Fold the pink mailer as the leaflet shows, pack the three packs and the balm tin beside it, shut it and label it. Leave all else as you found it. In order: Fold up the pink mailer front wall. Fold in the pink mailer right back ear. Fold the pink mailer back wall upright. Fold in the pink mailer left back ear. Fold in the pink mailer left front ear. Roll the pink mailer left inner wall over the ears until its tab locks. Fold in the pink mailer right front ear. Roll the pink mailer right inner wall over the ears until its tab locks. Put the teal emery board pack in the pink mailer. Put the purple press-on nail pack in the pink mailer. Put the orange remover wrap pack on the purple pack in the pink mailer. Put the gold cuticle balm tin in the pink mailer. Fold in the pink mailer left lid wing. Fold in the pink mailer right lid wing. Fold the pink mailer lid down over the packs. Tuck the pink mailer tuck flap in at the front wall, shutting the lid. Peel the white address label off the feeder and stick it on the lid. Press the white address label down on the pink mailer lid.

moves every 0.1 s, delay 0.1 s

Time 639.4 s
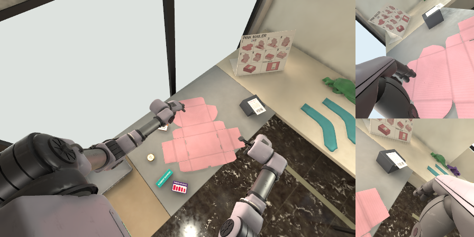C565 R601702305501600499576500564096t515488623i526605624m505606625r484606622l460602603e545633219 L501722360500600500424500435096t515512623i526395624m505394625r484394622l460398603e438649282 E549565

hold
L504497492499505499500
L509491481498512498500
L512488473498516498500
L513488471497518498500
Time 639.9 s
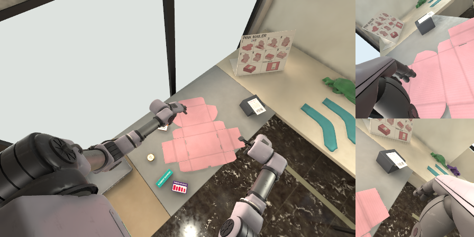C565 R601702305501600499577500564096t515488623i526605624m505606625r484606622l460602603e545633219 L503719355501600498417500444096t515512623i526395624m505394625r484394622l460398603e437649281 E549565

L515488470497519498500
L514487471497518498500
L514487471497518498500
L514487472497518498500
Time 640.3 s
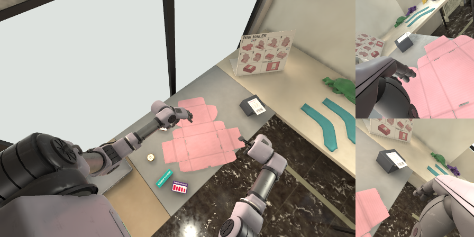C565 R601702305501600499576500564096t515488623i526605624m505606625r484606622l460602603e545633219 L509714342503600494405501469096t515512623i526395624m505394625r484394622l460398603e435650278 E549565

L514487472496518497500
L514488472496518497500
L514488471497518498500
L514488471497518498500
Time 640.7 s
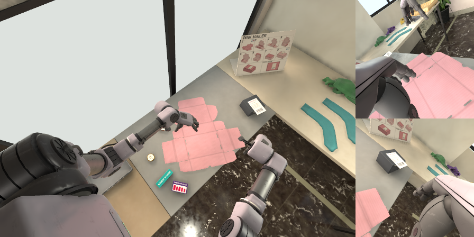C565 R601702305501600499576500564096t515488623i526605624m505606625r484606622l460602603e545633219 L516708329504599489400504496096t515512623i526395624m505394625r484394622l460398603e436650276 E549565

L514487472497518498500
L514487472497518498500
L514488472496517498500
L514488472496517498500
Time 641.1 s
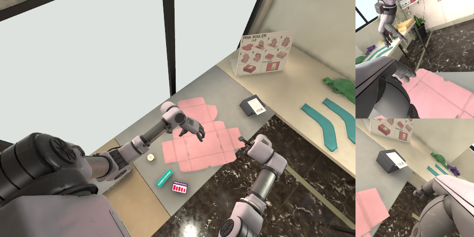C565 R601702305501600499577500564096t515488623i526605624m505606625r484606622l460602603e545633219 L521703316504599484403507522096t515512623i526395624m505394625r484394622l460398603e442651273 E549565

L515487472497518498500
L515487471497518498500
L515487472497518498500
L514488472497517498500
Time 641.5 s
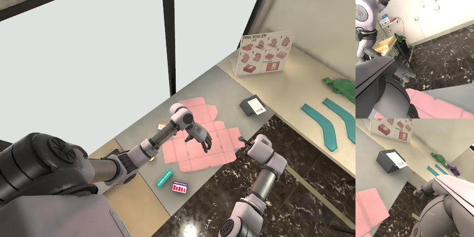C565 R601702305501600499577500564096t515488623i526605624m505606625r484606622l460602603e545633219 L528697303502598479413512547096t515512623i526395624m505394625r484394622l460398603e451651270 E549565

L514488472497517498500
L514488472497517498500
L511491479498513499500
L504496491499506500500
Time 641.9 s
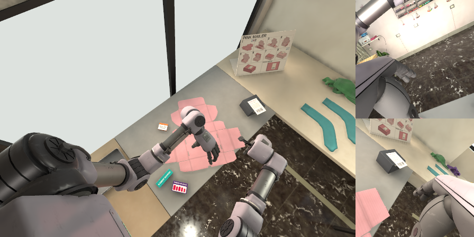C565 R601702305501600499577500564096t515488623i526605624m505606625r484606622l460602603e545633219 L534692291499597475428517567096t515512623i526395624m505394625r484394622l460398603e463650265 E549565

L500499499
hold
hold
R501500499
R507501496501502497500
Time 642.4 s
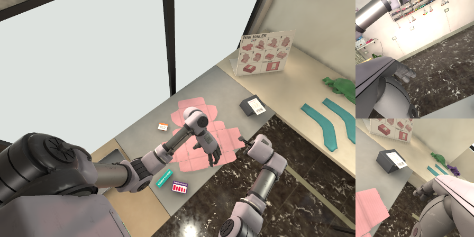C565 R601702305501600499576500564096t515488623i526605624m505606625r484606622l460602603e545633219 L534691290498597475430517569096t515512623i526395624m505394625r484394622l460398603e465650264 E549565

R516501491503505493500
R525501485506507489500
R532498479508508484500
R537494472510508480500
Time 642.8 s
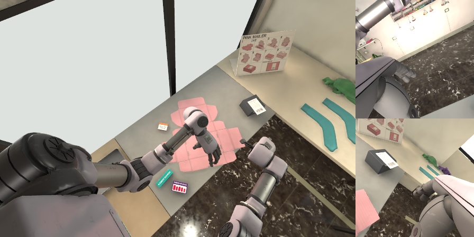C565 R608702302511599504580489559096t515488623i526605624m505606625r484606622l460602603e544636216 L534691290498597475430517569096t515512623i526395624m505394625r484394622l460398603e465650264 E549565

R537489468513506477500
R534482464515503474500
R526474462516498472500
R513469463516491473500
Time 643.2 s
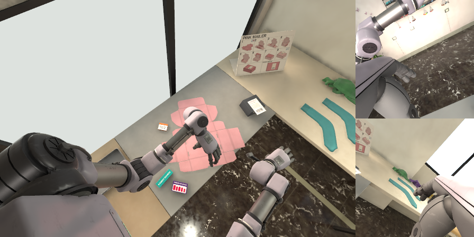C565 R626696288544588519575452546096t515488623i526605624m505606625r484606622l460602603e540644202 L534691290498597475430517569096t515512623i526395624m505394625r484394622l460398603e465650264 E549565

R496467464515483474500
R478469466511476477500e478513447
R459475468506470483500
R445483468499465489500
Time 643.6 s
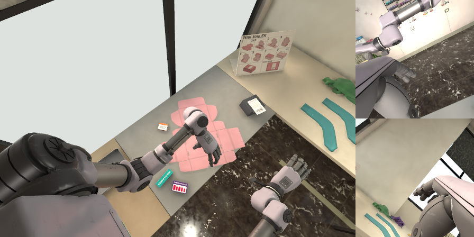C565 R625682274564560548540421546096t515488623i526605624m505606625r484606622l460602603e532651182 L534691290498597475430517569096t515512623i526395624m505394625r484394622l460398603e465650264 E549565

R435494465492464495500
R430505460485465500500
R429513452478468505500
R434517446474473508500
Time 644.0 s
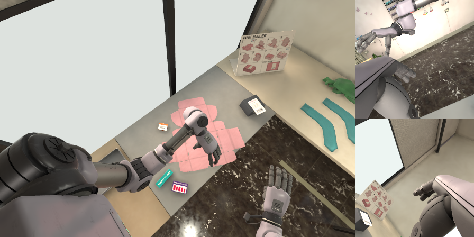C565 R598679260537561570503424565096t515488623i526605624m505606625r484606622l460602603e521651157 L534691290498597475430517569096t515512623i526395624m505394625r484394622l460398603e465650264 E549565

R443517443472479509500
R452514440470484509500
R462509442471490508500
R470505447473494506500
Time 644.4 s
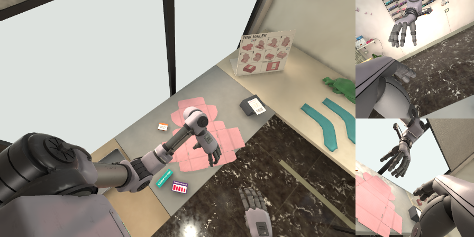C565 R571687234508589546485456588096t515488623i526605624m505606625r484606622l460602603e514645138 L534691290498597475430517569096t515512623i526395624m505394625r484394622l460398603e465650264 E549565

R478501456477497504500
R485499465482499503500
R490498475487500502500
R495499486493500501500
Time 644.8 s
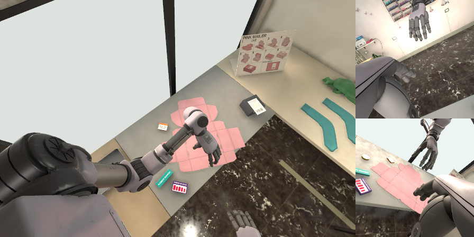C565 R560688213500599513482487598096t515488623i526605624m505606625r484606622l460602603e510639127 L534691290498597475430517569096t515512623i526395624m505394625r484394622l460398603e465650264 E549565

R498499496
hold
hold
hold
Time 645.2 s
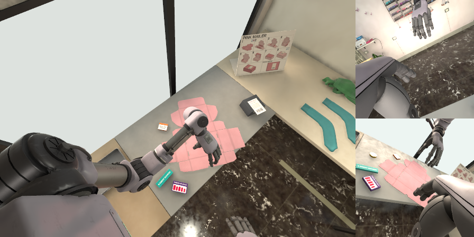C565 R559688209499600507482493598096t515488623i526605624m505606625r484606622l460602603e509638126 L534691290498597475430517569096t515512623i526395624m505394625r484394622l460398603e465650264 E549565

Rt507504501i500503499m500501500
Rt537527501i501509496m500509499r500504499l500501500
Rt558557487i503525486m500526493r499514495l499505497
Rt550582467i504532477m500534486r497528485l498510493
Rt510587453i503529476m500530484r497531480l496517486
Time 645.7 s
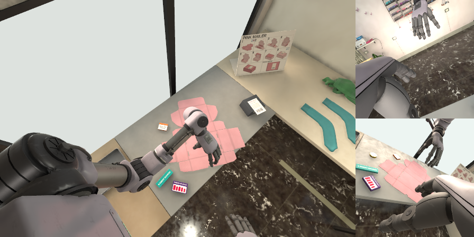C565 R559688209499600507482493598083t565525619i528621617m505625622r483616619l460604602e509638126 L534691290498597475430517569096t515512623i526395624m505394625r484394622l460398603e465650264 E549565

Rt485561464i502515485m500518487l496517484
Rt480530482i501504496m500509492r499509492l498507493
Rt491508497i500502498m500502498l500502498
Rt493498506i499494506m500472516r501488510l500499501
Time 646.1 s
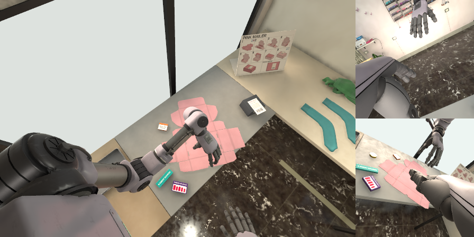C565 R559688209499600507482493598030t562600576i530639602m505649606r480642601l456620589e509638126 L534691290498597475430517569096t515512623i526395624m505394625r484394622l460398603e465650264 E549565

Rt490490513i498483514m500415512r506440520l506474515
Rt481484515i497476517m500396469r509402492l514432508
Rt475483511i498484511m500426441r507414449l516420473
Rt480488505i499489506m500475449r503457439l510447450
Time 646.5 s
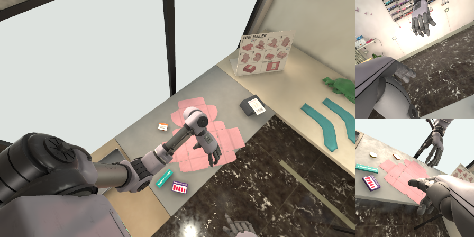C565 R559688209499600507482493598000t548590592i528620617m505549601r488559611l467570604e509638126 L534691290498597475430517569096t515512623i526395624m505394625r484394622l460398603e465650264 E549565

Rt490490502i499492503
Rt498491498m500501494l500500484
Rt498491496l500501496
Rt498493498 Lt507496501i500497499m500499500
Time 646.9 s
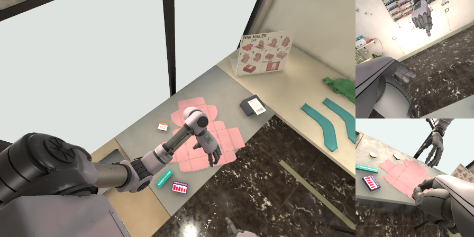C565 R559688209499600507482493598000t534585595i527610621m505540565r489537559l473536555e509638126 L534691290498597475430517569096t515512623i526395624m505394625r484394622l460398603e465650264 E549565

Rt498496499 Lt537474501i501491496m500491499r500496499
Lt558443487i503475486m500478495r499486495l499495497
Rt500498499 Lt550418467i504468477m500461483r497472485l498490493
Lt510412453i503470476m500465479r497469480l496483486
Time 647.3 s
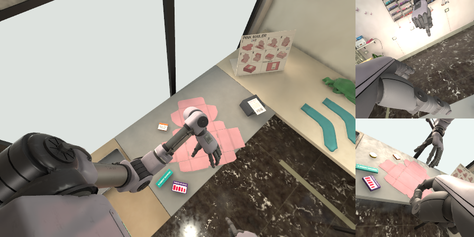C565 R559688209499600507482493598000t532579594i526610621m505541564r489537559l473536555e509638126 L534691290498597475430517569082t565475619i528379617m505377623r483384619l460395602e465650264 E549565

Lt485439464i502485485l496484484
Li500496496m500491491r499491492l498493493
Lt490492496i500499498m500499499
Lt494502506i499507506m500523516r501512509l500499498
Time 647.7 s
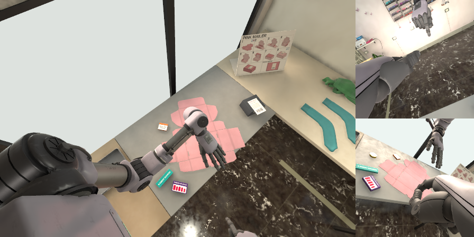C565 R559688209499600507482493598000t533578594i526610621m505541564r489537559l473536555e509638126 L534691290498597475430517569031t561400576i530360602m505348603r480358601l456381590e465650264 E549565

Lt490510513i498517514m500581519r506560521l505525514
Lt482516516i497523516m500606480r509598492l514566507
Lt478516512i498516510m500581443r507586450l516580472
Lt482512506i499507503r503543439l510553449
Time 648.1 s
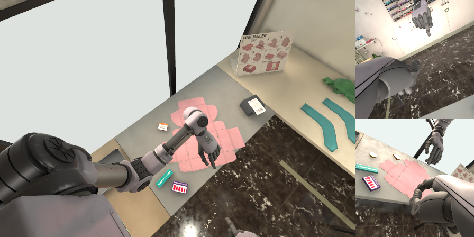C565 R559688209499600507482493598000t533578594i526610621m505541564r489537559l473536555e509638126 L534691290498597475430517569000t547412591i527384619m505447607r488441611l467430605e465650264 E549565

Lt491506502i500502500
Lt497504502m500499493
Lt499503502i500500499
Lt499502500i500497498r500500499 B505501505
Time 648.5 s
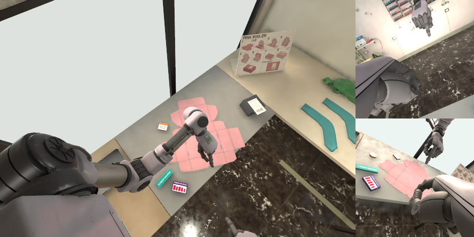C565 R559688209499600507482493598000t533578594i526610621m505541564r489537559l473536555e509638126 L534691290498597475430517569000t534421595i526392623m505460565r489463559l473464555e465650264 E549565

Li500497498m500500499 B516504519
B531507536
B544511550
B552513558
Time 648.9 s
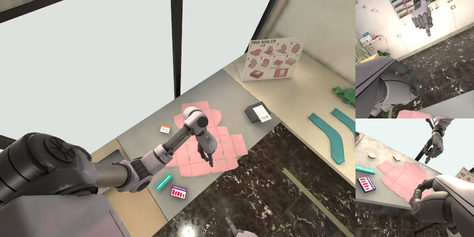C565 R558688209499600507482493598000t533578594i526610621m505541564r489537559l473536555e506638123 L534691290498597475430517569000t533422595i526394624m505460564r489463559l473464554e465649262 E549565

B553513560
B549512556
B540510545
B525506529
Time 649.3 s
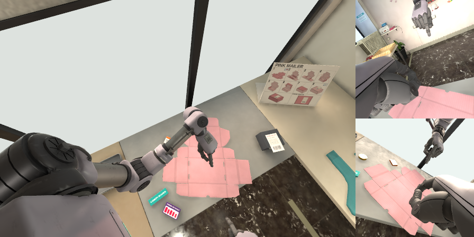C565 R559688210499600507482493598000t533578594i526610621m505541564r489537559l473536555e507638123 L534691290499597475430517569000t533422595i526394624m505460564r489463559l473464554e465650262 E549565

B511503513
hold
hold
hold
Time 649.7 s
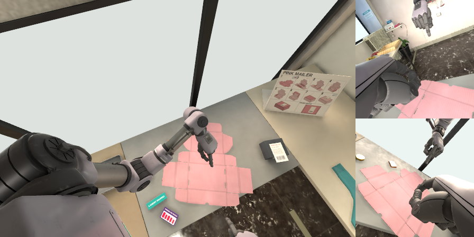C565 R558688209499600507482493598000t533578594i526610621m505541564r489537559l473536555e510638126 L534691290498597475430517569000t533422595i526394624m505460564r489463559l473464554e465650264 E549565

hold
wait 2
R500503500 L500503500
R500508500e500508500 L500508500e500508500
R500513500e501515499 L500513500e500515500
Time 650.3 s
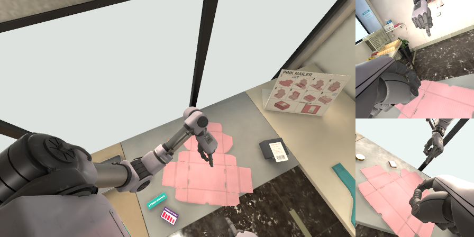C565 R559688209499600507482493598000t533578594i526610621m505541564r489537559l473536555e509638126 L534692290498597475430517569000t533422595i526394624m505460564r489463559l473464554e465650264 E549565

R500518500e501519499 L500518500e500520500
R500522500e499521501 L500522500e500520500
R500526500e498522503 L500526500e499521500
R500523500e499521502 L500523500e500520500
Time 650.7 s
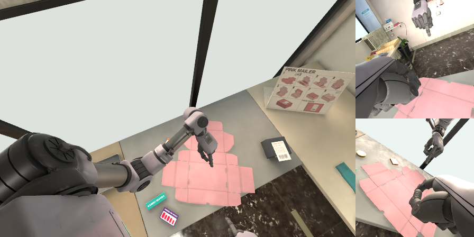C565 R559688209499600507482493598000t533578594i526610621m505541564r489537559l473536555e509638126 L534692290498597475430517569000t533422595i526394624m505460564r489463559l473464554e465650264 E549565

R500522500e499521501 L500522500e500520500
R500519500e500520500 L500519500e500520500
R500519500e500520500 L500520500e500520500
R500519500e501520499 L500519500e500520500
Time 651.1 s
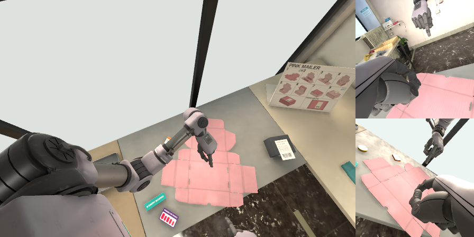C565 R559690210499600507482493598000t533578594i526610621m505541564r489537559l473536555e509639127 L534693290498597475430517569000t533422595i526394624m505460564r489463559l473464554e465650264 E549565

R500520500e500521500 L500520500e500521500
R500521500e500521500 L500521500e500521500
R500521500e500521500 L500521500e500520500
R500519500e500520500 L500519500e500520500
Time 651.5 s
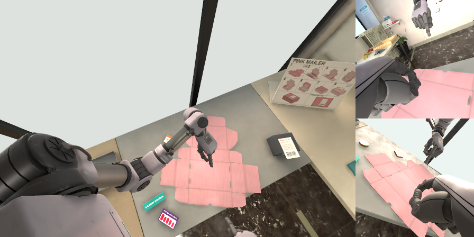C565 R559689209499600507482493598000t533578594i526610621m505541564r489537559l473536555e509639126 L534693290498597475430517569000t533422595i526394624m505460564r489463559l473464554e465650264 E549565

R500519500e500520500 L500519500e500520500
R500519500e500520500 L500519500e500520500
R500520500e500520500 L500520500e500520500
R500521500e500520500 L500521500e500520500
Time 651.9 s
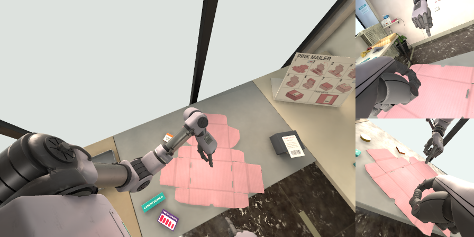C565 R559689210499600507482493598000t533578594i526610621m505541564r489537559l473536555e509639126 L534693290498597475430517569000t533422595i526394624m505460564r489463559l473464554e465650264 E549565

R500520500e500520500 L500520500e500520500
R500520500e500520500 L500520500e500520500
R500519500e500520500 L500519500e500520500
R500516500e501519498 L500517500e500520500
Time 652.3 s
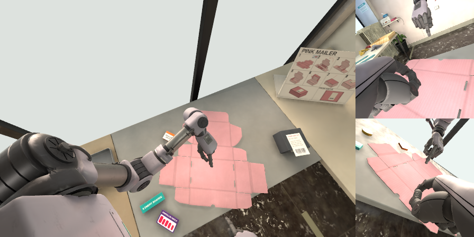C565 R559689209499600507482493598000t533578594i526610621m505541564r489537559l473536555e509639126 L534693290498597475430517569000t533422595i526394624m505460564r489463559l473464554e465650264 E549565

R500512500e503517497 L500512500e500519500
R500507500e502510498 L500506500e500511500
hold
hold
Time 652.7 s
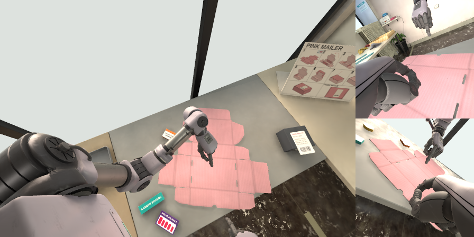C565 R559687209499600507482493598000t533578594i526610621m505541564r489537559l473536555e510638126 L534691290498597475430517569000t533422595i526394624m505460564r489463559l473464554e465650264 E549565

hold
hold
E492501
R500500500 E469503
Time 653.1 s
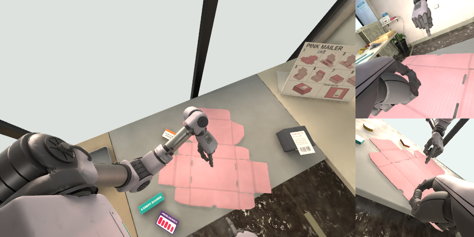C565 R559688210499600507482493598000t533578594i526610621m505541564r489537559l473536555e510638126 L534691290498597475430517569000t533422595i526394624m505460564r489463559l473464554e465650263 E549565

E436506
E404508
E384510
E379510
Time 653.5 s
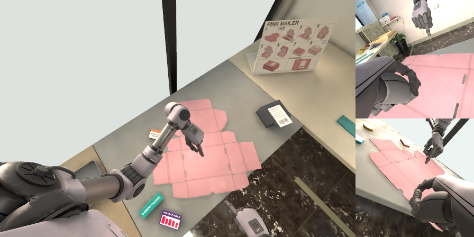C566 R563687227497600507455493589000t533578594i526610621m505541564r489537559l473536555e540638132 L517691297505597475413517547000t533422595i526394624m505460564r489463559l473464554e459649253 E533566

E392509
E422507
hold
hold
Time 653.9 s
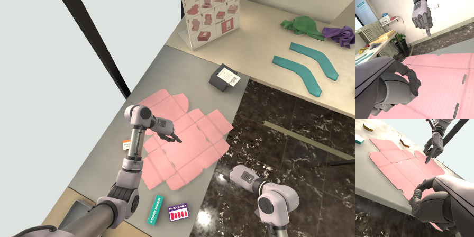C568 R561687254495600505422493562000t533578594i526610621m505541564r489537559l473536555e580637159 L490690298515597480402517506000t533422595i526394624m505460564r489463559l473464554e456649233 E508569

hold
hold
hold
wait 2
R496518501499500499500 L501519503500501500500
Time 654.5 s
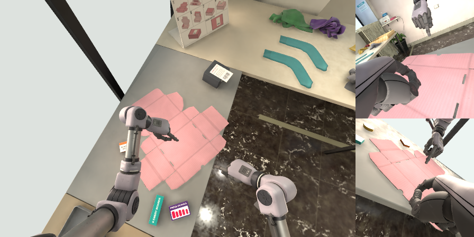C569 R560687256494600504419493559000t533578594i526610621m505541564r489537559l473536555e583637162 L487690298516597481401517502000t533422595i526394624m505460564r489463559l473464554e456649231 E506569

R492534502 L502536505
R490534502499500499500 L500536505500501500500
R493530501 L501531503500501500500
R496522501 L502523502
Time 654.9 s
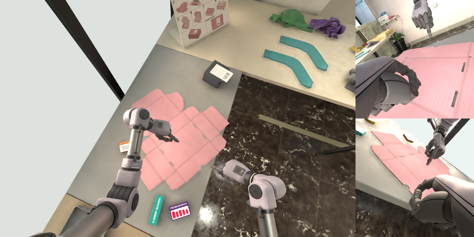C569 R558698257495600503419495559000t533578594i526610621m505541564r489537559l473536555e571642164 L488702299516597480401517503000t533422595i526394624m505460564r489463559l473464554e455648235 E506569

R498515501 L501517500
R500507501 L500510499
R501502500 Li500500499
Li500501499
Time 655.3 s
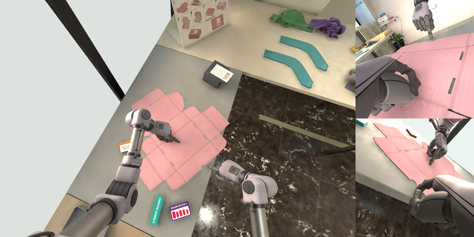C569 R556705258496600503419495559000t533578594i526610621m505541564r489537559l473536555e567644166 L488708300518596480402519504000t533422595i527388622m505460564r489463559l473464554e454647237 E506569

L502506498i500501499
Li500501498
hold
R502500499 Li500503498
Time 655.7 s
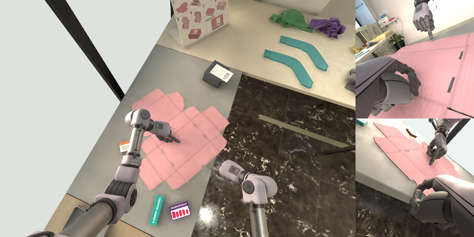C569 R556705258496600503419495559000t533578594i526610621m505541564r489537559l473536555e567644166 L488708300518596480402520504000t533422595i527386621m505460564r489463559l473464554e454647237 E506569

R503499498 Li500502498
Li500504501
Li499505502
Li499506504
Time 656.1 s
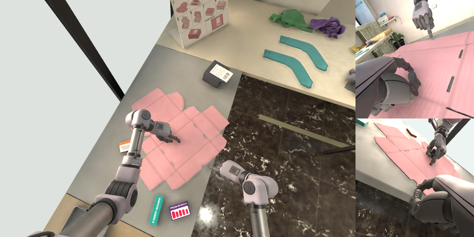C569 R557704257496600503419495559000t533578594i526610621m505541564r489537559l473536555e567643166 L488709300517596480402519504000t533422595i527385616m505460564r489463559l473464554e454647237 E506569

Li499507504
R501501502 L502504499
R501503504 L503506500i499508504
R500503506 L503507500
R498502507 L503506499i499510505
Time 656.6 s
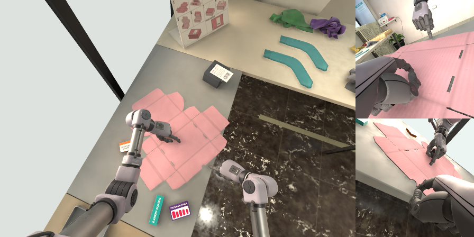C569 R557705258496600503419495559000t533578594i526610621m505541564r489537559l473536555e567644167 L488709300518596480402519504000t533422595i527384618m505460564r489463559l473464554e454647237 E506569

R496501507i500499501 Li499513505
R495500507
R496500505 Li499512505
R498502504 Li499513505
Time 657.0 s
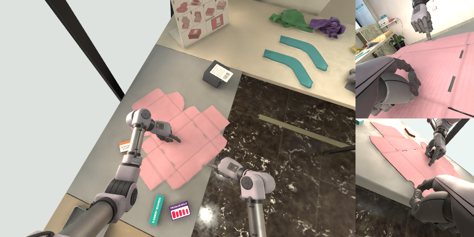C569 R555705261495600503419494559000t533578594i526608622m505541564r489537559l473536555e564645170 L489709301519596480402521505000t533422595i527386619m505460564r489463559l473464554e454647238 E506569

hold
R501503502499501498500 Li499512505
Ri501505498 Li499510504
Ri501506498
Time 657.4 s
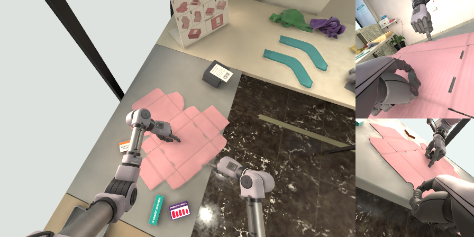C569 R555705261495600503419494558000t533578594i526605623m505541564r489537559l473536555e564646170 L489709301520596480402521504000t533422595i527387620m505460564r489463559l473464554e454647238 E506569

R500501503i501507498 Li499512505
R501498504i501508497
R501493506500501498500i501508497 Li499513505
R500488505
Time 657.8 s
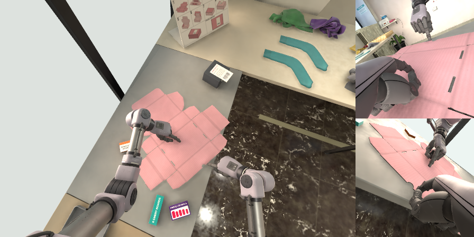C569 R555704262495600502419495558000t533578594i526605623m505541564r489537559l473536555e564646171 L489708301520596480402521504000t533422595i527386620m505460564r489463559l473464554e454647238 E506569

R498485504i501510496 Li498515505
R497485505
R497485505i500502499
R497486504i500497501 Li498515505
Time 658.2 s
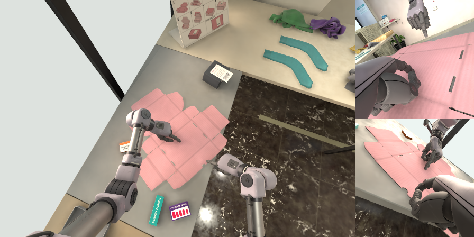C569 R554698264497600503419496558000t533578594i527615619m505541564r489537559l473536555e563646172 L489708301520596480402521504000t533422595i527387620m505460564r489463559l473464554e454647238 E506569

R500494499501500501500i500496502 Li498516505
R507507491502499504500
R512516486504499506500i500498501 L501502497i498517505
R513520485504500506500 L501493497
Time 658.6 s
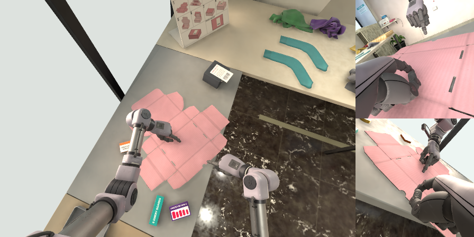C569 R555698263493600505419491558000t533578594i527611621m505541564r489537559l473536555e566646170 L489708301520596480402521504000t533422595i527388621m505460564r489463559l473464554e454647238 E506569

R510520488504501506500 L497488505501499504500i498516504
R505520493504501506500 L490488519503500502500i499511503
R502514498504500505500 L486492532505501500500i500499500
R501507501502500502500 L484496540506502498500i501491498
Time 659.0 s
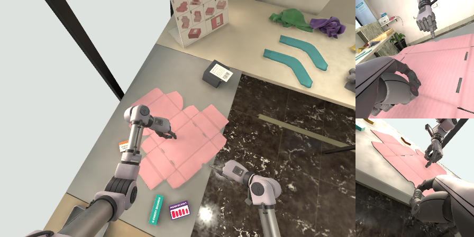C569 R558706259484598511421481558000t533578594i526610621m505541564r489537559l473536555e577641165 L487704306518597482402519505000t533422595i525405626m505460564r489463559l473464554e454646240 E506569

R500502500 L483500542506502497500i501490497
L481501542506502498500i501490497
L484504536505501498500i501493498
L490509524503501499500
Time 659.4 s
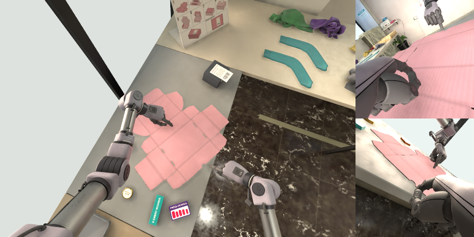C569 R558707259483598512421479557000t533578594i526610621m505541564r489537559l473536555e578640165 L480704325521597490403522509000t533422595i526392622m505460564r489463559l473464554e448639257 E506569

L495514511502500500500
L498517504501500500500
L499514500i500499499
L501510499i500504501
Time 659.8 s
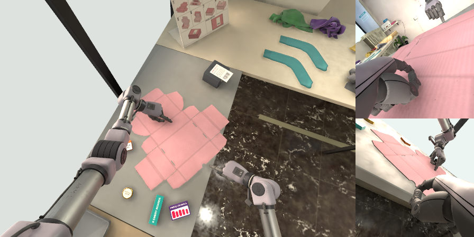C569 R558707259483598512421479557000t533578594i526610621m505541564r489537559l473536555e578640165 L477709330523597492403524510000t533422595i527385619m505460564r489463559l473464554e447630269 E506569

L503507498
Li499509504
Li499510504
R509501504502498503500 L502500498
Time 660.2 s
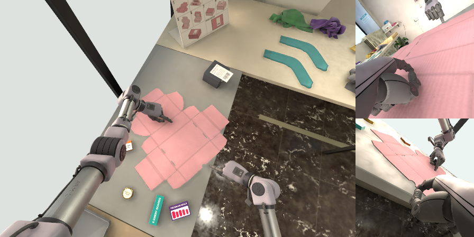C569 R558707259483598512421479557000t533578594i526610621m505541564r489537559l473536555e578640165 L477709330524597492404525511000t533422595i527384618m505460564r489463559l473464554e446628271 E506569

R525504512505495507500 L501490497500498503500i499511505
R535507518506494510500 L507486491499498503500i499510504
R532511523507494512500 L514488481498498503500i500504502
R524515523507495513500 L521493472496498503500i500497499
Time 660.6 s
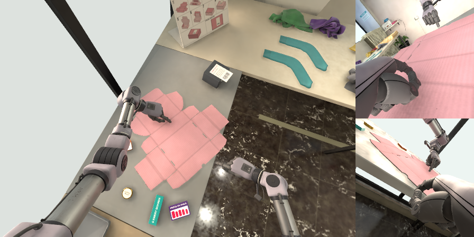C569 R568709265471594517420467550000t533578594i526610621m505541564r489537559l473536555e591638172 L479705327522597491403523509000t533422595i526395623m505460564r489463559l473464554e446634264 E506569

R520517523507496513500 L526497465494498503500
R513514521506497510500 L529499465493498503500i500496498
R504509517504498506500 L529500466494498502500i500498499
R496506512502499504500 L522504472495499502500
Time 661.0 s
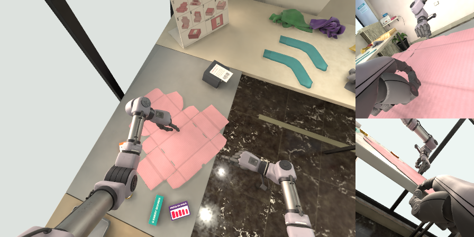C569 R575715275455586524424449541000t533578594i526610621m505541564r489537559l473536555e596641191 L490703313518597484402519504000t533422595i526391621m505460564r489463559l473464554e454643249 E506569

R492504509501499503500 L513510481496499501500
R493502507501500501500 L506513493
R496501504 L502516498
R498499501500500501500 L500513499
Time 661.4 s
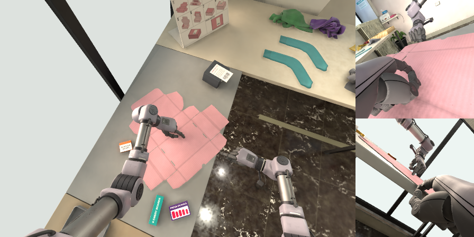C569 R572717278452584526426445539000t533578594i526610621m505541564r489537559l473536555e593643198 L496708306517597480402518502000t533422595i527389621m505460564r489463559l473464554e460645242 E506569

R498494502501500502500 L500511498
R497490502501500502500 L501508498i499507503
R495487501
R493486501501500501500i500503499 Li499509504
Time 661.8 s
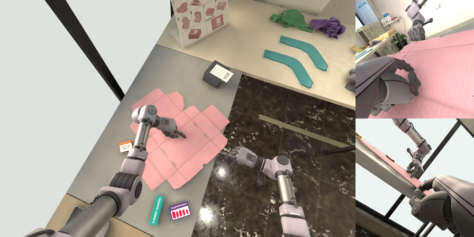C569 R571714279450582526427443539000t533578594i526607623m505541564r489537559l473536555e593643198 L496709306520596480402521502000t533422595i527383618m505460564r489463559l473464554e458644243 E506569

R491486501 Li499510505
R490487502i501506498 Li499511505
R490488502 Li499509504
R492491502i501509497 Li499511504
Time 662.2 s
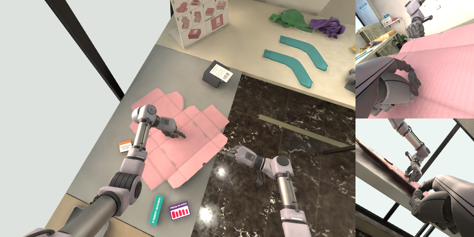C569 R567708280450582527427443538000t533578594i526602624m505541564r489537559l473536555e594642194 L496709306520596480402521502000t533422595i527385619m505460564r489463559l473464554e458644244 E506569

R495495501i501510497 Li499511504
Ri501511496 Li499512505
Ri501511496 Li499513505
Ri501511496 Li499514505
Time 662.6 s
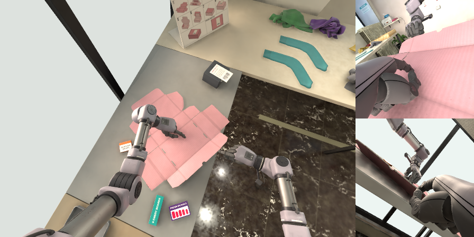C569 R566707280449582527428443538000t533578594i526605623m505541564r489537559l473536555e593642192 L496709306521596480402521502000t533422595i527385619m505460564r489463559l473464554e458644244 E506569

Ri501512495
Ri501511495 Li498515505
Ri501511494 Li498516505
Li498517505
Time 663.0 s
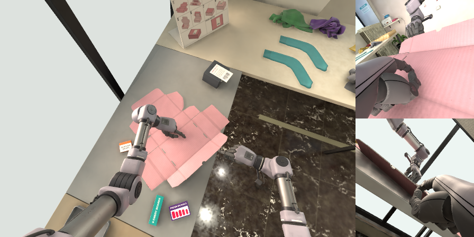C569 R566707280450582527428443538000t533578594i526610621m505541564r489537559l473536555e593642192 L496709306521596480402522502000t533422595i527386620m505460564r489463559l473464554e458644244 E506569

hold
Li498518506
hold
R499500499499500500500 Li498518506
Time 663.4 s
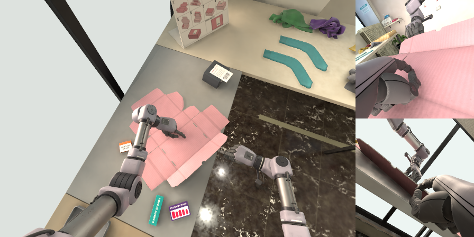C569 R566707280450582527427443538000t533578594i527612620m505541564r489537559l473536555e593642192 L496709306521596480402522502000t533422595i527387620m505460564r489463559l473464554e458644244 E506569

R502503490497501497500 Li498519505
R504505480496503492500
R502503474494504488500i500504499 Li498519505
R498500472492504487500 L498507497i498519505
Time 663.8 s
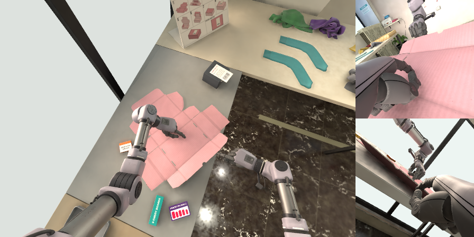C569 R567709274458587524424451543000t533578594i527616618m505541564r489537559l473536555e594641187 L496708306521596480402522502000t533422595i527388620m505460564r489463559l473464554e458644244 E506569

R492498473492504487500i500500501 L499501498i498519505
R487497474493505488500i499494503 L500493499i498520505
R482497478493504489500i499493503 L494489506502500504500
R480498482494503491500i499494502 L485489515503500503500i499512503
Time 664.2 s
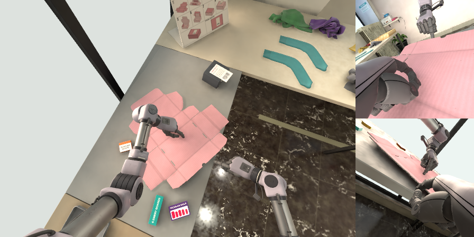C569 R564708263476596516420471553000t533578594i527615620m505541564r489537559l473536555e590639172 L497706306519596480402520502000t533422595i525401624m505460564r489463559l473464554e459644243 E506569

R486499490497502495500 L477493527505501500500i499507501
L473498534506502498500i501491499
L471501536506502498500i501486497
L471501536506502498500i501486497
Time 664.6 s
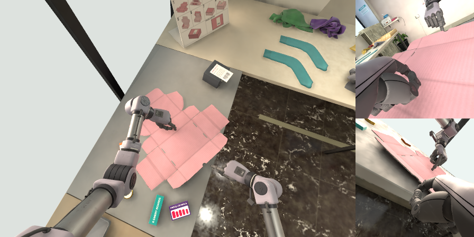C569 R560707259483598512420479556000t533578594i526610621m505541564r489537559l473536555e581640166 L487704318520597487402520505000t533422595i525404626m505460564r489463559l473464554e453642250 E506569

L477505526505501498500i501491497
R500501500 L486510515503501499500i501493498
L495516506
L499517502501500500500i500498499
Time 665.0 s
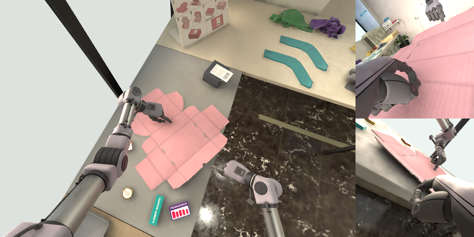C569 R560707259483598512420479556000t533578594i526610621m505541564r489537559l473536555e581640166 L478707328522597492403523509000t533422595i526391622m505460564r489463559l473464554e447634264 E506569

L500512500
L501509498
Li499508503
Li499510504
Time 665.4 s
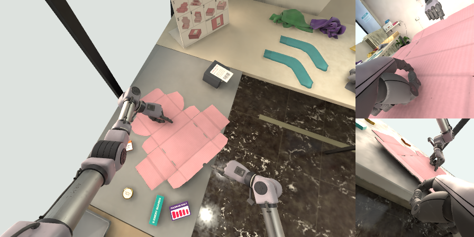C569 R560708259482598512420479556000t533578594i526611621m505541564r489537559l473536555e581640166 L478710329524597492404525509000t533422595i527382618m505460564r489463559l473464554e446630269 E506569

R501500500 Li499511505
R498500505500498500500 Li499512505
R494501511501497502500 Li499513505
R492502513503497505500 Li499513505
R492502512505496507500 Li499514505
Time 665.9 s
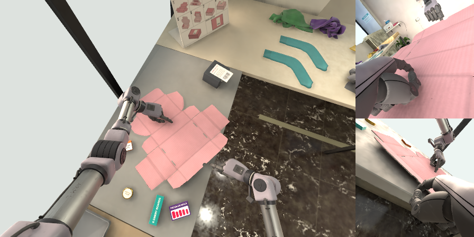C569 R558708262481597513419477554000t533578594i526610621m505541564r489537559l473536555e580642169 L478709329525597492404525509000t533422595i527384618m505460564r489463559l473464554e446630269 E506569

R494500510506496510500 Li498515506
R495497509507496513500
R495492509507498511500 Li498516506
R493487511505499508500
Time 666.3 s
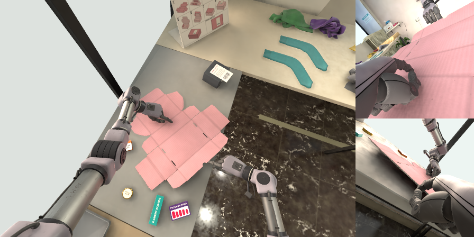C569 R555708266466592519420461546000t533578594i526608622m505541564r489537559l473536555e583643174 L478709329525596492404526509000t533422595i527385619m505460564r489463559l473464554e446630269 E506569

R492481511502498504500i500503499 Li498516505
R492477511500498501500i500504498 Li498517505
R492474512499497500500i501505498
R492473513499496500500i501506498 Li498517505
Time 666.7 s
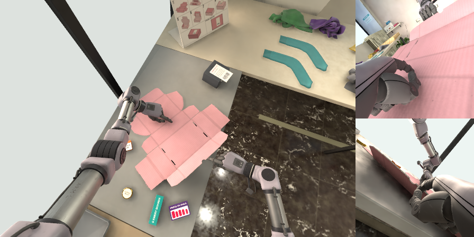C569 R552700271458588523422453541000t533578594i526607622m505541564r489537559l473536555e585643177 L478709329526596492404526509000t533422595i527387620m505460564r489463559l473464554e446630269 E506569

R490471516499495500500
R489470518499494499500 Li498517506
R486471522500493500500 Li498518506
R484474525500491501500 Li498519506
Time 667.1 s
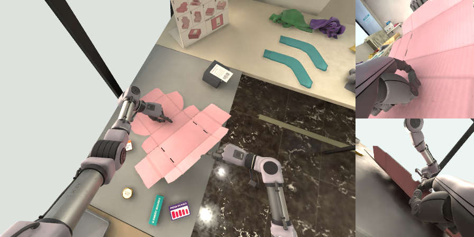C569 R548687277456588519419452534000t533578594i527611621m505541564r489537559l473536555e585644183 L478709329526596492404526509000t533422595i527387620m505460564r489463559l473464554e446630269 E506569

R480476529500491501500
R477478532500492501500 Li498520506
R474479535500492501500 Li498520506
R474481536499493501500 Li498521506
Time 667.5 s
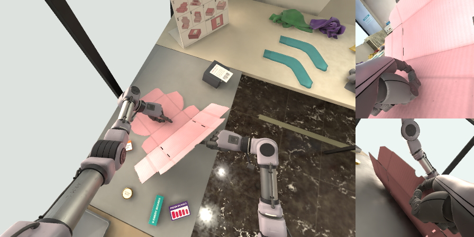C569 R539676289452587513416450522000t533578594i527611621m505541564r489537559l473536555e575649200 L478709329526596492404527509000t533422595i527387620m505460564r489463559l473464554e446630269 E506569

R471484537499494502500
R469487539500494503500i500501499
R469493538501496503500 Li498521505
R468497539501497502500i500499500
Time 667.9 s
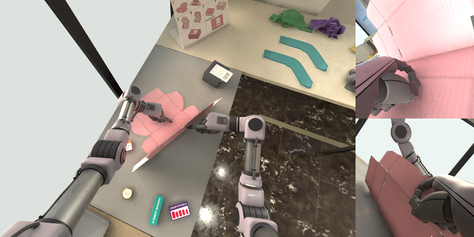C569 R527669305448585508416447513000t533578594i527612621m505541564r489537559l473536555e561648222 L479709329526596492404527509000t533422595i527388621m505460564r489463559l473464554e446630269 E506569

R467503538500499502500 Li498522505
R467508537500500503500
R470513533501501503500
R473516530501502503500i500499501
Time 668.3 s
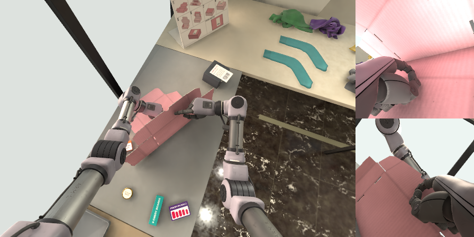C569 R513670322444582506418443510000t533578594i527612620m505541564r489537559l473536555e550642240 L479709329526596492404527509000t533422595i527389621m505460564r489463559l473464554e446630269 E506569

R476520527500502502500i500499501 Li498522506
R479520523501501502500
R483519519501501502500i500499500
R487516515i500499500
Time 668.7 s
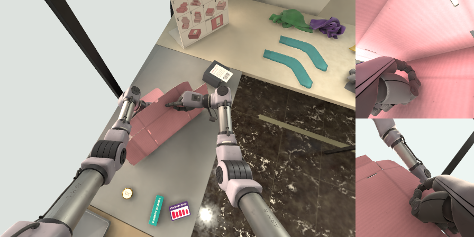C569 R502678335440580508421440510000t533578594i527611621m505541564r489537559l473536555e547632255 L479709329526596492404527509000t533422595i527389621m505460564r489463559l473464554e446630269 E506569

R495508506 Li498523505
R503498495
R512489484499500498500 Li498523505
R518482478499500498500 Li498523505
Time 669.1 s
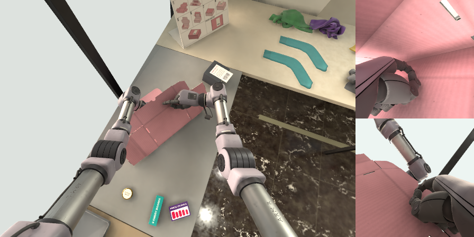C569 R499681338439579509422439511000t533578594i527611621m505541564r489537559l473536555e547627260 L479709329526596492404527509000t533422595i527389621m505460564r489463559l473464554e446630269 E506569

R522479473499500497500
R526479468499500496500
R529482464499500496500i500499501
R531488461499500496500
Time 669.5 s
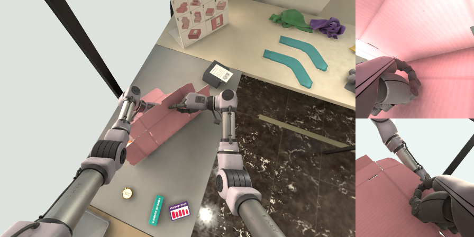C569 R509672327443582509419443511000t533578594i526610621m505541564r489537559l473536555e548639244 L479709329526596492404527509000t533422595i526390621m505460564r489463559l473464554e446630269 E506569

R532494461499500497500
R532501461498500497500
R533506460498501497500i500500499
R532510460499502498500
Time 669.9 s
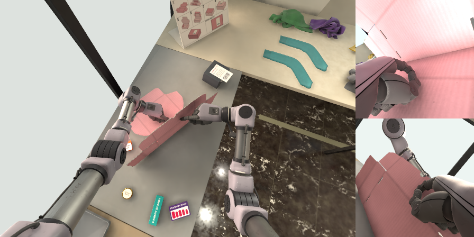C569 R523669311448585508416447512000t533578594i526610622m505541564r489537559l473536555e557647228 L479709329526596492404527509000t533422595i526390621m505460564r489463559l473464554e446630269 E506569

R526510466499501498500 Li498523506
R513506482i500501500
R503502495
hold
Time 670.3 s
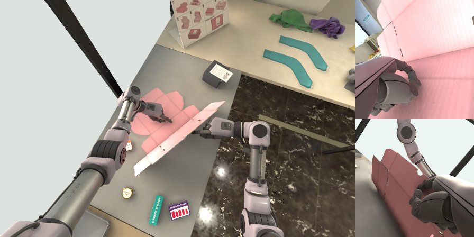C569 R533672298451587509415450515000t533578594i526610621m505541564r489537559l473536555e567650214 L479709329526596492404527509000t533422595i526390621m505460564r489463559l473464554e446630269 E506569

Li498523505
hold
hold
R499501500500501500500
hold
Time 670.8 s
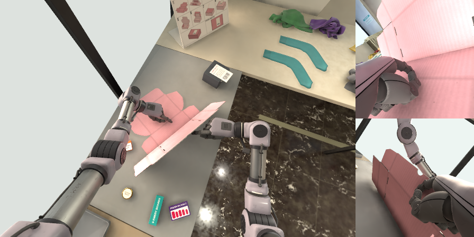C569 R533672298451587508415450515000t533578594i526610621m505541564r489537559l473536555e568650214 L479709329526596492404527509000t533422595i526390621m505460564r489463559l473464554e446630269 E506569

R499501499
hold
hold
R508508482500502498500 L496498498501498505500
R516516465499504497500 L493487496500496505500
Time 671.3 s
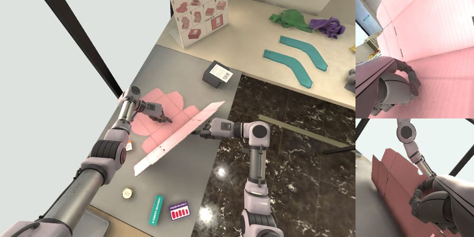C569 R534673297451587509415450515000t533578594i526610621m505541564r489537559l473536555e567650214 L479708329526596492404527509000t533422595i526391622m505460564r489463559l473464554e446630269 E506569

R518519458499504497500 L492484483500493504500i498518503
R516517464499504497500 L491483474500490503500i500504500
R513518465499504496500 L490483467499487502500i502484497
R511523462499505494500 L488481460499485501500i502481496
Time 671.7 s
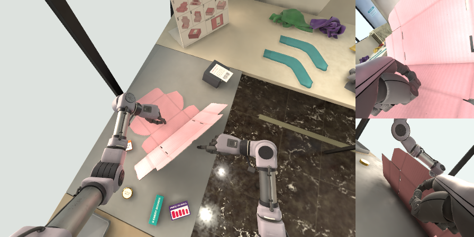C569 R541680281456589511413455522000t533578594i526610621m505541564r489537559l473536555e576649196 L475701322523597495403522498000t533422595i524411626m505460564r489463559l473464554e443642252 E506569

R507527459498506493500 L486481453499483501500i502484496
R504528458497506493500 L486480451499483500500i501491497
R502528460497505492500 L487480453499483500500
R502528461498505492500 L487480454499483500500
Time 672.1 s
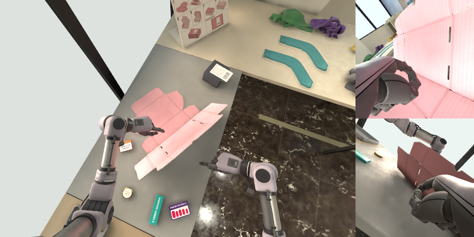C569 R545692263467594511411465531000t533578594i526610621m505541564r489537559l473536555e578645176 L469692303522598500406521473000t533422595i526391622m505460564r489463559l473464554e434650223 E506569

R501526468498505493500 L493484458499486500500
R500522481498505494500 L505493467499492500500
R500519494498504495500 L515501478500496500500
R500517498498503495500 L518506482500497499500
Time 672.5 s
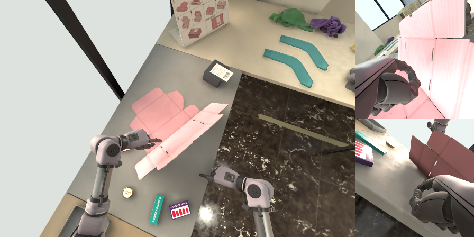C569 R545703251477597510411475538000t533578594i526610621m505541564r489537559l473536555e571641163 L468688288521598503412520458000t533422595i526390621m505460564r489463559l473464554e431650200 E506569

R499513497498502496500 L516511481500497499500
L513515480500497500500
L513517483500497500500
R501500501 L512520486499497500500
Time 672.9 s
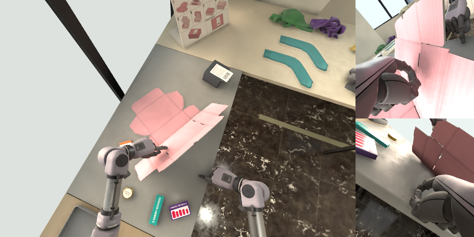C569 R545707250481598508411479541000t533578594i526610621m505541564r489537559l473536555e565642163 L474693280522598504414521453000t533422595i526390621m505460564r489463559l473464554e442649190 E506569

L508520490
L505520492500498500500
L503519495
L502518497500498500500
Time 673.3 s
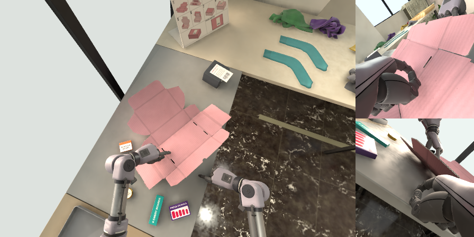C569 R545707250481598508411479541000t533578594i526610621m505541564r489537559l473536555e565642163 L478702275522597504416521450000t533422595i526390621m505460564r489463559l473464554e449647185 E506569

L501517500500498500500
L500517500500498501500
L500513499
hold
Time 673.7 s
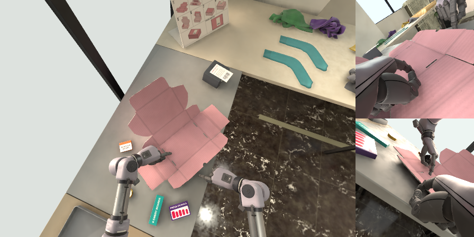C569 R545707250481598508411479541000t533578594i526610621m505541564r489537559l473536555e565642163 L478708275522597505417521448000t533422595i527386619m505460564r489463559l473464554e449647185 E506569

L500506499i500503502
Li499507503
L500504499499500502500i499509504
hold
Li499511505
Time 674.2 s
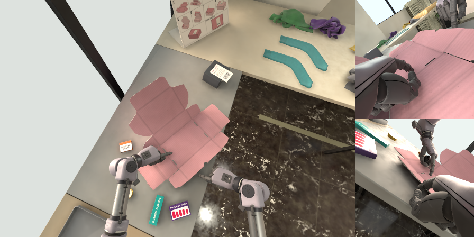C569 R545707250481598508411479541000t533578594i526610621m505541564r489537559l473536555e565642163 L478709275523597506417523448000t533422595i527384618m505460564r489463559l473464554e448647185 E506569

R500501504501499501500 Li499509504
R499503513502496503500 Li499510504
R497503517503494507500 L500505499i499511504
R495502514504495512500 Li499512505
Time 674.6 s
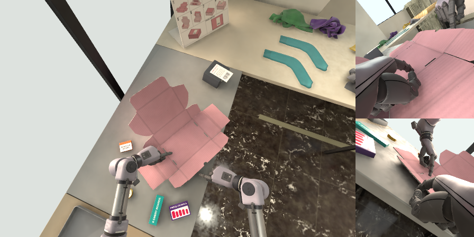C569 R545708253479597509410477538000t533578594i527611621m505541564r489537559l473536555e566644166 L478709275523597506418523448000t533422595i527384619m505460564r489463559l473464554e448647185 E506569

R494499511505496514500 Li499513505
R492493512505497514500 Li499514505
R489488517503496510500
R486485521501494504500i500504498 Li498515505
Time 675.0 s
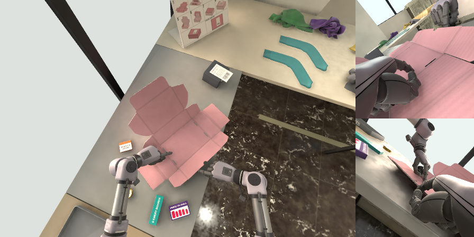C569 R541707259460591514414458529000t533578594i526607622m505541564r489537559l473536555e573645173 L478709275524597506418524448000t533422595i527385620m505460564r489463559l473464554e448647185 E506569

R482484525500493500500 Li498516505
R479486527499493498500i501506498 Li498515505
R477493526499495500500i501505498 Li498515504
R478499525500498503500
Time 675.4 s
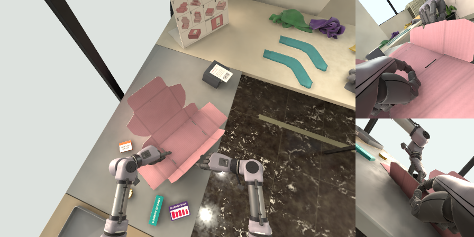C569 R535701268456589510413455519000t533578594i526607622m505541564r489537559l473536555e567649185 L478708276524597507418524448000t533422595i527388621m505460564r489463559l473464554e448647185 E506569

R480506522501500504500i501506498 Li498516505
R482511518501502505500
R486513513500503505500i501505498
R490514510500502504500 Li498516505
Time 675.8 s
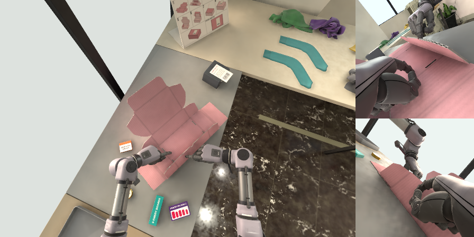C569 R527703277450586510416449517000t533578594i526610621m505541564r489537559l473536555e560651195 L478708276524597507418524448000t533422595i527389621m505460564r489463559l473464554e448647185 E506569

R492512506501502502500
R496508503i500501500 Li498517505
R498503499499502498500i500501500
R501496496498501496500i500499501
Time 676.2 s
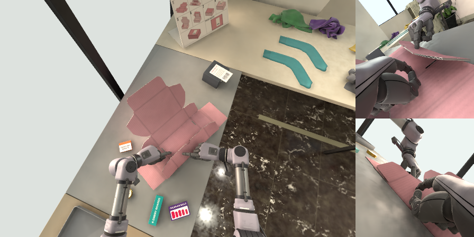C569 R525707280446583512419444517000t533578594i527616619m505541564r489537559l473536555e559651199 L479708276524597507418524447000t533422595i526390621m505460564r489463559l473464554e447647185 E506569

R505489491498501494500i500498501
R509484487498501493500i500496502
R512485484498501493500i500496501
R514489483498501493500i500496501
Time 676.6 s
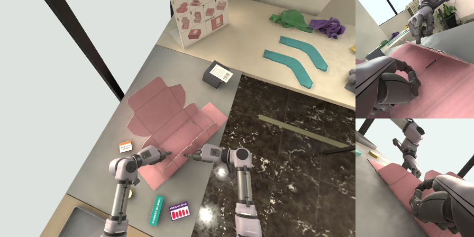C569 R527702277451586511416450518000t533578594i527613620m505541564r489537559l473536555e560651194 L479708276524597507418524448000t533422595i527389621m505460564r489463559l473464554e448647185 E506569

R515494483498501494500 Li498517504
R516497484498502495500
R521497486498501494500
R527497490498500491500
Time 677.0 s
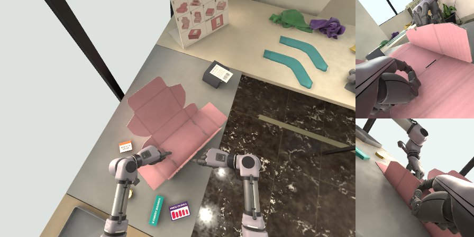C569 R534699270459591510412458521000t533578594i526609621m505541564r489537559l473536555e565650186 L479708276524597507418524448000t533422595i527389621m505460564r489463559l473464554e448647185 E506569

R532494499498500490500i500501500 L499505495
R534488510498499491500 L500502495
R535483521498498492500 L500494494
R534481528498497493500 L500484493499502503500i498515504
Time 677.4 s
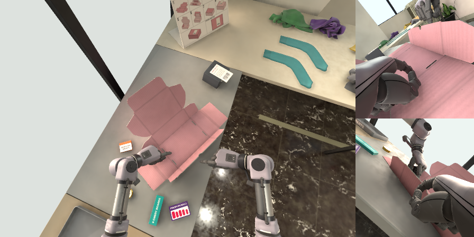C569 R548696270471596507407471521000t533578594i526610621m505541564r489537559l473536555e575648186 L479708276524597506418523448000t533422595i526392622m505460564r489463559l473464554e449647185 E506569

R534479531499497493500 L495474490499503502500
R534479532499498493500 L487466486500504502500i501495499
R532481530498500494500 L477467489501506502500i501487497
R530486528498504494500 L471472501501508500500i501486496
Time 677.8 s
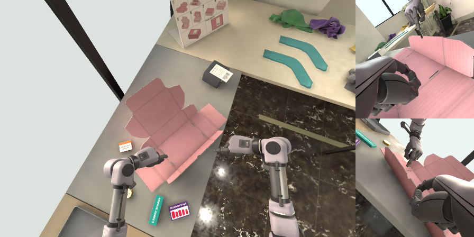C569 R564687283481598504404481518000t533578594i526611621m505541564r489537559l473536555e586646201 L476697271521598505415521451000t533422595i525405625m505460564r489463559l473464554e448645180 E506569

R528491528499509495500 L466478517501511499500i501491497
R526496527499514495500 L462483529502514499500
R525499525499517496500 L462486535502514499500i500498500
R525500524499518496500 L461487536501514499500i500499500
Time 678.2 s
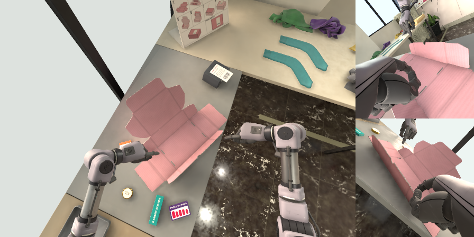C569 R577682295489599503406489531000t533578594i526611621m505541564r489537559l473536555e592642211 L462687277522597504409522466000t533422595i526391621m505460564r489463559l473464554e419645189 E506569

R520500518500514497500 L461487537501515500500
R509500509 L460487538502515500500
L469489528501511499500
R499501499500500499500 L485495513
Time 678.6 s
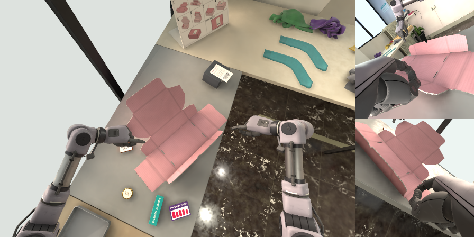C569 R585682303493600503413492548000t533578594i526611621m505541564r489537559l473536555e594641213 L445681293523597502404523487000t533422595i526390621m505460564r489463559l473464554e397638213 E506569

L499500501500501500500
R501500499500500500500 L502501498
hold
hold
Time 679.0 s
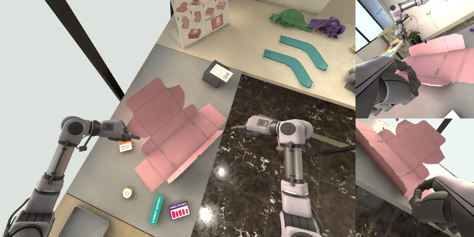C569 R585682303494600503413493548000t533578594i526611621m505541564r489537559l473536555e594641214 L442680296524597501403524492000t533422595i526390621m505460564r489463559l473464554e394636218 E506569

hold
hold
hold
L500501500
hold
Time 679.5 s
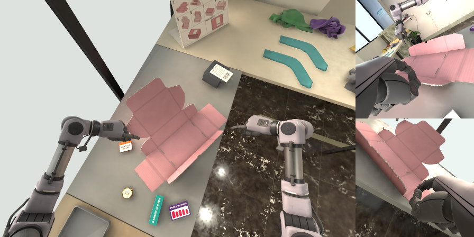C569 R585682303494600504413493548000t533578594i526611621m505541564r489537559l473536555e594641214 L442680296524597501403524491000t533422595i526390621m505460564r489463559l473464554e394636217 E506569

hold
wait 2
Rt500493509i500499501
Rt497473524i500497502m500500503r500501501
Rt490436532i500495503m500502507r500501504l500500502
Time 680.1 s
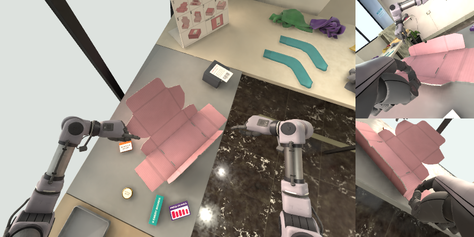C569 R585682303494600504413493548000t533575599i526610622m505541564r489537559l473536555e594641213 L442680296524597501403524491000t533422595i526390621m505460564r489463559l473464554e395636217 E506569

Rt486425521m500501507r500501504l500501503
Rt486439506i500497502m500501506r500501504l500501504
Rt491465496m500502504r500502504l500501503
hold
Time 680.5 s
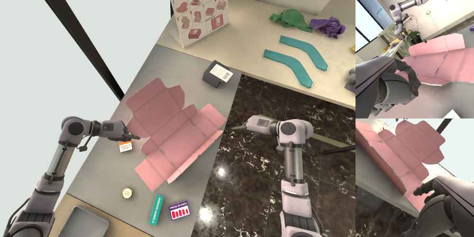C569 R585682303494600504413493548061t518497626i526605624m505542572r489539563l473537558e594641213 L442680296524597501403524491000t533422595i526390621m505460564r489463559l473464554e395636217 E506569

Rt498494498
hold
hold
B499496505
B499489515
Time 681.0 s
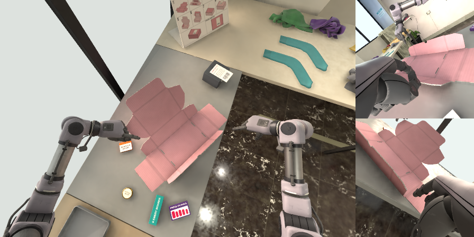C569 R585682303494600504413493548070t515488623i526603625m505544574r489540566l473537559e594641213 L442680296524597501403524491000t533422595i526390621m505460564r489463559l473464554e395636217 E506569

R501500499 L502500499 B500481526
B501474535
B501467544
B501461554
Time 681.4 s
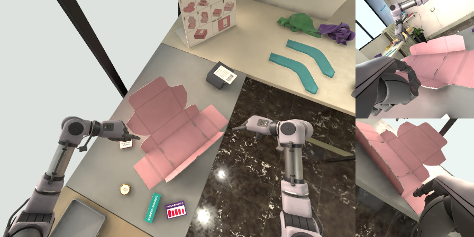C569 R585683303494600503413493548071t515488623i526603625m505544574r489540566l473537559e594641213 L442680296524597501403524491000t533422595i526390621m505460564r489463559l473464554e395636217 E506569

B502456562
B502451568
B502447572
B503445575
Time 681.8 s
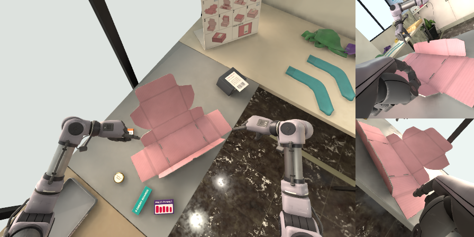C569 R585683303494600503413493548071t515488623i526603625m505544574r489540566l473537559e594641213 L442680296524597501403524491000t533422595i526390621m505460564r489463559l473464554e395636217 E506569

B503444577
B503443578
B503444577
B503445576
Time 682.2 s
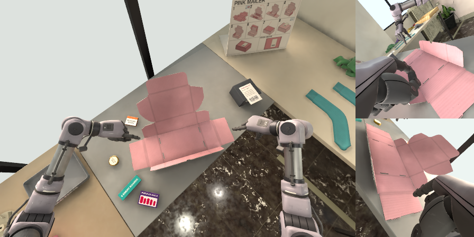C569 R585682303494600503413493548071t515488623i526603625m505544574r489540566l473537559e594641214 L442680296524597501403524491000t533422595i526390621m505460564r489463559l473464554e395636217 E506569

B503448572
B503451568
B502455562
B501460555
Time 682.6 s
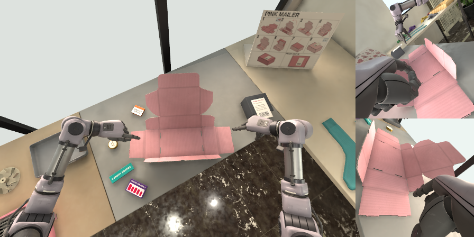C569 R585682303494600503413493548071t515488623i526603625m505544574r489540566l473537559e594641214 L442680296524597501403524491000t533422595i526390621m505460564r489463559l473464554e394636217 E506569

B501466547
B501473538
B500480528
B500487518
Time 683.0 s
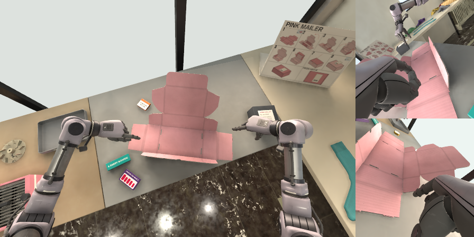C569 R585682303494600503413493548071t515488623i526603625m505544574r489540566l473537559e594641214 L442680296524597501403524491000t533422595i526390621m505460564r489463559l473464554e394636217 E506569

B500494508
hold
hold
hold
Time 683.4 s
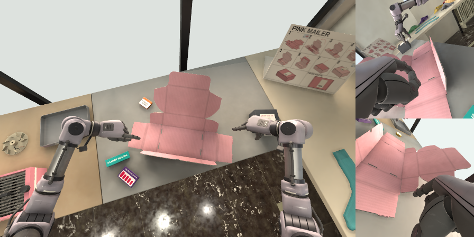C569 R585682303494600504413493548071t515488623i526603625m505544574r489540566l473537559e594641213 L442680296524597501403524491000t533422595i526390621m505460564r489463559l473464554e395636217 E506569

hold
hold
hold
hold
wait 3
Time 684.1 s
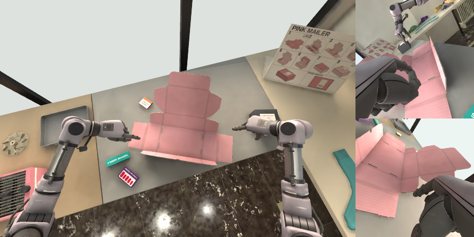C569 R585682303494600504413493548071t515488623i526603625m505544574r489540566l473537559e594641213 L442680296524597501403524491000t533422595i526390621m505460564r489463559l473464554e395636217 E506569

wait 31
R497508507494503503500 L513516506501502499500
R493517514487505506500 L526532512501504498500
R493518517485506507500 L535534514501505497500
R492518516485506507500 L536530511501505497500
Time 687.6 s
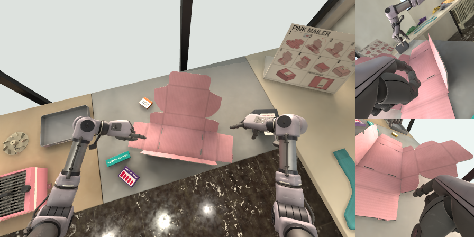C569 R583687306487599491416494554071t515488623i526603625m505544574r489540566l473537559e590641220 L449689299526597501404526495000t533422595i526390621m505460564r489463559l473464554e405642220 E506569

R491520514485506507500 L539526503500505498500
R491520515485506507500 L544522499500506498500
R491518516485505506500 L545518499501506498500
R487517514487505506500 L539517498500505499500
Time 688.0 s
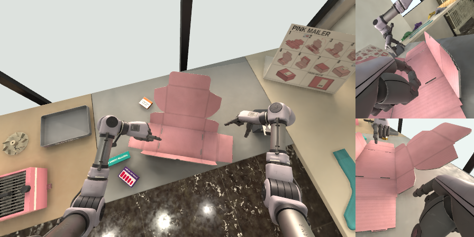C569 R579696312475592471421498562071t515488623i526603625m505544574r489540566l473537559e584637237 L468700300530595499405530504000t533422595i526390621m505460564r489463559l473464554e427649226 E506569

R475514511490503505500 L528518498500503500500
R469510506493501504500 L517518498500502500500
R477505503496501502500 L508518498
R492501499499500501500 L504517499
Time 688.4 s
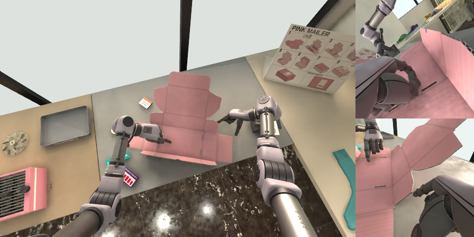C569 R568700316467585459424501565071t515488623i526603625m505544574r489540566l473537559e578631252 L478708300530595497405531509000t533422595i526390621m505460564r489463559l473464554e440650229 E506569

R496493488501497501500 L503512499
R491487478502493501500
R486487474505492501500 Li499505502
R483489478508492500500
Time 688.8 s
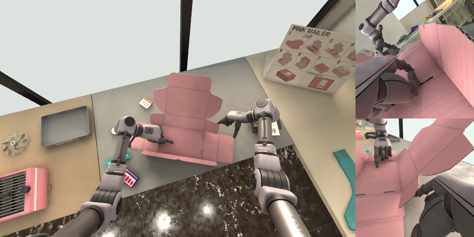C569 R564697310469586459420499560071t515488623i526603625m505544574r489540566l473537559e576636246 L479710300532595497406533509000t533421594i527384619m505460564r489463559l473464554e441650230 E506569

R482492484511493499500i500503499 Li499506503
R480495489514495499500
R479497492514499497500i501505498 Li499508503
R478498495514502495500 Lt500501502i499509504
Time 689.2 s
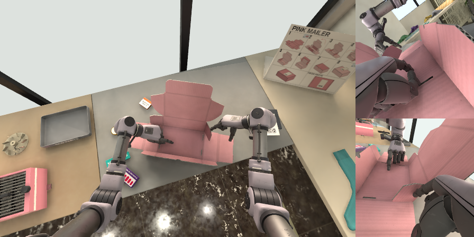C569 R556694305474593474415491552070t515488623i526603625m505544574r489540566l473537559e572644231 L479710300533594497406533509000t533421593i527384619m505460564r489463559l473464554e441650230 E506569

R478499498513505494500i500504498 Li499510504
R479501501511508494500i501506498 Li499513505
R479506503508511495500 Lt499502502i499512505
R481509505506512496500i501507497 Li499512505
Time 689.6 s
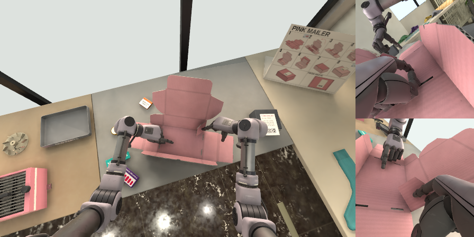C569 R547694305481598493419488558071t515488623i526604625m505544574r489540566l473537559e561649220 L480710300533594497406533509000t533421594i527385619m505460564r489463559l473464554e441650230 E506569

R484510506505511497500 Li499513505
R486510506503510497500 Li498515505
R492506503501506498500 Li498515505
R498501500 Li498516505
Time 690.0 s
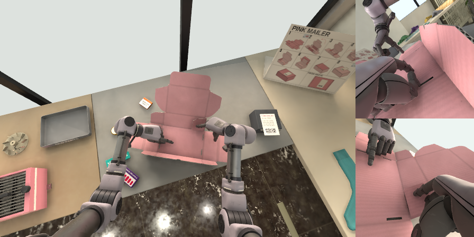C569 R540698308485599502429488569071t515488623i526605625m505544574r489540566l473537559e549650215 L480710300533594497406533508000t532422595i527386620m505460564r489463559l473464554e441650230 E506569

R507495494498499501500 Lt501501502i498517505
R514490488494497503500 Li498517506
R523488484491497506500 Lt501501501i498517506
R528488485489498508500 Li498518506
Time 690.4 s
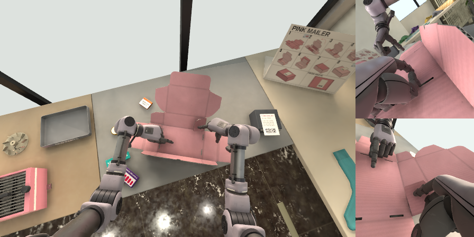C569 R544695305482598496428489568071t515488623i526605625m505544574r489540566l473537559e552650214 L480710300533594497406533508000t533422596i527386620m505460564r489463559l473464554e441650230 E506569

R531493488487499509500i500502499
R530498492487501510500i500501500 Li498519506
R519500496492502506500i500501500
R507500498497501502500 Lt500500499i498519505
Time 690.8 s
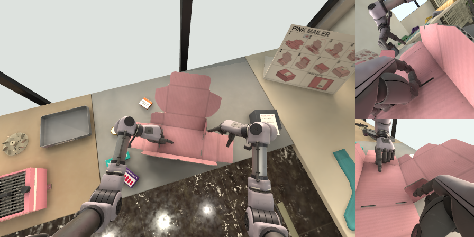C569 R556692300469593479429492570071t515488623i526604625m505544574r489540566l473537559e571649216 L480710300534594497406534509000t533423596i527387620m505460564r489463559l473464554e441650230 E506569

Li498519505
Lt500499499
Li498521505
hold
Li498521505
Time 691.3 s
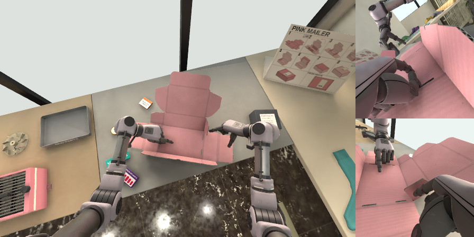C569 R557692300468592478429492570071t515488623i526604625m505544574r489540566l473537559e573648216 L480710300534594497406534508000t533422595i527388620m505460564r489463559l473464554e441650230 E506569

hold
Li498521505
hold
Li498522506
hold
hold
hold
hold
hold
Li498522505
hold
hold
Li498522505
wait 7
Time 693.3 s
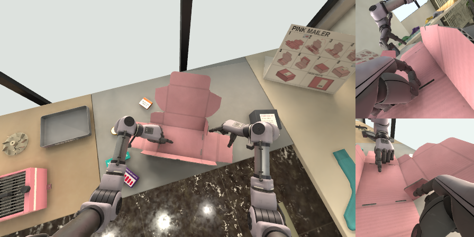C569 R557692300468592478429492570071t515488623i526604625m505544574r489540566l473537559e573648216 L480710300534594497406534508000t533422594i526390621m505460564r489463559l473464554e441650230 E506569

hold
hold
hold
hold
Li498521505
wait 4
R499502498500507503500
R497504496499514507500
R497505494499517508500
R497504495499517508500
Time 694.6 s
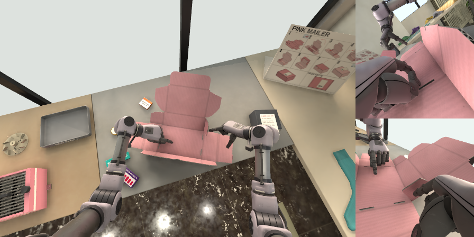C569 R556693299462591481438489577071t515488623i526604625m505544574r489540566l473537559e574649212 L480710300534594497406534508000t533422594i526390621m505460564r489463559l473464554e441650230 E506569

R497504495499517508500
R497504495499517507500
R497505495499517507500
R496505495499517508500
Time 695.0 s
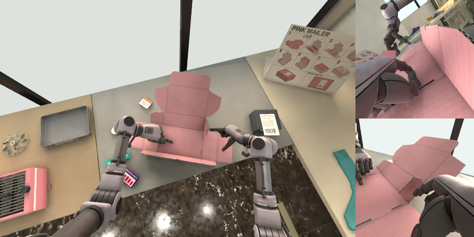C569 R554694298448585492461485591071t515488623i526604625m505544574r489540566l473537559e575649202 L480710300534594497406534508000t533422594i526390621m505460564r489463559l473464554e441650230 E506569

R496505494499517508500
R496504494499517507500 Li498520506
R496505494499517507500
R496505495500517508500
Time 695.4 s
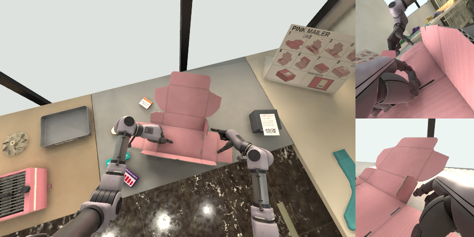C569 R552696297438578505488484598071t515488623i526604625m505544574r489540566l473537559e572650192 L480710300534594497406534508000t533422594i526390621m505460564r489463559l473464554e441650230 E506569

R496505494499518508500 Li498521505
R496504494499517507500 Li498522505
R496504496499516507500
R496505500498515507500 Li498521504
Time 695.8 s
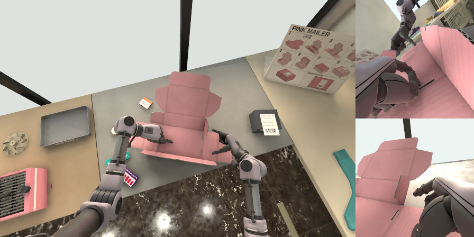C569 R550697295433571521515485598071t515488623i526604625m505544574r489540566l473537559e565649183 L480710300534594497407535508000t533422594i526390622m505460564r489463559l473464554e441650230 E506569

R495506513496512505500 Li498520504
R495505526495508503500 Li498519504
R493504536494504502500
R490505535494501501500
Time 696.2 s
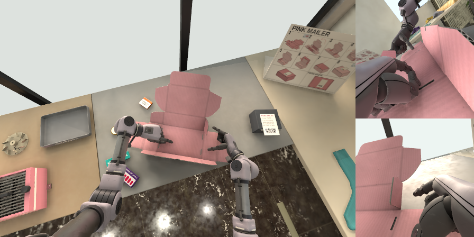C569 R548699301432567530534492594071t515488623i526604625m505544574r489540566l473537559e556651186 L480710300534594497406534508000t533422594i526390621m505460564r489463559l473464554e441650230 E506569

R483504526
R478502511
R479502499501500499500 Li498519505
R484501493503500499500
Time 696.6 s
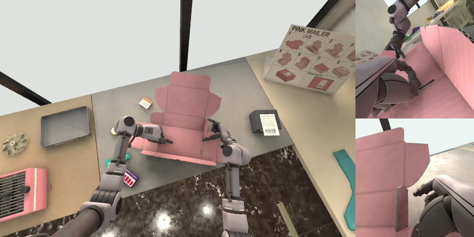C569 R541701313431567527534497594071t515488623i526604625m505544574r489540566l473537559e549651199 L480710300534594497406534508000t533422594i526390621m505460564r489463559l473464554e441650230 E506569

R491500487504500499500
R495500483505500500500
R496499482506500500500i500499500
R497499482506500499500
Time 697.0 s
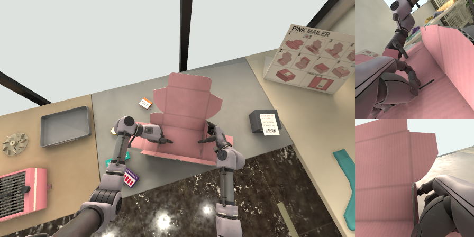C569 R537701309432566532535491593072t515488623i526606624m505544574r489540566l473537559e544651194 L480710300534594497406534508000t533422594i526390621m505460564r489463559l473464554e441650230 E506569

R497500483506500499500i500498501
R496502484506499500500
R495506489508499500500
R496509496510499499500
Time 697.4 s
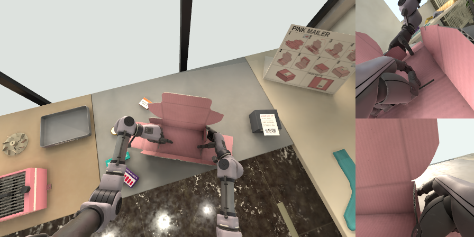C569 R536700302433564538535482592072t515488623i526606624m505544574r489540566l473537559e544650186 L480710300534594497406534508000t533422594i526390621m505460564r489463559l473464554e441650230 E506569

R497509497507499499500
Rt492501500
Rt491500500i500497501 Li498518504
Rt490500500
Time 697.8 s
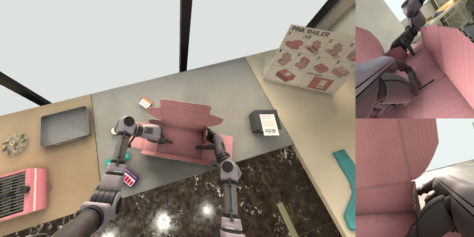C569 R535701302432560542534475591072t524488623i526606624m505544574r489540566l473537559e547650185 L480710300534594497407534509000t533422594i526390621m505460564r489463559l473464554e440650230 E506569

Rt489500499 L497506497
Rt487499499 L493493498
Rt486499499 L486481501501499506500
R496506497t485500499i500497501 L472478506501498506500
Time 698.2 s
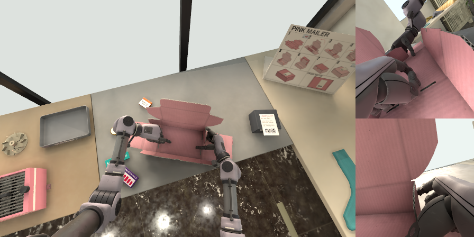C569 R535701302432560542534475591072t524488623i526605624m505544574r489540566l473537559e546650185 L479707300532595497406532508000t533422594i525402624m505460564r489463559l473464554e440650230 E506569

Rt484499499 L462482511500497505500i500496500
Rt482499498 L455488513500496504500i501488498
Rt481500498 L452490515500494503500i501488497
Rt480500497 L453492519499494503500i501490497
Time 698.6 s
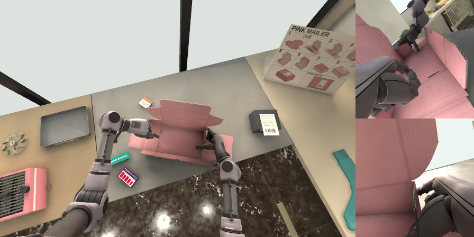C569 R535701302432560542535475591072t523488623i526605624m505544574r489540566l473537559e546650185 L462700306526597499404526504000t533422594i525399624m505460564r489463559l473464554e429648230 E506569

Rt479500498i500497501 L458494525499494503500i501493497
Rt479501498 L465497533498494503500
Rt479503499 L474500539497494503500
Ri500497501 L491505541496496502500i500499500
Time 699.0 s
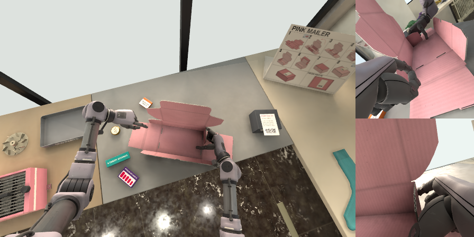C569 R535700302432560542535476591071t521488623i526605625m505544574r489540566l473537559e546650185 L445698319522597499403522494000t533422594i526391621m505460564r489463559l473464554e418643240 E506569

Rt480504499 L508508534495499501500
Rt481505499 L523508515494500500500
Rt481506499 L528507494495501499500
L521506476497501497500
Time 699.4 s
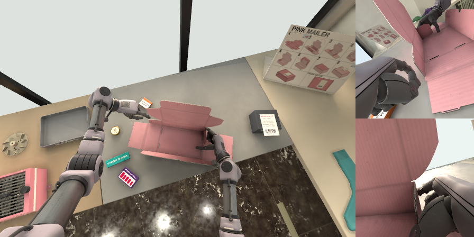C568 R535701302432560542535477591072t521488623i526605625m505544574r489540566l473537559e546650185 L450701329522597491403521490000t533422594i526390621m505460564r489463559l473464554e426636259 E506569

Rt481507500 L512505467500501495500
L511504466502498494500
Rt481506499 L516504466502494494500
L521503469501490494500
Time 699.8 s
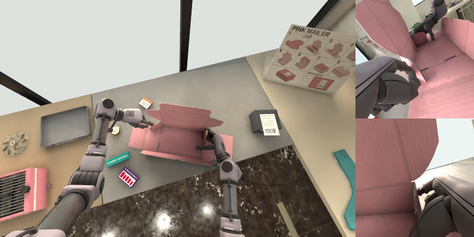C569 R535700302432560542535477591071t521489623i526605625m505544574r489540566l473537559e546650185 L457702316529595492405528488000t533422594i526391622m505460564r489463559l473464554e426643246 E506569

L523502475499487495500i500498499
Rt481506500 L525501483497485496500
L526501489496483497500i500497499
L524501495495483497500
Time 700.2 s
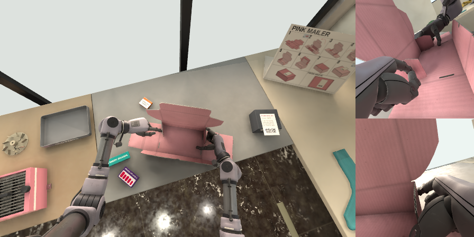C569 R535701302432560542535477591071t521489623i526605624m505544574r489540566l473537559e546650185 L468703307536593497411533468000t533422594i526391621m505460564r489463559l473464554e427649227 E506569

Ri500496501 L522502498495483497500
L520502501496483498500
Rt481505499 L518501502496485498500
L511500501497491498500
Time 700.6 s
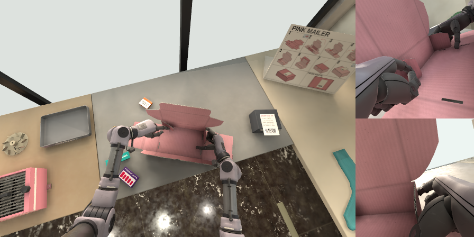C569 R535701302432560542535477591069t521489623i526604625m505544574r489540566l473537559e546650185 L478704307540592500424533444000t533422594i526390621m505460564r489463559l473464554e436651218 E506569

Ri499496501 L502500500499498500500
Rt480505499i499495501 L493500498500504502500
Ri499494501 L485498496501508503500
Ri499494502 L477497493501512505500
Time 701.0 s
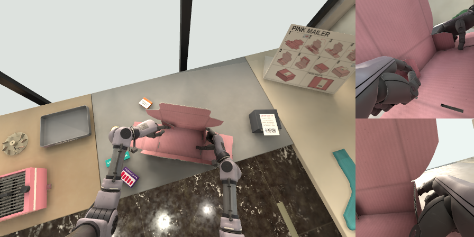C569 R535701302432560542535477591069t521489623i526602625m505544574r489540566l473537559e546650185 L478703307540592499424532443000t533422594i527389621m505460564r489463559l473464554e438651216 E506569

Ri499494502 L471496492501515506500
Ri499493502 L468493494504515507500
Ri499491502 L466492495507513508500i500501500
Ri499491502 L463492495509512509500
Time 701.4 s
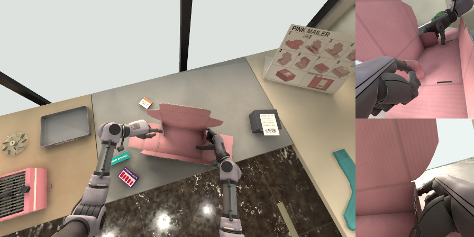C569 R535701302432560542535477591069t521489623i526602625m505544574r489540566l473537559e546650185 L465701304530595497411526462000t533422594i527389621m505460564r489463559l473464554e428650219 E506569

Ri499491502 L462492494509512508500
Ri499491502 L462493489506514506500
Ri499490502 L462495483503516504500
L463498478502516503500
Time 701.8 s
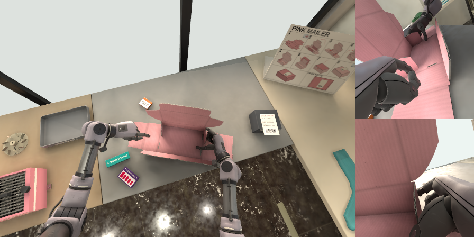C569 R535700302432560542535477591069t521488623i525601626m505544574r489540566l473537559e546650185 L448698301520598503403520483000t533422594i526390621m505460564r489463559l473464554e414646219 E506569

L468502473502514502500
L480511467504508501500
L491519462506503501500
L507517468505500500500
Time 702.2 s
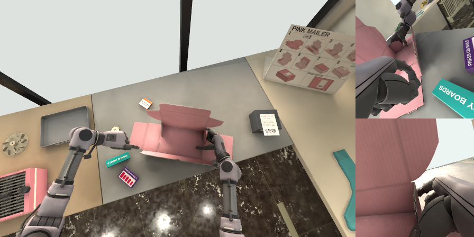C569 R535700302432560542535477591068t521488623i525599626m505544574r489540566l473537559e546650185 L436700289518598505402517501000t533422594i526390621m505460564r489463559l473464554e401640213 E506569

L519511480504499500500
L526502497501499500500
L526495511498500500500
L522490522496500500500
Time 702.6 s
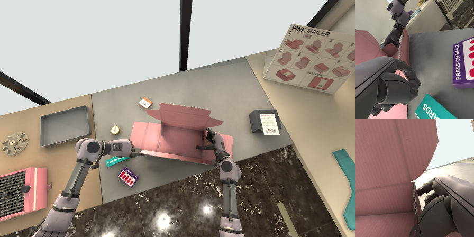C569 R535700302432560542535477591068t521488623i525600626m505544574r489540566l473537559e546650185 L445703283518598509402518500000t533422594i526390621m505460564r489463559l473464554e405642203 E506569

L520489527495500500500
L523490524495500500500
L528491517495501500500
L531495507496503499500i500499500
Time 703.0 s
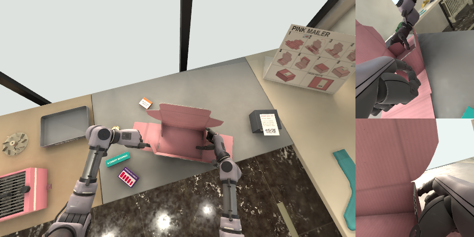C569 R535700302432560542535477591068t521488623i525600626m505544574r489540566l473537559e546650185 L455699293518598503402518500000t533422594i526392622m505460564r489463559l473464554e418648214 E506569

L531499499498505497500
L526504491499505497500
L521506487500504497500i500497499
L517508483500503497500i500496499
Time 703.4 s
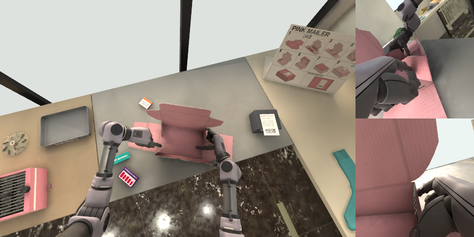C569 R535700302432560542535477591069t521488623i525599626m505544574r489540566l473537559e546650185 L468699292521598499402521506000t533422594i526392622m505460564r489463559l473464554e431651218 E506569

L512508483500503498500
L506505489i500497499
L501502496
L495498506
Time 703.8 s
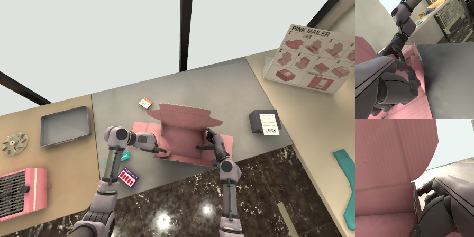C569 R535700302432560542535477591068t521488623i525599626m505544574r489540566l473537559e546650185 L472701287524597498403524509000t533422594i527389621m505460564r489463559l473464554e436651214 E506569

L488495514
L479492521500500501500
L471492522500501502500i500501500
L461495520500501503500i500502501
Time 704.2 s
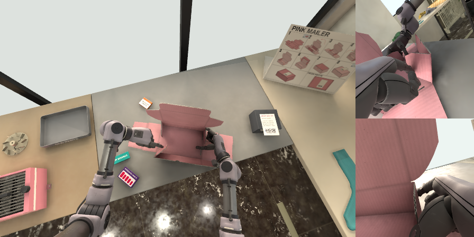C569 R535700302432560542535477591068t521488623i525599626m505544574r489540566l473537559e546650185 L466699294523597498403523509000t533422594i527388621m505460564r489463559l473464554e432650220 E506569

L454499516500502504500
L450501516501502506500
L451501518501501507500
L451503517501501507500
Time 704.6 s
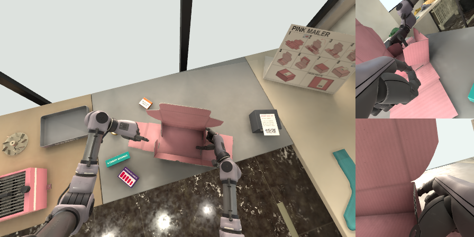C569 R535700302432560542535477591068t521488623i525599626m505544574r489540566l473537559e546650185 L446698302516599498402516512000t533422594i526389622m505460564r489463559l473464554e419646229 E506569

L451505515501501506500
L451507514501500506500
L455506513501500506500
L472504507500500505500
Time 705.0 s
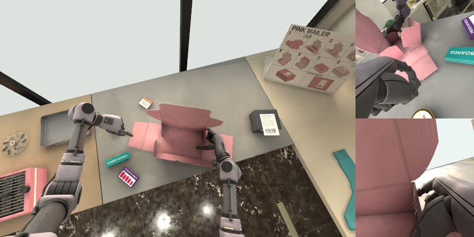C569 R535700302432560542535477591068t521488623i525599626m505544574r489540566l473537559e546650185 L424701310507600499401507513000t533422594i526390622m505460564r489463559l473464554e409640238 E506569

hold
L500501498
hold
L500500499
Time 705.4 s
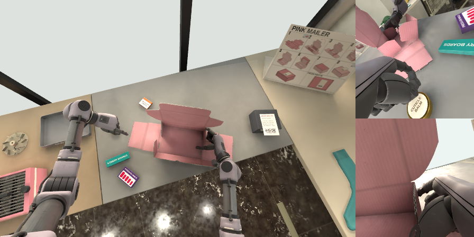C569 R535700302432560542535477591068t521488623i525599626m505544574r489540566l473537559e546650185 L420701311504600499401504513000t533422594i526390622m505460564r489463559l473464554e408638241 E506569

hold
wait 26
L500506499
L502511499
L504511498
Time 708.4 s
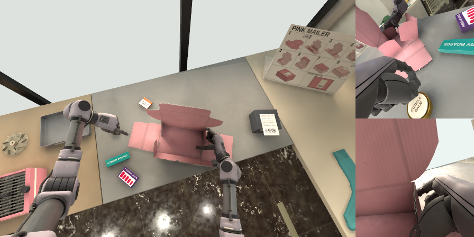C569 R535700302432560542535477591068t521488623i525599626m505544574r489540566l473537559e546650185 L420702311504600499401504513000t533422594i526390622m505460564r489463559l473464554e408638241 E506569

L505508498
L508504498
L511502497
L508502497i500499499
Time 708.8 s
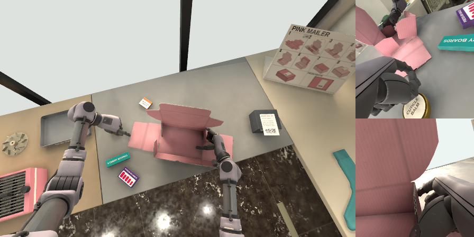C569 R535700302432560542535477591068t521488623i525599626m505544574r489540566l473537559e546650185 L423705311504600499401504513000t533422594i526390622m505460564r489463559l473464554e411640241 E506569

Li500498499
hold
Li501494498
hold
Li501492497
hold
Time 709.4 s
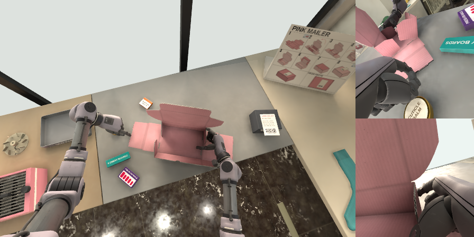C569 R535700302432560542535477591068t521488623i525599626m505544574r489540566l473537559e546650185 L424705311505600499401505513000t533422594i526395623m505460564r489463559l473464554e412640241 E506569

Li501491496
Li501491496
hold
Li501491497
hold
Li501490497
hold
Li501489496
Li501488496
hold
Li501487495
Li502486494
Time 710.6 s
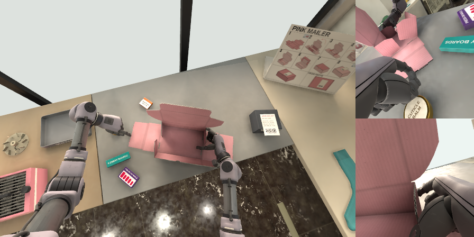C569 R535700302432560542535477591068t521488623i525599626m505544574r489540566l473537559e546650185 L424705311505600499401505513000t533422594i526393623m505460564r489463559l473464554e412640241 E506569

hold
L505501497500499498500
L504496497500499494500i502485493
L505492498499500490500
L507491498498500486500
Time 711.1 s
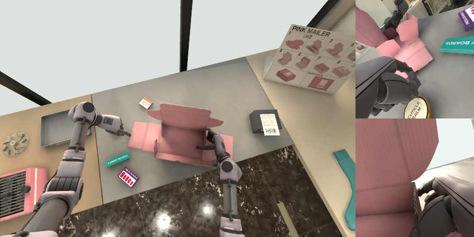C569 R535700302432560542535477591068t521488623i525599626m505544574r489540566l473537559e546650185 L424704311508600499401508512000t533422594i526394623m505460564r489463559l473464554e410639241 E506569

L510493497498500484500i502483492
L512498497498500483500i502482492
L516501496498500484500i502481491
L521501496498500485500i502480491
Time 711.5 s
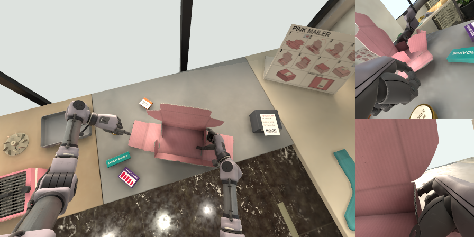C569 R535700302432560542535477591069t520488623i525599626m505544574r489540566l473537559e547650185 L426701310530595496405530512000t533422594i526395623m505460564r489463559l473464554e407636245 E506569

L526501493498500489500i502480491
L524495491499500494500i501493496
L520489490499499498500i500499500
L523487488499498500500i500502501
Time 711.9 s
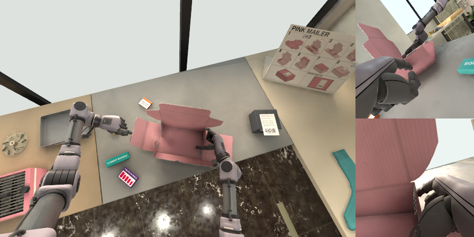C569 R535700302432560542535477591068t520488623i525599626m505544574r489540566l473537559e546650185 L435699308546589494412546512000t533422594i528377615m505460564r489463559l473464554e408637245 E506569

L527487486499498502500i500503502
L529487485498497503500i500503501
L522491490498497502500i500501500
L511496495i500502501
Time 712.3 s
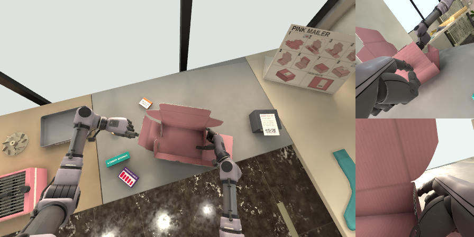C569 R535700302432560542535477591068t520488623i525599626m505544574r489540566l473537559e546650185 L447693303543590494410544508000t533422594i527381618m505460564r489463559l473464554e409641233 E506569

L502500498499500500500i500501500
Li500503501
Li500501500
Li500501500
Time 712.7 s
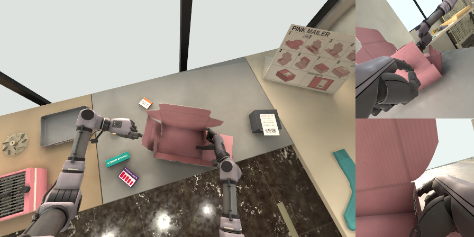C569 R535700302432560542535477591068t520488623i525599626m505544574r489540566l473537559e546650185 L449692302543590493410544506000t533422594i527385619m505460564r489463559l473464554e410642232 E506569

Li500501500
L499501499
Li500501501
L499501499i500499500
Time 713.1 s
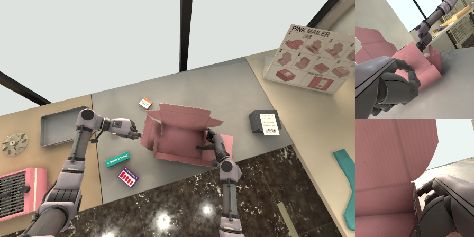C569 R535700302432560542535477591068t520488623i525599626m505544574r489540566l473537559e546650185 L449692302543590493410544506000t533422594i527388620m505460564r489463559l473464554e410642232 E506569

Li500501501
Li500501501
hold
hold
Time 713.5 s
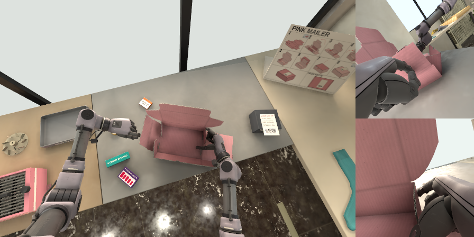C569 R535700302432560542535477591068t520488623i525599626m505544574r489540566l473537559e546650185 L449692302543590493410544506000t533422594i526390621m505460564r489463559l473464554e410642232 E506569

Lt499510511i500501500m500500501
Lt496531526i500502502m500499504r500499502
Lt490567531i500504503m500499506r500499504l500499502
Lt487572519m500498508r500499505l500499504
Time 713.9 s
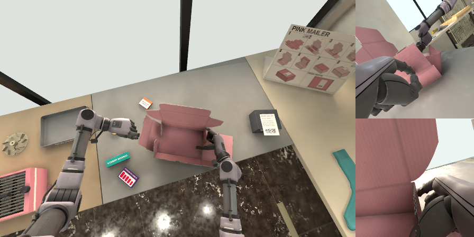C569 R535700302432560542535477591068t520488623i525599626m505544574r489540566l473537559e546650185 L449692302543590493410544506000t532432606i526392623m505459565r489462559l473464554e410642232 E506569

Lt487552505m500498507r500499505
Lt491532495r500498504l500499503
Lt495516496m500499502
hold
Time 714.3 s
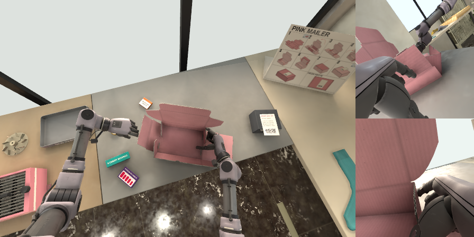C569 R535700302432560542535477591068t520488623i525599626m505544574r489540566l473537559e546650185 L449692302543590493410544506062t517503625i526396625m505457574r489461565l473463558e410642232 E506569

hold
Li500498499
hold
hold
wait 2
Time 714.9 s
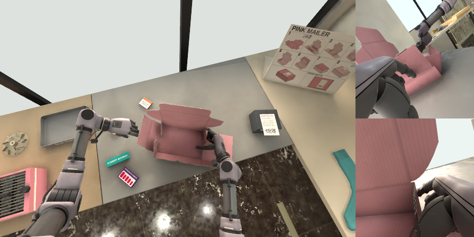C569 R535700302432560542535477591068t520488623i525599626m505544574r489540566l473537559e546650185 L449692302543590493410544506071t515512623i526396624m505457574r489460566l473463559e410642232 E506569

Li500498499
hold
Li500497499
Li500499499
Li500501500
Li500503501
Li500505502
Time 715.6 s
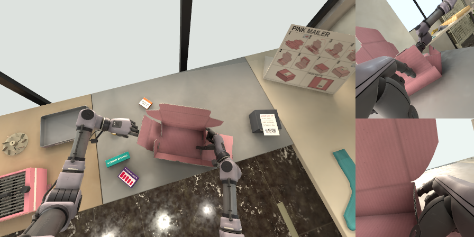C569 R535700302432560542535477591068t520488623i525599626m505544574r489540566l473537559e546650185 L449692302543590493410544506071t515512623i526397624m505457574r489460566l473463559e410642232 E506569

Li500505502
Li500504501
Li500502500
Li500501500
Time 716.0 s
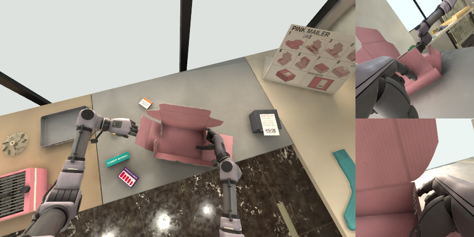C569 R535700302432560542535477591068t520488623i525599626m505544574r489540566l473537559e546650185 L449692302543590493410544506067t515512623i525404627m505457574r489460566l473463559e410642232 E506569

hold
Li500501501
hold
hold
Li500499499
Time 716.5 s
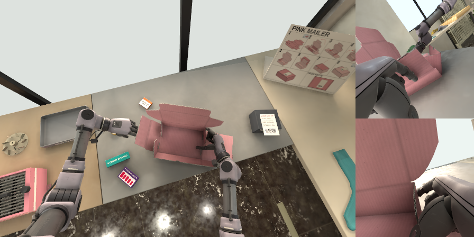C569 R535700302432560542535477591068t520488623i525599626m505544574r489540566l473537559e546650185 L449692302543590493410544506066t515513623i525406627m505457574r489460566l473463559e410642232 E506569

Lt500494502i500499500
L504495497500500499500t499490502i500498499
L510489495500500498500t500488501i500501499
L512487495499500497500t500488500i500504498
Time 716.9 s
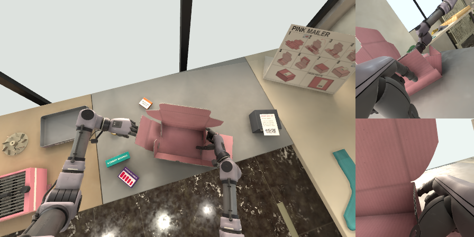C569 R535700302432560542535477591068t520488623i525599626m505544574r489540566l473537559e546650185 L450691302544590493410544506061t515508624i525406627m505457574r489460566l473463559e409642231 E506569

L512486495499500496500t500490500i500505499
L513488496499500494500t499490500i499507499
L516490496499499492500t500490500i499508500
L519494496498499489500t500499500i500501500
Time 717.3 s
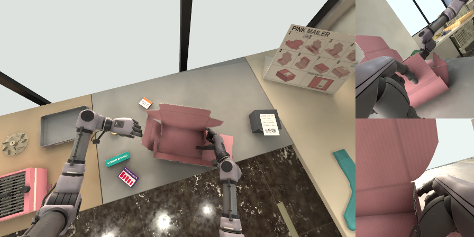C569 R535700302432560542535477591068t520488623i525599626m505544574r489540566l473537559e546650185 L456686300549587492413549506043t515494625i524414626m505457574r489460566l473463559e410643229 E506569

L522497495497500486500t501486499i499514499m500500498r500500498l500500499
L523499495498500484500t502469494i498528493m500500497r500500497l500500498
L522501495498500485500t504454485i497541483m500500497r500500497l500500497
L521504495497500485500t499508501i501488502m500500502r500500502l500500501
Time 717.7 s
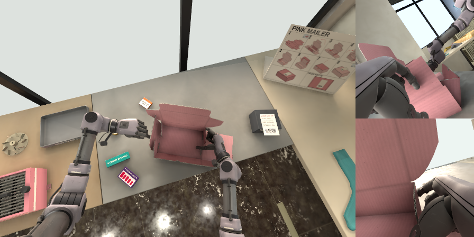C569 R535700302432560542535477591068t520488623i525599626m505544574r489540566l473537559e546650185 L466683298565575490425566503017t516477624i522433624m505457573r489460565l473463558e414644229 E506569

L520506496497500485500i503469507
L517507496498500489500t499525505i503463507r500500502
L515507496499500494500i503474501
L512508496500500498500i502483500
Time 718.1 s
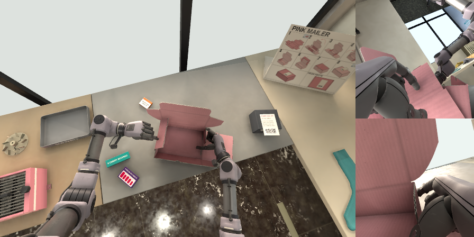C569 R535700302432560542535477591068t520488623i525599626m505544574r489540566l473537559e546650185 L475684297579560487440580500027t515482625i523423625m505457574r489460566l473463559e420646232 E506569

L510508496
L506507497500500503500i500501500
L503506498500500505500t500496500i500498500
L502506498501500506500t500490499i499507501m500500499r500500499l500500499
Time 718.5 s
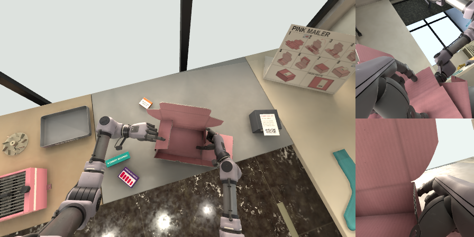C569 R535700302432560542535477591068t520488623i525599626m505544574r489540566l473537559e546650185 L479687296580558487441581500039t515485624i525407625m505457574r489460566l473463559e424647232 E506569

L501505498501499506500i499510501m500500498r500500498
L502504498m500500497l500500498
L501503498500500502500
L501503498r500500499
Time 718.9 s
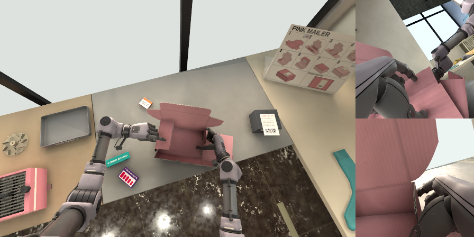C569 R535700302432560542535477591068t520488623i525599626m505544574r489540566l473537559e546650185 L479688296577563488436577501035t515481624i525406625m505457573r489460564l473463558e424647231 E506569

hold
hold
hold
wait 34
R501502501499499497500 L502502498500500500500
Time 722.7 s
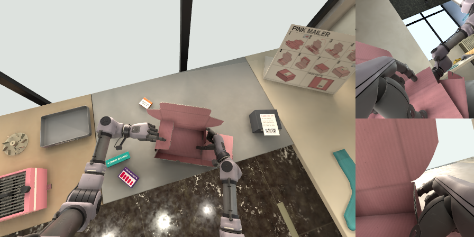C569 R535700302432560542535477591068t520488623i525599626m505544574r489540566l473537559e546650185 L479688296576564488436577501034t515481624i525406625m505457571r489460563l473463557e424647231 E506569

R506497505495499497500 L502501498500500499500m500500499l500499500
R517493506494500497500 L503500498500500498500r500500499
R529492503494500498500 L504499499l500499499
R536492492497499499500t497501500i501507499 L503498500500501499500m500500499
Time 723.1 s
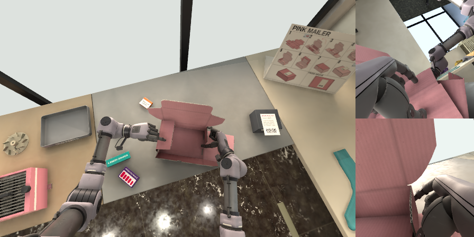C569 R540698304432565535535486593059t503494622i524591627m505544574r489540566l473537559e546650187 L479687296578561488438579501029t515478624i524411626m505457571r489460563l473462557e424647231 E506569

R536491480499500500500t509495501i501512498 L501498500500501498500i500506500m500500498r500499499
R530491471t512494501i501512497 Lt501497500r500499498l500500498
R520489471499500501500t511495500 Lt501497500i500506500m500500497r500500497
R504483479496501503500 Li500504500r500499497l500500498
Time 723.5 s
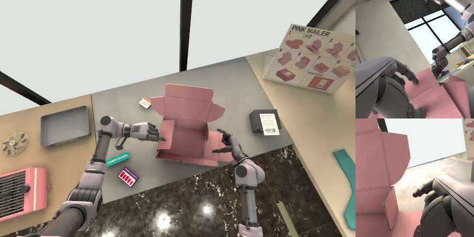C569 R554694294432566533535489593070t511489623i526603625m505544574r489540566l473537559e561649179 L480686296579560487440580501025t515476623i524414626m505457569r488459561l473461555e424647232 E506569

R488478490494502504500t502499500 Lt500499500i500503500m500499499r500500499
R475473496493502506500 Lt500500501i500502500r500500501
R469471499492502507500 Lt500511501i500501500m500500502l500500501
R468470501492502507500 Lt500513501i500505500m500500506r500501506l500501505
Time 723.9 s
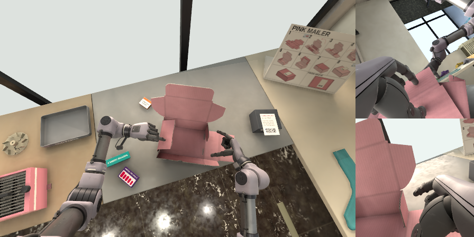C569 R548683290428563529538500593072t515487623i526605624m505544574r489540566l473537559e557647173 L480687296579560487440580501025t515475624i524415626m505456567r488459560l473461554e424647232 E506569

R470472502493502506500 Lt500514500i500503500m500500506
R482483501495501504500 Lt500509500i500502500m500500505l500501504
R494494500 Lr500500502
R500500500500500500500
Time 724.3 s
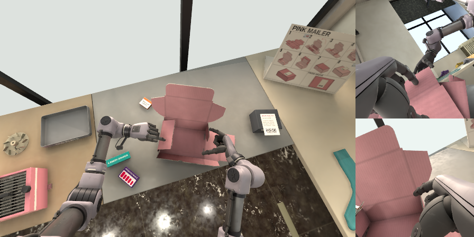C569 R537674290425560526540511591072t515487623i526605624m505544574r489540566l473537559e539647177 L480687296579560487440580501039t515490625i524415626m505456574r489460565l473463559e425647232 E506569

hold
hold
hold
hold
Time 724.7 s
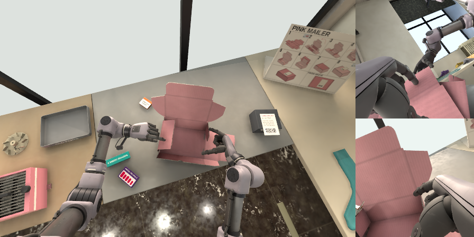C569 R537674290425560526540511591072t515487623i526605624m505544574r489540566l473537559e538647177 L480687296579560487440580501041t515491625i524415626m505456574r489460566l473463559e424647232 E506569

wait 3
Rt500499500i500502500m500500501
Rt500493497i501510496m500504513r500500506l500500502
Rt500484492i502519489m500528535r500509528l501499515
Rt501479487i503522483m500567536r497547547l496522540
Rt501483488i502518485m500583516r493585531l487564538
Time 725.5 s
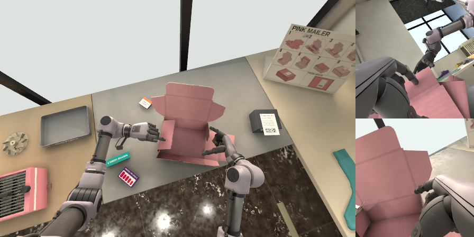C569 R537674290425560526540511591086t515480620i527614620m505549591r489540576l473536564e538647177 L480687296579560487440580501041t515491625i524415626m505456574r489460566l473463559e424647232 E506569

Rt500489491i501510490r493576510l482586506
Rr496544491l486565482
Rt500498498i500501498m500508495r498516492
Rr499509494l498508491 Li500503499
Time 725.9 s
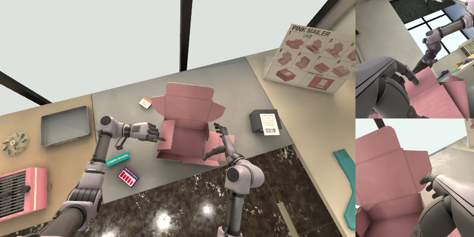C569 R537674290425560526540511591096t515463608i529632605m505630607r482624608l457618590e538647177 L480687296579560487440580501041t515491625i524415626m505456574r489460566l473463559e424647232 E506569

R499504501500496498500t500501500i500499501m500500501r500504497l500501498
R497511502500489495500t500505504i500497503m500497502
R495516502499486492500t500501501i500499501m500499500
R493518499498486491500t500499499m500500499
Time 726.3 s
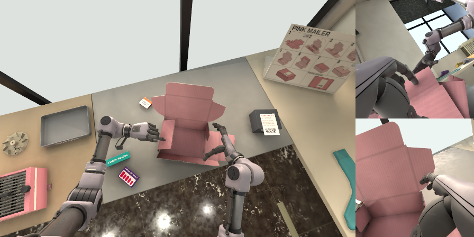C569 R537676290425563520533509594096t515464608i529631606m505632607r481631603l455624583e541648179 L480687296579560487440580501041t515492625i524416625m505456574r489460566l473463559e424647232 E506569

R491517496498487492500m500501500 Li500502501
R491514495498488494500
R494512491499491497500
R496513484501496499500
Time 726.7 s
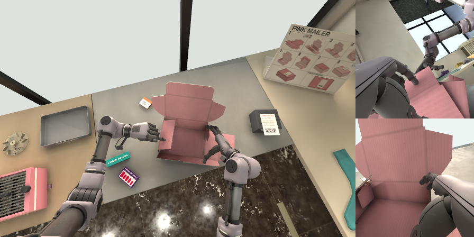C569 R533684289431572504515509598096t515463607i529631606m505633606r481631603l455624583e541649184 L480687296579560487440580501041t515492625i524416626m505456574r489460566l473463559e424647232 E506569

R497512484507499499500
R498514489513500498500 Li500501500
R499511495512500499500
R500506498r500499502
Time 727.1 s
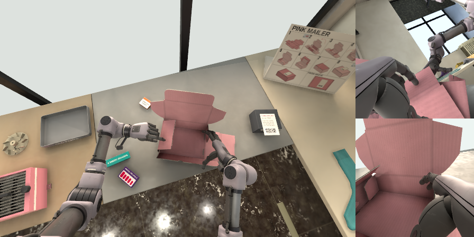C569 R532689284433573509511498599096t515463607i529631606m505633607r481632602l455624583e541647177 L480687296579560487440580501040t515492625i524416626m505456574r489460566l473463559e424647232 E506569

R501502500501501500500
Rm500498501
Rt499500500
Rr500498501 Li500501500
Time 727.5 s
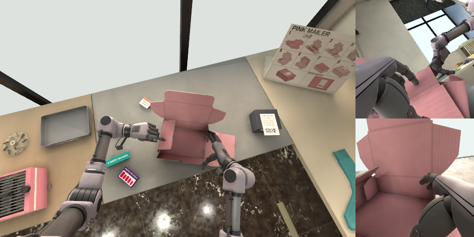C569 R532690284433573514511492599096t516462607i529631606m505632607r481632603l455624583e542647175 L480687296579560487440580501040t515492625i524416626m505456574r489460566l473463559e424647232 E506569

R500501500t499502501i500497503m500496503r501495504l500499502
R502500502499499501500t499506504i499494506m500493506r501492507l501496506
R503499503t499508508i499491508m500490509r501489509l502493508
R504499504499499500500t499512509i499489508m500488509r501487510l502492509 Li500501500
R503500504t498511508i499491507m500489508r501488509l502491508 Li500500501
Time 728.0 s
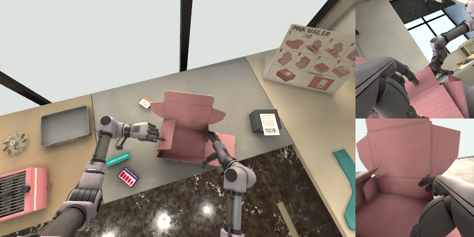C569 R533690284433573513511492599096t517465609i528625611m505627612r482628608l456620588e543647176 L480687296579560487440580501040t515492625i524416626m505456574r489460566l473463559e424647232 E506569

R503500504t497504503i499495504m500494504r501493505l501497503
R502501504500499501500t497500499i500496503m500495503r501493504l501497503
R501502504t497505502i500498500m500498500r501492504l501496504 Li500500499
R501502503 L501500500
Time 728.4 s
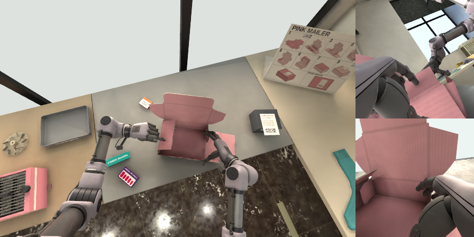C569 R534688286434574513510492599096t518469614i527616618m505618619r482620614l458613595e544648178 L480687296579560487440580501041t515492625i524415626m505456574r489460566l473463559e424647232 E506569

R500502502500500501500t497508506i500499500m500499500r501493504l501495503
hold
hold
hold
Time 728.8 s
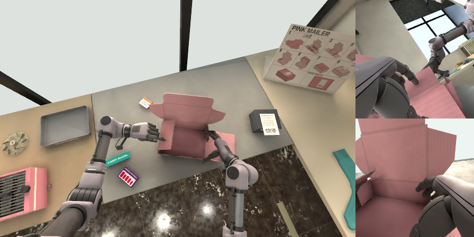C569 R535688287434574514511491599096t518473617i527614618m505615619r483618616l459607600e545648178 L480687296579560487440580501041t515492625i524415625m505456574r489460566l473463559e424647232 E506569

Rt498509503i499492505m500493505r501492504l500499501
Rt498511503r501488506l501495504
R499502500498499501500t498512503i499493504m500493504r501486506l501494505
R499502500497499501500t498509502i500496502m500495501
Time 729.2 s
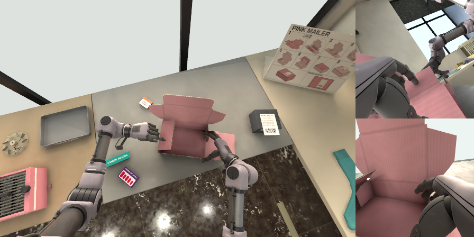C569 R535688287434574514511490599096t517480620i526609622m505611623r483615618l459606601e545648178 L480687296579560487440580501041t515492625i524415625m505456574r489460566l473463559e424647232 E506569

R499501501496499502500t499507502i500497501r501490503 Li500501501
R499500501495499502500t499506502i500497501m500499500
Rt500507502i500496502m500498501r501489502l500499500
R499500500t500506503i500496502m500497501r501487502l500498501
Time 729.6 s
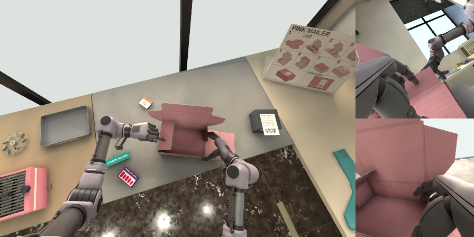C569 R535688287434574511510494599096t515489622i526604624m505605624r483612619l461599605e545648179 L480687296579560487440580501041t515492625i524415626m505456574r489460566l473463559e424647232 E506569

R499501499t500503502r501487502l500498501
R499503499500500501500t501500501i500499500m500499500
R498504499501500501500r501489503
R498503498t501500500i500502500
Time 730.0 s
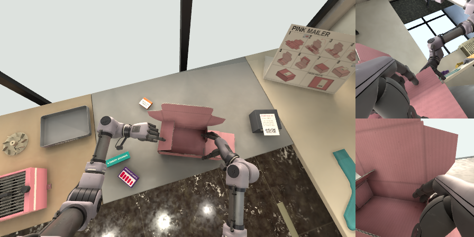C569 R535688287433574512510493599096t515490624i525600626m505602626r484608619l462596606e545648179 L480687296579560487440580501041t515492625i524415626m505456574r489460566l473463559e424647232 E506569

hold
Rt499500500 Li500501499
Rt499499500
Rt499499500i500501500m500502500r501491502l500501500
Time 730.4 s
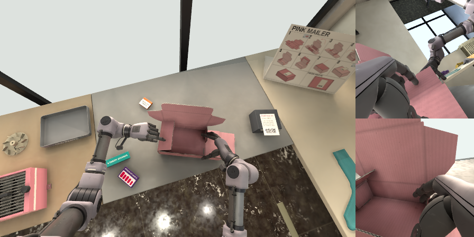C569 R535688287434574513510492599096t515488623i526602625m505602625r484608619l462596606e545648179 L480687296579560487440580501041t515492625i524415626m505456574r489460566l473463559e424647232 E506569

Rt500496498i501506498m500506498r500497501l499506497
Rt500493496i501509495m500510496r500504499l498508495
Rt500492496i501510495m500511496r499506498l497512493
Rt500495497i501506496m500511496l498509494
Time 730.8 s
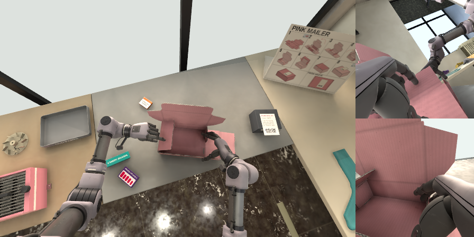C569 R535688287434574512510492599096t515483620i526608623m505608623r483612618l460601604e545648179 L480687296579560487440580501041t515492625i524415625m505456574r489460566l473463559e424647232 E506569

Ri501505496m500508496r500502499
Rm500506497
Ri500502498r500498501 Li500502501
hold
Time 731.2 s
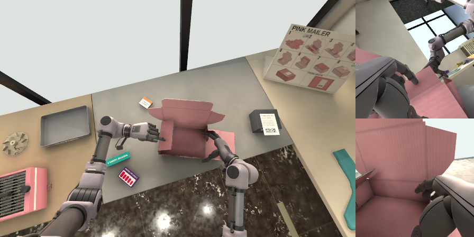C569 R534688287433573512510493599096t515480618i527612620m505615620r483618615l459607600e545648178 L480687296579560487440580501041t515492625i524415625m505456574r489460566l473463559e424647232 E506569

Rr500496502
Rr501495502
Rr501494502 Li500503500
Rm500502500r501493503
Rr501493503
Rm500502500r501492503
R500501501t500504502i500496502m500497501r501494503l501497502
R500501502t500503501i500499500m500499500r501492504
R500501502t500506502i500497501m500499500r501491505l501497502
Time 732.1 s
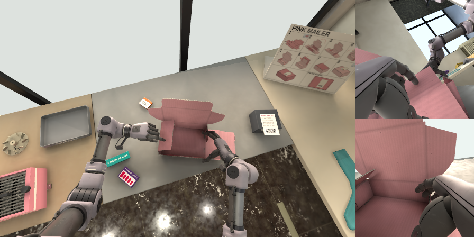C569 R534688287433573512510492599096t515479618i527612620m505614621r483617616l459607600e545648179 L480687296579560487440580501041t515492625i524415626m505456574r489460566l473463559e424647232 E506569

Rt500510503i500496501m500499500
Rt500511503i500495502m500499500
hold
Rt500507502i500497501m500499500l500501500
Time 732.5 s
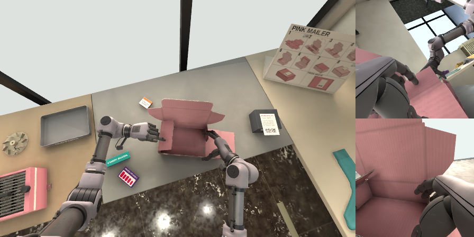C569 R535688288434574513510492599096t515487621i526608622m505611622r483614618l460603603e545648179 L480687296579560487440580501041t515492625i524415626m505456574r489460566l473463559e424647232 E506569

Ri500498501r501493503l500499500
Rt500505502i500498501m500499501
Rr501492503 Li500503499
Rt500505501i500498501m500499501l500500501
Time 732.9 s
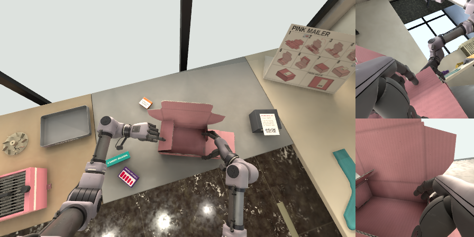C569 R535688288434574513510492599096t516492623i526605623m505608622r483613619l460602603e545648179 L480687296579560487440580501041t515492625i524415626m505456574r489460566l473463559e424647232 E506569

Rt500506503i500495503m500496502r501490502l501498502
Rt500503502i500497502m500498502r501489502l501497502
Rt500507502i499492501m500492501r501487502l501495503
Rt500506501i500495501m500494501r501485502l501494503
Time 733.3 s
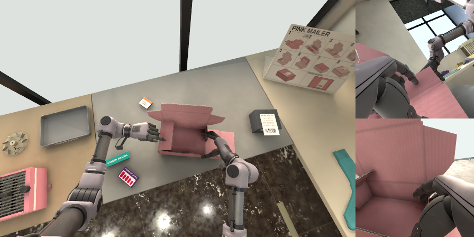C569 R535688288433574512510492599095t515494625i526602626m505605625r483610619l461600604e545648179 L480687296579560487440580501040t515492625i524416625m505456574r489460566l473463559e424647232 E506569

Rt500504501i500498500r501485502l501495503 Li500502501
Rt500503500
Rt500503500i500501499m500497500
Rt500503501
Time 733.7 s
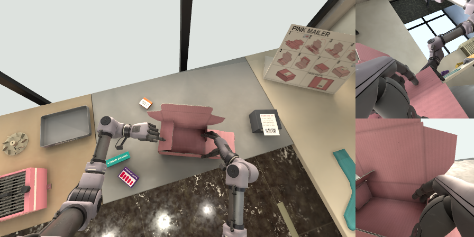C569 R535688288433574513510492599092t515493624i525597626m505602625r484606619l462594607e545649179 L480687296579560487440580501040t515492625i524416626m505456574r489460566l473463559e424647232 E506569

Rt500502501m500498500
Ri500501500 L501501499t500499500i500503500
L503503497500499501500t500497500i500505500
L505505496500498502500
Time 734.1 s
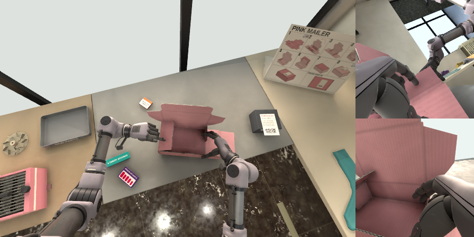C569 R535688288433574513510492599093t515492624i525598626m505602625r484606619l462593607e545649179 L480687296579560487440580501040t515492625i524416626m505456574r489460566l473463559e424647232 E506569

Rt500503501 L505505495500496503500i500505500
L504505494500495504500t500498500i500505500
L503505494501495506500t500498500i500499500
L503505495502495509500t499497500i500499500
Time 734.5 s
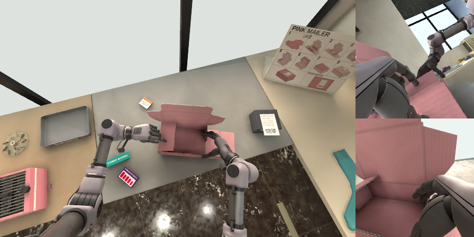C569 R535688288433574513510492599095t515490624i525598626m505602625r484605619l462593607e545649179 L482688295577563491437578498036t515489625i524420626m505456574r489460566l473463559e425648227 E506569

L503505496503496511500t499497500
L503505497504497512500t500497500
L503505497505497513500t500496500i500501500
L503504497506498514500
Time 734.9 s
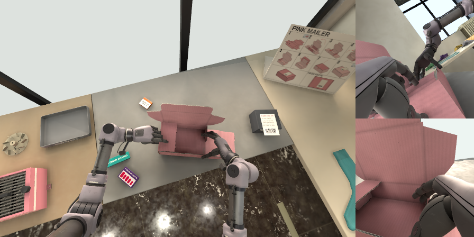C569 R535688288433574512510492599095t515490624i525598626m505602625r484605619l462593607e545649179 L482690294568573499427568498034t515486625i524417626m505456574r489460566l473463559e426649220 E506569

L501504497506499513500t500496500i500501500
L501503498506500513500t500497500i500501500
L500503498506500513500t500497500
L500503498506499513500t500497500i500501500
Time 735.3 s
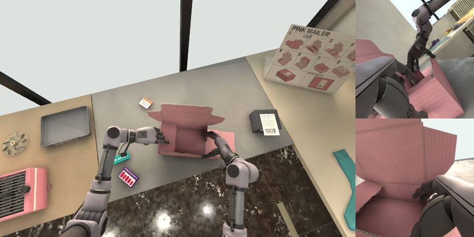C569 R535688288433574513510492599095t515490624i525598626m505602625r484605619l462593607e545649179 L482691294553585507415553502030t515481625i524416625m505456574r489460566l473463559e431651215 E506569

L499504497507499512500t500496500
L499503497507499511500
L499503497506499510500t500496500i500501501
L498503497505499509500t500496500
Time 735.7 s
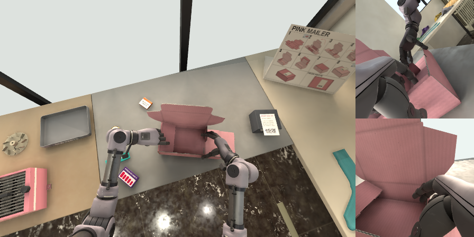C569 R535688288433574513510492599095t515490624i525598626m505602625r484605619l462593607e545649179 L482692294538591517408538505027t515478625i524415625m505456574r489460566l473463559e438651210 E506569

L498502497505499507500t500496500i500501500
L499502497505500507500t500496500i500499500
L500502497505500508500t500496500
L501502497505500508500t500496500
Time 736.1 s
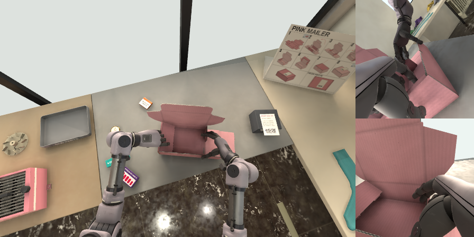C569 R535688288433574513510492599095t515490624i525598626m505602625r484605619l462593607e545649179 L481692294528593525404527506024t515473625i524412626m505456574r489460566l473463559e444651207 E506569

L501502497505500509500t500496500i500501500
L500502498504501508500t500497500i500501500
Lt500497500i500501500
Lt500496500
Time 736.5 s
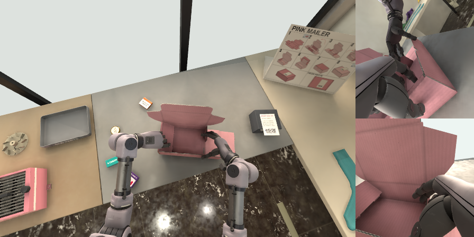C569 R535688288433574513510492599095t515490624i525598626m505602625r484605619l462593607e545649179 L481692294518593532402516508020t515468625i524410625m505457574r489460566l473463559e452651204 E506569

Li500501500
L499502498500500501500t500495498i499508501
Lt500494497i499509500m500500499r500500498l500499499
Li499510500m500500498l500499498
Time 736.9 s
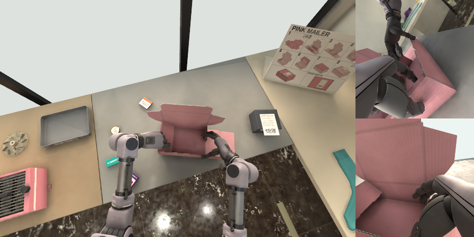C569 R535688288433574513510492599095t515490624i525598626m505602625r484605619l462593607e545649179 L481692294517593532402515508018t515466625i524410625m505456574r489460566l473463559e453651204 E506569

Lt501494498m500500498r500500498
Li499506500m500500498
Lr500500499
hold
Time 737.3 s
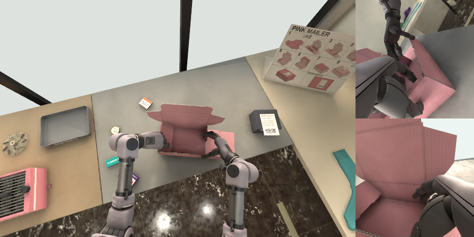C569 R535688288433574513510492599095t515490624i525598626m505602625r484605619l462593607e545649179 L481692294517593532401515508016t515466624i524414626m505456572r489460564l473462558e453651204 E506569

L500501499t502493498i500506500l500500499
L500501499500500501500t502492498i500507500m500500499r500500499
L501502498500500502500t502491498i500508500
L503503498500500502500
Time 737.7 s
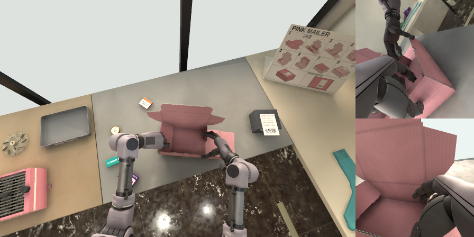C569 R535688288433574513510492599095t515490624i525598626m505602625r484605619l462593607e545649179 L481693294516593532401514508015t515465624i524414626m505456571r489460563l473462557e453651204 E506569

Lt502490498i500508500r500499499l500500499
Lt502488497i499508500
Lt502487496i499509500m500500499
Lt503486495r500500499
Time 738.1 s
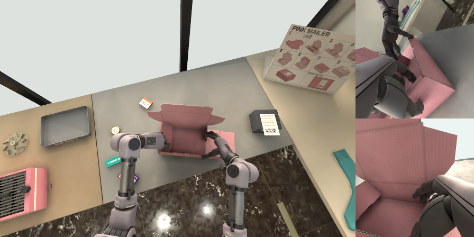C569 R535688288433574513510492599095t515490624i525598626m505602625r484605619l462593607e545649179 L481693293514594532401512508013t514465624i524417626m505456570r489459562l473462556e455650203 E506569

Lt503485495i499509499
Lt503484495i499509499
Lt503483494i499510499l500500499
Lt504482493m500500499
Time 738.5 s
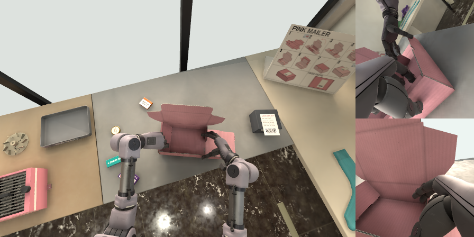C569 R535688288433574513510492599095t515490624i525598626m505602625r484605619l462593607e545649179 L481693293514594532401512508010t514464624i523421626m505456569r489459561l473462556e455650203 E506569

Lt504481493i499510499r500500499
Lt504481492i499509498
Lt504480492i500510498l500499499
Lt504480492i499509498m500500499
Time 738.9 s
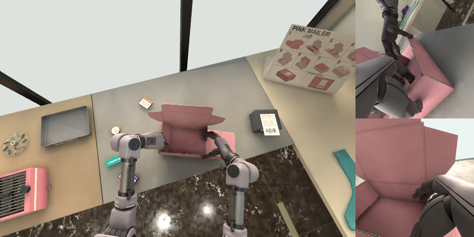C569 R535688288433574512510492599095t515490624i525598626m505602625r484605619l462593607e546649179 L481693293514594532401512508007t514462623i523425626m505456568r488459560l473462555e455650203 E506569

Lt504479491i500509498
Lt504476490i499514496r500499499
Lt504472489i499516496
Lt505470488i499515496
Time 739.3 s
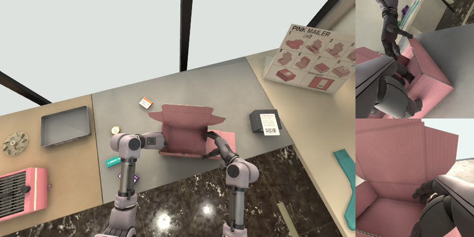C569 R535688288434574512510492599095t515490624i525598626m505602625r484605619l462593607e546649179 L481693293514594532401512508003t514460623i523430624m505455567r488459560l473461554e455650203 E506569

Lt504470487m500501499r500500499l500500499
Lt504471486i499510497
Lt505468484i499513495
L504502499t505467483i499514494m500500499
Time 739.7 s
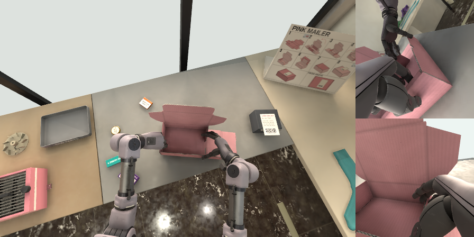C569 R535688288434574513510492599096t515490624i525598626m505602625r484605619l462593607e546649179 L481693293514594532401512508000t514455623i522437623m505455567r488458559l473461553e455650203 E506569

Li499516494r500500499
L504503499t506467481i499517493
Lt506466481i499518493m500501499
Lt506465480i498519492m500501499l500499499
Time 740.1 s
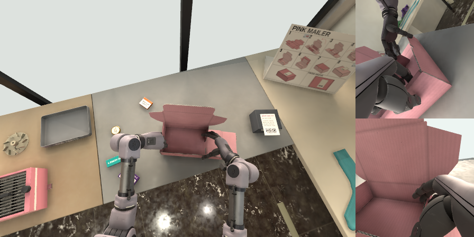C569 R535688288434574513510492599096t515489624i525598626m505602625r484605619l462593607e545649179 L481693293514594532401512508000t514454623i522436623m505455566r488458558l472460552e455650203 E506569

Lt506465479i498520492r500499499
Lt507464478i498521491m500501498
Lt507463477i498522490
hold
Lt507462476i498524489l500500499
hold
L504504499500501496500t508461475i498526488m500500498r500500499
L503507499499501491500
L502510498498501492500
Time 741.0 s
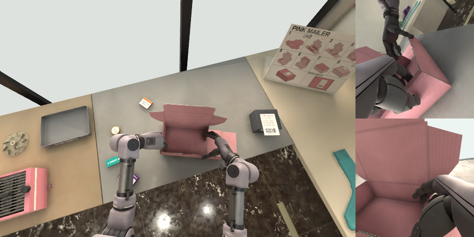C569 R535688288434574513510492599096t515489623i525598626m505602625r484605619l462593607e545649179 L481693293517593532401515508000t513454623i522437623m505454564r488457556l472460551e454651203 E506569

L503513498i498528486
L503514498
hold
hold
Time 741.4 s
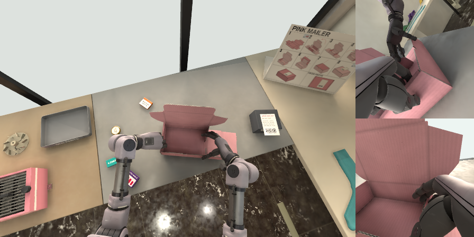C569 R535688288434574513510492599096t515489623i525598626m505603625r484605619l462593607e545649179 L481694293522592532402521508000t512454623i522437623m505452564r488457556l472460551e449651203 E506569

Lt508463478i498526488
L503514498t507470484i499519492
L503516498t506476489i499512496
L503518498t505480491i499509497
L503519498t505482492i500506498
L503520498t504484494i500504499
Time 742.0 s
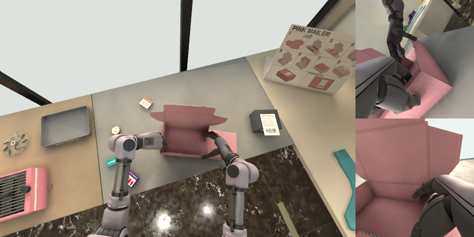C569 R535688288434574513510492599096t515489623i525598626m505603625r484605619l462593607e545649179 L481694293522592532403521508000t513454624i522436624m505452563r488457556l472460551e449651203 E506569

Lt504485494i500503499
L503518497t503486495i500501500
L502513497t503486495
L502509497t503487495
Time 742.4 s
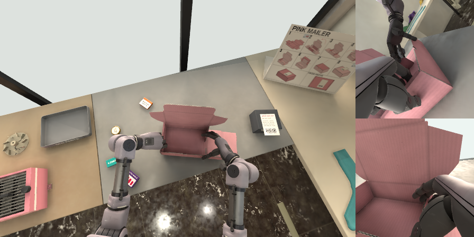C569 R535688288434574513510492599096t515489623i525598626m505602626r484605619l462593607e545649179 L481694293523592532403521508000t513456624i522436624m505453563r488457556l472460551e448651203 E506569

L502508497i500501499
L502508497499500500500
Lt503488496i501500500
hold
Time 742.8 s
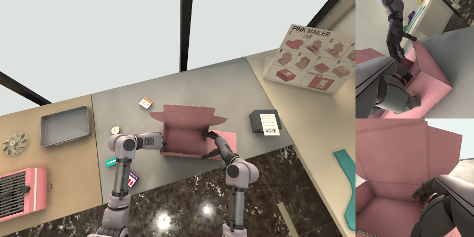C569 R535688288434574513510492599096t515489623i525598626m505602626r484605619l462593607e545649179 L481693293522592531403521508000t513456624i522435623m505453563r488457556l472460551e449651203 E506569

hold
hold
Rt500505501i500501500m500499500r501491502
Rt500502500i500504499m500502499r501495502l499504498
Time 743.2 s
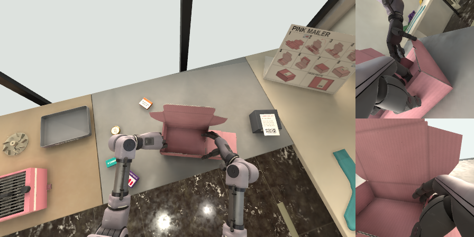C569 R535688288434574513510492599096t515489623i525598626m505602626r484605619l462593607e545649179 L481693293522592531403521508000t513456624i522433624m505453563r488457556l472460551e449651203 E506569

Rt500496498i501509497m500507498r500502501l498509496
Rt500492496i501512495m500510496r499507499l497512493
Rm500510496r499508499l498510494
Rt500495497m500507497
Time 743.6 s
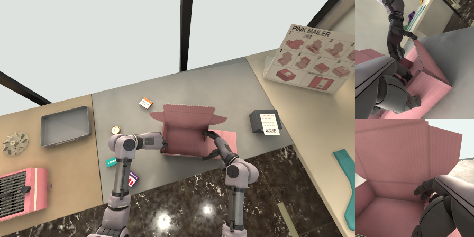C569 R535688288434574513510492599096t515484621i526609622m505609623r483610618l460604602e545648179 L481693293522592531403521508000t513456624i522433624m505453563r488457556l472460551e449651203 E506569

R500501500t500498499m500505498r500503500
hold
hold
hold
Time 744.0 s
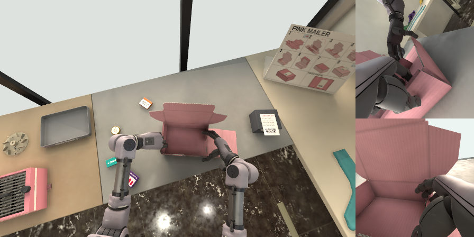C569 R535688288433574512510492599096t515481619i527612621m505614622r483614618l459607599e545648179 L482693293522592531403521508000t513456624i522433624m505453563r488457556l472460551e449651203 E506569

Rm500501499 L502504498t504484494i500506499m500502500
L503501498t506472486i499519493m500502501r500500501l500500501
Rm500500499r500499501 L503499499499501496500t508460475i497532485
Rm500498500r500497501 L501498500498501491500t508460475i497532484m500501499
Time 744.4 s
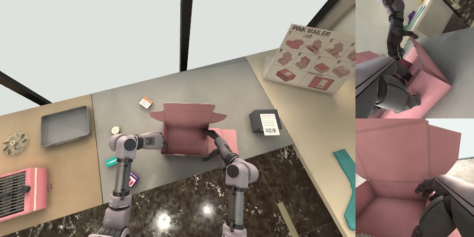C569 R535688288433574512510493599096t515481619i527612621m505616621r483616617l459607599e545648179 L482693293523592531403521508000t513454624i522435624m505455564r488457556l472460552e450651203 E506569

Rm500497501r500496501 L498498501498500486500t508457475i497533483r500500499l500500499
Rr500495501 L497499501498500483500t509457475
Rm500497501 L497500500498501485500
Rm500497501r500496502 L498500500498501489500t511460476i497535481
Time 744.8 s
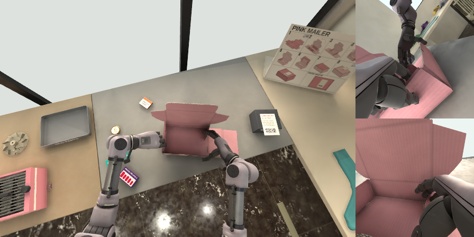C569 R535688288433573512510493599096t515481619i527612621m505614621r483614617l459607599e545649179 L482693293540587528409540506000t511451623i522434625m505454565r488457556l472460551e438651205 E506569

Rm500497501r500496502 L500499500499501494500
L501499499
hold
hold
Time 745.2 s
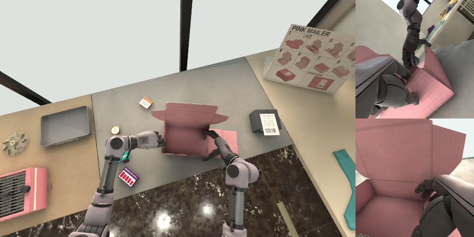C569 R535688288433574512510493599096t515481619i527612621m505612622r483612618l459607599e545648179 L482692293545585527411546505000t511451624i522434624m505454564r488457556l472460551e433651205 E506569

hold
L502501499501502504500t512459475i497534482m500501498
L502503499502502510500
L503504499502502512500
L503505499502502512500i497535481
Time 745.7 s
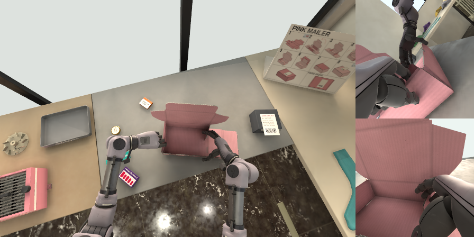C569 R535688288433574512510493599096t515481619i527612621m505612622r483612618l459607599e545648179 L482693293538588529408538506000t512451624i522434625m505454564r488457556l472460551e438651204 E506569

Rr500497502 L502506499501501510500
L502510499500501507500
L502513499500501506500
L502514498500501506500t509459474i497535482
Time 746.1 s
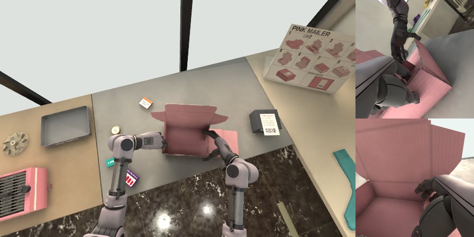C569 R535688288434574512511493599096t515481619i527612621m505612622r483612619l459607599e545648179 L482694293528591530404526508000t513450624i522433625m505455562r488457556l472460551e446651204 E506569

L502515498500501505500
hold
Rr500497501
Rm500498499
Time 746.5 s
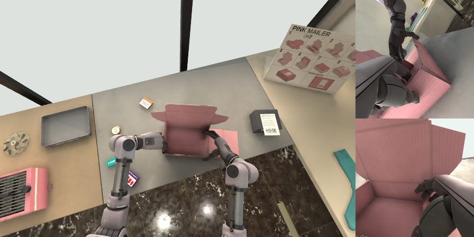C569 R535688288434574513511493599096t515481619i527612621m505613622r483612619l459607599e545648179 L482694293525591532403524508000t512450623i522433625m505454562r488457556l472460551e448651203 E506569

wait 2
Lt508466480i498530486
Lt507472485i498524490
L502517498t506475488i498520492
Rm500499500 L502519498t505478490i499518494
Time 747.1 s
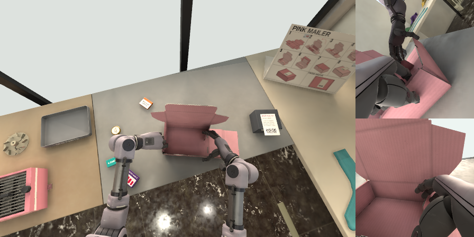C569 R535688288434574513511493599096t515481619i527612621m505612622r483612618l459607599e545648179 L482694293525591532403524508000t513450623i522432625m505454562r488457556l472460551e448651203 E506569

L502520498t505480492i499516495
L502521498t504482492i499514495
L502520498t504483493i499513496
L502517498i499513496
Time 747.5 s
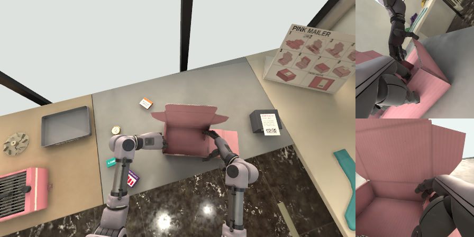C569 R535688288434574513511493599096t515481619i527612621m505613622r483613618l459607599e545648179 L482694293526591532403524509000t513450624i522432625m505454562r488457556l472460551e448651203 E506569

L502512498t504484494i499512497
L502508498t504485494
L502507498
Rm500499500
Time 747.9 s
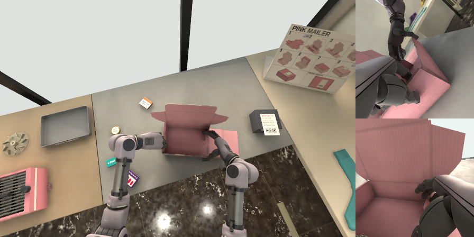C569 R535688288434574513511493599096t515481619i527612621m505612622r483612618l459607599e545648179 L482694293524592531403523509000t513450624i522431625m505454562r488457556l472460551e448651203 E506569

Li499512497
L502507498499500502500
hold
Lt503489496i500509498
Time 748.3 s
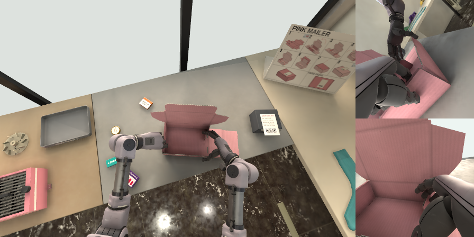C569 R535688288434574512511493599096t515481619i527612621m505612622r483612618l459607599e545648179 L482694293524592531403522508000t513450624i522431625m505455562r488457556l472460551e449651203 E506569

L502504498t501496499i500503499
L502502498t500501500i500499500
L502500499
L501498500500499502500t500499499i500498500
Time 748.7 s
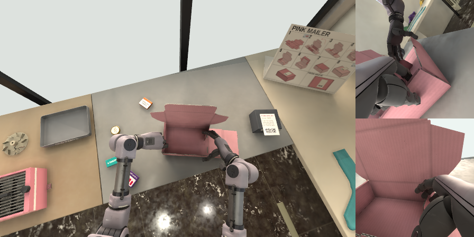C569 R535688288434574512511493599096t515481619i527612621m505613622r483613618l459607599e545648179 L482693293523592531403521508000t513453625i522431625m505455563r488457556l472460551e449651204 E506569

L502498500t500499499
L503499500500499502500t500501499i500497500
L503499500500498502500t500503499i500496500
L503499500501498502500t500502498i500498500
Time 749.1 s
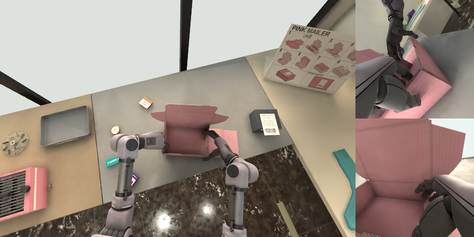C569 R535688288433574512510493599096t515481619i527612621m505613622r483613618l459607599e545648179 L483693293520593531402519507000t513456624i523428625m505455562r488457556l472460551e452651203 E506569

Rr500496502 L502499500501499502500i500501500
L501500500
L501503500i500502500
Rm500498500 L500505500i500502500
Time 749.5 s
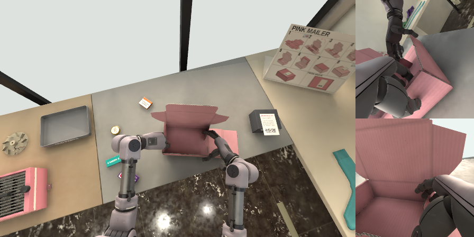C569 R535688288433574512510493599096t515481619i527612621m505613622r483613619l459607599e545648179 L484692293518593532402517506002t513459623i523428625m505455562r488457556l472460551e456650202 E506569

Rr500496501 L500507500t501497500i500503500
L500508500i500503500
L500510500t501496500i500503500
Rr500495501 L500514500t501495499i500503500m500500501
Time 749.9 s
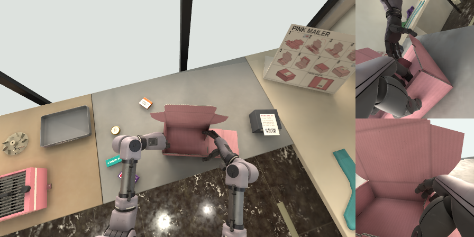C569 R535688288433574512510493599096t515481619i527612621m505612622r483613618l459607599e545649179 L484694293518593533402517506002t513459624i522431625m505454561r488457556l472460551e456650202 E506569

L499516500t501494499i500503500
L499518499i500503500
Lt501492498i500503500
Rr500495502 L499517499i500503500m500501503
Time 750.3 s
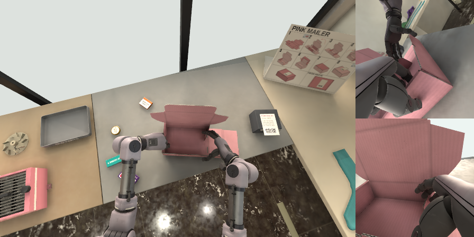C569 R535688288433574512510493599096t515481619i527612621m505612622r483612618l459607599e545649179 L484694293519592534402518506001t513460625i522435625m505454560r488457556l472460551e455650202 E506569

L499511499t501491497
Rr500496503 L499505499t501490497m500501504
L500499499
L501494500t502491497
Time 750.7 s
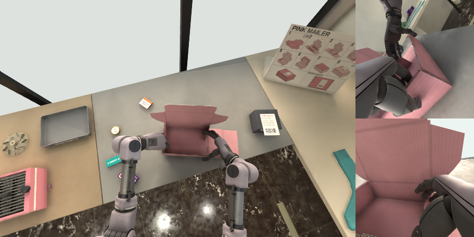C569 R535688288433574513510493599096t515481619i527612621m505612622r483612618l459607599e545648179 L484694293518593533402517506000t513458624i522437625m505454563r488457556l472460551e455650202 E506569

Rm500500501 L501493500t502491497
hold
Lt501492497i500502499
Rm500498500 Lt501493497i500503499m500500499
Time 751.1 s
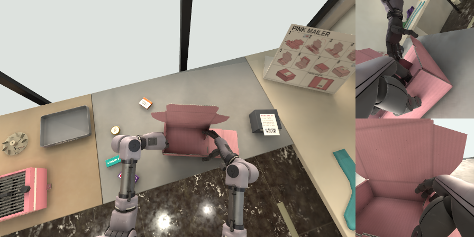C569 R535688288433574513511493599096t515481619i527612621m505613622r483613619l459607599e545648179 L484692293518593532402517506000t513457624i522436626m505455565r488457556l472460551e456650202 E506569

hold
Li500504499
Rr500495501 Lt501493498m500501498
Lt501494498
Rm500497499 Li500504499
Lm500500499
Rm500498500 Lt500494498
Li499505499
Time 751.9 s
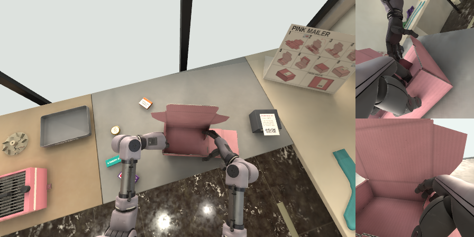C569 R535688288433574512510493599096t515481619i527612621m505612621r483613618l459607599e545649179 L484692293518593532402517506000t513457624i522437625m505455562r488457556l472460551e456650202 E506569

hold
Lt500494499
hold
Lm500499500
hold
Rm500498501 Lt501495498m500500501
hold
Rr501494502 Li500505498
Lt500495498
L500500500
hold
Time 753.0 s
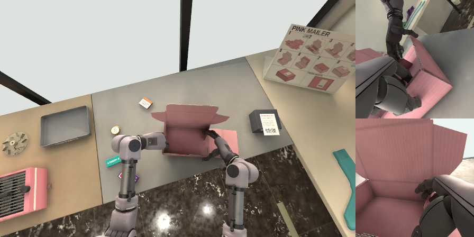C569 R535688288433573512510493599096t515481619i527612621m505612622r483612618l459607599e545649179 L484692293518593532402517505000t513458624i522437625m505455563r488457556l472460551e456650202 E506569

Lt500496499i499505499
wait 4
Lt501495498
hold
Rr501495502
hold
Li500505498
hold
Lt501495499
hold
Rm500499499
hold
hold
Rm500499500
hold
hold
hold
Rr500495503
hold
Rm500499501
hold
Rr500495501
Lt500495498
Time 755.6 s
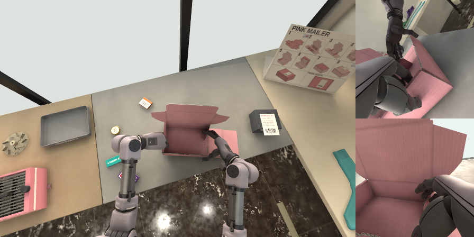C569 R535688288434574513510492599096t515481619i527612621m505613622r483612619l459607599e545648179 L484692293518593532402517505000t513458624i522438625m505455563r488457556l472460551e456650202 E506569

Li499504499
hold
Rm500499500
hold
Rr500496502
Lt501495499
hold
Rr500496501
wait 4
L500502500499500500500t500492499i499509499
Rm500498499 L500503500t501491498i499507499
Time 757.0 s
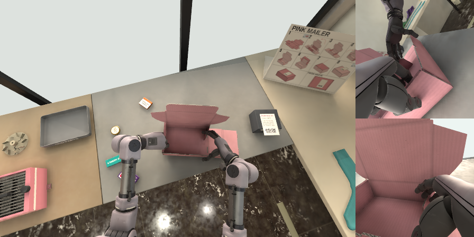C569 R535688288433573512510493599096t515481619i527612621m505613622r483612618l459607599e545648179 L484692293518593532402517505000t513458624i522438625m505455563r488457556l472460551e456650202 E506569

L500503500499500499500t501497498i500503499m500501503r500501502l500501502
L500502500499499499500t502506499i500497499m500501507r500501505l500501504
Rm500499500 Lt503517499i501492499m500502507r500501505l500501504
L500499500499500500500t503528499i501487500m500501507r500501506l500501505
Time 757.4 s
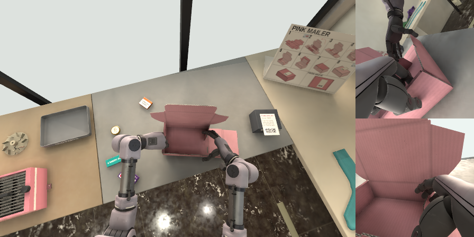C569 R535688288433574512510493599096t515481619i527612621m505612621r483612618l459607599e545648179 L484693293518593531402518504000t513460625i522438625m505456566r488458558l473461553e455650203 E506569

L499490501494499498500t501523499i501487500m500500505r500501505l500501504
L499481502490498495500t500511500i501492501r500501504l500501504
R499498500 L498476502487497493500
R499494500 L499475500486496493500m500500501r500500501
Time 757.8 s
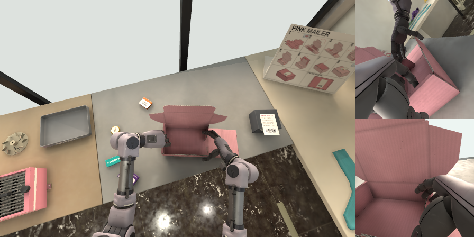C569 R535688288433573512510493599096t515481619i527612621m505611622r483612618l459607599e545648179 L484689293521595524402521501030t515486624i523424625m505457573r489460565l473462558e453651206 E506569

R501487500500498500500m500501500 L500478494486496493500t500499500r500500501
R504482501501497499500 L502483487486496493500
R509486501503493497500r500502499 L507493476488495494500
R514493501505488495500m500501500r500503499 L511501470491494496500
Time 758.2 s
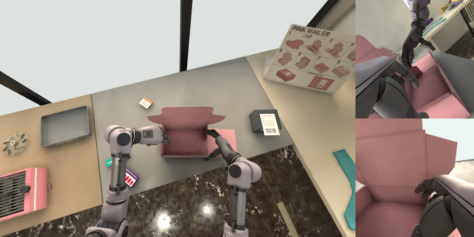C569 R535683288433574511508493599096t515481619i527612621m505612622r484609620l459607599e546649180 L485680290530595505405530490030t515485624i523423626m505457574r489460566l473462560e447651209 E506569

R519497501506486494500r500503499 L510502479495496498500
R520499503507485494500 L504501493
R518499504507485494500 L499500501
R519499503507485493500
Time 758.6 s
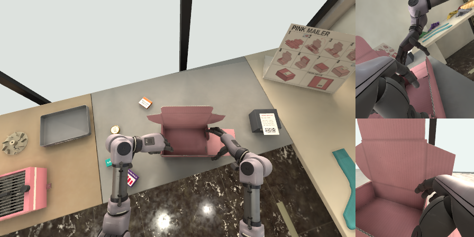C569 R543681288439579505487484598096t515481619i527612621m505612622r483612619l459607599e562649183 L488680281533594499407532481030t515485624i523423626m505457574r489460566l473462560e451651201 E506569

R519500502506485493500
R519500502506485493500
R518499503507486493500
R519500502507485493500
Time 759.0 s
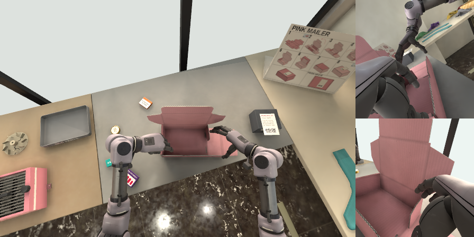C569 R551681289447585499463477590096t515481619i527612621m505612622r483612619l459607599e578647188 L488680281533594499407532481030t515485624i523423626m505457574r489460566l473462560e451651201 E506569

R519500501506485494500
R519500502506485494500
R518499502506485493500
R518499502507485493500
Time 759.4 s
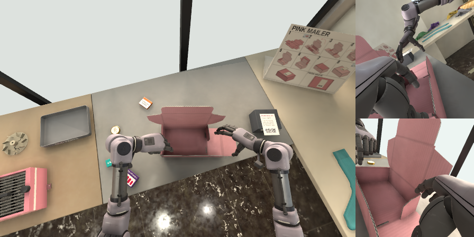C569 R560682290456590497441474577096t515481619i527612621m505612622r483612619l459607599e589644194 L488680281533594499407532482030t515485624i523423626m505457574r489460566l473462560e451651201 E506569

R518500502507485493500
R518500501506485493500
R518500501506485493500
R518500501506485493500
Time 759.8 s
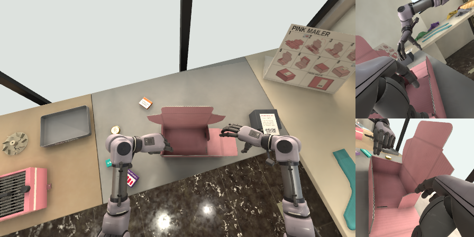C569 R568682291467594498423474558096t515481619i527612621m505612622r483612619l459607599e595642200 L488680281533594499407532482030t515485624i523423626m505457574r489460566l473462560e451651201 E506569

R518500502506485493500
R519500502507485493500
R519500501507485493500
R517499501506486494500
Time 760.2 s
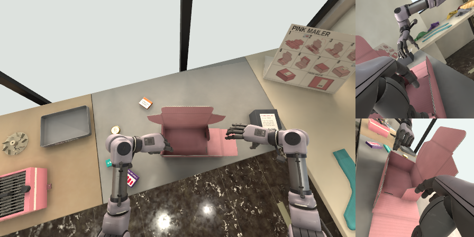C569 R577682291477597501409478536096t515481619i527612621m505612622r483612619l459607599e599639205 L488680281533594499407532482030t515485624i523423626m505457574r489460566l473462560e451651201 E506569

R510500501503492496500
hold
hold
hold
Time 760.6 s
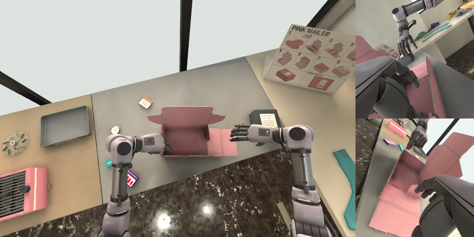C569 R582682292483598504404483522096t515481619i527612621m505612622r483612619l459607599e600638208 L488680281533594499407532482030t515485624i523423626m505457574r489460566l473462560e451651201 E506569

hold
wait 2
L501500501
hold
hold
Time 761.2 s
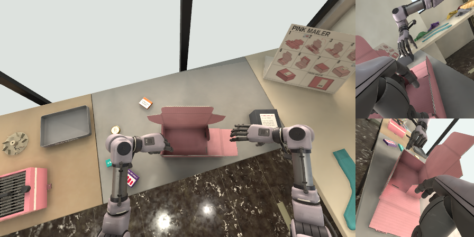C569 R582682292483598504404483523096t515481619i527612621m505612622r483612619l459607599e600638208 L488680281533594499407532482030t515485624i523423626m505457574r489460566l473462560e451651201 E506569

hold
hold
Rt518512504i501505498m500503500r500501500
Rt547538501i502516491m500510498r499507498l500501499
Rt560570484i502522486m500527492r499513494l499505496
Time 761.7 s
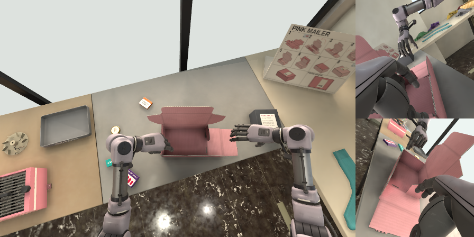C569 R582682292483598504404483523096t525487622i527615619m505614622r483613618l459607599e600638208 L488680281533594499407532482030t515485624i523423626m505457574r489460566l473462560e451651201 E506569

Rt540591462i503522483m500531487r498523486l498509492
Rt498586455m500525485r497525482l497511489
Rr498516488l498508492
Rt479524487i501505494m500507493l499506494
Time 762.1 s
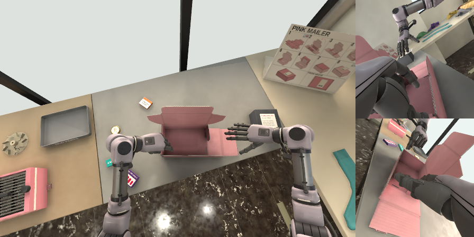C569 R582682292483598504404483523040t574589581i530639602m505648607r480640602l457618590e600638208 L488680281533594499407532482030t515485624i523423626m505457574r489460566l473462560e451651201 E506569

Rt490505500i500499500m500495504r500499501
Rt493494510i499489510m500449523r502478515l502493506
Rt488486516i498480516m500401502r507423514l510455519
Rt480481515i497477516m500403459r509400475l517421497
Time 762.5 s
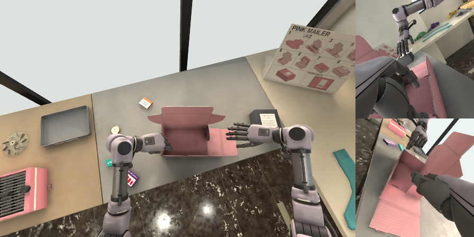C569 R582682292483598504404483523015t557597582i529634606m505620623r482628611l457616591e600638208 L488680281533594499407532482030t515485624i523423626m505457574r489460566l473462560e451651201 E506569

Rt480485509m500443442r506425442l514428462
Rt485490504m500486458l507462453
Rt493495502i499494503r500498475l501492472
Rt497498500i499495503m500500494l500500493
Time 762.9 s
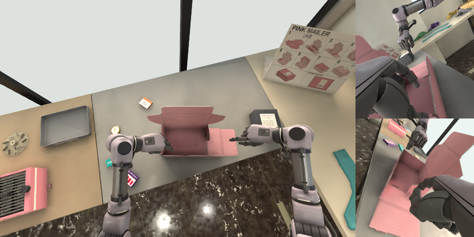C569 R582682292483598504404483523000t534580594i527615619m505540568r489537562l473536561e600638208 L488680281533594499407532482030t515485624i523423626m505457574r489460566l473462560e451651201 E506569

R500503497r500501498l500500495 L500501499500499500500
R501516484500505500500t499499500 L500507492500497498500
R502530469500510500500m500500499 L500514486500495496500
R501535459500511500500 L499517485500495496500
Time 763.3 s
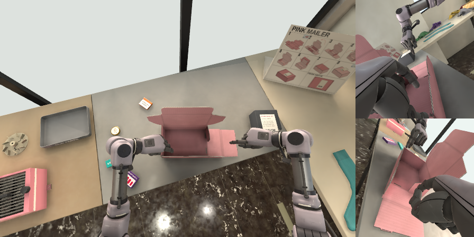C568 R582686287484599505405483528000t532578594i526610621m505540564r489538559l473536554e600638204 L488682279535594500409534479030t515484624i523423626m505457574r489460566l473462560e451650198 E506569

R498531459500509500500 L499516490500497497500
R493523463501507500500 L499514497500498499500
R485515466500505500500 L499512499
R475508481 L498509499
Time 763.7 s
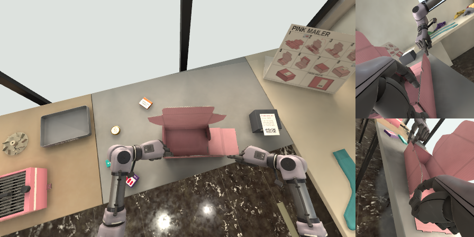C569 R580699270484598507410483539000t532578594i526610621m505540564r489538559l473536554e602636185 L488687276539592502411538475030t515484624i523422626m505457574r489460566l473462560e447649192 E506569

R470503497 Li500502500
R480500503
R493499501500500500500 Li500505500
Li500507500
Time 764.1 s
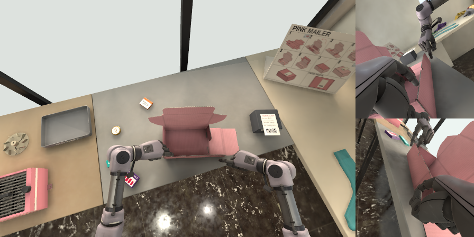C569 R570700268484599507410483540000t532578594i526610621m505540564r489538559l473536554e594639179 L487688276540592502412539475032t515484624i524419626m505457574r489460566l473462560e446649192 E506569

hold
Li500507500
Li499508500
R502499499
L501507498i499509500
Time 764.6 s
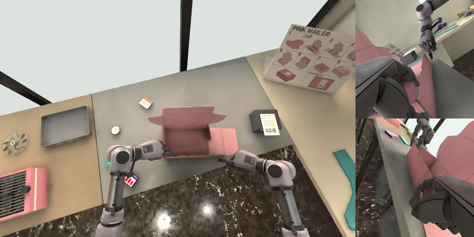C569 R570700268484598507410483540000t532578594i526610621m505540564r489538559l473536554e593640179 L487688276540591502412539475031t515484624i523420626m505457574r489460566l473462560e445649192 E506569

hold
Li499509499
Li499509499
Li499510499
R500500508500498500500 L500508497
R500499523500495500500 L500510497
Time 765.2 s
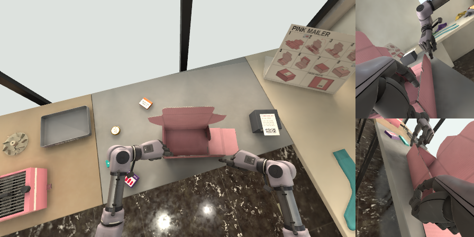C569 R570700268484599507410483540000t532578594i526610621m505540564r489538559l473536554e594639179 L488688277541591502412540474030t515484624i523422625m505457574r489460566l473462560e445649192 E506569

R498499534500492500500 L500511497i499510499
R494499535500491500500
R488499532500489500500 Li499511500
R481499526500488500500
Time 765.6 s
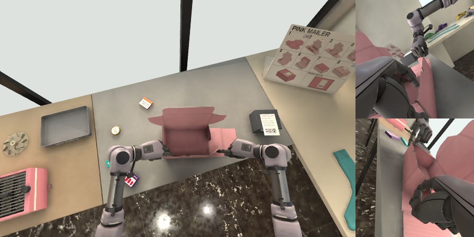C569 R568699282483598505406482528000t532578594i526609622m505540564r489538559l473536554e587645195 L488688276541591502412540474030t515484624i523421625m505457574r489460566l473462560e445649192 E506569

R474499519500488501500 Li499512500
R471501511500489502500i500502499
R472502501500491502500
R476502493500493503500
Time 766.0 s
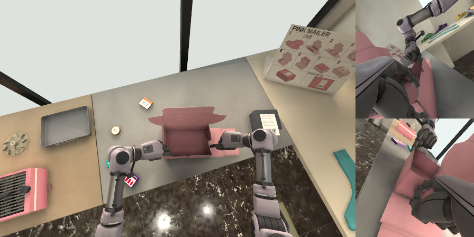C569 R557700290480598503403480511000t532578594i526608622m505540564r489538559l473536554e575649210 L488688276541591502412540475030t515484624i523422626m505457574r489460566l473462560e445649192 E506569

R480502487500495503500i500503499 Li499512499
R485502484500497502500 Li499513498
R489501486500498502500i500503499
R495501492 Li499513498
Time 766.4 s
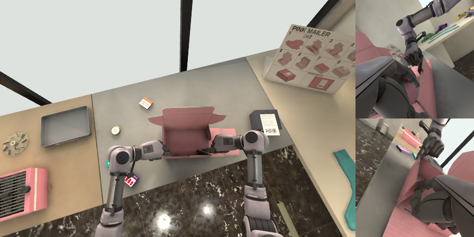C569 R548700285477597502403476505000t532578594i526610621m505540564r489538559l473536554e568650209 L488688276541591502412541474030t515484624i523422626m505457574r489460566l473462560e445649192 E506569

R503500501 L500511497
R511499510500500499500
R521499517 Li499514498
R530499519500499498500
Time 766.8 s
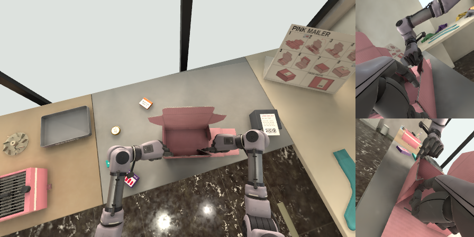C569 R550700287476597502403476504000t532578594i527612621m505540564r489538559l473536554e569650210 L488688276541591502412541474030t515484624i523422625m505457574r489460566l473462560e445649192 E506569

R539498516500499497500i500499500
R546497509500498496500 Li499515499
R551497503500498495500i500499501
R552498501500499494500
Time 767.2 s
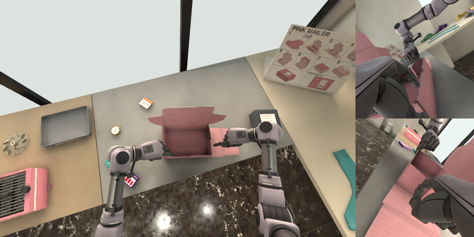C569 R569699293481598501402481502000t532578594i527611621m505540564r489538559l473536554e579646219 L488688276541591502412541474030t515484624i523422626m505457574r489460566l473462560e445649192 E506569

R550500498499499493500
R551503494499499493500i500499500
R550504492500500494500 Li499515498
R549506491500500494500
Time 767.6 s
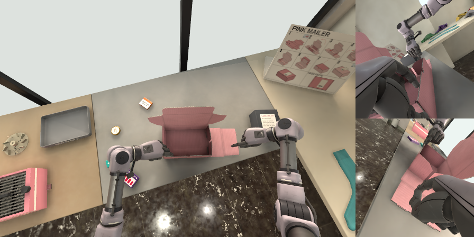C569 R591700292490599500401490501000t532578594i526610622m505540564r489538559l473536554e592640222 L488688276542591502412541475030t515484624i523422626m505457574r489460566l473462560e445649192 E506569

R539505493500500495500 Li499516498
R519502496
hold
hold
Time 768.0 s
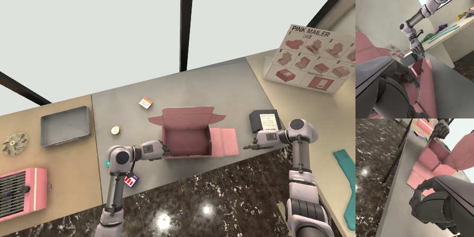C569 R604701290495600500400495501000t532578594i526610621m505540564r489538559l473536554e598636222 L488688276542591502412541474030t515484624i523423626m505457574r489460566l473462560e445649192 E506569

hold
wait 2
R499501499 Li499516497
hold
hold
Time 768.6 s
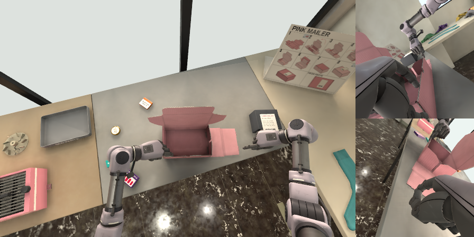C569 R604701290495600500400495501000t532578594i526610621m505540564r489538559l473536554e598636222 L488688276542591502412541474030t515484624i523423626m505457574r489460566l473462560e445649192 E506569

hold
R499506498
R497511498
R495511499
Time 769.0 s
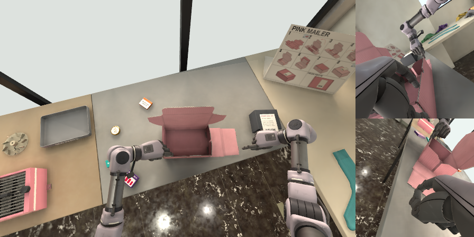C569 R603703290495600500400495501000t532578594i526610621m505540564r489538559l473536554e598637223 L488688276542591502412541474030t515484624i523423625m505457574r489460566l473462560e445649192 E506569

R494508499
R491504499
R489502498
R492502498
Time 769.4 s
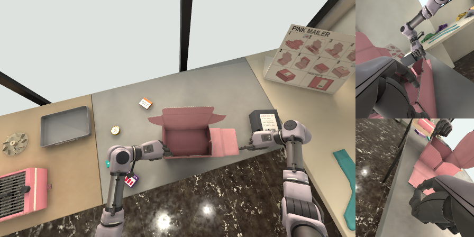C569 R600705290495600500400495501000t532578594i526610621m505540564r489538559l473536554e595638223 L488688276542591502412541474030t515484624i523423625m505457574r489460566l473462560e445649192 E506569

Li499516498
Ri500503499
Li499515499
R498502498i500504499
R497499498500500502500i501505498
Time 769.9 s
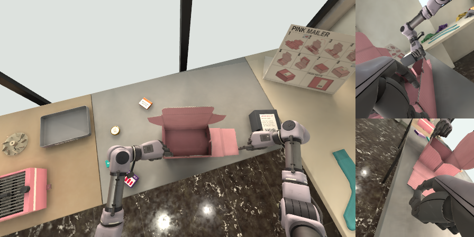C569 R599705290495600500400495501000t532578594i526607622m505540564r489538559l473536554e595638223 L488688276542591502412541475029t515484624i523424626m505457574r489460566l473462560e445649192 E506569

R496495498500500506500
R495491498500500510500
R494490498500500514500i501508497
R491493498500500517500i501511497
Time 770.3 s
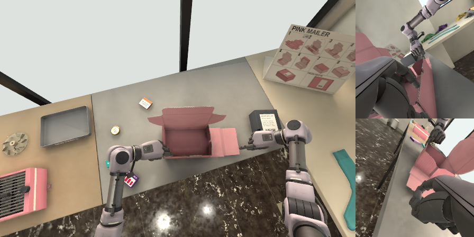C569 R598702290484599500401484501000t532578594i526603623m505540564r489538559l473536554e597637223 L488687276542591502412541475029t515484624i523424626m505457574r489460566l473462560e445649192 E506569

R489497498500500518500i501513496 Li499514498
R484500498500500517500i501513496
R479500498500500514500i502517493
R472498499500500510500i502519493 Li499512498
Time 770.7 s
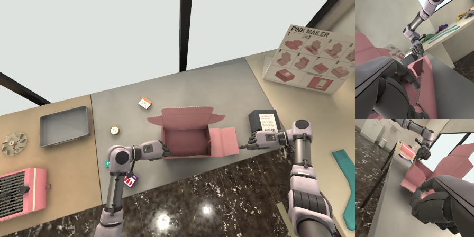C569 R594699290461592501408461501000t532578594i525600624m505540564r489538559l473536554e599634228 L488687276542591502412541475028t515484624i523426625m505457574r489460566l473462560e444649192 E506569

R465497501500500506500i502520492 Li499510499
R461497501499501502500i501513494 Li499508499
R466492503499502498500i500503498 Li499510499
R468488504498503496500i500500501
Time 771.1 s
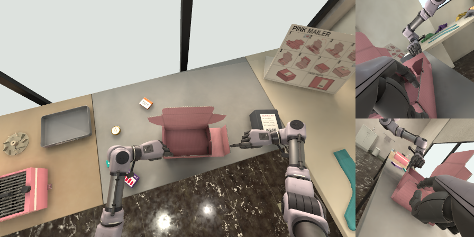C569 R581696291452588500412452501000t532578594i528623615m505540564r489538559l473536554e597636227 L488688276541591502412540474030t515485624i523422626m505457574r489460566l473462560e445649192 E506569

R469488502497504496500i500501500
R480493500i500498501 Li499512499
Ri499495502
Ri499492504
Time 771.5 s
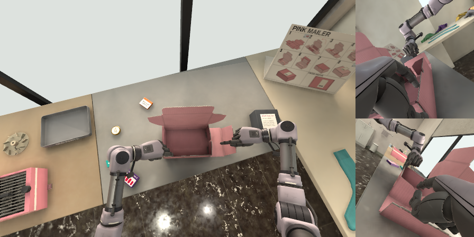C569 R571692292456590499410456506000t532578594i528622616m505540564r489538559l473536554e592641220 L488688276541591502412540474030t515485624i523422626m505457574r489460566l473462560e445649192 E506569

Ri499491504
Ri499492503
hold
Ri500498501
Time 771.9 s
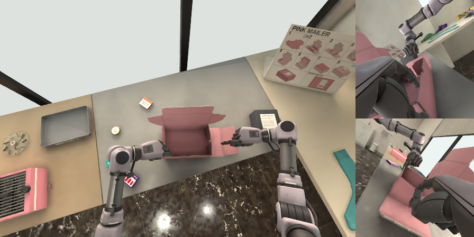C569 R571692292456590499410456506000t532578594i526610621m505540564r489538559l473536554e592641220 L488688276541591502412541475030t515484624i523423626m505457574r489460566l473462560e445649192 E506569

R501501499
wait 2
R501500499
hold
Rt500499502 Li499513498
Rt499485515i500498501m500501502
Rt494456530i499497502m500501505r500500502l500500501
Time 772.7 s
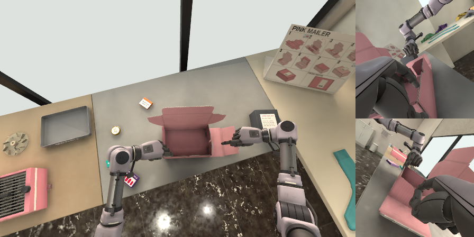C569 R571692292456590499410456506000t532578595i526610621m505540564r489538559l473536554e592641220 L488688276541591502412541475030t515484624i523423626m505457574r489460566l473462560e445649192 E506569

Rt488429529i500496503m500503508r500501504l500501503 Li499513499
Rt485429514i500496502m500501507r500502506l500501504
Rt488450500m500502505r500502505l500501504
Rt492471494m500501503l500501503
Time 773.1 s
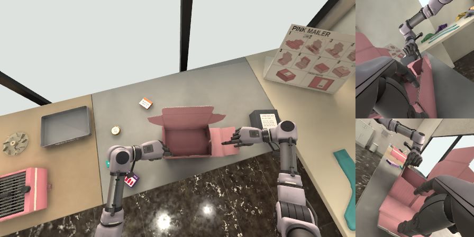C569 R571692292456590499410456506046t522513628i526606624m505542571r489539563l473537557e592641220 L488688276541591502412541475030t515484624i523423626m505457574r489460566l473462560e445649192 E506569

Rt496483494
Rt498494498r500500501
Rt500501500
hold
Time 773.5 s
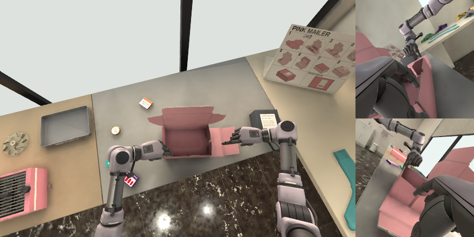C569 R571692292456590499410456506075t514484621i526605624m505543574r489540566l473538560e592641220 L488688276541591502412541475030t515484624i523423626m505457574r489460566l473462560e445649192 E506569

R503500498500501499500t501502501
R515498496500505497500
R529496493501511494500
R535497491501514493500
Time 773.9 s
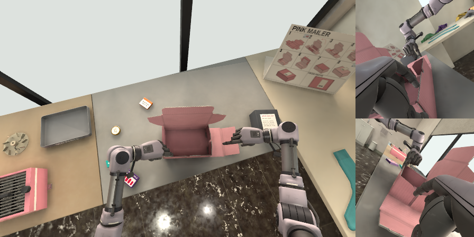C569 R574692292458591501410458509072t515487623i526605624m505543574r489540566l473538560e594640218 L488688276541591502412540475030t515484624i523422626m505457574r489460566l473462560e445649192 E506569

R533498491500515493500
R527501492500515493500
R522503491499514494500
R520505491498514494500
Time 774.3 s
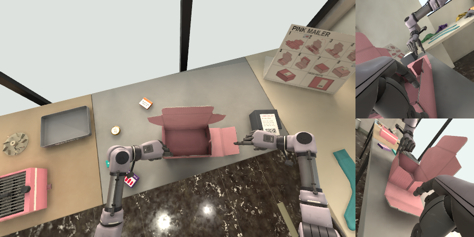C569 R588691289469595509410468528072t515487623i526605624m505543574r489540566l473538560e605635205 L488688276542591502412541475030t515484624i523423626m505457574r489460566l473462560e445649192 E506569

R518506492498514494500
R511504495499509497500
Li499513498
R501501499
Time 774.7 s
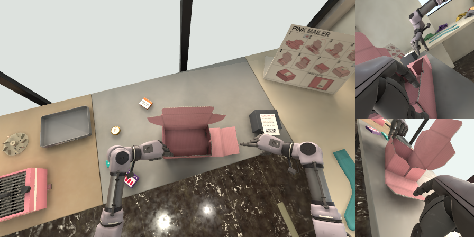C569 R595693286478597511414475545072t515487623i526605624m505543574r489540566l473538560e610632197 L488688276542591502412541474030t515484624i523423626m505457574r489460566l473462560e445649192 E506569

hold
hold
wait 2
R500500499500500499500
hold
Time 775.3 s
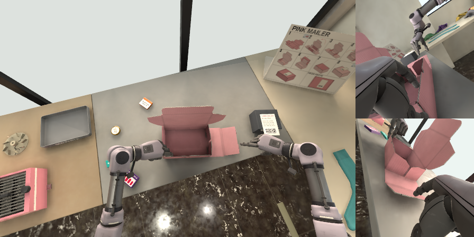C569 R595693286478597512414475545072t515487623i526605624m505543574r489540566l473538560e610632196 L488688276542591502412541474030t515484624i523423625m505457574r489460566l473462560e445649192 E506569

R500501498
hold
hold
Rt503502501m500500501 Li499513499
Rt531522502i501511496m500502514r500499505l500500501
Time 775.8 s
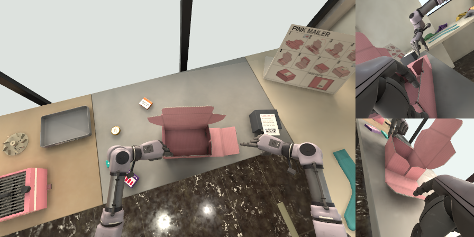C569 R595693286479597512414476545072t515487623i526605624m505543574r489540566l473538560e610632196 L488688276541591502412541474030t515484624i523423625m505457574r489460566l473462560e445649192 E506569

Rt556552491i503525486m500524543r500506530l500500514
Rt555579471i504531479m500575546r497545553l497518538
Rt519588454i503527478m500605512r493590536l488561539
Rt486569460i502517484m500584484r492594502l484578514
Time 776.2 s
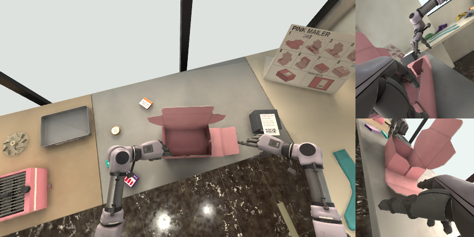C569 R595693286479597512414476545046t578549606i529630611m505590627r488561613l472544589e610632196 L488688276541591502412541474030t515484624i523423626m505457574r489460566l473462560e445649192 E506569

Rr494558481l486565486
Rt487511496i500500499m500505496l495523488
R501500499t495498505i499492508m500481513r500501499l499505496
Rt493489513i498483515m500425519r504456518l503485510
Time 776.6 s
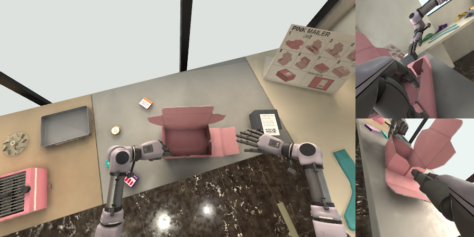C569 R595693286479597512414476545029t559601577i530641600m505649606r480639603l457617590e610632196 L488688276541591502412541475030t515484624i523423626m505457574r489460566l473462560e445649192 E506569

Rt485484516i498479516m500396481r508408500l512442509
Rt478483513i498479514m500418445r508407455l516421478
Rt482488507i498486508m500463446r504446439l512440456
Rt489493501i499491504
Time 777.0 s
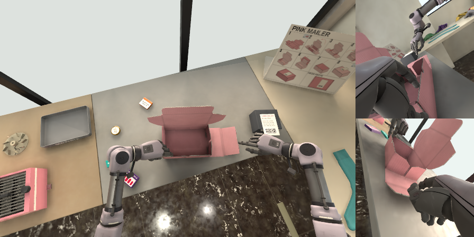C569 R595693286479597512414476545000t541584594i527617619m505541581r489539585l472544587e610632196 L488688276541591502412541474030t515484624i523423626m505457574r489460566l473462560e445649192 E506569

Rt496495502m500500493l500498480
Rt498497502i500498501m500501495r500500496l500501493
R504507498501501502500m500501496r500500498l500501496
R513523498503500506500t499500499
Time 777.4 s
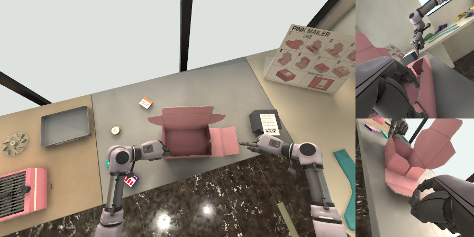C569 R595694286478597512414475545000t533578596i527611621m505540566r489537559l473536556e610632196 L488688276541591502412541475030t515484624i523423626m505457574r489460566l473462560e445649192 E506569

R515533497505500510500 Li499514498
R505531498506500511500
R495525498505500510500
R486515499504500507500
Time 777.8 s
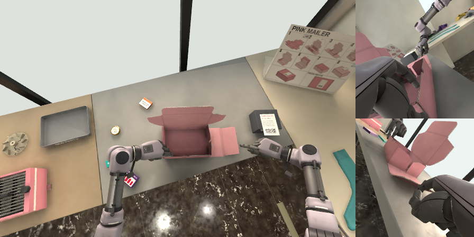C569 R598706286465592519419460543000t533578595i526610622m505540564r489537558l473536554e607634203 L488688276542591502412541474029t515484624i523424625m505457574r489460566l473462560e445649192 E506569

R484504499503499505500
R486494499501497503500
R488485501500495501500
R488479502500493500500
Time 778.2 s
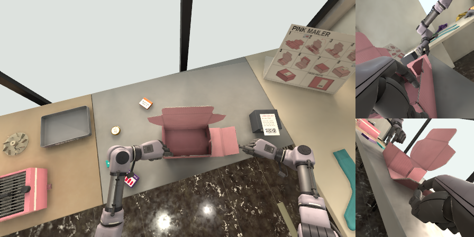C569 R592706286458588521421453539000t533578595i526610622m505540564r489537558l473536554e604636206 L488688276542591502412541474030t515484624i523423625m505457574r489460566l473462560e445649192 E506569

R486477504500490500500
R483478506500487500500
R480481508499484500500i500501499 Li499513499
R479486509499483499500
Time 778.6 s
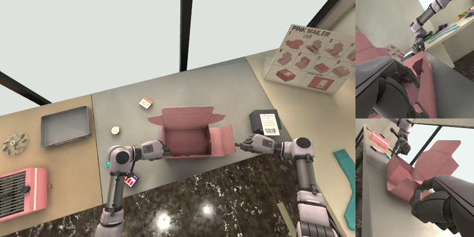C569 R585696289456588514415453525000t533578595i526609622m505540564r489537558l473536554e603637207 L488688276542591502412541474030t515484624i523423625m505457574r489460566l473462560e445649192 E506569

R476490509498484498500
R471494506496486498500
R474496504496490499500
R487498501
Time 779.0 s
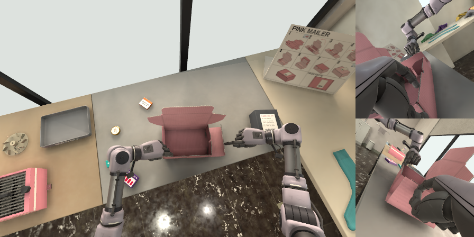C569 R573693292456590501411456507000t533578595i526608622m505540564r489537558l473536554e595640218 L488688276541591502412541475030t515484624i523423626m505457574r489460566l473462560e445649192 E506569

R498500499i500503499
hold
Ri500503499
Rt500499501i500501500
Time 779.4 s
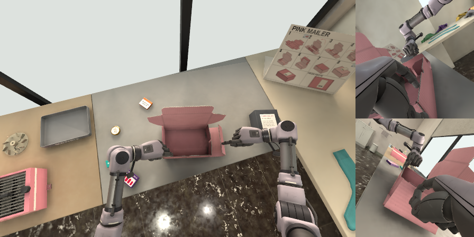C569 R572692292456590499410456506000t533578595i526610621m505540564r489537558l473536554e592641220 L488688276542591502412541475030t515484624i523423626m505457574r489460566l473462560e445649192 E506569

Rt499486514i500499501m500500501r500500501
Rt495461528i500497502m500501504r500501502l500500501
Rt488427529i499496503m500501506r500501504l500500502 Li499513498
Rt486432517m500502508r500501504l500501504
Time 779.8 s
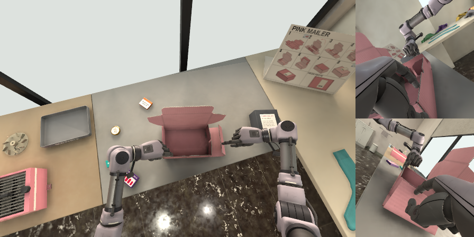C569 R572692292456590499410456506004t530555616i526607623m505540567r489538560l473536555e592641220 L488688276542591502412541474030t515484624i523423626m505457574r489460566l473462560e445649192 E506569

Rt487448501m500502505r500501504l500501504
Rt492473495m500502504r500502504
hold
Rm500501501
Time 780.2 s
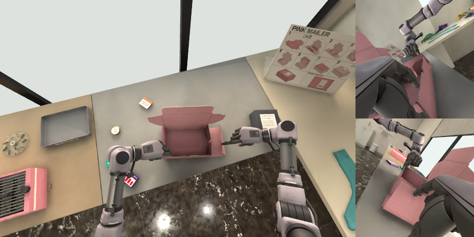C569 R572692292456590499410456506068t516490624i526604625m505543573r489540565l473537559e592640220 L488688276542591502412541474030t515484624i523423625m505457574r489460566l473462560e445649192 E506569

hold
hold
R509499497501503497500 Li499512499
R524496494502508494500
R531495491502512492500
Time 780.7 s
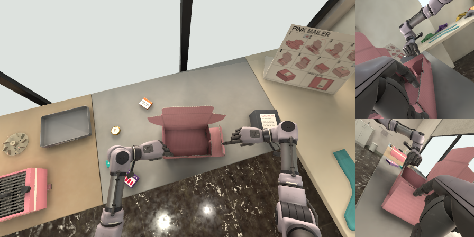C569 R573692292457590500410457507071t515488623i526604625m505543574r489540566l473537559e593640219 L488688276541591502412541475030t515484624i523423626m505457574r489460566l473462560e445649192 E506569

R530495491501514492500
R525497491499515494500
R524500491498516494500
R524504491498516494500 Li499513498
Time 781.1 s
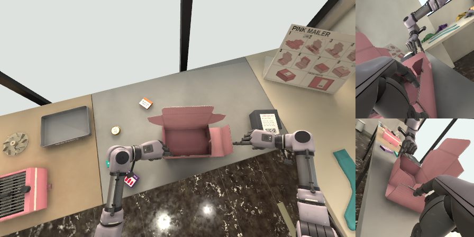C569 R586690289468595508409467525072t515487623i526604625m505543574r489540566l473537559e604636206 L488688276542591502412541474030t515484624i523423626m505457574r489460566l473462560e445649192 E506569

R525507492498515494500
R519506494499511496500
R509503496
hold
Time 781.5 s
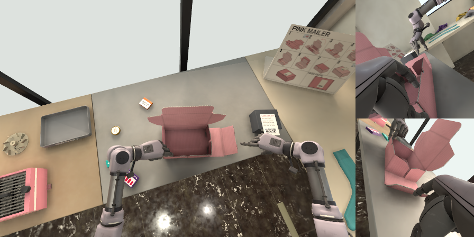C569 R596692286478597511414475545072t515487623i526605625m505543574r489540566l473537559e610631197 L488688276542591502412541474030t515484624i523423625m505457574r489460566l473462560e445649192 E506569

hold
hold
Rt507504502i500503499m500500502 Li499513499
Rt535525501i501514494m500501517r500499508l500500502
Rt557555488i503527484m500533547r500511537l500502518
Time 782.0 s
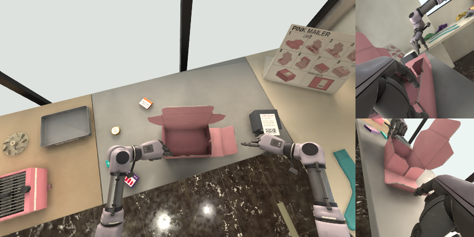C569 R596692286478597512414475546071t516488623i526606624m505543574r489540566l473537559e611631196 L488688276541591502412541474030t515484624i523423625m505457574r489460566l473462560e445649192 E506569

Rt551581468i504534474m500586541r496555553l495528542
Rt513588454i503524480m500604508r492598526l487566536
Rt486564463m500577480r492587497l483579507
Rm500523487l489553488
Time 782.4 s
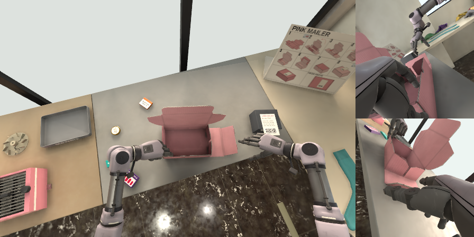C569 R596692286478597512414475545046t581569595i530638604m505621624r485592622l468564602e611631196 L488688276541591502412541474030t515484624i523423626m505457574r489460566l473462560e445649192 E506569

Rm500501499r499513490
Rt493499505i499495505m500468518r501495504l499504496 Li499514499
Rt491490513i498483513m500417508r505445518l505477512
Rt484483516i498481514m500399467r508404491l514434505
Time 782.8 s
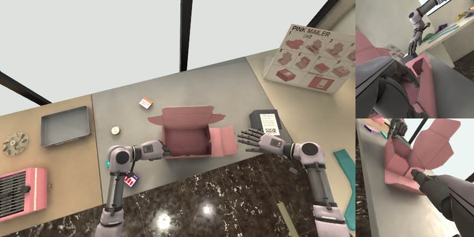C569 R596692286478597512414475545023t559601577i530638603m505640614r481638604l457617590e611631196 L488688276541591502412541474030t515484624i523423626m505457574r489460566l473462560e445649192 E506569

Rt479482512i498480512m500430440r507413451l516424475
Rt482487507i499488505m500476449r503456439l510448454
Rt490495501i499495501l503482463
Rt497496502i500496501m500500494l500498483
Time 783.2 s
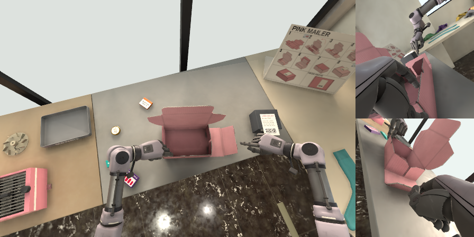C569 R596692286478597512414475545000t537582593i526610622m505540570r489536570l473538573e611631196 L488688276542591502412541474030t515484624i523423626m505457574r489460566l473462560e445649192 E506569

Rt498497502i500503498l500500493 Li499514498
R499511498499500501500t499498500
R497529496499500504500i501505497
R491536495499501506500 Li499513498
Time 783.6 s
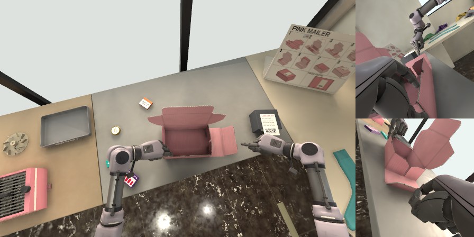C569 R596694286478597511415475546000t533578595i526606624m505540564r489537559l473536555e610632197 L488688276542591502412541474029t515484624i523424626m505457574r489460566l473462560e445649192 E506569

R485533495499501506500i500504498
R482523497499500505500
R481514498500500503500
R482506498500500502500
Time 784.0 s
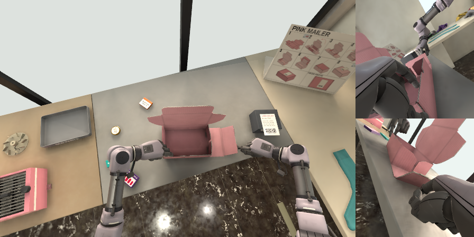C569 R590708285469595510418468547000t533578594i526606624m505540564r489537559l473536554e601638202 L488688276541591502412541474030t515484624i523423626m505457574r489460566l473462560e445649192 E506569

R482502497
R483500497501500502500i500504497
R485497498502500504500i500504497
R489492499503499505500i501505496
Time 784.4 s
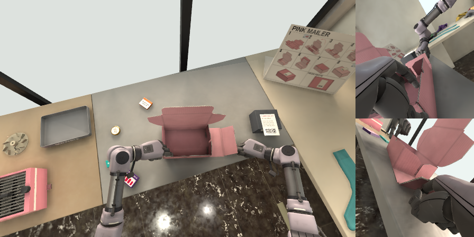C569 R582709284466593511419465546000t533578594i526606624m505540564r489537559l473536554e597641200 L488688276541591502412541474030t515484624i523423625m505457574r489460566l473462560e445649192 E506569

R491489500504498506500
R491487501505496507500
R490485502504493506500i501506495 Li499512499
R488484504504491503500
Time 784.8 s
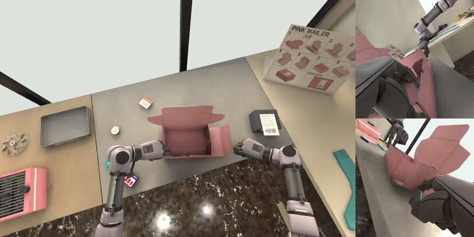C569 R577704285458589515421456542000t533578594i526605622m505540564r489537559l473536554e597640200 L488688276542591502412541474029t515484624i523424625m505457574r489460566l473462560e445649192 E506569

R486483505503488501500i501506496
R485484506502486500500i501508497
R484484507502486500500
R483485507502486500500
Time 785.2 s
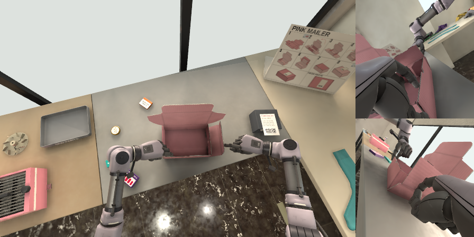C569 R572697287453588512416452526000t533578594i526609619m505540564r489537559l473536554e596641205 L488688276542591502412541475030t515484624i523423625m505457574r489460566l473462560e445649192 E506569

R482487507501486500500i500504500
R481489506499489501500i500503501
R481490505496492503500
R487493502496494503500
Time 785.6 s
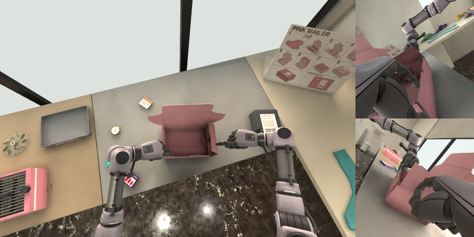C569 R564691291451587504413451508000t533578594i527613619m505540564r489537559l473536554e590643214 L488688276541591502412541475030t515484624i523423626m505457574r489460566l473462560e445649192 E506569

R495498501i500499501
R499501499
Ri500500501
Ri500499501
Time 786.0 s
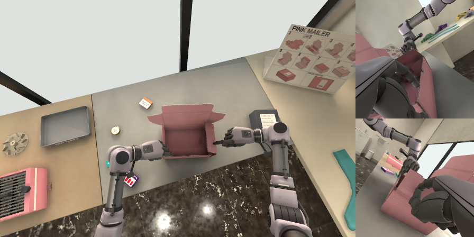C569 R560689291448586498414449505000t533578594i527613620m505540564r489537559l473536554e587643218 L488688276541591502412541475030t515484624i523423626m505457574r489460566l473462560e445649192 E506569

Ri500497501
Rt500497503
Rt498483518i499496502m500501502r500500501
Rt492449532i499496503m500501505r500501503l500501501
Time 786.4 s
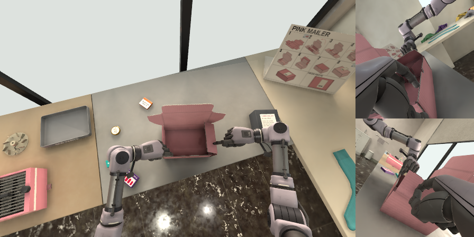C569 R560689291448586498414448505000t533578594i527611621m505540564r489537559l473536554e587643218 L488688276541591502412541475030t515484624i523423626m505457574r489460566l473462560e445649192 E506569

Rt488424526i500494503m500503508r500501504l500501503
Rt485433512m500502507r500502506l500501504
Rt489456499m500502505l500501504
Rt493479496i500498501m500501503
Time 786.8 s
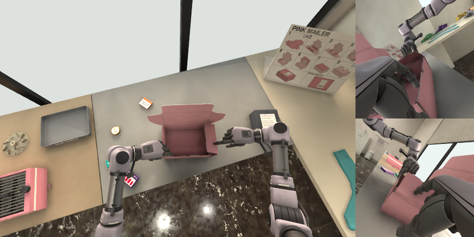C569 R560689291448586498415448505051t522509627i526607624m505542571r489539563l473537557e587643218 L488688276542591502412541475030t515484624i523423626m505457574r489460566l473462560e445649192 E506569

Ri500498501r500501501
hold
Rt499500500i500495502 Li499514499
R498500498501501502500t500504501i499491502
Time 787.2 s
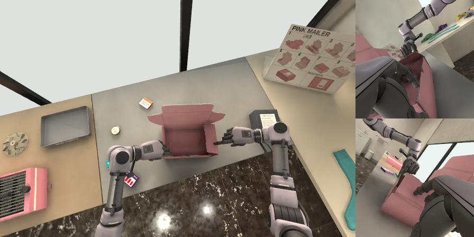C569 R560689291448586498415448505072t515488623i526606624m505543574r489540566l473537559e587643218 L488688276542591502412541475030t515484624i523423626m505457574r489460566l473462560e445649192 E506569

R493498498503502506500
R490497498503503508500t500504501
R490497497503503510500t500505501i500496500
R490497497503503511500t500506500i500496499 Li499513498
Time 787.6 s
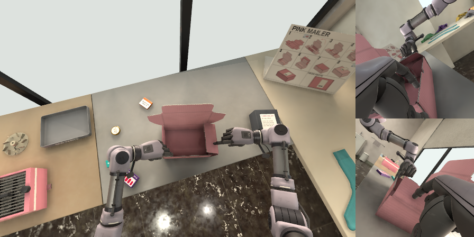C569 R557688291442581502419442506063t515492624i525597626m505543574r489540566l473537559e588643216 L488688276542591502412541475030t515484624i523423626m505457574r489460566l473462560e445649192 E506569

R490497497503503512500i500497500
R488499497503502513500t500503500i500496500
R487500498502502514500t500504500i500494500
R487500498501502514500t500505500i500496500
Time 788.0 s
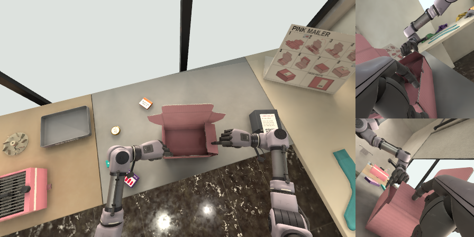C569 R552686291428569508431428506055t515498624i525593626m505543574r489540566l473537559e587644215 L488688276542591502412541475029t515484624i523423626m505457574r489460566l473462560e445649192 E506569

R488501497501502513500i500496500
R488501498500501511500t500504500i500495500
R488501498499501507500t500504500
R490501499499500503500t500504500i500495500
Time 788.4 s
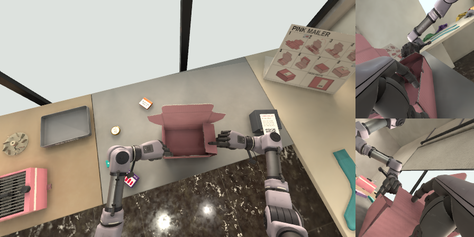C569 R546686290417554511446416506046t515503624i524586626m505543574r489540566l473537559e584645217 L488688276542591502412541474030t515484624i523423626m505457574r489460566l473462560e445649192 E506569

R491502498499498500500t500504500i500495500
R492503499499497497500t499500500i500499500
R493504499498497495500t500506500i500494500m500500499r500500499l500500499
R495504499498497494500t500507500i499493500m500500498r500500498 Li499512498
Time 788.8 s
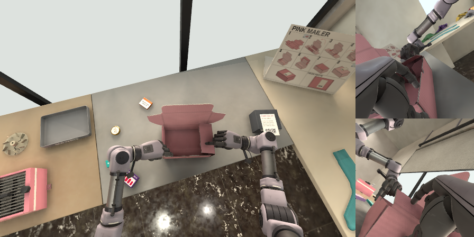C569 R542686290416553509447415506041t515506624i524582626m505543574r489540566l473537559e581645218 L488688276542591502412541475029t515484624i523424626m505457574r489460566l473462560e445649192 E506569

R497504498498498494500t501507500m500500497l500500498
R498504498499499495500t501507500i500493499r500500498
R499504498499499495500t501507500i500493499
R499504499499499493500i499493499
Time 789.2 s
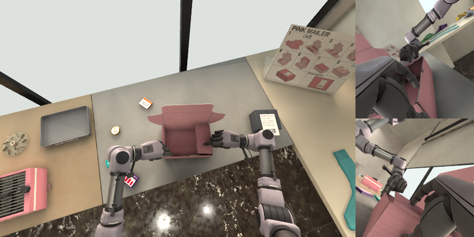C569 R541688290420560505440420507034t515512624i523578626m505543572r489540564l473537558e580646218 L488688276541591502412541475030t515484624i523423625m505457574r489460566l473462560e445649192 E506569

R498505498500500491500t501506499i500492499
R497505497502501489500i500492499 Li499513499
R497505497502502488500t500504500i499491499
R498504498503502487500t500504500
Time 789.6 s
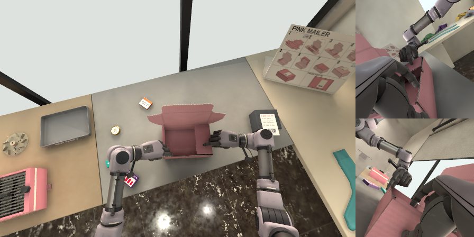C569 R541690290429570505430429506026t515517624i523574625m505543571r489540563l473537557e578647215 L488688276541591502412541475030t515484624i523423625m505457574r489460566l473462560e445649192 E506569

R499504498503500487500t500504500i499493499
R499503498504500487500t501505500i500493499
R499503498505499487500t500504500 Li499513499
R500503497505500487500t500504500i500494500
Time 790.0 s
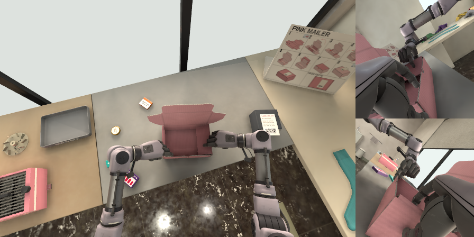C569 R540691290444582510418443504020t515521624i522569625m505543571r489540563l473537557e575649210 L488688276541591502412541475030t515484624i523423625m505457574r489460566l473462560e445649192 E506569

R500503497505501488500t500504499
R501504497506501489500t500505499i499494499
R501504497506501489500t500506499i499492498l500501499
R501504496505501490500t500506499i499491498m500501500r500500499
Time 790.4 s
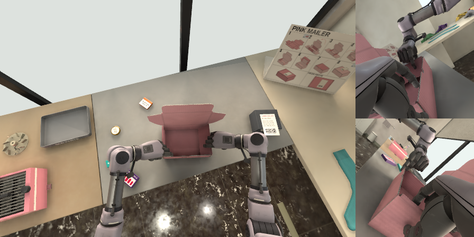C569 R541692290459590517409459501013t515526623i522566625m505543570r489540563l473537557e570650206 L488688276541591502412541475030t515484624i523423626m505457574r489460566l473462560e445649192 E506569

R501504496503501494500t500506499i499491498
Rt500506499i499490498 Li499514499
Rt501507499i499489497r500501499l500500499
R501500498t501508498i499487496 L501500498500500500500
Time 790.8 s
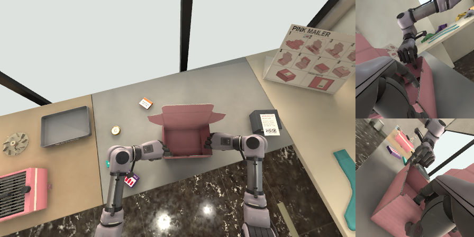C569 R541692290468592522406467500007t515531623i522562625m505544569r489540562l473538556e567651203 L488688276541591502412541475030t515484624i523422626m505457574r489460566l473462560e445649192 E506569

Rt501510497i499486495m500499500
Rt502512497i499484495 L500502499
R501501500t502514496i499484494m500500499r500500499 Li499506498
Rt502515496i499483494l500500499 Li500505498
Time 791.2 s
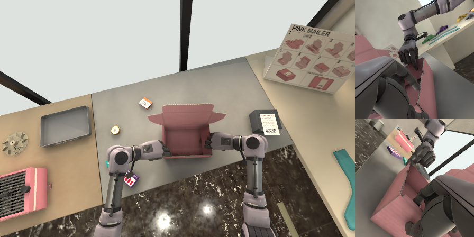C569 R541692290468592522405467500006t515531623i522561625m505543569r489541561l473538555e566651204 L488687276543590502413542474026t515484624i523429626m505457574r489460566l473462560e444649192 E506569

Rt502516495i499481492 Li500504499
Rt502516495i498480492m500500499 L499506499500500502500i500503499
R501503499502500498500t502517494i498479491r500500499 L499512497499501505500i500502499
R502504499504500495500t502518494i498478491m500500499 L499517496499501506500i500501500
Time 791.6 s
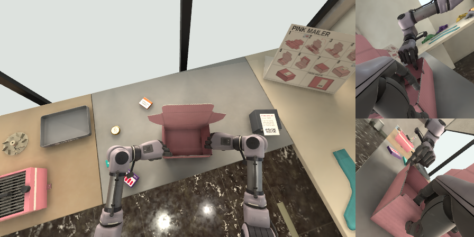C569 R541692290468592522405468500005t515532623i522560625m505544568r488541561l473538555e566651204 L488687276542591502413541475027t515484624i523428625m505457574r489460566l473462560e444649192 E506569

R501504499505500493500t502519493i498478490 Li500502500
R500503498505500491500t502519493i498476489m500500499l500501499 L500516496i500503501
R500503498506499490500t503520493i498476489 L501515496498500505500i499504501
R500503499505499490500t503521492i498476488m500500499r500501499 L502515496i499504502
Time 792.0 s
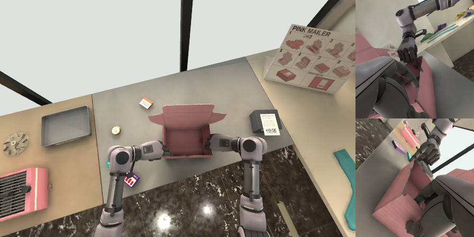C569 R542692290477593528403477499003t515533623i522559625m505544567r488541560l473539554e562651201 L487688276541591502412540475029t515484624i523423624m505457574r489460566l473462560e445649192 E506569

Rt503523491i498476488
Rt503524490i498476488 Li499505502
R502502499t503525489i498476487m500500499l500500499
Rt503526489i498474487r500500499
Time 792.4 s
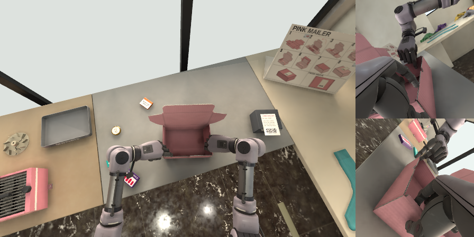C569 R542692290485593532401485497002t515533623i521557624m505544566r488542559l472539554e557652200 L487688276541591501412540475030t515484624i523423625m505457574r489460566l473462560e445649192 E506569

hold
Rt503528487i498473485 L503516496499500505500
hold
Rt504529486i498471483m500501499
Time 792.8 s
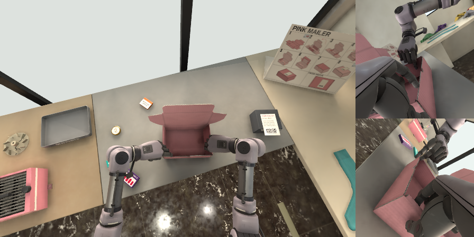C569 R542692290485593532401485497002t515534623i521557624m505544566r488542558l472539553e557652200 L487688276541591501412540475030t515484624i523423626m505457574r489460566l473462560e444649192 E506569

hold
Rt504531485i497470482r500500499l500501499
hold
R503502499500500507500t504532484i497468481m500500499r500501499
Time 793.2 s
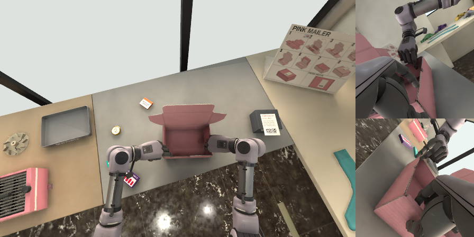C569 R542692290485593532401485497002t515534623i521557624m505545565r488542558l472539552e557652200 L487688276541591502412540475030t515484624i523423626m505457574r489460566l473462560e444649192 E506569

R504502499499500514500t504533483i497467480
R506502499498500518500t505534482i497467479m500500499
R505502499498500519500i497465477m500500499r500500499l500500499
R505501499498499519500
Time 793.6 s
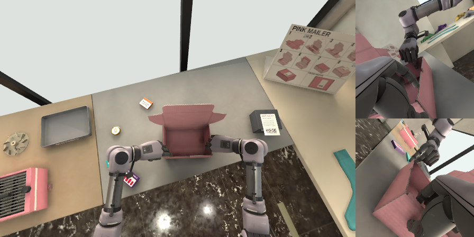C569 R542693290470590531405469498000t514536622i521557624m505545564r488543557l472540552e568651199 L487687276541591502412540475029t515484624i523423626m505457574r489460566l473462560e444649192 E506569

R505501499498499518500
R503500499499500512500t507530484i497463475
R502499499
R501499499500499502500t508529486i497462474 L503516497
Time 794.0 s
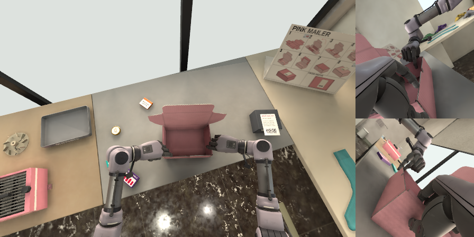C569 R543693290450582529415448500000t513538620i521559625m505545563r488543556l472540551e577649201 L487687276541591501412540475029t515484624i523423626m505457574r489460566l473462560e444649192 E506569

hold
hold
R502500499499499507500
R504500499498499513500
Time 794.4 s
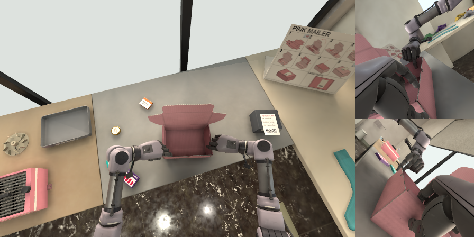C569 R543693290449581529415447500000t513538621i521559625m505545563r488543556l472540551e578649201 L487687276541591501412540475029t515484624i523423626m505457574r489460566l473462560e444649192 E506569

R503500499499499510500
R502499499
R502499499500499502500 Li500503501
hold
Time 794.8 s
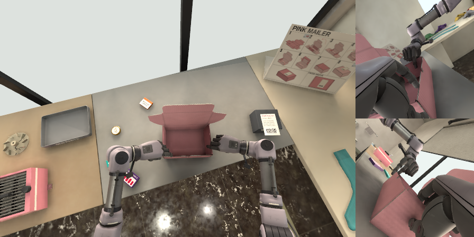C569 R543693290440575528422438501000t512538620i522559625m505545563r488543556l472540551e580648203 L487687276541591501412540475030t515484624i523423626m505457574r489460566l473462560e444649192 E506569

R502499499500499501500t508525489i497463477m500500499
R500499499501498494500t508518494i498470483
R498498498501498487500t507510497i498476488r500501499
R498499498501499484500t507505500i499482492 Li499504500
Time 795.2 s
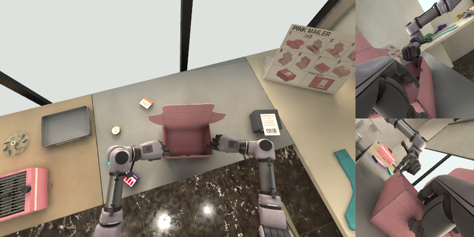C569 R543693290446579529417444500000t513537621i521559625m505545562r488543556l472540551e579648202 L487688276541591501412540475030t515484624i523423626m505457574r489460566l473462560e444649192 E506569

R498500498502499483500t506503500i499486494
R498501497502499482500t505502500i499489495
R498502497502500481500t503502500i499491496r500500501
R498502498502500481500t502502500i499494498
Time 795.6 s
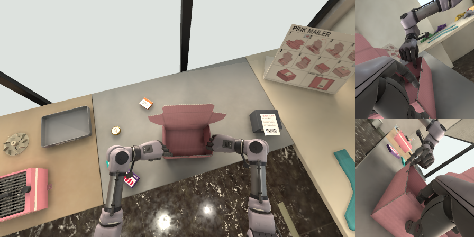C569 R542692290468589531406467498004t516532623i521557624m505545562r488544555l472540551e570650200 L487688276541591501412540475030t515484624i523422625m505457574r489460566l473462560e444649192 E506569

R499502497501500482500i499496499
R501502497500500488500t501503499i500497499m500500501r500499500 Li499505500
Ri500498499r500499501
Rm500500502l500500501 Li499507501
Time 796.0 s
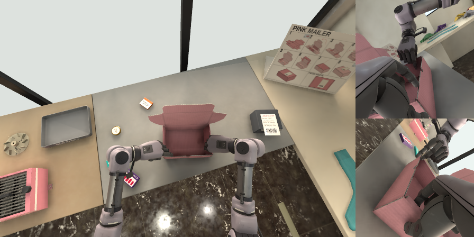C569 R541692290487593533401487497005t516530624i521557624m505545563r488543556l472540551e556652199 L487688276541591501412540475030t515484624i523422625m505457574r489460566l473462560e444649192 E506569

hold
Rt500506498i499494498m500499502r500499502l500499502
Rt502520493i499482492m500499502
Rt504533485i498469482
Rt505537481i497466478m500501499r500500499l500500499
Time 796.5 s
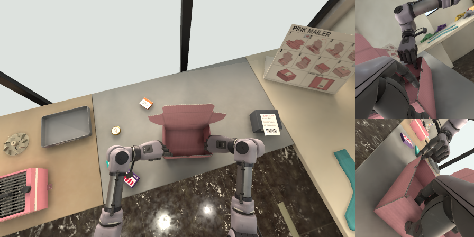C569 R542693290487594533401487497003t516532623i521557624m505544565r488542558l472539553e555652200 L487688276541591501412540475030t515484624i523422626m505457574r489460566l473462560e444649192 E506569

Rt505537481i497466478m500501498r500501498l500501499
Rl500501498 Li499506500
Rt506536481m500500499
Ri497466477m500500499
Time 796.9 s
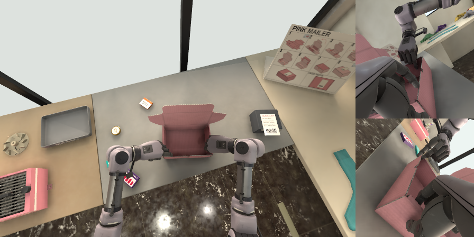C569 R542693290487594533401487498000t515535623i521555624m505545564r488543556l472540551e555652199 L487688276541591501412540475030t515484624i523423626m505457574r489460566l473462560e444649192 E506569

Li499506500
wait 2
R503500499500500506500
R504500499499500512500
R504500499498499514500
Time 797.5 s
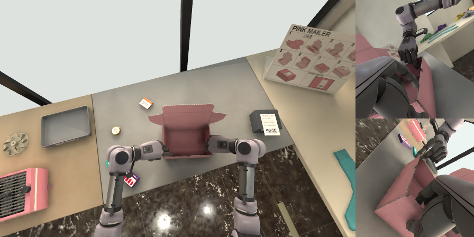C569 R542693290482593533402481498000t515535622i521555624m505545563r488543556l472540551e558652199 L487688276541591501412540475030t515484624i523423625m505457574r489460566l473462560e444649192 E506569

R504500499498499515500
R504500499499499515500
R504500499499500515500 Li499506501
R504500499498500515500
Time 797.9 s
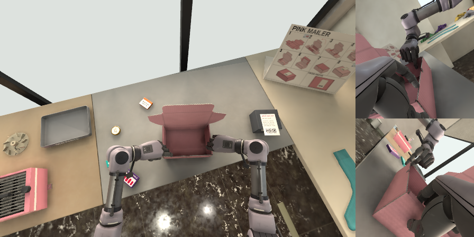C569 R543693290462587530408461499000t514537622i521556624m505545563r488543556l472540551e570650199 L487688276541591501412540475030t515484624i523423625m505457574r489460566l473462560e444649192 E506569

R503500499498499514500t507533483i497464475r500500499
R502499500499499509500
Rt508531484i497462474
R501499499
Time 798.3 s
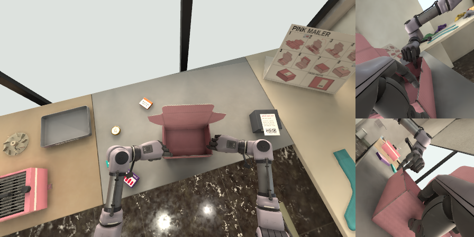C569 R543693290449581529415447500000t513538621i521557625m505545563r488543556l472540551e577649201 L487688276541591501412540475030t515484624i523423626m505457574r489460566l473462560e444649192 E506569

hold
R500499499500499499500
R499500498501499493500
R498501498502499487500
R496502498502499483500
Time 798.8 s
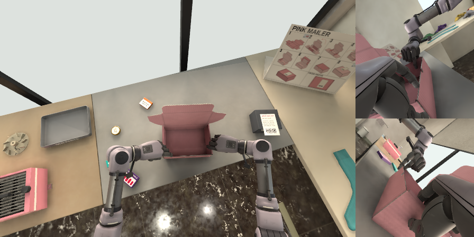C569 R543693290453583530413451500000t513538621i521557625m505545563r488543555l472540551e576649201 L487688276541591501412540475030t515484624i523423626m505457574r489460566l473462560e444649192 E506569

R496503497502499482500 L502516496
R497505497501499485500
R497508497501499488500
R498511497500500493500
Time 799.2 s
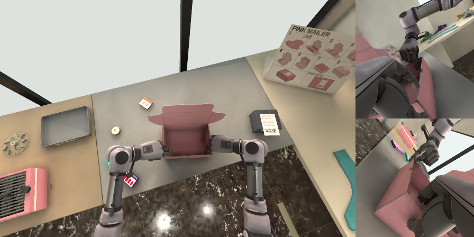C569 R542693290474591532404473498000t514538621i521555624m505545562r488543555l472540551e565651199 L487688276541591501412540475029t515484624i523424626m505457574r489460566l473462560e444649192 E506569

R499514497499500497500t506533483i497467477 Li499504501
R499515497
hold
hold
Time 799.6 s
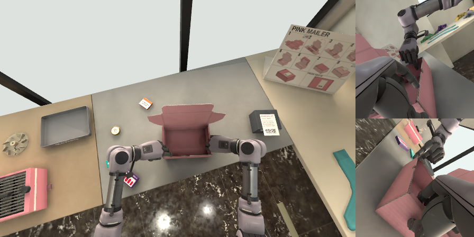C569 R542694290479592533402478498000t514538621i521554624m505545560r488543555l472540551e561651199 L487688276541591501412540475029t515485624i523424626m505457574r489460566l473462560e444649192 E506569

Li500503501
Rt505527487i498472482
R499517497t504524490i498475485
R499518498499499499500t504521492i498478488 Li500502501
R499520498t504519493i499480489
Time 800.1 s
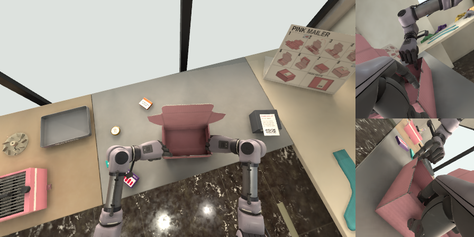C569 R542694290479592533402478498000t514537621i521554624m505546560r488543555l472540551e561651199 L487687276541591501412540475029t515485624i523424626m505457574r489460566l473462560e444649192 E506569

R500522499499499499500t504517493i499481490
R500522499t504517494i499483491
Rt504517494i499484492 Li500502500
R501518497t504516495
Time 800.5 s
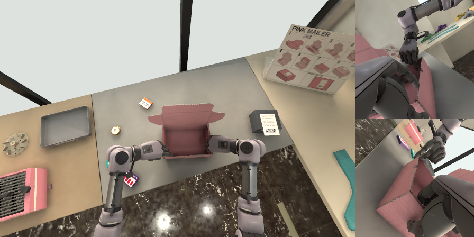C569 R542695291479592534402479497000t513535622i521553623m505546560r488543555l472540551e561651199 L487688276541591501412540475031t515484624i523421626m505457574r489460566l473462560e444649192 E506569

R501514496i499486493 Li499506500
R500509496 Li499508500
R500505495 Li499511500
R500504495 Li499512500
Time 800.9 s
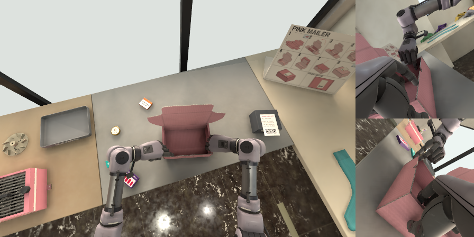C568 R542694291479592533402479497000t513535622i521553623m505545561r488543555l472540551e561651200 L487688276541591501412540475033t515484624i524417626m505457574r489460566l473462560e444649192 E506569

Li499514500
Li498515499
Li498516499
Li498517499
Rt504516495 Li498518498
Li498519498
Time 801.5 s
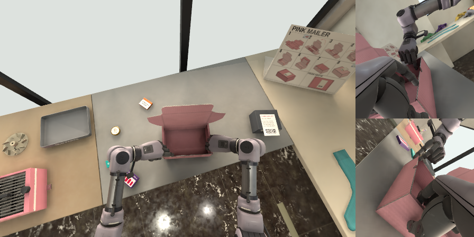C568 R542694291479592533402479497000t513535623i521553623m505545562r488543555l472540551e561652200 L488688276541591502412540475032t515484624i524418626m505457574r489460566l473462560e445649192 E506569

Li498519498
Li498520498
Li498521498
Li498521497
Li498522497
Rt502509497i499492496m500500501 Lt499505500i498517498
Rt501502500i500498500m500500501 Lt500509500i499512499
Rt500499500i500501500m500500501 Lt500511500i499507500
Rm500500501 Lt500512500i499502501
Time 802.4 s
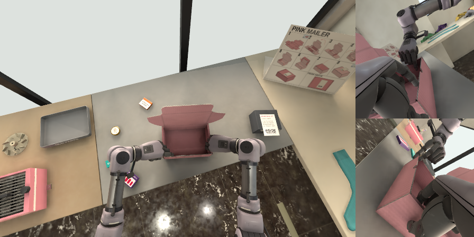C568 R542694291479592533402479497000t513534623i521554624m505545562r488543555l472540551e561651200 L488688276541591502412540475036t515489624i524419626m505457574r489460566l473462560e445649192 E506569

Rt501500500m500500501 Lt500510500i500499502
Rt501500500i500501500m500500501 Li500498502
Rt501498499i501504500 Li500497501
R502504497t502493500i501511501m500499505r500498504l500499503 Li499500500
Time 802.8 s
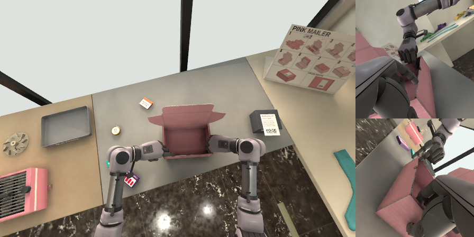C569 R542694290479592533402479497004t512531624i521555624m505545561r488543555l472540551e561651200 L487689276540591501412539475053t515502624i524411627m505457574r489460566l473462560e445649192 E506569

Rt502487501i501515502m500497507r500497506l501498505 Li499503500
Rt502486501i502516502m500499509r500497507l501498506 Li499503500
Rt501488501i501514501m500500510r500499506l500499505
Rt500490500i501513500m500502515r500500504
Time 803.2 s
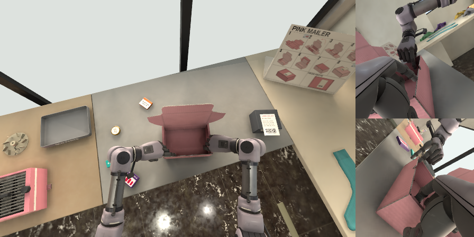C569 R542694290479592533402479497021t514520624i523570625m505542565r489540561l473538555e561651200 L487690276540592501411539474056t515502624i525405626m505457574r489460566l473462560e445649192 E506569

Rt500490500i501512500m500502515r500501503l500500502
Rt500489500i501512500m500503514
Rt500488500i501511500m500504513
Rt500491500i501509500
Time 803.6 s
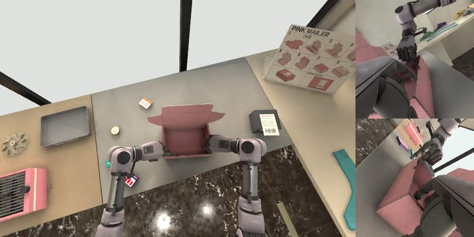C569 R543693290479592533402479497042t515507624i524586626m505542571r489540566l473538559e562651200 L487690276540592501411539474057t515502624i525404626m505457574r489460566l473462560e445649192 E506569

Rm500504512
Rm500505512 Li499506501
hold
R496508498
R496507498m500506512
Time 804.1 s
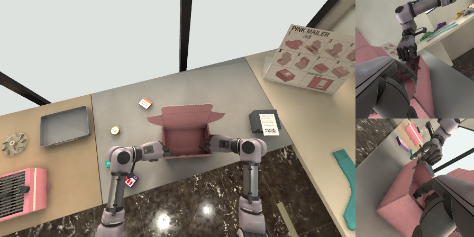C569 R543693290479592533402479496055t515498624i525595626m505542573r489540566l473538559e562651200 L488690276540592501411539474057t515502624i525404626m505457574r489460566l473462560e445649192 E506569

R496504498
R497499498 Li499507501
R497489498
R498479499499500499500m500503507 L500505497
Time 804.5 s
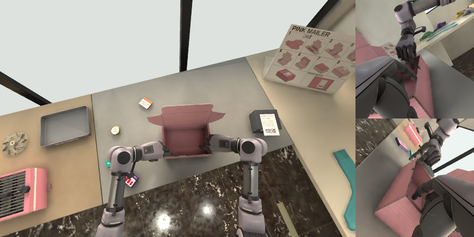C569 R542691290479592532402478497058t515498624i525595626m505547582r489540566l473538559e562651200 L487690276539592501411538474058t515502624i525402625m505457574r489460566l473462560e446649192 E506569

R499471504499499499500m500497495 L501503498i499510501
R495473513498497499500m500495491 L500498499i499511501
R486482528495493499500 L496489499500501503500
R482492532494492500500m500499495 L488483499501504503500i500502500
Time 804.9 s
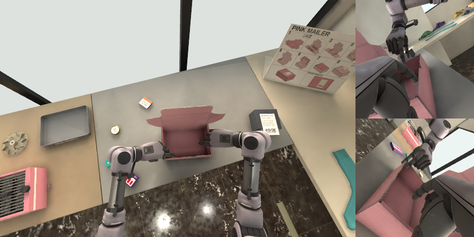C569 R540680294479593529402480494056t515498624i525595626m505544578r489540566l473538559e560651205 L487689275538593501411537475054t515502624i524411626m505457574r489460566l473462560e446649192 E506569

R488496522m500500497 L473487498501508504500i500495500
L460496495502511505500i501493500
L453502492502513506500
L449504492502514506500
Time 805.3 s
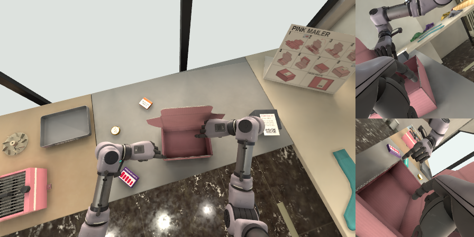C569 R536679301477594524403479489056t515498624i525595626m505543574r489540566l473538559e554650219 L474685273532595499406531487056t515502624i525406626m505457574r489460566l473462560e432649194 E506569

R500500501 L449503494502514506500
L449504494502515506500
L449504493502515506500
L448504493502514506500
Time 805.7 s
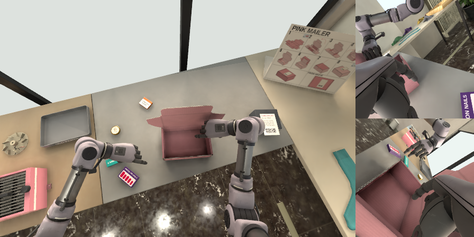C569 R536679301477594524403479489056t515498624i525595626m505543574r489540566l473538559e555650218 L451686270522597496403522510056t515502624i525405626m505457574r489460566l473462560e403640199 E506569

L449504493502514506500
L448504492502515506500
L448504492502515506500
L449504493503514506500
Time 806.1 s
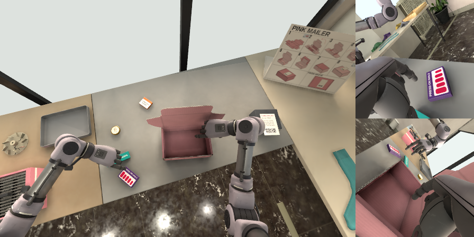C569 R536679301477594524403479489056t515498624i525595626m505543574r489540566l473538559e555650218 L428688267512599496406513532056t515502624i525405626m505457574r489460566l473462560e383626204 E506569

L450504493503514506500
L449504492502514507500
L449503493502514507500
L458503494501512506500
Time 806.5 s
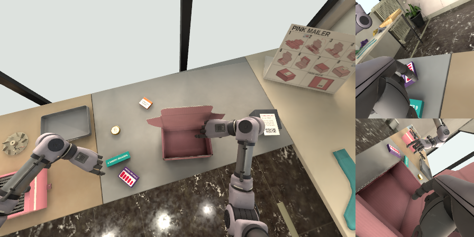C569 R536679301477594524403479489056t515498624i525595626m505543574r489540566l473538559e555650218 L405689264502600499414503551056t515502624i525405626m505457574r489460566l473462560e372613207 E506569

L478502497501507503500
L495501499
hold
hold
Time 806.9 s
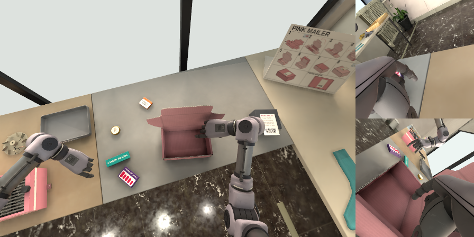C569 R536679301477594524403479489056t515498624i525595626m505543574r489540566l473538559e555650218 L396690263499600500419499559056t515502624i525405626m505457574r489460566l473462560e369608209 E506569

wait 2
R500500501
hold
R500499501
hold
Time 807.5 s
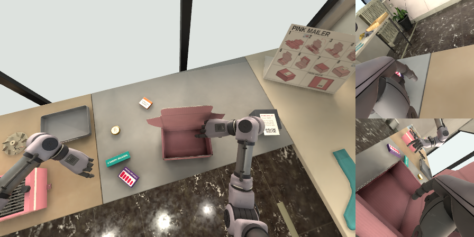C569 R536679301477594524403479489056t515498624i525595626m505543574r489540566l473538559e555650218 L396690263499600500419499559056t515502624i525405626m505457574r489460566l473462560e369608209 E506569

R500500500
hold
Lt500501500i500499499m500500502
Lt500503500i500495500m500497518
Lt500507499i501492499m500480539
Lt500508499i501491499m500456546
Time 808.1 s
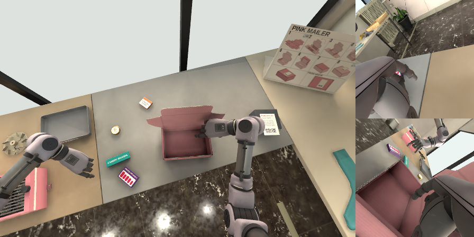C569 R536679301477594524403479489056t515498624i525595626m505543574r489540566l473538559e555650219 L396690263499600500419499559061t515504624i525401626m505456586r489460566l473462560e369608209 E506569

Lt500507499m500446532
Lm500459512
Lm500476501
Lm500490499
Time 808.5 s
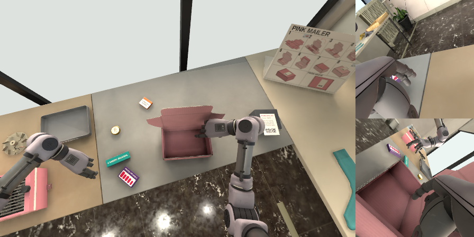C569 R536679301477594524403479489056t515498624i525595626m505543574r489540566l473538559e555650219 L396690263499600500419499559096t515512623i526395624m505400626r489460566l473462560e369608209 E506569

hold
hold
B497500494
B491501481
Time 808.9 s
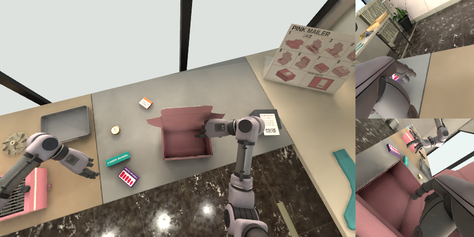C569 R536679301477594524403479489056t515498624i525595626m505543574r489540566l473538559e554650219 L396690263499600500419499559096t515512623i526395624m505394626r489460566l473462560e369608208 E506569

B484503466
B478504454
B473505443
B469506435
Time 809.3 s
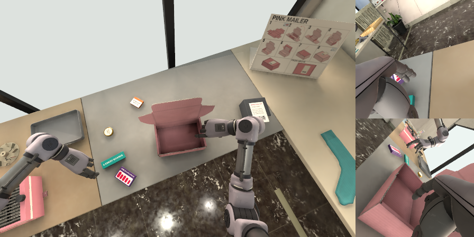C569 R536679301477594524403479489056t515498624i525595626m505543574r489540566l473538559e554650221 L396690263499600500419499559096t515512623i526395624m505394626r489460566l473462560e369608207 E506569

B466507429
B466507428
B467506429
B468506432
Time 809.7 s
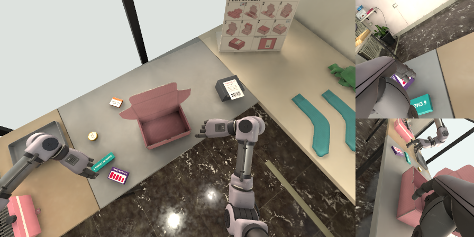C569 R536679301477594524403479489056t515498624i525595626m505543574r489540566l473538559e554650222 L396690263499600500419499559096t515512623i526395624m505394626r489460566l473462560e369608207 E506569

B472506439
B477505450
B482503461
B488502474
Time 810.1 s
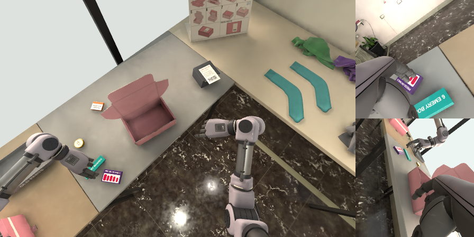C569 R536679301477594524403479489056t515498624i525595626m505543574r489540566l473538559e555650220 L396690263499600500419499559096t515512623i526395624m505394626r489460566l473462560e369608208 E506569

B494501487
hold
hold
hold
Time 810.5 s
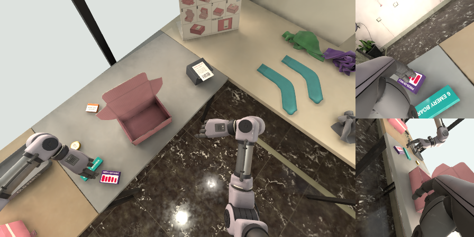C569 R536679301477594524403479489056t515498624i525595626m505543574r489540566l473538559e555650218 L396690263499600500419499559096t515512623i526395624m505394626r489460566l473462560e369608209 E506569

hold
hold
hold
hold
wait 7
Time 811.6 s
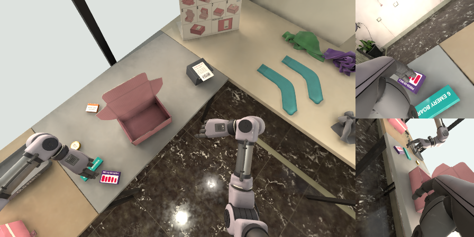C569 R536679301477594524403479489056t515498624i525595626m505543574r489540566l473538559e554650219 L396690263499600500419499559096t515512623i526395624m505394626r489460566l473462560e369608209 E506569

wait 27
L500503500t500493501i499506501m500503499
L500506500t500489502i499509501m500506500
L500507500t500487501i499511501m500509500
L499507500t500488500i499510500m500510500
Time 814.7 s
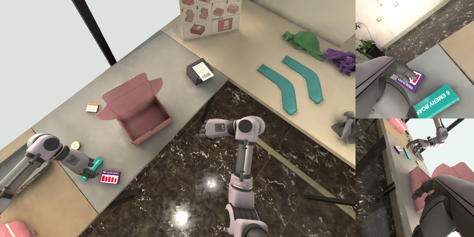C569 R536679301477594524403479489056t515498624i525595626m505543574r489540566l473538559e554650219 L396692263499600500419499559089t515504624i525402626m505398625r489460566l473462560e370610208 E506569

L499507501t500490500i499510500m500511500
L499507501500500499500t500490500i499511500m500511500
L500507500i499511500m500511500
L499507500t500495500i500504500m500511500
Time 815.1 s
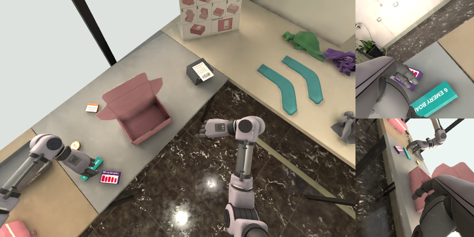C569 R536679301477594524403479489056t515498624i525595626m505543574r489540566l473538559e554650219 L396695263500600500419500559062t515491625i524416626m505412625r489460566l473462560e373614208 E506569

L500507500t500496500i500504500m500505500
L500506500500499500500m500505500
L499507500t500501500i500501500m500501500
L499507500t500490499i500506499m500507499r500500499l500500499
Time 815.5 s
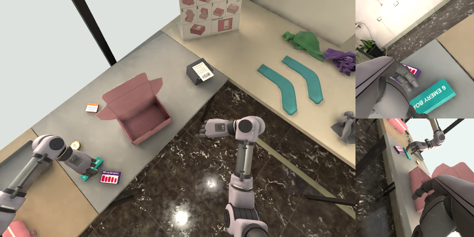C569 R536679301477594524403479489056t515498624i525595626m505543574r489540566l473538559e554650219 L395698263500600500419500558051t515486625i523421626m505420625r489460566l473462560e375618208 E506569

L500507501t500499500i500501500m500501500r500501500l500501500
L500508501t500495500i500503500m500503500r500501500l500500499
L500509500t500503500i500498500m500498500r500500501l500500501
L500509499
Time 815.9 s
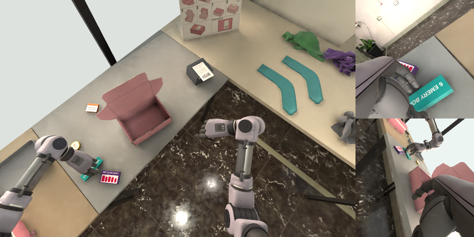C569 R536679301477594524403479489056t515498624i525595626m505543574r489540566l473538559e554650219 L395701264500600500419500558044t515482624i523424625m505424625r489461566l473463559e378621208 E506569

Lm500498500
hold
L500502500
hold
Lt500499500i500501500m500501500
Lt500495500i500504500m500504500
hold
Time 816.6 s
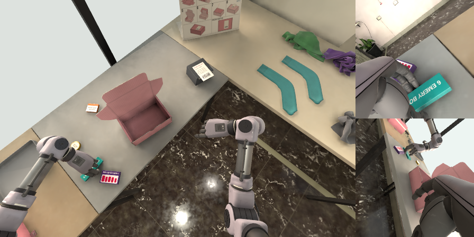C569 R536679301477594524403479489056t515498624i525595626m505543574r489540566l473538559e555650219 L395703264500600500419500558046t515483624i523422625m505422625r489460567l473463560e380623208 E506569

Li500504500m500504500
Lt500496500i500504500m500504500
Lt500496500i500504500m500504500
Lt500496500i500504500m500504500
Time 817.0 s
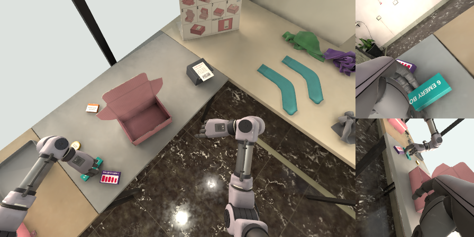C569 R536679301477594524403479489056t515498624i525595626m505543574r489540566l473538559e555650219 L395703264500600500419500558041t515481624i523425625m505427625r489460567l473463560e380623208 E506569

Lt500495500i500505500m500504500
Lt500495500m500504500
Lt500495500i500505500m500504500
Lt500499500i500505500m500499500
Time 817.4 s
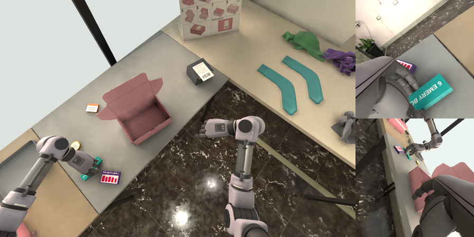C569 R536679301477594524403479489056t515498624i525595626m505543574r489540566l473538559e555650219 L395703264499600500419500558035t515480625i523429625m505431625r489460567l473463560e380623208 E506569

Li500505500
Li499505500
L501502500t500493499i500502500m500503500r500500499l500500499
Lt501487498i500504499m500506499r500500497l500500498
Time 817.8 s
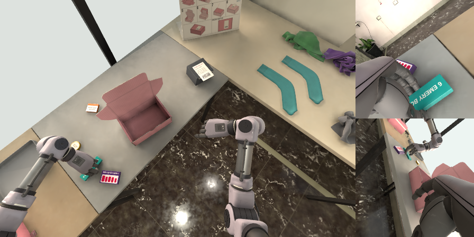C569 R536679301477594524403479489056t515498624i525595626m505543574r489540566l473538559e555650219 L395703263500600500419500558035t515481625i522432626m505430625r489460567l473463560e380623208 E506569

Lt501482496i500506498m500508498l500500497
Li499507498r500500497
Li499508498m500508498r500500497l500500497
Lr500500497
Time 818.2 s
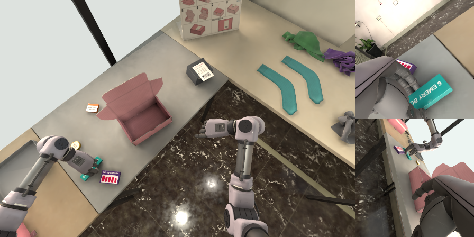C569 R536679301477594524403479489056t515498624i525595626m505543574r489540566l473538559e555650219 L395703264500600500419500558031t515478624i522431625m505432625r489460563l473463557e380623208 E506569

Lm500508497r500500497l500500498
Lr500500497l500500498
L501500500
L502490502500499499500r500499497l500499498
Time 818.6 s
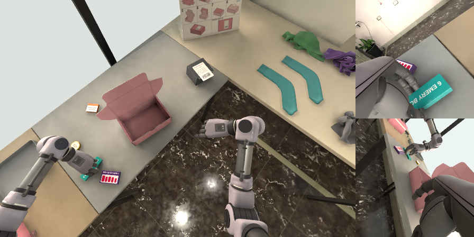C569 R536679301477594524403479489056t515498624i525595626m505543574r489540566l473538559e555650219 L395703264500600500419500558031t515478624i522432625m505432625r489460560l473463555e380623208 E506569

L505478505500497499500
L513473515500493499500
L524474524499488497500t502484497r500499499l500499499
L531475529498484495500
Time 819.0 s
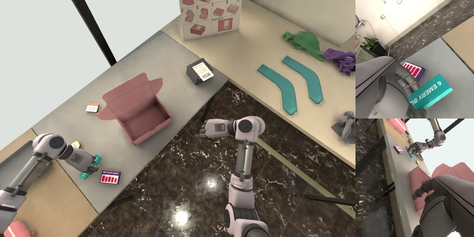C569 R536679301477594524403479489056t515498624i525595626m505543574r489540566l473538559e555650219 L398695267501600500416501554031t515478624i522432625m505432625r488459557l473462553e375618209 E506569

L532476531498483495500
L532477532498483496500r500499499l500499499
L533479532499483496500
L534485532500483497500
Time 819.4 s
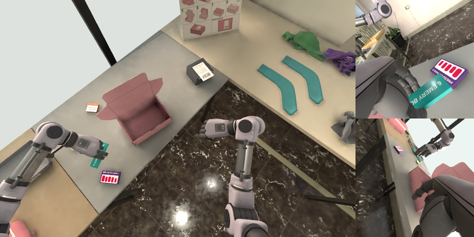C569 R536679301477594524403479489056t515498624i525595626m505543574r489540566l473538559e555650219 L412684280507600498405507531031t515478625i522432625m505432625r488458556l472461552e377620215 E506569

L534491533500482499500
L535497534500481500500
L536500534500482500500
L536500534500482501500
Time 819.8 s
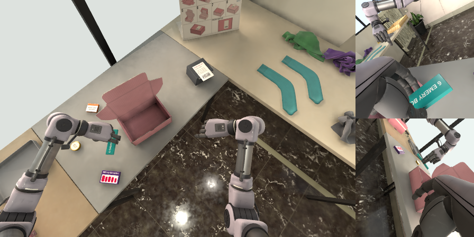C569 R536679301477594524403479489056t515498624i525595626m505543574r489540566l473538559e554650219 L427680294510600499401510504031t515478625i522432625m505432625r488457555l472460551e388630220 E506569

L536500534500481501500
L536500534501481501500
L536501534501482501500
L535501533500482501500
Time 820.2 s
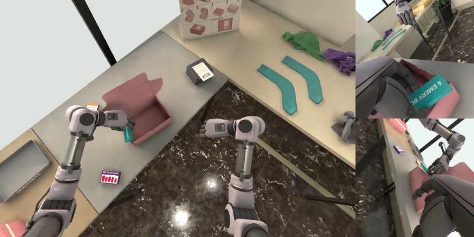C569 R536679301477594524403479489056t515498624i525595626m505543574r489540566l473538559e554650219 L443680309509600501403509476031t515478625i522432625m505432625r488457555l472460551e410643227 E506569

L535501533500482501500
L535501533501482502500
L533500531501483502500
L520500519501490501500
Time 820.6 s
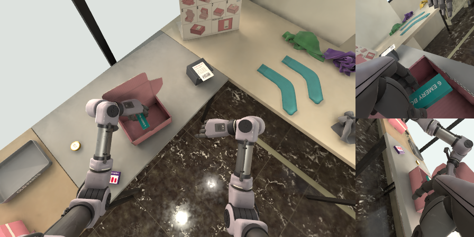C569 R536679301477594524403479489056t515498624i525595626m505543574r489540566l473538559e554650219 L459680324507600503413508451031t515478625i522432625m505432625r488457555l472460551e435648235 E506569

hold
L498501499
hold
L501503500500500500500
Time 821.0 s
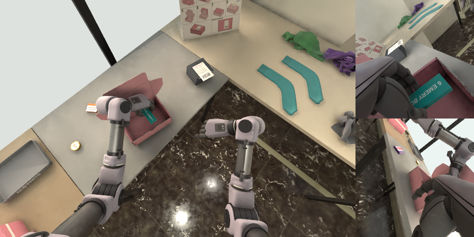C569 R536679301477594524403479489056t515498624i525595626m505543574r489540566l473538559e555650219 L464680329506600504418507443031t515478625i522432625m505432625r488457555l472460551e443648237 E506569

L500516500499500501500
L499529500498500503500
L500533499498499503500
L500532500498499503500
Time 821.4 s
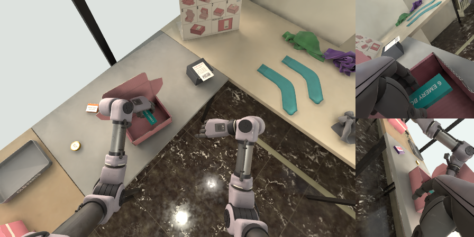C569 R536679301477594524403479489056t515498624i525595626m505543574r489540566l473538559e555650219 L464687329504600503418505443031t515478625i522432625m505432625r488457555l472460551e444648237 E506569

L500529500499500503500
L500523500499500502500
L500516500
L500511500
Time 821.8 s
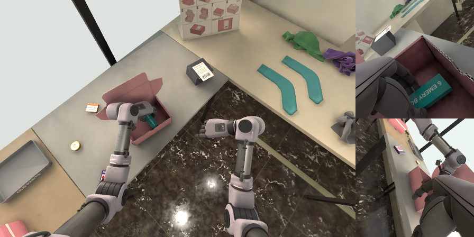C569 R536679301477594524403479489056t515498624i525595626m505543574r489540566l473538559e554650219 L464699329500600500418500442031t515478625i522432625m505432625r488457555l472460551e446648237 E506569

L500506500
L500502500
hold
hold
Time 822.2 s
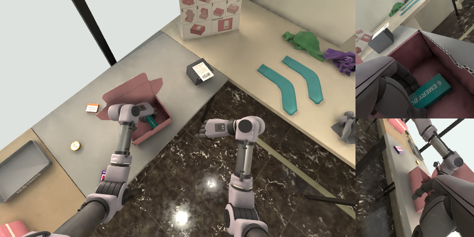C569 R536679301477594524403479489056t515498624i525595626m505543574r489540566l473538559e554650219 L464702329500600500418500442031t516478625i522432625m505433625r488457555l472460551e446648238 E506569

Lt500492499i500504499m500504499
Lt499500500i500501500m500501500
Lt500501500i500499500m500499500
hold
Lt500501500i500499500m500499500
Li500499500m500499500
Lt500506500i501495500m500495500r500500501
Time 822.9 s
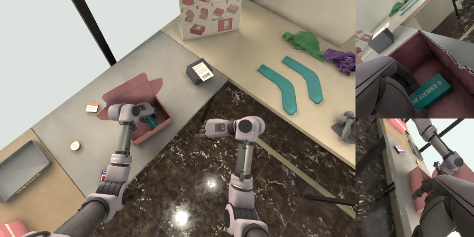C569 R536679301477594524403479489056t515498624i525595626m505543574r489540566l473538559e555650219 L464702329500600500418500442034t516479625i523430626m505430625r488457555l472460551e446648238 E506569

Lt499510500i501490500m500489500r500502505l500501504
Lt499514499i501485499m500488499r500502507l501502505
Lt499517499i502483499m500488500r500502507l501502506
Lt500519499i502482499m500486500r500501505l500501504
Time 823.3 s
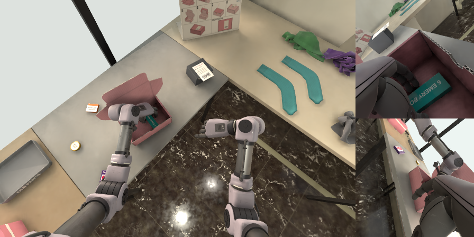C569 R536679301477594524403479489056t515498624i525595626m505543574r489540566l473538559e555650219 L464702329500600500418500442055t515489624i524418625m505420625r489459561l473462555e446648238 E506569

Lt500518499i501490500m500485500r500500504l500500503
Lt500504500i500499501m500485500l500500502
Lt500495501i500504501m500489500
Lt500492501
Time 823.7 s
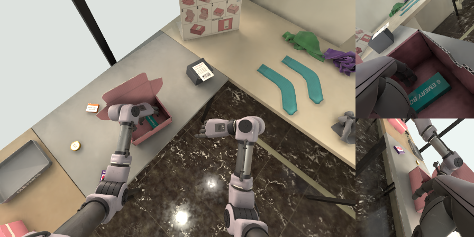C569 R536679301477594524403479489056t515498624i525595626m505543574r489540566l473538559e555650219 L464702329500600500418500442084t515504624i525406625m505405625r489460566l473462559e446648237 E506569

Lm500497500
L500499500
L500495500t500492501i500503500m500505501r500500499l500500499
L500483500501500499500t500487501i500506501m500509501r500500497l500500497
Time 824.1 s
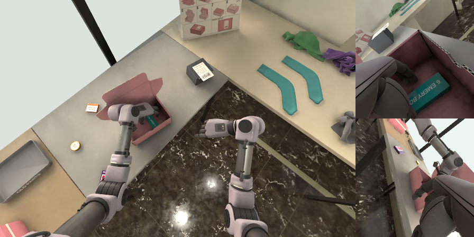C569 R536679301477594524403479489056t515498624i525595626m505543574r489540566l473538559e554650219 L464702329500600500418500442078t515498624i525409626m505401625r489460566l473462559e446648237 E506569

L500466500502500498500t501485500i500507500m500510500
L498457498502500497500t500505500i500498500m500501500r500500501l500500501
L497457496502499497500t500509499i500496499m500500499
L493465489501497498500m500499500
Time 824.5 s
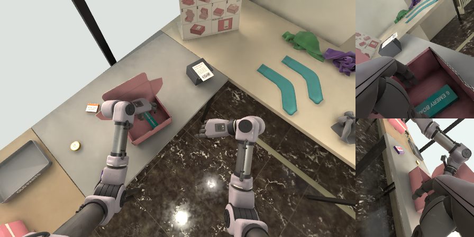C569 R536679301477594524403479489056t515498624i525595626m505543574r489540566l473538559e555650219 L464687329503600503419505442065t515490625i524412626m505409625r489460564l473462558e444648236 E506569

L488477478501493498500t500505499i500498499l500500501
L481489467501489498500t500502500i500499500m500500501
L476498458500487499500
L474502454500485499500
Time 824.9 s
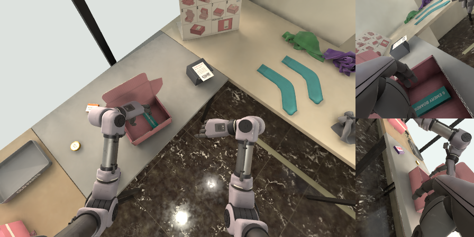C569 R536679301477594524403479489056t515498624i525595626m505543574r489540566l473538559e555650219 L457678318505600506427508433074t515498624i525409625m505409625r489460566l473462559e438650226 E506569

L474503454500485499500
L473502454500485500500
L474502455500485500500
L474503454501484499500
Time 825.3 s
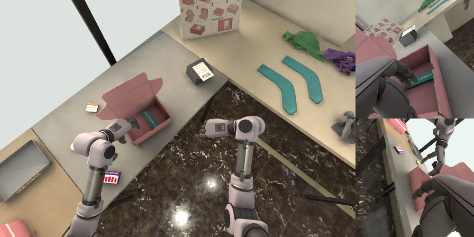C569 R536679301477594524403479489056t515498624i525595626m505543574r489540566l473538559e555650219 L445679298505600507444509417073t515497624i525409625m505409626r489460566l473462559e425649200 E506569

L474503454501485499500
L474503455500485500500
L474504456500485500500
L476508457499486500500
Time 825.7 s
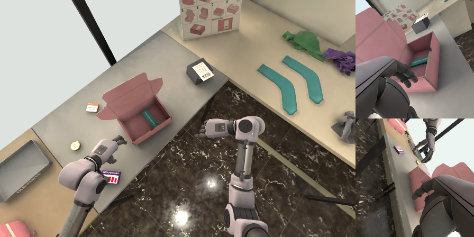C569 R536679301477594524403479489056t515498624i525595626m505543574r489540566l473538559e555650219 L434680278504599509465510407073t515497624i525409625m505409626r489460566l473462559e410635174 E506569

L476514459496487501500
L477520461494486501500
L477525461493486502500
L483520470495490502500
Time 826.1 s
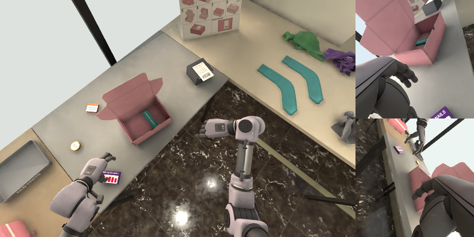C569 R536679301477594524403479489056t515498624i525595626m505543574r489540566l473538559e555650219 L423686260501600504485504401073t515497624i525409625m505409626r489460566l473462559e402619159 E506569

L491510485497495501500
hold
L500500501
hold
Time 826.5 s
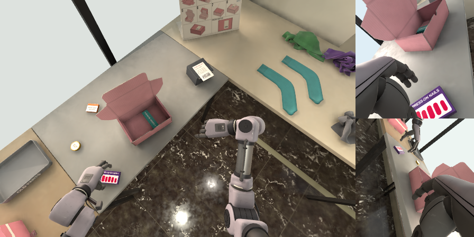C569 R536679301477594524403479489056t515498624i525595626m505543574r489540566l473538559e555650219 L420690254500600500492500400073t515497624i525409625m505409626r489460566l473462559e402614155 E506569

L500507500500501500500t500499500i500501500
L500518500t500494500i500503500m500503499r500500499l500500499
L500524500500502500500t500499500i500502500m500501500r500500501l500500501
L500523499t500497500i500502500m500502500r500501500l500499500
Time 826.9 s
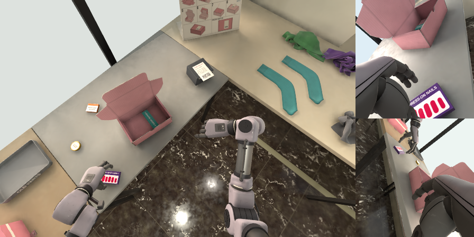C569 R536679301477594524403479489056t515498624i525595626m505543574r489540566l473538559e555650219 L420696254500600500491500400069t515495625i524411625m505411625r489460565l473462559e405617155 E506569

L499518500500501500500t500502500i500499500m500499500r500500501l500500501
L500514500t500501500m500500499
L501508500i500499500m500499500
L500503500
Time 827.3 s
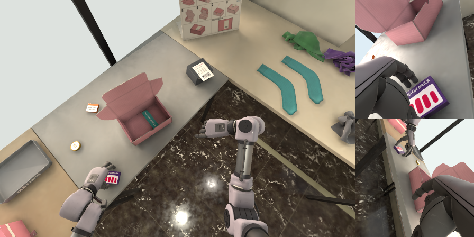C569 R536679301477594524403479489056t515498624i525595626m505543574r489540566l473538559e554650219 L420703253500600500489500401070t515495625i524410625m505411625r489460566l473462560e409621156 E506569

Lm500500501
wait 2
Lt500497500i500504500m500503500
Lt500495500i499505500m500505500
Li499505500
Lt500495500i500505500m500505500
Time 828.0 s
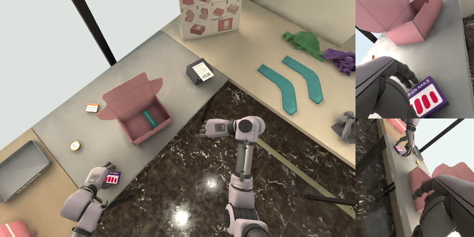C569 R536679301477594524403479489056t515498624i525595626m505543574r489540566l473538559e555650219 L420703254500600500489500401066t515495624i524414625m505413625r489460566l473462560e410621156 E506569

L500502499t500495500i500505500m500505500
Li500505500m500505500
Lt500495500i500505500m500505500
Lt500495500i500505500m500505500
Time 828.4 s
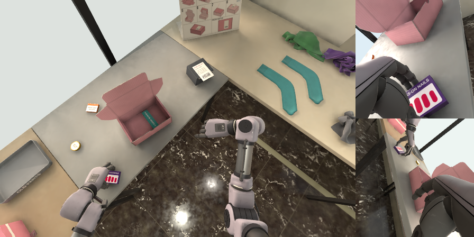C569 R536679301477594524403479489056t515498624i525595626m505543574r489540566l473538559e555650219 L420703254500600500489500401059t515492624i524419625m505418625r489460566l473462560e410622156 E506569

Lt500495500m500505500
Lt501500500i500499500m500501500
Lt501494500i500502500m500501500r500500499l500500499
Lt501488499i500505499m500504499r500500497l500500497
Lt501484499i499507499m500506499
Lr500500497l500500497
Lt501484499i499508500m500507499r500500497l500500498
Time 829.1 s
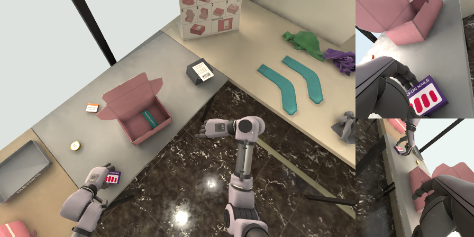C569 R536679301477594524403479489056t515498624i525595626m505543574r489540566l473538559e555650219 L420703254500600500489500401053t515490624i523421625m505421625r489460564l473462557e410622156 E506569

Ll500500498
Lm500507499r500500497l500500498
hold
Lr500499497l500499498
L500495500
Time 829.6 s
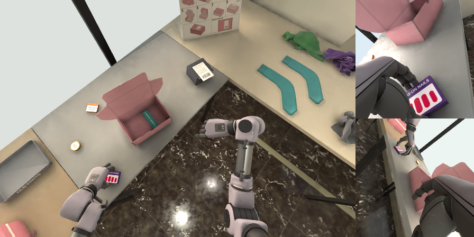C569 R536679301477594524403479489056t515498624i525595626m505543574r489540566l473538559e555650219 L420703254500600500489500401053t515490624i523422626m505422625r489460560l473462555e410621156 E506569

L501484501500501500500
L504473509502504500500r500499498l500499498
L509468521504508499500
L513468530504511499500
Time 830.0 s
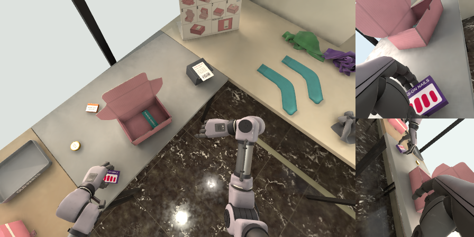C569 R536679301477594524403479489056t515498624i525595626m505543574r489540566l473538559e555650219 L421696255500600501487501401052t515489624i523422626m505422625r488458557l473461553e406619156 E506569

L515468534505513499500
L516472537505514499500
L517481538503514499500
L519489543501516499500
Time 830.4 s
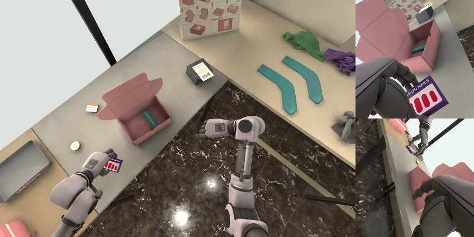C569 R536679301477594524403479489056t515498624i525595626m505543574r489540566l473538559e555650219 L427683270503600508469509405052t515489624i523422626m505422625r488458556l472461551e398622166 E506569

L521495546500517500500
L521498547500517501500
L521500546499517500500
L520501546499517500500
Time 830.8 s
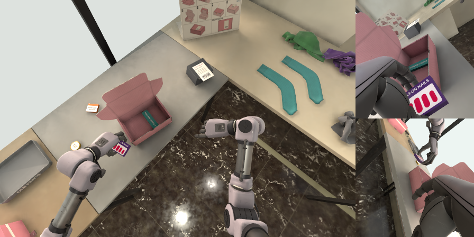C569 R536679301477594524403479489056t515498624i525595626m505543574r489540566l473538559e554650218 L436680289504600508446509416052t515489624i523422626m505422625r488458556l472461551e404638186 E506569

L520500547500517501500
L521499547499517501500
L521499547499517500500
L516499536500513500500
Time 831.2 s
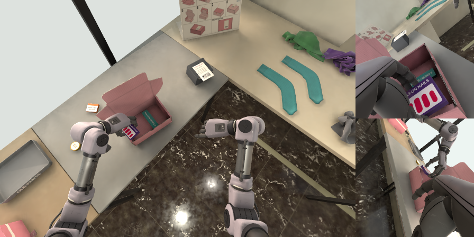C569 R536679301477594524403479489056t515498624i525595626m505543574r489540566l473538559e554650219 L445681309505600505426507433052t515489624i523422626m505422625r488458556l472461551e418648214 E506569

L508499518
L501500502500501500500
L499501498
hold
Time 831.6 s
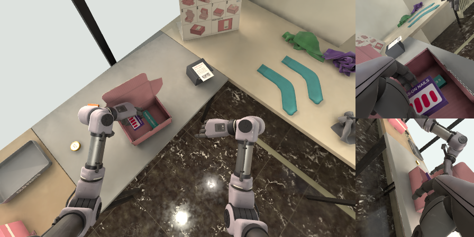C569 R536679301477594524403479489056t515498624i525595626m505543574r489540566l473538559e554650219 L450680319506600504418507443052t515489624i523422626m505422625r488458556l472461551e424648226 E506569

L500508501500500501500
L500522500499500502500
L501531499498500503500
L501533500498500503500
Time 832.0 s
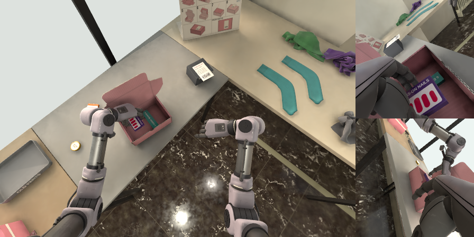C569 R536679301477594524403479489056t515498624i525595626m505543574r489540566l473538559e555650219 L449685319505600503418506443052t515489624i523422626m505422625r488458556l472461551e426649226 E506569

L501531500498500503500
L500525500499500502500
L500521500
L500515500500500501500
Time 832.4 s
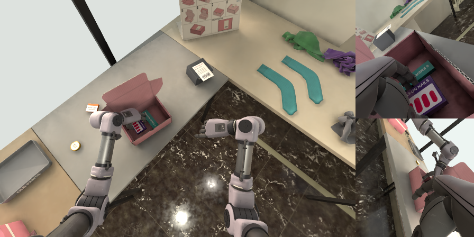C569 R536679301477594524403479489056t515498624i525595626m505543574r489540566l473538559e554650219 L450698319501600500418501443052t515489624i523422626m505422625r488458556l472461551e431649227 E506569

L500508500
L500503500
hold
hold
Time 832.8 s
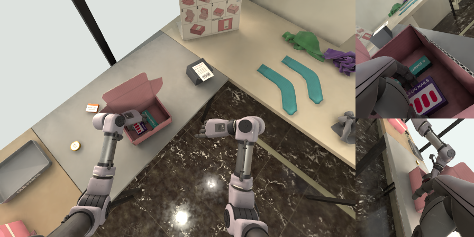C569 R536679301477594524403479489056t515498624i525595626m505543574r489540566l473538559e554650219 L450702319500600500418501443052t515489624i523422626m505422625r488458556l472461551e432649227 E506569

hold
Lt500488499i500506499m500505499r500499500l500499499
Lt500496500i500502500m500502500r500499500l500499500
Lt500501500i500499500m500499500r500501500l500501500
Lr500501500l500501501
Li500499500m500499500
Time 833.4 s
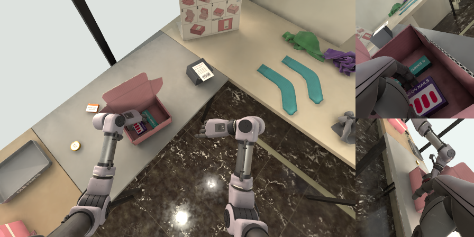C569 R536679301477594524403479489056t515498624i525595626m505543574r489540566l473538559e555650219 L450702319500600500418501443055t514491624i523421626m505421625r488458556l472461551e432649227 E506569

Lt501500500i500498500m500499500
Lt500503500i500496500m500497500
Lt500506500i501490500m500491500r500501503l500501502
Lt500510500i501486500m500487500r500501505l500501504
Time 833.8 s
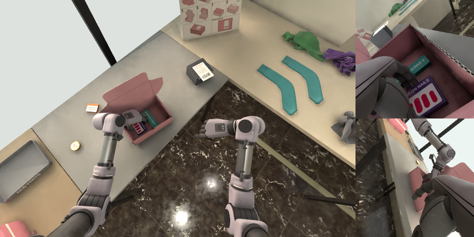C569 R536679301477594524403479489056t515498624i525595626m505543574r489540566l473538559e555650219 L450702319500600500418500443058t515492624i524419626m505419625r488458556l472461552e432649227 E506569

Li501486499m500487499r500502506l500501505
Lt501502500i501491499m500490500r500501506l500501505
Lt500498500i500500499m500493500
Li500504501m500501501r500500503l500500502
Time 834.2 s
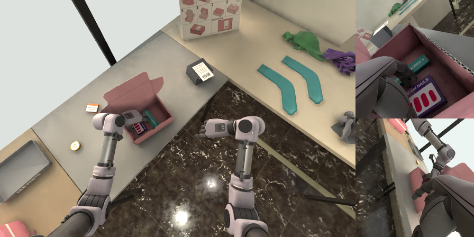C569 R536679301477594524403479489056t515498624i525595626m505543574r489540566l473538559e555650219 L450702319500600500418500443080t515500624i525404625m505406625r489460564l473463558e432649227 E506569

Lt500497501m500503501
Lt501492501i500505501m500507501r500500499l500500499
Lt501486500i500507500m500509500r500500497l500500497
Lt501486500m500509499
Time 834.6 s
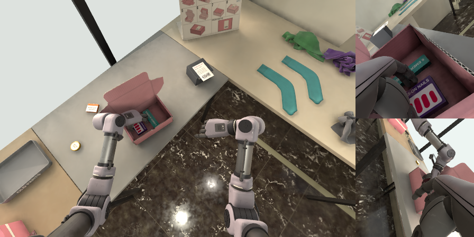C569 R536679301477594524403479489056t515498624i525595626m505543574r489540566l473538559e555650219 L450702319500600501418500443072t515496625i524410626m505408625r489460565l473462558e432649227 E506569

Lt500487499i500505500m500507499r500500497l500500498
Lt500493500i500502500m500502500r500500497l500500498
L502499500t500498500i501500500m500498501l500500498
L501493499i500503500m500502501r500499497l500500498
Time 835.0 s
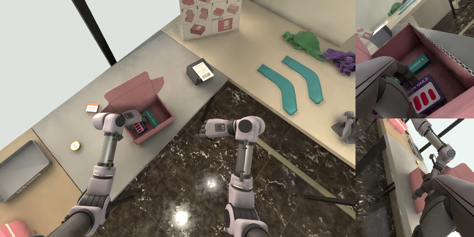C569 R536679301477594524403479489056t515498624i525595626m505543574r489540566l473538559e555650219 L450702319500600500418500443057t515487625i524415626m505416625r489460561l473462555e432649227 E506569

L500477499501500498500t500503499i500501499m500502500r500498499l500499499
L498462500502500497500t500509500i500495500m500495500r500499502l500499501
L497457499502499497500t500504500i500499500m500499500r500501506l500501505
L495459497502499497500t500505500i500497500m500496500r500501506l500501505
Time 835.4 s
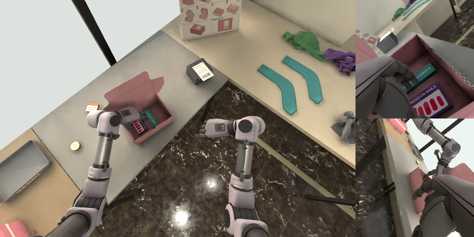C569 R536679301477594524403479489056t515498624i525595626m505543574r489540566l473538559e555650219 L449690319503600502418503443064t515492625i524413625m505414625r488459561l473462555e429649226 E506569

L488468490501497498500t500504500i500497500m500497500l500500504
L478480482500494499500m500496500r500500502
L468491474500492499500t500502500
L462498469499491500500
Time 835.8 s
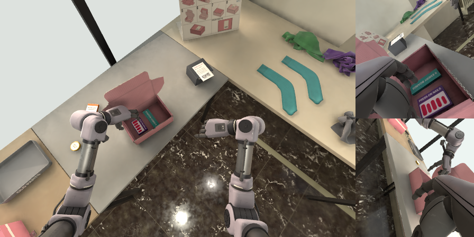C569 R536679301477594524403479489056t515498624i525595626m505543574r489540566l473538559e555650219 L442678313505600504422506437072t515497625i524410626m505410625r489460566l473462559e417647221 E506569

L460501467499490500500
L460501467499490500500
L460501467499490501500
L460501470500490501500
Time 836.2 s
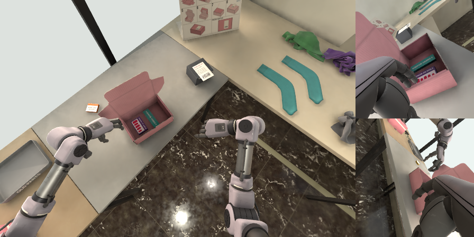C569 R536679301477594524403479489056t515498624i525595626m505543574r489540566l473538559e555650219 L425678299503600503433505426072t515497625i524410626m505410625r489460566l473462560e388631204 E506569

L462502476500490501500
L465502485499490500500
L471504504499490500500
L474506524500489500500
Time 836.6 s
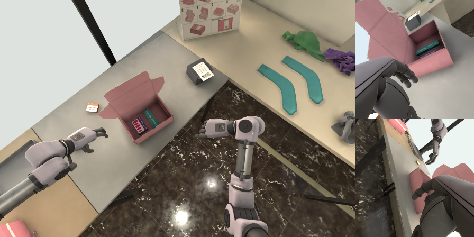C569 R536679301477594524403479489056t515498624i525595626m505543574r489540566l473538559e555650219 L408679290502600502445503417072t515497625i524410626m505410625r489460566l473462560e365598201 E506569

L477508538500488500500
L478509544499489501500
L479509547499490501500
L480509547500489500500
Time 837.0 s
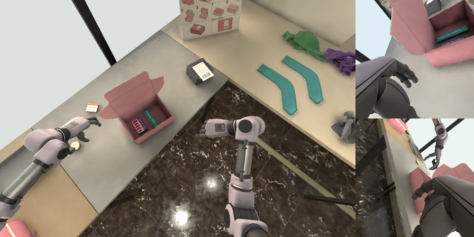C569 R536679301477594524403479489056t515498624i525595626m505543574r489540566l473538559e554650219 L398683306501600502459502409072t515497625i524410626m505410625r489460566l473462560e372613205 E506569

L480509547500489501500
L479509547499489501500
L479509548499489501500
L479509548500489501500
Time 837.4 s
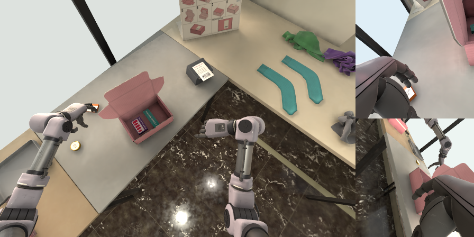C569 R536679301477594524403479489056t515498624i525595626m505543574r489540566l473538559e554650219 L389687327501600500475501403072t515497625i524410626m505410625r489460566l473462560e386629220 E506569

L480509547500489501500
L482508543500490502500
L489504528500494502500
L497501509500498501500
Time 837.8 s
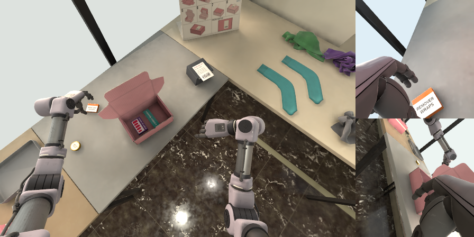C569 R536679301477594524403479489056t515498624i525595626m505543574r489540566l473538559e554650218 L381690346501600500490500401072t515497625i524410626m505410625r489460566l473462560e399632243 E506569

hold
L501501499
hold
hold
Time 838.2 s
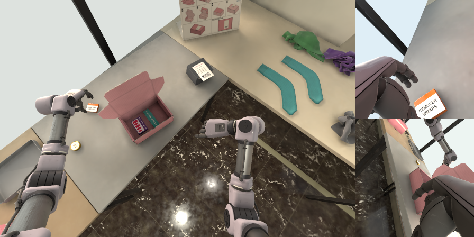C569 R536679301477594524403479489056t515498624i525595626m505543574r489540566l473538559e554650219 L380691346500600500491500400072t515497625i524410626m505410625r489460566l473462560e400632246 E506569

hold
L500500501
hold
hold
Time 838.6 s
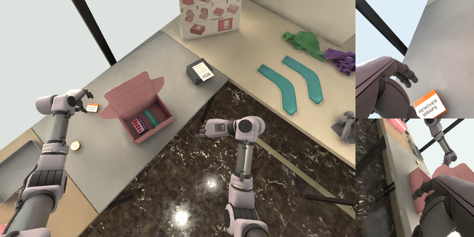C569 R536679301477594524403479489056t515498624i525595626m505543574r489540566l473538559e554650219 L380690347500600500491500400072t515497625i524410626m505410625r489460566l473462560e401632246 E506569

hold
L500512500i500501500m500502500
L500523500500499500500t500496500i500504500m500505500
L500525500
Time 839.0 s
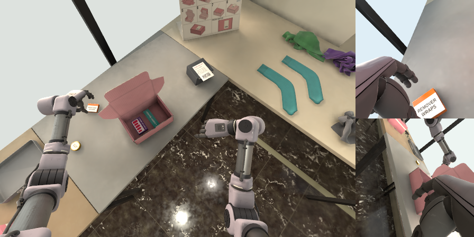C569 R536679301477594524403479489056t515498624i525595626m505543574r489540566l473538559e555650219 L380694347500600500491500400071t515496625i524410626m505411625r489460566l473462560e402632247 E506569

L499521500i500503500
L500516500m500502500
L500511500t500494500i500503500m500504499r500500498l500500498
L500506500t500499500i500501500m500499500r500501500l500501500
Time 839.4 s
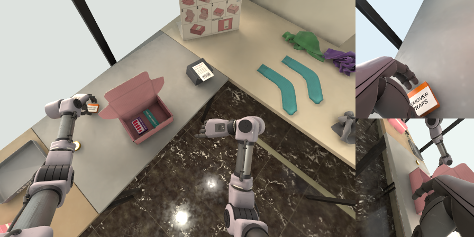C569 R536679301477594524403479489056t515498624i525595626m505543574r489540566l473538559e554650219 L380702347500600500491500400063t515493625i524414626m505415625r489460566l473462560e405633250 E506569

Lt500497500i500502500m500501500r500501500
Lt500501500i500499500m500498501r500500501l500500501
Lm500498500
Lt500499500i500501500m500501500
Lt500496500i500504500m500505500
Lm500505500
Li500505500m500505500
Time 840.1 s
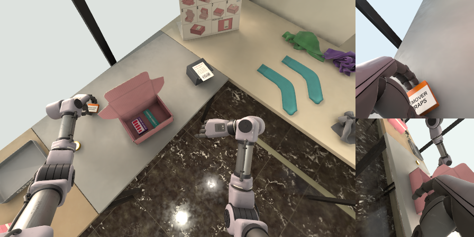C569 R536679301477594524403479489056t515498624i525595626m505543574r489540566l473538559e555650219 L380703347500600500491500400060t515491625i524416626m505417625r489460566l473462560e406632251 E506569

Lt500496500i500505500m500505500
Li500505500m500505500
Lt500496500i500505500m500505500
Lt500496500i499505500m500505500
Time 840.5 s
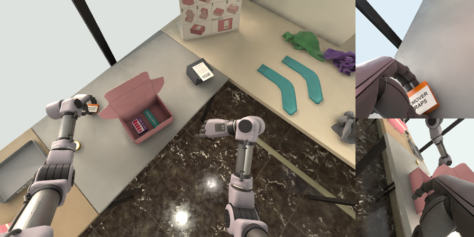C569 R536679301477594524403479489056t515498624i525595626m505543574r489540566l473538559e555650219 L380703347500600500491500400051t515489625i523422626m505424625r489460566l473462560e406632251 E506569

Lt500500499i499505500m500501500
Li499506500m500499500
Li499506500
Lt500494500i500502499m500503499
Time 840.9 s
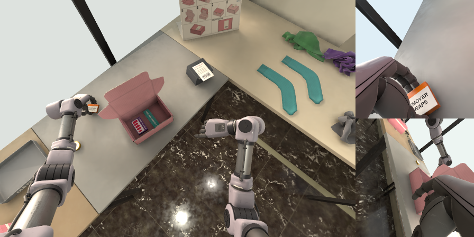C569 R536679301477594524403479489056t515498624i525595626m505543574r489540566l473538559e555650219 L380703347500600500491500400048t515489624i523426626m505425625r489460566l473462560e406632251 E506569

Lt501488500i500504499m500506499r500500498l500500498
Lt501482498i500506498m500508498r500500497
L500501499t501484498i499508498r500500497l500500497
Li499509498m500508498r500500497
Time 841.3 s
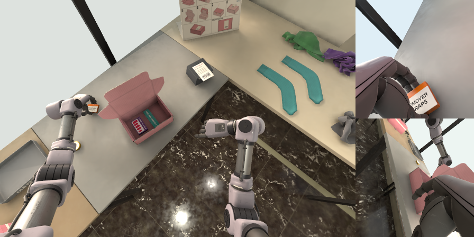C569 R536679301477594524403479489056t515498624i525595626m505543574r489540566l473538559e555650219 L380703347500600500491500400045t515487624i523426625m505426625r489460564l473462558e406633250 E506569

Lr500500497l500500498
Lr500500497l500500498
hold
L500499499r500499497l500500498
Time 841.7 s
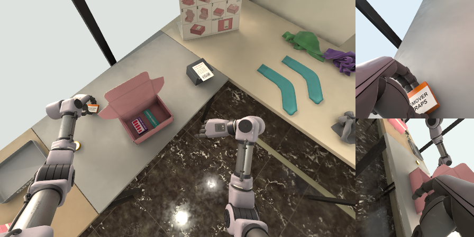C569 R536679301477594524403479489056t515498624i525595626m505543574r489540566l473538559e555650219 L380703347500600500491500400044t515486624i523427625m505427625r489460560l473462555e406633250 E506569

L501490497500501500500
L503480494500502500500r500499498l500499498
L509479482500504500500
L516482469501507500500t501485498r500499498l500499498
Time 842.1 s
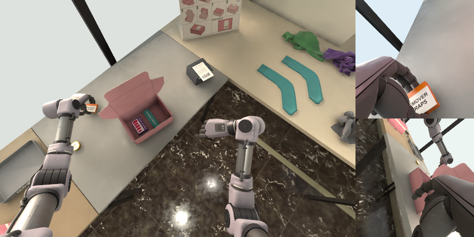C569 R536679301477594524403479489056t515498624i525595626m505543574r489540566l473538559e555650219 L381697344500600500489500401044t515486624i523427625m505427625r488459557l473462553e403633247 E506569

L520486459501510499500
L522486456500511499500
L522487457500511499500i499508499r500499500l500499499
L523487457500511499500
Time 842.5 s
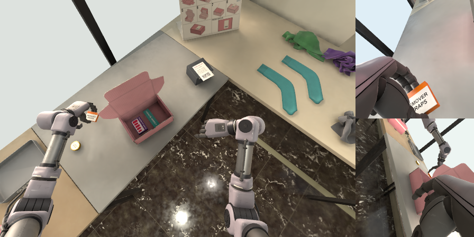C569 R536679301477594524403479489056t515498624i525595626m505543574r489540566l473538559e555650219 L390691327500600501476501403044t515486624i523427625m505427625r488458556l473461551e393634226 E506569

L523487456500511499500
L522487456501511499500
L521487457501511499500
L522486458500510498500
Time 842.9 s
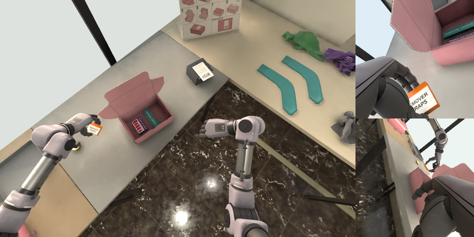C569 R536679301477594524403479489056t515498624i525595626m505543574r489540566l473538559e555650219 L400685308500600503460502408044t515486624i523427625m505427625r488457556l472460551e380624208 E506569

L523486459500511498500
L524489465500511499500
L528492480500511499500
L532495499500510499500
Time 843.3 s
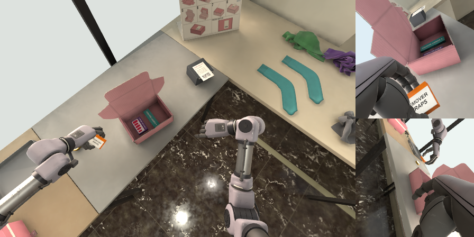C569 R536679301477594524403479489056t515498624i525595626m505543574r489540566l473538559e555650219 L410680292501600503446503416044t515486624i523427625m505427625r488457556l472460551e368605200 E506569

L536498517501510499500
L538501527501510499500
L541502532500511499500
L540502533500511499500
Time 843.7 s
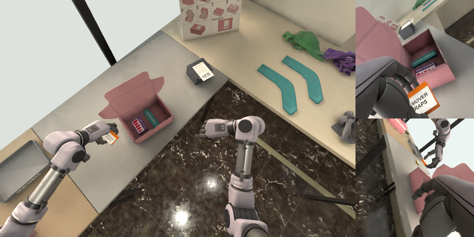C569 R536679301477594524403479489056t515498624i525595626m505543574r489540566l473538559e554650219 L426679300503600504434505425044t515486624i523427625m505427625r488457556l472460551e384627201 E506569

L538501532501510499500
L538501532501510499500
L539502531500510500500
L537502530500509500500
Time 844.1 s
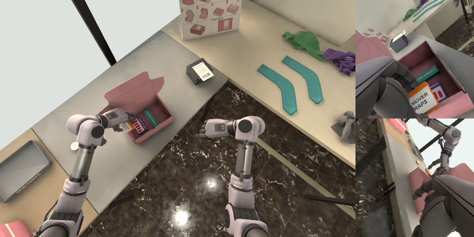C569 R536679301477594524403479489056t515498624i525595626m505543574r489540566l473538559e554650219 L443680314505600504423507437044t515486624i523427625m505427625r488457556l472460551e412645217 E506569

L522500518501505500500
L506500505501502500500
hold
L499500499
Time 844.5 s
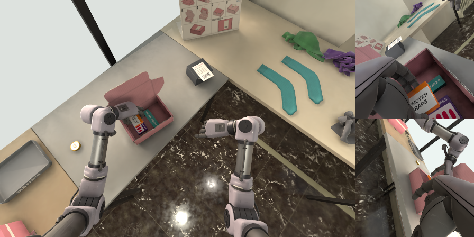C569 R536679301477594524403479489056t515498624i525595626m505543574r489540566l473538559e555650219 L451680320506600504418507443044t515486624i523427625m505427625r488457556l472460551e427649227 E506569

hold
hold
hold
hold
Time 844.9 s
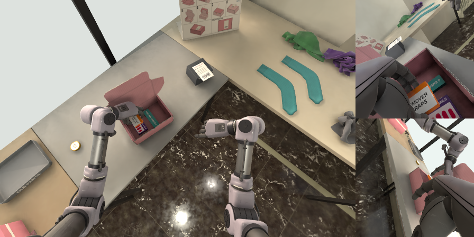C569 R536679301477594524403479489056t515498624i525595626m505543574r489540566l473538559e555650219 L451680320506600504418507443044t515486624i523427625m505427625r488457556l472460551e427649227 E506569

hold
L500518499498500502500
L500534499497500504500
L501536500497500503500
L501531500498500503500
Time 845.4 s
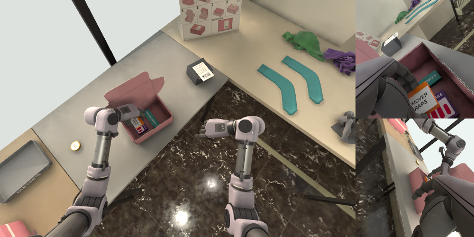C569 R536679301477594524403479489056t515498624i525595626m505543574r489540566l473538559e555650219 L451688320503600502418503442044t515486624i523427625m505427625r488457556l472460551e430649227 E506569

L500523500
L501515500
L500508500
hold
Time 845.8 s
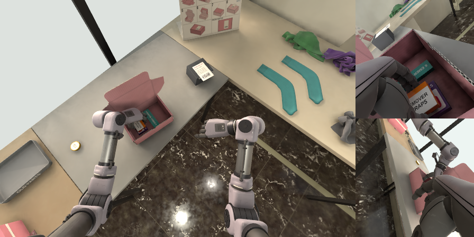C569 R536679301477594524403479489056t515498624i525595626m505543574r489540566l473538559e554650219 L452699319500600500418500442044t515486624i523427625m505427625r488457556l472460551e433649228 E506569

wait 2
Lt501492499i500504499m500504499
Lt501500500i500501500m500501500
Lt500501500i500499500m500499500
Li500499500
Lt499500500i500499500m500499500
Lt500501500i500499500m500499500
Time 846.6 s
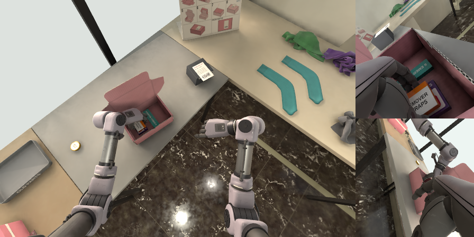C569 R536679301477594524403479489056t515498624i525595626m505543574r489540566l473538559e555650219 L451699320500600500418500442048t515489624i523425625m505425625r488457556l472460551e433650228 E506569

Lt500504500i501495500m500494500
Lt500508500i501489500m500488500r500502504l500501504
Li501489500r500501505l501502505
Lt500503500i501493500r500501505l501502506
Lt500499500i500498500r500501506l500501505
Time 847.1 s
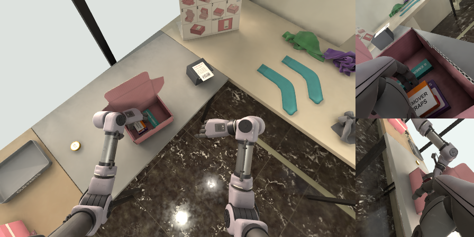C569 R536679301477594524403479489056t515498624i525595626m505543574r489540566l473538559e555650219 L451699319500600500418500442065t515495624i524415625m505415625r488459559l473461554e433650228 E506569

Lt500497500
Lr500501504l500500502
hold
L500498500
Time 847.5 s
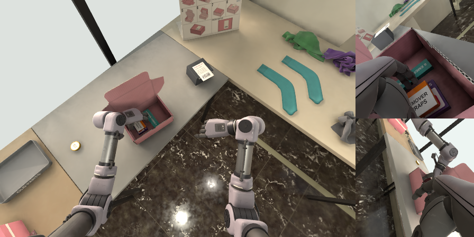C569 R536679301477594524403479489056t515498624i525595626m505543574r489540566l473538559e555650219 L451699319500600500418500442065t515494624i524413625m505413625r489460565l473462559e433650228 E506569

L500495500
L500484500501500499500
L499467500502500497500
L496459498502500497500
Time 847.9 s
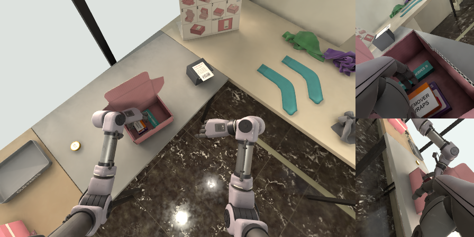C569 R536679301477594524403479489056t515498624i525595626m505543574r489540566l473538559e554650219 L451696320501600501418501442065t515493624i524413625m505413625r489460566l473463559e432649227 E506569

L493461495502500497500
L485472488502500497500
L473484480
L463496473500500498500
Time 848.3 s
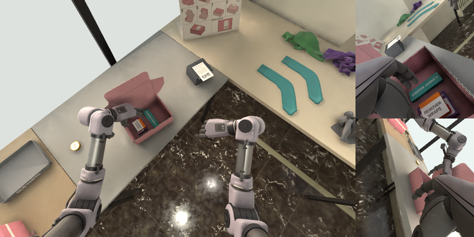C569 R536679301477594524403479489056t515498624i525595626m505543574r489540566l473538559e554650219 L448680317505600504419507442065t515493624i524413625m505413625r489460566l473463559e422648224 E506569

L459501470501500498500
L457502468
L459502469500500499500
L459503472500500499500
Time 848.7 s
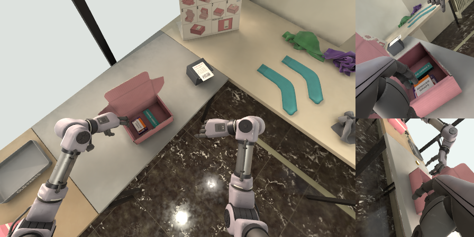C569 R536679301477594524403479489056t515498624i525595626m505543574r489540566l473538559e555650219 L431679304507600505419509442065t515493624i524413625m505413625r489460566l473463559e392634210 E506569

L456505475500500499500
L453507482500500500500
L452508491499500501500
L451510496498500502500
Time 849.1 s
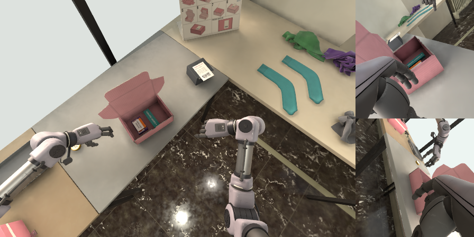C569 R536679301477594524403479489056t515498624i525595626m505543574r489540566l473538559e555650219 L412681294508600505419509442065t515493624i524413625m505413625r489460566l473463559e367604207 E506569

L451510498498500503500
L450511497498500503500
L449511498498500503500
L449511498498500503500
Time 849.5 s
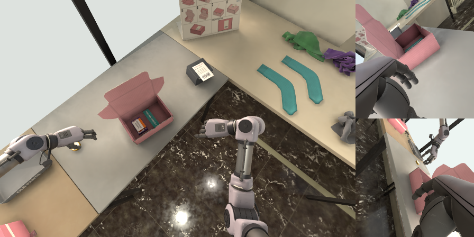C569 R536679301477594524403479489056t515498624i525595626m505543574r489540566l473538559e555650219 L390686292504600503419505442065t515493624i524413625m505413625r489460566l473463559e361591214 E506569

L451511498498500503500
L461509498498500502500
L483504499
hold
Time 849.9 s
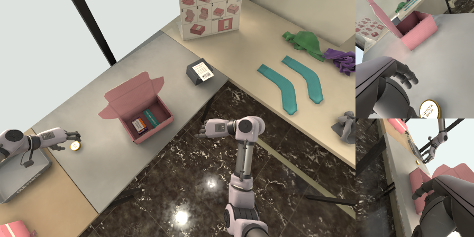C569 R536679301477594524403479489056t515498624i525595626m505543574r489540566l473538559e555650219 L369690291501600500419501442065t515493624i524413625m505413625r489460566l473463559e363597215 E506569

hold
hold
L500512500t500498500m500501500
L500523501t500493500i500503500m500503500r500500499l500500499
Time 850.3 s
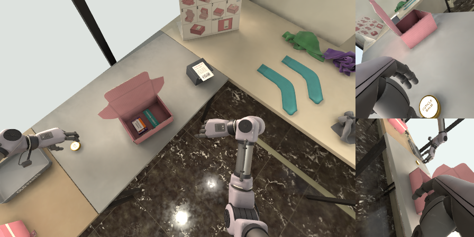C569 R536679301477594524403479489056t515498624i525595626m505543574r489540566l473538559e555650219 L369690291500600500418500442065t515493624i524413625m505413625r489460566l473463559e364597215 E506569

L502525500t500498500i500501500m500501500r500500499l500500501
L500521500t500496500i500502500m500502500l500500501
L499516500t500502500m500501500r500500501l500500501
L500512501m500501500r500500501
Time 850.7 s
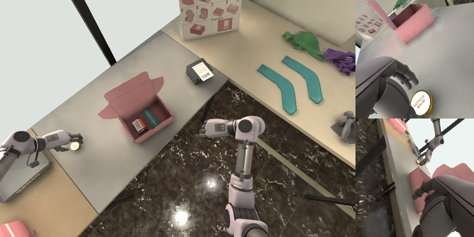C569 R536679301477594524403479489056t515498624i525595626m505543574r489540566l473538559e554650219 L369700291501600500418500442059t515489624i524415625m505415625r489460565l473463560e370610215 E506569

Lm500499500
L500502500m500499500
Li500499500
hold
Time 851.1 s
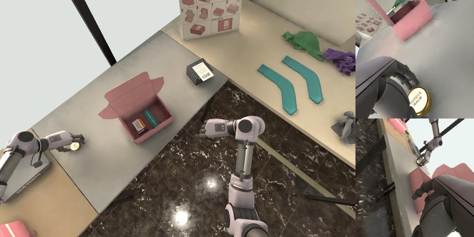C569 R536679301477594524403479489056t515498624i525595626m505543574r489540566l473538559e555650219 L369703292500600500418500442060t515491624i524416625m505416625r489460566l473463560e372613216 E506569

Lt500498500i500502500m500501500
Lt500495500i500505500m500505500
hold
Lt500495500i500505500
Lt500495500i500505500m500505500
hold
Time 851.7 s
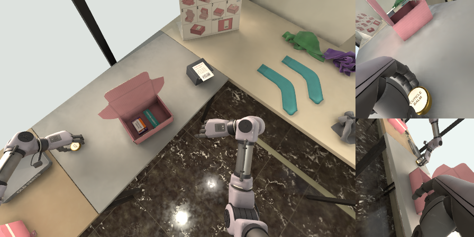C569 R536679301477594524403479489056t515498624i525595626m505543574r489540566l473538559e555650219 L369703292500600500418500442054t515488624i524418625m505420625r489460566l473463560e372613216 E506569

Lt500495500i500505500m500505500
Li500505500m500504500
Lt500495500m500504500
Li500505500m500501500
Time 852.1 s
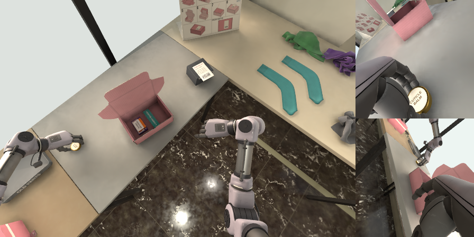C569 R536679301477594524403479489056t515498624i525595626m505543574r489540566l473538559e555650219 L369703292500600500418500442047t515486624i523422626m505426625r489460566l473463560e372613216 E506569

Lt500499500i499505500m500499500
Lt500501500i499505500
Li499506500
hold
Lt500499500i499507499
hold
Lt500498500i500502499
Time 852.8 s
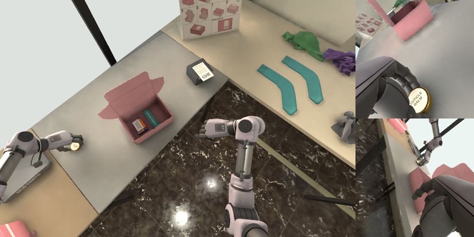C569 R536679301477594524403479489056t515498624i525595626m505543574r489540566l473538559e555650219 L369703292501600500418501442046t515487624i523426626m505425625r489460566l473463560e372613216 E506569

Lt500492499i500503499m500503499r500500499l500500499
Lt501487499i500506499m500505499r500500497l500500497
Lt501484498i499509499m500506499
Lr500500497l500500497
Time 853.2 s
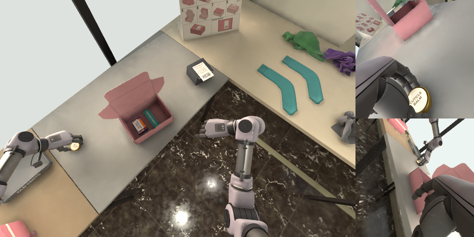C569 R536679301477594524403479489056t515498624i525595626m505543574r489540566l473538559e555650219 L369703292500600500418500442044t515485624i523426625m505427625r489460564l473463558e372613216 E506569

Lt501485498i499510499m500506499r500500497l500500498
Li499510498l500500498
Lr500500497l500500498
hold
L500500499m500506498r500499497l500499498
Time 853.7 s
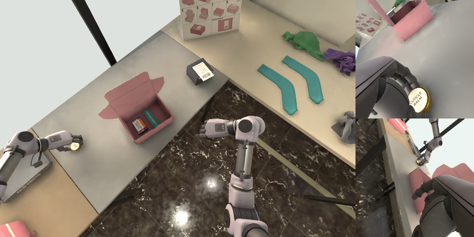C569 R536679301477594524403479489056t515498624i525595626m505543574r489540566l473538559e555650219 L369703292500600500418500442042t515485624i523427625m505428625r489460561l473463555e372613216 E506569

L502490499
L507479500
L520476501501500499500t502484498r500499498l500499498
L535479501502500498500
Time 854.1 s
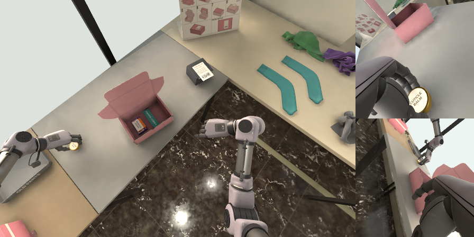C569 R536679301477594524403479489056t515498624i525595626m505543574r489540566l473538559e555650219 L370698292500600500419500442042t514485624i523427625m505428625r488459558l473462553e369608214 E506569

L545482501502500497500
L548483502501500497500
L547483502502500497500r500499500l500499499
L547483502502500497500
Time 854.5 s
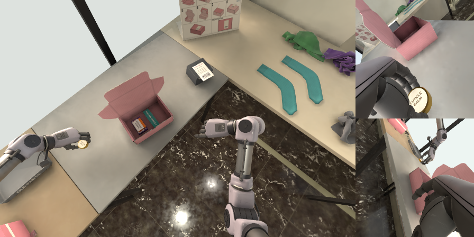C569 R536679301477594524403479489056t515498624i525595626m505543574r489540566l473538559e555650219 L388690292503600502419504442042t515485624i523427625m505428625r488458556l472461551e364599211 E506569

L548483502502501497500
L547484504502500497500
L546487509
L545491515501500498500
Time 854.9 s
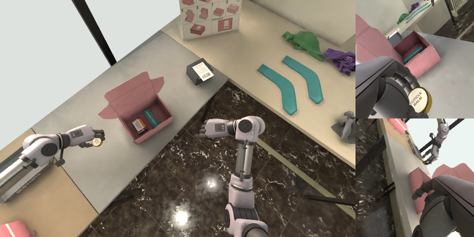C569 R536679301477594524403479489056t515498624i525595626m505543574r489540566l473538559e554650219 L409682293507600505419508442042t515485624i523427625m505428625r488457556l472460550e366602208 E506569

L544496523
L542499528500500500500
L542500531
L542500531500500501500
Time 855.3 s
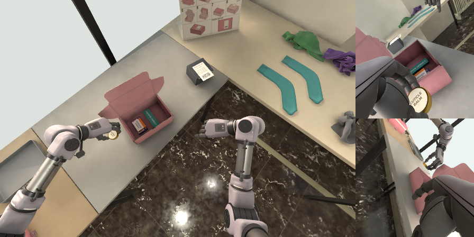C569 R536679301477594524403479489056t515498624i525595626m505543574r489540566l473538559e554650219 L428680302508600506419510442042t515485624i523427625m505428625r488457556l472460550e387630209 E506569

L541500530
L541500530499500501500
L542500530
L543500530
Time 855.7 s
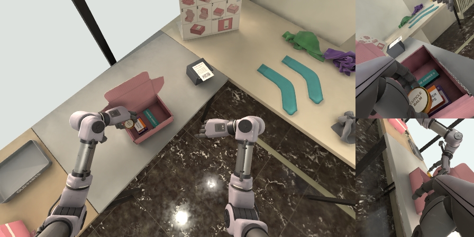C569 R536679301477594524403479489056t515498624i525595626m505543574r489540566l473538559e554650219 L446680316507600505419509442042t515485624i523427625m505428625r488457556l472460550e418647222 E506569

L542500530500500501500
L537500528
L524500518
hold
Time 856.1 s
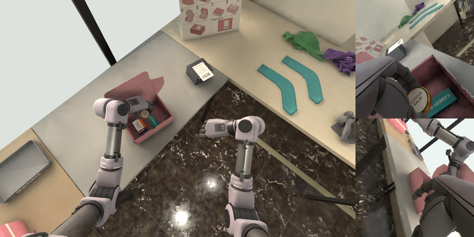C569 R536679301477594524403479489056t515498624i525595626m505543574r489540566l473538559e554650219 L464680329507600504419508442042t515485624i523427625m505428625r488457556l472460550e443648236 E506569

L499500499
hold
hold
hold
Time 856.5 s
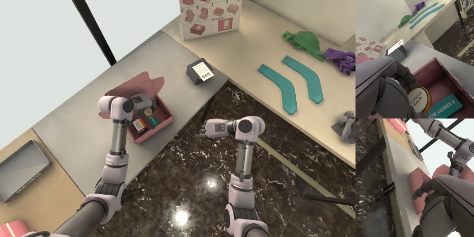C569 R536679301477594524403479489056t515498624i525595626m505543574r489540566l473538559e555650219 L466680330506600504419508442042t515485624i523427625m505428625r488457556l472460550e445648238 E506569

L500517500498500502500
L500534501497500504500
L501536501498500504500
L501531501498500503500
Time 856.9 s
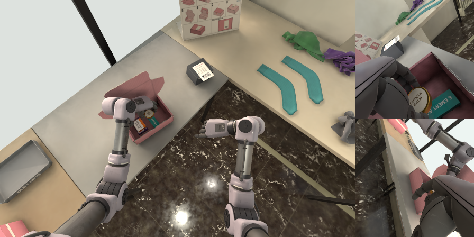C569 R536679301477594524403479489056t515498624i525595626m505543574r489540566l473538559e555650219 L466688330503600502419504442042t515485624i523427625m505428625r488457556l472460550e446648238 E506569

L500523500
L500516500500500501500
L500508500
L500503499
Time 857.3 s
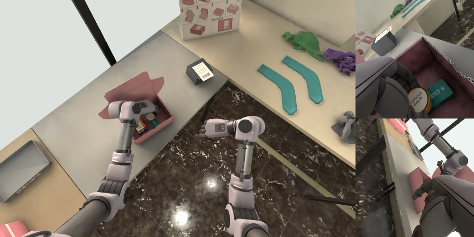C569 R536679301477594524403479489056t515498624i525595626m505543574r489540566l473538559e554650219 L466698330501600500418500442042t515485624i523427625m505428625r488457556l472460550e448647239 E506569

hold
hold
Lt502488498i500506499m500504499
Lt501496500i500502500m500501500
Lt500501500i500499500m500499500
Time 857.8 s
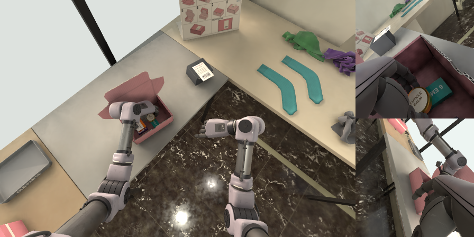C569 R536679301477594524403479489056t515498624i525595626m505543574r489540566l473538559e554650219 L466699330500600500418500442042t515485624i523427625m505428625r488457556l472460550e448647239 E506569

hold
Lt500501500i500499500m500499500
Li500499500m500499500
Lt500503500i500497500m500497500
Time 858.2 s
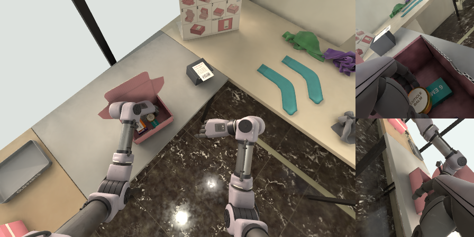C569 R536679301477594524403479489056t515498624i525595626m505543574r489540566l473538559e555650219 L466699330500600500418500442046t515487625i523425625m505426625r488457556l472460550e448647238 E506569

Lt500506500i501492500m500492500r500501503l500501503
Lt500507500i501490500m500489500r500502506l500501504
Lt500504500r500503507l500501505
Lt500501500r500501505l500501505
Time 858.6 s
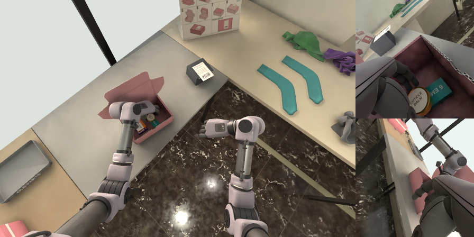C569 R536679301477594524403479489056t515498624i525595626m505543574r489540566l473538559e555650219 L466699330500600500418500442061t515493625i524416626m505417625r488459560l473461554e448647239 E506569

Lt500499500r500500504l500501504
Ll500501503
Lr500500502
Ll500500501
L500498500l500500501
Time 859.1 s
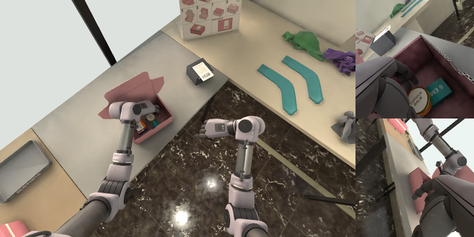C569 R536679301477594524403479489056t515498624i525595626m505543574r489540566l473538559e555650219 L466699330500600500418500442063t515493625i524414626m505415625r489460566l473462559e448647239 E506569

L500493500
L500478500501500498500
L499463500502500497500
L496459497502499497500
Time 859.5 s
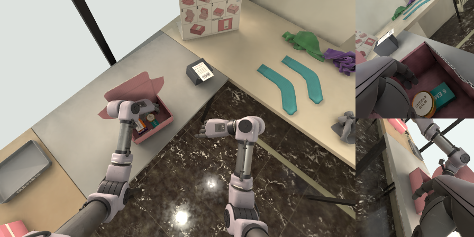C569 R536679301477594524403479489056t515498624i525595626m505543574r489540566l473538559e554650219 L466692330502600501419503442063t515493625i524414626m505415625r489460566l473462560e447648238 E506569

L492462493502499497500
L484473484502499496500
L474485475502498497500
L467492468502497497500
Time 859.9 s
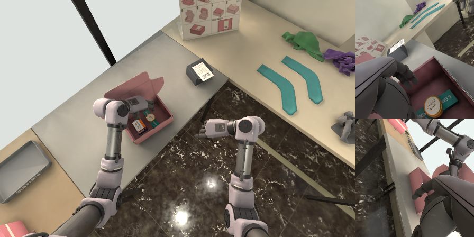C569 R536679301477594524403479489056t515498624i525595626m505543574r489540566l473538559e555650219 L461678326507600505420509441063t515493625i524414625m505415625r489460566l473462560e441649234 E506569

L465496464502497497500
L464497464502497497500
L464497465502497497500
L463497464502496497500
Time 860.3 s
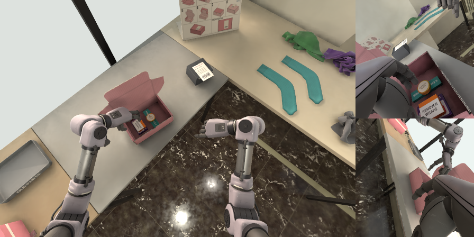C569 R536679301477594524403479489056t515498624i525595626m505543574r489540566l473538559e555650219 L446676310510599509423514437063t515493625i524414625m505415625r489460566l473462560e416647216 E506569

L466497466501497497500
L480498479
L494500495500499499500
hold
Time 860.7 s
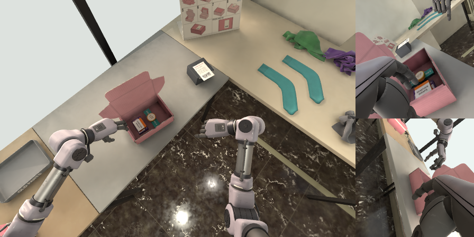C569 R536679301477594524403479489056t515498624i525595626m505543574r489540566l473538559e555650219 L434674299513599511426517435063t515493625i524414625m505415625r489460566l473462560e388630202 E506569

L501501500500500500500
hold
Lt500502500i500497500m500505499
Lt500508500i501491501m500521490
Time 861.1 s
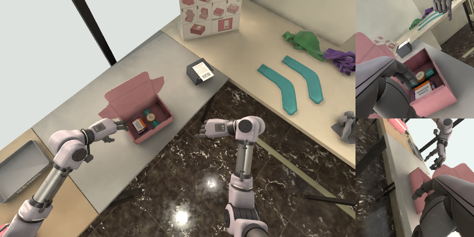C569 R536679301477594524403479489056t515498624i525595626m505543574r489540566l473538559e555650219 L435675299513599511426517435063t515493625i524414626m505415625r489460566l473462560e387629202 E506569

Lt500515500i501485500m500535472
Lt500517499i501485499m500534460
Lt500512498m500520462
hold
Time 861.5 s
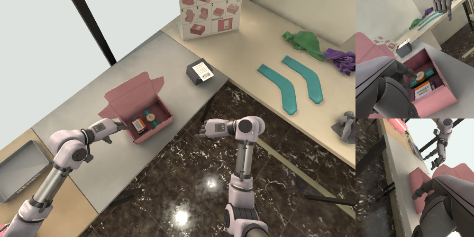C569 R536679301477594524403479489056t515498624i525595626m505543574r489540566l473538559e555650219 L435675299513599511426517435069t515509624i526397625m505453590r489460566l473462560e387629202 E506569

Li500499500m500501491
Lm500500497
R501500499499500500500 L501500500500500499500t501498501i500502501
R504499493493501502500 L504499501496497495500t500495502i499504501
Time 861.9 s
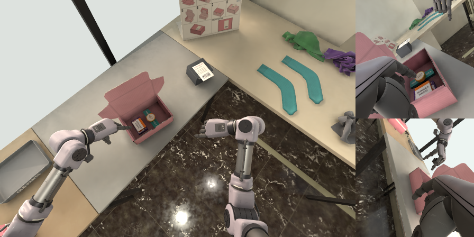C569 R536679301477594524403479489056t515498624i525595626m505543574r489540566l473538559e555650219 L435675299513598511426517435071t515512623i526396625m505456575r489460566l473462560e387630202 E506569

R508499486487503503500 L508499502492495490500t500491501i499505500
R510499483485504504500 L511498503491494488500t500495501i500505500
R510500482484504504500 L511498503491493488500t500495500i500504500
R510500482483503504500 L511499502491493488500t500494501i500506501m500500499
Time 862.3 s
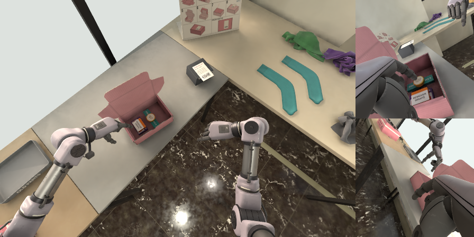C569 R539679294473596507404473498056t515498624i525595626m505543574r489540566l473538559e560650217 L439674300527596502434520427060t515505625i525403626m505457574r489460566l473462560e388630204 E506569

R509500484485503504500 L512499502491493487500t501480502i499518502m500500497r500500498l500500498
R506499491491502503500 L511499502491493487500t500501500i500501500m501500500r500501500l500501500
R502500496 L511499502491494488500t500491500i499509500m500500499r500500499l500500499
L510499502491494488500t499510498i501491498m500500502r500500501l500500501
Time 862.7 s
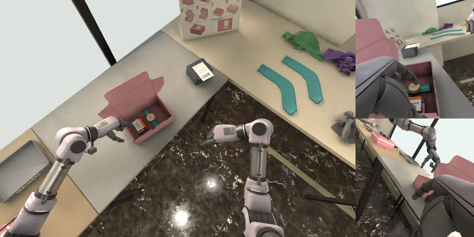C569 R542678288469595491405469507056t515498624i525595626m505543574r489540566l473538559e568649216 L445673300545589492446520418046t515495626i524412627m505457573r489460565l473463559e389632206 E506569

L510499502491493488500m500500501
L511500502491493488500t500508499
L511500501492494488500
L507499501495496493500i500499500
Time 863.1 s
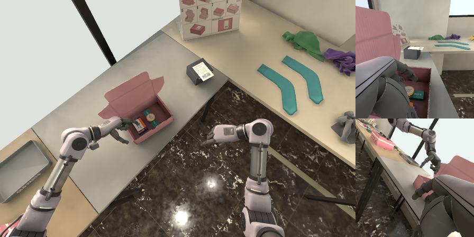C569 R542679288468594491405469507056t515498624i525595626m505543574r489540566l473538559e568649216 L450673301561578486458517411056t515502624i525406625m505457574r489460566l473462559e392634207 E506569

hold
hold
hold
B502499503
B506498513
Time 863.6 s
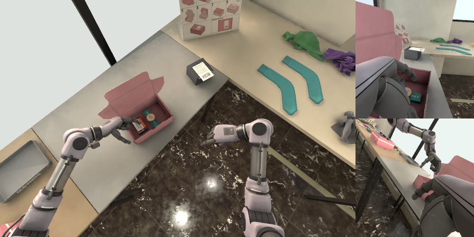C569 R542679288468594491405469507056t515498624i525595626m505543574r489540566l473538559e568649216 L451672301565575485461516409056t515502624i525405625m505457574r489460566l473462559e393635207 E506569

B511496527
B516494541
B521492553
B526491562
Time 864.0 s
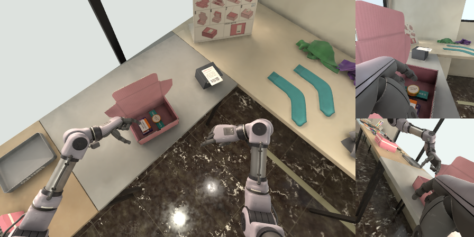C569 R542679288468594491405469507056t515498624i525595626m505543574r489540566l473538559e568649213 L451672301564575486461516409056t515502624i525405625m505457574r489460566l473462559e393635208 E506569

B529490568
B530490572
B529490572
B529490570
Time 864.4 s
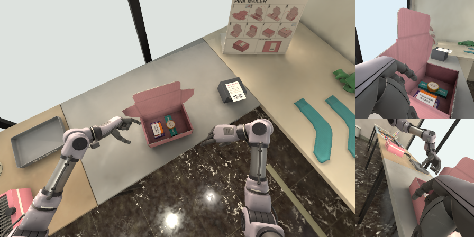C569 R542678288469595491405469506056t515498624i525595626m505543574r489540566l473538559e567649212 L451672301565575486461516409056t515502624i525405625m505457574r489460566l473462559e393635208 E506569

B527491565
B523492557
B519493547
B514495535
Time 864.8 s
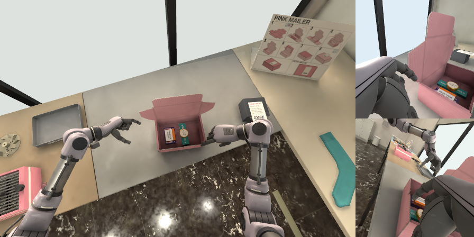C569 R542678289469595491405469506056t515498624i525595626m505543574r489540566l473538559e568649214 L451672301565575486461516409056t515502624i525405625m505457574r489460566l473462559e393635207 E506569

B509497523
hold
R500500499
hold
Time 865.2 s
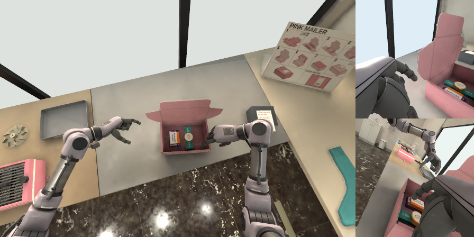C569 R542678288468594491405469506056t515498624i525595626m505543574r489540566l473538559e568649216 L451672301565575486461516409056t515502624i525405625m505457574r489460566l473462559e393635207 E506569

hold
hold
hold
R498502499 L500500502
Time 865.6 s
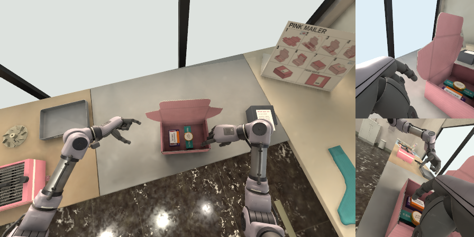C569 R542678288468594491405469507056t515498624i525595626m505543574r489540566l473538559e568649216 L451672301564575486461516409056t515502624i525405625m505457574r489460566l473462559e393635207 E506569

R490509493498501503500 L501501517
R481517488496502505500 L502502531
R482520489496502505500 L509501531500501500500
R488519494498502503500 L516500523
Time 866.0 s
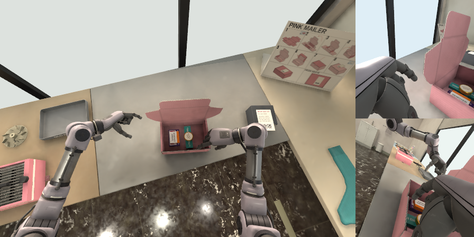C569 R537683285464592488407465509056t515498624i525595626m505543574r489540566l473538559e565650213 L452673310565575485461516409056t515502624i525405625m505457574r489460566l473462559e398639213 E506569

R495516497 L524500515500500500500
R500514499 L526500509
R501513500 L517500504
R501513500
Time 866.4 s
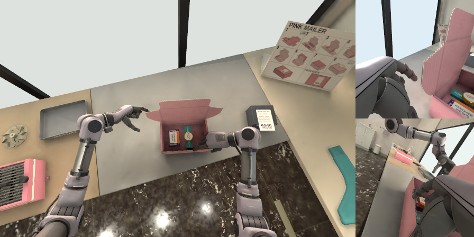C569 R535690284462592488408463511058t515498624i525598625m505543574r489540566l473538559e562651212 L462673315565575485460516410056t515502624i525405625m505457574r489460566l473462559e412645220 E506569

hold
R498508498i499490502 L498500499
R499507498i499487503
Ri498485503
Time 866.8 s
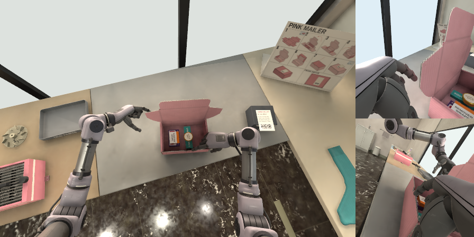C569 R535691284460591488409461511061t515498624i526604623m505543574r489540566l473538559e563650212 L462673315565575485460516410056t515502624i525405625m505457574r489460566l473462559e414646220 E506569

Ri498483504
Ri498481504
Ri498480504
Ri498478503 L498500499
Ri498477503
Ri498476503
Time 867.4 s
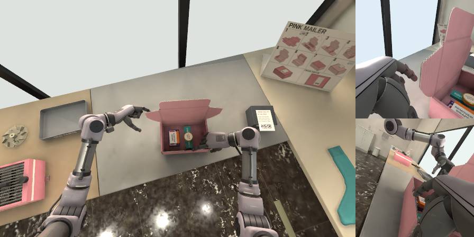C569 R535691284459590488409460511060t515498624i526602624m505543574r489540566l473538559e563650212 L462673315565575485461516410056t515502624i525405625m505457574r489460566l473462559e414646220 E506569

Ri498476502
Ri497475502
Ri497474502 L500500488
L502501470
Ri497473502 L507503458
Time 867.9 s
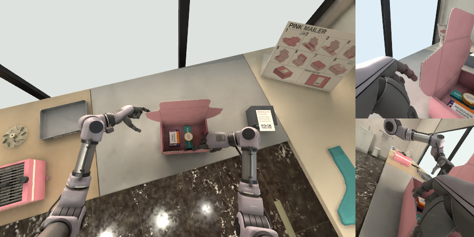C569 R534691284458590488409460511058t515498624i525599625m505543574r489540566l473538559e563650212 L462673314565575485460516410056t515502625i525405625m505457574r489460566l473462559e413646218 E506569

L513505458
Ri497472501 L523504467
L535500480
Ri497472501 L542496496i500502501
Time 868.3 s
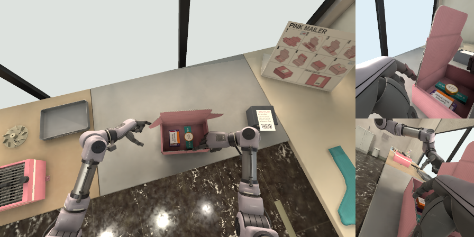C569 R534691284458590488409459510058t515498624i525598625m505543574r489540566l473538559e563650212 L467674298564575486461516409057t515502625i525404625m505457574r489460566l473462559e416646202 E506569

Ri497472501 L542494512
Ri497471501 L535495524
Ri497470501 L526497529
L517499528i500497499
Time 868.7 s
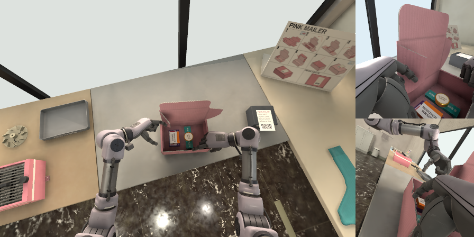C569 R534690285458590488409459511058t515498624i525598625m505543574r489540566l473538559e563650212 L483672301565575485461516409055t515502625i525408626m505457574r489460566l473462559e441651206 E506569

Ri497469501 L510500523i500496499
L505501516i501495499
Ri497469500
Ri497468500 L500500496i501495499
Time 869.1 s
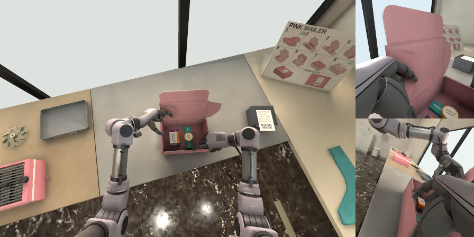C569 R534690285458590488409459511057t515498624i525597625m505543574r489540566l473538559e563650212 L489672311565575485460516410055t515502625i525408626m505457574r489460566l473462559e447651217 E506569

L499500485
L495500474i501495499
L490500464
Ri497467499 L482501459i500498500
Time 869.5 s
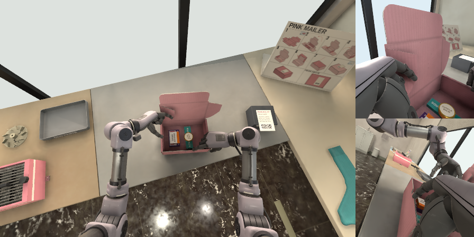C569 R534690285458590488409459511057t515498624i525597625m505543574r489540566l473538559e563650212 L488672306564575485460516410057t515502625i525404625m505457574r489460566l473462559e446652211 E506569

L474501459
L474501467502504501500i500501500
L481502480504509502500i500503500
L489504492506513504500
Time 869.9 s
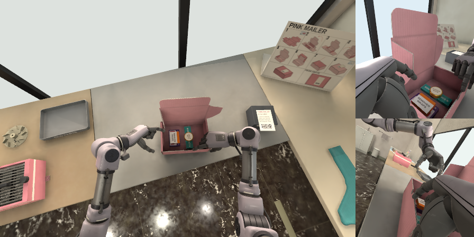C569 R534690285458590488410459511057t515498624i525596625m505543574r489540566l473538559e563650212 L478672290563576485459517410058t515502625i525402625m505457574r489460566l473462559e431649195 E506569

R504511496499500495500 L493504498508515505500
L495504499508516505500
L495505499508516505500
L496505499508515505500
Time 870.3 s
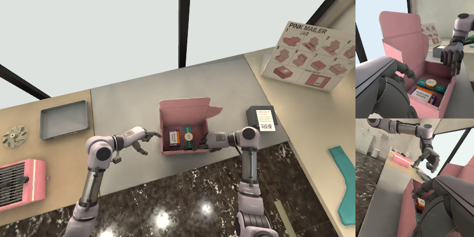C569 R534690285457590488410458511057t515498624i525596625m505543574r489540566l473538559e563650212 L473674287554582481439523424057t515502625i525405625m505457574r489460566l473462559e421648199 E506569

L497504499509515505500
L502505497509516505500
L509506495510515504500
R504511496 L518506492511515502500
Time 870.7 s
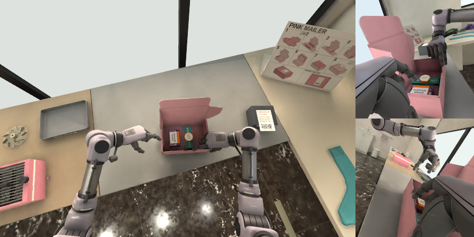C569 R534690285457590488410458511057t515498624i525596625m505543574r489540566l473538559e563650212 L472676287543588481422526444057t515502625i525405625m505457574r489460566l473462559e421648205 E506569

L523507489512515502500
L526507488512514501500
L527507488511514501500
L521505491509511501500
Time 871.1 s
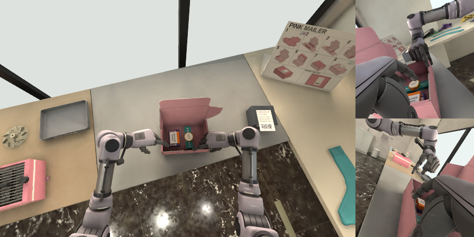C569 R534690285457590488410458511057t515498624i525596625m505543574r489540566l473538559e563650212 L480680284537592489411532468057t515502625i525405625m505457574r489460566l473462559e436651204 E506569

L510502496
L502501498
hold
hold
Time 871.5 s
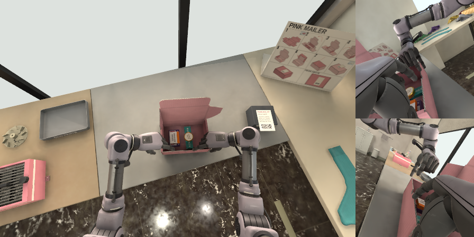C569 R534690285457590488410458511057t515498624i525596625m505543574r489540566l473538559e563650212 L486681282536593493408534480057t515502625i525405625m505457574r489460566l473462559e445651203 E506569

hold
hold
L502501498
hold
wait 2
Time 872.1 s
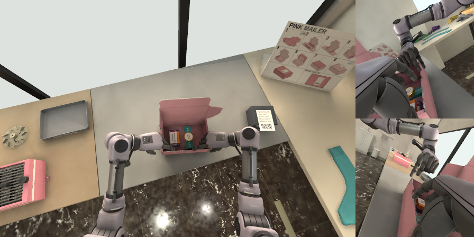C569 R534690285457590488410458511057t515498624i525596625m505543574r489540566l473538559e563650212 L486681282536593493408534479057t515502625i525405625m505457574r489460566l473462559e445651203 E506569

R504499496i497469500 L507508498499499498500
R505488497499501494500 L512515498499498497500
R512483501497503494500 L512516498500499497500
R519482506494506495500i499488499 L507514498500499498500
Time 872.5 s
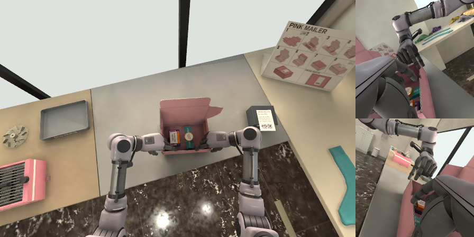C569 R534687284459591488409461512048t515498624i523579627m505543574r489540566l473538559e564650212 L489684281538592492409536478057t515502625i525405625m505457574r489460566l473462559e448651202 E506569

R526483511491509496500i501516501 L502512500
R532487512489511496500i502526500 L500512500
R535489513489513497500i502524499 L500512500
R534489514489514498500i501513499 L499512500i500501501
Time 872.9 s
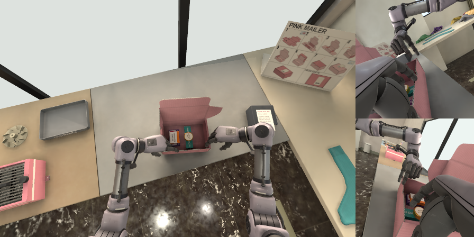C569 R545680288463591481409469527049t515498624i524582627m505543574r489540566l473538559e573648214 L490690281540591493410537477057t515502625i525404625m505457574r489460566l473462559e448651202 E506569

R529491515489514500500 L499511499i500504501
R523493517490514501500i500502500 Li499508502
R519495517491514503500 Li499512503
R517496518492515504500 L500506500i499514503
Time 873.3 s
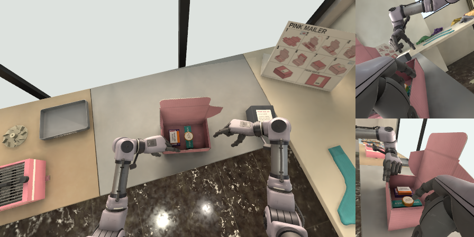C569 R558676294459587474417476551056t515498624i525595626m505543574r489540566l473538559e585644217 L490692281542591493411540477061t515502625i526396624m505457574r489460566l473462559e446651202 E506569

R517497519492515504500 Li498516503
R516496519492515504500 Li498517503
R516496518492515504500 Li498518503
R515496519492514504500 Li498520503
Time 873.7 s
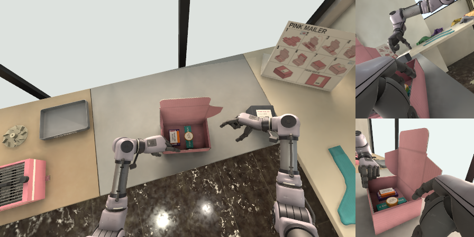C569 R565674302447581474433479571056t515498624i525595626m505543574r489540566l473538559e591641220 L490691281542590493411540478060t515502625i526397624m505457574r489460566l473462559e446651202 E506569

R512498524493512503500 Li498521503
R506499529495510502500 Li498522503
R495500532 Li498523503
R485501530 Li498524502
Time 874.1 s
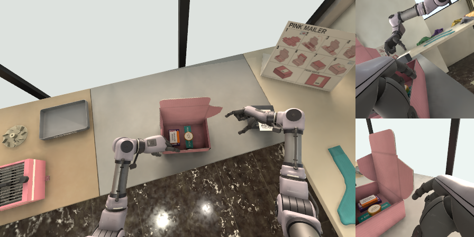C569 R570673313438575476448484584056t515498624i525595626m505543574r489540566l473538559e592638227 L491691281543590493411541478059t515502625i525399625m505457574r489460566l473462559e446651202 E506569

R474501521 Li498524502
R469501509 L498508499i498525502
R479501502 Li498526502
R493501500500501500500 Li498527501
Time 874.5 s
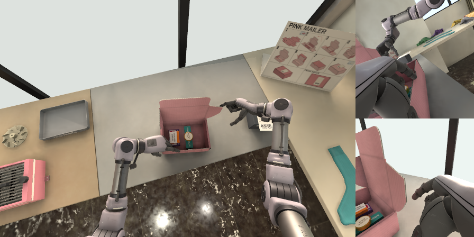C569 R560673322438575477449484585056t515498624i525595626m505543574r489540566l473538559e582639236 L491691281543590493411541478059t515502625i525400625m505457574r489460566l473462559e446651202 E506569

Li497528501
Li497528501
Li497528501
Li497529501
R499500499 Li497529500
Li497530500
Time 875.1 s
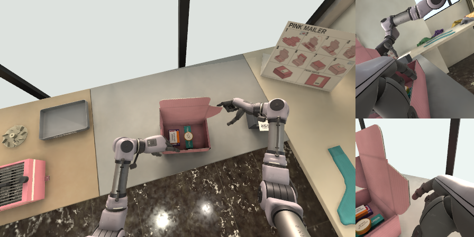C569 R558673322438575477450484585056t515498624i525595626m505543574r489540566l473538559e581639236 L491691281544590493412541478058t515502625i525402625m505457574r489460566l473462559e446651202 E506569

hold
Li497531500
hold
Li497532500
R499500490
R501500473
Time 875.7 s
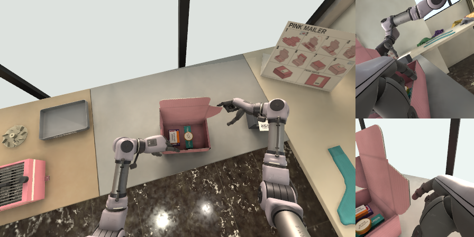C569 R558673322438575477450484585056t515498624i525595626m505543574r489540566l473538559e581639236 L491691281544590493412541478058t515502625i525402625m505457574r489460566l473462559e446651202 E506569

R499502461 Li497533500
R494505459 Li497533499
R485504464 Li497533499
R473501472i500498500 Li497533499
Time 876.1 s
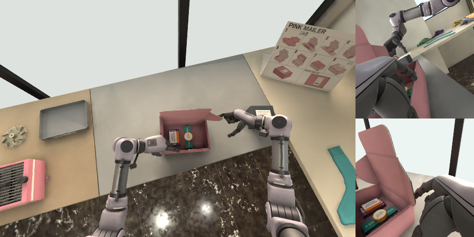C569 R557674306438575478450484585057t515498624i525597625m505543574r489540566l473538559e585644220 L491691281544590493412542478057t515502625i525404625m505457574r489460566l473462559e446651202 E506569

R463497485i500497500
R459495500
R461495512i500498500
R465497522
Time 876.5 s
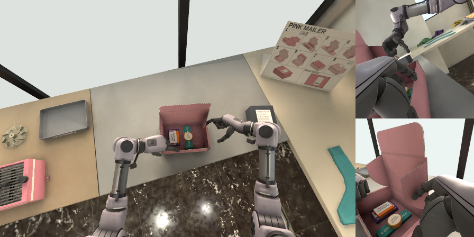C569 R543673302438575478450484585055t515498624i525593625m505543574r489540566l473538559e575648213 L492690281544590493412542478057t515502625i525404625m505457574r489460566l473462559e446651202 E506569

R473499525
R481500524i500503500
R489501519i500504500
R494502513i500504500
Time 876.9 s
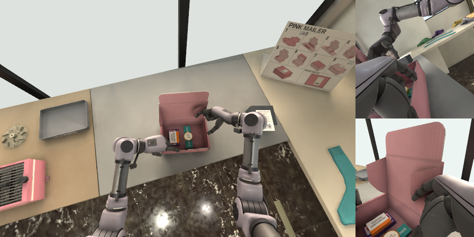C569 R533672312438575477450484585055t515498624i525592626m505543574r489540566l473538559e562648223 L491690281544590494412542478057t515502625i525404625m505457574r489460566l473462559e446651202 E506569

R496501507i500504500
R498501503i500504500
R500500493
R504499480i500505499
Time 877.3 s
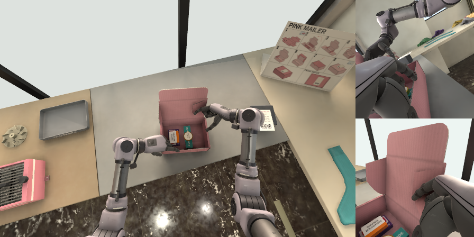C569 R532673315438575477450484585056t515498624i525594626m505543574r489540566l473538559e560647227 L491690281544590494412542478057t515502625i525404625m505457574r489460566l473462559e446651202 E506569

R510499468
R518499463
R526500463
R532500467i500500499
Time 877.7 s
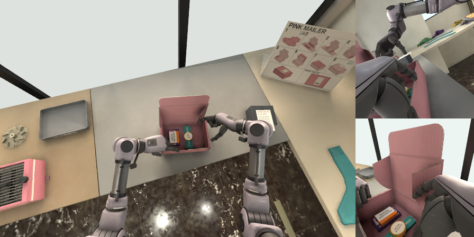C569 R538672301438575478450484585058t515498624i525597626m505543574r489540566l473538559e567650215 L491690281544590494412542478057t515502625i525404625m505457574r489460566l473462559e446651202 E506569

R527499475i500498500 Li497532499
R513499488
hold
Ri500499500
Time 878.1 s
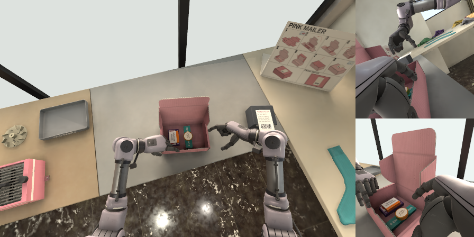C569 R548671293438575477450484585057t515498624i525596625m505543574r489540566l473538559e582647204 L491690281544590494412542478057t515502625i525404625m505457574r489460566l473462559e446651202 E506569

hold
hold
hold
R510489513499495501500 L495499498i497531500
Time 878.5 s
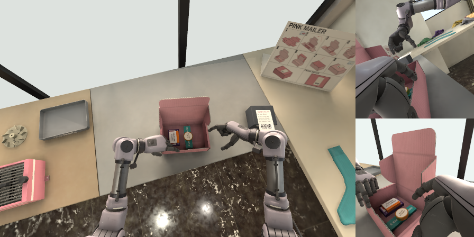C569 R547672293438575477450484585056t515498624i525595625m505543574r489540566l473538559e582647204 L491690281544590494412542478057t515502625i525404625m505457574r489460566l473462559e446651202 E506569

R522477526497491501500 L493488500
R527472534497491501500 L490482509501500504500i499510500
R525474534497492501500 L481483515504501504500i502480501
R515480537498493501500 L468490519506502504500i503473500
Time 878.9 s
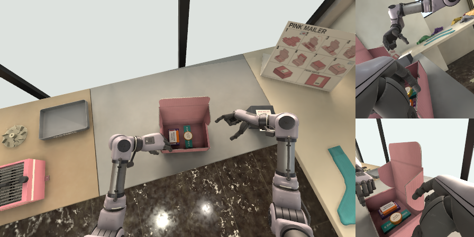C569 R557662304440573467440486579056t515498624i525595625m505543574r489540566l473538559e588643219 L487685283540592494410538478043t515502625i522431626m505457574r489460566l473462559e445651203 E506569

R505486540499495500500 L461496522507503503500i502479499
R496491542 L461500524507503503500
R489495537500500500500 L469504521506503502500
R479498522 L486511513504503500500
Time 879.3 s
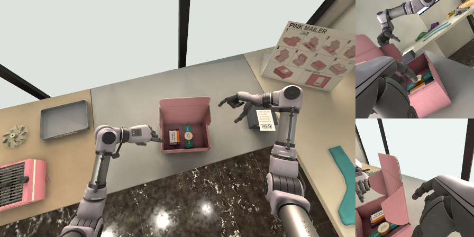C569 R558656321441572463436487576056t515498624i525595625m505543574r489540566l473538559e585635242 L472684293535594502407535486056t515502625i525406626m505457574r489460566l473462559e427650211 E506569

R468500507 L500516505502503499500
R463501499 L504517500
R462501497 L502515499500501500500
R469500497 L499510499
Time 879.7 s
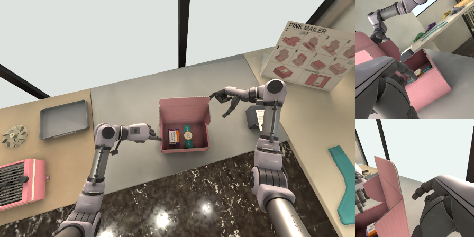C569 R544656325441572463436487576056t515498624i525595625m505543574r489540566l473538559e574635247 L471689296537593504408537490057t515502625i525403625m505457574r489460566l473462559e425649215 E506569

R479501494
R492500479499502499500 Li499507502
R499499462499504499500 Li499509502
R502503454499506499500 Li499510502
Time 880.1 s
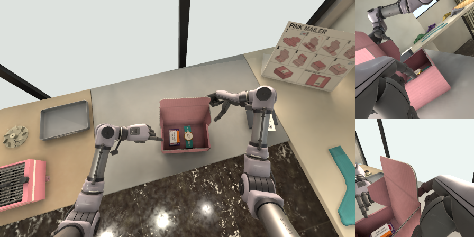C569 R536656318441572464438488577056t515498624i525595625m505543574r489540566l473538559e567640242 L470690296538593504408538491059t515502625i525399625m505457574r489460566l473462559e424649215 E506569

R501506454498507499500 L502506498i499511502
R501511455498508499500 Li499511502
R501517457498509499500i500498501 Li499512502
R500524460497507499500 Li499513502
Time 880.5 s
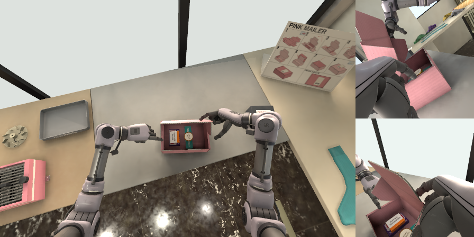C569 R537659299439573470447490585057t515498624i525597625m505543574r489540566l473538559e569648220 L471690296538592504408539491058t515502625i525401625m505457574r489460566l473462559e424649215 E506569

R500529463497505499500i500497501 Li499513502
R501532469497503498500i499496501 Li499514502
R502539470495500497500i499493501m500500501 Li499514502
R500540472494499497500i499487502 Li499514502
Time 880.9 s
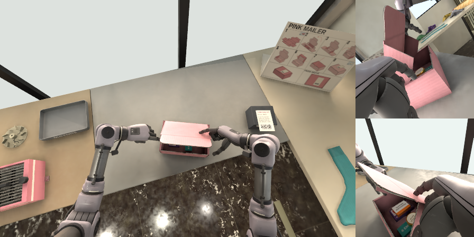C569 R537670286437573473454493589062t515498624i526606623m505543574r489540566l473538559e569650199 L471690296538592504408539491057t515502625i525403625m505457574r489460566l473462559e424649215 E506569

R500538472494500497500i498481504
R500530465495501497500i497476505
R500525456494502497500i497469507 Li499512502
R499517461497504498500i498478503
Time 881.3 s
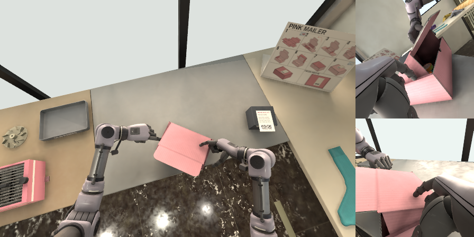C569 R537681274438573472457497590057t515498624i525597625m505543574r489540566l473538559e570649188 L471689296539592504408539491057t515502625i525403625m505457574r489460566l473462559e424649215 E506569

R501518471498504499500 Li499515502
R501524480498503499500i499488501 Li499515502
R501529488498503499500 Li499515502
R500534494i499491500
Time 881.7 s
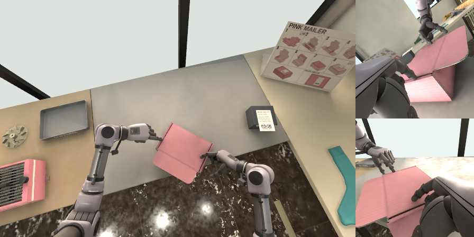C569 R537686265434572478463495593054t515498624i524590627m505543574r489540566l473538559e570646174 L471689296539592504408539491057t515502625i525404626m505457574r489460566l473462559e424649215 E506569

R500540496494501495500i499493500 Li499515501
R499500497499500499500t500501500 L498501498500500500500
hold
Ri499495500
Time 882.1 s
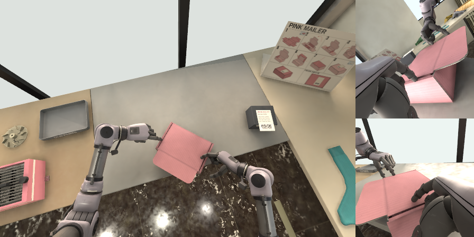C569 R537685265431570482464488592052t515498624i524587626m505543574r489540566l473538559e573644172 L471689296541591504409541491055t515502625i525407626m505457574r489460566l473462559e423649215 E506569

Ri500499500 Li499511501
Ri500502500 Li499510501
Ri500505500 Li499508501
Ri500506500 L499503498i499507500
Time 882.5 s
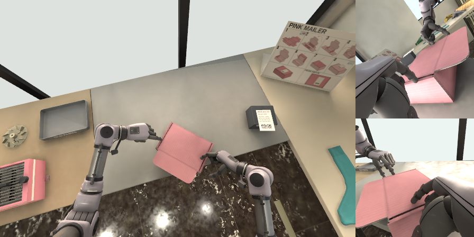C569 R537686265432571481464491593050t515499624i524585626m505543574r489540566l473538559e571645172 L471689297540591504409541491054t515502625i524410626m505457574r489460566l473462559e423649216 E506569

Ri500507500 Li499506500
R501502502i500506500 L499504498i500505500
R502504506500499500500i500505499 L499507498i500504500
R504505511500498500500i500504499 L499508498i500503501
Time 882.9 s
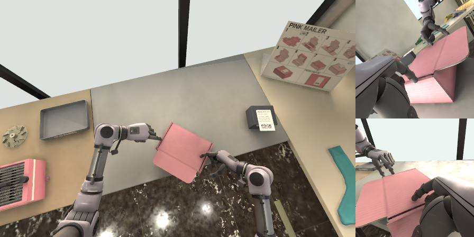C569 R537686266432571480464491593054t515499624i525593626m505543574r489540566l473538559e571646173 L471689297540591504409540491055t515502625i525409626m505457574r489460566l473462559e424649215 E506569

R508504517499496499500
R509503521499496499500
R509503523499496499500 Li499506501
R508503523499496499500
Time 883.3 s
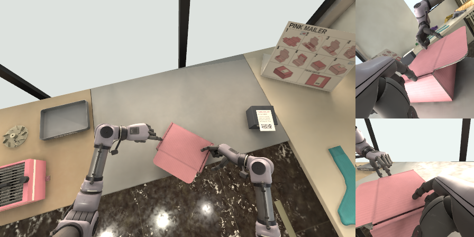C569 R539687274433570477458490590056t515499624i525596625m505543574r489540566l473538559e574647182 L471689297541591504409541491056t515502625i525406626m505457574r489460566l473462559e423649216 E506569

R507503524499496499500i500499500
R506503523498496499500 Li499506500
R504503523498495499500
R501503524499495499500i500498500r500500501
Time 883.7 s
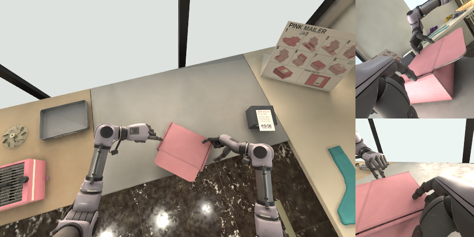C569 R542687284435570472452491587056t515499624i525596625m505543574r489540565l473538559e575649195 L471690297541591504409541491056t515502625i525405625m505457574r489460566l473462559e423649216 E506569

R500504525499496499500
R500504524498496499500
R500504524498496499500i500501501
R499503519499497499500
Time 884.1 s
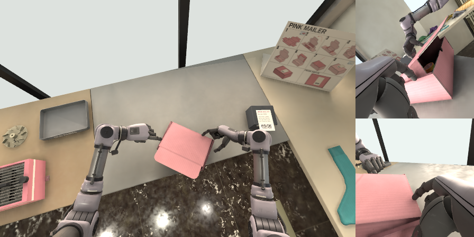C569 R542688294437570467446491584055t515499624i525594625m505543574r489540566l473538559e573649210 L471690297541591504409541491057t515502625i525404625m505457574r489460566l473462559e423649216 E506569

R499500510500498499500 Li499508502
hold
hold
hold
Ri500500499 Li499509501
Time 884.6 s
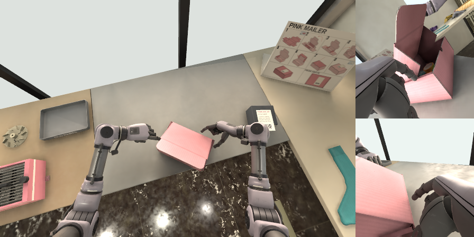C569 R542688298438570465444491582055t515499624i525594626m505543574r489540566l473538559e571648217 L471690297541591504409541491057t515502625i525404626m505457574r489460566l473462559e423649216 E506569

hold
R502501499
hold
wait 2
R518497493499503498500
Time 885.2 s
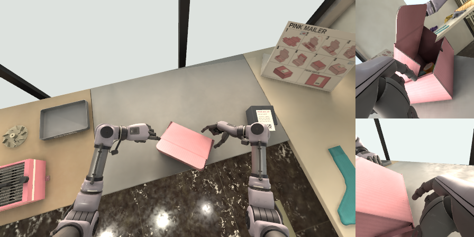C569 R542688298438570465444491582055t515499624i525594625m505543574r489540566l473538559e572648217 L471689297541591504409541491056t515502625i525405626m505457574r489460566l473462559e423649216 E506569

R535494486498507496500 Li499509501
R543493479498508496500
R537494474499508497500
R526497466500508499500
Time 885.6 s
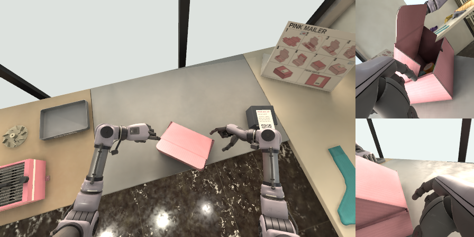C569 R554686293439573469450495587055t515499624i525594625m505543574r489540566l473538559e583647208 L471689297541591504409541491056t515502625i525405626m505457574r489460566l473462559e423649216 E506569

R514500458501507500500
R498502454501507501500
R485502452501507501500
R480503452501507501500
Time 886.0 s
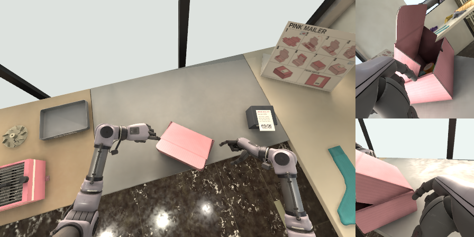C569 R561685276436574477461495592055t515499624i525594625m505543574r489540566l473538559e596640185 L471689297541591504409541491056t515502625i525405626m505457574r489460566l473462559e423649216 E506569

R479503452501506501500
R478504452501507501500
R476506455502507501500
R471509461502507501500
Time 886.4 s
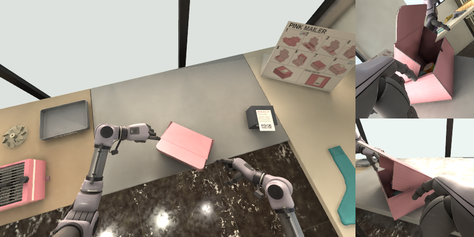C569 R551686255434573485471493595055t515499624i525594625m505543574r489540566l473538559e594632162 L471689297541591504409541491056t515502625i525405626m505457574r489460566l473462559e423649216 E506569

R467511468502508501500
R466512479501508501500
R467512490501507501500
R469511501501506500500
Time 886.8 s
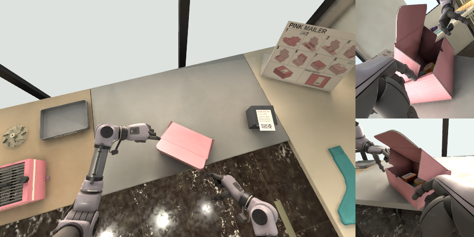C569 R537691242432573495482490598055t515499624i525594625m505543574r489540566l473538559e572630145 L471689297541591504409541491056t515502625i525405626m505457574r489460566l473462559e423649216 E506569

R473511509501505500500
R486507516
R498504519
R509501520500498500500
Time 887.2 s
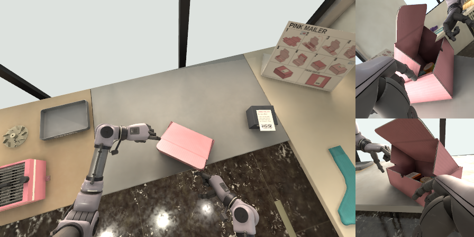C569 R526695246431572501490488599055t515499624i525594625m505543574r489540566l473538559e550634148 L471690297541591504409541491057t515502625i525405626m505457574r489460566l473462559e424649216 E506569

R514500519500497500500
R516500520500496500500
R515500521500496500500i500501500 Li499510502
R514500521500495500500
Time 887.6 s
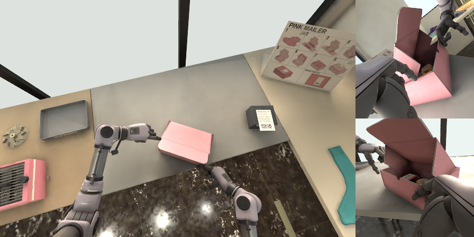C569 R531695254431572499485488598054t515499624i525593625m505543574r489540566l473538559e557639155 L471690297541591504409541491057t515502625i525404626m505457574r489460566l473462559e423649216 E506569

R512501521499495500500 Li499511501
R511501521500496500500
R510500521500496500500
R509500520500496500500i500501500
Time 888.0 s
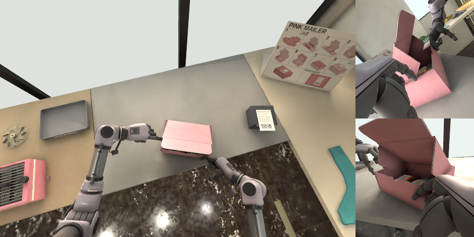C569 R536696264431572494478488597055t515499624i525593626m505543574r489540566l473538559e566644166 L471690297541591504409541491057t515502625i525404626m505457574r489460566l473462559e423649216 E506569

R507500519500496500500 Li499511501
R506500517499496500500
R506500515499497500500
R504500509500498500500i500502500
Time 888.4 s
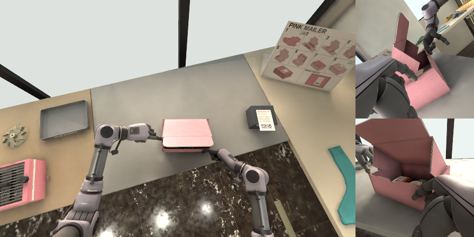C569 R540696272432572489472488595054t515499624i525593626m505543574r489540566l473538559e570647176 L471689297541591504409541491056t515502625i525405626m505457574r489460566l473462559e423649216 E506569

hold
R500500500
Ri500502500 L500505498
R501499499
R509491492498498499500 L501508498499501506500
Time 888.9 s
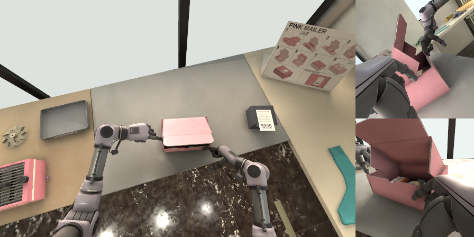C569 R541696274432572488471488595055t515499624i525594626m505543574r489540566l473538559e571647179 L471689297541591504409541491056t515502625i525405626m505457574r489460566l473462559e423649216 E506569

R517480487497496498500 L502511498499501508500
R522471491496496498500i500499500 L503511498499500507500
R522463498497495499500 Li499513502
R522459506498494499500 Li499514502
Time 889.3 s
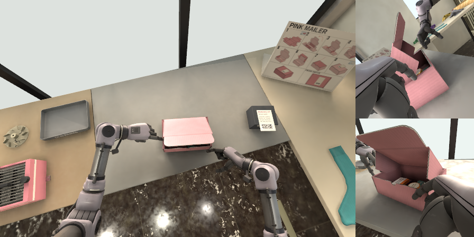C569 R546688271434573483467492594055t515499624i525595626m505543574r489540566l473538559e582644177 L471690297538593503408538491058t515502625i525403625m505457574r489460566l473462559e425649216 E506569

R521457509497494499500
R518457512497495499500 Li498515502
R515457515497494499500
R507460521497493499500 Li498516502
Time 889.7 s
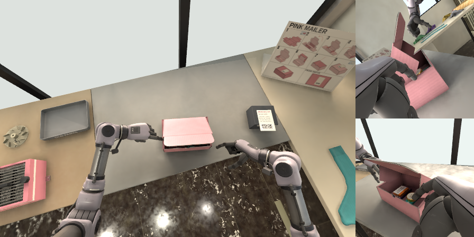C569 R554669274437573474459496591055t515499624i525594626m505543574r489540566l473538559e600637183 L471689297538592503408538491057t515502625i525403625m505457574r489460566l473462559e425649217 E506569

R497465525496493499500
R484475521497495499500 L502512497
R474486511498497499500 Li498516502
R466495500499498499500
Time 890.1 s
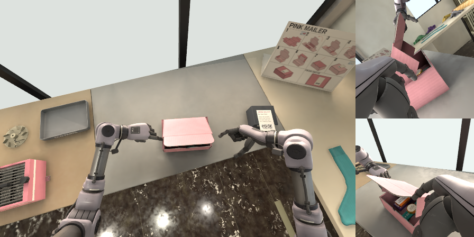C569 R553655283441573465450501587055t515499624i525594626m505543574r489540566l473538559e598640200 L471689297539592503408539492057t515502625i525404625m505457574r489460566l473462559e425649216 E506569

R465502494 Li498517502
R477512486500501500500
R493521479500502500500
R502526476500502500500 Li498519502
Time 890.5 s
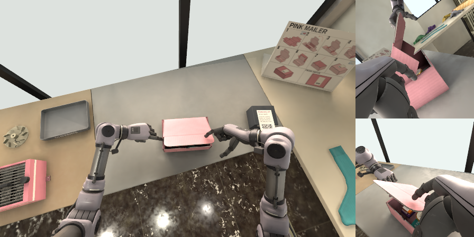C569 R539656281442573464450502586055t515499624i525594626m505543574r489540566l473538559e577649202 L471690297538592503408538492058t515502625i525402626m505457574r489460566l473462559e425649216 E506569

R503528477500503500500 Li498519501
R502529479500504499500
R502530481500504499500
R502530484500503500500i500499499 Li498518501
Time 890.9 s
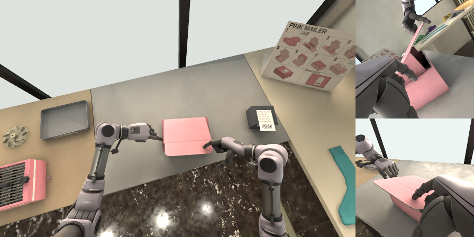C569 R539668272440573467454502589055t515499624i525595626m505543574r489540566l473538559e575648187 L471689297539592503408539491057t515502625i525404626m505457574r489460566l473462559e425649216 E506569

R502531486500503500500i500498499
R502529490500504500500
R501527492 Li498519501
R501515495500502499500i500499501 Li498519501
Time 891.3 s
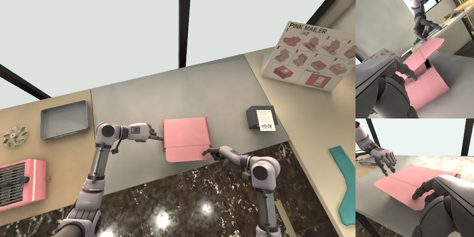C569 R539681267438573471458502591055t515499624i525594625m505543574r489540566l473538559e573647179 L471689297539592503408539491057t515502625i525404626m505457574r489460566l473462559e425649216 E506569

R502505497
hold
hold
R501500499 Li498519501
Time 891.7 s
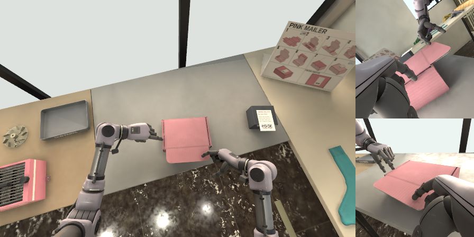C569 R539685266438573472460502592055t515499624i525594626m505543574r489540566l473538559e571647177 L471689297539592503408539491057t515502625i525405626m505457574r489460566l473462559e425649216 E506569

hold
R501505498i500499500
R502514496499502500500
R502520495499503500500 Li498519501
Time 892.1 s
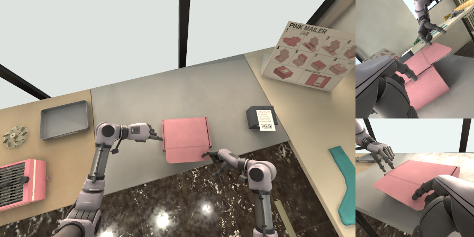C569 R539686266438573472461502592055t515499624i525594626m505543574r489540566l473538559e571647177 L471689297539592503408539491056t515502625i525405626m505457574r489460566l473462559e425649216 E506569

R502522498499503499500
R501521501
R501519503499501499500i499497501
R501513502499501499500 Li498520501
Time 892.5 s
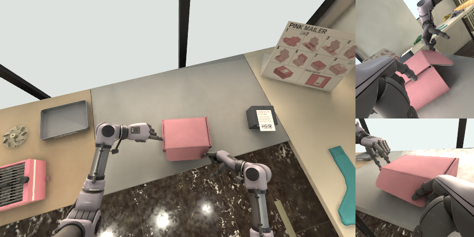C569 R539694266437573474464501593054t515499624i525592626m505543574r489540566l473538559e569647177 L471689297539592503408539491057t515502625i525405626m505457574r489460566l473462559e425649216 E506569

R502507500
Ri500504499
Ri500505499
R502502500i500506499
R502502500
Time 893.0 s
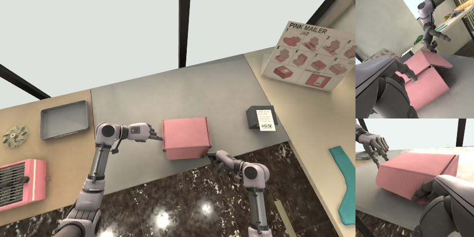C569 R539696266437573474464501593053t515499624i524590626m505543574r489540566l473538559e568648178 L471689297539592503408539491056t515502625i525405626m505457574r489460566l473462559e425649216 E506569

Ri500507499
Ri500508499
R502494496499501499500i501508499
R501480491499502499500i501508499
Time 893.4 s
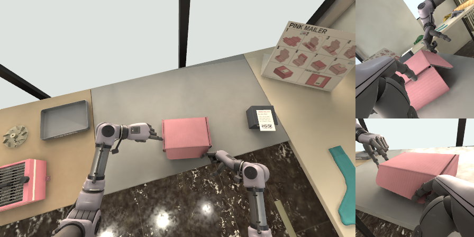C569 R539696267437573474464502593053t515499624i524591626m505543574r489540566l473538559e568648178 L471689297539592503408539491056t515502625i525405626m505457574r489460566l473462559e425649216 E506569

R500467491497502499500i501508499 L501506497
R500462495494501498500 L501495496500499507500
R499461500492500499500i500502500 L497487504500500509500i498519501
R498459503489498500500i500499500 L491484519500501509500i499507501
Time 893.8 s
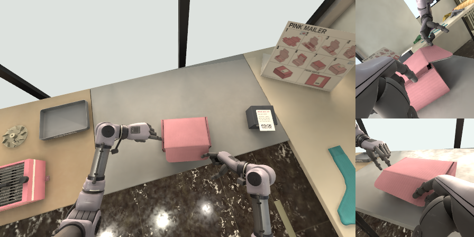C569 R539684264438573472466507594057t515499624i525599625m505543574r489540566l473538559e568646174 L471688296537593503407537491052t515502625i524414627m505457574r489460566l473462559e425650216 E506569

R499460506487496500500i500498500 L490486536500502507500i501487500
R500461506486495501500i499496500 L491493545500503506500i502483499
R500464498486495502500i499496500 L496501547499504502500i501486498
R499470489486496502500 L505508547500505497500
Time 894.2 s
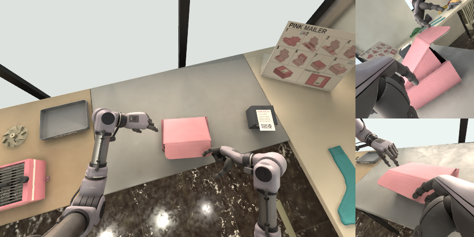C569 R538667264439567457462523590056t515499624i525597625m505543574r489540566l473538559e572648184 L467683309527596502404527493053t515502624i524412627m505457574r489460566l473462559e428648230 E506569

R499480488488497502500 L515513541500505494500
R499491494i500499501 L524514533500504493500
L533513523501504493500
L543512513501504495500
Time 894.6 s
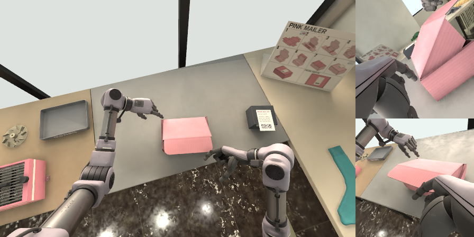C569 R538657260440558445458536583055t515499624i525594625m505543574r489540566l473538559e578648189 L473687327534594498406534500056t515502625i525405625m505457574r489460566l473462559e436641252 E506569

L548511506500504496500
L551511505500504496500
L549510505500503497500
R500501500 L550510505500503496500
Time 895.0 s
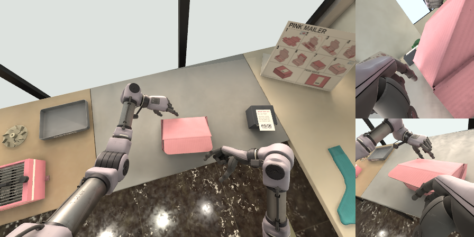C569 R538657260440558445458536583055t515499624i525594626m505543574r489540566l473538559e578648189 L494692332541591496409542506056t515502625i525405625m505457574r489460566l473462559e449636262 E506569

L539508504500503497500
L518503502
L502501500
hold
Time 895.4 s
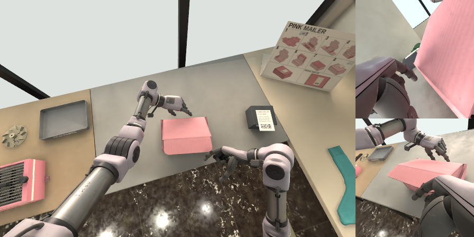C569 R538657260440558445458536583055t515499624i525594626m505543574r489540566l473538559e578648189 L510695333545589494411545510056t515502625i525405625m505457574r489460566l473462559e458627271 E506569

R500500500
hold
hold
R499500501 L499500501
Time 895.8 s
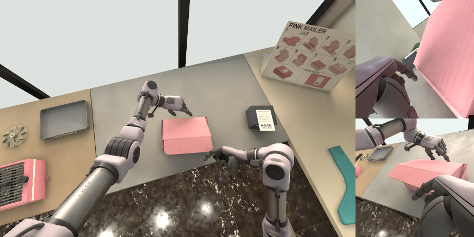C569 R538657260440558445458536583055t515499624i525594626m505543574r489540566l473538559e578648189 L510695333545589494411545510056t515502625i525405625m505457574r489460566l473462559e458627270 E506569

R499499501
hold
R500500500
hold
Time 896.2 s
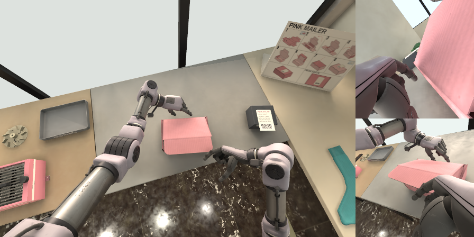C569 R537657261440558445458535583055t515499624i525594626m505543574r489540566l473538559e577648189 L509695333545589494411545510056t515502625i525405625m505457574r489460566l473462559e458627271 E506569

R500502501
R499508504 L501501497
R499513506 L502502493
R500510504 L503502491
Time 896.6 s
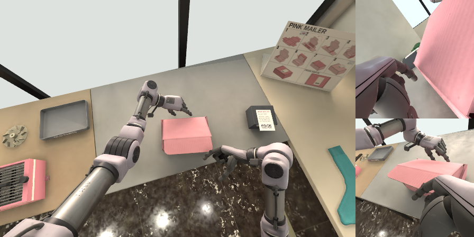C569 R537658261440558445458535583055t515499624i525594626m505543574r489540566l473538559e576648190 L509695333545589494411545510056t515502625i525405625m505457574r489460566l473462559e458628270 E506569

R500506501 L503501491
R501509502 L502501495
R500516504
R499520507500499499500 L499500500
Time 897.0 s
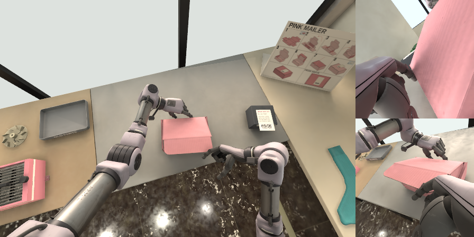C569 R537662263440557445458536583055t515499624i525594626m505543574r489540566l473538559e573649191 L511696330545589494411545510056t515502625i525405625m505457574r489460566l473462559e459631266 E506569

R499521509500499498500i500503499
R498521511501500497500i500506499 L500501499500500500500i500499500
R498521512503501495500i501508498
R498519513505500494500i501510498 Li500498500
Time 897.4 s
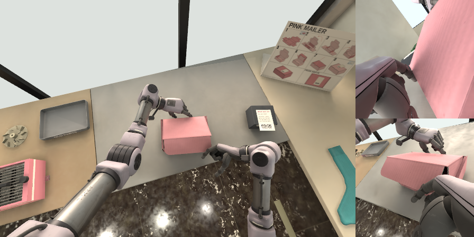C569 R537672266442559444458536583051t515499624i524587627m505543574r489540566l473538559e566651193 L510695330545589495411545509056t515502625i525407626m505457574r489460566l473462559e459631266 E506569

R498517515507500494500i501510498
R497513518509501493500i501509498 Li500498500
R497509520510501493500i501508498 Li500498500
R497508520509499494500 Li500497500
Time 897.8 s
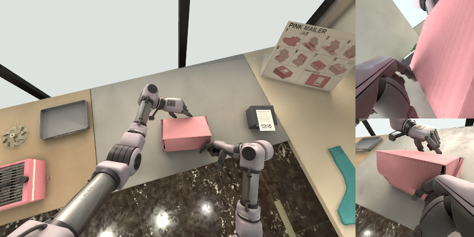C569 R536679272447569451461532586054t515499624i525593626m505543574r489540566l473538559e557652197 L510695330545589494411545509056t515502625i525406626m505457574r489460566l473462559e459632265 E506569

R498509518507498495500
R499510512506499496500i500504500 Li500498499
R499510506504500497500i500503500 Li500498499
R500507502i500501500
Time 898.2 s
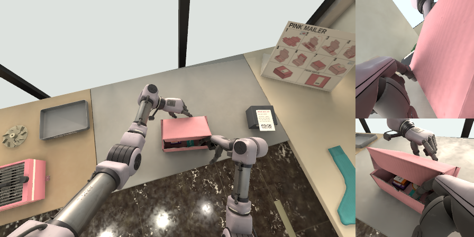C569 R536684279453578458462524589057t515499624i525598625m505543574r489540566l473538559e550652200 L510695330545589495411545509056t515502625i525406626m505457574r489460566l473462559e459632265 E506569

Ri500499500
Ri500498500 Li500496499
Ri500498500
Ri500497500 L498499498
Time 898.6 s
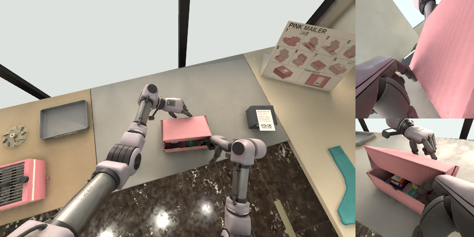C569 R536685279454579460462523590056t515499624i525597625m505543574r489540566l473538559e549651199 L510695330545589495411545509056t515502625i525406626m505457574r489460566l473462559e459631266 E506569

R499500501499500500500i500497501 L484491500500498501500
R499500501 L468482502501496501500i501495499
Ri500498501 L460477499501495501500i500499500
Ri499497500 L461475495500495502500i500502501
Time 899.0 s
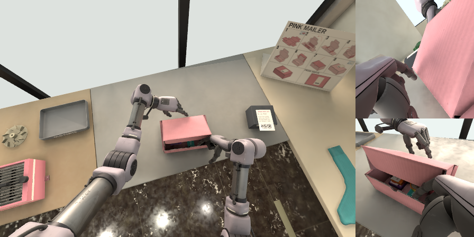C569 R536685280453579460463523590056t515499624i525596626m505543574r489540566l473538559e549651200 L501690331544590497410544505058t515502625i525402625m505457574r489460566l473462559e454636261 E506569

L464474488500495502500
L468475481500496502500
Ri499497500 L475477472499496502500i500501500
L484479466499496501500
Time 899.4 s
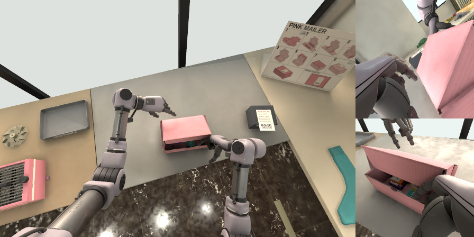C569 R536685280453579460463523590055t515499624i525595625m505543574r489540566l473538559e549651200 L486679324541591501409541499057t515502625i525404626m505457574r489460566l473462559e444643249 E506569

L492483460500497501500
R500500500501500500500 L498488459500497501500
R501502500507499500500i499496501 L501501468
R503504500512498500500 L502512480499500500500
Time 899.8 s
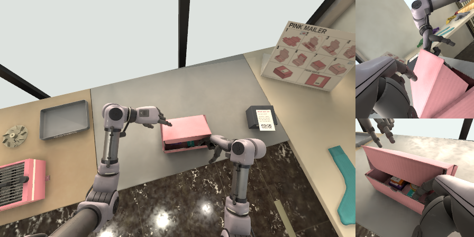C569 R536686280453580462462521590055t515499624i525595625m505543574r489540566l473538559e549651200 L483673308539592503408539494056t515502625i525405626m505457574r489460566l473462559e438649231 E506569

R504504499515498500500 L501515488
R504505499516499501500 L501513491
R503506499515499501500 L500512492
R504504498514499500500 L500512493i500503501
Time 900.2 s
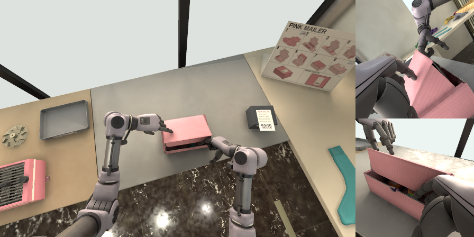C569 R537688280453586480460500592054t515499624i525593626m505543574r489540566l473538559e552651191 L483678303539592502408539494058t515502625i525403625m505457574r489460566l473462559e439651224 E506569

R505495495509499500500i500498500 L500508496
R507486489 L501504498i500505501
R512480484501499501500i500499500 L501503499i499506501
R518479478502498501500 L500505499i499506500
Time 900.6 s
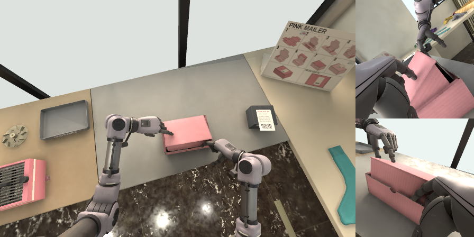C569 R540685277454588489459490591053t515499624i525591626m505543574r489540566l473538559e557650184 L484681301539592502408539494057t515502625i525403626m505457574r489460566l473462559e439651222 E506569

R521480474502498501500i500502499 L500509497
R520481474501498502500 L500512495i500505500
R512488483i500502500 L500514495
R504496494 L500515496
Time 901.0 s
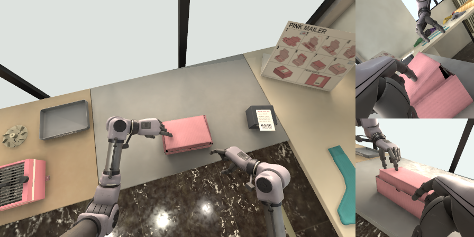C569 R548676267453588490456487589054t515499624i525593625m505543574r489540566l473538559e578643171 L483685300539592502408539494056t515502625i525406625m505457574r489460566l473462559e439651221 E506569

L498513499i500502501
L499512499i500501501
R500500500 L500509499
L500505499
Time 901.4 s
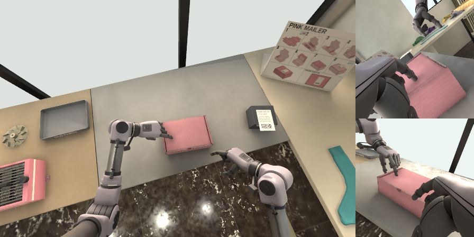C569 R548676267452587489456487589055t515499624i525594626m505543574r489540566l473538559e582641170 L483690299539592502408540494056t515502625i525405626m505457574r489460566l473462559e439651220 E506569

L501498499
L502487499
L502473500
L501465501i500499500
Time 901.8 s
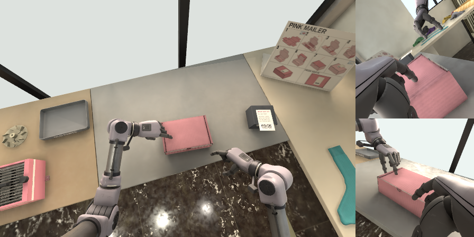C569 R548676267452587489456487589055t515499624i525594626m505543574r489540566l473538559e582641170 L484686299539592502408539494055t515502625i525408626m505457574r489460566l473462559e439651220 E506569

L500477500i500498500
L500493500i500498499
hold
hold
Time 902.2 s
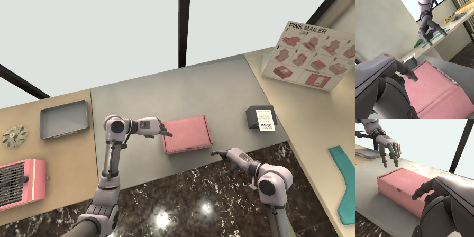C569 R548676267452587489456487589055t515499624i525594626m505543574r489540566l473538559e582641170 L484678299539592502408539494056t515502625i525406626m505457574r489460566l473462559e439651220 E506569

R500500500 L500500500i500499500
Rt500499500i500502500m500500504r500500501
Rt500495500i501506500m500501520r500499513l501498506
Rt500492499i501509499m500522541r500507537l500501527
Rt500491499i501508499m500555545r497544553l496525546
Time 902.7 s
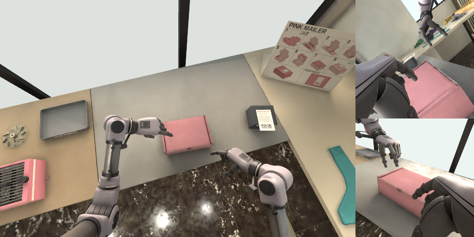C569 R548676267452587489456487589060t515496624i525599626m505543588r489538575l473536563e582641170 L484678299539592502408539494056t515502625i525405626m505457574r489460566l473462559e439651220 E506569

Ri501505499m500554529r495561541l489557539
Rt501496499m500539509r496551517l488559517
Rm500518500
Rm500508499r499513498l497516494
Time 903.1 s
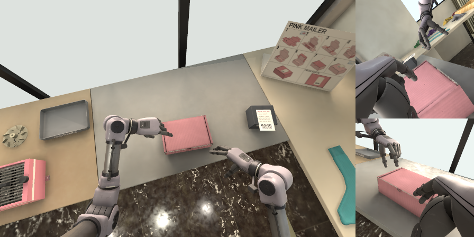C569 R548676267452587489456487589096t515488623i526605625m505601626r485597624l462593608e582641170 L484678299539592502408539494056t515502625i525405626m505457574r489460566l473462559e439651220 E506569

hold
R501500502501500500500t500507502i500496501m500499499r500501499l500498501 L500498500t500499500i500502500
R508501513507502500500t500511502i499493501m500495500r501493499l501494503 L500488500t500496500i500505500
R514503525513504500500t500513502i499491501m500492500r501490500l502491504 L501479501t500496500i500505500
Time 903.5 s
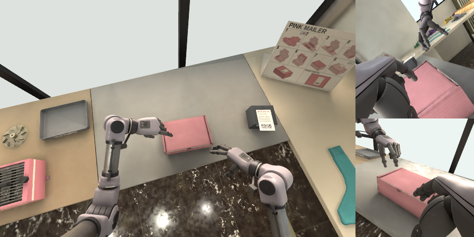C569 R549676268452587491457485589096t515491624i526603625m505605625r484603622l461599605e582641170 L484677299539592502408539494055t515501625i525406626m505457574r489460566l473462559e439651220 E506569

R517504531516505500500t500512500i499490500m500490500r501490500l502491504 L501484501t500496500i500505500
R517504532517506500500t499510500i499490500m500490500r501490500l502491502 L500494500t500496500i500505500
R517504530517506500500t499509500i499490500m500489500r501489500l502491501 Lt500496500i500505500
R517504530517505500500t500509500i499490500m500489500r501489500l502491500 Lt500496500i500505500
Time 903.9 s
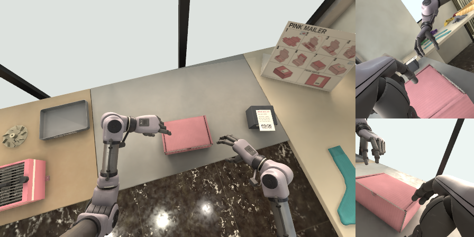C569 R556677282453587516464464586071t515506625i524590626m505593625r485590622l464586610e587640173 L484672299539592502408539494046t515496625i524413626m505457574r489460566l473462559e439651221 E506569

R517504531516505500500t500510500i499489500m500489500r501489500l502492499 Lt500496500i500505500
R517504532517506500500t500509500i499490500m500489500r500495500l500499499 Li500505500
R516505531517506500500t500502500i500496500m500495500r500495500l500498500 Lt500497500i500505500
R517505531517505500500t500502500i500497500m500495500r500496500l500498500 Li500505500
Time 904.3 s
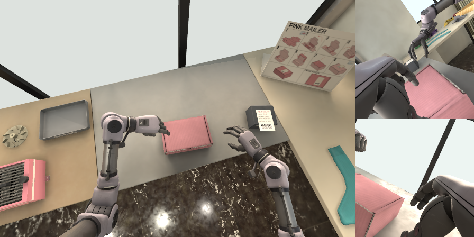C569 R564679296455579541470443577046t515517625i523577626m505579625r486579622l465579609e590641178 L484672299539592502408539494039t515492625i524419626m505457574r489460566l473462559e439651221 E506569

R517505531516505500500t500503499i500496499m500499499 Lt500498500i500505500
R517505531516505500500t501516497i499490498m500495499 Lt500497500i500505500
R516505531516505500500t500501500i500499500m500499500 Li500505500
R516505532517506500500i500503501m500499501 Lt500497500i500505500
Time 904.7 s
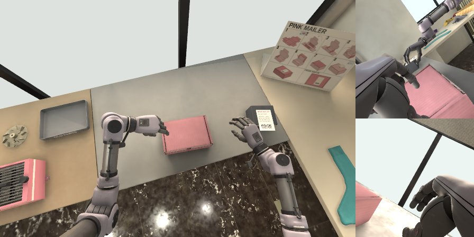C569 R571681311459566562476426563033t515525623i523570624m505575625r487575622l466576609e593642189 L484672299539592502408539494033t515489625i523425626m505457574r489460566l473462559e439651221 E506569

R516504531517505500500 Lt500496500i500505500
R516504530516505500500 Lt500496500i500505500
R510502519510503500500 Lt500495500i500505500
Lt499495500i499505500
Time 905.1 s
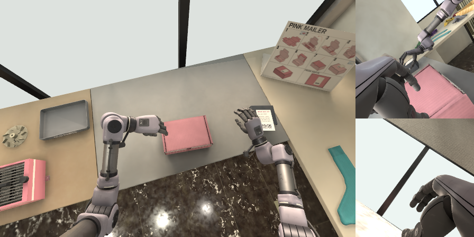C569 R579682325464550579480413545041t515519625i523575626m505575626r487575622l466576609e592643205 L484672299539592502408539494026t516485625i522431626m505457574r489460566l473462559e439651221 E506569

Lt499495500i499505500
Lt500495500i500505500
Lt500495500i499505500
Lt500494500i499505500
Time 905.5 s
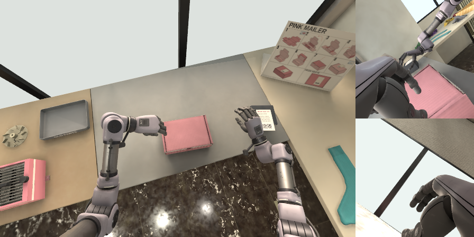C569 R579682325464549580480413544041t515519625i523575626m505575626r487575622l466576609e592643207 L484672299539592502408539494017t515479625i522438626m505457574r489460566l473462559e439651221 E506569

Lt500494500i500505500
Lt500494500i499505500 B500500499
Lt500494500i499506500 B500501491
Lt500494500i499506500 B501504477
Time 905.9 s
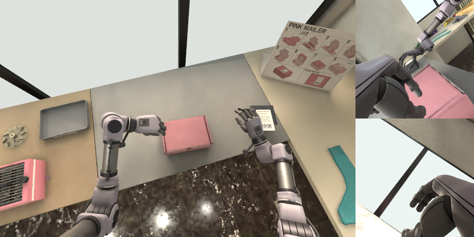C569 R579682325464549580480413545041t515519625i523575626m505575626r487575622l466576609e592643207 L484672299539592502408539494007t515472625i521444626m505457574r489460566l473462559e439651221 E506569

Lt500494500i499506500 B502507461
Lt500494500 B503509448
Lt500494500 B504511438
Lt500494500 B505511433
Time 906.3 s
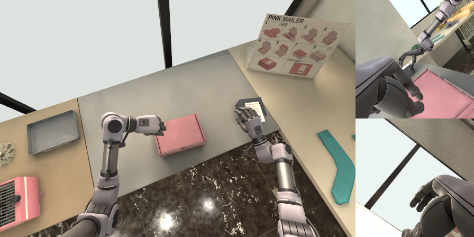C569 R579682325464549579480413545041t515519625i523575626m505575626r487575622l466576609e592643209 L484672299539592502408539494000t515465625i521451625m505457574r489460566l473462559e439651219 E506569

Lt500494499 B505511431
Lt500496499i500499500 B504511434
Lt501495498i500503499m500500499r500500499l500500499 B503510441
Lm500500498r500500498l500500498 B503508453
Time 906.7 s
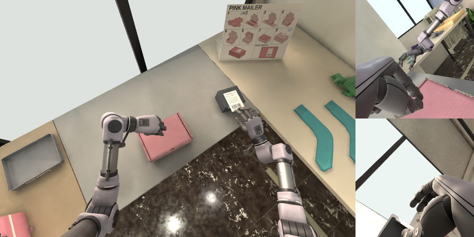C569 R579682325464549579480413545041t515519625i523575626m505575626r487575622l466576609e592643209 L484672299539592502408539494000t515462625i521451625m505457574r489460566l473462559e439651219 E506569

Lt501496499 B502506468
Lt501495499i500503499m500500497r500500498l500499498 B501503483
Lm500500497r500499498l500499498
Lm500500497r500499498
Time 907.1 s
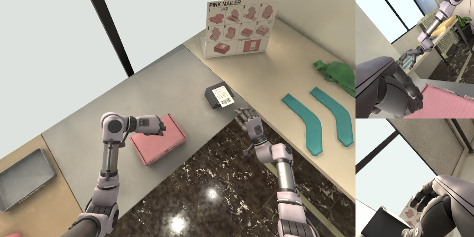C569 R579682325464549579480413545041t515519625i523575626m505575626r487575622l466576609e592643207 L484672299539592502408539494000t515461625i521451625m505456571r489460563l473462557e439651221 E506569

Lr500500498l500500499
Lr500500499
Lt501496499i500503499
hold
Li500502499
hold
Lt500497498m500500501
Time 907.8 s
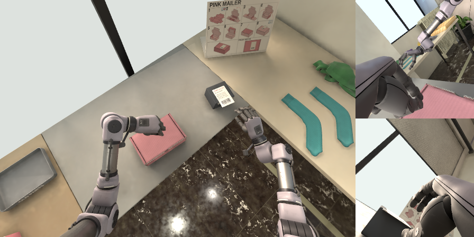C569 R579682325464549580480413545041t515519625i523575626m505575626r487575622l466576609e592643207 L484672299539592502408539494000t515461625i521451625m505456569r489459561l473462556e439651221 E506569

Lt500498499i500499500m500500502r500500502l500500501
Lm500500503l500500502
Lt501495499i500499500m500500502
Lm500500501
Lm500500499l500500499
Lt501496499l500500499
hold
Lm500500501l500500501
Lm500500501
hold
Li500498500
hold
hold
Lt500497499
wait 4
Lt501496499
Lm500500499l500500499
hold
hold
hold
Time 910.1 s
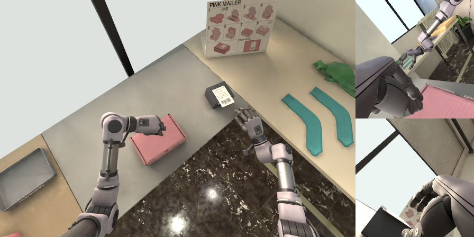C569 R579682325464549580480413545041t515519625i523575626m505575626r487575622l466576609e592643207 L484672299539592502408539494000t514462624i520453625m505457571r489459563l473462557e439651221 E506569

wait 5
Lt501497499
hold
hold
R492508516501500500500t500501500i500498500m500499500r500499500 Lt501496499i500499500
R484514532502500501500t500505500i499494500m500495500r500495500l501496500 Lr500500499
R482510535t500506500i499494500m500494500r500494500l501495500
R487505527t500505500i499493500m500494500r500495500
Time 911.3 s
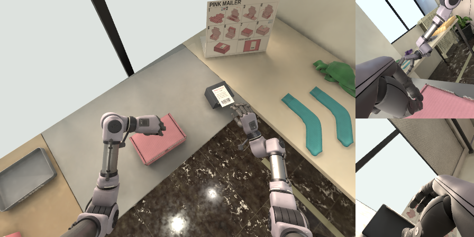C569 R574686334464547581481412543035t515521625i523571626m505572626r487572622l466574609e588643216 L484672299539592502408539494000t514462624i520453624m505457571r489459563l473462557e439651221 E506569

R491504521t500505500i499493500m500494500r501494500l501495500
R491503520t500505500i499493500m500494500r500494500l501495500
R492501515t500505500i499493500m500494500r501494500l501495500
R497501506t500505500i499493500m500494500r501494500l501495500
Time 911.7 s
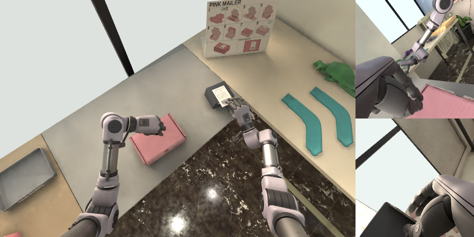C569 R570687344464547580481412543021t515528625i522562626m505565626r488565622l468568609e583642229 L484672299539592502408539494000t514462624i520453624m505457571r489459562l473462557e439651221 E506569

Rt500505500i499493500m500494500r501494500l501495500
Rt500505500i499492500m500494500r501494500l501495500
Rt500505500i500496499m500494500r501494500l501495500
Rt500505500i500498499m500494500r501494500l501495500 Li500498500
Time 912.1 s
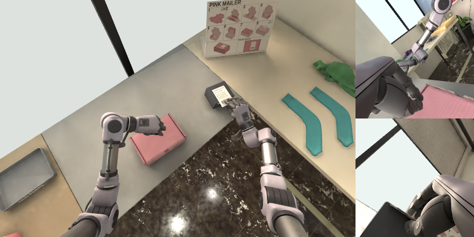C569 R569687344464547580481412543008t515534625i521556627m505557626r488558622l469562609e582641231 L484672299539592502408539494000t514462624i520453624m505457571r489459562l473462557e439651221 E506569

R500501500t500505499i500499498m500494499r501494499l501495500
Rt500506500m500499499l501495500 Lt501497499
Rl501494500
Rt500501499i500497499m500497499r500499500
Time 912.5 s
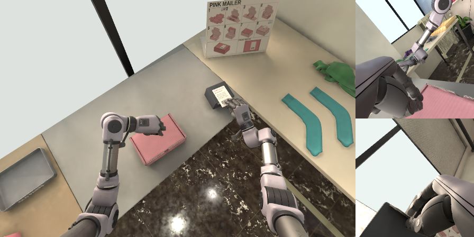C569 R570687344464547580481412543003t515538625i521555626m505555626r489552622l470555610e582641231 L484672299539592502408539494000t514462624i520453625m505457571r489459562l473462557e439651221 E506569

Rt501505498i499494499m500495499l501494500 Lm500500499
Rt501509496i499492498m500494498r500497499 Li500499500l500500499
Rt501512496i499493498 Lt500496499
Rt501512496 Lr500500499
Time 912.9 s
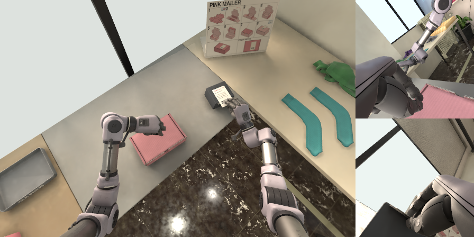C569 R569687344464547581480412543000t515538624i521553626m505554626r489552622l471549610e582641231 L484672299539592502408539494000t514463624i520453624m505457570r489459562l473462556e439651221 E506569

Rm500495497
Ri499493497 Li500498500
Rr500497499
R500500499
R501493498m500495498
R502484496
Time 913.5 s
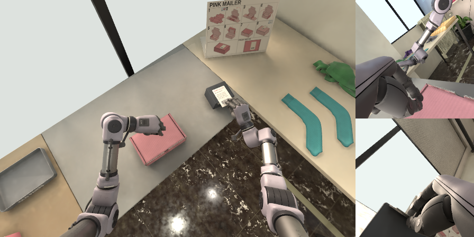C569 R569686344464547581481412542000t515540624i521553625m505553625r489551622l472549610e582641231 L484672299539592502408539494000t513462624i520453624m505457570r489459562l473462556e439651221 E506569

R503476493
R504470492
R504464492
R504462492
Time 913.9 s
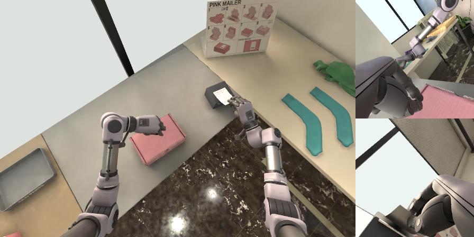C569 R571677342464548580480412543000t515541624i521552625m505552625r489549621l472549610e585644221 L484672299539592502408539494000t513462624i520453624m505457570r489459562l473462556e438651221 E506569

R503461491
R503464492
R501478495 Li500498500
Li500498500
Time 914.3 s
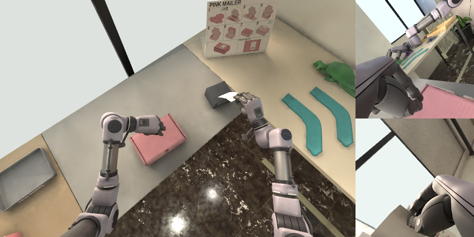C569 R572660338464548580480412543000t515541624i521552625m505552625r489549621l472549610e589644211 L484672299539592502408539494000t513462624i520453624m505457570r489459562l473462556e438651221 E506569

Li500498500
Li500498500
Li500498500
Li500498500
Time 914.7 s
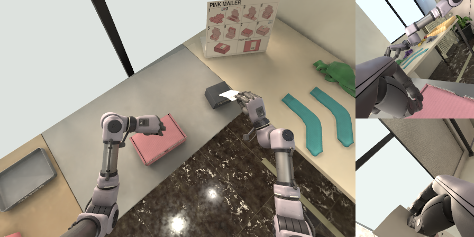C569 R572659338464547580481412543000t515541624i521552625m505552625r489549621l472549610e590643210 L484672299539592502408539494000t513462624i520453624m505457570r489459562l473462556e439651221 E506569

Li500498500
Li500498500
Li500498500
Li500498500
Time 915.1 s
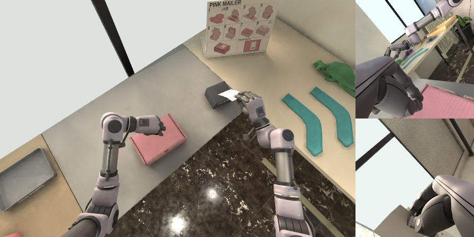C569 R572659338464547580481412543000t515541624i521552625m505552625r489549621l472549610e590643210 L484672299539592502408539494000t513462624i520453624m505457570r489459562l473462556e439651221 E506569

Li500498500
Li500498500
Li500498500
Li500498500
Li500498500
Li500498500
Li500498500
Li500498500
Li500498500
Li500498500
Li500498500
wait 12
R480501495500492500500 L502501510501500493500
R460502489500485500500 L505502520501500487500
R452502488500482500500 L503502525501500485500
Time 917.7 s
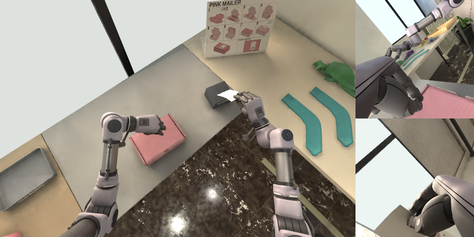C569 R569659337460547579478412542000t515541624i521552625m505552625r489549621l472549610e588644211 L485672300543590502410543494000t513462624i520453624m505457570r489459561l473462556e437651222 E506569

R453503487500482500500t502509497m500498499 L504502525501500484500
R453502487500481500500 L506502524501499484500
R452502488500481500500 L505502524502499485500
R452502488499481500500 L505503524502500485500t501497498
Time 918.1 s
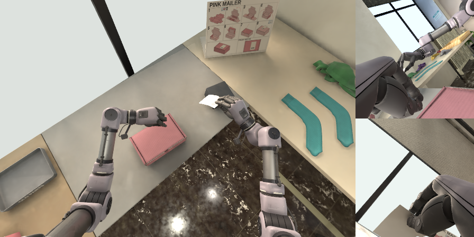C569 R547660331441547565468412534000t515541624i521552625m505552625r489549621l472549610e579647213 L488673311562578503422562495000t513462624i520453624m505457570r489459561l473462556e432649231 E506569

R452502488499481500500 L505503523502500485500
R452502488500481500500 L503501514501499491500
R456502488500483500500 Lt501496499m500500499
R472502492500489500500 L500500499500500500500l500500499
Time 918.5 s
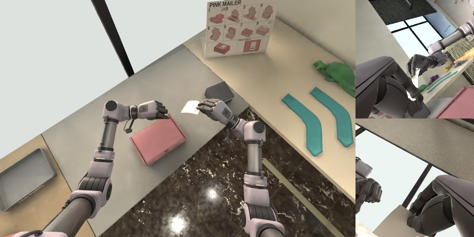C569 R525661325425547547460412524000t515541624i521552625m505552625r489549621l472549610e567649220 L490673320576564505436576496000t513463623i520453624m505457570r489459561l473462556e432646241 E506569

R490501497 Li500499500m500500499r500500499
hold
Lm500500499
Li500498500
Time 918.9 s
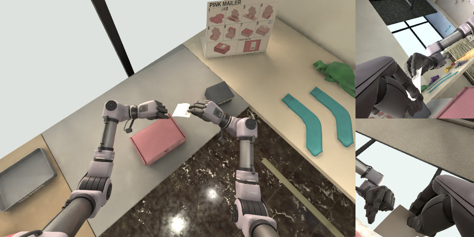C569 R518661323421547539457412520000t515541624i521552625m505552625r489549621l472549610e562648222 L490673320576564505436577496000t513463624i520453624m505457569r489459561l473462555e432646241 E506569

Li500498500 B498505496
Li500498500 B495514489
Li500498500 B492524480
Li500498500 B488533472
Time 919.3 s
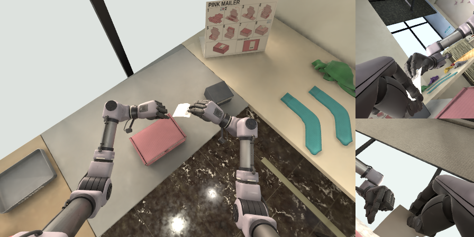C569 R518661323421547539457412520000t515541624i521552625m505552625r489549621l472549610e562648222 L491673320576564505436577496000t513463624i520453624m505457568r489459561l473462555e432646241 E506569

Li500498500 B485541465
Li500498500 B484548460
Li500498500 B482554455
Li500498500 B481559451
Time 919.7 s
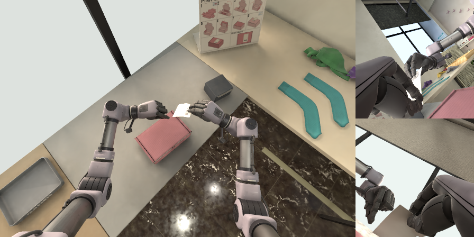C569 R518661322421547539457412520000t515541624i521552625m505552625r489549621l472549610e562648222 L490673320576564505436577496000t513463624i520453624m505457568r489459561l473462555e432646241 E506569

Li500498500 B480563448
Li500498500 B479564447
Li500498500 B479565446
Li500498500 B480562448
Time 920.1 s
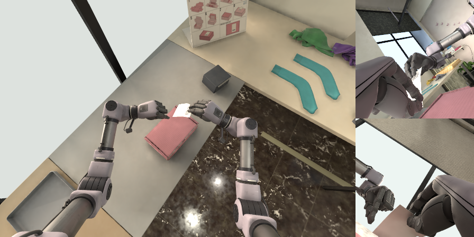C569 R518661323421547539457412520000t515541624i521552625m505552625r489549621l472549610e562648222 L490673320576564505436577496000t513463624i520453624m505457568r489459561l473462555e432646241 E506569

Li500498500 B481559450
Li500498500 B483555454
Li500498500 B484548460
Li500498500 B486542465
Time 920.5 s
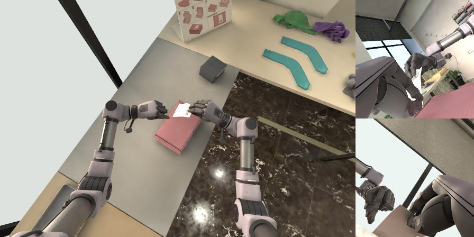C569 R518661322421547539458412521000t515541624i521552625m505552625r489549621l472549610e562648222 L490673320576565505436576496000t513463624i520453624m505457568r489459561l473462555e432646241 E506569

Li500498500 B488534472
Li500498500 B491525479
Li500498500 B495515487
L502500501i500498500 B498506494
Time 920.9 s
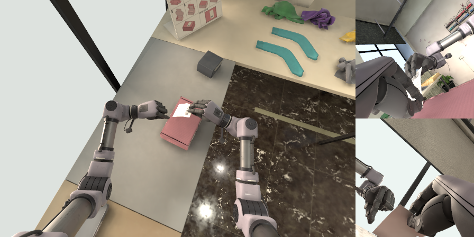C569 R518661323421547539458412520000t515541624i521552625m505552625r489549621l472549610e562648222 L490673320576565505436576496000t513463624i520453624m505457568r489459561l473462555e432646241 E506569

Li500498500
Li500498500
Li500498500
Li500498500
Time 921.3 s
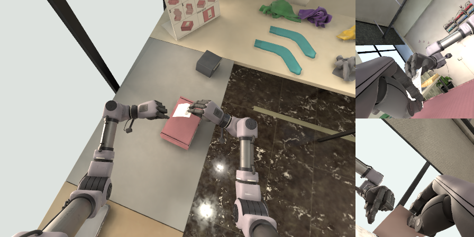C569 R518661323421547539457412520000t515541624i521552625m505552625r489549621l472549610e562648222 L490673320576564505436577496000t513463624i520453624m505457568r489459561l473462555e432646241 E506569

Li500498500
Li500498500
Lt500497499i500497500
Li500497500
Li500498500
R500503500 L502500502t501497499i500498500
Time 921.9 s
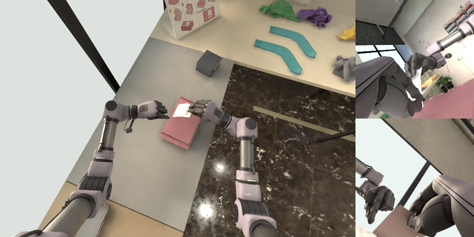C569 R518661323421547539458412520000t515541624i521552625m505552625r489549621l472549610e562648222 L490673320576564505436576496000t513463624i520453624m505457568r489459561l473462555e432646241 E506569

R501516501 L509501512
R502529501 L517501524
R506531500 L522501530i500498500
R509527497 L521501528i500498500
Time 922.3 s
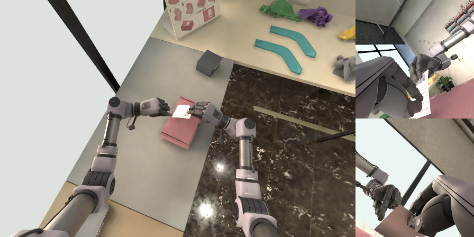C569 R518668323421547539458412520000t515541624i521552625m505553625r489549621l472549610e563648224 L494674325576564505436577496000t513463623i520453624m505457568r489459561l473462555e436644247 E506569

R510524495 L513501516i500498500
R509522495 L505501504i500498500
R506514496 L507509496i500498500
L514516492t501496499i500498500
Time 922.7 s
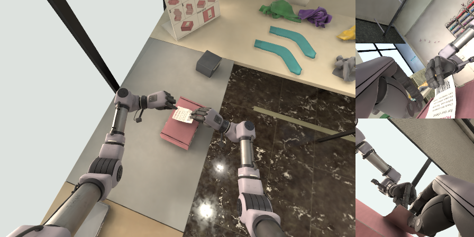C569 R522679321421547539458412520000t515541624i521552625m505553625r489549621l472549610e566647227 L500674333576564505436577496000t513463623i520453624m505457568r489459561l473462555e441640256 E506569

L518518492i500498500
L515517493i500498500
L509515495i500498500
L504512497i500498500
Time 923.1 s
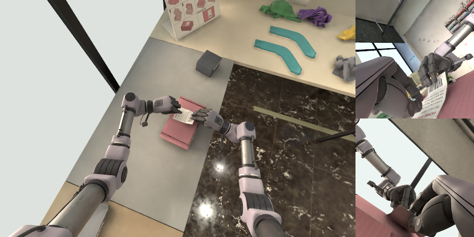C569 R523680321421547539457412520000t515541624i521552625m505553625r489549621l472549610e566647227 L506681330576564505436577496000t513462623i520453624m505457568r489459561l473462555e446640255 E506569

L503510499t501497499i500498500
L503511498t502485493i499514492
Lt504473485i498529480m500500499r500500499
L502507497t506469479i497536471m500499498r500499498l500499498
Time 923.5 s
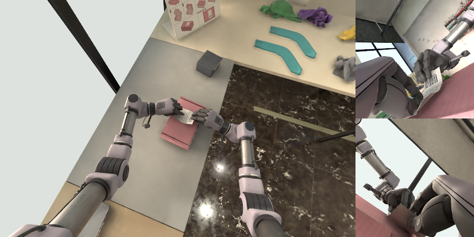C569 R523680321421547539457412520000t515541624i521552625m505553625r489549621l472549610e566647227 L508685329577564505436577496000t513455621i521450625m505457568r489459561l473462555e447639256 E506569

R500500500 Lt508473483i498535472m500500497r500499497
Lt506486492i498526481m500500497l500499498
L497508497t506492498i499518489
Lt506495500i499513493m500501499
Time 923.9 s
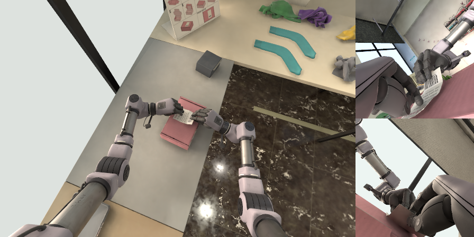C569 R523680321421547539457412520000t516541624i521552625m505553625r489549621l472549610e566647227 L509684329577564505437577496000t511443615i520462619m505455566r488458558l472461553e447639256 E506569

R500500500499499499500t500506498i500495499m500498500 Lt505498501i499510495m500501500r500500501
R498499500496499493500t500502500i500498500m500499500 Lt505502502i500506497m500501501r500500502l500501501
R496498501493499487500t500499500i500500499m500500499 Lt504508504i500501499m500501500r500500501l500500501
R496498501492500484500i500501500m500501500r500501500l500501500 Lt503510505i500497501
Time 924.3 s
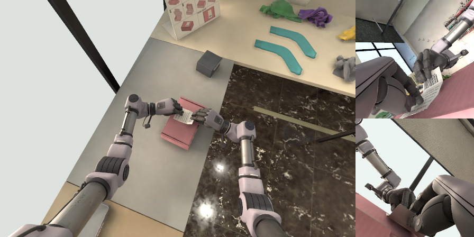C569 R523680321423552537453414522000t515541624i521552626m505553626r489549621l472549610e565647226 L508685329577564505436577496000t511447618i520459622m505456566r488458558l472461553e447639256 E506569

R496498501492500483500t500499500m500501500r500501500l500502500 Lt503509504i500498501m500500501
R496498501492499483500t500498500i500501500m500502500r500501500 Lr500500501l500500501
R497498501493499484500t500496500i500503500m500503500r500503500l499504500 Lt502508502i500499501m500500502l500501501
R499499500495500488500t500491500i501508499m500508499r499509500l498508500 Lr500501501
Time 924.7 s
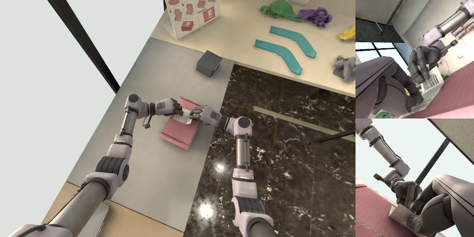C569 R521680322438573529434431531000t515540624i521554626m505554626r489551621l471550610e559648224 L508685329577564505436577496000t511450620i520457622m505456566r488458559l472461554e447639257 E506569

R501500499497500494500t500485501i501511500m500510500r499513500l497513501
R504501498499500497500t500483500i501511500m500510500r499510500l497513500 Li500499501
R504501498t500485500r499509500l498508500 Lt501507503i500498501
R504501497l499506499
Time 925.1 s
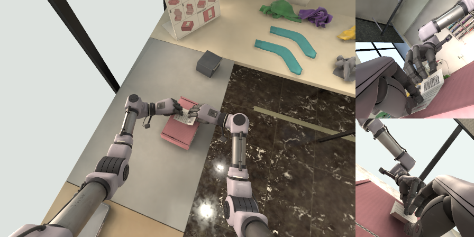C569 R521680322447581525427441534023t516526624i522564625m505564625r488562621l469562610e555648225 L508685329576564505436577496000t510450619i520456623m505456568r488459560l473461554e447639256 E506569

R503501497
R503500498t500498500 Lt501507502
R503500498t500499500
R504500498t500501500 Lt500507501r500500501
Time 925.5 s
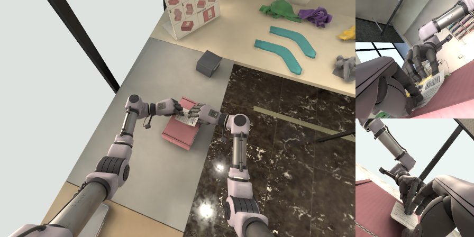C569 R522680321447581525427441534033t515519624i522567625m505567625r487568621l468568609e555648224 L508685329577564505436577496000t510451619i520454624m505456568r488459560l473461554e448639257 E506569

Rt499501501 Li500501500
R504500498t499502501 Lt502503501i500505498m500500501l500500501
Rt500504501 Lt503502502m500500502r500500501l500500502
R501501499t500505500 Li499506498m500500502r500500502
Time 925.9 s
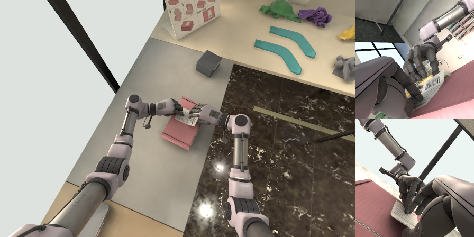C569 R524680321447581525426441534032t515521625i522567625m505567625r487568621l467568609e556648224 L508685329577564505436577496000t510452618i520454624m505456568r489459561l473462555e447639257 E506569

R501501499 Lt504502503m500500502
R502500498
Rt500501500 Lt504502502i499506497
hold
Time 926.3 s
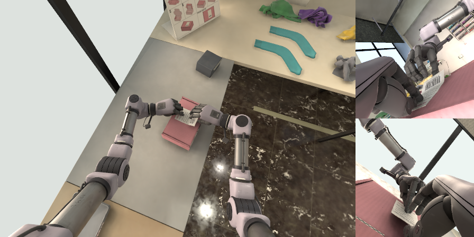C569 R524680320447581525426441534027t515525625i522567625m505567625r487568621l467568609e557648224 L508685329577564505436577496000t510452620i520454624m505456570r489459563l473461556e447639257 E506569

Lt504502502
hold
Lt505501502
Li499507497
hold
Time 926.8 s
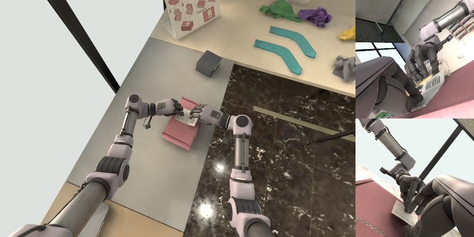C569 R524680320447581525427441534027t515526625i522567625m505567625r487568621l467568609e557648223 L508685329577564505436577496000t510451621i520454624m505456571r489459563l473461556e447639257 E506569

R500501499
hold
hold
R500500499
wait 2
R504500498500500501500
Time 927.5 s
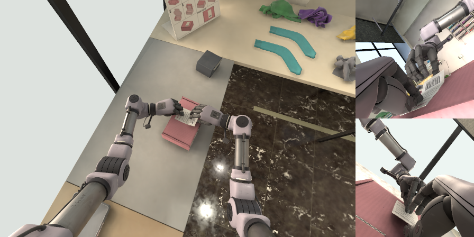C569 R524680320447581525427441534027t515526625i522567625m505567625r487568621l467568609e557648223 L508685329577564505436577496000t510451621i520454624m505456571r489459563l473461556e447639257 E506569

R507499496500501501500
R508499495501502501500
R507500496501501502500
R507501496500501502500
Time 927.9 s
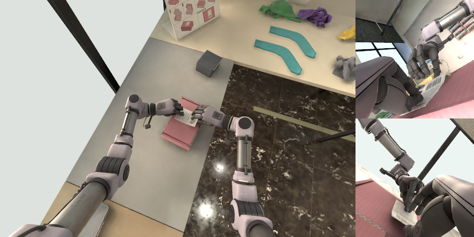C569 R527680319446580526428440535027t515526625i522567625m505567625r487568621l467568609e559649221 L508685329577564505436577496000t510451621i520454624m505456571r489459563l473461556e447639257 E506569

R507500496
R504500497500501501500
hold
R500500499
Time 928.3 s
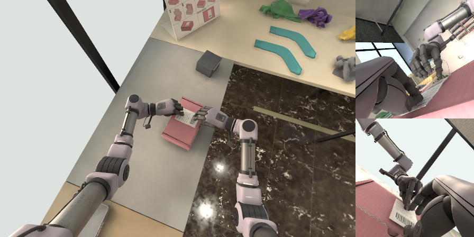C569 R529680318445579527430439536027t515526625i522567625m505567625r487568621l467568609e562649219 L508685329577564505436577496000t511451621i520454624m505456571r489459563l473461556e447639257 E506569

hold
hold
hold
R513500493502500503500
R527500487503500506500
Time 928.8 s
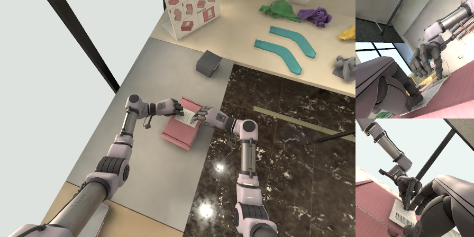C569 R530679317444578528430438535027t515526625i522567625m505567625r487568621l467568609e562649219 L508685329577564505436577496000t511451621i520454624m505456571r489459563l473461556e447639257 E506569

R534500483504500507500
R530502485504500507500 L499503499
R518516490 L497497500
R506529496 L495491503500501500500
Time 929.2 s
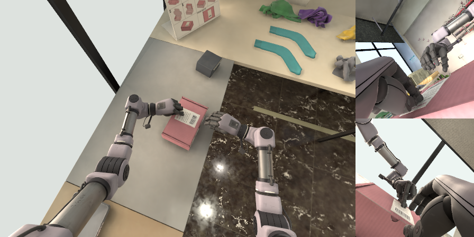C569 R543680311437571532436430532027t515526625i522567625m505567625r487568621l467568609e577648213 L508685329577564505436577496000t510452621i520455624m505456571r489459563l473461556e447639257 E506569

R495528502 L488491506
R490520505 L484494509500501500500t505505502i500495502m500500501r500501501l500501501
R488511506500500500500 L489498506m500500502r500501502l500501502
R488506506 Lt505504502i500496502
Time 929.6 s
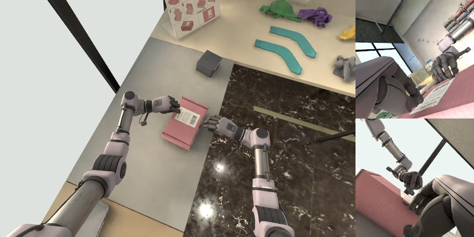C569 R541691312437571532437429532027t515526625i522567625m505567625r487568621l467568609e576648216 L504682332577564504436577497000t510453622i520455624m505456571r489460563l473462557e445638258 E506569

R492503504 L500505499i500499501m500500502
L501508499t505500501i500503499
L504509498t505497499i499506497m500500497r500500497l500500497
L508507496t504507502i501495502m500500497r500499498l500499498
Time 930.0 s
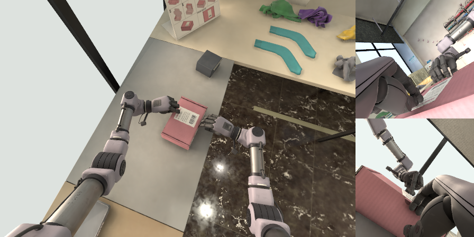C569 R538692313437571532437429532026t515526625i522567625m505567625r487568621l467568609e573648219 L504684331577564504436577497000t511452622i520455624m505456573r489460564l473462558e445637260 E506569

L514505493t504504501i500502499m500500498
R500500500 L519504490t503504501m500500499r500499499
Rm500502501 L522503488t504501500i500507497
L523504487r500501500
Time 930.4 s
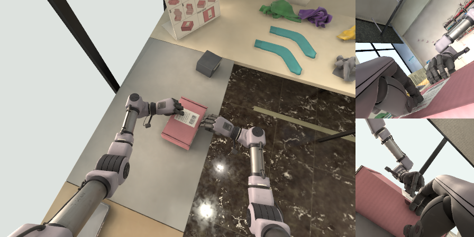C569 R538692313437571532437429532026t515526625i522567625m505566625r487568621l467568609e573648218 L510685329577564504436577497000t510453621i520456623m505456570r489459562l473462556e448638258 E506569

L523504486m500500501r500501501
Rm500503501 L522505487t505499501
L522505487
L522505487
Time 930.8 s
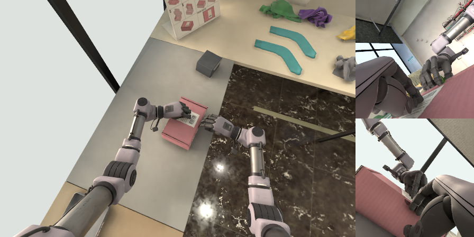C569 R538692313437571532437429532026t515526625i522567625m505566625r487568621l467568609e573648219 L519685324577564504436577497000t510453621i520457623m505456571r489460563l473462556e453641253 E506569

L519504488
L515503490
Rm500503501 L508495494
L502487498
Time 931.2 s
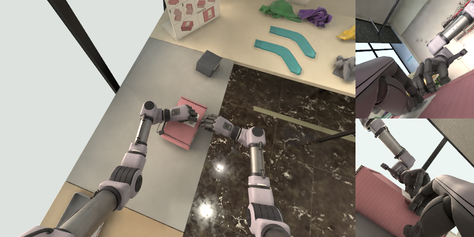C569 R538692313437571532437429532027t515526625i522567625m505567625r487568621l467568609e572648219 L526685320577564504436577497000t510453622i520457623m505456571r489460563l473462556e459642249 E506569

L499488500t505504502i500496502l500501501
Lm500500501r500500501l500501502
Rm500501500 Lm500500502r500500502
Li500497501
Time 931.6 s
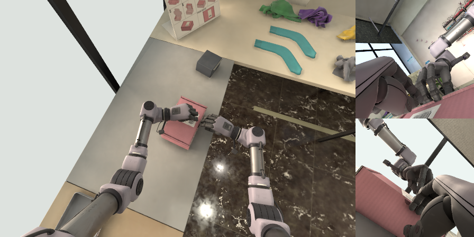C569 R538692313437571532437429532027t515526625i522567625m505569626r487568621l467568609e572648219 L526682320577564504436577497000t510454622i520455624m505456571r489460563l473462558e459643246 E506569

Lm500500502l500500501
Rm500499500 Lr500500501
Rm500499499 Lt504505502i500496501
Lt504506502i500495502
Rm500499500
Lt503506502
Lt503506501
hold
Lt502505501
Lt502503501i500498501m500500499r500500499l500500499
Lm500500497r500500498l500500498
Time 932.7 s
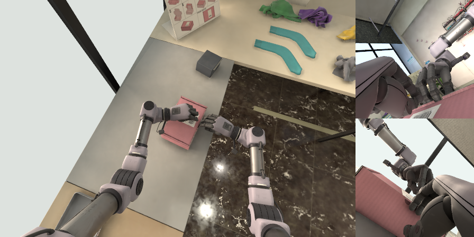C569 R538692313437571532437429532027t515526625i522567625m505567626r487568621l467568609e572648219 L526682320577564504436577497000t510454621i520454624m505456574r489460565l473462559e459643246 E506569

Lt502503501r500500497
R502499499t500499500i500501500m500501500r500501500l500501500 L499498500m500500497l500500498
R511496495t500496500i500505500m500505500r500505500l499505500 L492486501500499500500t501511502i501488504m500501500r500500499l500500499
R520491491500499500500t500492500i501508500m500508500r499508500l498508500 L483474501t498525502i502473505m500500502r500500502l500500502
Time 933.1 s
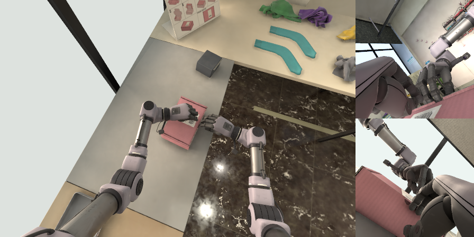C569 R539691313437571532437429532028t515525625i522568625m505568626r487568621l467569609e573648218 L525680320577564504436577496000t510454621i520455624m505456570r489460562l473462556e459643246 E506569

R523483489t500490500i501510500m500510500r499510500l498509500 L475475490t497533501i503464503m500500504r500500504l500500503
R521474490t500491500i501508500m500508500r499508500l498507500 L469480480t502525501
R520468490l499505500 L466484473i501487498
R521463490 L464483471t504504501
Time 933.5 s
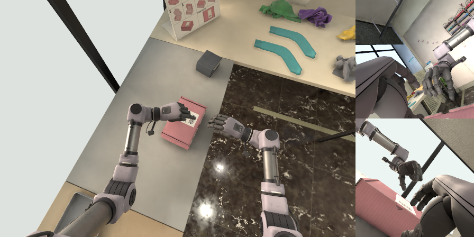C569 R548682309437571531436429531049t515515625i523579625m505579626r486579621l465579609e581646213 L513670315576565505436576496033t510486623i523420627m505456574r489460566l473462559e453647238 E506569

R520462490i500501500 L465484472t503501500i500500499
R518465491 L468485474t502499500
R511478495 L480491483
L493497494
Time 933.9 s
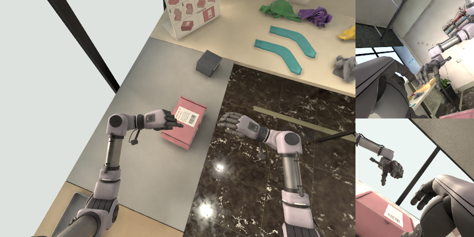C569 R556667304437571531436430531052t515513625i523580625m505580626r486580621l465581609e595642205 L499663304576565505435576496035t513488624i524419626m505456574r489460566l473462559e438651225 E506569

hold
Lt501500501i500501500
Lt501499501
R500500499
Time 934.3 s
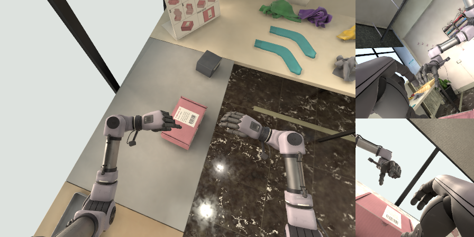C569 R557666304437571531436429531052t515513625i523580625m505580626r486580621l465581609e596641205 L498663303577564505436577496034t514488624i523420626m505456574r489460566l473462559e436651223 E506569

hold
hold
hold
hold
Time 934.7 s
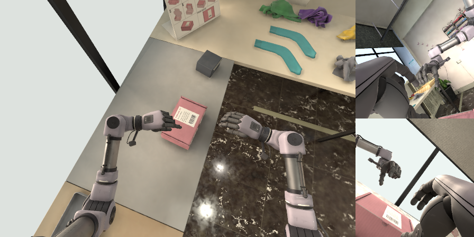C569 R557666304437571531437429531052t515513625i523580625m505580626r486580621l465581609e596641205 L498663303577564505436577496033t514486625i523420626m505456574r489460566l473462559e436651223 E506569

hold
hold
hold
hold
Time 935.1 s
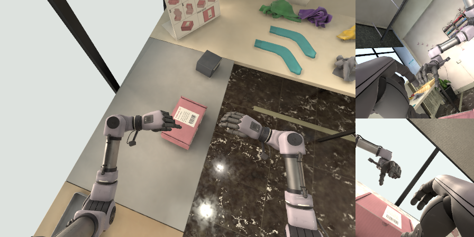C569 R557666304437571531437429531052t515513625i523580625m505580626r486580621l465581609e596641205 L498663303577564505436577496033t514486625i523420626m505456574r489460566l473462559e436651223 E506569

done
